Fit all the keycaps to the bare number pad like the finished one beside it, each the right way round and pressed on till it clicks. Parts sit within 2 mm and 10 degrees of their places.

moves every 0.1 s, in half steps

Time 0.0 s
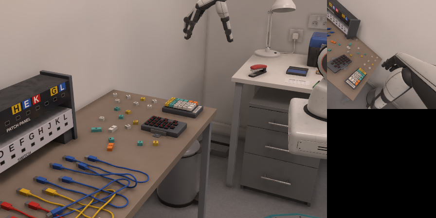C524 R541578597501600500404501529136t521485675i530648677m506649678r482650673l460647646e641490518

hold
Rt510505502i500505498m500501500
Rt552537501i502521490m500513498r500506498l500501499
Rt581580481i505540476m500532493r498517494l496506496
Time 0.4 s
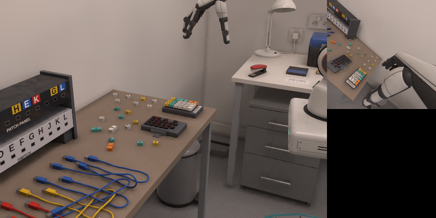C524 R541578597501600500404501529131t558506678i531659673m506658677r482654671l460646646e641490518

Rt569614452i507547466m500548483r495541479l491514490
Rt511619434i506533473m501550472r494540477l485526478
Rt473584450m501526482r495532476l487523479
Rt474538477i501508492m501514487r498513488l492513486
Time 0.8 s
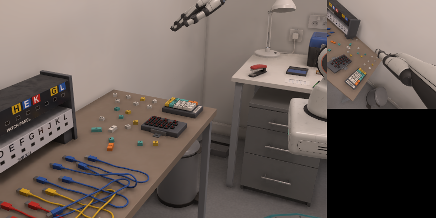C524 R541578597501600500404501529041t589641609i537696647m506711652r475701644l446669629e641490518

Rt487509496i501505495m500502498
Rt494494510i502493506m500460525r501482514l499500500
Rt489483519i504480517m500380521r505414529l503465518
Rt478475522i504470522m501352461r509361487l516406508
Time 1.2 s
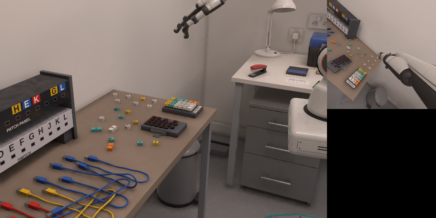C524 R541578597501600500404501529000t575632624i541684657m506622678r479641671l448645644e641490518

Rt469478515i502470518m501398418r509382427l523390460
Rt476485506i500479511r505446416l516431431
R500498500t487493501i499488505l510482446
Rt498496502m500500491l504500484
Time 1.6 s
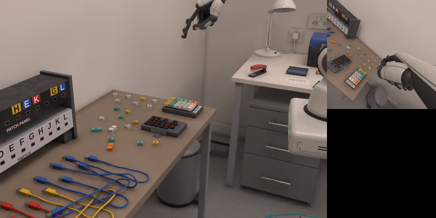C524 R541578597501600500404501529000t546614633i541657672m507555597r486553585l469552581e641490518

Rt501497501m500502493r500501497l501501494
R492496498t501497500l500501497
R476490496499502498500t499498499
R455488493499504498500
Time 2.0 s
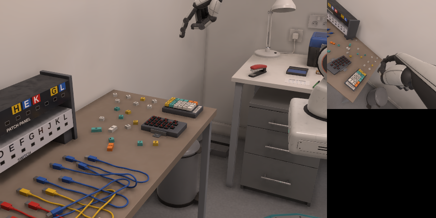C524 R537576596501600499405502530000t547610634i541656672m507557591r486554583l469553578e640490519

R435488492498506497500
R415490490500506496500
R399490487500506496500
R390492485498508497500
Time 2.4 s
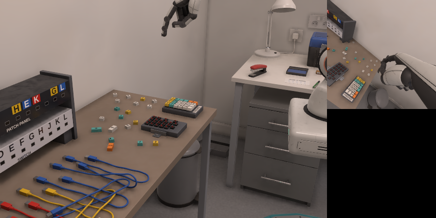C524 R518574594506600498406506534000t546610634i541656672m507557591r486554583l469553578e631490527

R390494488498508497500
R391496487498508497500
R393496486498508497500
R393498486499508498500
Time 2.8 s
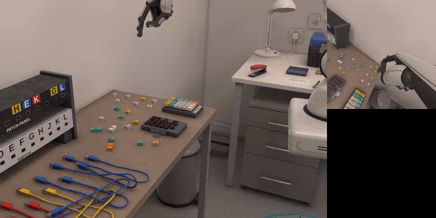C524 R495574592510599495409511540000t546610634i541656672m507557591r486554583l469553578e613493536

R396500486499508498500
R410502489499506498500
R430504491499506498500
R453506494
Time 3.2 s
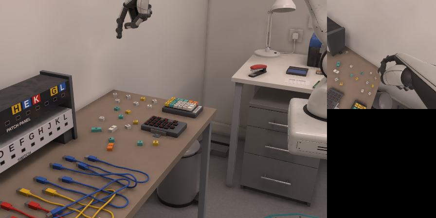C524 R476575590513599494412515544000t546610634i541656672m507557591r486554583l469553578e596501541

R475506497
R493502500
hold
R503498501
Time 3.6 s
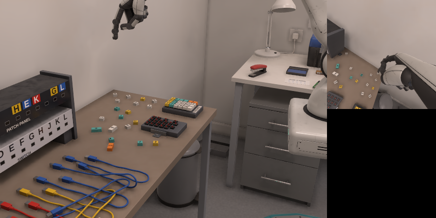C524 R474576590512599494412514544000t546610634i541656672m507557591r486554583l469553578e593503542

R501500502500502500500
hold
hold
R504500500
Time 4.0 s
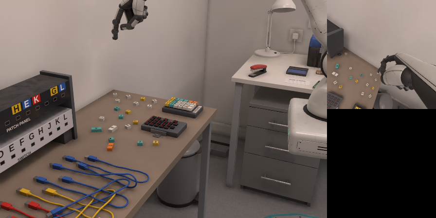C524 R474576590513599494412514545000t546610634i541656672m507557591r486554583l469553578e592503542

R504510500e500512500
R502522499e500526500
R502534499e498538501
R502542499e498542501
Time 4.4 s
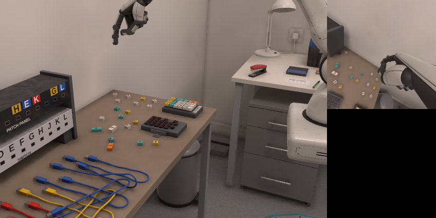C524 R474582590513599494412514545000t546610634i541656672m507557591r486554583l469553578e592507542

R503552501e498544501
R503550501e498544501
R503544501e500544500
R503538501e500542500
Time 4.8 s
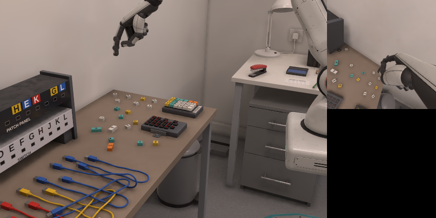C524 R474593590513599494412514545000t546610634i541656672m507557591r486554583l469553578e592517542

R502538499e500542500
R502536499e498542501
R502538499e498542501
R503540501e498542501
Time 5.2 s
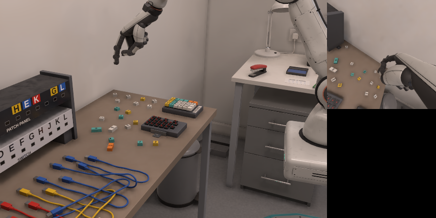C524 R474601590513599494412514545000t546610634i541656672m507557591r486554583l469553578e592526542

R503540501e500542500
R503540501e500542500
R502536499e500540500
R502536499e498540501
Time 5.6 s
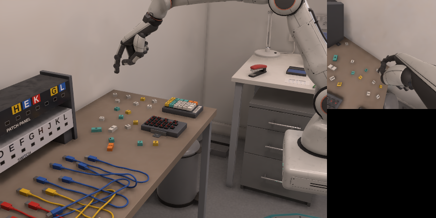C524 R474610590513599494412514545000t546610634i541656672m507557591r486554583l469553578e592535542

R502536499e498542501
R503540501e498542501
R503538501e498542501
R503530501e500542500
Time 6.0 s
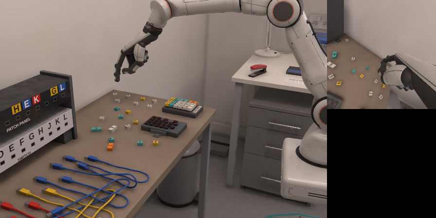C524 R474619590513599494412514545000t546610634i541656672m507557591r486554583l469553578e592544542

R502518499e500534500
hold
hold
hold
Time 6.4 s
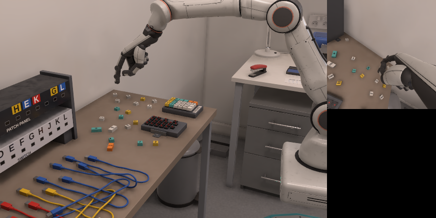C524 R474620590512599494412514545000t546610634i541656672m507557591r486554583l469553578e593548542

hold
hold
R499500517
R497502535
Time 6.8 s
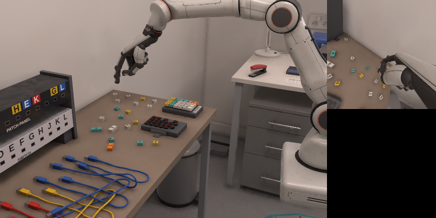C524 R474621592513599494412514545000t546610634i541656672m507557591r486554583l469553578e592548542

R492514558
R486528571
R486542585
R485548588500500500500
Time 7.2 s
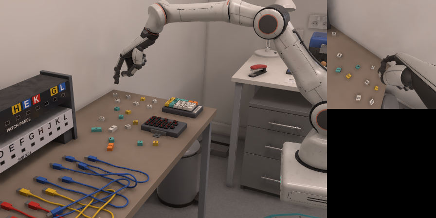C524 R471628608513599493412515545000t546610634i541656672m507557591r486554583l469553578e585555550

R489546576
R493538555
R496524534
R498514516
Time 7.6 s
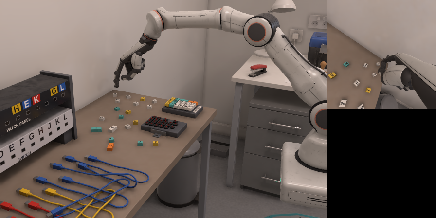C524 R469635619513599493412515545000t546610634i541656672m507557591r486554583l469553578e580563558

R499506503
hold
hold
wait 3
R503496498
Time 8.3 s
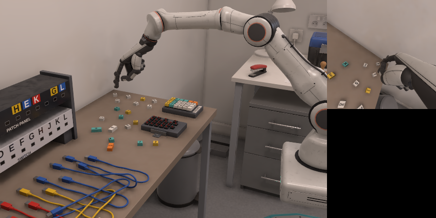C524 R469636619513599493412515545000t546610634i541656672m507557591r486554583l469553578e580563558

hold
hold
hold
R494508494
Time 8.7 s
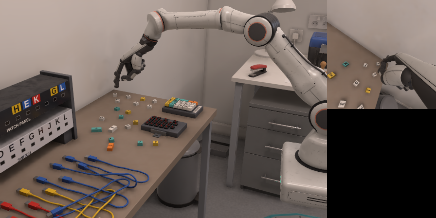C524 R469636619513599493412514545000t546610634i541656672m507557591r486554583l469553578e580562558

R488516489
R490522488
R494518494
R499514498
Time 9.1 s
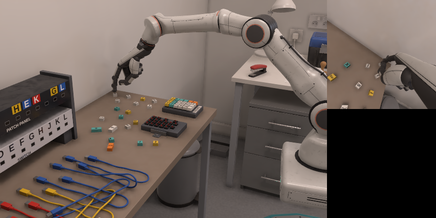C524 R467640617513599493412515545000t546610634i541656672m507557591r486554583l469553578e579564557

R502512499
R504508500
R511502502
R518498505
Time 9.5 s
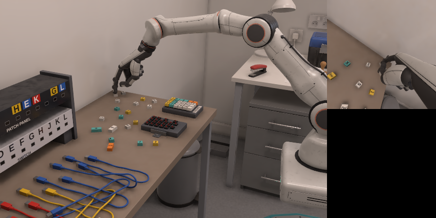C524 R468642617513599494412514545000t546610634i541656672m507557591r486554583l469553578e579563557

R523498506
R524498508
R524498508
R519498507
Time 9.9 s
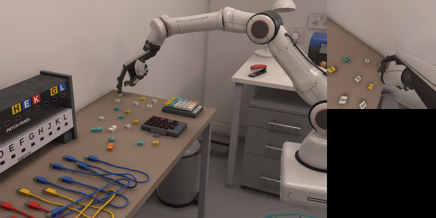C524 R473642619513599494412514545000t546610634i541656672m507557591r486554583l469553578e582560557

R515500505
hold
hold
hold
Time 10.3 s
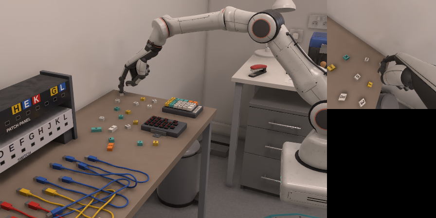C524 R474642619513599494412514545000t546610634i541656672m507557591r486554583l469553578e583560557

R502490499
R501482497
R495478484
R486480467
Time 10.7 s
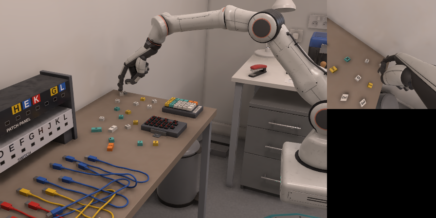C524 R473639617513599493412514545000t546610634i541656672m507557591r486554583l469553578e583559556

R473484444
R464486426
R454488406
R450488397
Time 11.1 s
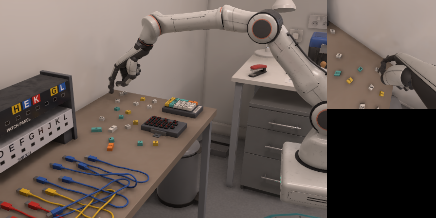C524 R464636600513599494412514545000t546610634i541656672m507557591r486554583l469553578e581559551

R446490387
R446490387
R446490390
R447492392
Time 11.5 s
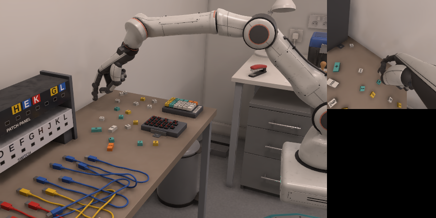C524 R453634579513599494412515545000t546610634i541656672m507557591r486554583l469553578e575561542

R448496393
R448496393
R450498394
R452498400
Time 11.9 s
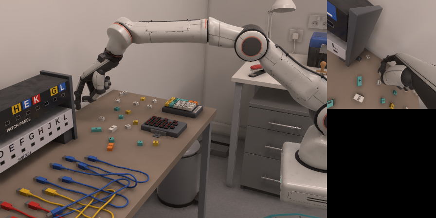C524 R440634553513599494412515545000t546610634i541656672m507557591r486554583l469553578e567568533

R460500419
R470504439
R483506463
R493504481
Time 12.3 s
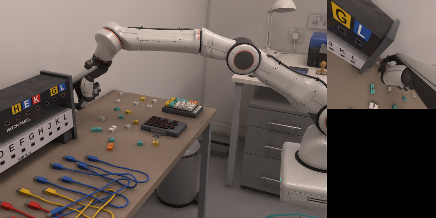C524 R434635541513599494412515545000t546610634i541656672m507557591r486554583l469553578e560577528

R498500494
hold
hold
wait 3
R502498503
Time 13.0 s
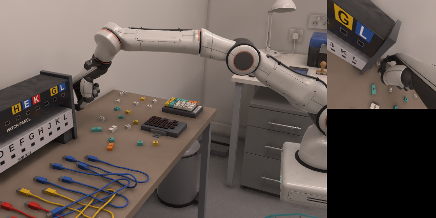C524 R433635541513599494412514545000t546610634i541656672m507557591r486554583l469553578e559578528

R503496505
hold
hold
hold
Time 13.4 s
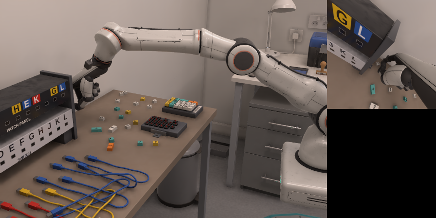C524 R433635541513599494412514545000t546610634i541656672m507557591r486554583l469553578e559578528

R497508495
R490518492
R490524492
R492518495
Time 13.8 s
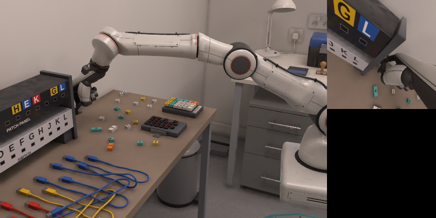C524 R431639540513599494412515545000t546610634i541656672m507557591r486554583l469553578e557581527

R498514497
R502512499
R504504502
R507500503
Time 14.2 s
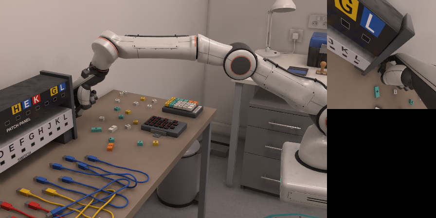C524 R431642540513599494412514545000t546610634i541656672m507557591r486554583l469553578e557581527

R511498502
R516498502
R521498503
R527498504
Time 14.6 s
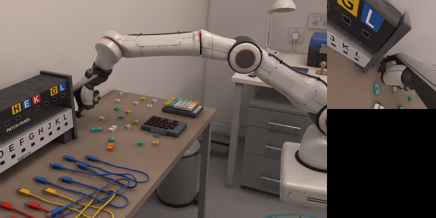C524 R434642540513599494412514545000t546610634i541656672m507557591r486554583l469553578e560576527

R534498504
R541498504
R548498505
R552498507
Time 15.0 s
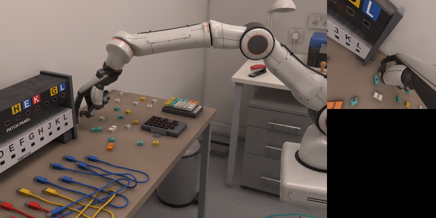C524 R443642541512599494412514545000t546610634i541656672m507557591r486554583l469553578e568565527

R555498507i500499501
R555498507
R554498506
R551498505
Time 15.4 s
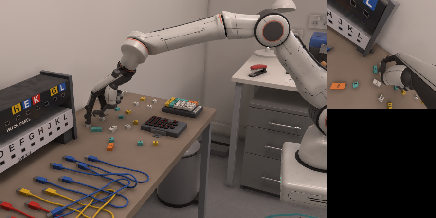C524 R454642542512599494412514545000t546610634i541656673m507557591r486554583l469553578e579555527

R547498506
R542498506
R538498504
R531498504
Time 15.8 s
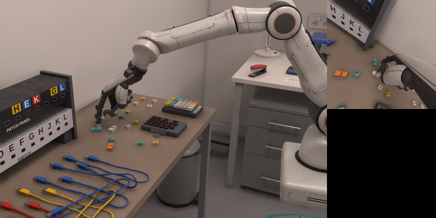C524 R463642543512599494412514545000t546610634i541656673m507557591r486554583l469553578e586550527

R523500502i499500500
R516498502
R511498502i500500499
R507498503
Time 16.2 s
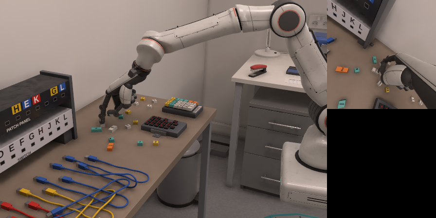C524 R466642543513599494412514545000t546610634i541656672m507557591r486554583l469553578e589548527

hold
R503498501
Ri500499500
Ri500499501
Ri500498501
R503496501i500499501
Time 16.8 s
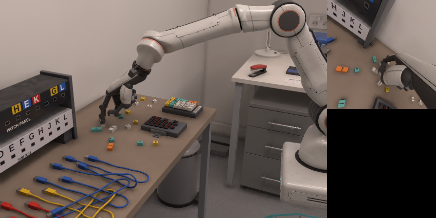C524 R466642543513599494412514545000t546610634i541656672m507557591r486554583l469553578e589548527

R503488501
R504480502
R505470508502500503500i500501500
R509464518504500507500
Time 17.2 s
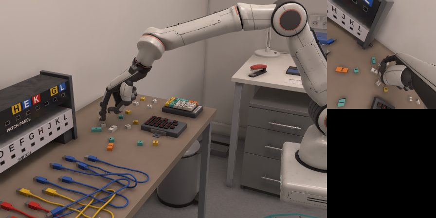C524 R466638544512599495412513545000t546610634i541655673m507557591r486554583l469553578e591547527

R516456532504500509500
R521452544505500511500
R521458548506500513500
R518470543507500510500
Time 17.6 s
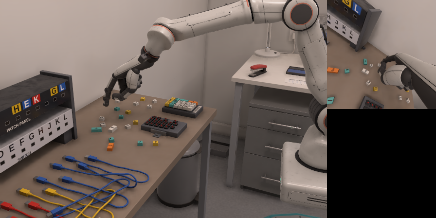C524 R469629552504600498411504546000t546610634i541656673m507557591r486554583l469553578e599542528

R513490527503500505500
R506500513
R503502505501500502500
R503498501
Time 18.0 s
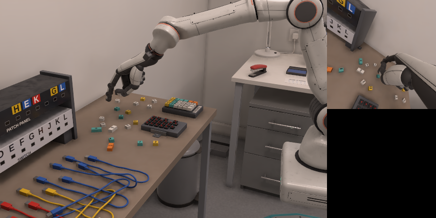C524 R470628556501600500411501546000t546610634i541656673m507557591r486554583l469553578e602541529

hold
hold
hold
hold
Rt500496506i498500500
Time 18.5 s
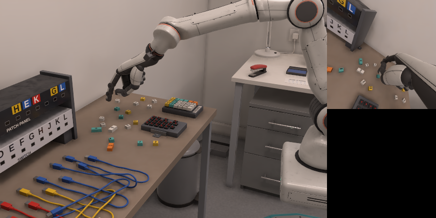C524 R471628556501600500411500546000t546610634i541656673m507557591r486554583l469553578e602541529

Rt498474526i493498502m501501503r500500501
Rt489429544i487495503m501502507r500501504l501501501
Rt483404537i485493503m501502510r500501505l501501504
Rt481415516i489494502m501501508r500503508
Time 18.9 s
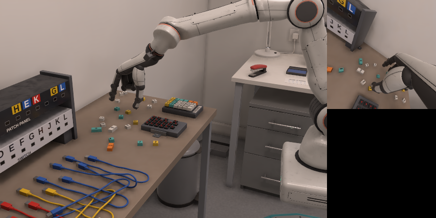C524 R471628556501600500411500546056t533527681i525651676m508559600r486555588l469554580e602541529

Rt485443497i494497501m500503507r500502506l501500502
Rt492470494m500503505r500502504l501501502
Rr500501502
hold
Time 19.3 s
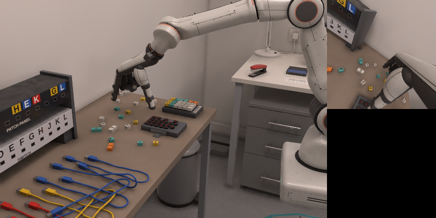C524 R471628556501600500411500546098t522485675i522647677m509562606r486557593l470555583e602541529

Rt500505501i500497501l500501502
R503492505t500511501i500492501
R506486513t500513501i500488501
R512484530t499512500i500488500
R518488546t499511500i500489500
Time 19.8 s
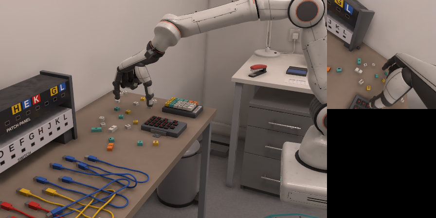C524 R472626559501600500411500546077t522499677i522633678m509562606r486557594l470555585e603541530

R519496552t500512500i500489500
R519506547t500512500i500489500
R513512532t500511500i500489500
R507512515t500510499i500489496
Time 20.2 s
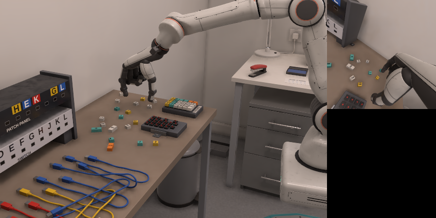C524 R475627568501600500411501545055t521514677i522619678m509562606r486557594l470555585e604541532

R503506505t500509495i500488489
Rt500509489i501488481
Rt501509483i502489483
Rt500504490i502490490
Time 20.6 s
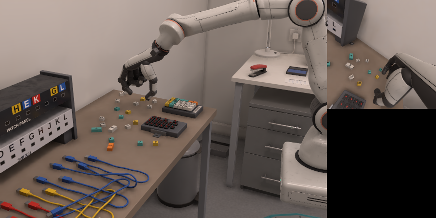C524 R475628569501600500411501546032t522527665i523601659m509562606r486557594l470555585e604541532

R502498499t501504490i502490497
Rt502508494i501495500
R502498499t502512495i500495500
R501498497i500497500
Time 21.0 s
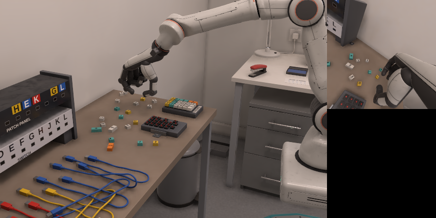C524 R475628569501600500411501546019t524536655i525593657m509562606r486557594l470555585e604541532

Rt500506499
Rt500501500
Rt500501500
R503498501t500498500i500498500
R499500503t501500500i500499500
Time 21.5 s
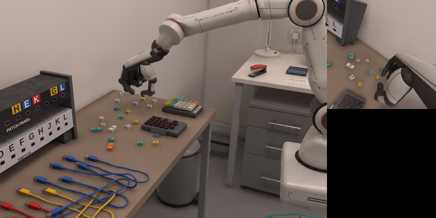C524 R475628569501600500411501546013t524542655i525590657m509562605r486557594l470555585e604541532

R494502509501504502500t500503499i500497499m500500499l500500499
R485514517501510502500t500502500i500501500m501500500l501500500
R474534526502516503500i500501500m500500501
R470552531503520505500m500500501
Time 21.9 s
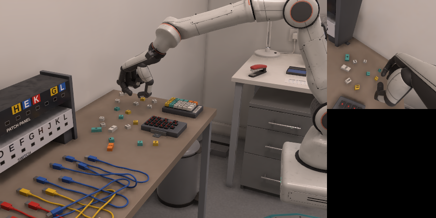C524 R471632572500600501414499551011t524543654i525590656m509562605r486557594l470555584e600543533

R470560531504522507500
R474556526504522507500
R483544518506516506500
R492530510505510504500
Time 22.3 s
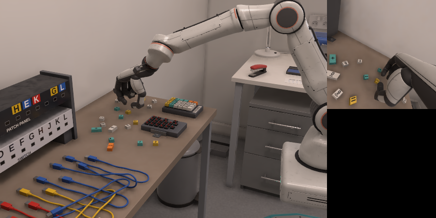C524 R466643578497600503422496563011t524543655i525591656m509562606r486557594l470555584e591547535

R499520503
R503512501
hold
hold
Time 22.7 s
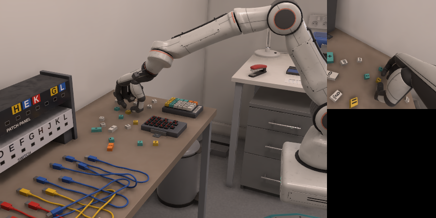C524 R465647579496600505424494565011t524543655i525591656m509562606r486557594l470555584e590548535

hold
R500504500t500505500i500495500
R500512500498500501500
R500510500i500495500
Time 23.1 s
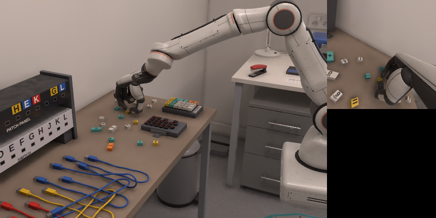C524 R465649579496600505424494565006t524547655i525587657m509562606r486557594l470555584e589548535

R500502500t500502500i501495500
Rt500502500i501495500
Rt500502500i501495500
Rt500503500i500495500
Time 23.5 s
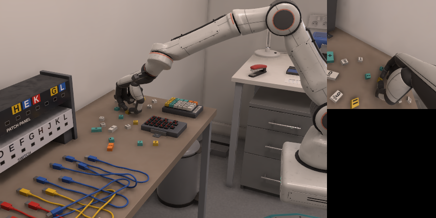C524 R465649578495600504424494565001t524549655i526581657m509562606r486557594l470555584e589548535

Rt500504500i500495500
Rt500501499i500498499m500500499
R503500501t501503497i501496497m500500496r500500497l500501498
Rt501504497m500499495r500500496l501500496
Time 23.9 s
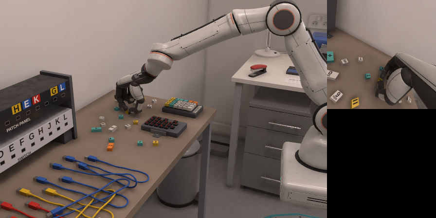C524 R465649579495600504424494565001t524549655i526580657m509562603r486557592l470556583e589548535

Rt501506498i501495498m500500495r500500496l501500496
Ri501495498m500500495r500500496l501501496
R503490501m500500495r499500496l501501496
R503482498m500500496r499500496l500501497
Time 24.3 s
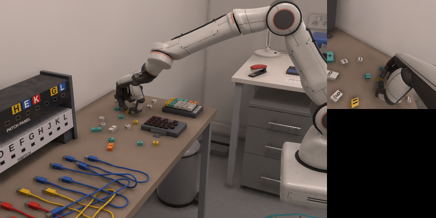C524 R465648579495600504424494565000t524549655i526580657m509561596r486557587l471557578e589548535

R510474486500498500500m500500496r500501496l500500497
R520472468500492500500m500500496r500501496l500501497
R535468447500488500500m500500496r500501496l500501497
R547468429500484500500
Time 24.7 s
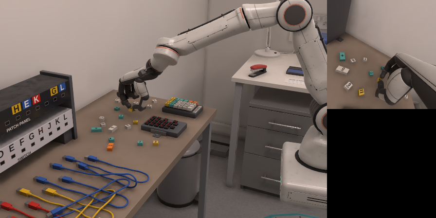C524 R470642570495600504420493560000t524549655i526580657m509561591r486558582l469558574e596544532

R554468418500482500500m500502498r499502498l500501498
R557472411499482498500
R553478416499482498500
R545486430499484498500m500501499r500502499l500501499
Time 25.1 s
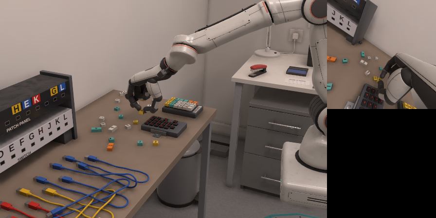C524 R480637554494600505414492550001t524549655i526580657m509563590r486559580l469559573e610538527

R534496449499488498500
R525504465499492498500
R514510484
R504512495
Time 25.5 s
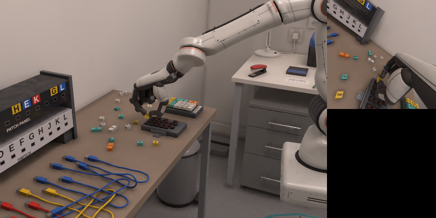C524 R485638545494600504411492545001t524549655i526580657m509564589r486561580l468560572e616537525

R500512500
R501508502
R503502501
hold
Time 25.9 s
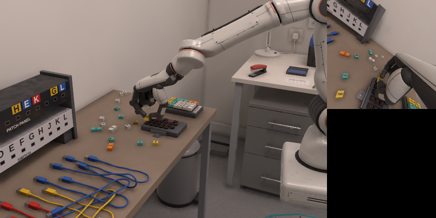C524 R485640545494600504411493545001t524549655i526580657m509564589r486561580l468560572e615537525

hold
hold
R500496500499502498500
R498498501497504499500
R500502500497504499500
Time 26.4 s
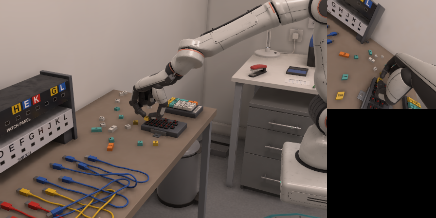C524 R485640545495600503412494546001t524549655i526580657m509564589r486561580l468560572e614537525

R500506500
R502508499
R503508501
R501506502
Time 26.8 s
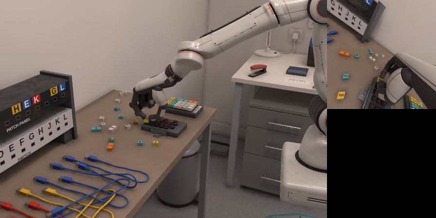C524 R485642545495600503412495547001t524549655i526580657m509564589r486561580l468560572e614537525

R501504502
hold
hold
Rt500504498i500496498
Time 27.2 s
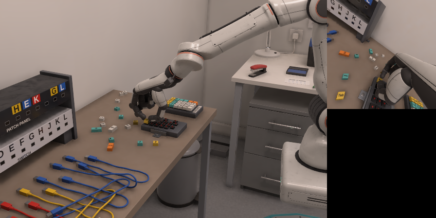C524 R484642545495600503412495547001t525549655i526580657m509564589r486561580l468560572e613537525

Rt500501499i500499499
Rt500499500i500501500
Rt500498500
Rt500497500i500502500
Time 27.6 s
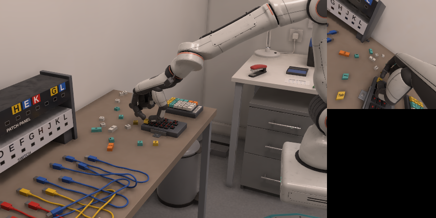C524 R484642545495600503412495547003t524548655i526581657m509564589r486561580l468560572e613537525

Rt500499500i500504500m500498506r500497504l501498504
Rt500501500i499503500m500499508r500496505
Rm500500508r500498509l501497508
Rm500500509r500499506l500499504
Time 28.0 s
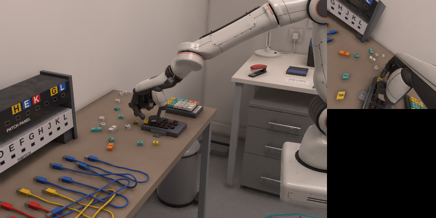C524 R484642545495600503412495547004t524548655i525585657m509563598r486557587l469556579e613537525

R502494499m500500503
R504488500m499500503r500500503l501500502
R518488498498500494500i500500499m499500503r500500503l501500502
R533492495495500489500m500499505r500500503l501500502
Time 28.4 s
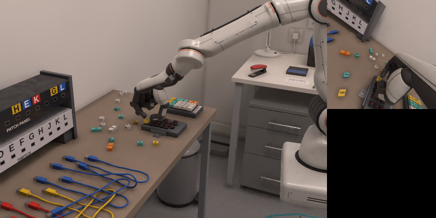C524 R487641545498600502412498547003t524549655i525585657m509562603r486557591l469557581e614537525

R526496495m500500503r500500503l500500502
R511496498498500497500l500500502
hold
Rl501499501
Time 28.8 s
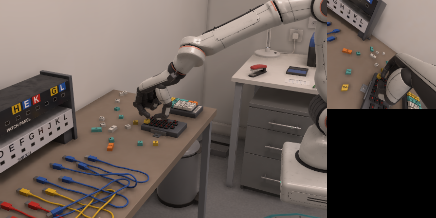C524 R489641544501600500412501547003t524548655i525585657m509562605r486557594l469556583e616537525

Rl501499501
hold
R502498503l500500501
hold
hold
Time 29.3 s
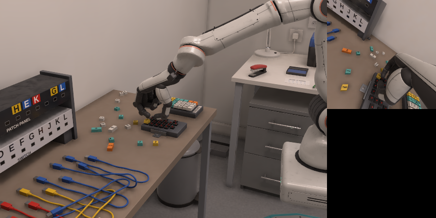C524 R489641544501600500412501547003t524548655i525585657m509562605r486557594l470556585e616537525

hold
R501502502
R501508502
R499518503
R497524502
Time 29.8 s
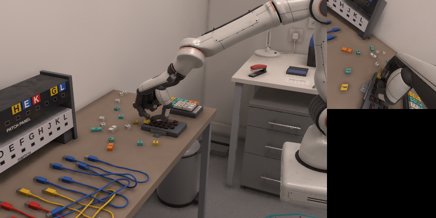C524 R489642544501600500412501547003t524548655i526584655m509562605r486557594l470556585e615537525

R499530503
R501536502i499502504
R504534500i499504506
Ri499506507
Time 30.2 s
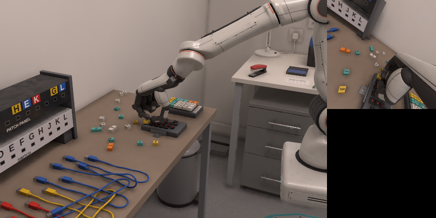C524 R488644545498600500412498547001t524549655i527580651m509562605r486557594l470556585e614537526

Ri499508508m499500501
Ri498509509
R507526496t500497500i497513510
R508506495t500494500i496518510
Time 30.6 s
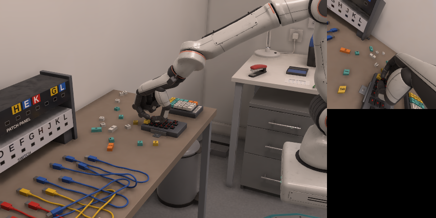C524 R488643545498600500412498547001t524548655i527580653m508562606r486557594l470556585e614537526

R510484489500498493500i496520510
R510480475502488496500i496520508
R510486456503478501500i498513504
R514498429500468504500i500499498
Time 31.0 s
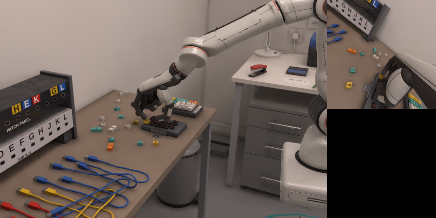C524 R490640539499600501408499539017t524543655i523602662m508562606r486557594l470556585e618536525

R516506414500462504500i502492496
R517516413500460504500i502490495
R513520425499464506500i501492497m501500500
R509522444499472506500
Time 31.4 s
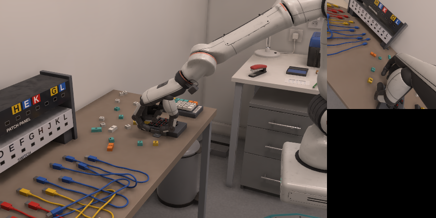C524 R492643522495600502401495512013t524543655i525592657m508562605r486557594l470556585e622536523

R506522465498482504500i500498499
R505518482
R502512496497498499500
R503508501
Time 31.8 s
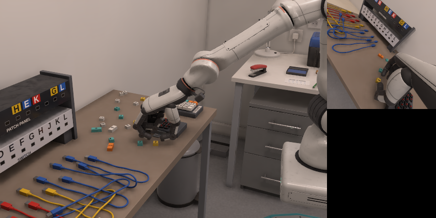C524 R493647517494600501400494504012t524543655i525591657m509562605r486557594l470556585e621536523

hold
hold
hold
R500504500498500501500t500504500i500495500
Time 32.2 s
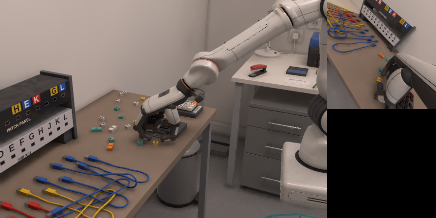C524 R493648517494600501400494504012t524543655i525591657m509562605r486557594l470556585e620536523

R499510498
Ri501495500
R502502499t500503500i501495500
Ri501495500
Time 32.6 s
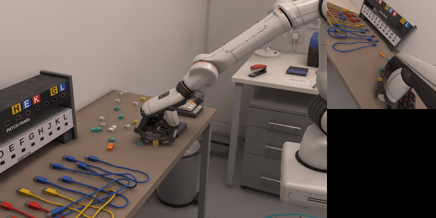C524 R493650517494600500400494504004t524547655i526584657m509562605r486557594l470556585e619536523

Rt500503500i500495500
Rt500504500i500495500
Rt500504500i500495500
Rt500501499i500498499
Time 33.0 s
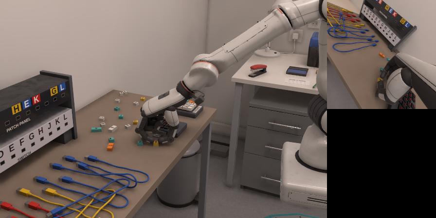C524 R493649517494600500400494504000t524549656i526581658m509562605r486557594l470556585e620536523

R501500502t501503497i501496497m500500497r500500497l501500498
Rt501504497i501495497m500499495r500500496l501501496
Rr500500496
Rt501506498i501495498m500500495r500500496l501501496
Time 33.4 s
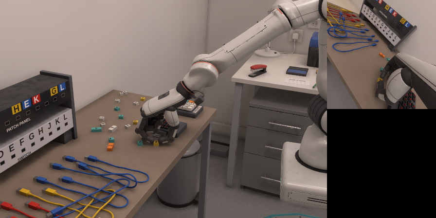C524 R493650517494600500400494504001t524549655i526580657m509561601r486557590l470557581e619536523

R501490502m500500495r500500496l501501497
R502482503m500500496r500500496l500501497
R500476514500506500500m500500496r500501496l500500497
R495472529500514500500m500500496r500501496l500501497
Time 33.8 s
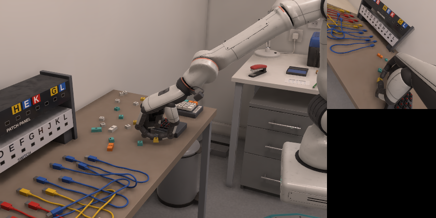C524 R492646519494600500400494507001t525549655i526580657m509561595r486558585l470557577e621536523

R490468551500520500500m500500496r500501496l500501497
R486468571500526500500m500501496r499501496l500501497
R484470586500532500500
R482472590503532501500m500502498r499502498l500501498
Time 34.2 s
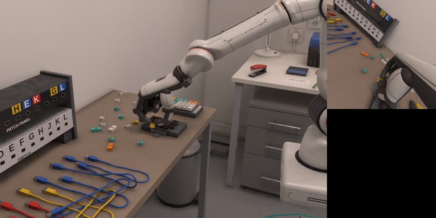C524 R489640534494600501404494528001t525549655i526580657m509562590r486559580l469559573e621536524

R483476585503530501500
R486482574503526501500
R490494554503520501500
R495504537502514499500
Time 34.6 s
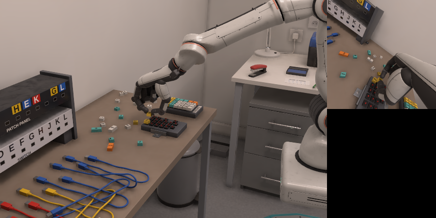C524 R486637548494600502410494544001t525549655i526580657m509563589r486560580l469560572e618536526

R498508518
R500510504
R503510501
R503508501
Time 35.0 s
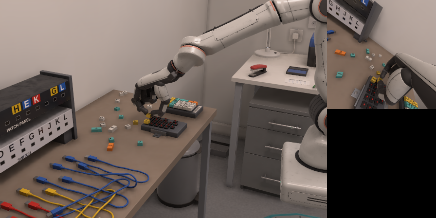C524 R486639550495600503411494545001t525549655i526580657m509563589r486560580l469560572e616537526

R501504502501500502500
hold
R502498499
hold
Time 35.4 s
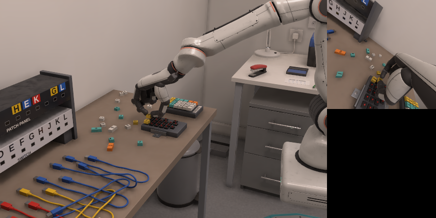C524 R486640550494600503411493545001t525549655i526580657m509563589r486560580l469560572e616537526

hold
R503502501500502500500
R503508501
R502510499
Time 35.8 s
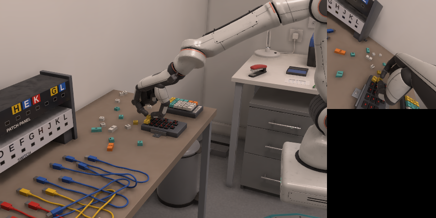C524 R486641550494600503411494546001t525549655i526580657m509563589r486560580l469560572e615537526

R502508499
R501506502
R501504502
hold
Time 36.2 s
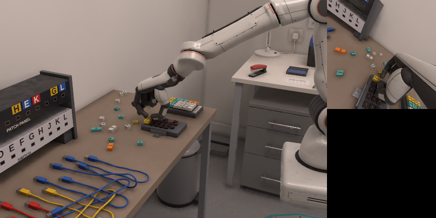C524 R486643550494600503411494546001t525549655i526580657m509563589r486560580l469560572e615537526

hold
Rt500503499i500497499
Rt501500500i500499500
Rt500499500i500501500
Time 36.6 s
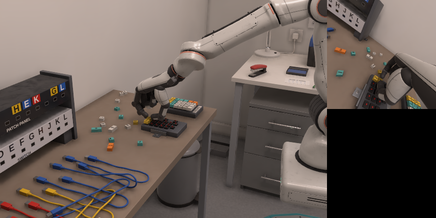C524 R486643550494600503411493546001t525549655i526580658m509563589r486560580l469560572e615537526

Rt500498500i500502500
Rt500497500i500503500
Rt500499500i500504500m500499505r500499502l501498503
Rt500501499m500498509r500499505l501497504
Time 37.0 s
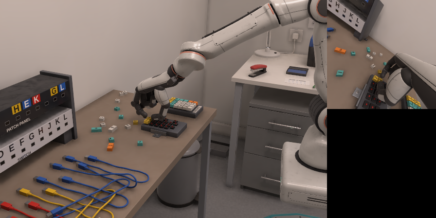C524 R486643550494600503411493546005t525546655i526584657m509563592r486559581l469558574e615537526

Rt500502499i500501499m500498510r500499505l501497508
R503494501m500500509r500498509l500499505
R503488501i499500499m500501507r500499507l500499503
R511484498498500497500m500500503r500499506l501500502
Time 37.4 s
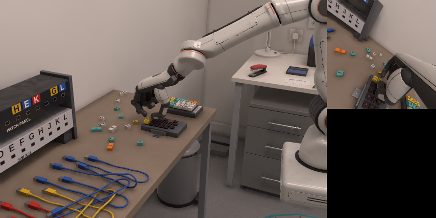C524 R486641549495600503411494546003t525548654i525585656m509562604r486557591l469556580e615537526

R526488495495500489500m499500502l501500502
R528494496495500489500r500500502l501500502
Rl500500503
Rr500500501
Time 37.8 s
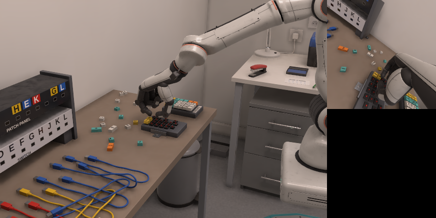C524 R491640548500600501411500546003t525548654i525585656m509561605r486557593l469556583e617536526

R503498501l501500502
hold
R503500501
R500504500i501500500
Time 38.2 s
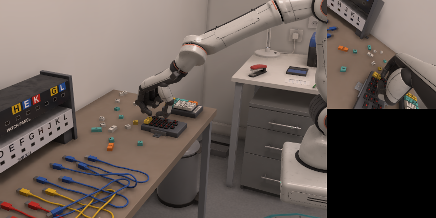C524 R491641548500600501411500546003t525548654i525585656m509561605r486557594l470556585e617536526

R500512500
R499522503
R498528504i499500500m500500501
R499534503499500498500
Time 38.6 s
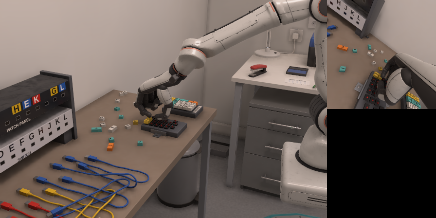C524 R490643549499600501411499546001t525548654i527581652m508561605r486557594l470556585e615537526

R504534502i498503504
R507530500i498505507
Ri498507508
Ri498508509
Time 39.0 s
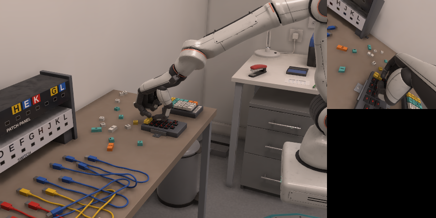C524 R489644549498600500411498546001t525548654i527580651m509561605r486557594l470556585e615537526

Ri498509510m499501500
R508516497t500495500i497517510
R511492495i496519510
R508480495500494496500i496520509
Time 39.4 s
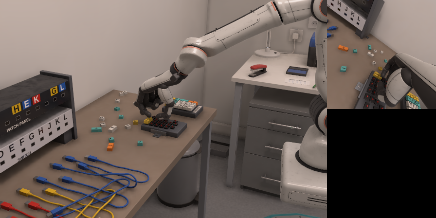C524 R491641548499600500411499545011t525544654i525591659m508562605r486557594l470556585e617537526

R500482500499480498500i497517506
R495490503499470498500i499506501
R491492504500466500500i502492496
R490494507498464501500i502489495
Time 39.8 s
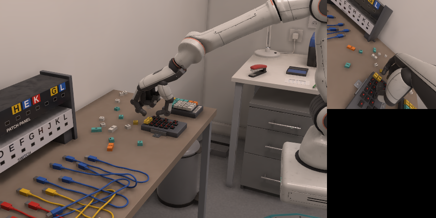C524 R489640548500600500403500524014t525543654i524597660m508562605r486557594l470556585e617537527

R488496508498464501500i502491496
R488498508499464503500i500496498m501500500
R489500505498464504500
R487500506497462502500
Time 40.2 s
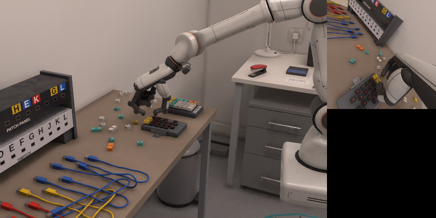C524 R486640550499600499400499497011t525544654i525591657m509562605r486557594l470556585e613538530

R487500506497458502500
R484500505497452502500
R483502506497446502500
R481504507497442502500
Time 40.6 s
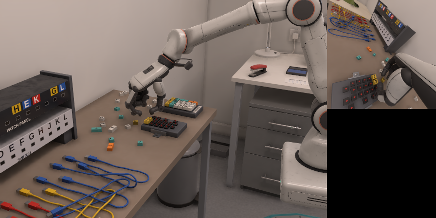C524 R482640551499600498409498460011t525544654i525591657m509562605r486557594l470556585e604541535

R479506509497438502500
R478506507497436502500
R480508506497436502500
R480508506496436500500
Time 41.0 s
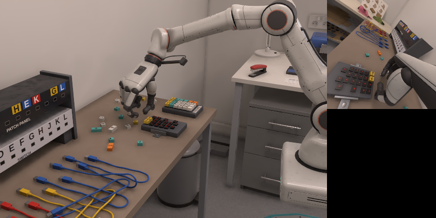C524 R477641552498600496437495422011t525543654i525591657m509562605r486557594l470556585e589550543

R481510507497436499500
R481512507497436499500
R484512505497440499500
R488512503497448499500
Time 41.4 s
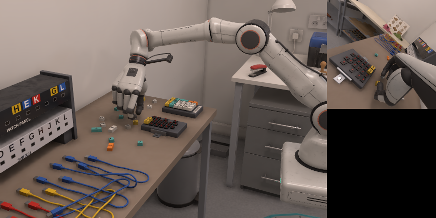C524 R473644553498600493478493403011t525543654i525591657m509562605r486557594l470556585e572567550

R492510503499460498500
R497510502499470498500
R500510500499482498500
R502512499
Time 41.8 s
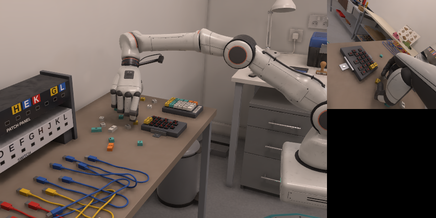C524 R471646553499600492498492400011t525543654i525591657m509562605r486557594l470556585e563580552

R503508498
hold
hold
hold
hold
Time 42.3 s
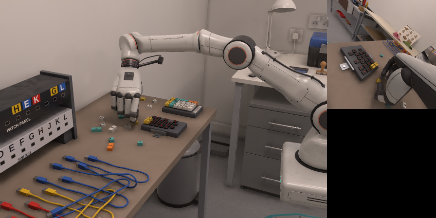C524 R472647553500600492498492400011t525543654i525591657m509562605r486557594l470556585e563581552

R504508502502500499500t500503500i501494499
R504514502
R503510501i500495500
R503502501t500503500i500496500
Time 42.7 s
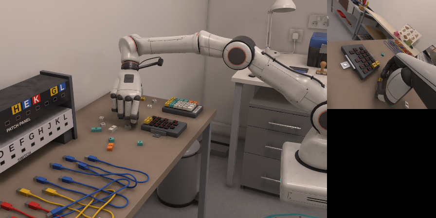C524 R472649554501600493498493400006t525546654i525585657m509562605r486557594l470556585e563581552

Ri500495500
Rt500503500i501495500
Rt500503500i501495500
Rt500504500i501495500
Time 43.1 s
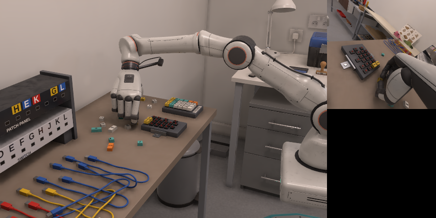C524 R472649554501600493498493400001t525549655i526581657m509562605r486557594l470556585e563581552

Rt500500499i500499499
Rt500502498i500497497m500500498r500500498l500500498
Rt500504498i500496497m500500495r500500496l500500496
Rr500500496l501500496
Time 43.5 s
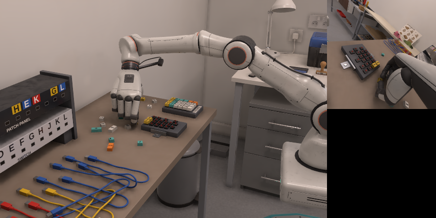C524 R472649554501600493498493400001t524549654i526580656m509562601r486557591l470556582e563581552

Rt501505498m500500495r500500496l501501496
R500490500m500500496r500500496l501501496
R502482499500502500500m500500496r500501496
R507474500498510501500m500500496r500501496l500501497
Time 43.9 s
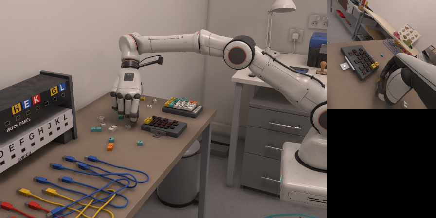C524 R472647553501600493496493400001t525549655i526580656m509562596r486557586l470557577e563581552

R514466500497518502500m500500496r500501496l500501497
R529458500496528500500m500500496r500501496l500501497
R541456497494534502500m500500496r499501497l500501497
R550462496493538504500
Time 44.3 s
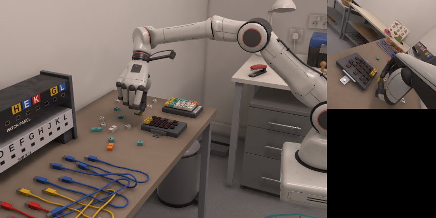C524 R478639553498599489474489404001t525549655i526580656m509562591r486558581l469559573e573566551

R554470496495536503500m500502498r499502498l500501498
R546486497496528500500
R531500499496518500500
R516510499498510501500t500505498m500500499r500502499
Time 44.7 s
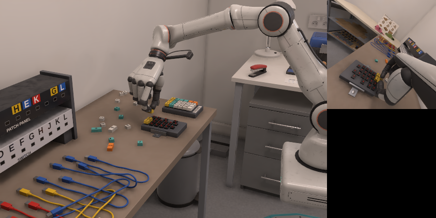C524 R486637552494599487457486411002t525549655i526580656m509564589r485560580l469559572e588552547

R507512500
R503510498500500500500
R502508499
hold
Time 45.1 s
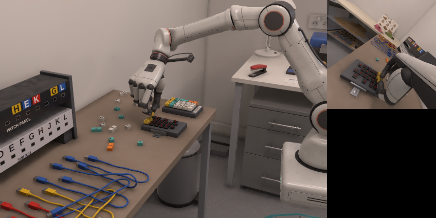C524 R487639552494599487456486411002t524549655i526580656m509564589r486561579l469559572e589552547

R503500501
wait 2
R503498501
R506500501500498500500
R506504501
R503506501
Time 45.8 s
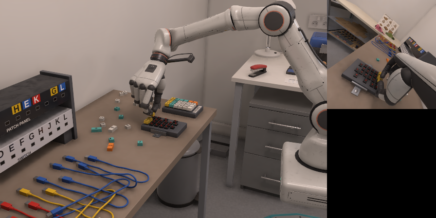C524 R487640552494599487457486411002t524549655i526580656m509564589r486561579l469559572e588552547

R502508499
R502508499
R502506499
R502502499
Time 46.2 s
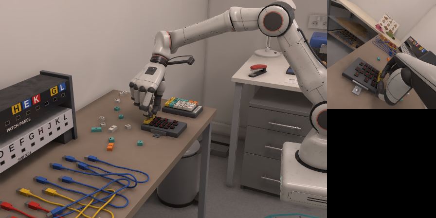C524 R487642552495599487457486411002t524549655i526580656m509564589r486561579l469559572e588552547

hold
hold
hold
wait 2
R502500499
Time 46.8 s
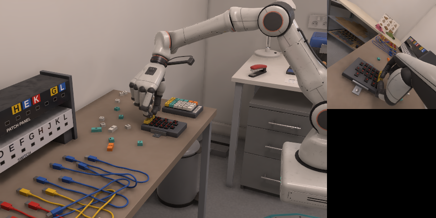C524 R487642552495599487457486411002t524549655i526580656m509564589r486561579l469559572e588552547

hold
hold
Rt500503499i500498499
Rt501500500i500500501
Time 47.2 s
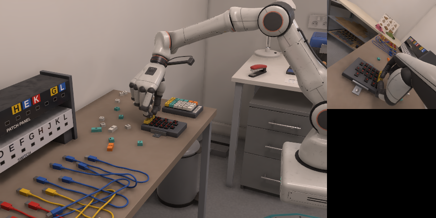C524 R487642552495599487457486411002t524549655i526580656m509564589r486561579l469559572e588552547

Rt500499500i500501500
Rt500498500i500502500
Rt500497500i500503500
R502498499t500499500
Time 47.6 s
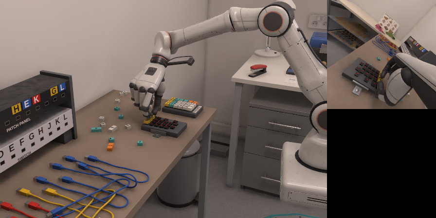C524 R487642552495599487457486411005t524546655i526581656m509564589r486561579l469559572e588552547

Rt500501500i499503501
Rt500501500
R503496501
R503490501
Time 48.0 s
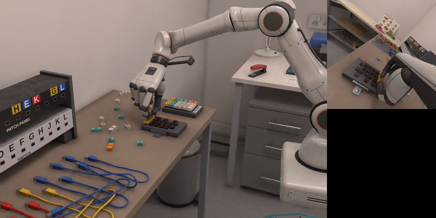C524 R487642552495599487457486411005t524547655i525584657m509564589r486561579l469559572e588552547

R502488506505500497500i500502500m500499502r501499501l500499501
R500490519515500493500t500501500m500499508r501498506l500498505
R501494523519500493500i500501500m500499508r500498505l501496506
R504498517516500495500m500500509r500498509l501498507
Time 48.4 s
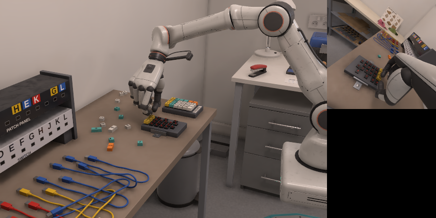C524 R488641556499600497457497410004t524548655i525585657m509562596r486559585l469556577e588552547

R502508506509500496500m500500504r499499506l501499503
R499520498m500500503r499499506l501500502
R500528496m500500503l501500502
R502532499r500500503
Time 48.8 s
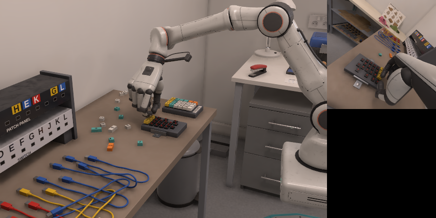C524 R487643556500600499457499410003t524548655i526582653m509562601r486557592l470556581e587552546

R503534501i499503504m500500503r500500502l500500503
Ri498504506m500500503
R505528504i498506508l500500502
Ri498507509
Ri497509510l501500501
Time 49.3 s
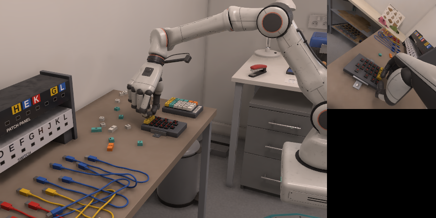C524 R487643555500600498456498410002t524548655i527581652m509562604r486557594l469556584e586553546

R507514507t500497500i497514510
R509490511i496515510m499500501
R506480517502506499500i496516509
R498482527503518501500i497513506
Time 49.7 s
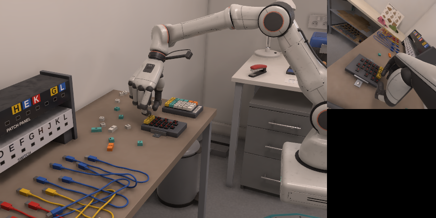C524 R488640558501600499453499412012t524545655i523595662m509562605r486557594l470556584e588552546

R492488543503532501500i499506502
R490492559500546500500i501497497
R488498570500554500500i502491495
R486500578501560502500i502491495
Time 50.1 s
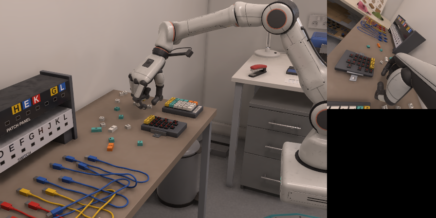C524 R485640571502600499426501433010t524545655i524592659m508562605r486557594l470556584e591550548

R484502582502562503500
R484504582502562503500
R484506582501562502500
R486506581503560501500
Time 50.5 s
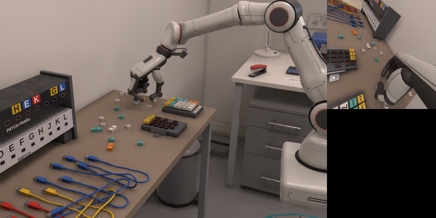C524 R481641589502600498404501473009t524545655i525589657m508562605r486557594l470556584e594549550

R484506582504562502500
R484508582504562502500
R484510575504558502500
R486512564504550502500
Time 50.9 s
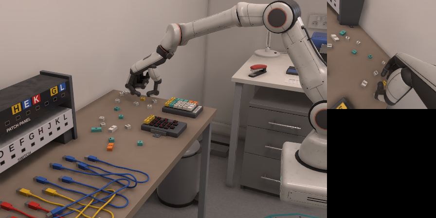C524 R478644605501600498401502516009t524545655i525589657m508562605r486557594l470556584e593550551

R491512549504540502500
R494510535504530502500
R496510519506518501500
R499512506
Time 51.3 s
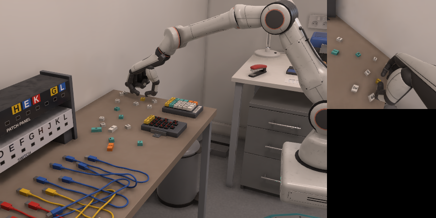C524 R476646612500600498406501534009t524545655i525589657m508562605r486557594l470556584e592551552

R502510499502502499500
R502504499
hold
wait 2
R503506501t500501500i500494500
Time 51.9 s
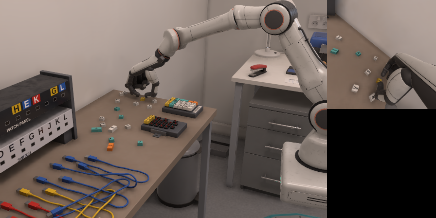C524 R476648612501600499406501535009t524545655i525589657m508562605r486557594l470556584e591552552

R504512500
R504512500t500502500i500494499
R503502501501500502500t500503500i501494499
Rt500504500i501494500
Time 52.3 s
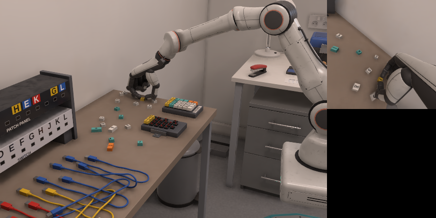C524 R477650612501600499406501535003t524547655i525583657m508562605r486557594l470556584e591552552

Rt500504500i501495500
Rt500499499i500499499
Rt500501499i500497498m500500499r500500499l500500499
Rt501503498i501496497m500500496r500500496l500500497
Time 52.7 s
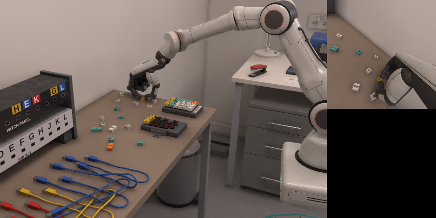C524 R477650612500600500406500535001t524548655i526580657m509562604r486557593l470556584e591552552

Rm500500495l501501496
Rt501505498i501495498m500500495r500500496l501501496
Rm500500496r500500496l501501496
Rm500500496r500501496
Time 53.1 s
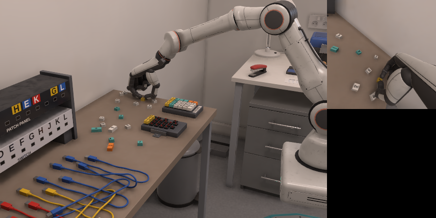C524 R477650612500600500406500535001t524548655i527579657m509562598r486557587l470557578e591552552

R502492499m500500496r500501496l501501497
R502484496m501500496r500501496l500501497
R506476480m501500496r500501496l500501497
R512474459500502500500m500500496r500501496l500501497
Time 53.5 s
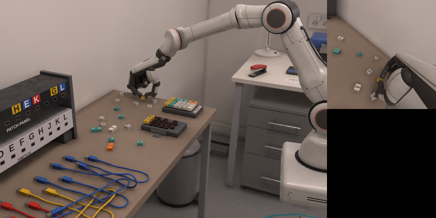C524 R477646609500600500406500535001t524548655i527579657m510562593r486558582l469558574e592550551

R519472430500504500500
R525472413501504502500m500501497r499502498l500501498
R529472393501504502500
R531474385500506500500
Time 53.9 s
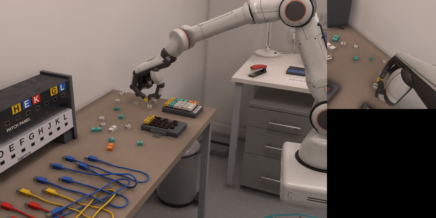C524 R482641590499600501408499539001t524548655i526579657m509563589r486560580l469559572e602543541

R532476380500506500500
R531480382500504500500
R528486396499504498500
R523490411
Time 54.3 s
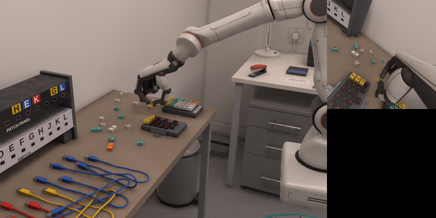C524 R488637566498600502410497543001t524548655i526579657m509563589r486560580l469559572e614537530

R517498434499502498500
R512504456
R508510478
R504512495497500499500
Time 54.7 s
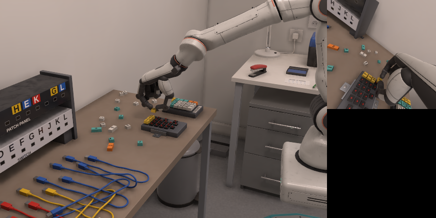C524 R490638558498600502410498543001t524548655i526579657m509563589r486560580l469559572e617536527

R503512501
R501508502
hold
hold
hold
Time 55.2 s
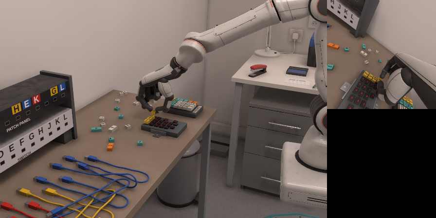C524 R490640558498600501410498543001t524548655i526579657m509563589r486560580l469559572e617537528

R503504501
R503510501
R503510501500502500500
R501508502
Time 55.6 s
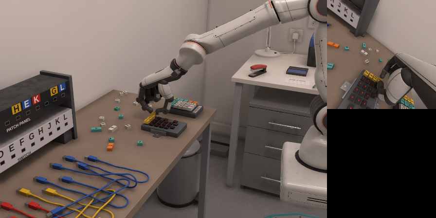C524 R490642558498600501410498544001t524548655i526579657m509563589r486560580l469559572e616537528

R500504500
R500504500
hold
hold
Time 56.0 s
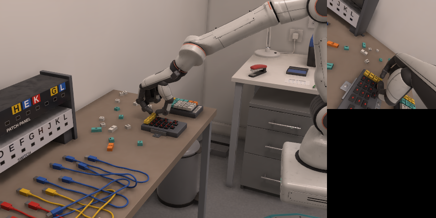C524 R490643558498600501410498544001t524548655i526579657m509563589r486560580l469559572e615537528

Rt501504499i500497499m500501500r500501499
Rt500501500i500499500
Rt500499500i500501500m500499500r500499500
Rt500498500i500502500m500499500r500499500
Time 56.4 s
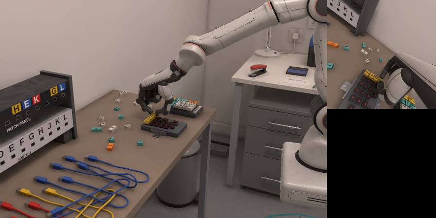C524 R490643558498600501410498544002t524548655i526579657m509563589r486560580l469559572e615537528

Rt500497500i500503500
R503498501t500498500i500503500m500500502r500500502l500499501
Rt500501500i499503500m500499508r500497504l501498505
Rt500503500m500499512r500498508l501496506
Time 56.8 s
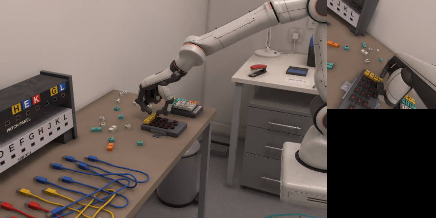C524 R490643558498600501410498544005t524546655i526583657m509562592r486559582l469558574e615537528

Rm500499510r500499506l501498507
R503490501m500500503r500500504
R504482500m499500503r500500503l501500502
R514484496499500498500m499500503r500500503l501500502
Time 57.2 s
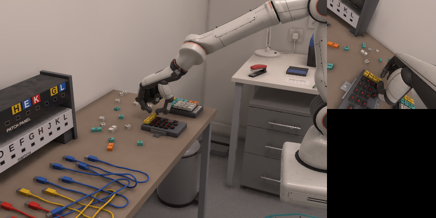C524 R490641558498600501410498544003t524548655i525584657m509561601r486557589l469556581e616537528

R525494494498500497500r500500503l500500502
R525500494498500497500m500501503r500500503l500500503
R517504496m500501502r500500503
R506518498l501500502
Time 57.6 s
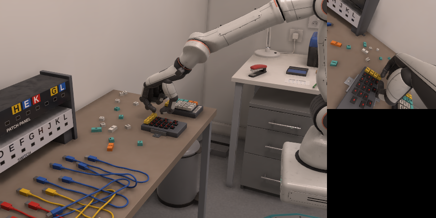C524 R495641557500600500410500544003t524548655i525585657m509561605r486557593l469556584e619536527

R498526501
R498530504
R501534502i499503502
R503532498i499505504
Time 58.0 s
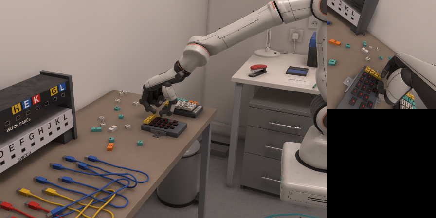C524 R493644558498600500410499544001t524548655i526580652m509561605r486557594l470556585e618536528

Ri498507506
R505528497i498508508
Ri497509509
R505524497t500497500i497514510
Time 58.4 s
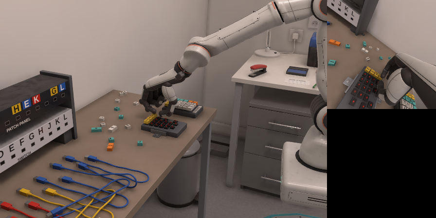C524 R493644558498600500410498544001t524548655i526580652m509561605r486557594l470556585e618536528

R508502495t500495500i497518510
R506480494500498493500i497520510
R485476503500492496500i497519508m499500500
R460480512502486499500i498511503
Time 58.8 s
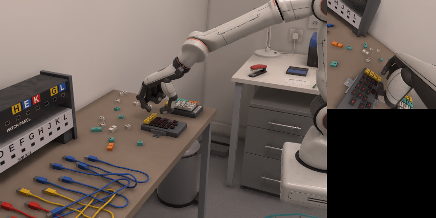C524 R492640558500600500409500541016t524543655i523601662m508562605r486557594l470556585e619536527

R435488518501480502500i500495497m501500500
R417494523500476504500i501490495m501500500
R406504527502474506500i502490495
R400510529500472507500
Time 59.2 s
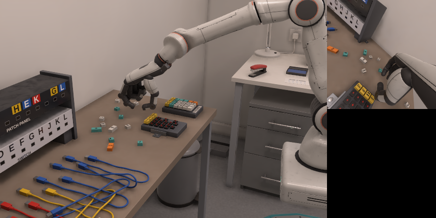C524 R473640563498600501403498523012t524543655i524592657m509562605r486557594l470556585e604541532

R409518525500472507500
R426520522501478509500
R452522514501484509500
R472522508500490507500
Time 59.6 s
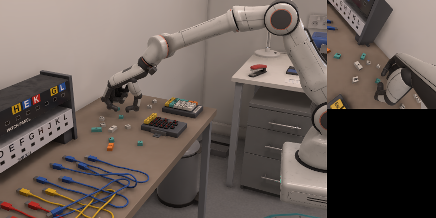C524 R459645566495600500400495507011t524543655i525591657m509562605r486557594l470556585e589549538

R489518505500494504500
R499512503
R503506501
hold
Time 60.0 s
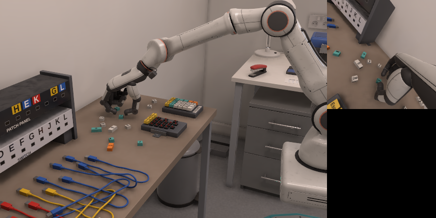C524 R458647567494600500400494505011t524543655i525591657m509562605r486557594l470556585e587550539

hold
R503506501498502501500t500498500i500497500
R503514501t500501500i500495500
R503512501498502501500i500495500
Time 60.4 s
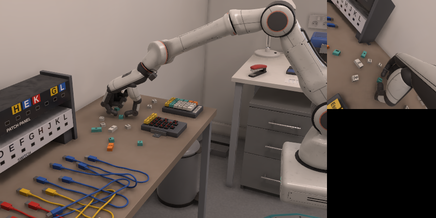C524 R458650567494600500400494506010t524543655i525588657m509562605r486557594l470556585e587550539

Rt501504500i501495500
Rt501504500i501495500
Rt500504500i500495500
Rt500503500i500495500
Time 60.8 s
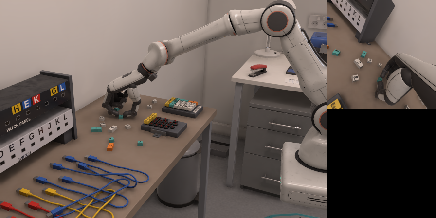C524 R458650567493600499400493507002t524548655i526582657m509562605r486557594l470556585e587550539

Rt500504500i501494500
Rt500504500i501494500
Rt500501499i500498499
Rt500503497i500497496m500500497r500500497l500500498
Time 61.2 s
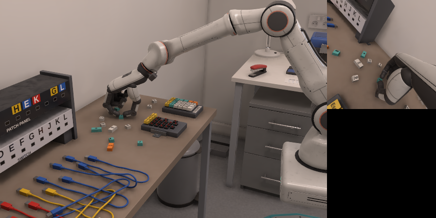C524 R458649567493600499400493507001t524548655i526580658m509562605r486557594l470556585e587550539

Rt501504497i501496496m500499495r500500496l501500496
Rm500500495r500500496
Rt501506498i501495498m500500495r500500496l501501496
Rm500500495r500500496l501501496
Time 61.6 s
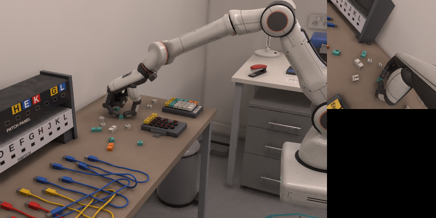C524 R458650567493600499400493507001t525548655i526580657m509562598r486557588l470556579e587550539

R503490501t500506498m500500496r500500496
R504482500i501494498m500500496r500501496l500501497
R515474490501506502500m500500496r499501496l500501497
R531472478501512502500m500500496r499501496l500501497
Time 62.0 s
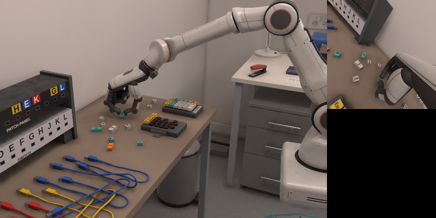C524 R460646565493600500401493510001t524548655i526580658m509561593r486558583l470558575e589549538

R549468461502518503500m500501497r499501497l500501497
R562468453502522503500
R566472448502522503500m500502498r500502498l500501498
R562478453501520502500
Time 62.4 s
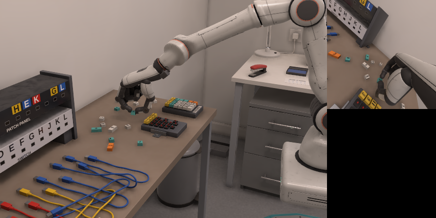C524 R473640556489599503404489525001t524548655i526580658m509563590r486559580l469559572e604541531

R559482452500520500500
R561484451500520500500r499502499
R566486450503520501500
R553494461503518501500
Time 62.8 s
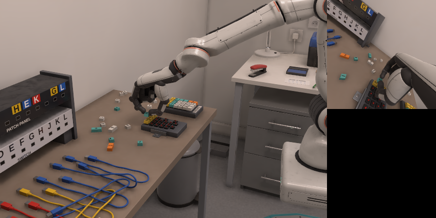C524 R485637546487599506409486539002t524548655i526580658m509564589r485561579l469559572e618536525

R534502476500512500500
R518510488499506498500
R507514496501502497500
R502514499
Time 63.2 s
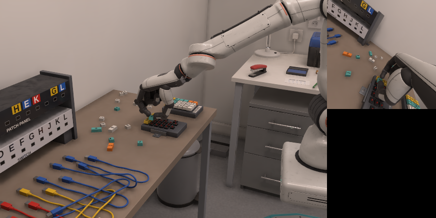C524 R488639543488599506411486544002t524548655i526580658m509564589r485561579l469559572e622536524

R502508499
R503502501
hold
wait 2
R500504500500502500500
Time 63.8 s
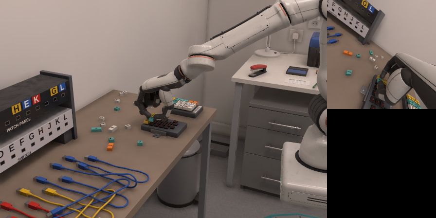C524 R488640543488599506411487543002t524548655i526580658m509564589r485561579l469559572e621536524

R500508500500504500500
R503510501
R503508501498502501500
R501506502
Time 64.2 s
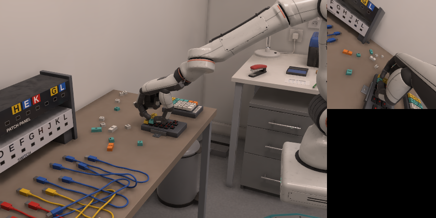C524 R488642543488599506412487545002t524548655i526580658m509564589r485561579l469559572e620536524

R501504502500500500500
hold
hold
Rt501503499i500497499
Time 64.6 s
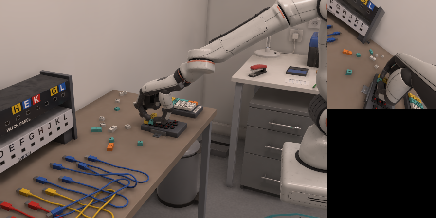C524 R488642543488599506412487545002t524548655i526579657m509564589r485561579l469559572e619536524

Rt500499500i500499500
Ri500501500
Rt500498500i500502500
Rt500497500i500504500
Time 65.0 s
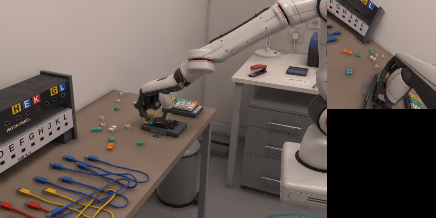C524 R488642543488599506412487545003t524547655i526580657m509564589r485561579l469559572e619536524

Rt500498500
Rt500501500i500504501
Ri499503501
R500496500
R500492500i499503502r501500500l499500500
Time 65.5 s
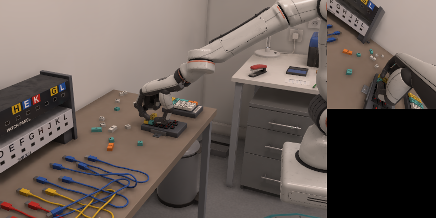C524 R488642543488599506412487545005t524547655i526583657m509564589r485561579l469559572e619536524

R508488502498500494500i500502501
R523488499491500482500t500501500i500501500m500498507r501498506l500498505
R527490494488500477500i500500499m500499508r500498505l501498504
R517494494t500501499m500500508r499497509l502498508
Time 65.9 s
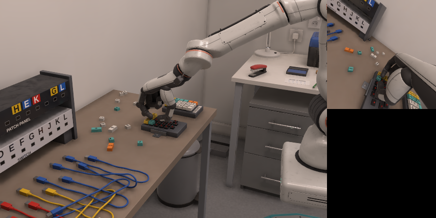C524 R492640542498600501411498546004t524548655i526585658m509562595r486559584l468557576e620536525

R506498498497500495500t500501499m500500509r499499506l501499503
Rm500500503r499500505l502497505
Rm499500503r500500503l501498504
R503500501500504500500m499500503r500500503
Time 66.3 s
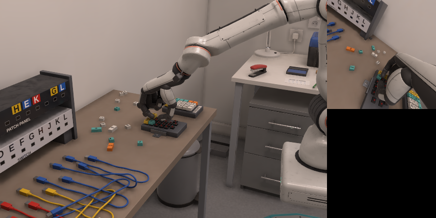C524 R493640542501600500411501546003t525548654i526585657m509562601r486558591l470554582e620536525

R505502497500512500500m500500503r500500502
R506506494500516500500m500500503r500499502l500501502
R505510497
R502510499500504500500
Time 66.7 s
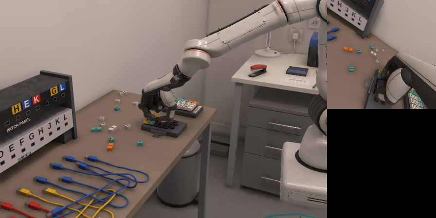C524 R494642541500600500415501553003t525549654i526585657m509562605r486557594l469555585e619536524

hold
R503504501500496500500
R502504503502486499500
R503502505500480500500
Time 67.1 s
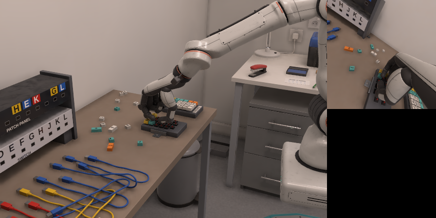C524 R494642541500600500413500550003t525549654i526584656m509562605r486557594l469555585e619536524

R503502505499476498500
R503502505499480498500i499501501
R502504503500488500500
R504500502
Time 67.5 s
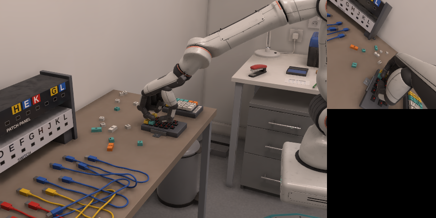C524 R494642542501600500407501538003t525549654i525584656m509562605r486557594l469555585e620536525

R504494502i499501501
R501490502499504498500
R498490501500514500500
R497492499500516500500
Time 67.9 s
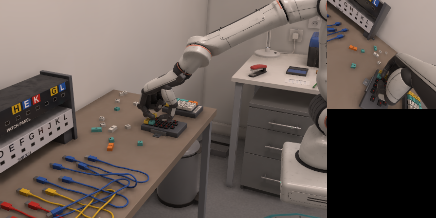C524 R494641542501600500409501542003t525549654i525585657m509562605r486557594l469555585e620536525

R499494498500510500500
Ri501499499
hold
Ri501500500
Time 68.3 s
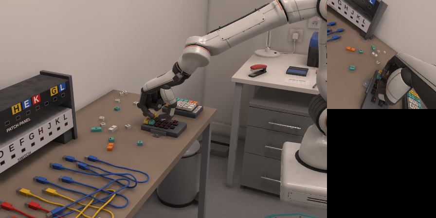C524 R493640542501600500411501546003t525549654i526585656m509562605r486557594l469555585e620536525

R501500502
R501506502i499500500
R501512502
R498522501
R497526502
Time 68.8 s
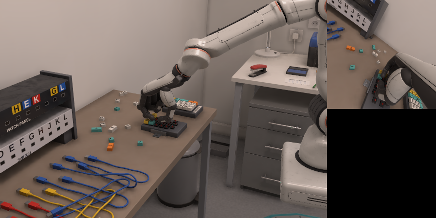C524 R493642542501600500411501545002t525549654i526583655m509562605r486557594l469555585e618536525

R499532503
R501534502i499503504
R504532500i499505506
Ri499507508
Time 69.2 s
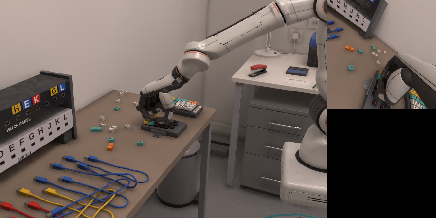C524 R491644543498600500411499546001t525549654i527579651m509562605r486557594l469555585e617536525

Ri498509509
Ri498510509
R507522496t500495500i497517510
R510498493i496520510
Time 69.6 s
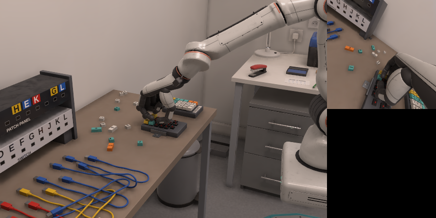C524 R492643543498600500411498546002t524548654i527580652m509562605r486557594l469555585e618536525

R510480489501506494500i496521510
R501480483502518496500t500498500i496519508
R492488472501532497500i497509502
R483494459502544499500i500497497
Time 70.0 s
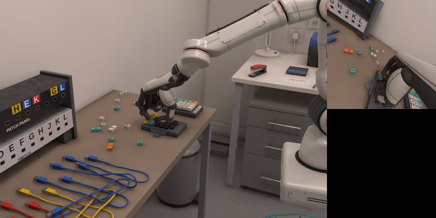C524 R492640539500600500418500557018t524543654i522603663m509562606r486557594l469555585e618536524

R478500448503554501500i502489495
R475506440506562501500i502489495
R476510441506564501500
R475512440506564501500
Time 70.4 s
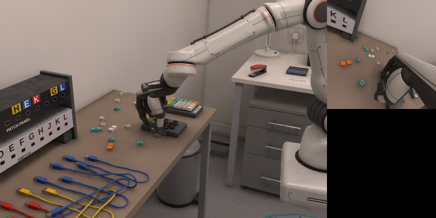C524 R487640529499600503445497583013t524543654i524592657m509562605r486557594l469555585e604541517

R476514444503560501500
R480516451503552501500
R485516462503544501500
R491516475502532499500
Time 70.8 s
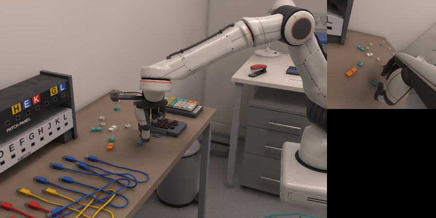C524 R482644517499600507488493599012t524543654i524591657m509562605r486557594l469555585e586551508

R497516488500520500500
R500514496
R502508499500502500500
R503504501
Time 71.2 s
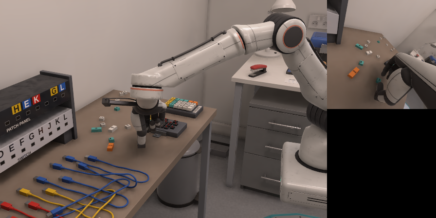C524 R481647515500600507498493600012t524543654i524591657m509562605r486557594l469555585e582555506

hold
hold
hold
R499504503i501495500
R500512504498502501500
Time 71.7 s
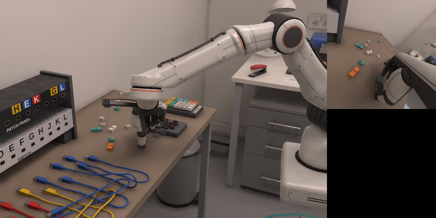C524 R481648515500600507497493600011t524543654i525590657m509562605r486557594l469555585e582555506

Rt500501500i500495500
R501502502t500503500i500495500
Rt500504500i500495500
Rt500504500i501494500
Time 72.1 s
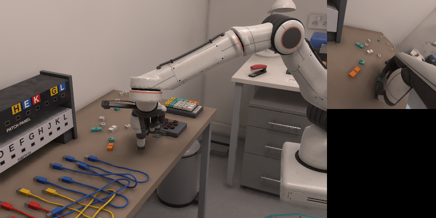C524 R481649515500600507498493600006t524546655i525584657m509562605r486557594l469555585e581555506

Rt500504500i501494500
Rt500504500i501494499
Rt500504500i500494499
Rt500501499i500498498l501500499
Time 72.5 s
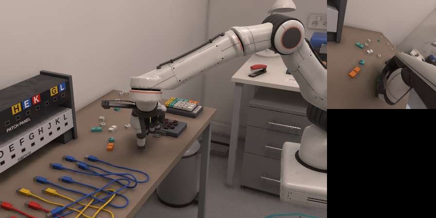C524 R481649515500600507498493600001t524548655i526580658m509562605r486557594l469555585e581555506

Rt501503498i501495497m500500496r500501496l501501497
Rt501504497m500499495r500500496l501501496
Rt501505498i501494498m500500495r500500496l501501496
Rm500500495r500500496l501501496
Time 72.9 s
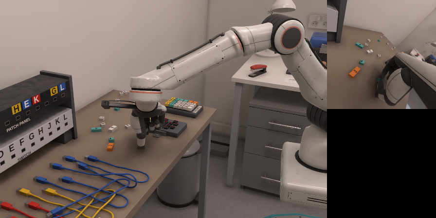C524 R481649515500600507498493600001t525548655i526579657m509561601r486557590l470556581e581555506

Rm500500496r500500496
R503492501m500500496r500501496l500501497
R504484502500498500500m500500496r500501496l500501497
R505476511500486500500i501495497m500500496r500501496l500501497
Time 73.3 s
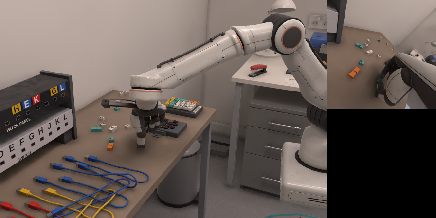C524 R481648515500600507498493600001t525548655i526579658m509562595r486558585l470558576e582555507

R510476522502474499500m500500496r500501496l500501497
R513472539501458502500m500501496l500501497
R516472551502446503500r499502498
R521470565503438505500m500502498r499502498
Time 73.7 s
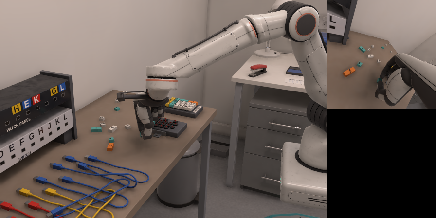C524 R483643523498600508469492595001t525548655i526579657m509563590r486559581l469559573e594546512

R523472569503434505500
R525474572503432505500
R525476572503432505500
R523482566503440505500
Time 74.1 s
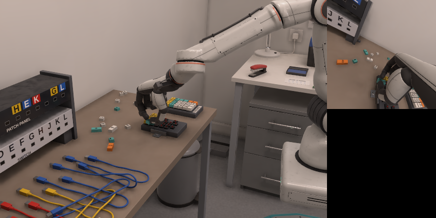C524 R487638538492599507427489567002t525548655i526579657m509564589r486560580l469559572e615537522

R519488555503450505500
R514496543502462503500
R510500530502474503500
R505506516
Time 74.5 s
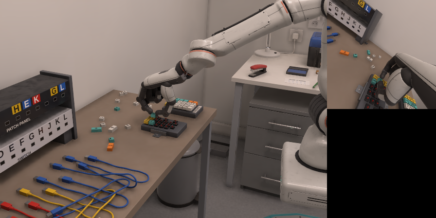C524 R490637547489599506410487542002t525548655i526579657m509564589r486560580l469559572e623535525

R502510506
R501510502498500501500
R501506502
R501502502
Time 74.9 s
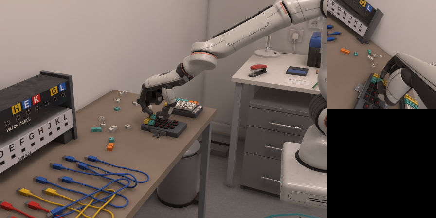C524 R490639548488599506410487541002t525548655i526579657m509564589r486560580l469559572e623535525

hold
hold
hold
R503504501
R503508501502502499500
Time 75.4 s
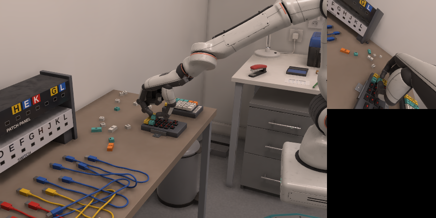C524 R490640548488599506410487541002t525548655i526579657m509564589r486560580l469559572e622535525

R501510502
R500508500
R501506502
R501504502
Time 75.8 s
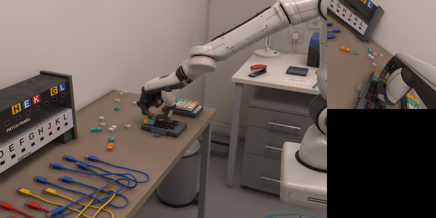C524 R490642548488599506410487542002t525548655i526579657m509564589r486560580l469559572e621536525

hold
hold
Rt500505498i500497498
Rt500502499i500499499
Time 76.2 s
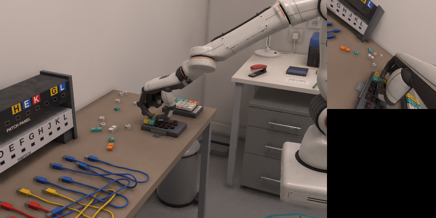C524 R490642548488599506410487542002t525547655i526579657m509564589r486560580l469559572e621536525

Rt500499500i500501500
Rt500498500i500501500
Rt500497500i500502500
Ri500503500
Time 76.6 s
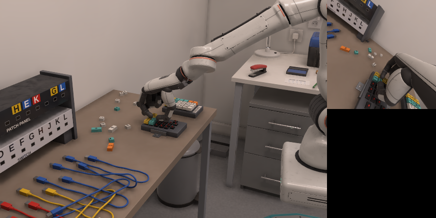C524 R490642548488599506410487542004t525546655i526579656m509564589r486560580l469559572e621536525

Rt500499500i500503501
Rt500502500i500503501
hold
R500494500
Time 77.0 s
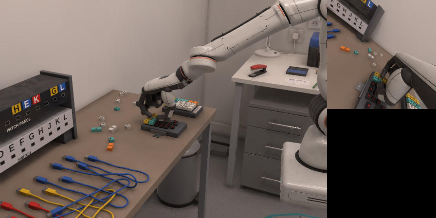C524 R490642548488599506410487542005t525546655i526582657m509564589r486560580l469559572e621536525

R503490501499500498500i499501501r501500500l499500500
R514488500495500492500i499503500m500499504r501499502l499499502
R525492498491500482500t500501500i499502500m500498509r501496505l499500504
R523496495491500482500i500501499m500497511r500498508l501499506
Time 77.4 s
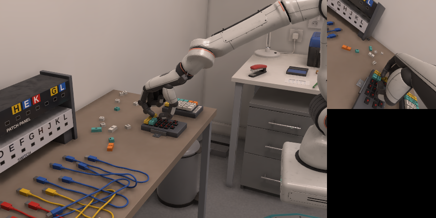C524 R494641547497600502409496542005t525547655i525585657m509562596r487557583l468559575e622535525

R514504496494500487500t500502500m500499510r499499506l502497508
R504516500m500500503r499500504l502497505
R499524503m500500503r500500503l501498504
R499528503m500501503r500500503l501500503
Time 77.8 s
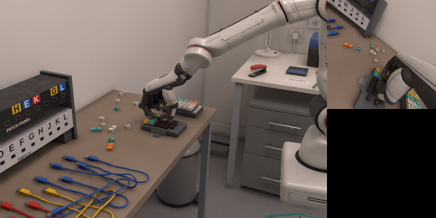C524 R494643547500600500409499542001t525549655i526582653m509561603r486557590l469555582e620536526

R501534502499500498500i499502503r500500503
R504532500i498503505r500500503
Ri498505507
Ri498507508
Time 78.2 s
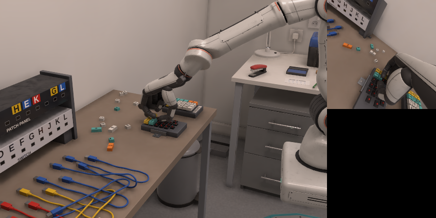C524 R493644547498600500409498542001t525549655i526580652m509562605r486557593l470556584e619536526

Ri498508509
R508524497t500497500i497512509
R509504496t499494499i496517509
R509482499i496518509
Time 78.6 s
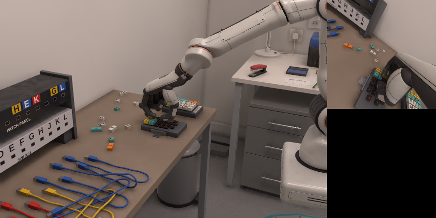C524 R495642546499600500409500542008t524545655i525586656m509562605r486557593l470556584e620536526

R490478514501502497500t500497500i497517508
R465484534502504499500i498510503m500500501
R442494554501508502500i501496496
R426498569502510503500i502491495
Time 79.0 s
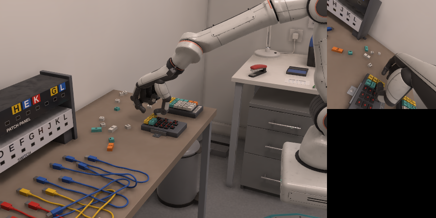C524 R486640555500600500411500546015t524543655i523597659m509562606r486557593l470556584e615537527

R417504578502510503500i502492496
R411506584503512505500i501496498
R411510584504512507500i500498499
R413510583504512507500
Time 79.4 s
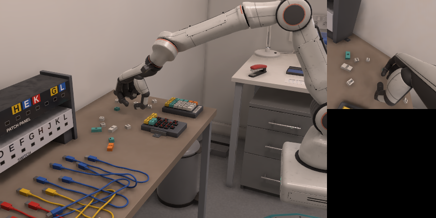C524 R466642573498600501415498553011t524543655i525591657m509562606r486557593l470556584e596544533

R422512572504510507500
R436512563504508507500
R453512545504506507500
R469514530503506505500
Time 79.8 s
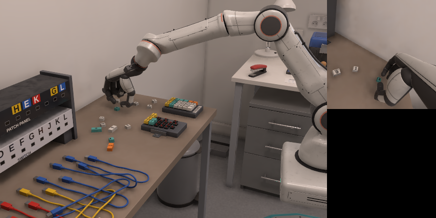C524 R454645585497600503418496557011t524543655i525591657m509562606r486557593l470556584e582554539

R485512514
R496510505
R503504501
hold
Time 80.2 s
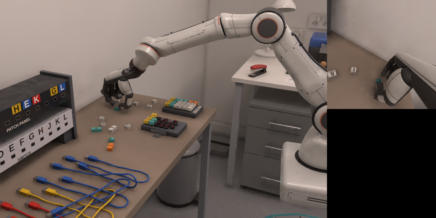C524 R452648586496600504419494558011t524543655i525591657m509562606r486557593l470556584e580556540

hold
R503504501t500502500i500497500
R503512501501502502500t500504500i501495500
R503510501i501495500
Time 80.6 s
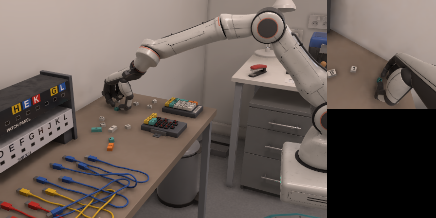C524 R453649586495600504419493559007t524546655i525587657m509562606r486557593l470556584e580556540

Rt500503500i501495500
R503498501t500503500i500495500
Ri500495500
Rt500503500i500495500
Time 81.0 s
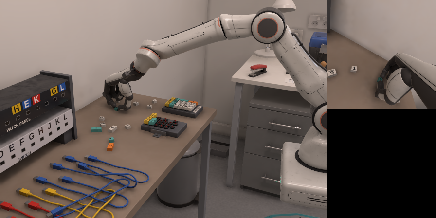C524 R453650586495600504419493559001t525549655i526581657m509562606r486557593l470556584e580556540

Rt500504500i501495500
Rt500500499i500499499
Rt500502498i500497498m500500498r500500499l500500499
Rt501504497i501495497m500499495r500500496l500500496
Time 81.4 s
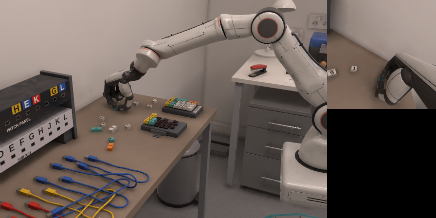C524 R453650586495600504419493559001t524549655i526580657m509562604r486557593l470556584e580556540

Rl501500496
Rt501506498m500500495r500500496l501501496
R500490500m500500495r500500496l501501496
R503482498r500500496
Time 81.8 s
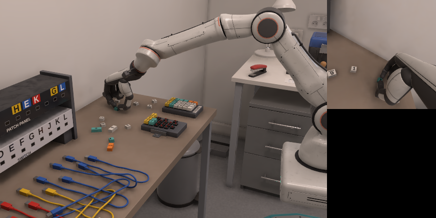C524 R453649586495600504419493559001t525549655i526580657m509562597r486557587l470557578e580556540

R516476487501496502500m500500496r500501496l500501497
R531474475501494502500m500500496r499501496l500501497
R552472459501494502500
R568472447501492502500m500500496r499501497l500501497
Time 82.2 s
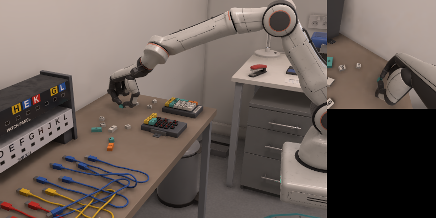C524 R461643579493600505417491555001t525549655i526580657m509562593r486558582l470558575e588550537

R583472432500490504500
R586474427499488503500m500501497r500502498l500501498
R590478425501488502500
R588482426500490500500m500502499r500502499
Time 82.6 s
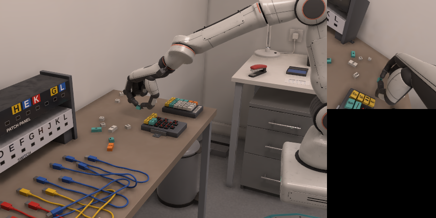C524 R478638564489599506413487548001t525549655i526580657m509563590r486559580l469559572e608539530

R583486432500490500500
R568492444500492500500
R551500460499494498500
R535506473498496497500
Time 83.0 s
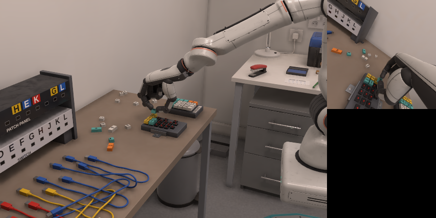C524 R491637553487599507411485543001t525549655i526580657m509564589r486560580l469559572e624535525

R517512486
R506514494499498498500
R500510500
R500506500
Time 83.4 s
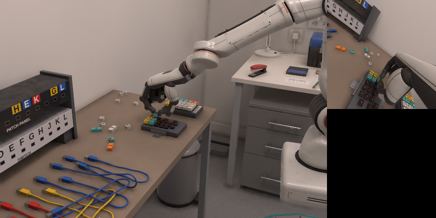C524 R493639552488599506410486542001t525549655i526580657m509564589r486560580l469559572e625535525

hold
hold
hold
R501504502500496500500
R501510502500492500500
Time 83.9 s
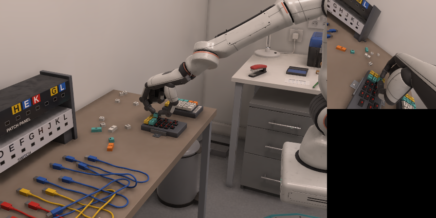C524 R492640552488599506410487541001t525549655i526580657m509564589r486560580l469559572e624535525

R502512503
R501508502500498500500
R503504501
R501502502
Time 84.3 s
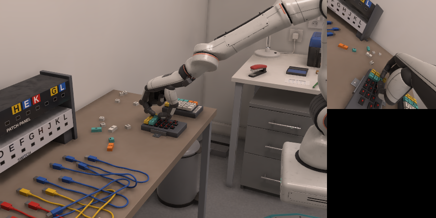C524 R492642552488599506409487539001t525549655i526580657m509564589r486560580l469559572e623535526

R501500502
hold
hold
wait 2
R501502502
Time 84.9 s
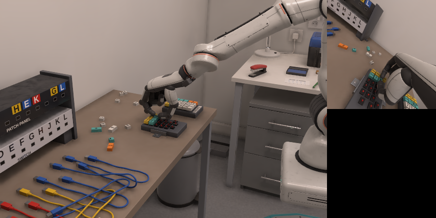C524 R492642552488599506409487539002t525549655i526580657m509564589r486560580l469559572e623535526

hold
hold
Rt500504498i500496498r500501499
Rt500501499i500499499r500501500
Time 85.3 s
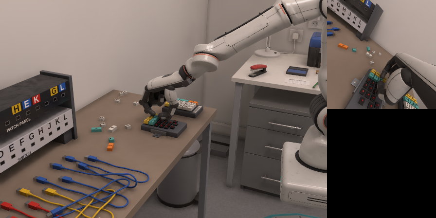C524 R492642552488599505409487539002t525548655i526580657m509564589r486561579l469559572e623535526

Rt500499500i500501500r500499500
Rt500499500i500502500r500499500
Rt500498500i500503500
Rt500498500i500503501
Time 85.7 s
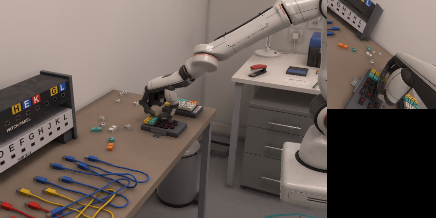C524 R492643552488599506409487539004t525547655i526581656m509564589r486560580l469559572e623535526

R500498500t500499500
R500494500t500501500i499502501
R503488501499500498500i499503501
R513488501495500489500i499503501m500499502r500500502l500499502
R522490498493500481500t500501500i500501500m500499508r500499502
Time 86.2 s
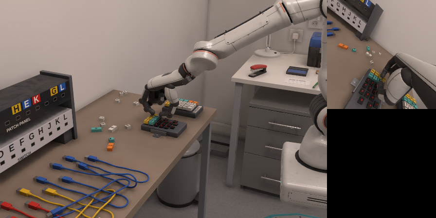C524 R494641552491600504408490539005t525547655i525585657m509564590r486560580l469559573e623535526

R520498494494500483500m500497510r500498508l501497507
R514504496495500489500m499499510l501498504
R504516500m499500503l501498508
R499524503m500500503r500500503
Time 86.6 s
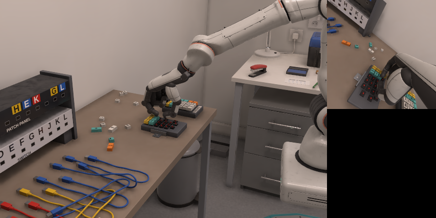C524 R497642551500600500408500539003t525548655i526584656m509561601r486558588l469556579e622535526

R499530503499500498500m500500503r500500503l501499505
R501534502r500500503
R504532500i499504505m500501503r499500503
R506530498i498506507
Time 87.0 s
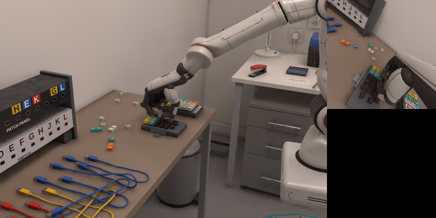C524 R495644552498600500408498539001t525548655i527580651m509561604r486557592l470555584e620536526

Ri498508508r500500502
Ri497509509
R508524497t500497500i497514510
R509504496t500495500i496518510
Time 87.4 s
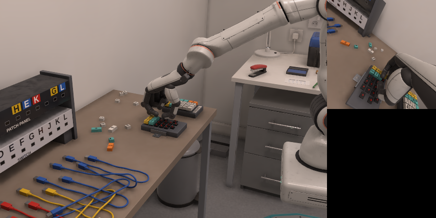C524 R496643552498600500408498539003t525547655i526582653m509562605r486557593l470555584e621536526

R509482492500498493500i496520510
R490478485501490497500i496519508
R467486474500482500500i498511503
R443492460501474502500i501495497
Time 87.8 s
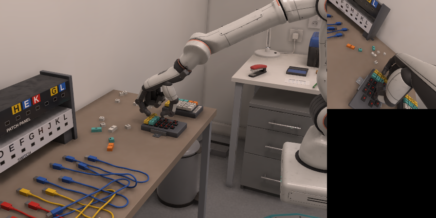C524 R492640547500600500405500530017t525543655i522602662m509562605r486557593l470555584e621536526

R428498447499466503500i502490495
R420504442499462506500i502490495
R413508439499460506500
R412510438499460506500
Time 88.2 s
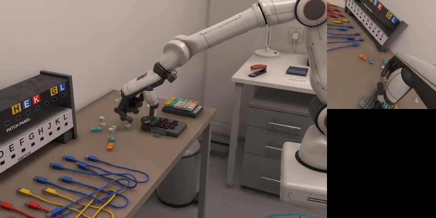C524 R474641534498600500400498502012t525543655i525591657m509562605r486557594l470555584e606540527

R414512437497460507500
R425512443498466508500
R436512453498470508500
R455512467497478507500
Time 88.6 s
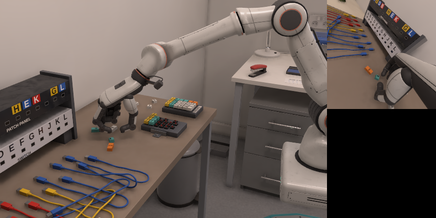C524 R458645523496600500403496477011t525543655i525591657m509562605r486557594l470555584e590547527

R471514481496486505500
R487512491
R497510499498498504500
hold
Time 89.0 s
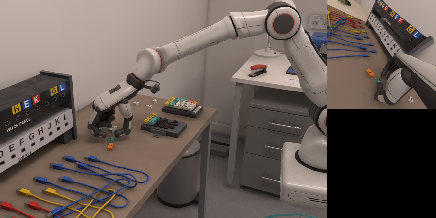C524 R455647521494600498404494472011t525543655i525591657m509562605r486557594l470555584e586550528

R503502501
R501498502
R501498502500500500500
hold
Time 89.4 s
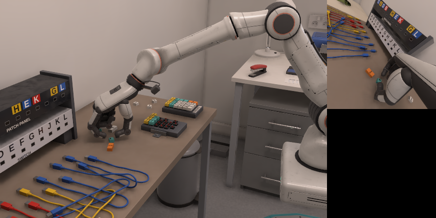C524 R455648521494600498404494472011t525543655i525591657m509562605r486557594l470555584e586550528

R503498501
Rt500499500i500497500
R503504501t500501500i501495500
R504510502499500498500t500502500i501495500
R504510502t500504500i501495500
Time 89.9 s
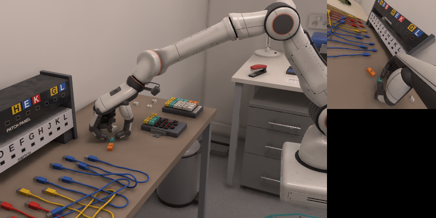C524 R455649521495600498404494472008t525544655i526586657m509562605r486557594l470555584e585550528

Rt500504500i500495500
Rt500504500i500495500
Rt499504500i500495500
Rt500504500i501495500
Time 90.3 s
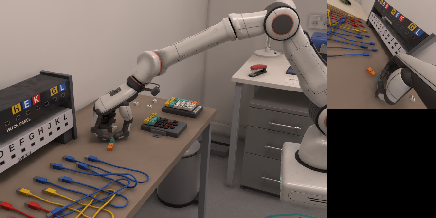C524 R455649521495600497404494472001t524549655i526581657m509562605r486557594l470555584e585550528

Rt500500499i500499499
Rt500502498i500497498r500500499
Rt501504497i501496497m500500496r500500496l500501497
Rl501501496
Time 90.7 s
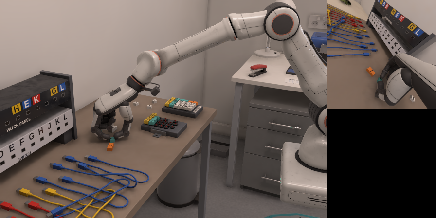C524 R455649521495600498404494472001t524548655i526580657m509562603r486557591l470556583e585550528

Rt501505498i501495498m500500495r500500496l501501496
Rm500500495r500500496l501501496
R503490501r500500496
R504482502500502500500m500500496r500501496l500501497
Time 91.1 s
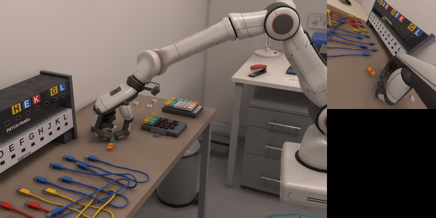C524 R455648521495600498404494472001t525548655i526580657m509562597r486557586l470557578e585550528

R512472511501510502500m500500496r499501496l500501497
R527468523499518503500
R549464542500526504500m500500496r499501496l500501497
R567466559502534503500
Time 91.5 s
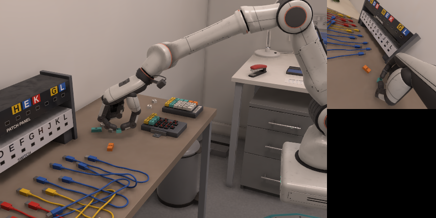C524 R462642528492600499401492488001t525548655i526580657m509562592r486559582l469558574e594545528

R581472569502540503500m500501497r500502497l500501498
R585476573501542502500
R587480575501542502500m500502498r500502499l500501499
R580486572502540503500
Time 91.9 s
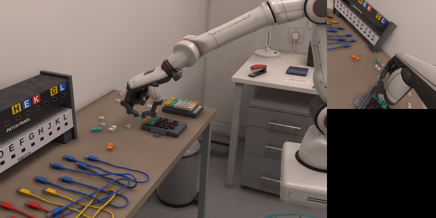C524 R480637543488599501402488519002t525548655i526580657m509564589r486560580l469560573e613538527

R576492565503538501500
R570496560503534501500
R553500549503528501500
R536506534503520498500
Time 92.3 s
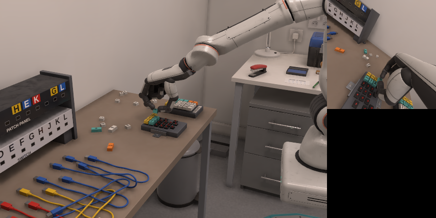C524 R493637555486599505410486541002t525548655i526580657m509564589r486561580l469560572e625535526

R519512519502510496500
R509514506
R503512501
R500508500
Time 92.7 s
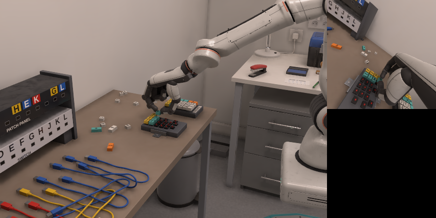C524 R494640556488599506411487543002t525548655i526580657m509564589r486561580l469560572e625535526

hold
hold
hold
R503504501
R503508501502498499500
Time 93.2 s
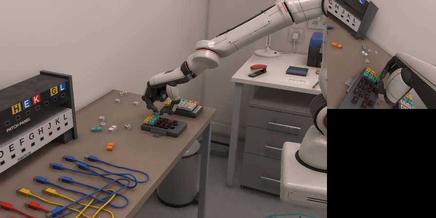C524 R494641556488599506410487543002t525548655i526580657m509564589r486561580l469560572e625535526

R503510501
R503508501500498500500
R501506502
hold
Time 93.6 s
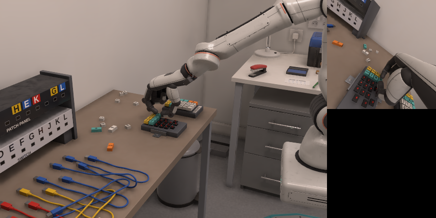C524 R494642556489599506410487541002t525548655i526580657m509564589r486561580l469560572e624535526

R500500500
hold
hold
Rt500503499i500498499
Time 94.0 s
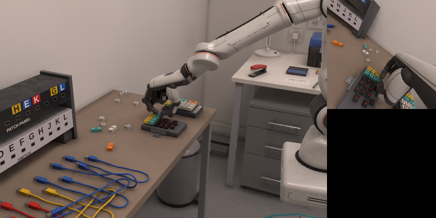C524 R494642556489599506410487541002t525548655i526580657m509564589r486561580l469560572e624535526

Rt501500500i500499500
Rt500499500i500501500
Rt500498500i500502500
Rt500497500i500503500
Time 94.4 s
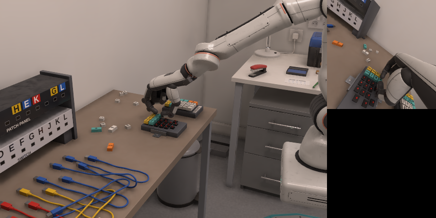C524 R494643556489599506410487541004t525547655i526580656m509564589r486561580l469560572e624535526

Rt500499500
Rt500501500i500503501
hold
R501496502
R501492502i499502501
R507490500497500495500m500499502r500499501l500499501
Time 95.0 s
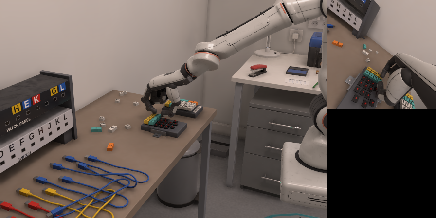C524 R494642557489599506410487541005t525547655i526583657m509564589r486561580l469560572e624535526

R519490500493500485500t500501500m500499507r500500505l501497504
R522494498491500482500m500497511r500498505l502496506
R516500495493500485500t500501499i500501499m500498511r500498509l501499506
R509512496496500491500m500498506r500498507l501499504
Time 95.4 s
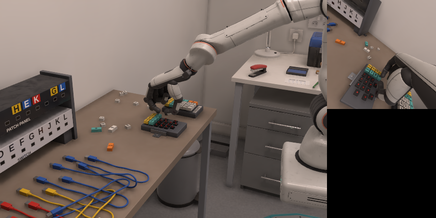C524 R498641555499600501409499542003t525548655i525584657m509561600r486558586l469556578e624535526

R501520502m499500503r500499507
R498526504m499501503r500500503l500500502
R501534502t499501500i499501502r500500502l500500502
R504534500i499503504m500501502l500500503
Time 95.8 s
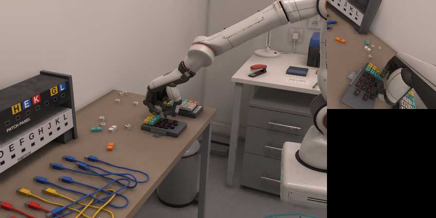C524 R498644556499600500409499542001t525548654i526581652m509561604r486558592l469556582e621535527

R506530498i499504506
Ri498506508l501500502
Ri498507509
hold
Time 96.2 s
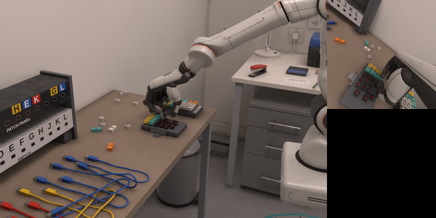C524 R497644556498600500409498542001t524549654i527580652m509562604r486558593l470556584e622536527

R509516496t500494500i496516509r500500501
R513492494i496518510
R507480481500496496500i497519509m499500501
R492480462501490497500i497515506
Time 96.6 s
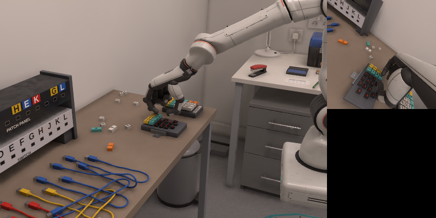C524 R499641554499600500409500541013t524544654i524595661m509562605r486558594l470556584e624535526

R482484435499482498500m500500501
R475488409500476500500i501494496m501500500
R470490391498472501500i502490494
R466490381498468501500i502491495
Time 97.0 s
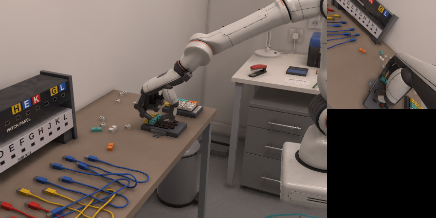C524 R493638536500600500403500525014t524543654i524595658m509562605r486558594l470556584e622535525

R467492379497468502500
R466492374497468502500
R465494375497468502500
R466494377495466503500
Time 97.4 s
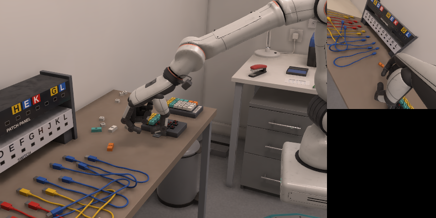C524 R484637506500600500400500498012t524543654i525591656m509562605r486558594l470556584e615537522

R467496379495466503500
R467494379496468505500
R466494377496468505500
R465496380495468503500
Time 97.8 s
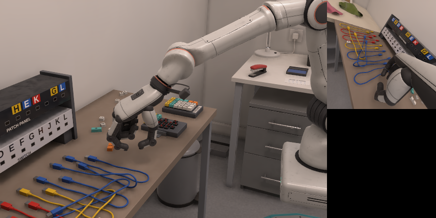C524 R476636480499600500403499474012t524543654i525591656m509562605r486558594l470556584e605540517

R465496380495468503500
R466496377495468503500
R467496379497468502500
R466498377497468502500
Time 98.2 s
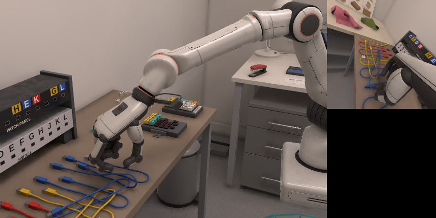C524 R468636453499600499413498451012t524543654i525591656m509562605r486558594l470556584e592547509

R466500381495468503500
R467500386495470503500
R470500398495474503500
R477502420495480503500
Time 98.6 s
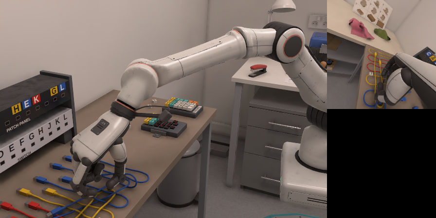C524 R461637429499600498425497434012t524543654i525591656m509562605r486558594l470556584e579559499

R484502442495484503500
R491502468495490503500
R496500486
hold
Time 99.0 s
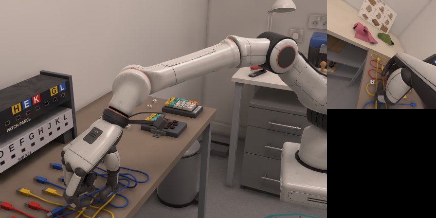C524 R459638423498600496430496429012t524543654i525591656m509562605r486558594l470556584e574565495

hold
hold
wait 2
R501496502
hold
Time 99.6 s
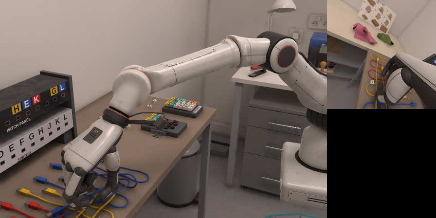C524 R459638423497600495429495429012t524543654i525591656m509562605r486558594l470556584e575565495

R501496502
hold
hold
R506502498500492500500
R508510495501484502500
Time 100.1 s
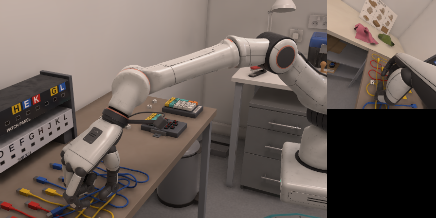C524 R459638422497600495431495428012t524543654i525591656m509562605r486558594l470556584e574566495

R510522493499472503500
R512530490498464501500
R510530493498466501500
R507522496498476501500
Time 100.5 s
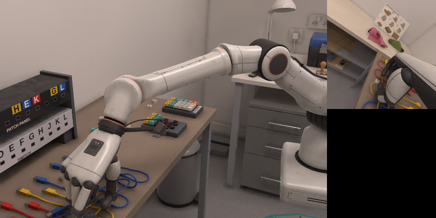C524 R461645420497600495451494413012t524543654i525591656m509562605r486558594l470556584e570570495

R504512500498488501500
R503512501499496498500
hold
hold
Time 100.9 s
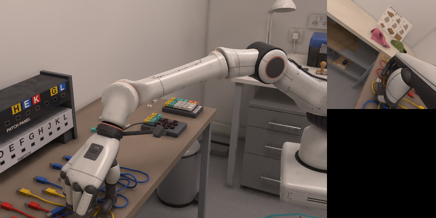C524 R461647420498600494454494411012t524543654i525591656m509562605r486558594l470556584e568573495

R503496501
hold
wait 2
R501504502t500501500i500495500
R502512503
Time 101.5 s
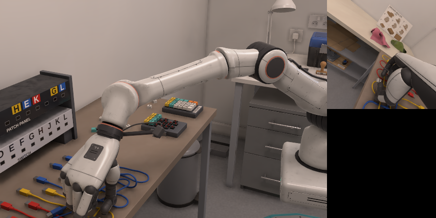C524 R461648420498600494454494411010t524544654i525588657m509562605r486558594l470556584e568573495

R504512502t500501500i500495500
Rt501503500i501495500
Rt501504500i501495500
Rt500504500i500495500
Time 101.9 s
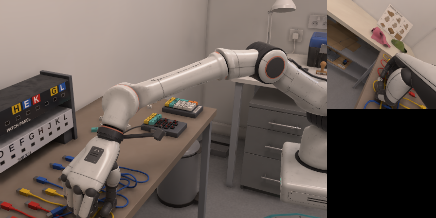C524 R462649420498600494454494411003t525547654i526583657m509562605r486558594l470556584e568573495

Rt500504500i500495500
Rt500503500i501495500
Rt500504500i501495500
Rt500501499i500498498r500500499
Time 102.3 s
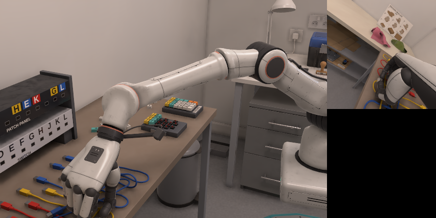C524 R461649420498600494454493411000t524549656i526580658m509562605r486558594l470556584e568573495

Rt500503498i500496497m500500496r500500496l500500497
Rt501504497i501496496m500499495l501500496
Rt501506498i501494498m500500495r500500496l501501496
Rm500500495r500500496l501501496
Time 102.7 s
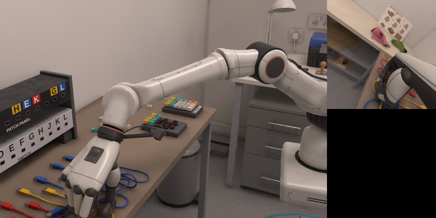C524 R462649420498600494454494411001t525549655i526580657m509561600r486557589l470556580e568573495

Rm500500496r500500496
R501490502m500500496r499501496l500501497
R503484505500502500500m500500496r499501496l500501497
R508478523498508501500m500500496r500501496l500501497
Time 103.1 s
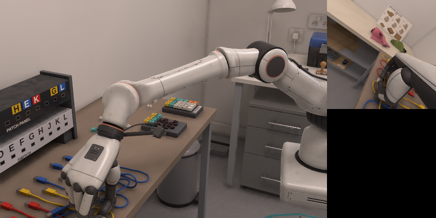C524 R462647421498600494453494412001t525548655i526579658m509562594r486558584l470558576e569572495

R513480546499516503500i501495497m500500496r500501496l500501497
R519480574499526503500
R526482592500534500500m500501497r499502498l500501498
R529480612500540500500
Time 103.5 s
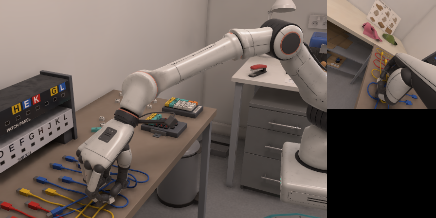C524 R466644438495600494435492424001t525548655i526579658m509562590r486560580l469559573e579558503

R532482615501542502500m500502498r500502498
R533484621501544502500
R533486621501542502500i501494497r500501499
R532486623503542501500
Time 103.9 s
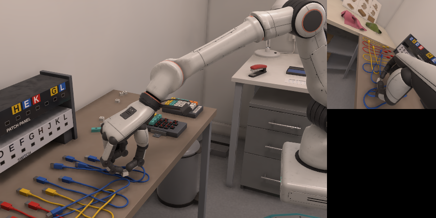C524 R473641464491599494415490449001t525548655i526579658m509564589r486561579l469559572e595545512

R530486621503542501500
R532486620503542501500
R531488618503542501500
R530490621503544501500
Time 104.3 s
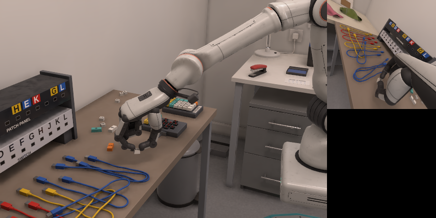C524 R479639489489599497403488479001t525548655i526579658m509564589r486561579l469559572e610538519

R530490624504544500500
R530490624504544500500
R529490622503544501500
R530492624503544501500
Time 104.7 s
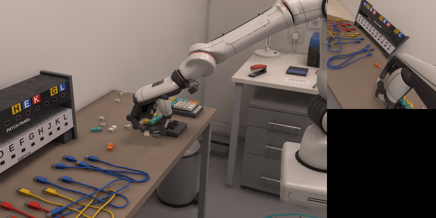C524 R486637515487599500401488511001t525548655i526579658m509564589r486561579l469559572e621536522

R529492619504542500500
R526494610504540500500
R519496592503534501500
R514500570504526500500
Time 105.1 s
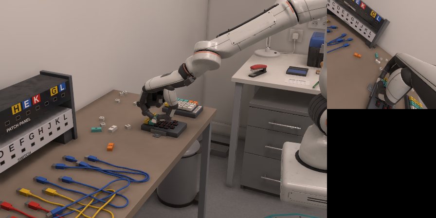C524 R492637537487599503408487537001t525548655i526579658m509564589r486561579l469559572e626535524

R509502547504516500500
R505506526504510500500
R501510509
R500510500502500499500
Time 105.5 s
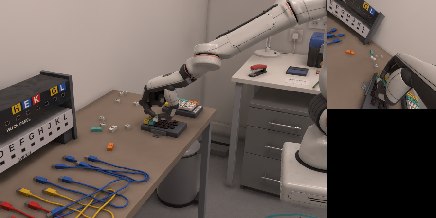C524 R492639542488599506410487543001t525548655i526579658m509564589r486561579l469559572e626535524

R500506500
R501502502
hold
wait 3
R502500499
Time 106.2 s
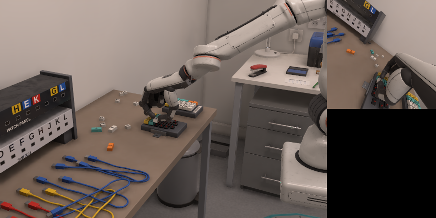C524 R492639542488599506410487542001t525548655i526579658m509564589r486561579l469559572e625535524

hold
hold
hold
R503504501500498500500
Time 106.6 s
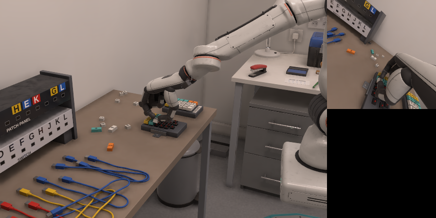C524 R492640541488599506410487542001t525548655i526579658m509564589r486561579l469559572e625535524

R503508501498496501500
R503510501
R501508502
R501506502
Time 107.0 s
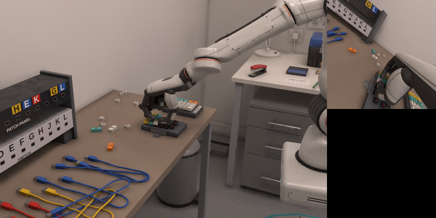C524 R492642541488599505410487541001t524548655i526579658m509564589r486561579l469559572e624535524

R501502502
R500500500
hold
hold
Rt500503499i500497499
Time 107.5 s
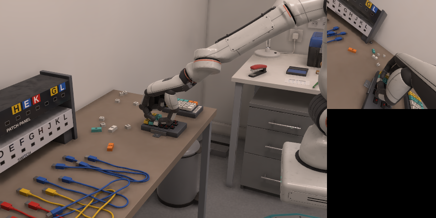C524 R493642541488599505410487541002t524548655i526579657m509564589r486561579l469559572e624535524

Rt501500500i500499500
Rt500499500i500501500
Rt500498500i500502500
Rt500497500i500503500
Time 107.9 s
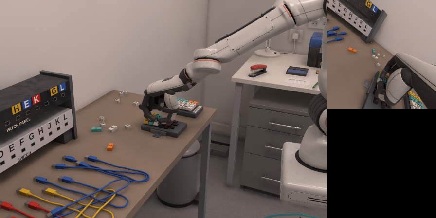C524 R492642541488599505410487541003t524547656i526579657m509564589r486561579l469559572e624535524

R501500502i499504501
Rt500500499i499504501
Rt500502500i499504501
hold
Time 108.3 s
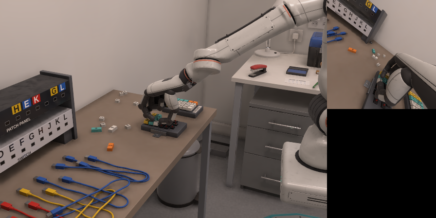C524 R492642541488599505410487541005t524547655i525583657m509564589r486561579l469559572e624535524

hold
R501496502
R501492502
R507490500498500494500i500501500m500500501r500500501l500500501
R521490499494500483500i500501499m500499507r500499502l500500504
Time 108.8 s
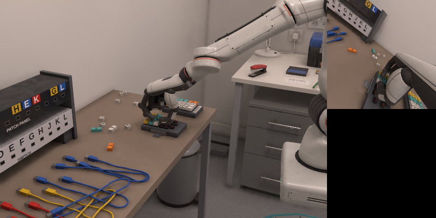C524 R493641541490599505409489541005t524547656i525584658m509564589r486561580l469559573e624535524

R528492496490500478500t500501499m500497510r500497509l500499505
R518494495493500485500m500498511r500498506l501497507
R508496497i500499500m500500504r500496506l501498504
R502498499499500498500t500501500i500499500m500500503r500498505
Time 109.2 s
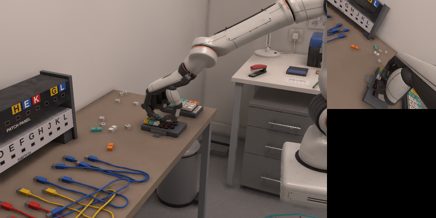C524 R497640540500600500409500541004t524548655i525585657m509561600r486557588l469557580e625535524

Rm499500503l500500502
Rl500500502
Rm500500503r500501502l500500502
R503502501m500501503r500501502l501500502
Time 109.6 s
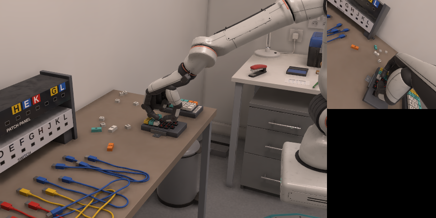C524 R497640540500600500409500541003t525548655i525585657m509561603r486556592l469557582e624535524

R501508502r500501502
R499518503l501499501
R498524504l500499501
R499528503l500499501
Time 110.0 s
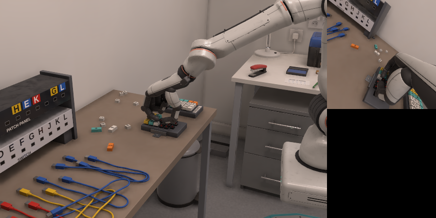C524 R497643541500600500409500541002t525548655i526582654m509562605r486557594l470556584e623535525

R501534502
R504532500i499504505
hold
Ri498507508
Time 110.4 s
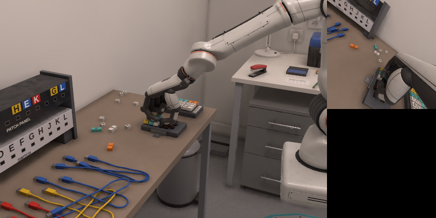C524 R496644541498600500409498541001t525549655i527580652m509562605r486557594l469555584e622535525

Ri498508509
R508524497t500497500i497513509
R509504496t500494500i497517509
R511482498500500493500i497519509
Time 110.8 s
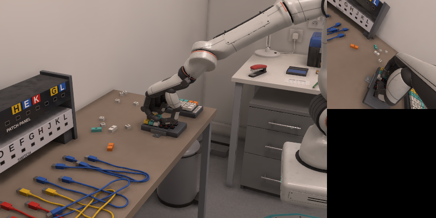C524 R497643541498600500409499541005t524546655i526583654m509562605r486557594l469555584e623535525

R496478519501504494500i497518508m499500500
R480484546500510496500i497512504m500500501
R467492574498514497500i500496497m501500500
R456494595499518498500i502490495m501500500
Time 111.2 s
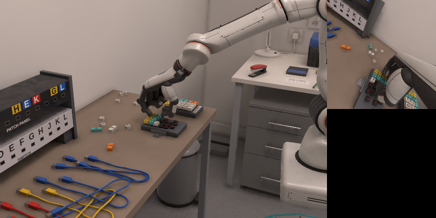C524 R493640549501600499412502547017t524543655i523600661m509562606r486557594l469555584e619536526

R451498605499520498500
R448500615499522498500i501495498
R448502615499524498500i500498499m499500500
R448504615500524500500
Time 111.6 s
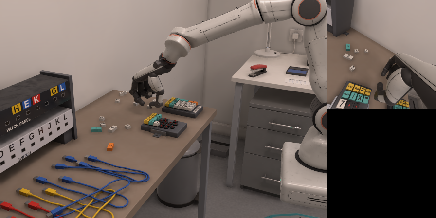C524 R482640572504600496420506560012t524543655i525591657m509562606r486557594l469555584e604541532

R449504616502524499500
R448504615502522499500
R447506613501522502500
R448506612501522502500
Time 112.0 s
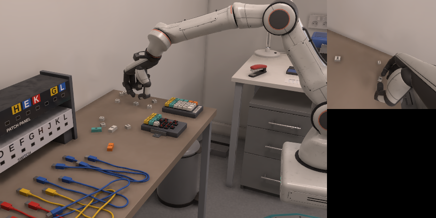C524 R471642597505600494432508573012t524543655i525590657m509562606r486557594l469555584e588551543

R452508610502522499500
R453508604502522499500
R459510591503518501500
R464506578501516502500
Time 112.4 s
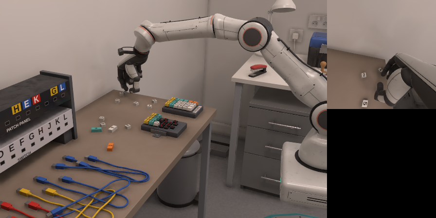C524 R461644619506600492444510582012t524543655i525590657m509562606r486557594l469555584e573568554

R472508563501514502500
R478510547503510501500
R485512529503506501500
R495512510
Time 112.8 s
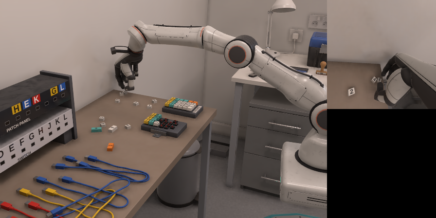C524 R456647630505599491450510586012t524543655i525590657m509562606r486557594l469555584e565583560

R501508502
hold
hold
hold
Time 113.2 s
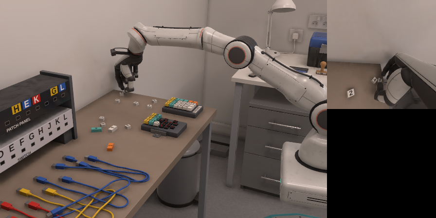C524 R456648630505600492450509586012t524543655i525590657m509562606r486557594l469555584e565583560

hold
R501498497
hold
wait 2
R504504500t500504500i501495500
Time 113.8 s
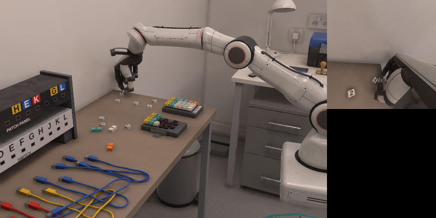C524 R456648630505600492450509586012t524543655i525590657m509562606r486557594l469555584e565583560

R506510498500502500500
R504508500t500504500i500495500
R502502499t500503500i500495500
Rt500503500i500495500
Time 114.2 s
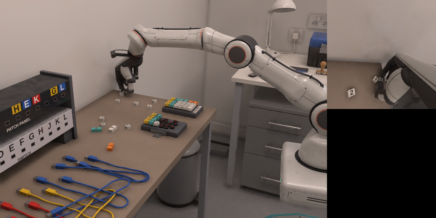C524 R456650630505600492451509587004t525547655i525585657m508562605r486557594l469555584e565582560

Rt500503500i501494500
Rt500504500i501494500
Rt500500499i500497499
Rt500502498i500498498m500500499r500500499
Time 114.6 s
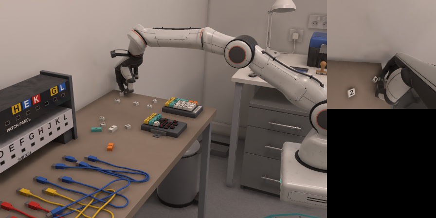C524 R456650630505600492451509587001t524549656i526581658m508562605r486557594l469555584e565582560

Rt500504497i500496496m500500496r500500496l501501497
Rm500500495l501501496
Rt501505498i501495498m500500495r500500496
Rm500500495r500500496l501501497
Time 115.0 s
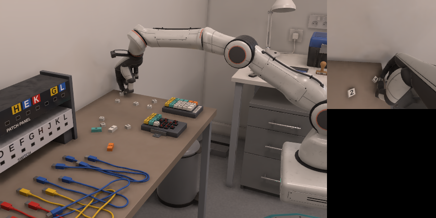C524 R456650630505600492451509587001t524549655i526581657m509562600r486557590l470556581e565582560

R502490499m500500496r500500496l501501497
R502482496500498500500m500500496r500501496l501501497
R508474483501496502500m500500496r500501496l500501497
R518472465501492502500m500500496r499501496l500501497
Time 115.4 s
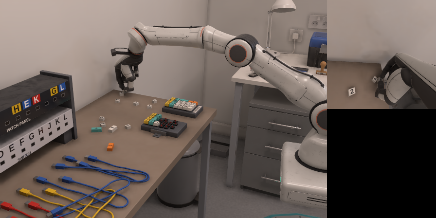C524 R457647629505600492450509586001t525549655i526580657m509562595r486558585l470558577e567580559

R528472444501488502500m500500496r499501496l500501497
R535476430501486502500m500501497l500501497
R543478412502482503500m500501497r500502498l500501498
R549480399504480502500
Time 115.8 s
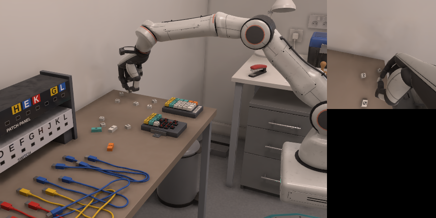C524 R463642614503600494441506580001t525549655i526580657m509563590r486559581l469559573e578561550

R554482391504480502500m500501499r500502498l500500499
R551486391501478502500
R553488390501478502500
R554488391501478502500
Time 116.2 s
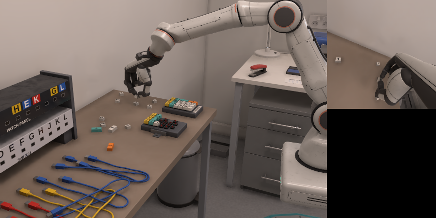C524 R474639591501600499428502570002t525549655i526580657m509564589r486561579l469559572e595546538

R554490391501478502500
R552492393500480500500
R553494390500478500500
R553494390501478502500
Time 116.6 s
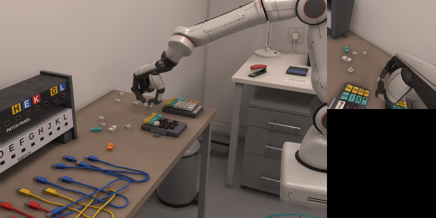C524 R485637567499600501418498557002t525549655i526580657m509564589r486561579l469559572e611538529

R550498401501480502500
R543500412500482500500
R533504436497486499500
R521506455497490499500
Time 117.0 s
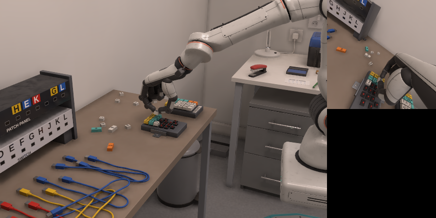C524 R494637548496600503411495546002t525549655i526580657m509564589r486561579l469559572e623535525

R513510475
R503512491
R500512500
R499508503
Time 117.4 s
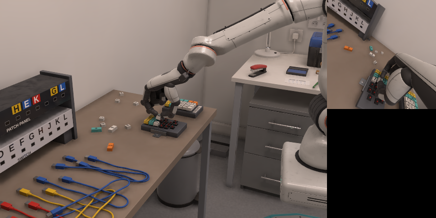C524 R495639545497600502410496544002t525549655i526580657m509564589r486561579l469559572e624535525

R501504502
hold
hold
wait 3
R502498503
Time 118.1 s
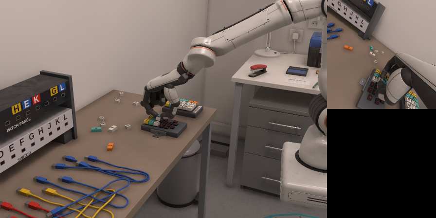C524 R495640545497600502410496544002t525549655i526580657m509564589r486561579l469559572e623535525

hold
hold
hold
R501504502500496500500
R501508502500492500500
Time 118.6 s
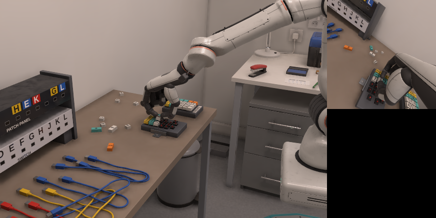C524 R495640545497600502410496543002t525549655i526580657m509564589r486561579l469559572e623535525

R502510503
R501508502
hold
R502502499
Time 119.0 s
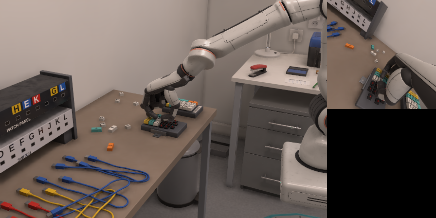C524 R495642546497600502409497541002t525549655i526580657m509564589r486561579l469559572e622535525

hold
hold
Rt500504498i500496498
Rt500501500i500499500
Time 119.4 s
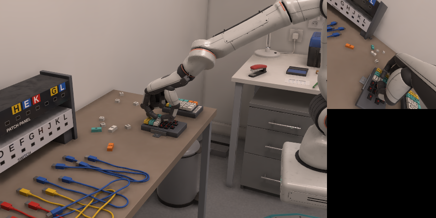C524 R495642546497600502409496541002t525549655i526580657m509564589r486561579l469559572e623535525

R501502502t500499500i500501500
Ri500502500
Rt500498500i500503500
hold
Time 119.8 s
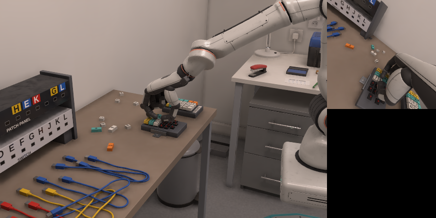C524 R495642546497600502409496541004t525547655i526581656m509564589r486561579l469559572e622535525

Rt501500500
Rt500501500i499503502
R500498500
R503492501i499503502
R504486500
R513488499500500496500i500502501m500500502r500499501l500499501
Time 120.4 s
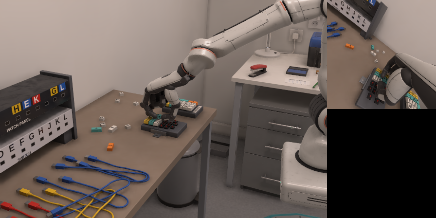C524 R495641546497600502409496541005t525548655i525584658m509564589r486561579l469559572e623535525

R523492495498500494500i500501499m500499508r500499505l501498505
R521498496497500495500m500499508r500498505l501498504
R515506497t500501500i500500499m500500509r500498509l501498507
R506516501m500502505
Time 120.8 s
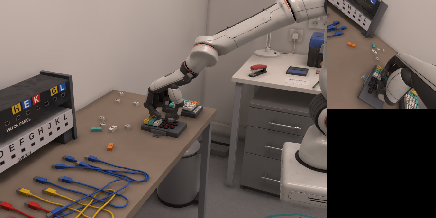C524 R499641544500600500409500541004t525548655i525585657m509562598r486558586l469557577e625535525

R499524503m500500503r500500505l500500504
R498530504499500498500m500500503r500500503l500500502
R501534502r500500503l501500502
R504530500i499503505m500500503l501500502
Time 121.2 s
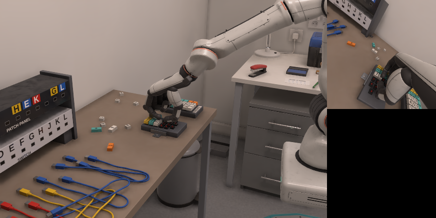C524 R498644545499600500409499541002t525549655i526581652m509563602r486558592l469556582e623535525

Ri498505507l501500502
Ri498506508m500499502l500499502
Ri498508508
R508524497t499497500i497512508
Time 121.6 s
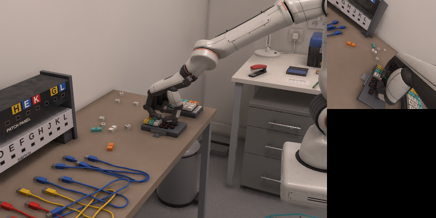C524 R498643545498600500409498541001t525549655i526581653m509562605r486558593l469555584e624535525

R509504496t500494500i497516509r500499501
R509480496i497518509
R492470498502506496500i497517507
R471470502502516499500m500500501
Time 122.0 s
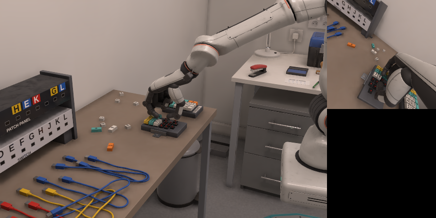C524 R498640545500600500409500542015t525543655i523598661m509562605r486557594l469555585e625535525

R444480503501524502500i501495497
R426492503502530503500i502491496
R410506501505534504500i502492496
R407518503505536504500
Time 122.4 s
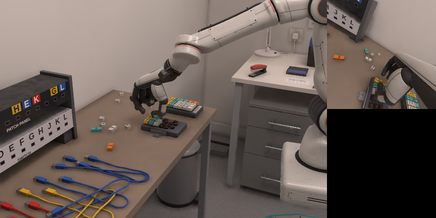C524 R484638545499600502421498561012t525543655i525592658m509562606r486557594l469555585e611538524

R418526503505534504500i500498499
R437528502503528505500
R458528501503520505500
R478526502503514505500
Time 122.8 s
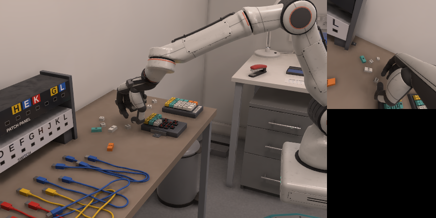C524 R469644546498600504436495576011t525543655i525590657m509562606r486557594l469555585e593545523

R493520500
R500512500
R503506501
hold
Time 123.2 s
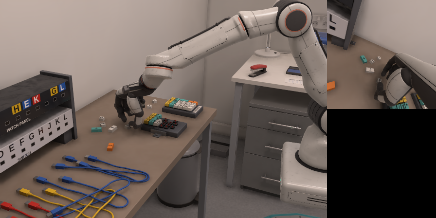C524 R468647546496600505438493578011t525543655i525590657m509562606r486557594l469555585e591547522

hold
R501498502
Rt500502500i500497500
R502506503t500504500i501495500
R502512503t500504500i501495500
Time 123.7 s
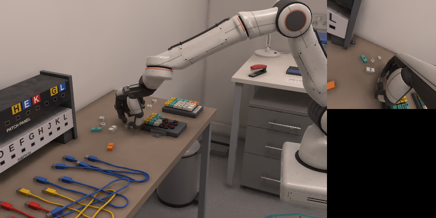C524 R468648546496600506438493578007t525545655i525587657m509562606r486557594l469555585e591547522

Rt500504500i501494500
R503502501i500495500
Rt500503500i500495500
Rt499503500i500494500
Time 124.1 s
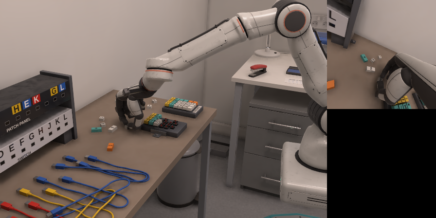C524 R468649547496600506438493578001t525549655i526581657m509562606r486557594l469555585e590547522

Rt500504500i501494500
Rt500501499i500498499
Rt501503497i501497496m500500497r500501497l501501498
Rt501505497i501496496m500499495r500500496l501501496
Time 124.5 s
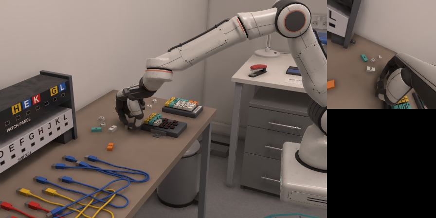C524 R468649547496600505438493578001t524548655i526580657m509562604r486557592l470556583e590547522

Rr500500496
Ri501495498m500500495r500500496l501501496
Rm500500495r500500496l501501497
R503490501m500500496r500500496l501501497
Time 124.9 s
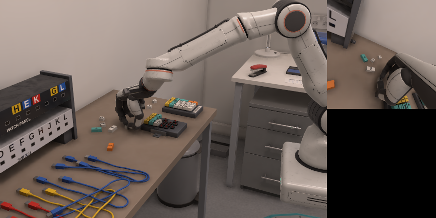C524 R468649547496600506438493578001t525549655i526580657m509561597r486557587l470557578e590547522

R503482501m500500496r499501496l500501497
R511472502500494500500m500500496r499501496l500501497
R522464505501486502500m500500496r500501496l500501497
R545456507502476503500m500501496r500501497l500501497
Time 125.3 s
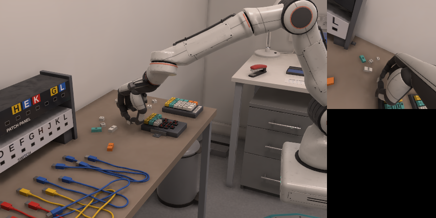C524 R471643547495600506432492573001t525549655i526580657m509561592r486558582l470559574e595544523

R565454508502470503500
R579460511502468503500t501506498m500502498r499502498l500501498
R589466512503466505500
R584480512502470503500
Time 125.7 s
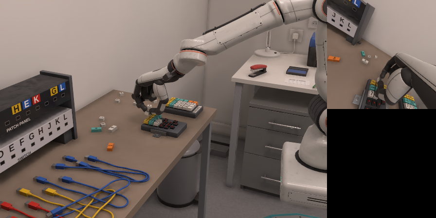C524 R488635549490599507417488554001t525549655i526580657m509563590r486560580l469560572e617536525

R573492510501474502500m500501499r500502499
R550506508501480502500
R528514506500486500500
R511518502
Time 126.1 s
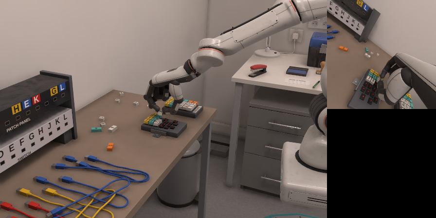C524 R497637550488599506410486542002t525549655i526580657m509564589r486561579l469560572e629535524

R504516502
R503512501
R502506499500500500500
hold
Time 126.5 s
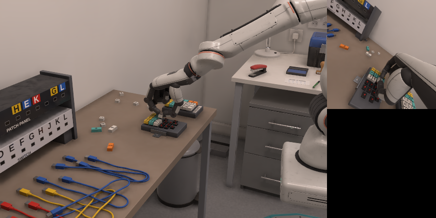C524 R497639550488599506410487542002t525549655i526580657m509564589r486561579l469560572e628535525

hold
hold
R501504502498498501500
R501510502498496501500
R501512502
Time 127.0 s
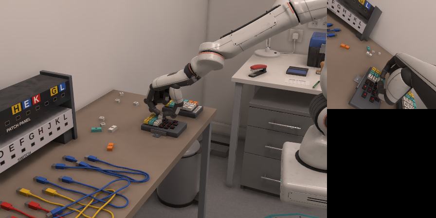C524 R497641550488599505410487541002t525549655i526580657m509564589r486561579l469560572e628535525

R501510502
R501506502
R501504502
hold
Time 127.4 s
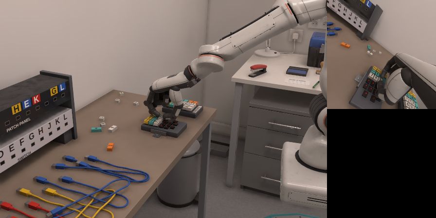C524 R497642550488599505410487540002t525549655i526580657m509564589r486561579l469560572e627535525

hold
Rt500503499i500497499
Rt500499500i500499500
Ri500501500
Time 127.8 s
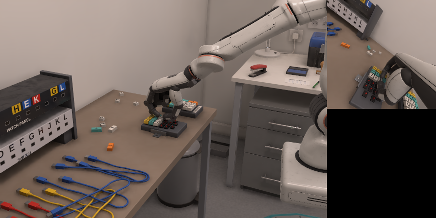C524 R497642550488599505410487540002t525549655i526580657m509564589r486561579l469560572e627535525

Rt500498500i500502500
Rt500498500i500503500
Rt500499500
Ri500503501
Rt500501500
R500496500
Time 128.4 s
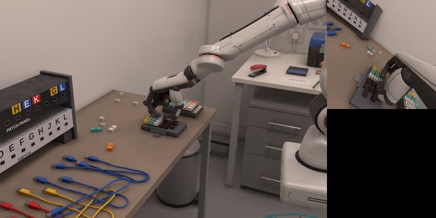C524 R497642550488599505410487541005t525547655i527583657m509564589r486561579l469560572e627535525

R502492499i499502501
R507488500498500494500i499502500m500499503r500499502l500499502
R519488500495500484500m500499508
R522494498493500481500t500501499i500500499m500499508r500497508l501497507
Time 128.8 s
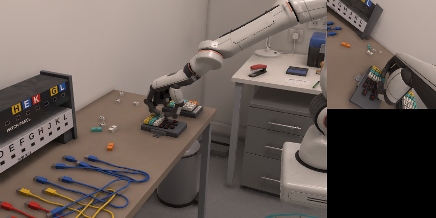C524 R499641550493600504409492541005t525548655i526585657m509563592r486560581l469559574e628535525

R518500495493500485500m500500509r500498505l502496506
R508510497496500491500m499499508r500496506l501498507
R501522502m500500503r500497505l501499505
R498528504m500500503l500501504
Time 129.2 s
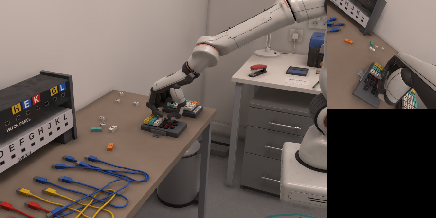C524 R501642549501600500409500541003t525548654i526583655m509562602r486556589l470555582e626535525

R501530502i499501502m500500503r500500503l500500503
R503532501499500498500i499503504m500500503r500501502
Ri498505505
Ri498507507r500502501
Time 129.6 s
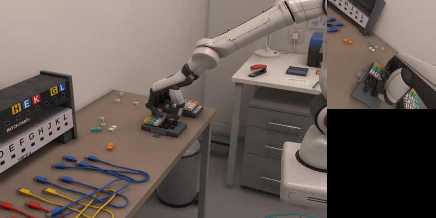C524 R500644550498600500409498541001t525549654i527580652m509562605r486556592l469556585e625535525

R508528497i498508508
Ri497509509
R509514496t499495500i496517509r500500501
R511490495i496519509
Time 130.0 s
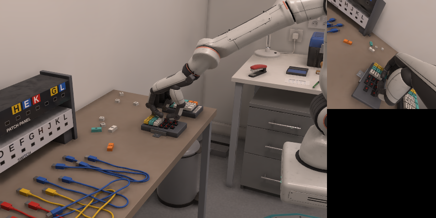C524 R500643549498600500409499541003t525547654i526582654m509562605r486557593l469555585e626535525

R504478507501504494500t500496500i496519508
R485480529501510497500i497515505
R467488552500518500500i500500499
R456494571503524501500i502492496
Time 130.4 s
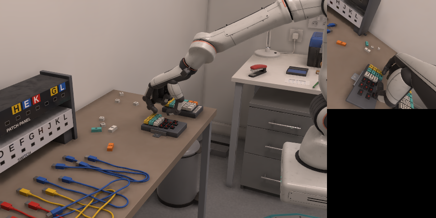C524 R498640555500600500412500547016t524543654i523601661m509562605r486557594l469555585e623535526

R448498586503528501500i502490495
R443500592504530502500
R440502598504532502500
R440502598504532502500
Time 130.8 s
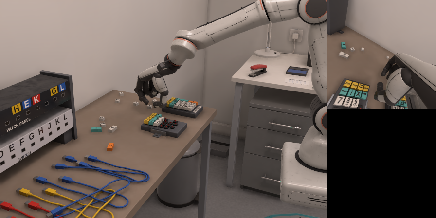C524 R486640574500600501424500565012t525543654i525591656m509562605r486557594l469555585e608539531

R440504598505532504500i500499500
R440504596505532504500
R440504596505532504500
R440504596507532503500
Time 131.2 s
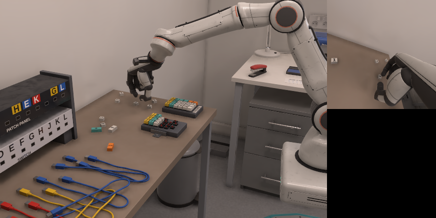C524 R473641595500600502442499581011t524544654i525591656m509562605r486557594l469555585e591548538

R440508598508532505500
R440510596505532504500
R447508587505530504500
R451508579507526503500
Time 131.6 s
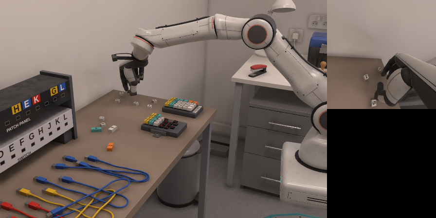C524 R460644615500600504463497593011t524544654i525590656m509562605r486557594l469555585e573564547

R460510564505520504500
R472510545504516502500
R484510527504510502500
R493510512
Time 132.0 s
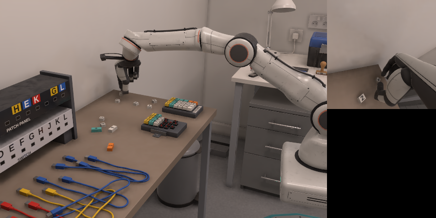C524 R454646625500600505474495596011t524544654i525590656m509562605r486557594l469555585e564579552

R499508503
hold
hold
hold
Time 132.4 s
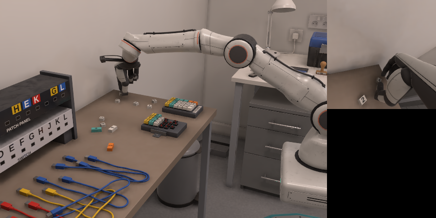C524 R454648626499600506474494596011t524544654i525590656m509562605r486557594l469555585e563580552

hold
R502504499t500501500i500498500
R500510500t500504500i501495500
R500510500
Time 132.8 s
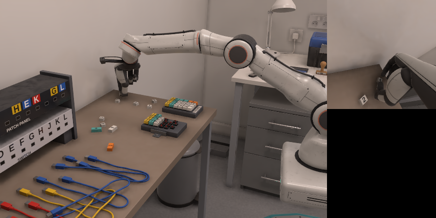C524 R453649626499600506474494596007t525546654i525587657m509562605r486557594l469555585e563580552

Rt500504500i501495500
Ri500495500
Rt500502500i500495500
Rt500503500i500495500
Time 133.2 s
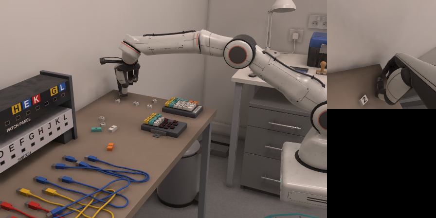C524 R453649626499600506474494596001t525549655i526582657m509562605r486557594l469555585e563580552

Rt500503500i501495500
Rt500499500i500499500
Rt500502498i500497498m500500499r500500498l501500498
Rt501504498i501496497m500499495r500500496l501501496
Rr500500496
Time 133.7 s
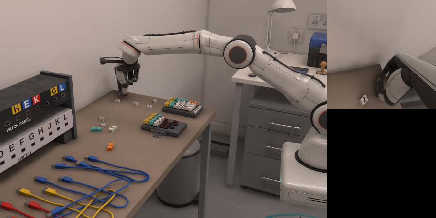C524 R453649626499600506474494596001t524549655i526580657m509562603r486557592l470556583e563580552

Rt501506498i501495498m500500495r500500496l501501496
R502490499m500500495r500500496l501501497
R502482496501498502500r500500496l501501497
R511474484501494502500m500500496r499501496l500501497
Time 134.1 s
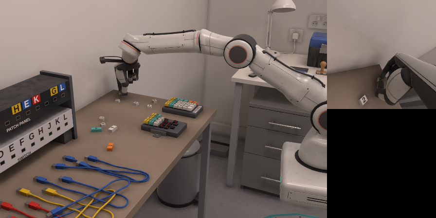C524 R453648626499600507474493596001t525549655i526580657m509562596r486557586l470557578e564579552

R520472465501488502500m500500496r499501496l500500497
R531472442501484502500m500500496r500501496l500501497
R540476426501480502500m500501496r500501496l500501497
R548478409501476502500
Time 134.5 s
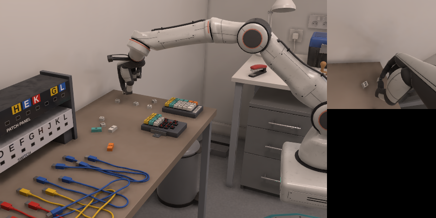C524 R459643614496600508463492592001t525549655i526580657m509562591r486558582l469559574e574563545

R555480400500472500500m500502498r499502498l500501498
R559482393500470500500
R562484389500470500500
R560486387500470500500m500500499r500502499
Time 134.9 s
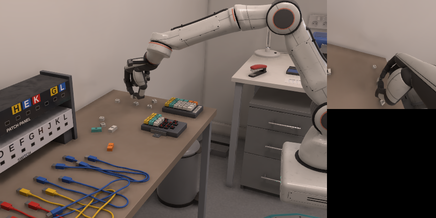C524 R471639592493599509444489582001t525549655i526580657m509564589r486560580l469560572e593546535

R558490391500470500500
R559490388499468498500
R562490389499468498500
R562492389499468498500
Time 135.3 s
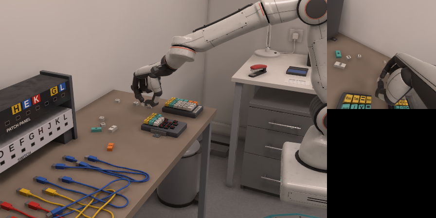C524 R483637568491599509427487567001t525549655i526580657m509564589r486561579l469560572e611538528

R560494390500470500500
R554496399500472500500
R546500413499476498500
R536504434496480498500
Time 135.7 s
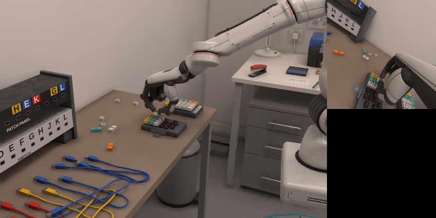C524 R494636546488599508415485550001t525549655i526580657m509564589r486561579l469560572e627535524

R525506453496486498500
R511510476499492498500
R505514492499496498500
R502512499
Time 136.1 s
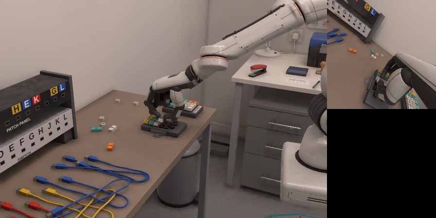C524 R497638539488599507411486544001t525549655i526580657m509564589r486561579l469560572e630535524

R501508502
hold
hold
R500498500
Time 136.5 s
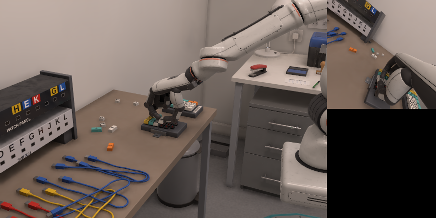C524 R497640539488599506411487544001t525549655i526580657m509564589r486561579l469560572e629535524

hold
hold
R501502502500502500500
R499508503500504500500
R501510502
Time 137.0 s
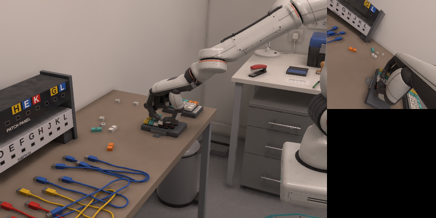C524 R497641539488599507412487545001t525549655i526580657m509564589r486561579l469560572e628535524

R501510502
R501506502
R501506502
hold
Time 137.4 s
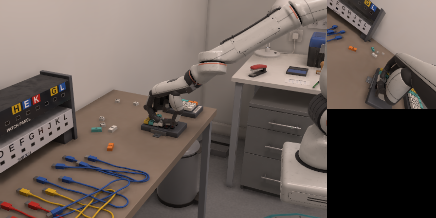C524 R497642539488599507412487545001t525549655i526580657m509564589r486561579l469560572e627535524

hold
Rt500503499i500497498
Rt500501500i500499500
Rt500499500i500501500
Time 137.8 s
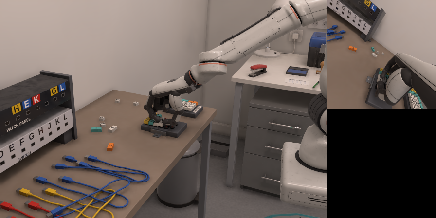C524 R497642539488599507412487545002t525549655i526580657m509564589r486561579l469560572e627535524

Rt500498500i500502500
Rt500497500i500503500
Rt500499500
R500498500t500501500
R500492500i499502501
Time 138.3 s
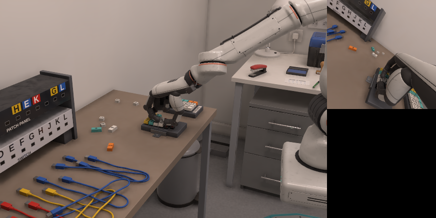C524 R497642539488599507412487545005t525547655i526582656m509564589r486561579l469560572e627535524

R506488501498502497500
R519486500493502485500i500502500m500499505r500499502l500499502
R527490494488500477500m500497510r500497509l501497507
R519494493491498482500t500501500m499498512r500499507l500498505
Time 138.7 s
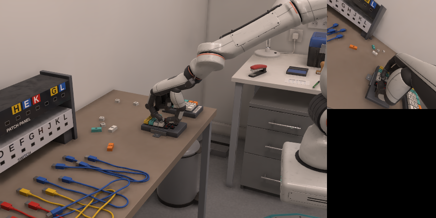C524 R501640538498600502412497547004t525548655i526585657m509562594r486559583l469558575e628535524

R508496497m499500509r500499504l501498508
Ri500499500m500500503r500497505l501499506
Rm500500503r500498506l501498504
Rm500500503r500498504l501500502
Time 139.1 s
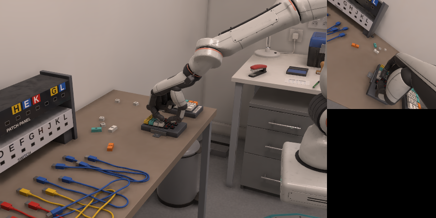C524 R502640538501600500411501546003t525549655i526585657m509561602r486556591l470556583e628535524

R503504501r500500503
R503508501m500501502r500501502
R498518501l500500501
R497526502
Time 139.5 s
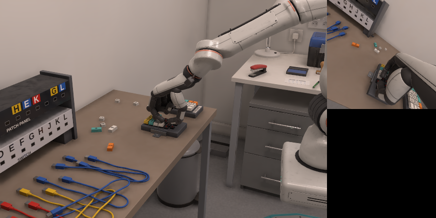C524 R502642538501600500411501546002t525549655i526584656m509562605r486557594l470556584e627535524

R498530504
R502534503499500498500i499503503
R506532501i498505505
Ri498507507
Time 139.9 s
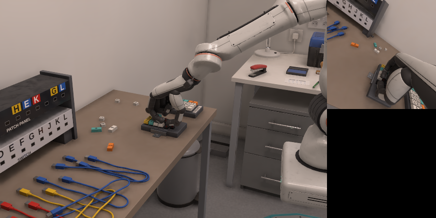C524 R500644539499600500411499546000t525549655i527579651m509562605r486557594l470556585e626535524

Ri497509508
Ri497510509
R508524497t500497499i497514509
R509504496t500496500i496517510
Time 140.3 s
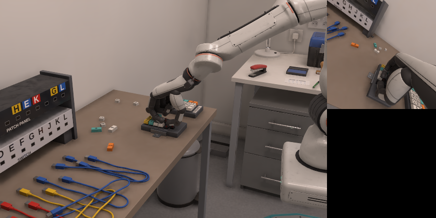C524 R501643539498600500411499546001t525548655i526580652m509562605r486557594l470556585e626535524

R509482499i496518510
R498472518500502496500i496517508
R482474542501504497500
R465484568502506499500i501495497
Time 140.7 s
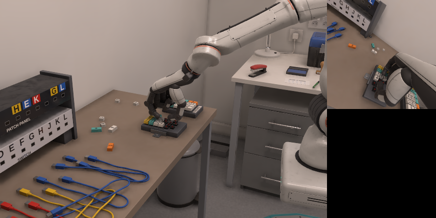C524 R500639542501600500412500547014t525545655i523599662m509562606r486557594l470556585e627535524

R455494586500510500500i502490495
R449500602500512500500i502491495
R448504607500510500500i501495497
R447508610501510502500
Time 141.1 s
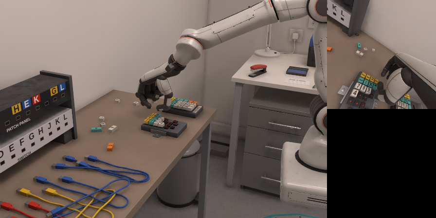C524 R489639563502600499415502553009t525545655i525590657m509562605r486557594l470556585e613537529

R448510607502512503500
R448512607504512502500
R449516605504510502500
R454516594502510503500
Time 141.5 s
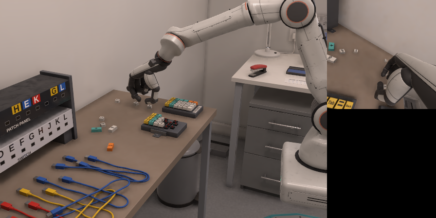C524 R478642586502600499420503560009t525545655i525589657m509562605r486557594l470556585e598544537

R461516580502508503500
R473514558502506503500
R482514538504506502500
R492512517
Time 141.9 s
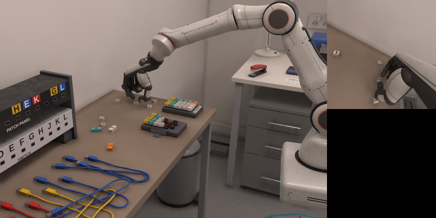C524 R471646599502600499423503564009t525545655i525589656m509562605r486557594l470556585e590550543

R498510504
R502506499
hold
hold
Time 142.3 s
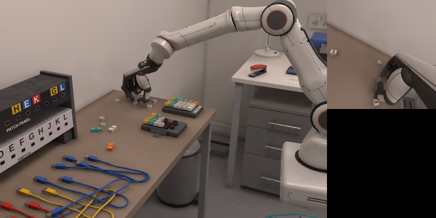C524 R471648600501600500423501564009t525545655i525589656m509562605r486557594l470556585e589550543

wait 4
R502498499
hold
hold
R500504500t500503499i501495500
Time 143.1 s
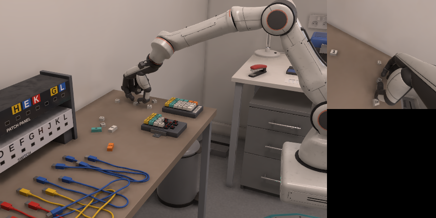C524 R471648600501600500423501564009t525545655i525589656m509562605r486557594l470556585e589550543

R500512500498498501500
Ri500495500
R503502501501500502500t500503500i500495500
Ri500495500
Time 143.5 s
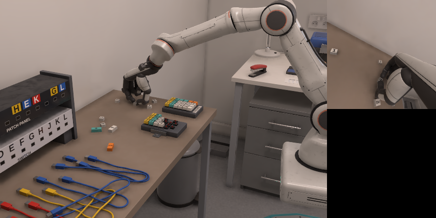C524 R471650600501600500423501564001t525549654i526582657m509562605r486557594l470556585e589550544

Rt500503500i501495500
Rt500499500i500498500
Rt500501499i500498498m500500499r500500499l500500499
Rt500504498i500496497m500500495r500500496l501500496
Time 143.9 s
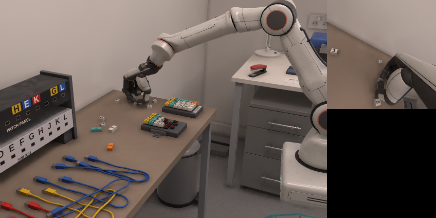C524 R471650600500600500423500564001t525549654i526580657m509562605r486557593l470556584e589550544

Ri501496498
Rt501505498m500500495r500500496l501501496
R503492501m500500496r500500496l501501496
R502484499500498500500m500500496r500500496
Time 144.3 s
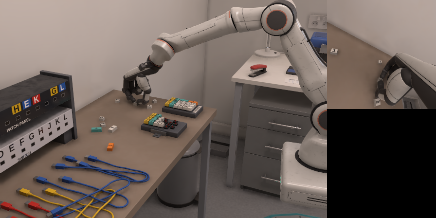C524 R471649600501600500423500564001t525549654i526580657m509562598r486557587l470557579e589550543

R507478488500488500500t500505498m500500496r500501496l500501497
R514478477498476501500m500500496r499501496l500501497
R521480463499464503500m500500496r499501496l500501497
R524482456499458503500m500500496r499501496l500501497
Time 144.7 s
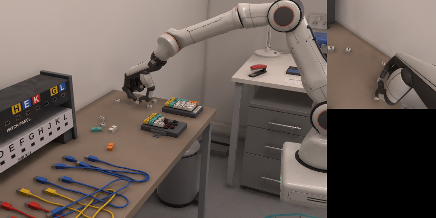C524 R473645595500600500413500550001t524549654i526581657m509562593r486558583l470558575e594547542

R527486449498456504500
R528486448497454502500m500501497r500502498l500501498
R527486449497452502500
R529486445497450502500
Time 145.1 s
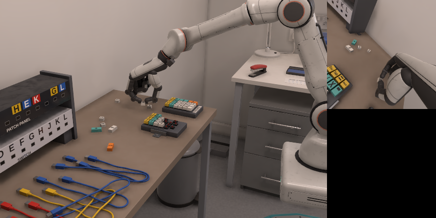C524 R478642584498600499402498517001t524549654i526581657m509563590r486559580l469559573e600543541

R530486443495448503500t501505498m500501499r499502499
R533484436495444503500
R534486431495438503500
R536486427495434503500
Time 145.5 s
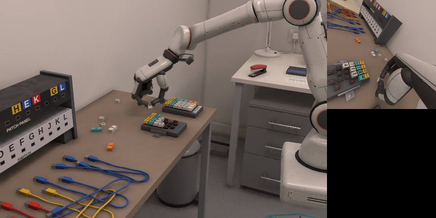C524 R485639568496600497405495470002t525549654i526581657m509564589r485561580l469559572e604542540

R536488427495434503500
R538488426497434502500
R538490426497434502500
R535492430496438500500
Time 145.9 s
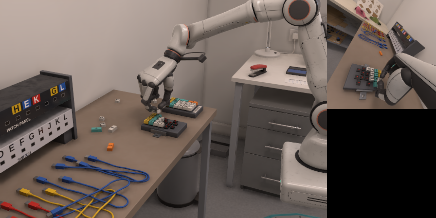C524 R493637552494600495430492429002t525549654i526581657m509564589r485561580l469559572e604542539

R531496437494446499500
R524498449494454499500
R518502465497466499500
R513508480497480499500
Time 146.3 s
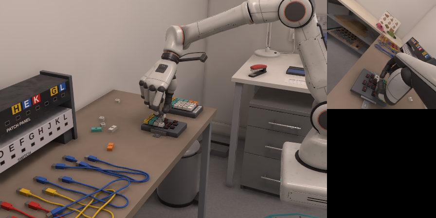C524 R497637542495600492455491411002t525549654i526581657m509564589r485561580l469559572e600543539

R508512490
R503510498498498497500
R502506499
R502504499
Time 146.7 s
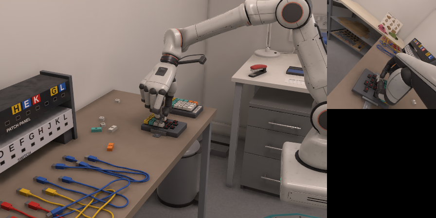C524 R498639541497600491456491411002t525549654i526581657m509564589r485561580l469559572e599544540

hold
R503500501
hold
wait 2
R504498502498502501500
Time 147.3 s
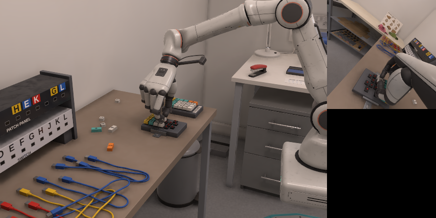C524 R498639541497600491456490411002t525549654i526581657m509564589r485561580l469559572e598544540

R505500504499504503500
R505502504
R503504501500502500500
R502508499
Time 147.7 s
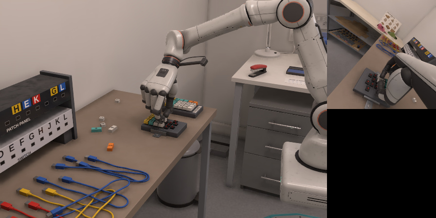C524 R498640542496599491454490412002t525549654i526581657m509564589r485561580l469559572e599544540

R502508499
R502506499
hold
R502500499
hold
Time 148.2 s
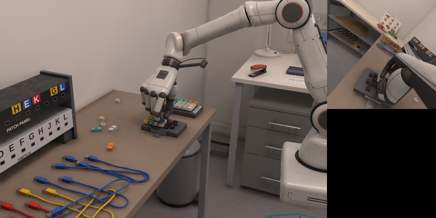C524 R498642542496599491454490412002t525549655i526580657m509564589r485561580l469559572e599544540

hold
Rt501502499i500498499
Rt500500499i500499500
Rt500499500i500501500
R501500502t500498500i500502500
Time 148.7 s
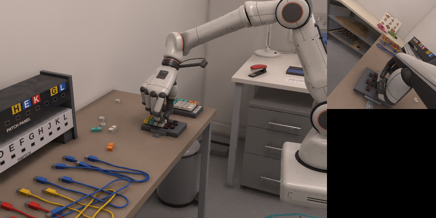C524 R498642542496599491454490412002t525548654i526580657m509564589r485561580l469559572e599544540

Rt500498500i500503500
Rt500499500
Rt500501500
Rt500501500i500502501
R502496499
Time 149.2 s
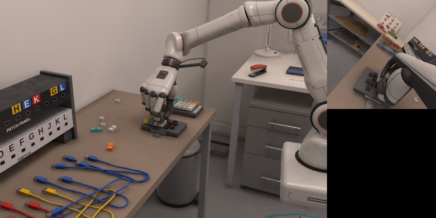C524 R498642542496599491454490412004t525548654i526583657m509564589r485561580l469559572e599544540

R502490499i499502501
R503488505504500500500r501500500l499500500
R505490516511500495500i500501499m500498507r501497504l500497504
R506494520515500493500i500501499m500497510r501497509l500498504
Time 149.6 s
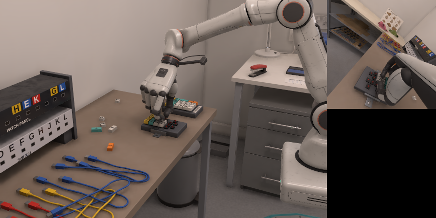C524 R499640544498600496454495411004t525548654i526585657m509562593r486559582l468557575e599544540

R504498517511500495500m500499512r500499507l501498508
R503508508m500500509r499499504l501500505
R500522500503500498500r499500503l501500503
R500528496502500499500m500500503r500500503l501500502
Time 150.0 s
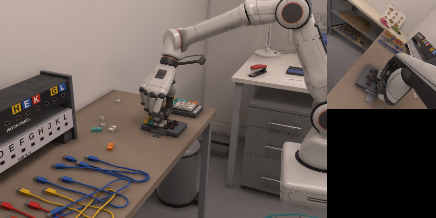C524 R498642545501600500454500411003t525548654i526583654m509562604r486558589l469557581e598544539

R501530497i499501502r500500503l501500502
R503532501i499503504r500500503l500500502
R504530502t499501501i498504506l500499502
Ri498505507r500499502
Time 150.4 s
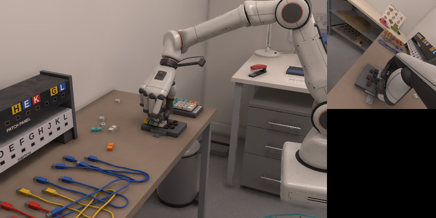C524 R498643545500600499454499411002t526548654i526581652m509561604r486557593l469556584e598544539

Ri498506508l501499501
Rt498501501i498507508r500500501
R505516504t498497501i497513508
R508492509t498496501i497514509m499500501
R503478508502506499500t498495501i497515509
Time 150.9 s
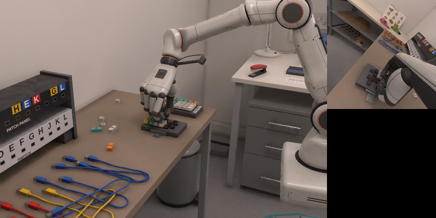C524 R499641546500600499453499412009t524545655i524589659m509561605r486557594l470555584e599544539

R489480502502520499500t500498500i497513506
R475488502502536499500i499504501
R463492502501548502500i501494496
R453494502501556502500t501501500i502492495
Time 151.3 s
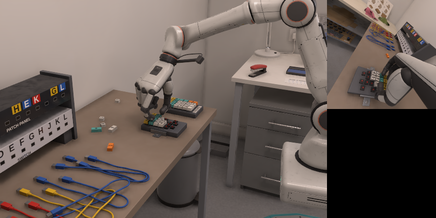C524 R492639547502600499430501428012t524544655i524594660m508561605r486557594l470555584e601543538

R451496501501562502500i502493496
R450496499502564503500
R452498500500560504500i500498499
R455500500502556503500
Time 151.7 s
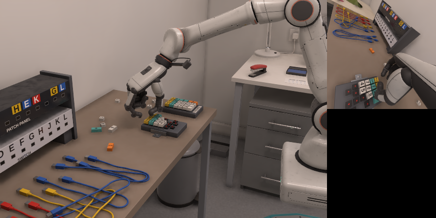C524 R481640547502600499406502466009t525545655i525589657m508561605r486557594l470555584e603541534

R459500503502550503500
R462498501503548505500
R464500499502546503500
R466500498502542503500
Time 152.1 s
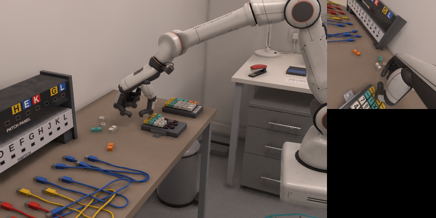C524 R473640547502600499400502501009t525545655i525589657m508561605r486557594l470555584e601542532

R464500499502542503500
R466500498501542502500
R466502498501542502500
R464502499503544501500
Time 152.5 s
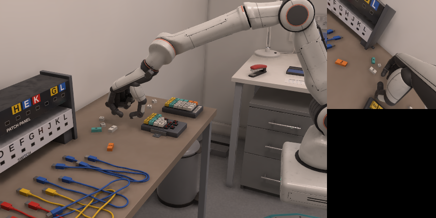C524 R465641548501600498405502532009t525545655i525589657m508561605r486557594l470555584e596544529

R461502502503548501500
R453504502503556501500
R449506502503562501500
R447508503503564501500
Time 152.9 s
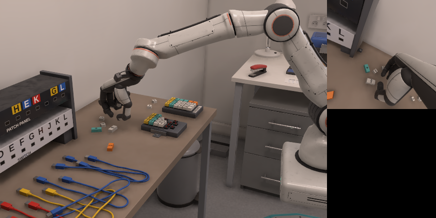C524 R455643548501600498428502569009t525545655i525589657m508561605r486557594l470555584e584551526

R452510503503562501500
R458510501503554501500
R468508502503544501500
R478510502502532499500
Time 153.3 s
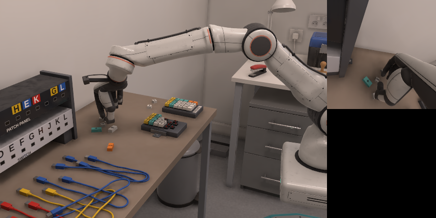C524 R446645549500600499458501591009t525545655i525589657m508561605r486557594l470555584e569565522

R488510500502518499500
R496512500
R501508502500502500500
hold
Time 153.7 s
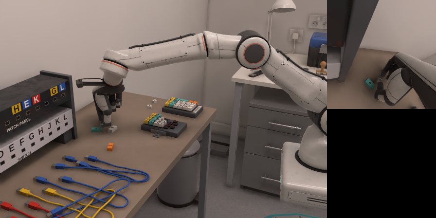C524 R445647548501600499464501593009t525545655i525589657m508561605r486557594l470555584e564570521

hold
R503498501
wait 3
R502498503
hold
hold
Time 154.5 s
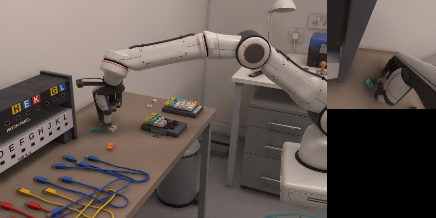C524 R445647549501600499464501593009t525545655i525589657m508561605r486557594l470555584e564570522

hold
R504504502501500502500t500504500i501495500
R504512502
Ri500494500
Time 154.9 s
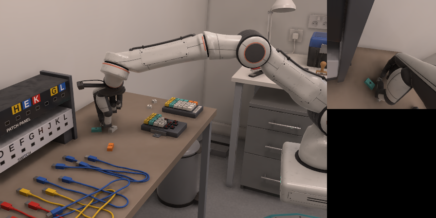C524 R445649549500600500464500593004t525548655i526585657m508561605r486557594l470555584e565570522

R501502502t500503500i500494500
Rt500503500i500494500
R503498501t500503499i501494499
Rt500500499i500498499
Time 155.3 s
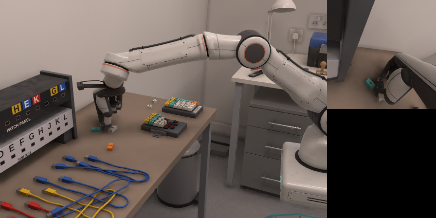C524 R445649549500600500464500593000t524550655i526581658m508561605r486557594l470555584e564570522

Rt500502498i500496497m500501499r500500498l500500499
Rt501504498i501495497m501500495r500500496l501501496
Rr500500496
Rt501505498m500500495r500500496l501501496
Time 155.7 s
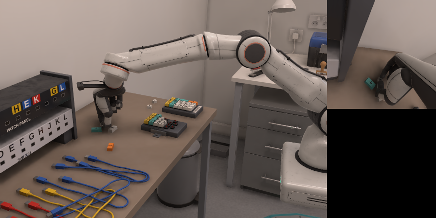C524 R445649549500600500464500593001t525549655i526580657m509561600r486557590l470556580e564570522

R501490502m500500495r500500496l501501497
R503482501500496500500r500501496l501501497
R508478502500486500500m500500496r500501496l500501497
R517478501501476502500m500500496r500501496l500501497
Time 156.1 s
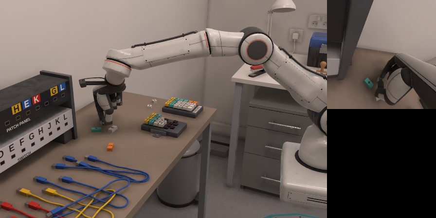C524 R446646549501600500457500590001t525549655i526580657m509562595r486558585l470558576e566568522

R529476500499462503500
R539476498499450503500m500501496r499501496l500501497
R550476501499440506500
R555480500499438506500
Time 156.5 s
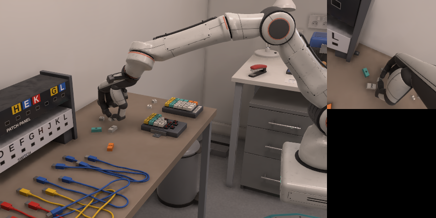C524 R454642548498600500426498567001t525549655i526580657m509563590r486559581l469559573e581553525

R552482500498442504500m500502498r500502499
R549486499498446504500
R544488502498452504500
R540490503499458503500
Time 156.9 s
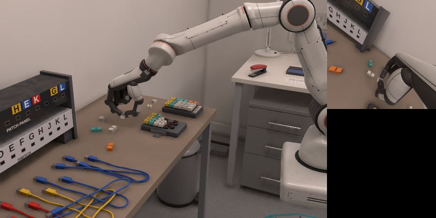C524 R463640548496600499407497537002t525549655i526580657m509564589r486560580l469559573e596544528

R534492502498462501500
R534492502498462501500
R534492502498462501500
R534492502497462502500
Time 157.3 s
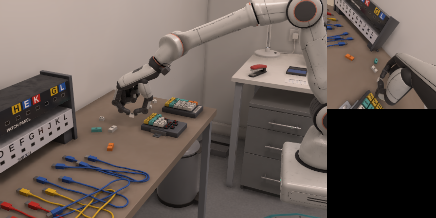C524 R471638548495600499400495505002t525549655i526580657m509564589r486560580l469559573e602541531

R533494500497464502500
R536494501498460501500
R540494500497456499500
R543492501497450499500
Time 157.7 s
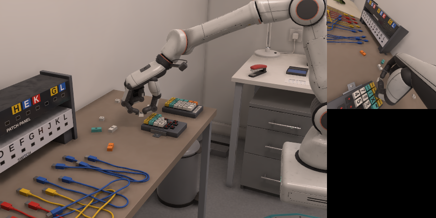C524 R479637547495600497403494475002t525549655i526580657m509564589r486560580l469559573e605540533

R548492500497444502500
R552492500497438502500
R557494499497436502500
R557496499498434501500
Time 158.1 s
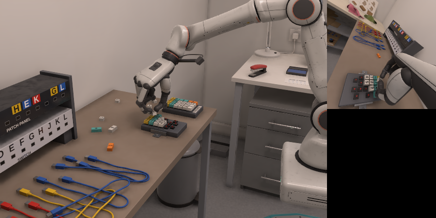C524 R489636547494600494421492439002t525549655i526580657m509564589r486560580l469559573e605541536

R551500498497440499500
R547500498497446499500
R538504499498458497500
R524506501498470497500
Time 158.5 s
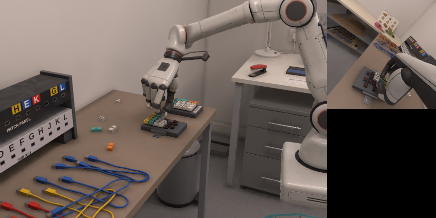C524 R499636546495600492453490412002t525549655i526580657m509564589r486560580l469559573e602543540

R512510500498482497500
R504510500
R503510498
R502508499
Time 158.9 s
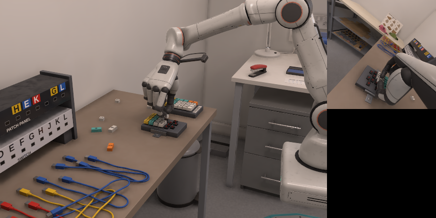C524 R500639546496600491457490410002t525549655i526580657m509564589r486560580l469559573e599544541

hold
hold
hold
R504500500500502500500
R506502501
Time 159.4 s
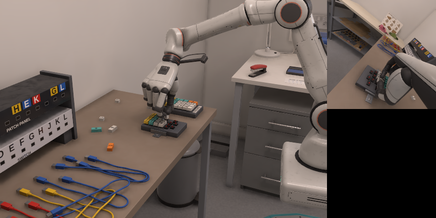C524 R500639546497600491457490410002t525549655i526580657m509564589r486560580l469559573e599544541

R504504502500502500500
R503506501
R503508501
R503506501
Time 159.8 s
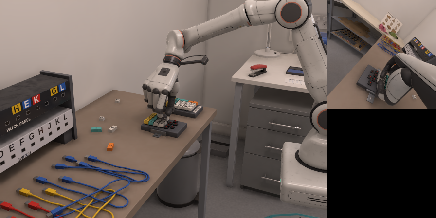C524 R500641546497600491456490411002t525549655i526580657m509564589r486560580l469559573e599544541

R502504499
R502502499
hold
hold
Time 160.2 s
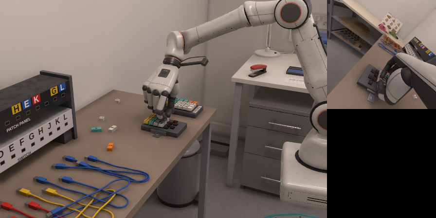C524 R500642546497600491456490411002t525549655i526580657m509564589r486560580l469559573e599544542

Rt500504498i500497498
Rt500501499i500499499
Rt500499500i500501500
Rt500498500
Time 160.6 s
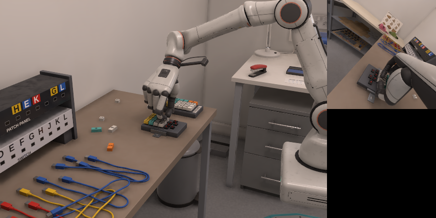C524 R500642546497600491456490411002t525549655i526581657m509564589r486560580l469559573e599545542

Rt500497500i500502500
Rt500499500i500503500
Ri500502500
Rt500501500
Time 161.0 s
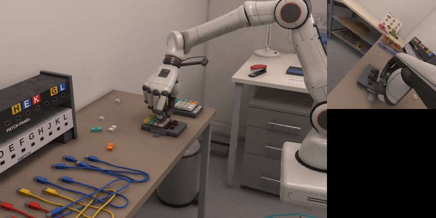C524 R500642546497600491456490411005t525547655i526583656m509564589r486560580l469559573e599544542

hold
R502494499
R501488502
R503488512508500497500i500502500m500498505r500498503l501498503
R507492522513500494500t500501500i499502500m500499508r500499505l500499505
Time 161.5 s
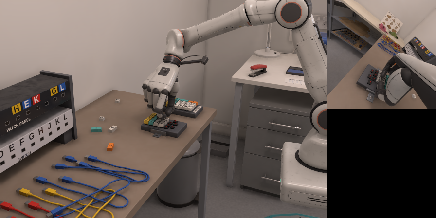C524 R500641548497600493456493411005t525547655i526584657m509564590r486560581l469558573e599544541

R505498518511500495500m500499508r500499504l501496506
R503504512509500496500m500500509r500499509l501498507
R501514502m500499507l501499506
R500524496m500498505r500499506
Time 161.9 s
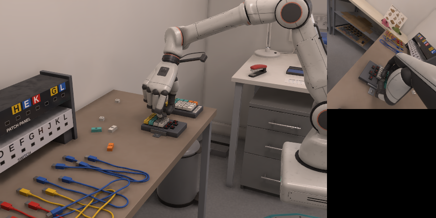C524 R501642550501600500456500410004t525548655i525585656m509562601r486558591l470555582e598544541

R501528497m499500503r500500503l500500502
R502532499i499502503m499500502
R504532502i499503505
Ri498505507
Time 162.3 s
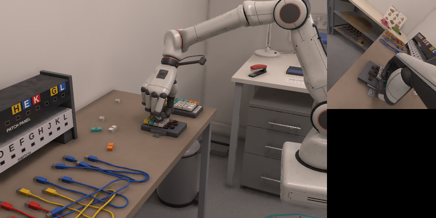C524 R500643549500600498456499410001t525548655i527581651m509561604r486557593l469555584e597545541

Ri498506509
Ri498507510
R508524505t500496500i497513510
R510502508t499490500i496521509m500501501
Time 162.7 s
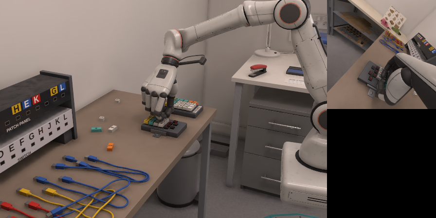C524 R500643549500600498456498410002t525548655i526581653m509561604r486557593l469555584e597545541

R508482509503500498500t499487500i496529508
R486478500502510499500i496528506
R459482491503520498500i497517502
R432492487503530498500i500495497
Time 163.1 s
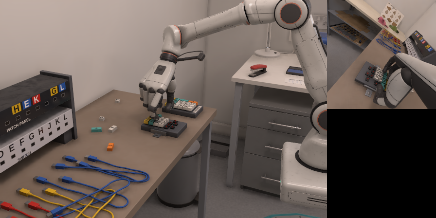C524 R497640550502600499449501414030t524535655i522612661m509562605r486557593l469555584e597545541

R413496483503538498500i502488496
R404502481503544498500i502489497
R396502479504546500500
R393504478504548502500i500498499
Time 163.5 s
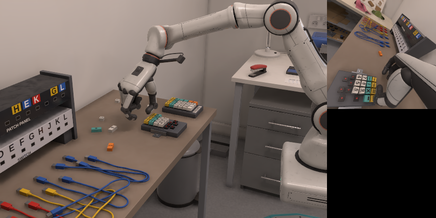C524 R476640546507600501425506434025t524534655i524599657m509562605r486557593l469555584e588550539

R394506480504548502500
R394508480504548502500
R397510481504546502500
R407512481504542502500
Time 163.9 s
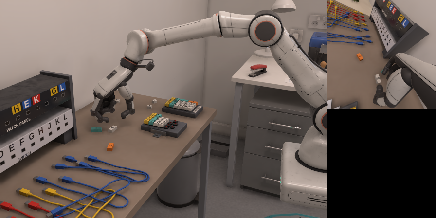C524 R453643542510600500407509464024t524535655i524599656m509562605r486557593l469555584e576559537

R421512484504534502500
R443512489504526502500
R462512493504518502500
R483512496
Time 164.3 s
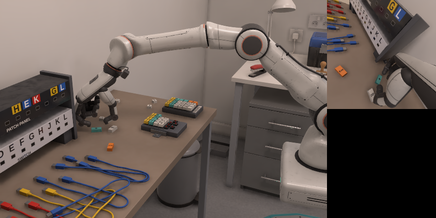C524 R440646540511599501402511484024t524535655i524599656m509562605r486558593l469555584e567568534

R497510502500502504500
hold
hold
hold
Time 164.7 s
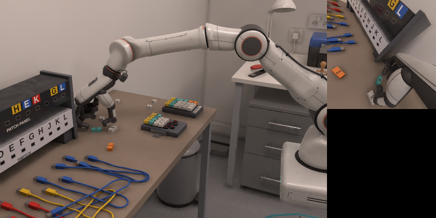C524 R439648540510600501402510485024t524535655i524599656m509562605r486558593l469555584e567568534

R503506501501500502500t500503500i500498500
R503514501t501506500i501495500
R503512501
R501504502i500495500
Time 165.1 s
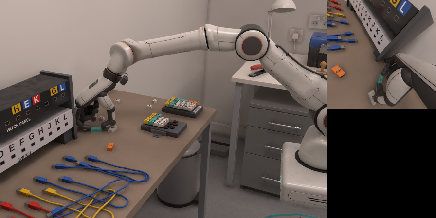C524 R440650540509600501402509485017t524539655i524595656m509562605r486558593l469555584e567568534

Ri500495500
Rt500501500i500495500
Rt499497500i500499500
Rt499500499i500499499m500500499r500500499
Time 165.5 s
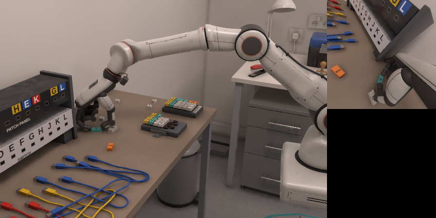C524 R439650540509600501402509485015t524540655i524591657m509562605r486557593l469555584e567568534

Rt500503498i501497498m500500495r500500496l501501496
Rt501505498i501495498
R503496501m500500495r500500496l501501496
R503490501m500500496r500500496l501501497
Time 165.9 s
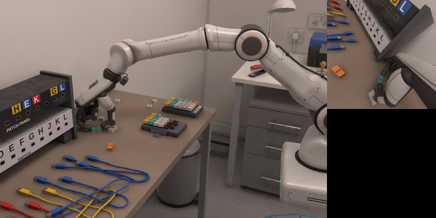C524 R439650540509600501402509485015t524540654i525591656m509562600r486557589l470556580e567568534

R504482500500502500500m500500496r500500496l501501497
R517474504501506502500m500500496r499501496l500501497
R536468508501512502500m500500496r499501496l500501497
R562466515500518504500m500500496r500501496l500501497
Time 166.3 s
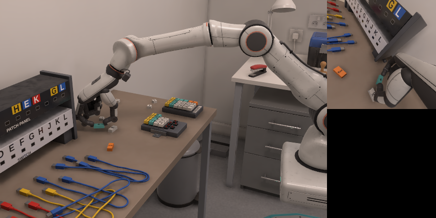C524 R443645541508600501401509489015t524540654i525591656m509562594r486558584l470558576e571563533

R584470520502524506500m500500496r500501496l500501497
R601474523500526504500
R611478524500528504500m500502498r499502498l500501498
R612480525502530503500
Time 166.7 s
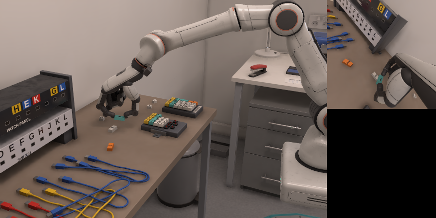C524 R463640545503600500400503509015t524540654i525591656m509563590r486559580l469559573e592546531

R616484525502532503500
R613486524502530503500
R611490524502528503500
R598494522501526502500
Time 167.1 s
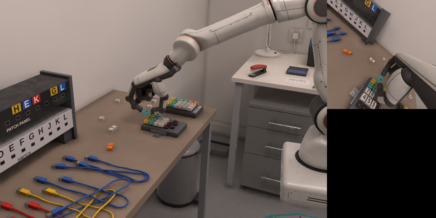C524 R487637550498600501405498531016t524540654i525591656m509564590r485560580l469560572e616537527

R586498518500522500500
R561504513502516499500
R543508511502512499500
R520512506
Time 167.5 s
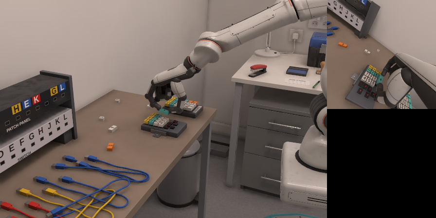C524 R501638553495600501410495544016t525540654i525590656m509564590r485560580l469560572e629535525

R507512503
R500510500
R500506500
hold
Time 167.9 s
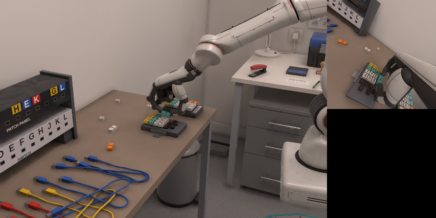C524 R502640553497600502410496544016t524540654i525590656m509564590r485560580l469560572e629535525

hold
hold
R501504502502502499500
R500510500502504499500
R500512500
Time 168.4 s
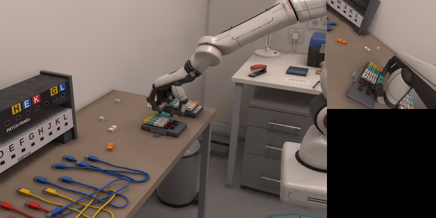C524 R501641553497600502411496546016t524540654i525590656m509564590r485560580l469560572e628535525

R500508500
R501506502
R503504501
hold
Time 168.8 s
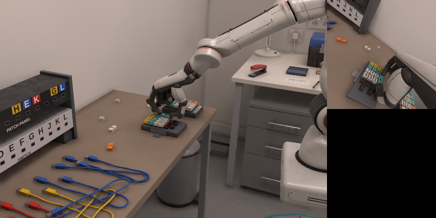C524 R501643553497600503411496546016t525539654i525590656m509564590r485560580l469560572e627535525

hold
Rt500502500i500498500
Rt500501500i500499500
Rt500499500i500501500
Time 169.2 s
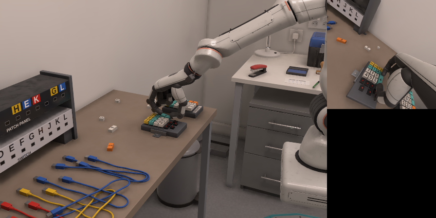C524 R501643553497600503411496546016t524539655i525590656m509564590r485560580l469560572e627535525

Rt500498500i500502500
Rt500497500i500503500
Rt500499500
hold
Ri499503501
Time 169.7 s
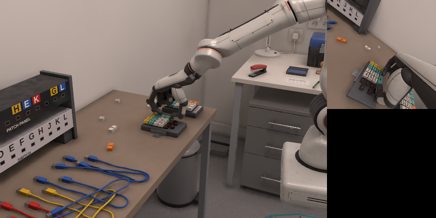C524 R502643553497600503411496546019t524537655i525592655m509564590r485560580l469560572e627535525

R500496500
R500486500i499503502
R511482498499500498500r501500500l499500500
R530488490497500495500m500498506r501498505l499499502
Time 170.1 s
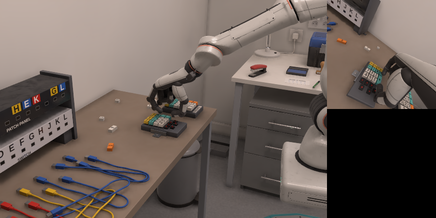C524 R503641553498600502411497546020t524537654i524595657m509564590r486560580l468559572e628535525

R537496488496500493500m500498510l500497507
R527500490m500498511r500496506l501498505
R514510496m500500508r499499508l502498507
R503522501499500498500m500500505l501500504
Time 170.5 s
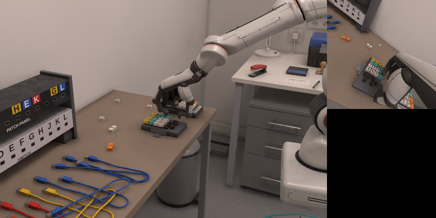C524 R508642551500600500411500546019t525537655i524595656m509562603r486557590l469556580e632534524

R498528504m500500503r500501505
R499532503m500500502r500500503l501500502
R503532501i499504503
R506530498i498506505
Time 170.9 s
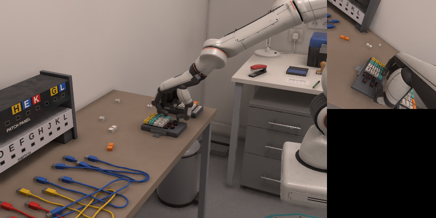C524 R507644552498600500411499546017t525538655i525591651m509561605r486557593l470556583e630534525

Ri498507507l500499501
Ri498508508l500499501
Ri498509508
R508514497t500505500i499502506
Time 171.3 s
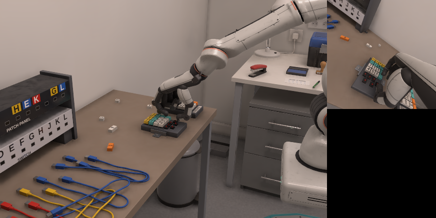C524 R507643552498600500411498546017t524538654i525591652m509561605r486557594l470555584e631535525

R509488496i499500505
R498474497
R475470502501496497500i500499500
R442476509500490500500t500503499i500497498m500500497r500501497l501501498
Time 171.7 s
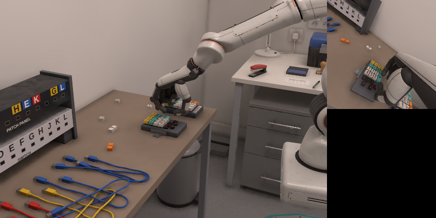C524 R504638551500600500410500544012t525542654i524592657m509561605r486557594l470555584e631535524

R415488517501488502500t499500500i500498499m500500501r500501500l501500501
R398498518499488503500t500499500m500500501l500500501
R389502519500486504500t500501499i500497499m500500498r500500498l500500498
R384506523502484506500t501500500i500499500m500501500r500499500l500500501
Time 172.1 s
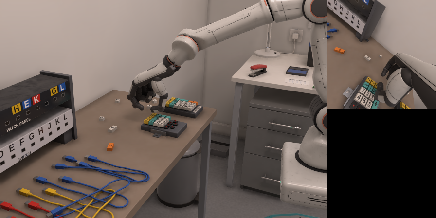C524 R481638555500600501406500534010t524543654i525589656m509561603r486557592l470556583e612538528

R384510523502484506500t500503499i500498499m500501499r500500499l501500499
R384512523500486507500t500500501i500501501m500500503r500500502l500500502
R383514521501486509500m500500502l500500501
R394516521501488509500
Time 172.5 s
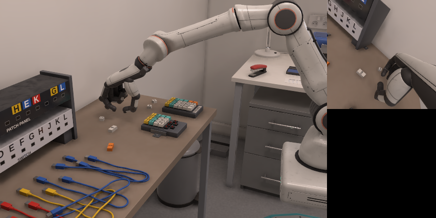C524 R456642560498600501403498523010t524544654i525590656m509561605r486557594l470556585e590548534

R409516518501490509500
R429514515500490507500t500499500
R449514509502494506500
R471514507502496506500
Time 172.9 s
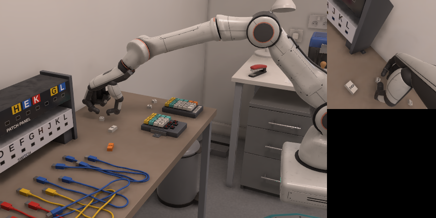C524 R442646562496600501402496517011t524543654i525590657m509562605r486557594l470556585e576558537

R489512502
R499506503
hold
hold
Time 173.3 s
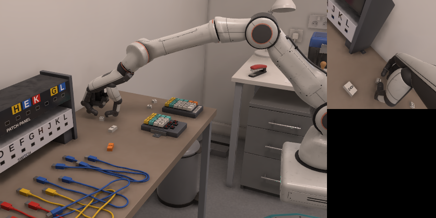C524 R441647563494600501402494516011t524543654i525590657m509562605r486557594l470555585e575559538

hold
hold
R502508499t500505500i500495500
R502514499
R502512499i501495500
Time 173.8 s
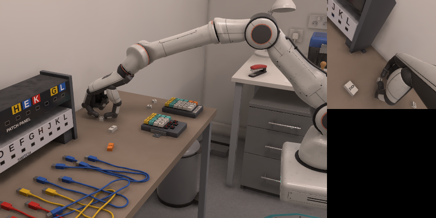C524 R441649562494600501402494516005t524547654i525586657m509562605r486557594l470556585e575560538

Rt500502500i501495500
R503498501t500502500i501495500
Rt500502500i500495500
Rt500503500i500495500
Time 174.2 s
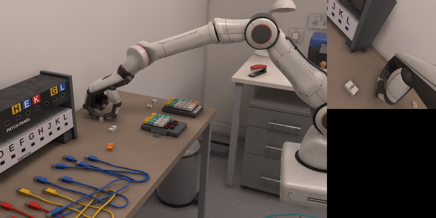C524 R441650562494600501402494516001t524549655i526581657m509562605r486557594l470555585e575560538

Rt500499500i500499500
Rt500502499i500497498m500500499r500500499l501500499
Rt501504498i501496497m500499495r500500496l501501496
hold
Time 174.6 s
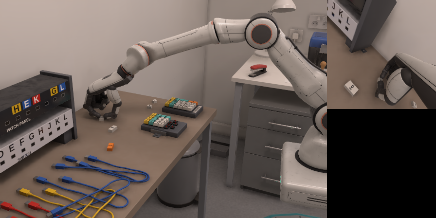C524 R441650562494600501402494516001t524549655i526580657m509561602r486557591l470556582e575560538

Rt501506498i501495498m500500495r500500496l501501496
Rm500500495r500500496l501501497
R500492500r500500496l501501497
R504484500500502500500m500500496r500501496l500501497
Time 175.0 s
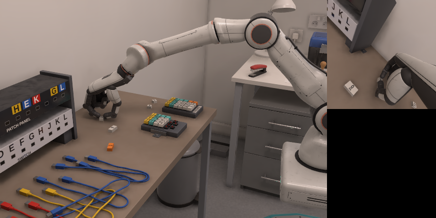C524 R440649563494600501402494517000t525549655i526580657m509561596r486557586l470557578e575560538

R519478493500504500500m500500496r500501496l500500497
R540476484499506503500m500500496r500501496l500501497
R565474475499508503500m500501496r499501496l500501497
R584474467501510502500
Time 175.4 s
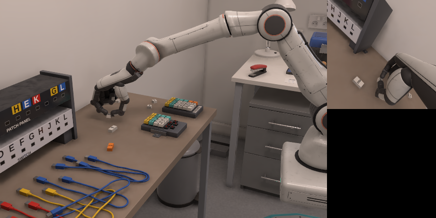C524 R451644558492600501403492522001t525549655i526580657m509562591r486559581l469559574e583552535

R597476461501514502500m500502498r499502498l500501498
R606478458501514502500
R609478456503514501500
R609480456502514499500m500501499r500502499
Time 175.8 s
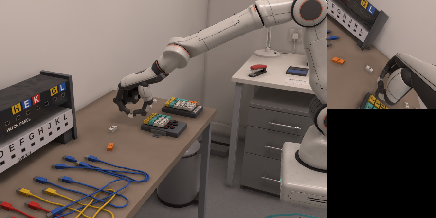C524 R473639549489599504406488532001t525549655i526580657m509563590r486560580l469560573e604540528

R609484456500514500500
R608486457500514500500
R599490462502514499500
R582496468501512497500
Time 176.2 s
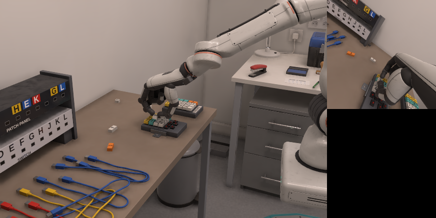C524 R494636540487599506410485542001t525549655i526580657m509564589r486561579l469560572e627535524

R560502475500508496500
R541506483501506497500
R521510491
R506512498
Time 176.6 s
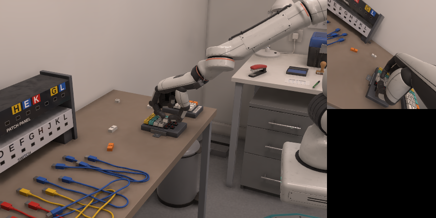C524 R501638537487599507412485545001t525549655i526580657m509564589r486561579l469560572e635534524

R501512502
R501508502499500498500
hold
hold
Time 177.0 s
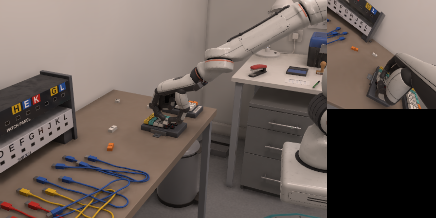C524 R501639537488599507412486545001t525549655i526580657m509564589r486561579l469560572e633534524

R501506502500498500500
R499512503500496500500
R501512502
R501508502
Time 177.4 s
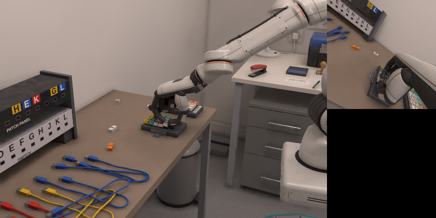C524 R501642537488599506411487543001t525549655i526580657m509564589r486561579l469560572e632534524

R501506502
R501504502
hold
hold
Rt500503499i500498499
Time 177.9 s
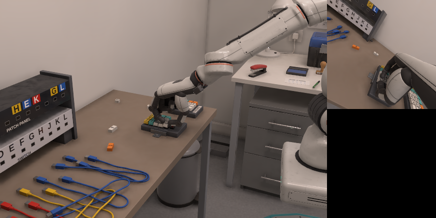C524 R501642538488599506411486543002t525549655i526580657m509564589r486561579l469560572e632534524

Rt500501500i500499500
Rt500499500i500501500
Rt500498500i500502500
Rt500497500i500503500
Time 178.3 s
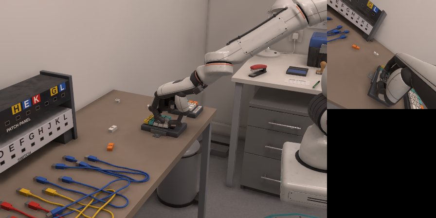C524 R501642538488599506411486543003t524548655i526581657m509564589r486561579l469560572e632534524

Rt500499500
Ri499503501
hold
R501496502i499503501
R501490502
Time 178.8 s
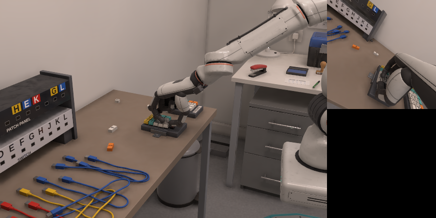C524 R501642538488599506411487543006t524547655i525584657m509564589r486561579l469560572e632534524

R508486502497500492500t500501500m500499502r500499501l500499501
R521488499491500482500m500499508r500496504l501497504
R526492493489500479500m500497510r500498504l501496506
R517496494493500485500t500501499i500500499m500498510r500498509l501498507
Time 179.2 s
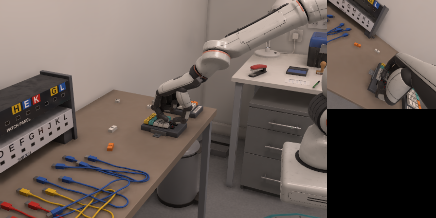C524 R506640536499600501410499544004t525548655i525585657m509561598r486558584l469556577e633534524

R508498497m500498506
Rm500500503r500499504l501500503
Ri500499500m499501503r500500503l501500502
Rr500500503l500500503
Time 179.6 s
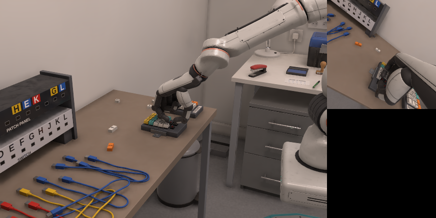C524 R506640536501600500410500544003t525549654i525585657m509561603r486557591l470556582e633534524

Rm500501503r500500503
R500500500m500501502r500500502l500500502
Rl501500501
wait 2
R501502502
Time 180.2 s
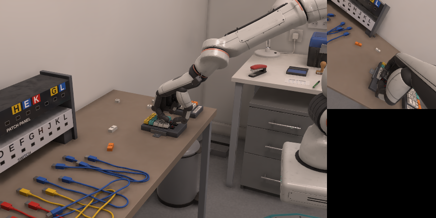C524 R506640536501600500410500544003t525549654i525585657m509562605r486557593l470556584e633534524

R501508502
R499518503
R498524504
R498528504
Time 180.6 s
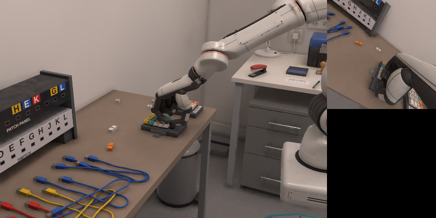C524 R505643537500600500410500544002t525549654i526583654m509562605r486557593l470556584e631534524

R501534502499500498500i499502503
R504532500i499504505
Ri498506507
Ri499508508
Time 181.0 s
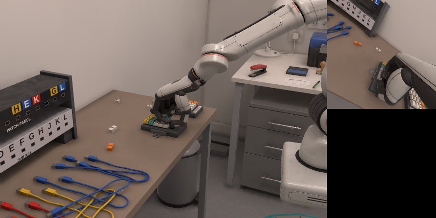C524 R505644537498600500410498544001t525549654i527580652m509562605r486557593l470556584e630534524

Ri498509509
R508524497t500497500i498514509m499500500
R509502496t500494500i497518509
R508480497i497520509
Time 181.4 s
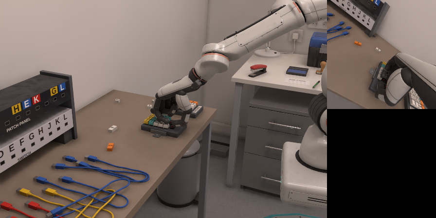C524 R506643537499600500410499544005t525546654i526584654m508562605r486557593l470556584e631535524

R493476514501498497500i496519508
R473484536
R454492558500496500500i500494497m501500500
R442496573501494502500i502489495
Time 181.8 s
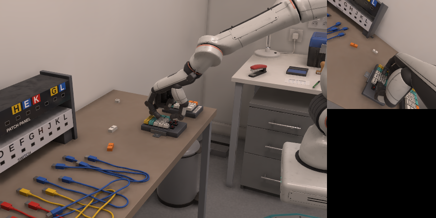C524 R500639543500600500409500542017t525543654i523600661m508562605r486557593l470556584e627535524

R434500583501494502500
R432500589502494503500i501495498
R432502589502494506500
R430502591502494506500
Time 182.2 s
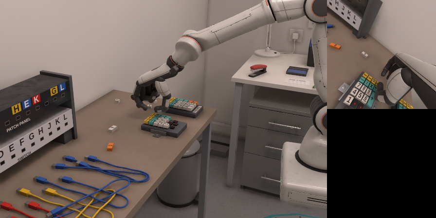C524 R486640562499600500407500537012t525543654i525591657m509562605r486557593l470556584e612538530

R432504589503496505500
R430504591503496505500
R433506588502494506500
R430506591502494506500
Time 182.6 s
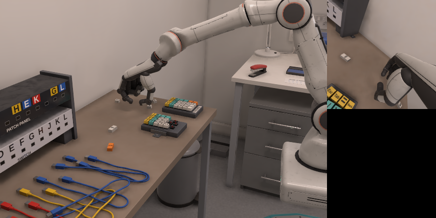C524 R471642581498600500406498533011t525543654i525590657m509562605r486557593l470556584e596545539

R432506589502496506500
R432508587503496505500
R442510576503496505500
R449510564502496506500
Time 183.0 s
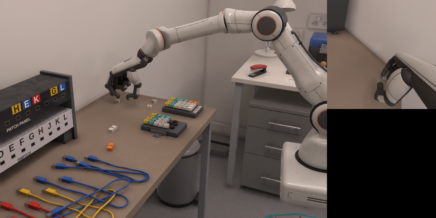C524 R456644599497600501404497529011t525543654i525590657m509562605r486557593l470556584e582557549

R464508544502496506500
R476508530
R488510515
R496510505
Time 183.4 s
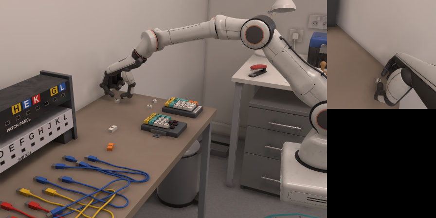C524 R450647607495600501404495527011t525543654i525590657m509562605r486557593l470556584e577564554

R500506500
hold
hold
hold
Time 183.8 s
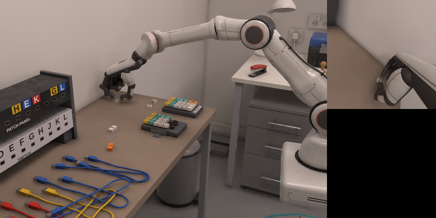C524 R450648607494600501404494527011t525543654i525590657m509562605r486557593l470556584e577564554

hold
hold
R502496496
hold
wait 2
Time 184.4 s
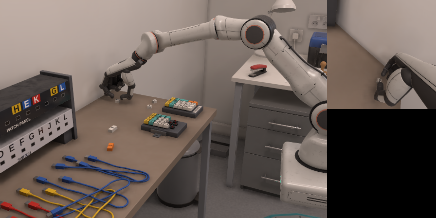C524 R450647606494600501404494527011t525543654i525590657m509562605r486557593l470556584e577564554

R501506502t500503500i501494499
R501512502
R502510499500498500500
R502502499t500503500i500496500
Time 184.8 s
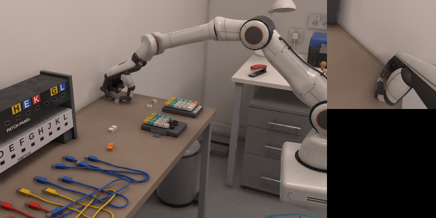C524 R450650606494600502404494526006t525546654i526585656m509562605r486557593l470556584e576565554

Ri500496500
Rt500503500i500496500
Rt500504500i501495500
Rt500504500
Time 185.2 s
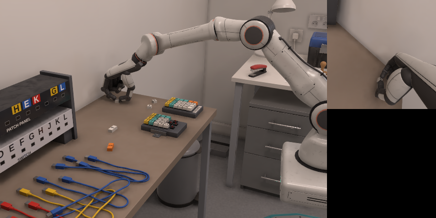C524 R450649606494600501404494526001t525549655i526581657m509562605r486557593l470556584e576565554

Rt500499500i499500500
Rt500502498i500498498m500500499r500500499l500500499
R502500499t500504497i500496497m500500495r500500496l501500496
Ri501496498
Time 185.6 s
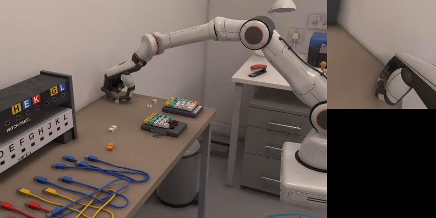C524 R450650606494600501404494526001t524549654i526580656m509562602r486557591l470556582e576565554

Ri501495498m500500495r500500496l501501496
R502490499m500500496r500500496l501501496
R503482498m500500496r500500496
R515476483500502500500t501505498m500500496r500501496l500501497
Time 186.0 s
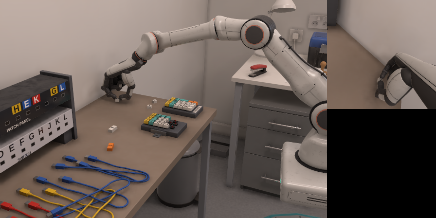C524 R450647606494600501404494527001t524548654i526580657m509562596r486557586l470557577e577564554

R530478466501504502500m500500496r499501496l500501497
R548478445501506502500m500500496r499501496l500501497
R563478428501506502500m500500496r499501496l500501497
R574478412501506502500
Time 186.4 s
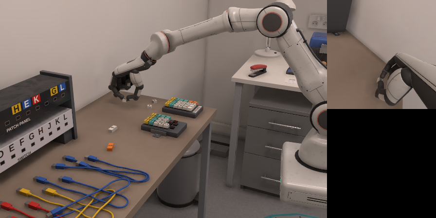C524 R461643593492600503405492531001t524548654i526580657m509562591r486558581l469558573e587552546

R580478406501508502500m500502498r500502498l500501498
R581480405500508500500
R581482405500506500500
R581486405500506500500m500501499r499502499
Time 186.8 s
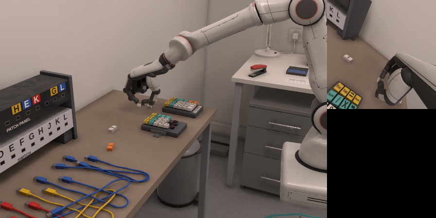C524 R478639572489599504407488536002t524548654i526580657m509564590r486560580l469559572e606540534

R582486402500508500500
R580486403499508498500
R580490403499508498500
R572494416499506498500
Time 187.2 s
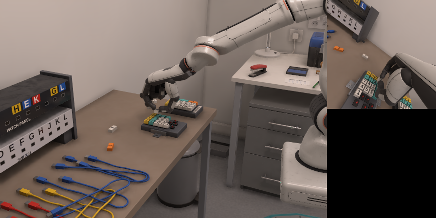C524 R495637552488599506410486542002t524548654i526580657m509564589r485561579l469559572e626535525

R561496429499506498500
R545502447499504498500
R529506464499502498500
R514512481
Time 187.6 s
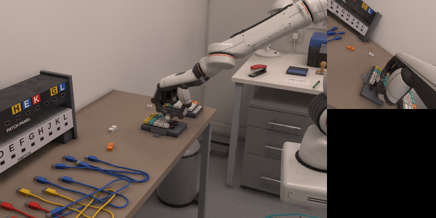C524 R503637542487599507411485544002t524548654i526580657m509564589r485561579l469559572e636534524

R506512494
R502512499
R500508500
hold
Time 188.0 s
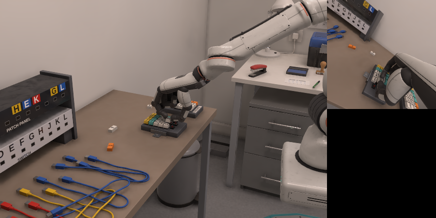C524 R503640541488599506411486544002t524548654i526580657m509564589r485561579l469559572e636534524

R501500502
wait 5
R501500502
hold
hold
hold
R501504502
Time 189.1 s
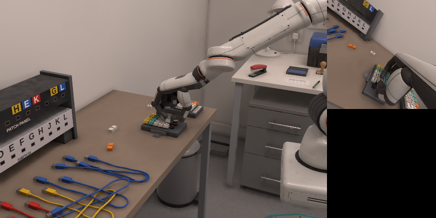C524 R503640542488599506411486544002t524548654i526580657m509564589r485561579l469559572e635534524

R499508503
R499510503
R501508502502500499500
R503506501
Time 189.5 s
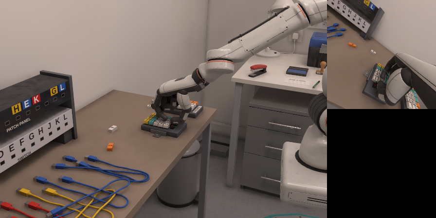C524 R503642542489599507411487544002t524548654i526580657m509564589r485561579l469559572e634534524

R500504500
hold
R501500502
hold
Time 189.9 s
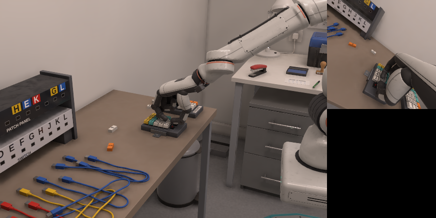C524 R503642542489599507411487544002t524548654i526580656m509564589r485561579l469559572e633534524

hold
Rt500503499i500498499
Rt500501500i500499500
Rt500499500i500501500
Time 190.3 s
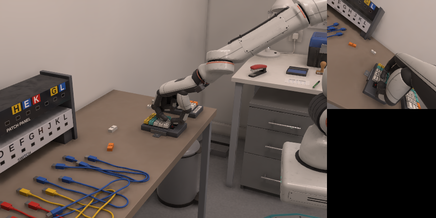C524 R503642542489599507411487544002t524548655i526580656m509564589r485561579l469559572e634534524

Rt500498500i500502500
Rt500497500i500503500
Rt500499500
Rt500501500
Ri499502501
R500496500
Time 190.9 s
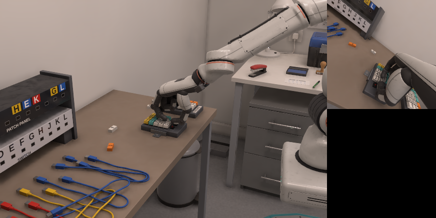C524 R503642542489599507411487544005t524547655i526582656m509564589r485561579l469559572e633534524

R500490500r501500500l499500500
R507488500497500495500i500502500m500499502r501499501l499499501
R521490499493500485500i500502500m500499507r501498506l500498505
R523494495491500482500t500501500m500497511r500498505
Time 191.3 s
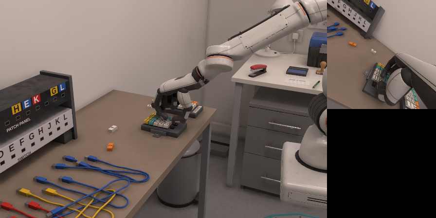C524 R505641542494600504411492544005t524547655i525585657m509563592r486560581l468558574e634534524

R517498494491500487500m500498511r499497509l502498507
R511510498495500492500m500499508r499499506l501500505
R501520502m500500503r500500505l501501504
R498526504499500498500m499501503r500500503l501500502
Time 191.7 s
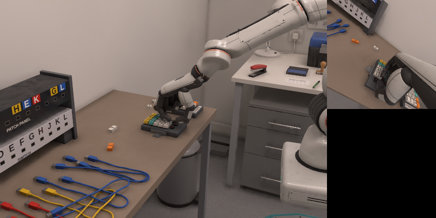C524 R508642541500600500410500544003t524548655i526584655m509561603r486558590l469557581e633534524

R499532503r500500503l501500502
R503534501l500499502
Ri498505506m500500501r500500502l500499502
R506528498i498506507
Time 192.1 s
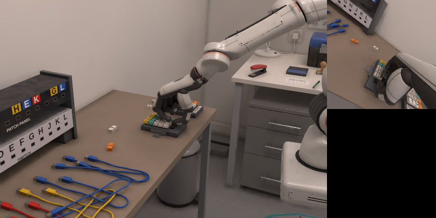C524 R507644541498600500410499544002t524548655i527581651m509562605r486558593l469556584e632534524

Ri498507508l501499501
Ri497508509
Ri498509510
R509514496t500495500i497516510
R511490495i497519510m499500500
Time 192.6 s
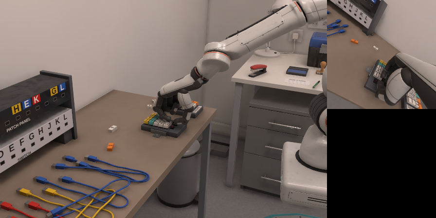C524 R507643541498600500410499544003t524547655i526582654m509562605r486557594l470555585e633534524

R507476507501502494500i496519509
R493474533501508497500i497515506
R482476564502516499500i499501500
R477478589503522501500i501491495m501500500
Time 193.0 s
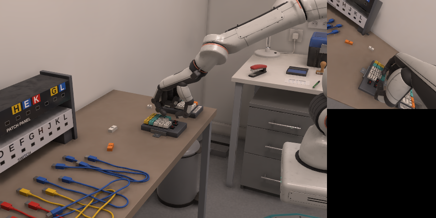C524 R506638547500600500413500550017t524543655i523601663m508561605r486557594l470555585e633535524

R471480607504526502500i502490494
R469486615504528502500i501493496
R467492622504530502500i501497498
R466496624505532504500
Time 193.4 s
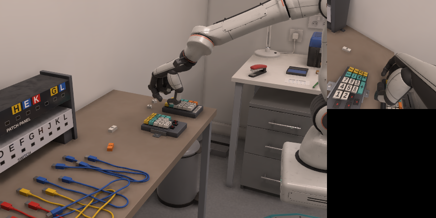C524 R500635572500600501425499566011t524543655i524591657m509561605r486557594l470555585e622536527

R467502622505530504500
R466510624505530504500
R470522612507528503500
R475534590508526505500
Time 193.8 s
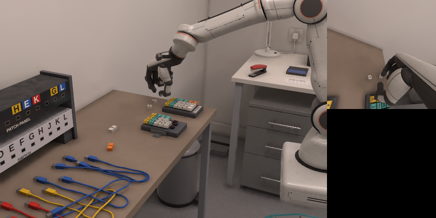C524 R493638597499600503441497581011t524543655i525591656m509561605r486557594l470555585e608540535

R483540566506522506500
R491538534505514504500
R499530513504508502500
R499522503
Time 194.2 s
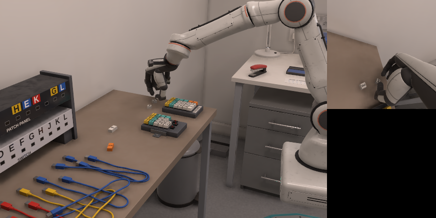C524 R490646607498600505451495587011t524543655i525591656m509561605r486557594l470555585e600543539

R500512500
hold
hold
R502506499502500499500t500501500i500497500
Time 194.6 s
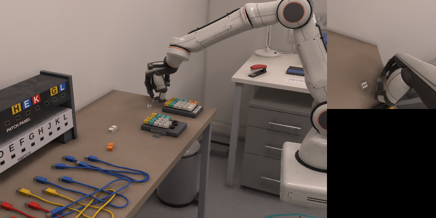C524 R490648607497600506451494587011t524543655i525591656m509561605r486557594l470555585e599544539

R502512499t500503500i500495500
R502510499503500501500t500504500i500495500
Ri500495500
Rt500503500i501495500
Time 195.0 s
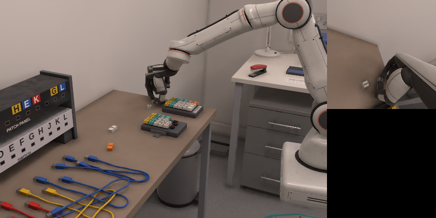C524 R490650607497600507451493587005t524547655i525586657m509561605r486557594l470555585e599544539

Rt500503500i501495500
Rt500503500i501495500
Rt500504500i500495500
Rt500499500i500499500
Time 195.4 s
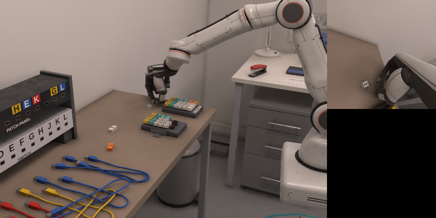C524 R490649607497600507451492587001t524549655i526581657m509561605r486557594l470555585e599544539

Rt500502498i500498498m500500499r500500499l500500499
Rt501504497i501496497m500500496r500500496l501500496
Rt501504498m500500495
Rt501505498i501495498m500500495r500500496l501501496
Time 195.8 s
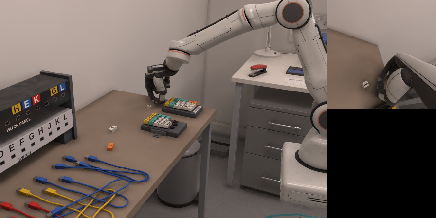C524 R490650607497600507451493587001t524549655i526581657m509561601r486557591l470555581e599544539

R500490500m500500495r500500496l501501496
R502482499m500500496r500500496
R505468490500494500500m500500496r500501496l500501497
R509460473500488500500m500500496r500501496l500501497
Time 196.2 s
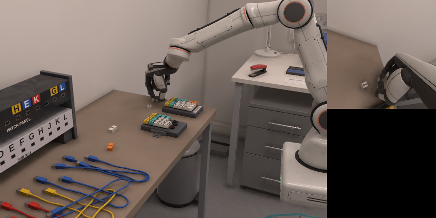C524 R490646606497600507450493586001t524549655i526581657m509562596r486557586l470557577e600543538

R516456447501482502500m500500496r500501496l500501497
R524460423501476502500m500501496r500501496l500501497
R528464403502472503500
R530470392499470503500m500502498r499502498l500501498
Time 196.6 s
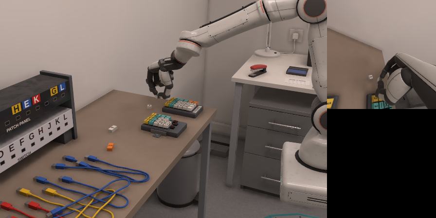C524 R494638591494599508436490576001t524549655i526581657m509562591r486558581l469558573e613538531

R533478386499470503500
R534484387501470502500
R535492385500468500500r500502499l500501500
R533496388498468501500
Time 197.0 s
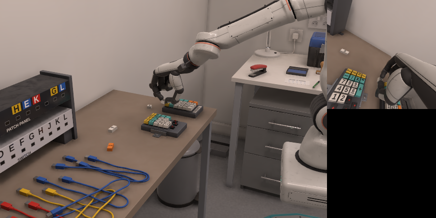C524 R500634566491599509421487560002t524549655i526581657m509564590r486560580l469559572e629535525

R529504398498472501500
R525510417497478499500
R517516441497482499500
R509520463497488499500
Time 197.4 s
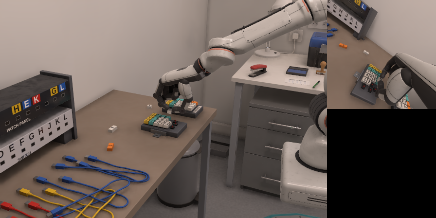C524 R505635548488599508412486545002t524549655i526581657m509564590r486561580l469560572e638534523

R505520482497494499500
R502518496
R500512500
R500508500
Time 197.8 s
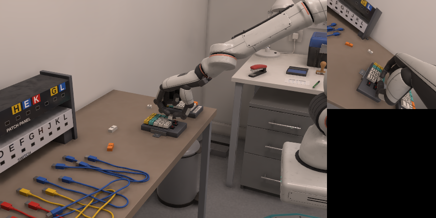C524 R506639546488599507411487543002t524549655i526581657m509564590r486561580l469560572e637534524

hold
hold
hold
R501504502
R501508502498500501500
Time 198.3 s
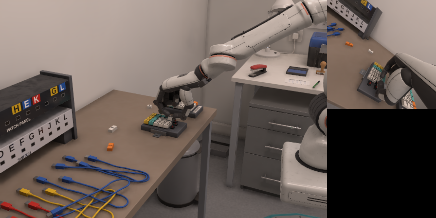C524 R505640546488599506411487543002t524549655i526581657m509564590r486561580l469560572e637534524

R501510502
R501508502
R501506502
R501504502
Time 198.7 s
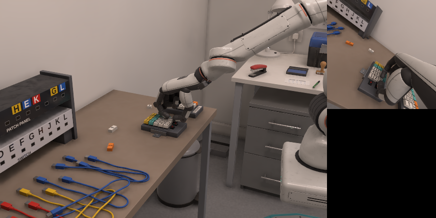C524 R505642546488599506411487543002t524549655i526581657m509564590r486561580l469560572e636534524

hold
hold
R502500499
hold
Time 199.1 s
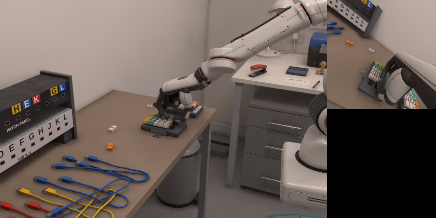C524 R505642546488599506411487543002t524549655i526581657m509564590r486561580l469560572e636534524

Rt500504498i500496498
Rt500501500i500499500
R501500502t500499500i500501500
Rt500499500i500502500
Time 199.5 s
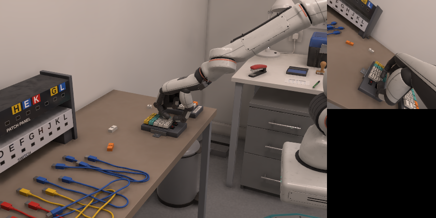C524 R505642546488599506411487543002t524548655i526581657m509564590r486561580l469560572e636534524

Rt500498500i500503500
hold
Rt501500500
Rt500501500i500502501
hold
R500494500
R503490501499500498500
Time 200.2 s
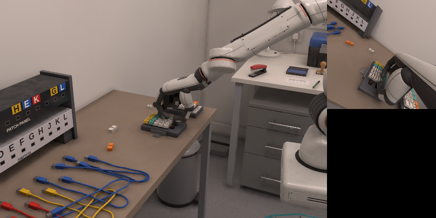C524 R505642546488599506411487543004t524548655i526584657m509564590r486561580l469560572e636534524

R513488499495500489500i499502500m500499503r500499502l500499502
R524490496491500479500m500499508r500496505l501497504
R523492495491500479500i499500500m500498510r500495507l501497508
R514496496494500487500m500499510r500498508l501499504
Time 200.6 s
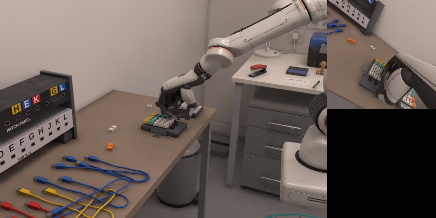C524 R509641545497600502410497544004t524548655i525586657m509562595r486558583l469557575e636534524

Rm500500503r500500506l500500502
Ri500500499m500500503r500501505l500500502
Rm500500503r500500503
R500500500r500500503l501500502
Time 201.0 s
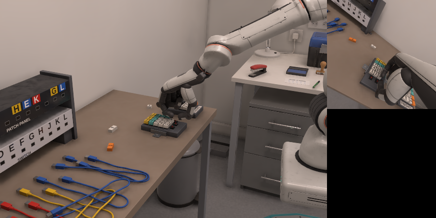C524 R510640545501600500410501544004t524548655i525585657m509561603r486557592l469557581e636534524

R500504500m500501503l501500502
R501512502l500500502
R499522503l500500502
R498526504l500499502
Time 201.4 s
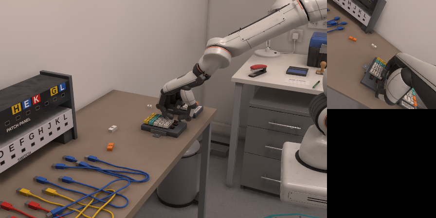C524 R510642545501600500410501544003t524548655i526584655m509562605r486557594l469556583e634534524

R499532503
R503534501i499503504l501499501
Ri498505507
Ri498506508
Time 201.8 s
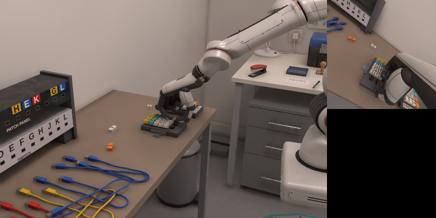C524 R509644546499600500410499544001t524548655i527581651m509562605r486557594l470555584e633534524

Ri498508509
Ri498509510
R508518497t500495500i497516510
R511494495i496518510
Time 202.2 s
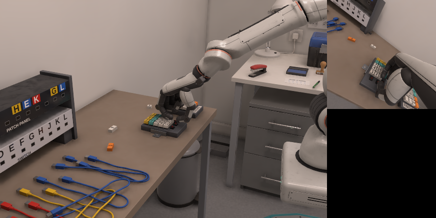C524 R509643545499600500410499544003t524547655i526581653m509562606r486557594l470555584e634534524

R501478494i496520509
R475472497502500499500i496517507
R445478495i499504500
R417486494501500502500i501492496
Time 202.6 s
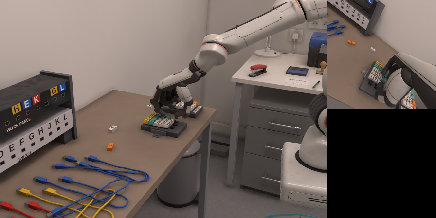C524 R504638544500600500410500544017t524543655i522601662m509562606r486557594l470555584e631535524

R397498492502500503500i502490495
R389508493502502503500i501492496
R383512492502502506500i501497498
R383514492
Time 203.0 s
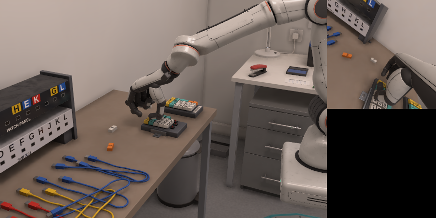C524 R480640543499600501411499545012t524543655i524591657m509562606r486557594l470555584e609538525

R390516492503502508500
R404520495503502508500
R423518495
R448514498502500506500
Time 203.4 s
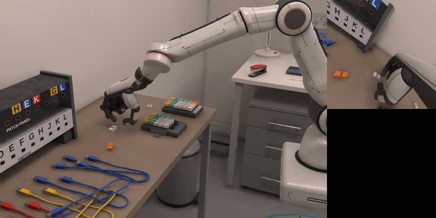C524 R459644542497600503411497545011t524543655i525591657m509562606r486557594l470555584e590547525

R471512500
R488512500
R498510501
hold
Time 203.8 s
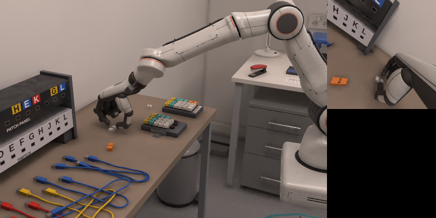C524 R455647541496600503411495545011t524543655i525591657m509562606r486557594l470555584e587549525

hold
hold
hold
R499500503499500503500
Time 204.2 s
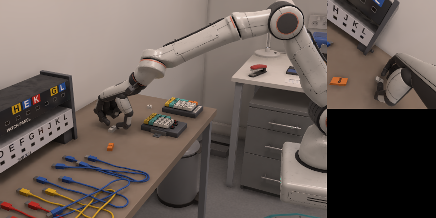C524 R455648541495600503411494545012t524543655i525591657m509562606r486557594l470555584e587549525

R498504504
R500508504
R501508502
hold
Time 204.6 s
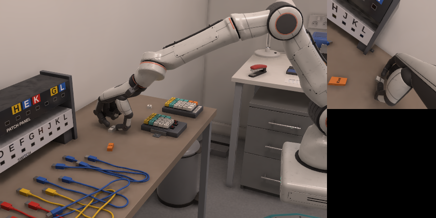C524 R454649542494600503411493545012t524543655i525591657m509562606r486557594l470555584e586549525

hold
hold
Rt500503500i500495500
hold
Rt500503500i500494500
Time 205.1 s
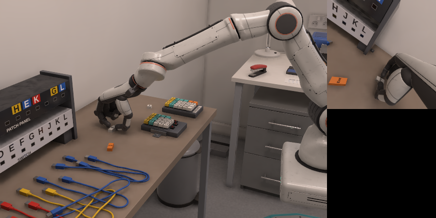C524 R454649542494600503411493545007t524546655i525587657m509562606r486557594l470555584e586549525

Rt500503500i501494500
Rt500503500i501494500
Rt500503500i501494500
Rt500504500i501494500
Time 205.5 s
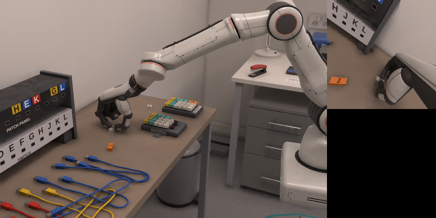C524 R454649542494600503411493545001t524549655i526580658m509562606r486557594l470555584e586549525

Rt500500499i500498500
Rt500502498i500497498m499500499r500500499l500500499
Rt501504497i501496496m500499495r500500496l500501497
Rl501501496
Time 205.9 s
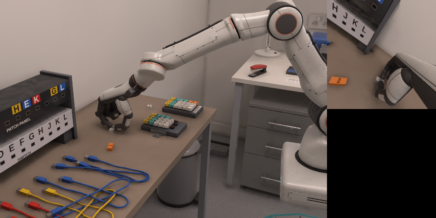C524 R454649542494600503411493545001t524548655i526579657m509562602r486557591l470556582e586549525

Rt501506498i501495498m500500495r500500496l501501496
Rm500500495r500500496l501501496
Rr500500496
Rm500500496r500501496l500501497
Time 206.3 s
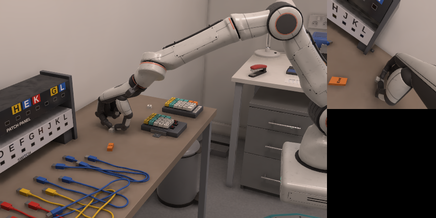C524 R454649542494600503411493545001t525548655i526579657m509562597r486557586l470557578e586549525

R501494502m500500496r500501496l500501497
R501488502
R510476501m500500496r499501496l500501497
R526468500
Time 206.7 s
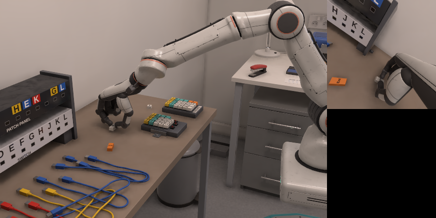C524 R455646542494600503411493545001t525548655i526579657m509562592r486558582l469559574e587549525

R550462496501500502500m500501497r499501497l500501498
R577462493502502503500
R598462494502502503500m500502498r500502499
R613468494501502502500
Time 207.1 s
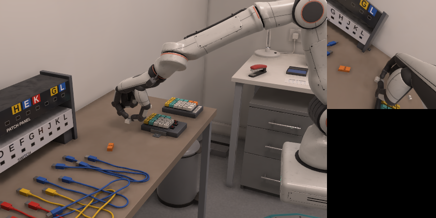C524 R472638541491599505412490546002t525548655i526579657m509564589r486560580l469559573e603541524

R622474493501502502500
R621480491
R614488493502500499500
R600496493502500499500
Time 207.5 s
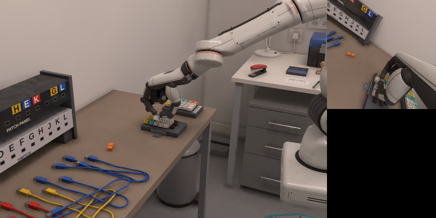C524 R497635539488599506413486547002t525548655i526579657m509564589r486560580l469559573e628535524

R579506494502502499500
R553516497
R528520499
R509518499
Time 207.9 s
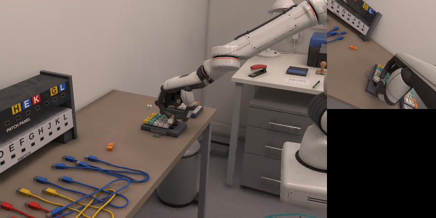C524 R506638538488599507413486547002t525548655i526579657m509564589r486560580l469559573e639534524

R502514499
R501510502
R501504502
hold
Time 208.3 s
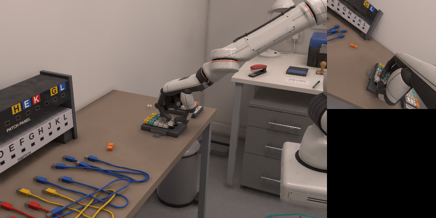C524 R506640538489599507413487547002t525548655i526579657m509564589r486560580l469559573e638534524

hold
R503504501
R503510501
R501512502
R501510502
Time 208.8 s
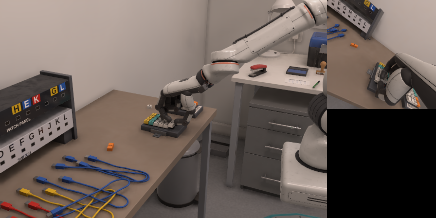C524 R507641538489599507413487547002t525548655i526579657m509564589r486560580l469559573e637534524

R501506502
R501504502
R501502502500498500500
hold
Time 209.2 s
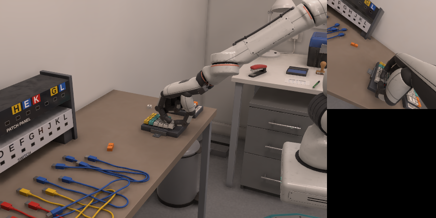C524 R507642538489599507413487547002t524548655i526579657m509564589r486560580l469559573e637534524

hold
Rt500504498i500496498
Rt500501499i500499499
Rt500499500i500501500
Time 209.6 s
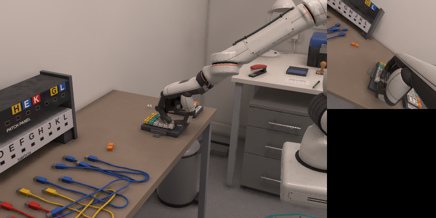C524 R507642538489599507412487546002t524547655i526579657m509564589r486560580l469559573e637534524

Rt500499500i500502500
Rt500498500i500503500
Rt500498500i500503501
Rt500499500i500503501
Rt500501500
Ri499503501
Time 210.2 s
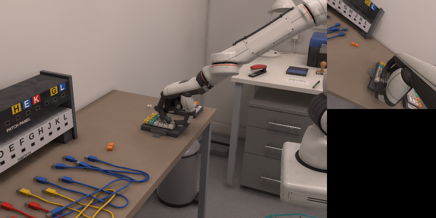C524 R507642538489599507412487547005t524546655i526581656m509564589r486560580l469559573e637534524

R500494500
R503490501i499503501
R513488499495502492500t500501500i500503500m500499503r500499502l500499502
R523492495490500480500i500501500m500498509r500499505l501497504
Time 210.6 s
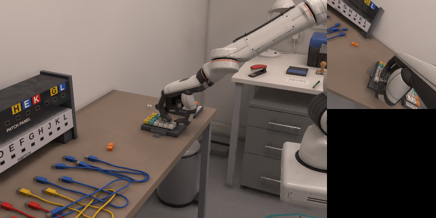C524 R509641537493600504412492548005t524547655i526585657m509563591r486559581l469559574e638534524

R520496494491500482500t500501500m500497511r500499505l501496505
R511504495494500487500t500501500m500499510r500498509l501498507
R504516500m500500507l500499504
R499524503m500500503r500499507l501499503
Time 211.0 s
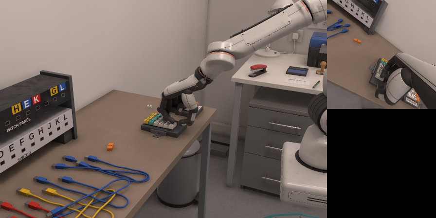C524 R511642536500600501412500547003t524548655i526584656m509561603r486557591l469555581e636534524

R499530503m500501503r500500503l501500503
R503536501i499502502
R504532500
Ri498505506l500500501
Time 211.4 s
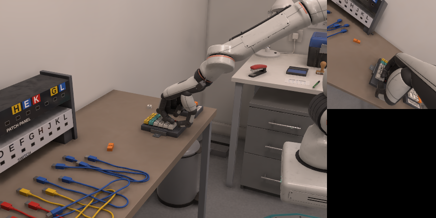C524 R510644537499600500412499547001t524548655i526581651m509562605r486557593l470555583e635534524

R509528499i498506508l500500501
Ri498507509
R509524499t500496500i497512509
R509504496t500495500i497516509r500500501
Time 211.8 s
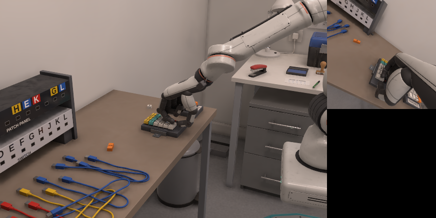C524 R510643537499600500412499547004t524546655i526582653m509562605r486557593l470555584e635534524

R511482498i496517509
R498474518500496496500i496516507
R481478541498492494500i498510503
R469484566497490492500i501496497
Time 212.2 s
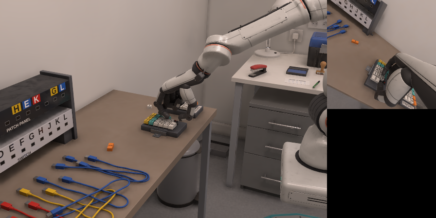C524 R509639542503600500410503544016t524543655i523600662m509562605r486557594l470555584e636535524

R459488584498488494500i502491495
R455492596498488494500
R453494604498486494500i501496498
R452500602498486494500
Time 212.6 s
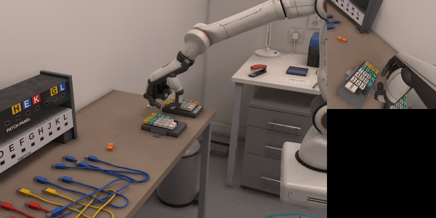C524 R499637562509600497407509534011t524543655i525591657m509562605r486557594l470555584e621536528

R452504602500486496500
R454508601500484496500
R453514600500484496500
R460522585500488496500
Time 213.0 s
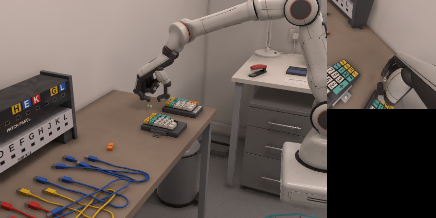C524 R489640583514599496404515523011t524543655i525591657m509562605r486557594l470555584e604541538

R468528568500490496500
R481528544501492497500
R489528524
R497522507501498502500
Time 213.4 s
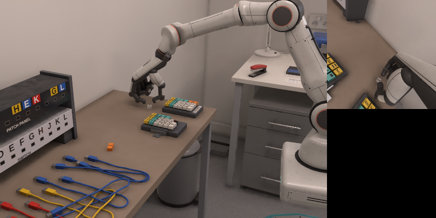C524 R485646592517598496403517518011t524543655i525591657m509562605r486557594l470555584e594548546

R501514502
R503506501
hold
hold
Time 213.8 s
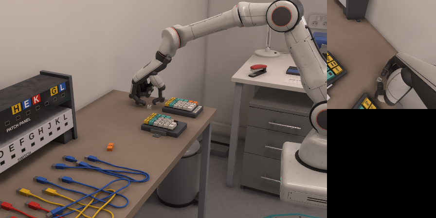C524 R485648592516599497403517518011t524543655i525591657m509562605r486557594l470555584e594548546

hold
hold
R502506499t500501500i500497500
R502512499t500503500i500495500
R502510499t500503500i500495500
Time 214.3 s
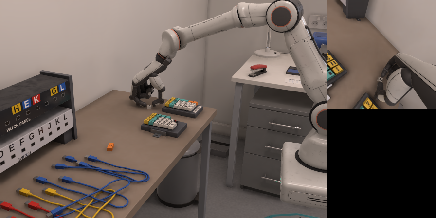C524 R485650592516599497403517518008t524545655i525587657m509562605r486557594l470555584e594548546

R500502500t500504500i501494500
Ri501494500
Rt500503500i501494500
Rt500503500i501494500
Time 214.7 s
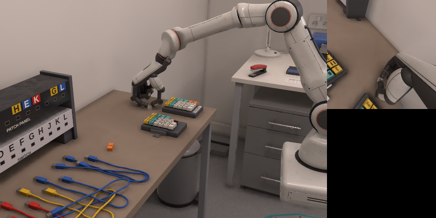C524 R485650592516599497403517518001t524548655i526581658m509562605r486557594l470555584e594548546

Rt500499499i500499499
Rt500502498i500497498m500500499r500500499l500500499
Rt500504497i500496497m500499495r500500496l501501496
hold
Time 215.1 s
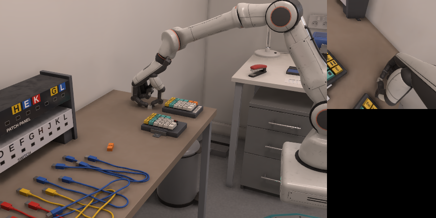C524 R485650592516599497403517518001t524548655i526580657m509562602r486557591l470556582e594548546

Rt501506498i501495498m500500495r500500496l501501496
R502498499m500500495r500500496l501501497
R502492499r500500496l501501497
R503482498m500500496r499501496l500501497
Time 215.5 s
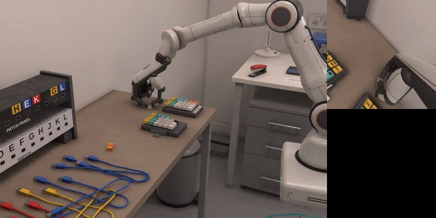C524 R485649592516599497403517518001t525548655i526580657m509562596r486557586l470557578e594548546

R508466490501502502500m500500496r499501496l500501497
R515456476500506504500
R530452447502508506500m500501496r500501496l500501497
R543456422503510508500
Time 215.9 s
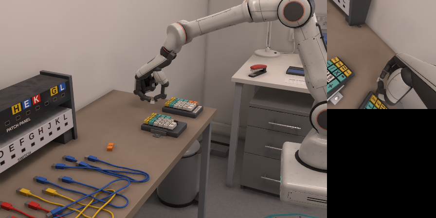C524 R489640584512599497404513523001t525548655i526580657m510562591r486558582l469559574e601543541

R555460400503512508500
R559470393503514508500m500501498r500502498l500501499
R562480389503514508500
R563488388503512508500
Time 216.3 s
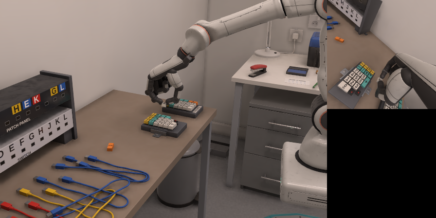C524 R501634561505600499406505533002t525548655i526580657m510564589r486560580l469560573e622536528

R555498400502510506500
R546506416500510504500
R533516441498508501500
R520520465498504501500
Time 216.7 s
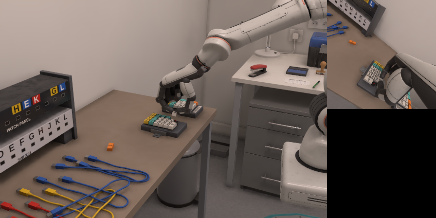C524 R509636545500600501408500540002t525548655i526580657m510564589r486560580l469560572e637534524

R509520485
R504516495499500498500
R500512500
R500508500
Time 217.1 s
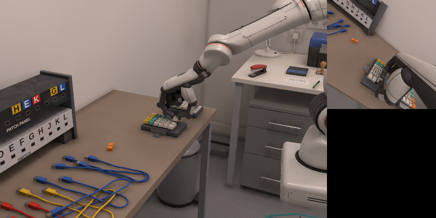C524 R510640544501600500408500540002t525548655i526580657m510564589r486560580l469560572e636534524

R501502502
hold
hold
hold
R501504502
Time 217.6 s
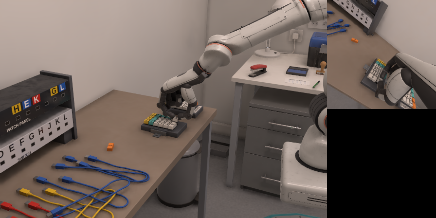C524 R510640544501600500408501540002t525548655i526580657m510564589r486560580l469560572e636534524

R501508502
R501510502
R501508502
R501506502
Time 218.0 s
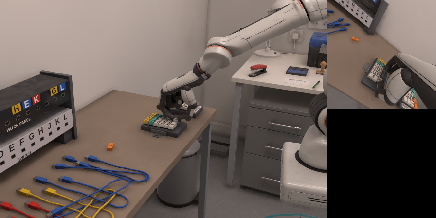C524 R510642544501600500408501540002t525548655i526580657m510564589r486560580l469560572e635534524

R501504502
hold
hold
Rt500504498i500497498r499501500
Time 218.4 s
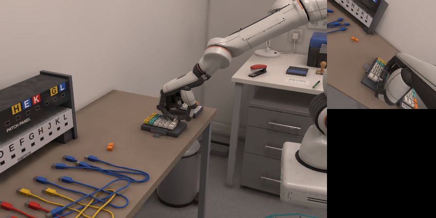C524 R510642544500600500408500540002t525548655i526579657m510564589r486560580l469560572e635534524

Rt500501500i500499500r500501500
Rt500499500i500501500r500499500
Rt500499500r500499500
Rt500498500i500503501
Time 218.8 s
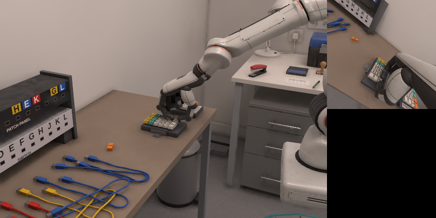C524 R510642544501600500408500540003t525547655i526579656m510564589r486560580l469560572e635534524

Ri500503501
Rt500501500
Rt500501500i499503501
Ri499503501
R500492500i499504502
R503486501
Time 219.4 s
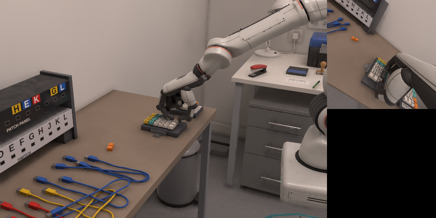C524 R510642544501600500408501540005t525547655i526583656m510564589r486560580l469560572e635534524

R515488497i500503501m500499503r500500502l500499502
R525494494t500501499i500501499m500499508r500497504l500500504
R525500494i500500499m500497510r500498508l500498505
R515506497t500501500m499499510r500499506l501497508
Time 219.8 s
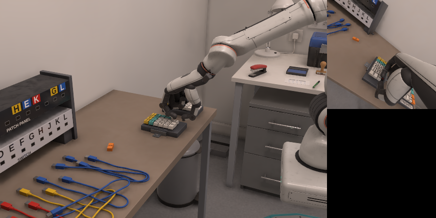C524 R514641543500600500408500540004t525547655i525585657m510562596r486557585l468559576e640535523

R504516500t500501500m499500508r500500504l502497505
R497524502r500500503l501498504
R498530504m500501503r500500503l500500502
R502534503r500500503l500500502
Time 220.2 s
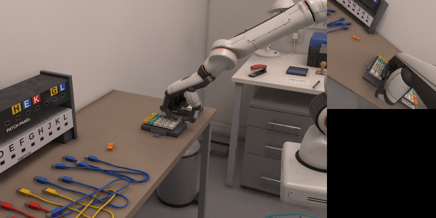C524 R513643543499600500408499540002t525548655i526581652m509561604r486557590l469556583e638534523

R506532501i498504505r500500503l501500502
Ri498506507
Ri498507509
Ri497509509
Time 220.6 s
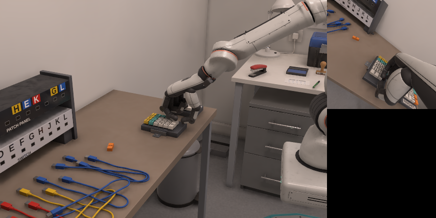C524 R513644544498600500408498540001t525548655i527580652m509562605r486557593l470556585e638534523

R506524498t500497500i497514510
R509504496t499491500i495522509r500500501
R508480495500498493500t499486500i495531509
R492478491500484496500i495532506
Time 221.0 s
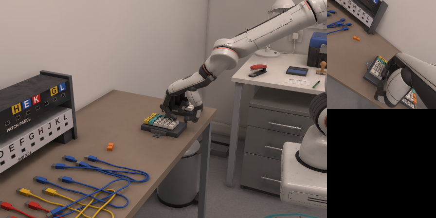C524 R514641543500600500408500540018t524540655i523597659m509562605r486557594l470556585e640535523

R473486484499472498500
R463492479500464500500i501494497
R458494475498460501500i502486496
R456496476497458502500
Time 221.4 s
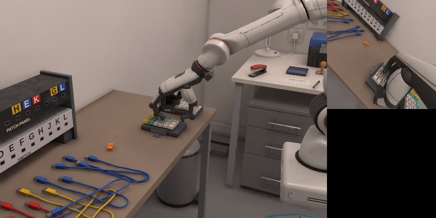C524 R507640538501600500401501515028t524534655i523605658m509562605r486557594l470556585e634534524

R455498474498458504500i501495498
R455500474498458504500
R454500473497456502500i500499500
R448500472497452502500
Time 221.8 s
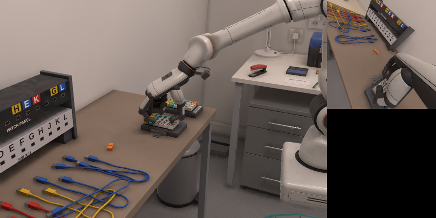C524 R497640532500600499401500483026t524534655i523600656m509562605r486557594l470556585e622535526

R442502466496446505500
R435504461495442503500
R431504459495436503500
R430504457495432503500
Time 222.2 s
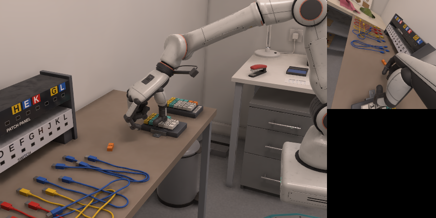C524 R483641524500600498418499443025t524534655i523600656m509562605r486557594l470556585e602541530

R430506457493432504500
R431508459495436503500
R438508464495444503500
R448506467495452503500
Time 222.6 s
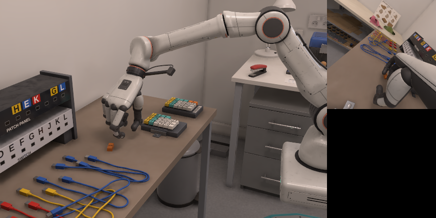C524 R468642516500600496453496412025t524534655i523600656m509562605r486557594l470556585e578556533

R453506471497456502500
R460506476497462502500
R466506481497468502500
R472508482498470501500
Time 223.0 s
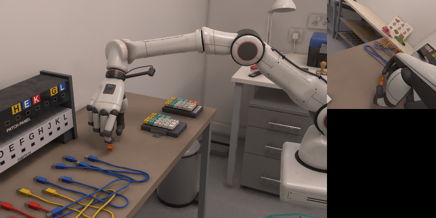C524 R459643510500600494482494402025t524534655i523600656m509562605r486557594l470556585e562574533

R476510485498474501500
R484512489498482501500
R492510495500490500500
R501510497
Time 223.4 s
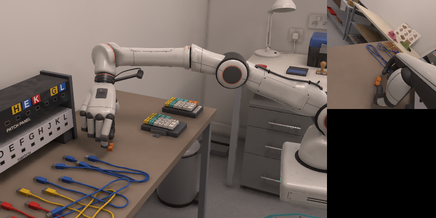C524 R455646508500600493496493400025t524534655i523600656m509562605r486557594l470556585e553592533

R503506501
hold
hold
R503500501t500502500i500499500
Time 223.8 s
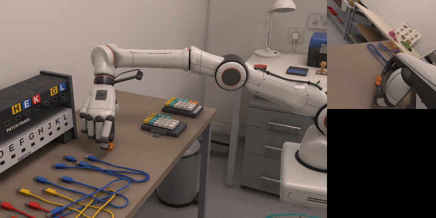C524 R455647508501600493496493400025t524534655i523600656m509562605r486557594l470556585e553592533

R504506502498500501500t501506500i501495500
R507510503
R508508505t500504500i500495500
R504502502t500502500i500495500
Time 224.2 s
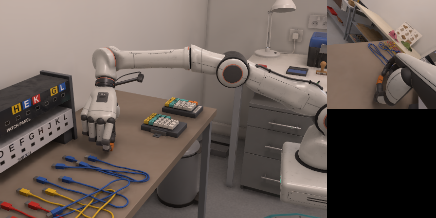C524 R455649508500600493497493400017t524539655i524594657m509562605r486557594l470556585e554590533

Ri501495500
Rt500502500i501495500
Rt500503500i501495500
Rt500500499i500499499
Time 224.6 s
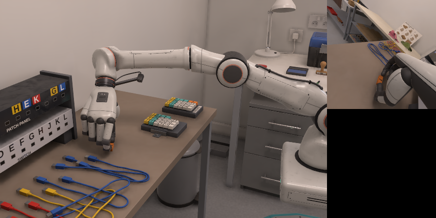C524 R455649508500600493496493400014t524540655i525590657m509562605r486557594l470556585e554590533

Rt500502498i500497498m500500497r500500497l500500497
Rt500503498i500496498m500500495r500500496l501500496
Rt501505498i501495498r500500496
Rm500500495r500500496l501501496
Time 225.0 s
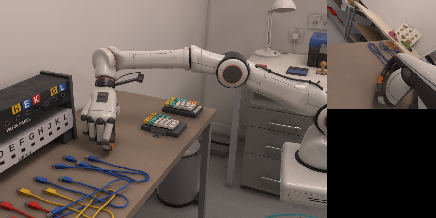C524 R455649508500600493496493400015t524540654i525590657m509562600r486557589l471556581e554590533

Rm500500496r500500496
R503496501m500500496r500500496l500501497
Rm500500496r499501496l500501497
Rt500505499m500500496r499501496l500501497
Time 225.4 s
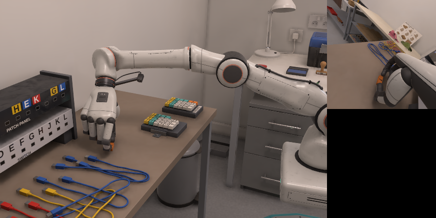C524 R455649508500600493496493400015t525540654i525590657m509562594r486557584l470557576e554590533

Rm500500496r500501496l500501497
R504498502m500501496r500501497l500501497
R504494502
R503486501m500502498r499502498l500501498
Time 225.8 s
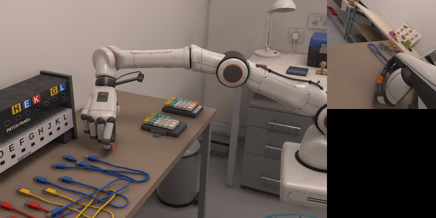C524 R455648508500600493496493400015t525540655i525590657m509563590r486558581l469559573e554590533

R507480503500506500500
R513476509500516500500
R523474516498526501500r500502499
R529478522498532501500
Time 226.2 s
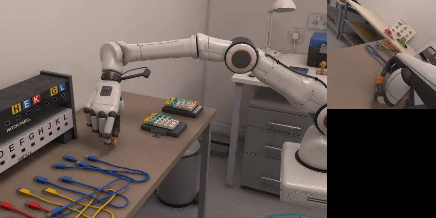C524 R458644510500600492483492402016t525540655i525590657m509564589r486560579l469559572e560578533

R533482526499534503500
R539484527499538503500
R545482533499544503500
R551484538499548503500
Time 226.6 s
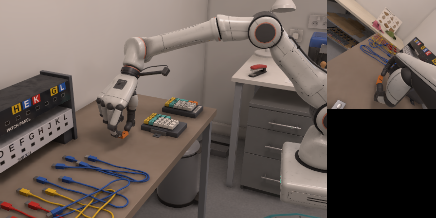C524 R466641516496600492454491412016t525540655i525590657m509564589r486561579l469559572e576558534

R558484541499554503500
R563486545501560502500
R566486548501562502500
R566488548501562502500
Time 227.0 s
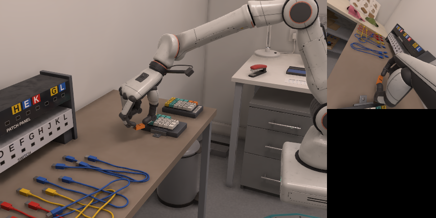C524 R479638526491599494420490441016t525540655i525590657m509564589r486561579l469559572e600542532

R565490546501562502500
R564490544501562502500
R557492540501556502500
R547494532503544501500
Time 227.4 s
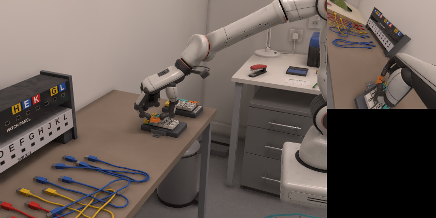C524 R492637535488599498402488482016t525540655i525590657m509564589r486561579l469559572e621536527

R542496528504540500500
R535496525502534499500
R531498523502530499500
R527500520502528499500
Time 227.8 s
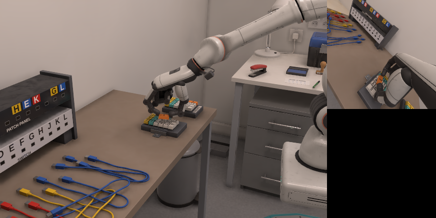C524 R500636541487599501401487508016t525540655i525590657m509564589r486561579l469559572e632534524

R526498519502526499500
R527498520502526499500
R529500522502528499500
R529502522502528499500
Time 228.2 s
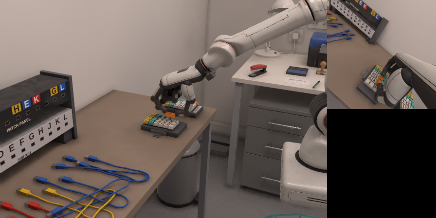C524 R506636545487599503405487529016t524540655i525590657m509564589r486561579l469559572e639534523

R526502521503526498500
R522502519503524498500
R517506515502520499500
R508510509502512499500
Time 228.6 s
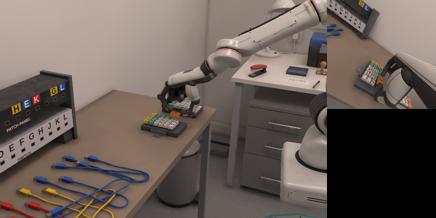C524 R510637549487599505411486544016t524540655i525590657m509564589r486561579l469559572e643535523

R502512503
R501512502
R501506502
R500502500
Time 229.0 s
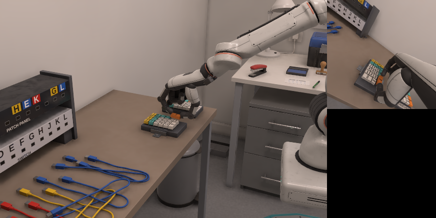C524 R510639549488599506411487544016t525540655i525590657m509564589r486561579l469559572e642535523

R500500500
hold
R501500502
hold
R499502503500498500500
R499504503
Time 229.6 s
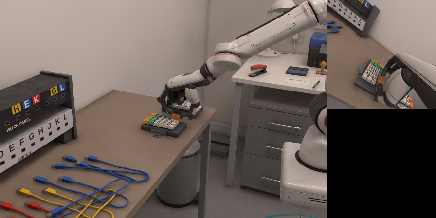C524 R510640549488599506411487544016t525540655i525590657m509564589r486561579l469559572e641535523

R498506501500498500500
R500508500
R503508501
R503508501
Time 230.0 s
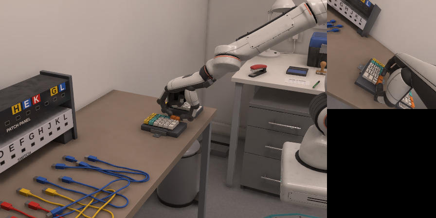C524 R510642549488599506411487543016t525540655i525590657m509564589r486561579l469559572e640535523

R500506500
R500504500
hold
hold
Rt501504499i500496499
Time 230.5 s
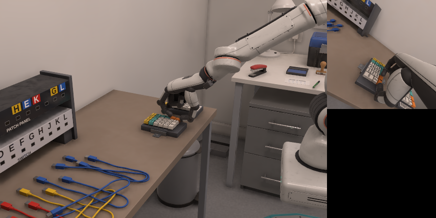C524 R510643549488599506411487543015t524540655i525590656m509564589r486561579l469559572e639534523

Rt500501500i500499500
Rt500499500i500501500
Rt500498500i500502500
Rt500497500i500502500
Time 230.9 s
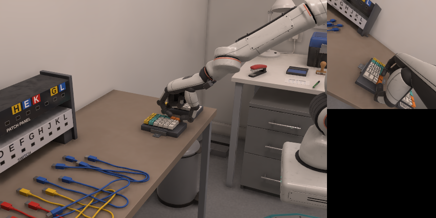C524 R510643549488599506411487543016t524539655i525591657m509564589r486561579l469559572e639535523

Rt500499500i500502500
Ri500502500
hold
hold
R501492502
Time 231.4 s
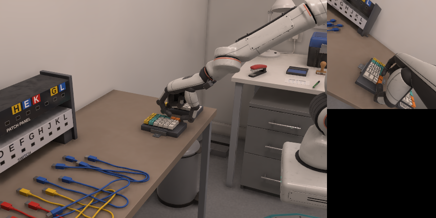C524 R510643549488599506411487543019t524538655i525593656m509564589r486561579l469559572e639535523

R506488501499500498500
R519486497495500489500i500501500m500498505r500499502l500499502
R532492491493500481500m500499508r501497509l500497507
R530498490491500482500i499501500m500499508r500499507l500498505
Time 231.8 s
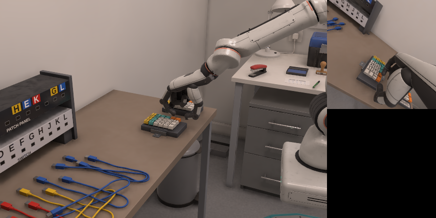C524 R515641548497600502410496543018t524538655i525594656m509563595r487558585l469557576e642535523

R518506495492500488500m500500509r500499504l501498508
R507516500t500501500m500499507r499500503
R499526503m500499506l501499506
R497530502m500500503r500500503l501500503
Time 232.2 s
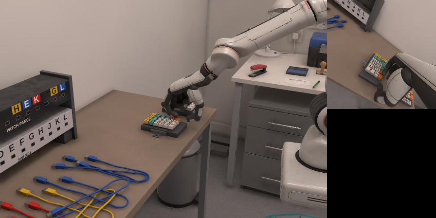C524 R516643548499600500410500543016t524539655i525591653m509562604r486559589l469555584e640534523

R501534502r500500503
Ri499504505m500500501r500500503
R505528497i499506507r500499502
Ri498507508r500499502
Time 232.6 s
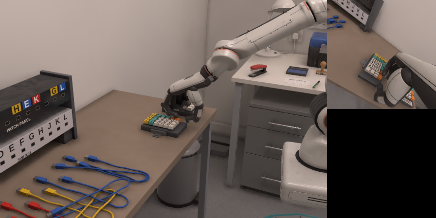C524 R515644548498600500410498543015t524539655i525590651m509562605r486558593l470556584e640534523

Ri498508509
R507522496t499496500i497513509
R510500493t499491503i496521512
R512476492t496489509i495525516
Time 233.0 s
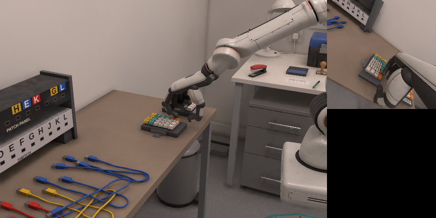C524 R516641547499600500410499543025t523533657i524597659m509562605r486557593l470556584e641535523

R507462496t496492509i496523514
R507456500t498495506i497518508
R516440499t500498503i500500501
R527424494t501499501i501492498
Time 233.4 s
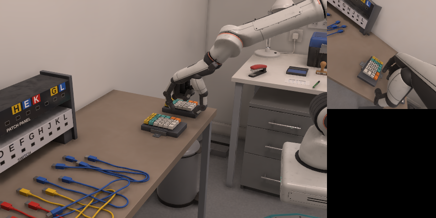C524 R519630546500600500410500543041t521526666i520616670m509562605r486557593l470556584e647535522

R538422492i501489497
R543430493i501494498
R537448495
R528466496
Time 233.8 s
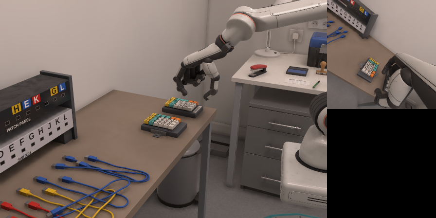C524 R527617545500600500410500543037t521526665i521608667m509562605r486557593l470556584e660538520

R517482496
R509490499
hold
hold
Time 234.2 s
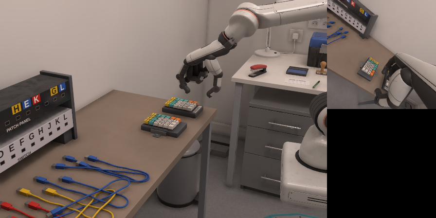C524 R529615544500600500410500543037t521526665i521608667m509562605r486557593l470556584e662539520

hold
R503500501
hold
Rt509503502i500506501m500500502
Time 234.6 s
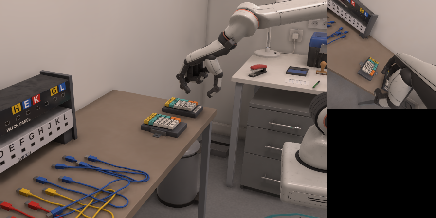C524 R529615544500600500410501543037t522526665i521608667m509562605r486557593l470556584e662539520

R500500500t543522501i501528503m499502525r500496509l500500502
Rt569549486i504558496m496547567r497513550l499502527
Rt566574464i511577477m496623557r491575576l488535559
Rt530584448i513555476m499646507r489638539l472597546
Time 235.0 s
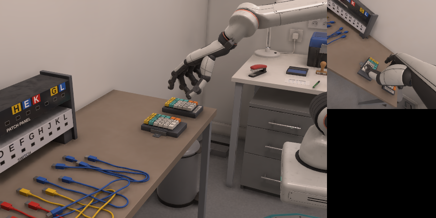C524 R529616544501600500410501543057t602588643i529683656m504650680r479601668l465574635e662539520

Rt486575450i511525483m502602469r493629489l474612504
Rt479544470i506512489m502526484r500558478l486565486
Rt486515491i503505495m500499501r501513489l500516490
Rt496494510i503493508m500461524r501483512l500498501
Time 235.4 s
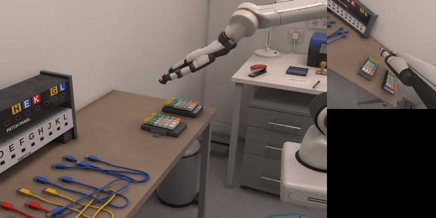C524 R529615544501600500410501543036t585645605i538699642m506706656r476695648l444663632e662539520

Rt488482522i503475521m500386514r504424523l504470515
Rt476474525i503468524m501357456r508367484l517410504
Rt465475518i501469519m502399418r508385427l523395457
Rt476485507i500480510r504445416l516432432
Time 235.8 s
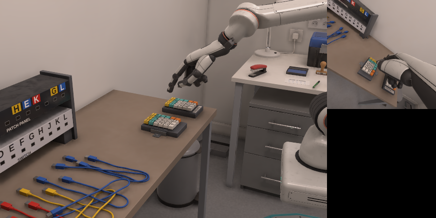C524 R529616544501600500410501543000t552616634i541662670m508556608r485553610l463555612e662539520

Rt488496500l510483447
Rt498497501m500500491
Rt500497501m500502494r500500497l501501495
R495498489503500498500t500496501
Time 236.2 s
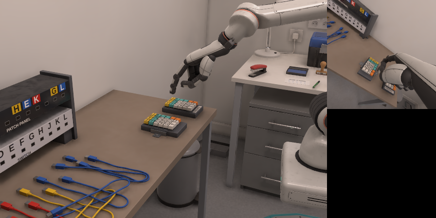C524 R529615544501600500410501543000t547613634i540656672m508556593r486553584l469552579e662539520

R488498467507500496500t499498500m500501498l500501499
R479496445510500493500
R472494427513500491500
R470496417517498489500
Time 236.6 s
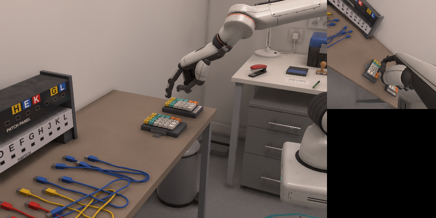C524 R524614532506599509410502544000t546611634i540656672m508557591r486553584l469553578e656537525

R466496407518498488500
R461496403518498488500
R463498405517500489500
R463500405517500489500
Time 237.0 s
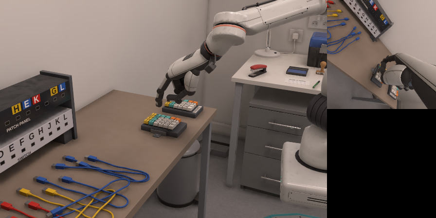C524 R516613512514596524410502544000t546611634i540656672m508557591r486553584l469553578e637534524

R463502405518498488500
R463504405517498486500
R464506407516498487500
R461510406517500489500
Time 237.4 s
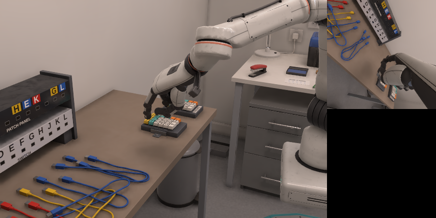C524 R508614492522590537410504544000t546611634i540656672m508557591r486553584l469553578e616537512

R462514408518500488500
R463520410518498488500
R465524416517498489500
R466532422516500487500
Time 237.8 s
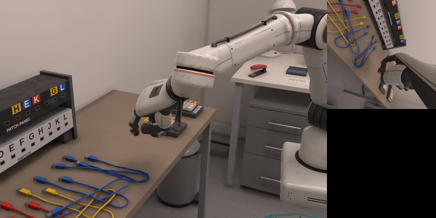C524 R501617475528583548410505544000t546611634i540656672m508557591r486553584l469553578e597549495

R467542426517500489500
R472550437517498489500
R480554454515498490500
R486552471510500493500
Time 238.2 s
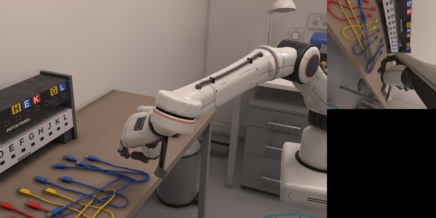C524 R495628460535573559411506545000t546611634i541656672m508557591r486553584l469553578e584567479

R492546484505500497500
R497536492501500497500
R498528497
R500520500
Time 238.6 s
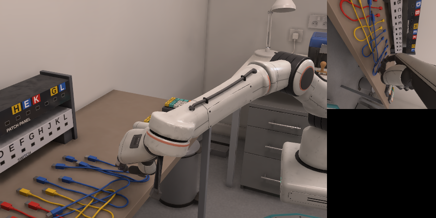C524 R493636458536572560411507545000t546611634i541656672m508557591r486553584l469553578e580574475

R501514502
R501506502
hold
hold
hold
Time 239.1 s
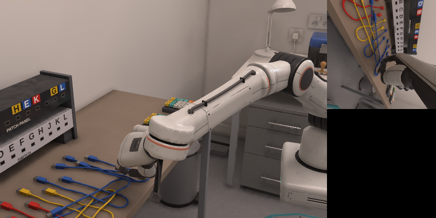C524 R493638458536572560411507545000t546611634i540656672m508557591r486553584l469553578e580574475

hold
R504502502
R504506502
R504508502
R504508502
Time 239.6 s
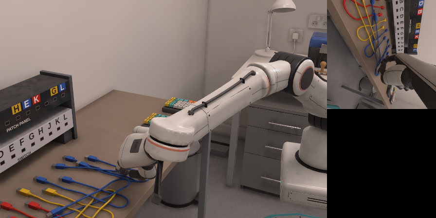C524 R494639458536572560411507545000t546611634i540656672m508557591r486553584l469553578e580574475

R502508503
R502506503
R502506503
R503504501
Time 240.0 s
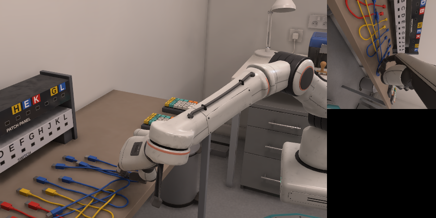C524 R494641458536572560411507545000t546611634i540656672m508557591r486553584l469553578e580574475

hold
R503500501
hold
Ri501500500
R501498502
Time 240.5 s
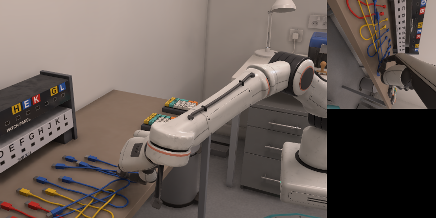C524 R494642458536572560411507545000t546611634i540656672m508557591r486553584l469553578e580574475

hold
hold
hold
R502498499
hold
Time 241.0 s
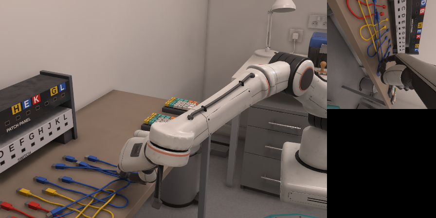C524 R494642458536572560411507545000t546611634i541656672m508557591r486553584l469553578e580574475

R499498498
R499498498
hold
hold
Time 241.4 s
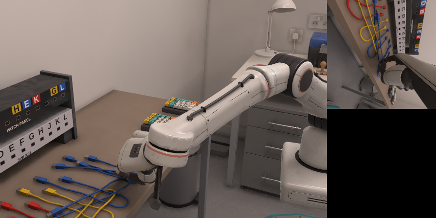C524 R493642458536572560411507545000t546611634i541656672m508557591r486553584l469553578e579575474

R503500501
hold
R503502501
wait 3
R501500502i502499501
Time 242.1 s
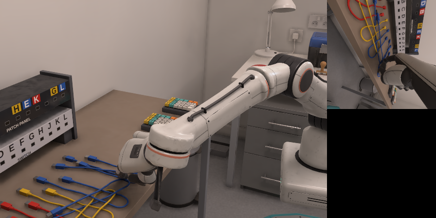C524 R493642457536572560411506545000t546611634i540656672m508557591r486553584l469553578e580575474

R500500500
hold
R500500500
R501500497
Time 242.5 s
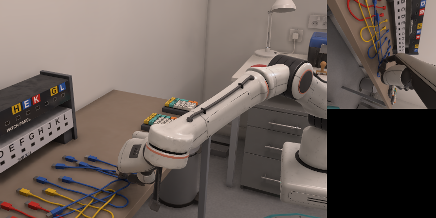C524 R493642457535572560411506545000t546611634i540655673m508557591r486553584l469553578e579576474

R501502497i503501499
hold
hold
hold
R501492502
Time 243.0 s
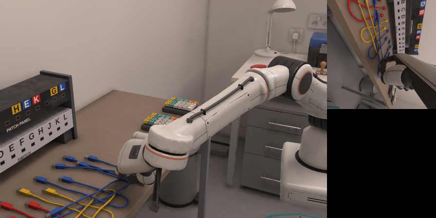C524 R493642457535572560411506546000t546611634i540656673m508557591r486553584l469553578e579577474

R501482502
R502468503497498502500i502501499
R502454503491498508500i499500500
R500444504486498511500
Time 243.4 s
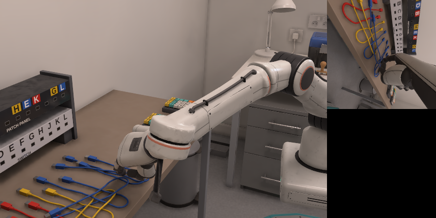C524 R493636457533574558411505545000t546611634i543656672m508557591r486553584l469553578e581572475

R497442507483498514500i498500500
R495454508484498513500i499500500
R495466508486498511500
R498484504
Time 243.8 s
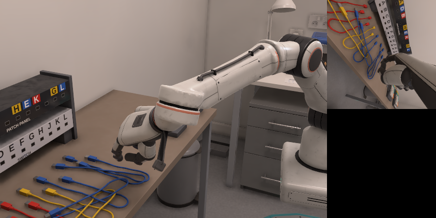C524 R491627458525583550410502543000t546611634i541656672m508557591r486553584l469553578e586563481

R499494503498500504500
hold
hold
hold
Rt500491511i497499501m500500501
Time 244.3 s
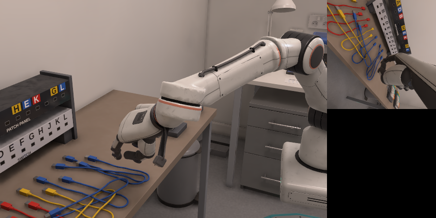C524 R490627458524584549410501543000t546611634i541656672m508557591r486553584l469553578e587562482

Rt496461534i490497503m500501505r500501501
Rt487421544i487494504m501501508r500500502l501500502
Rt481393528i486493503m501504511r500502507l502500502
Rt480415506i490494501m500504509l501502506
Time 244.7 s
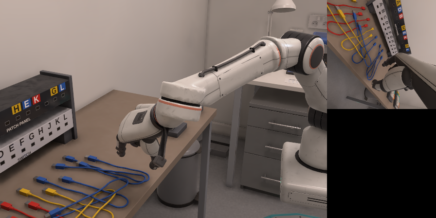C524 R490627458524584549410501543051t534532681i527651676m509558599r486554587l469553579e587562482

Rt487452494m500503506
Rr500501502
Ri500501500r500501502
Rt499504501i500496502r500502503l501500501
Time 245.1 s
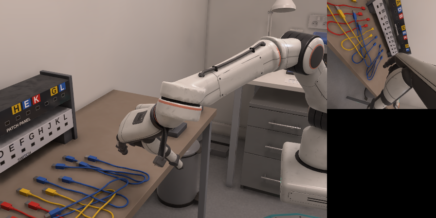C524 R490627458524584549410501543098t522485675i521649676m509561605r486556592l469555584e587562482

R496494505493500504500t500512501i500485502
R488492510484498513500t500517501i500482502
R483488514480498517500t500513500i500488500
R484490513479498519500t500512500i500491500
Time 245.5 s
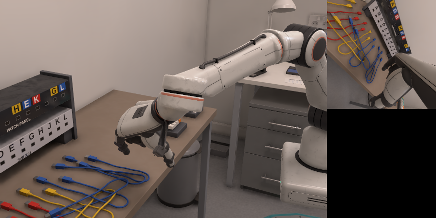C524 R488626459518589542409498542073t522502676i522630678m509561605r486557594l470555585e590557486

R488494508485498514500t500513500i500489500
Rt500514500i500489500
Rt500512500i500489500
Rt500510500i500489500
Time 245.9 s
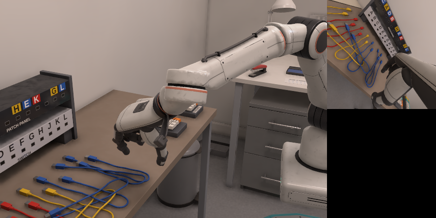C524 R485626459512592536409495541050t522517676i522617678m509561605r486557594l470555585e592554489

Rt500510500i500489500
R502496503t500509500i500488500
Rt500509500i500487500 B500501500
R503498505t500509500i500487500 B500502500
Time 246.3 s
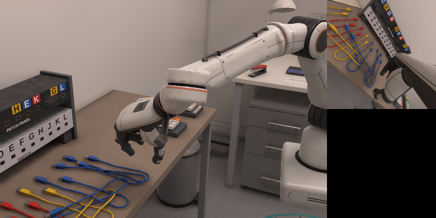C524 R485626460511593536409495541031t522529677i522602678m509561605r486557594l470555585e592554490

R504498507t500510500i500487500 B500503500
R504498509t500510500i501487500 B500504500
R505498511t500510500i500493500 B500504500
R505498511t500510500i500495499 B500505500
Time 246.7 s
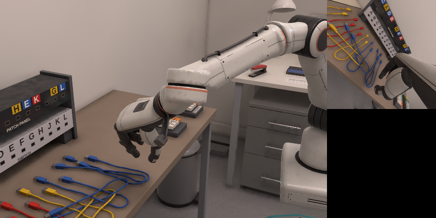C524 R486626460512592536409495541011t522541677i522586679m509561605r486557594l470555585e593553489

R506498513t500501500i500495499r500500499l500500499 B500506500
R507498515t499500500i500498500r500499500l500501500 B500508500
R506498517t499500500i500501500r500500501 B500509500
R506496517t500505499i500498499m500500499r500500499l501500499 B500509500
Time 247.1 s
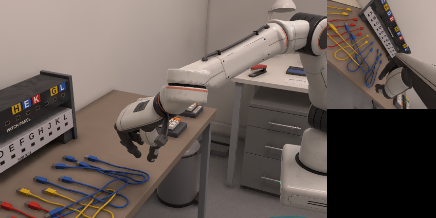C524 R486626460511593536409495541006t521544677i522583678m509562605r486557594l470556585e593551488

R506498520t500502500i500501500m500501500r500501500l501500500 B500510500
R507498522t500501500i500499500 B500510500
R508498523t500504499i500497499m500500498r500500498l500500499 B500511500
R509498525t501507498i501493498m500499495r500500496l500500496 B500512500
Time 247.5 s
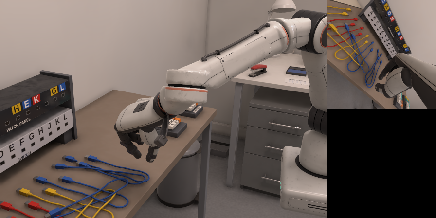C524 R486626460512593536409495541003t521548676i523582677m509562605r486557593l470556584e594549486

R509496525r500500496l501500496 B500513500
R510498527m500500495r500500496l501501496 B500514500
R508498528t499496502i499508502m500500505r500500504l500500504 B500514500
R510498530m500499505r500500503l500500502 B500514500
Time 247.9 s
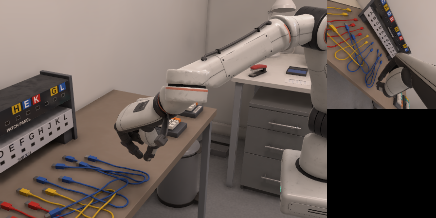C524 R485626459511593536409495541000t522552675i523578676m509562601r486557590l470556581e595546484

R511498531r500500503l500500503 B500515500
R511498531m500501501r500500502l500500502 B500516500
R511498531 B500516500
R511496531 B500516500
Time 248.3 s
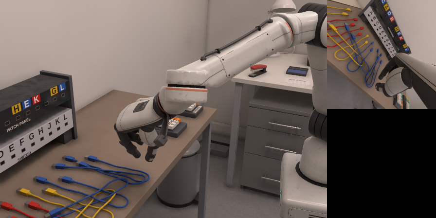C524 R486626460511593536409495541003t521549677i523584678m509562605r486557594l470556585e596544481

R510498534 B500517500
R510498534 B500517500
R511498531 B500517500
R511496536 B500517500
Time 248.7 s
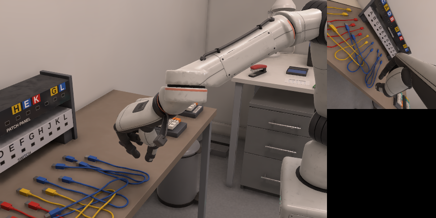C524 R485626459511593536409495541003t521549677i523584678m509562605r486557594l470556585e597542478

R511498536 B500518500
R512498533 B500517500
R513498535 B500517500
R510498534 B500517500
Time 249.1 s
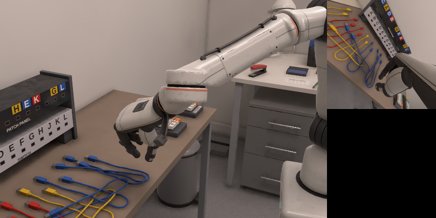C524 R486626460511593536409495541003t521549677i523584678m509562605r486557594l470556585e599540474

R510498534 B500518500
R512498533 B500518500
R510498534 B500517500
R510498534 B500516500
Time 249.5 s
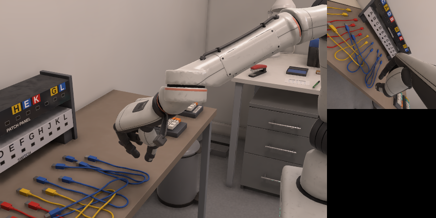C524 R485626459512593536409495541003t521549677i523584678m509562605r486557594l470556585e600538470

R511498531 B500516500
R511498531 B500515500
R511498531 B500516499
R510498530 B500515500
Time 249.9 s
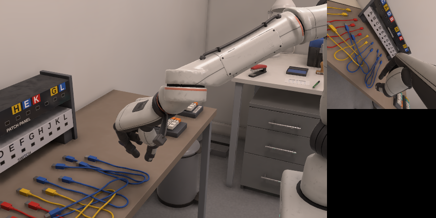C524 R485626460512593536409495541003t521549677i523584678m509562605r486557594l470556585e602537466

R508498528 B500515500
R508498528 B500514500
R508498528 B500513500
R509498525 B500512500
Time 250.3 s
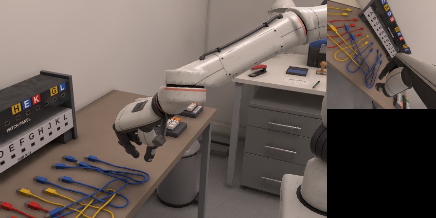C524 R485626459512593536409495541003t521549677i523584678m509562605r486557594l470556585e603536462

R509498525 B500512500
R507498522 B500512500
R507498522 B500511500
R509498521 B500509500
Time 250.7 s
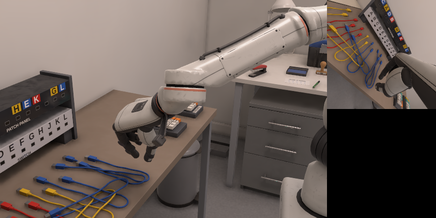C524 R485626459512592536409495541003t521549677i523584678m509562605r486557594l470556585e604536459

R507498519 B500509500
R505498516 B500508500
R504500514 B500507500
R506500513 B500506500
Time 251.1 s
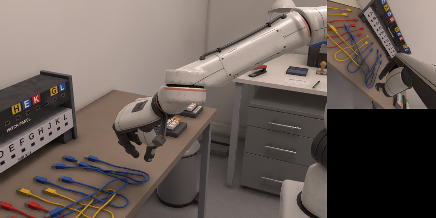C524 R485626459512593536409495541003t521549677i523584678m509562605r486557594l470556585e604535457

R506498513 B500506500
R504498509 B500505500
R503498508 B500503500
B500502500
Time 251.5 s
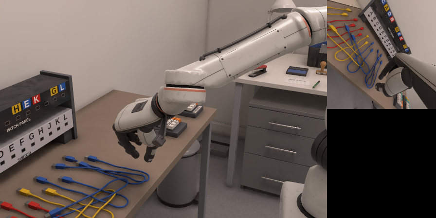C524 R485626459512592536409495541003t521549677i523584678m509562605r486557594l470556585e605535455

R503498505
R502498503
hold
hold
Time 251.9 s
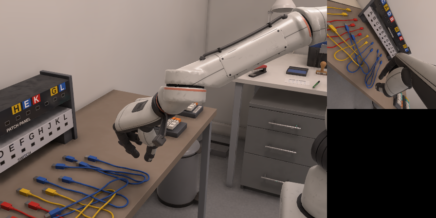C524 R485626459512592536409495541003t521549677i523584678m509562605r486557594l470556585e605535455

hold
R502500503492500503500
R504500507484500505500
R505502511478498510500
R505508511472498511500
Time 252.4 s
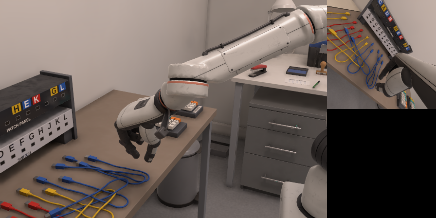C524 R485627460508596527409496541003t521549677i523584678m509562605r486557594l470556585e609535457

R506510513467500512500
R507510515465500513500
R507514515467498514500
R507516515467498514500
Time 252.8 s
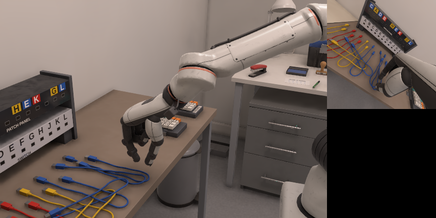C524 R486630461499600503409498541003t521549677i523584678m509562605r486557594l470556585e617534459

R507518515467500512500
R507516515470500512500
R506516513472500511500
R506516513476500511500
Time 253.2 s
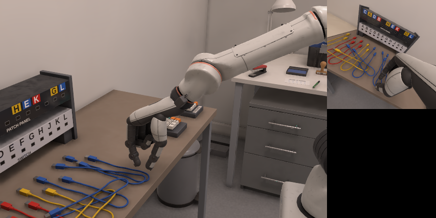C524 R487634462491598480409500541003t521549677i523584678m509562605r486557594l470556585e621535458

R503516512479500509500
R505516511481500507500
R505516511481500507500
R505516511479500509500
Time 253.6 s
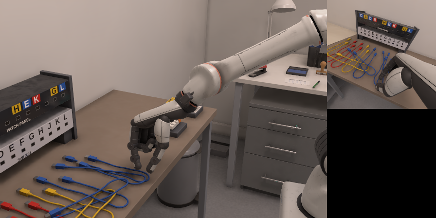C524 R487637463485593466408500540003t521549677i523584678m509562605r486557594l470556585e620534458

R504518509481500507500
R504522509481500507500
R505522508483500506500
R504516507487500506500
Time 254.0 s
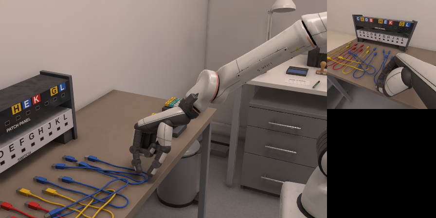C524 R487641464480586453408500540003t521549677i523584678m509562605r486557594l470556585e616534459

R502510503492500503500
R501506502
R501502502
hold
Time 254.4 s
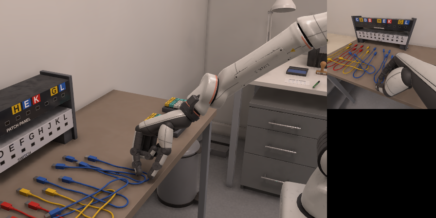C524 R487643465479584450408501540003t521549677i523584678m509562605r486557594l470556585e614534459

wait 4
R500500500
hold
hold
R500500500
R501504497
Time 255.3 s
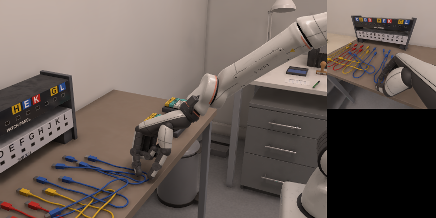C524 R487643465479584451408501540003t521549677i523584678m509562605r486557594l470556585e614534459

R502508496
R502508496
R502508499
R501506502
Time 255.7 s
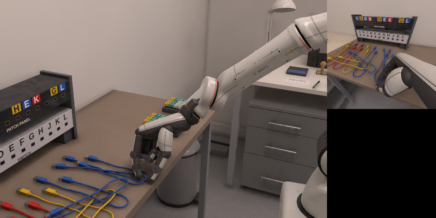C524 R487645464479584450408501540003t522549677i523584678m509562605r486557594l470556585e613534460

R503506501
hold
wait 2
Rt498505500i500496500
hold
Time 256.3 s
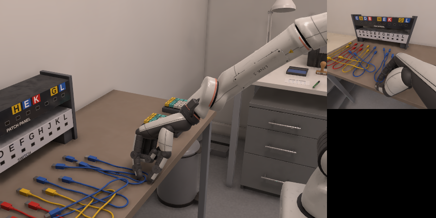C524 R488645464479584450408501540002t523550677i523584678m509562605r486557594l470556585e613534460

Rt498506500i500496500
R500506500t498506499i500496500
Rt498506499i500496500
Rt498506499i501495500
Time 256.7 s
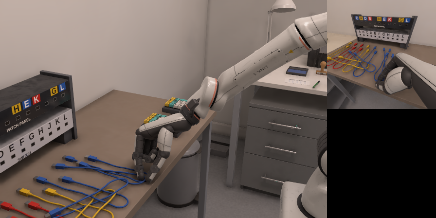C524 R488645464479584450408501540000t524555677i523578678m509562605r486557594l470556585e613534460

Ri501495500
Rt498504500i501495500
Rt498505500i501494499
Rt497506499i500494498
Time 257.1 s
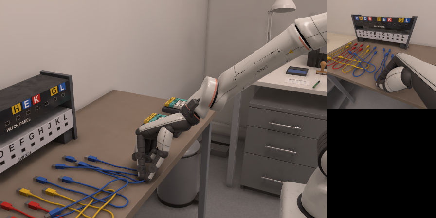C524 R488645464479584450408501540000t524558678i524575679m509562605r486557594l470556585e613534460

Rt497504498
Rt498508497i501491497m500500498r500500498l501500498
Rt498512496i502487496m500499495r500500496l501500496
R500502500t498513496i502486496r500500496
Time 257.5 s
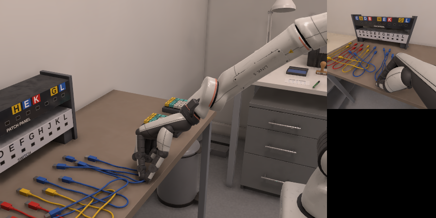C524 R488645464479584450408501540000t524558677i523574679m509562603r486557592l470556583e613534460

R500498500m500500495r500500496l501501496
R500494500503500501500m500500495r500500496l501501496
R499488498506500498500r500500496
R501484497512500497500t499510497i502490497m500500496r499501496l500501497
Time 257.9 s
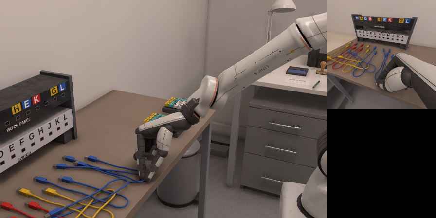C524 R487644464480585452408501540000t523558678i523573678m509562597r487557587l470557578e614535459

R500484496520500494500t498509497i501491497m500500496r499501496l500501497
R498484494522500493500t498508498i501492498m500501497l500501497
R498486494520500494500t499509497i502491497m500501498r500502498
R498488497515498497500t500510497i502490497l500500499
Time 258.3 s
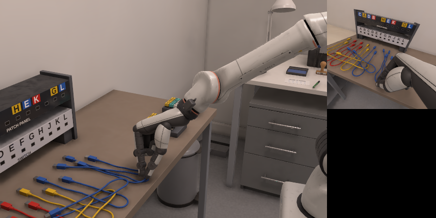C524 R487642464484592465408499540000t523557678i524573678m509563593r486558583l470558575e618534458

Rt500512496i502489496m500501498r500502498l500500499
Rt498503499i499501500m500500503r500500503l500499503
R502500499500500500500m500499508r500499506l501498506
Rt499508497i501494498m500499508r500499507l501498506
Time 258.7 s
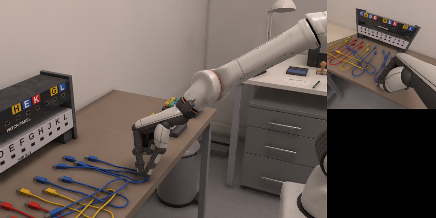C524 R487641464484593468408498539000t522558677i523576679m509562596r486558585l469557577e619534458

Rt500505499i501495499m500500503r500500502l501500502
Rt500505499m500500501r500500501
Rt500503499
Rt499501499i500498499m500500502r500499502l500499502
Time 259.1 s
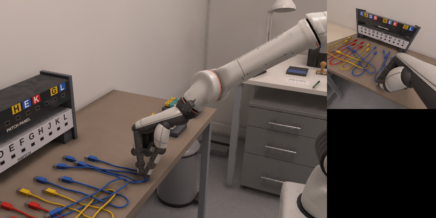C524 R487641464484593468408498539000t522558677i523576679m509562600r486558588l470557580e619534458

Rm500500504r500499503l500499503
Rt500503499i501497499r500499503l500499503
Rt500506498i501495498m499500500r499500500l501500500
Rt500505498m500500498r499501498l501500498
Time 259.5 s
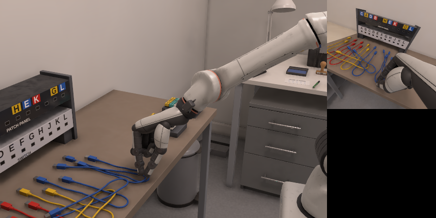C524 R487641464484593468408498539000t522558677i524575679m509562603r486557591l470556583e619534458

R502494499506500501500t500498499i500502500m500500499r500501499l500500499
R502488496510500501500t499485500i498514501m500500502r500500502l500500502
R503484493513500501500t500477500i498523500m500500504r500500503
R503486491516500502500t500480500r500500503l501500502
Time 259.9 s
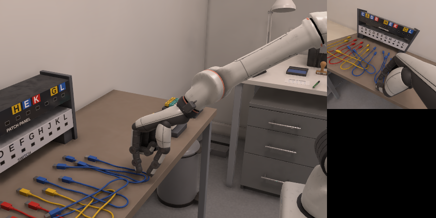C524 R487640463484595474408495539008t521545677i522588679m509562604r486557592l469556583e621535458

R503488491517500504500l501500501
R505492492517500504500t500497500
R505494492516502502500l500500501
R503496491516502502500
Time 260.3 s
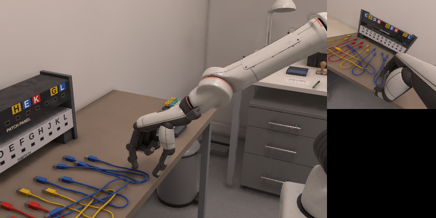C524 R488638462482597486408489539024t522534676i522598678m509562606r486558594l470556584e625535458

R503498491517500504500
R506498491518500502500
R508500490521502503500
R505500490524502504500
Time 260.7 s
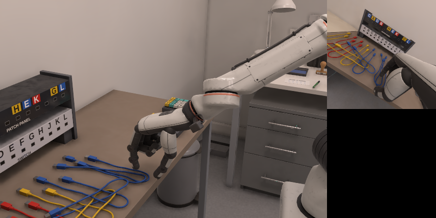C524 R489638461480598500409481537024t522534677i522599678m509562606r486558594l470556585e626535459

R504502488527500504500
R506504487531500504500
R507506486534502504500
R506508487532502505500
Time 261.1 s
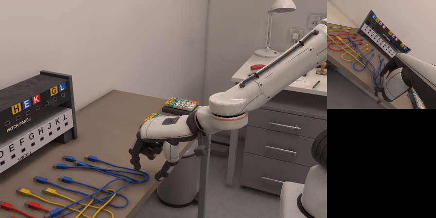C524 R490638459477595522410470533024t522534677i522599678m509562606r486558594l470556585e623535460

R506510487529502505500
R506512487528500503500
R505512490525500503500
R504512495520500501500
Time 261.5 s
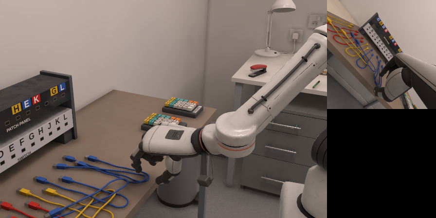C524 R491640457473587541412461526024t522534677i522599678m509562606r486558594l470556585e616534458

R503508498513502501500
R502504499
R500502500502500499500
R501500502
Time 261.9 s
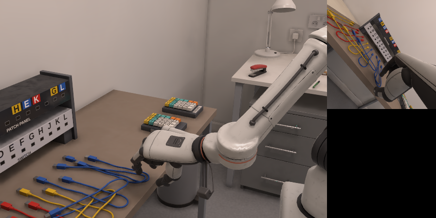C524 R491641457473584547412459525024t522534677i522599678m509562606r486558594l470556585e613535457

hold
hold
R496500500t500498500i500503500
R491504501t500492500i500508500
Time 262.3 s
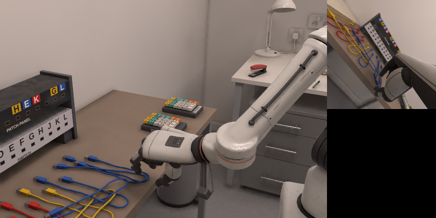C524 R490641457474584547412459524026t521533677i522600678m509562606r486558594l470556585e613535457

R488508500t500491500i500510500
R488510500t500493500
R488514500
R491516501
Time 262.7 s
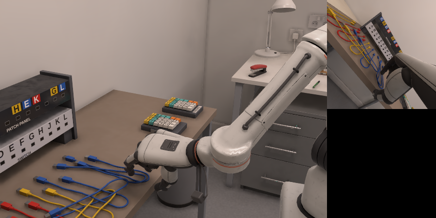C524 R487644457474584547412459524039t521525677i522609678m509562606r486558594l470556585e609535455

R497518502i500499499
R498518501
R501516502
R501514502
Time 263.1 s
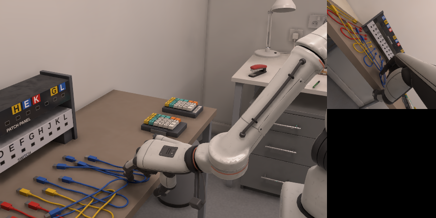C524 R487648457474584547412459524038t522525677i522608678m509562606r486558594l470556585e605535454

R501510502
R501508502
R503504501
R503502501i500500501
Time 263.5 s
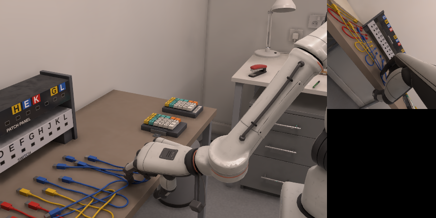C524 R487649457473584547412459524039t522525677i522608678m509562606r486558594l470556585e604535453

R501502502
hold
hold
R503502501
R507502500
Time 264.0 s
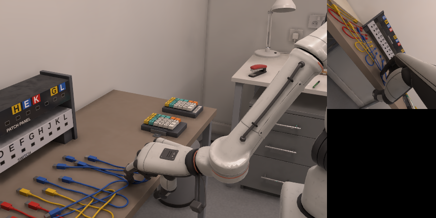C524 R487649457473584547412458524039t522525677i521609678m509562606r486558594l470556585e604536453

R509502499
R512502497i500498499
R517500496
R518500495
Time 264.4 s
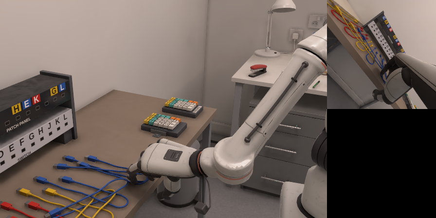C524 R490649456473584547412458524039t521525677i521610678m509562606r486558594l470556585e605535453

R517500494i500497500
R517500496i500497500
R517500496
R514500496i500496500
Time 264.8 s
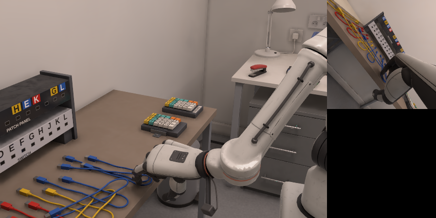C524 R493649454473584547412458524039t521525677i521609678m509562606r486558594l470556585e607535454

R512500497
R509500499i501496500
hold
Ri501496500
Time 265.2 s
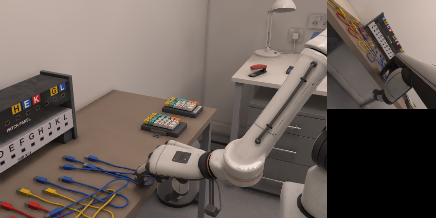C524 R495649454473584547412458524039t521525677i521609678m509562605r486558594l470556585e608535454

hold
hold
R504500500
R506500498i501495500
R506502498
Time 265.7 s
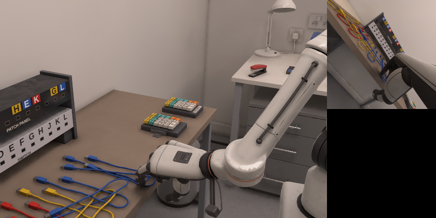C524 R495649453473584547412458524039t521525677i521608678m509562605r486558594l470556585e609535454

R507502500
R506500501i501496499
R503498501
R501494502
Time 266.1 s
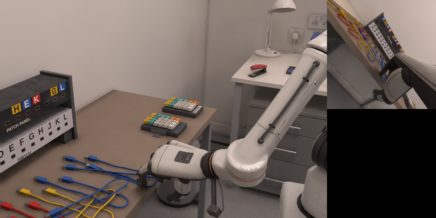C524 R496649453473584547412459524038t521525677i522606678m509562605r486558594l470556585e609535455

R501486502
R497474502
R492464503i499502500
R495474503i499503500
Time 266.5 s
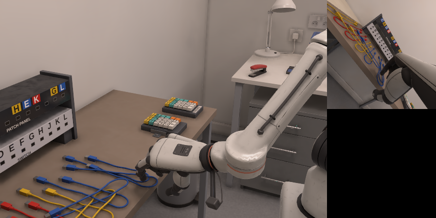C524 R495644454474584547412459525037t521525677i522606677m509562605r486558594l470556585e612535456

hold
hold
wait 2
R487480506t500504500i500499500
R473462513t500509500i500493500
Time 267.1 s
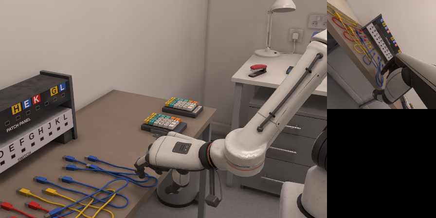C524 R494642454473584547412459524038t521525677i521607677m509562605r486558594l470556585e613534457

R468454516t500512500i500489500
R471456514t500512500i500490500
R482472509t500511500i500490500
R495488503t500510500i500490500
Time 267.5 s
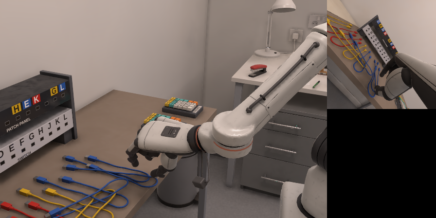C524 R488634457474585546412460525017t521540677i522596678m509562605r486558594l470556585e615534458

R501498502t500504500i501490500
Rt500503500i500496500
Rt500503500i500496500
Rt500503499i500498499m500500499r500500499l500500499
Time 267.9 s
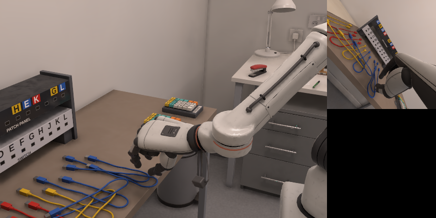C524 R488634457474584547412459525007t522546677i522587678m509562605r486558594l470556585e615534458

Rt500502500i500498500m499500500r500499500l501500500
R502500499t500502500i500498500l501500499
R501498497t500499501i500503501m500500501l501500500 B500499500
R500498496t500499500i500501500 B500497500
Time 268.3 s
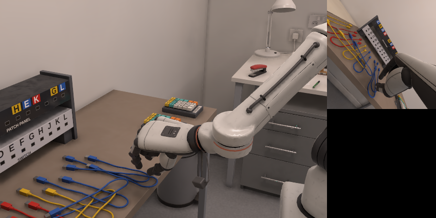C524 R488634456474584547412459524003t522548677i522585678m509562605r486557594l470556584e615534458

R498498494t500499500i500500501 B500496500
R497500492i500499500 B500495500
R498500489 B500494500
R498500489 B500493500
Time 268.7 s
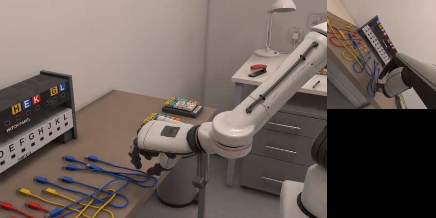C524 R488634456474584547412459525004t522547677i523585678m509562606r486557594l470556584e614534459

R497498488 B500493500
R496498486 B500492500
R496498483 B500491500
R495500482 B500490500
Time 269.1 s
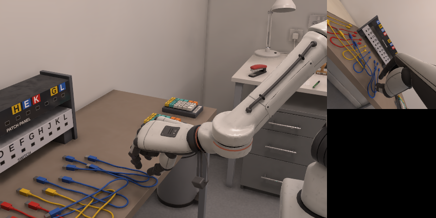C524 R488634456474584547412459525004t522547677i523585678m509562606r486557594l470556584e613535461

R494500480 B500489500
R496498479 B500488500
R496498479 B500488500
R494500475 B500487500
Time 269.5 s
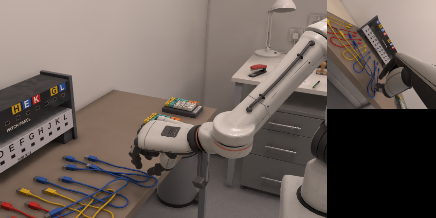C524 R488634456474584547412459525004t522547677i523585678m509562606r486557594l470556584e612535464

R493500474 B500486500
R493498474 B500486500
R494498473 B500485500
R493498471 B500485500
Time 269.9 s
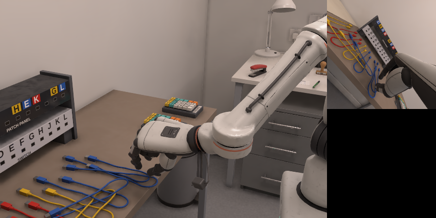C524 R488634456474584547412459525004t522547677i523585678m509562606r486557594l470556584e610535468

R493498471 B500484500
R490498470 B500484500
R492498469 B500483500
R492498469 B500483500
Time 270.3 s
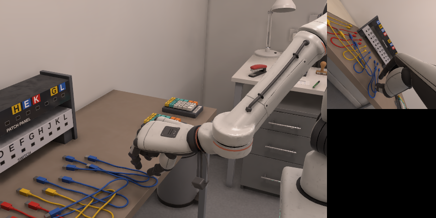C524 R488634456474584547412459525004t522547677i523585678m509562606r486557594l470556584e608536471

R492500469 B500483500
R491500468 B500483500
R493500467 B500483500
R493498467 B500482500
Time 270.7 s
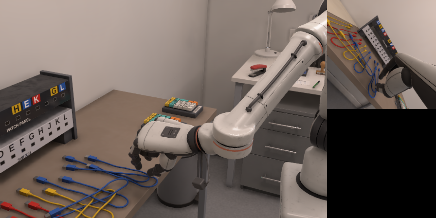C524 R488634456474584547412459525004t522547677i523585678m509562606r486557594l470556584e607537474

R491498468 B500482500
R492498469 B500483500
R492498469 B500483500
R491498468 B501483500
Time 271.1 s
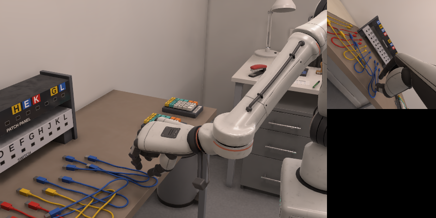C524 R488634456474584547412459525004t522547677i523585678m509562606r486557594l470556584e605539478

R492498469 B501483500
R491498468 B500483500
R493500471 B499483500
R493498471 B500484500
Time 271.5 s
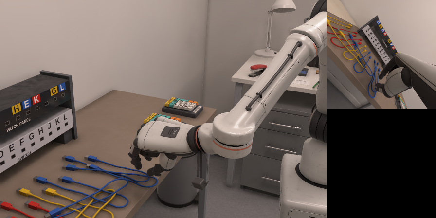C524 R488634456474584547412459525004t522547677i523585678m509562606r486557594l470556584e604541481

R493498471 B500485500
R494498473 B500486500
R495498474 B500486500
R493498474 B500486500
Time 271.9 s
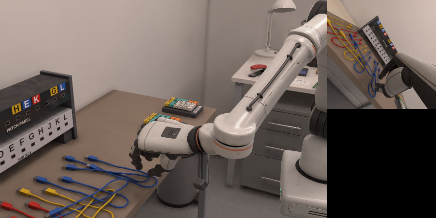C524 R488634455474584547412459525004t522547677i523585678m509562606r486557594l470556584e604543483

R493498478 B500487500
R495500477 B500487500
R496498479 B500488500
R495498482 B500489500
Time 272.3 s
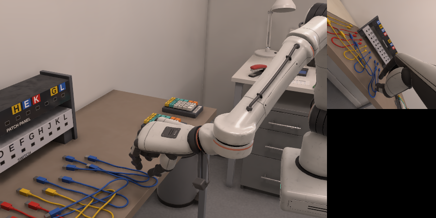C524 R488634456474584547412459525004t522547677i523585678m509562606r486557594l470556584e603545485

R495498482 B500490500
R496498483 B500491500
R497498485 B500492500
R499498487 B500493500
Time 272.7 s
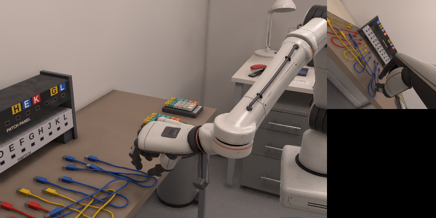C524 R488634456474584547412459525004t522547677i523585678m509562606r486557594l470556584e603546487

R498498489 B500493500
R499498491 B500494500
R497498492 B500495500
R498498494 B500496500
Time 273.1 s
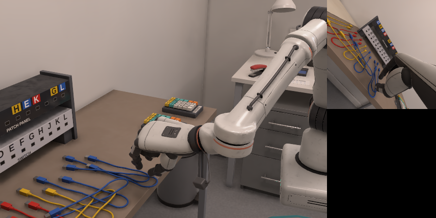C524 R488634456474584547412459525004t522547677i523585678m509562606r486557594l470556584e602547488

R501500497
R502498499 B500499500
hold
hold
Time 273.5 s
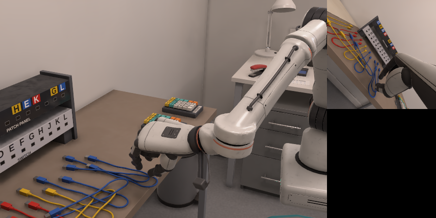C524 R488634456474584547412459525004t522547677i523585678m509562606r486557594l470556584e602547488

R510500505496498505500
R523502509489496509500
R534506512485494514500
R538508514481494519500
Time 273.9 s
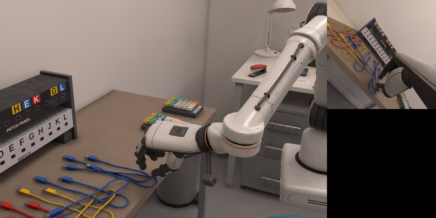C524 R491635457467585540414455525004t522547677i523585678m509562606r486557594l470556584e607544492

R539512516478492521500
R537512517477492520500
R532514517477492520500
R529516515476492522500
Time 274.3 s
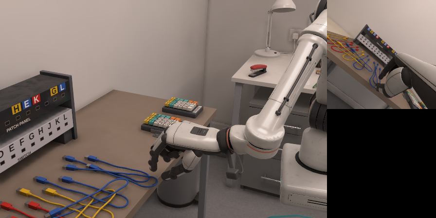C524 R498638459451584524421446528004t522547677i523585678m509562606r486557594l470556584e615540499

R521518515476492522500
R516518514476492522500
R510520512475492521500
R507522510477492520500
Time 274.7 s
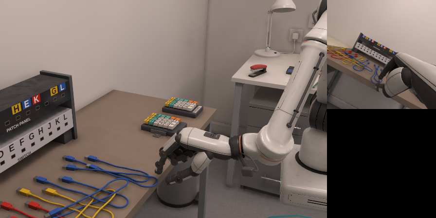C524 R501641460436577505429438533004t522547677i523585678m509562606r486557594l470556584e616539502

R503520508480494520500
R499518506481494519500
R496514505486496511500
R495510503492498505500
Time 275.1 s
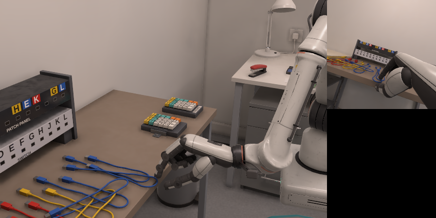C524 R500645460427568492435434538004t522547677i523585678m509562606r486557594l470556584e612540499

R498504501
R498502501
hold
hold
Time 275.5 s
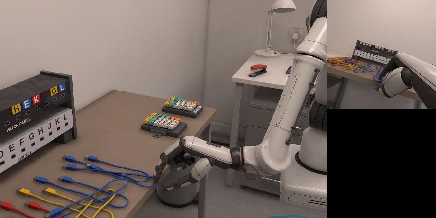C524 R499646460426567491436434539004t522547677i523585678m509562606r486557594l470556584e611541498

hold
hold
R497502502
R491506501
R489506502
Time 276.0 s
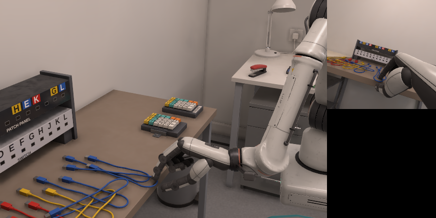C524 R498647460426567491435434539004t522547677i523585678m509562606r486557594l470556584e610541497

R491504501
R494504502
R497502502
hold
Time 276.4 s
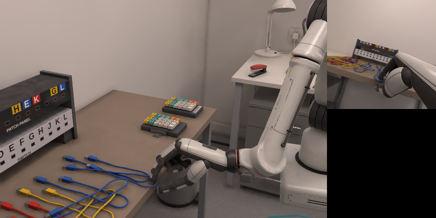C524 R497648460426567491435434539004t522547677i523585678m509562606r486557594l470556584e608542496

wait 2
Rt500503500i500498500
Rt500505500i500496500
Ri500496500
Rt499505500i500496500
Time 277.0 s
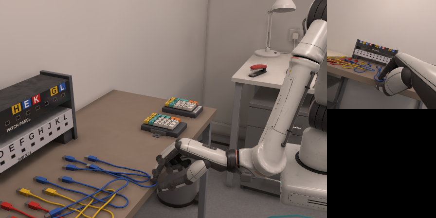C524 R497648460426567491436434539000t522552677i523581678m509562606r486557594l470556584e608542496

Rt499504500i500496500
Rt500505500i501495500
Rt500505500i500495500
Rt500505500i501494500
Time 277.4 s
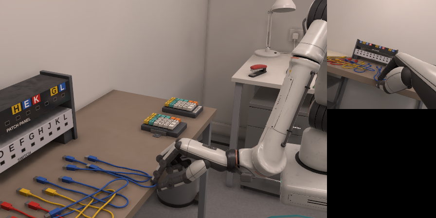C524 R497648460426567491436434539000t521555678i523578679m509562606r486557594l470556584e608542496

Rt500507499i501494499
Rt500508499i501492498
Rt500507498i501493498m500500499
Rt501511496i502488496m500500496r500501497l500500498
Rt501515495i503484495m500499495r500500496l500500496
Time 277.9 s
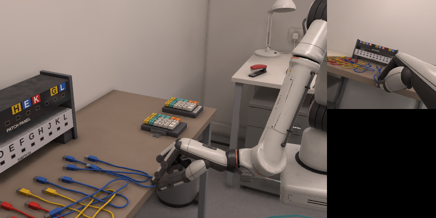C524 R497648460426567491436434539000t521556678i523577679m509562604r486557593l470556584e608542496

Rm500500495r500500496l501500496
Rm500500495r500500496l501501496
Rm500500496r500500496l501501496
Rm500500496r500501496
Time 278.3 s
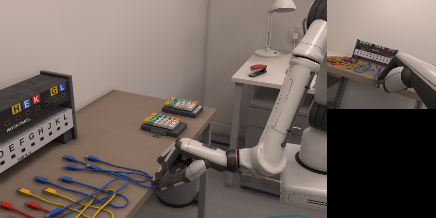C524 R497648460426567491436434539000t522555678i524575679m509562598r486557587l470557578e608542496

Rm500500496r500501496l500501497
Rm500500496r499501496l500501497
Rm500500496r499501496l500501497
R500496500508500497500m500501496l500501497
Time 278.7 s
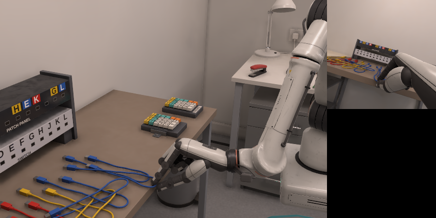C524 R497648460426567491436434539000t522555678i524575679m509562593r486558582l470558574e608542496

R502492499516500495500r500502498l500501498
R501488497525500494500m500502498l500501499
R500488496529500493500r500502499
R498488494532500491500r499502499
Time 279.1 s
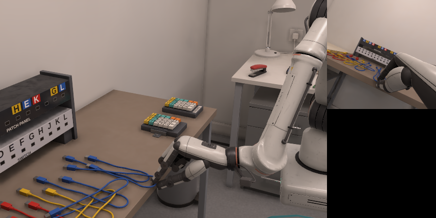C524 R497646460430571503432432528000t522555678i524575679m509564589r486560580l469559573e610541497

R499486491534500490500
R499488491534500490500
R499490491536500489500
R497492492534500490500
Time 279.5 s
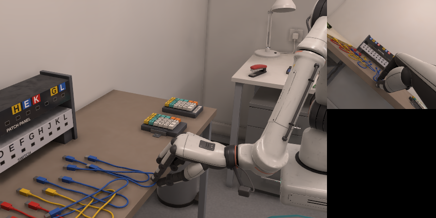C524 R496644459436573523427433510000t522555678i524575679m509564589r485561580l469559572e611541496

R499494491534498490500
R499496491534498490500
R498494489534500490500
R496494491534500490500
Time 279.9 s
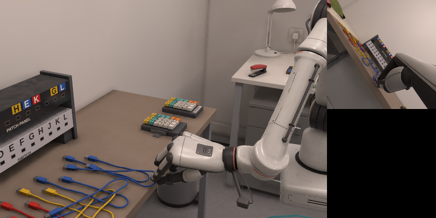C524 R496643458441571539422438495000t522555678i524575679m509564589r485561580l469559572e610543493

R497496492531500492500
R501498497517500496500
hold
R501498502500498500500
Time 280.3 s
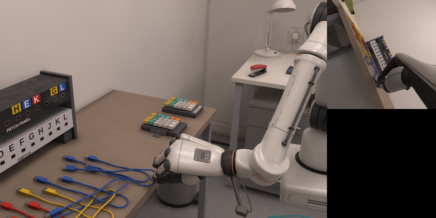C524 R496642457444566551419443485000t522555678i524575679m509564589r485561580l469559572e608544490

hold
hold
hold
hold
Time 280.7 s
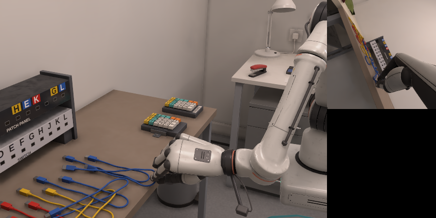C524 R496642457444566551419443484000t522555678i524575679m509564589r485561580l469559572e608544490

hold
R500498504
hold
hold
hold
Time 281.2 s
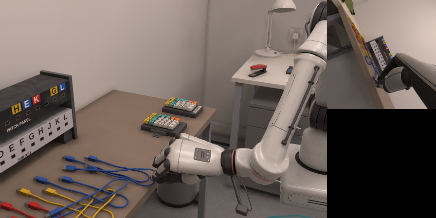C524 R496642458444566551419443484000t522555678i524575679m509564589r485561580l469559572e609544491

R499500498511500498500
R497500495520500494500
R495500492526500493500
R495498492532500491500
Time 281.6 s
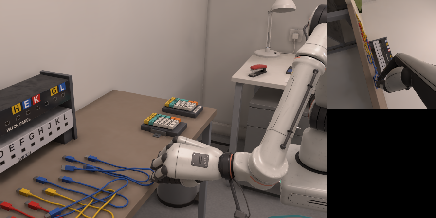C524 R495642457447559561417451476000t522555678i524575679m509564589r485561580l469559572e607546488

R495500492537500491500
R493500490535500492500
R493502493534500490500
R493502493534500490500
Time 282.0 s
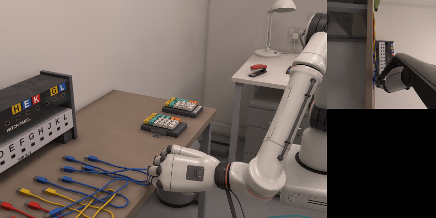C524 R494642455452545575413466465000t522555678i524575679m509564589r485561580l469559572e603550482

R495502492535498492500
R495504492535498492500
R495504496531500492500
R496502498522500493500
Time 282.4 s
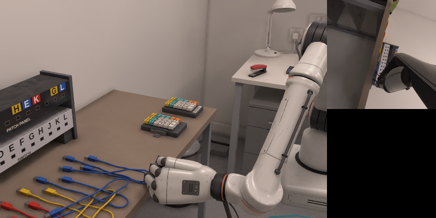C524 R492642454454529584411481458000t522555678i524575679m509564589r485561580l469559572e600555476

R500500500512500497500
hold
hold
hold
R495498503
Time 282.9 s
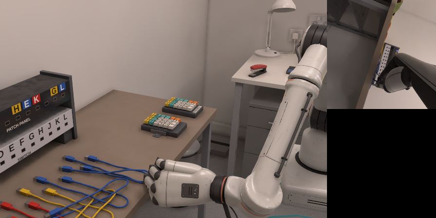C524 R492642454454526585411483457000t522555678i524575679m509564589r485561580l469559572e599556475

R492498505
R489498505498502501500
R485498503497502502500
R484498501496502500500
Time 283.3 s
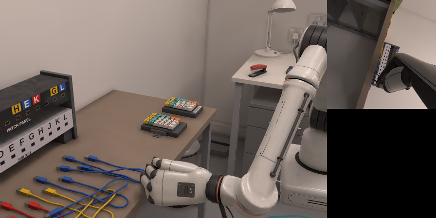C524 R490642455455527585411482458000t522555678i524575679m509564589r485561580l469559572e598557475

R483498499496504500500
R484498498
R486498497498504501500
R488496493497506502500
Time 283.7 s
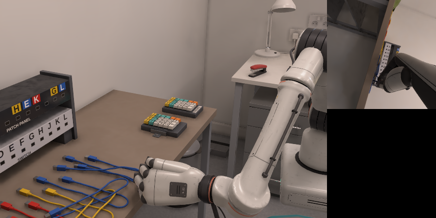C524 R486642454458529586410481462000t522555678i524575679m509564589r485561580l469559572e596559474

R490498492497506502500
R490498492497506502500
R493498493497508502500
R493498493498506501500
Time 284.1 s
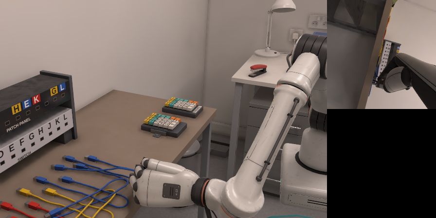C524 R484642452462531587408479467000t522555678i524575679m509564589r485561580l469559572e593562472

R496498493498504501500
R499498498
hold
R501498502500500500500
hold
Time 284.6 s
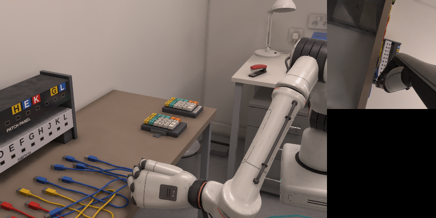C524 R483642451464531588407479469000t522555678i524575679m509564589r485561580l469559572e593563471

R503498501
R506498501502496499500
R507498500503490501500
R509498499503490501500
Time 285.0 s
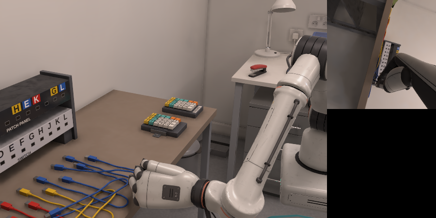C524 R484642451461530587408479466000t522555678i524575679m509564589r485561580l469559572e594562471

R509500499502490499500
R506498498502494499500
R506498501502496499500
hold
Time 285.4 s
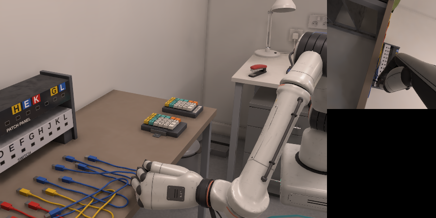C524 R485642451457529585410481461000t522555678i524575679m509564589r485561580l469559572e595560473

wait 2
Rt500514496i501488496m500499501r500500501l500500501
Rt500505497i500496498m500498507r500500504l502497503
Rt500496498i499506499m500499508r501495508l502497508
Rt500492499i499509499m500499513r500498507l501497510
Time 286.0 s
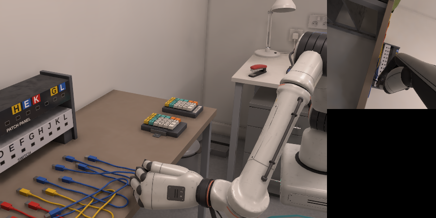C524 R485642451457529585410481461000t521555677i523577679m509562595r486559584l470556576e595560473

Rt500492499i499510499
Rt500495500i499506500m500499505r500500503l500500504
Ri500502500m500500502r500500503
Rr500500503
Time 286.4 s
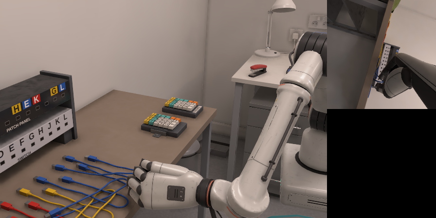C524 R485642451457529585410481461005t521547676i522586678m509562605r486558590l469556584e595560473

Rt500501500r500500503
hold
hold
R505496497t500493500i499507500
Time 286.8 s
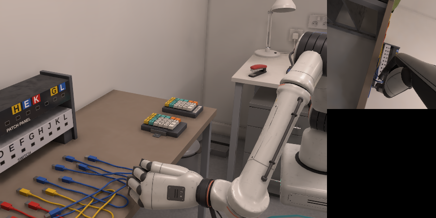C524 R485642451457529585410481461004t521548676i522586678m509562605r486557593l470556584e595560473

R511492491t500487500i499512500
R516490480t500483500i499516500
R520488475t500482500i499517500
R529482472496500500500t500483500i500517500
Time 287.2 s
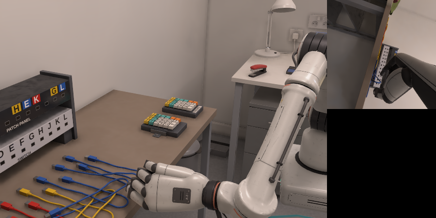C524 R489640446456529585410481461035t521527676i521606678m509562605r486557593l470556584e597560471

R538474473491500504500t500483500i500517500
R548462479484500505500t500483500i500517500
R556450487477500505500t500482500i500517500
R560432501469500508500t500482500i500517500
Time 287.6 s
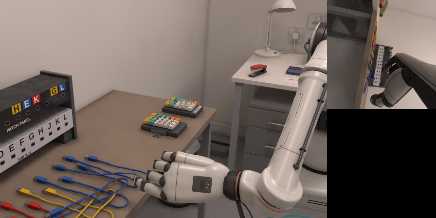C524 R499632441454539580412472463069t521505677i521629678m509562605r486557593l470556584e604554474

R559418514465502508500t500482500i500517500
R554408525463502509500t500483499i500516499
R548402531465502508500i500510498
R539408532467502507500
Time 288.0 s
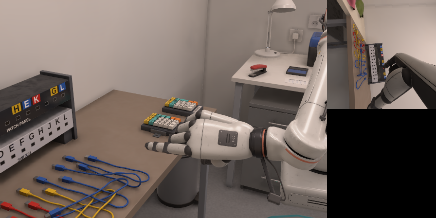C524 R510614445450555567414456473098t521485675i521647677m509562605r486557593l470556584e617542491

R531412533469502508500
R520434527477502505500t500499500
R512456518486502504500
R505478508492502503500
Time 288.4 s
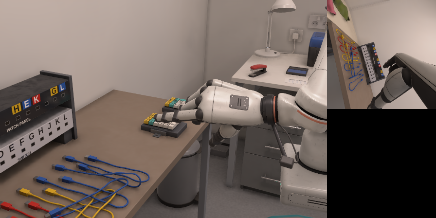C524 R514602449448563558416449480099t521484675i521648676m509562605r486557593l470556584e625536505

hold
R499498503
hold
hold
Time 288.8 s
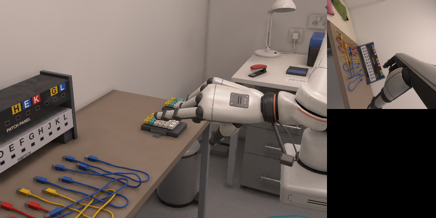C524 R514601450448563558416449481099t521484675i521648676m509562605r486557593l470556584e625536505

hold
hold
hold
hold
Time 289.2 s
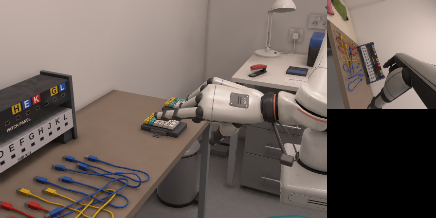C524 R514601450448563558416449481099t521484675i521648676m509562605r486557593l470556584e625536505

hold
hold
hold
hold
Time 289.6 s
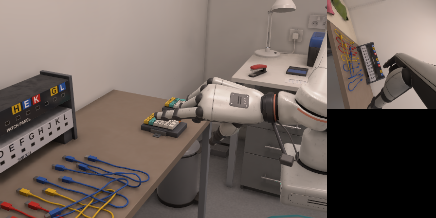C524 R514601450448563558416449481099t521484675i521648676m509562605r486557593l470556584e625536505

done
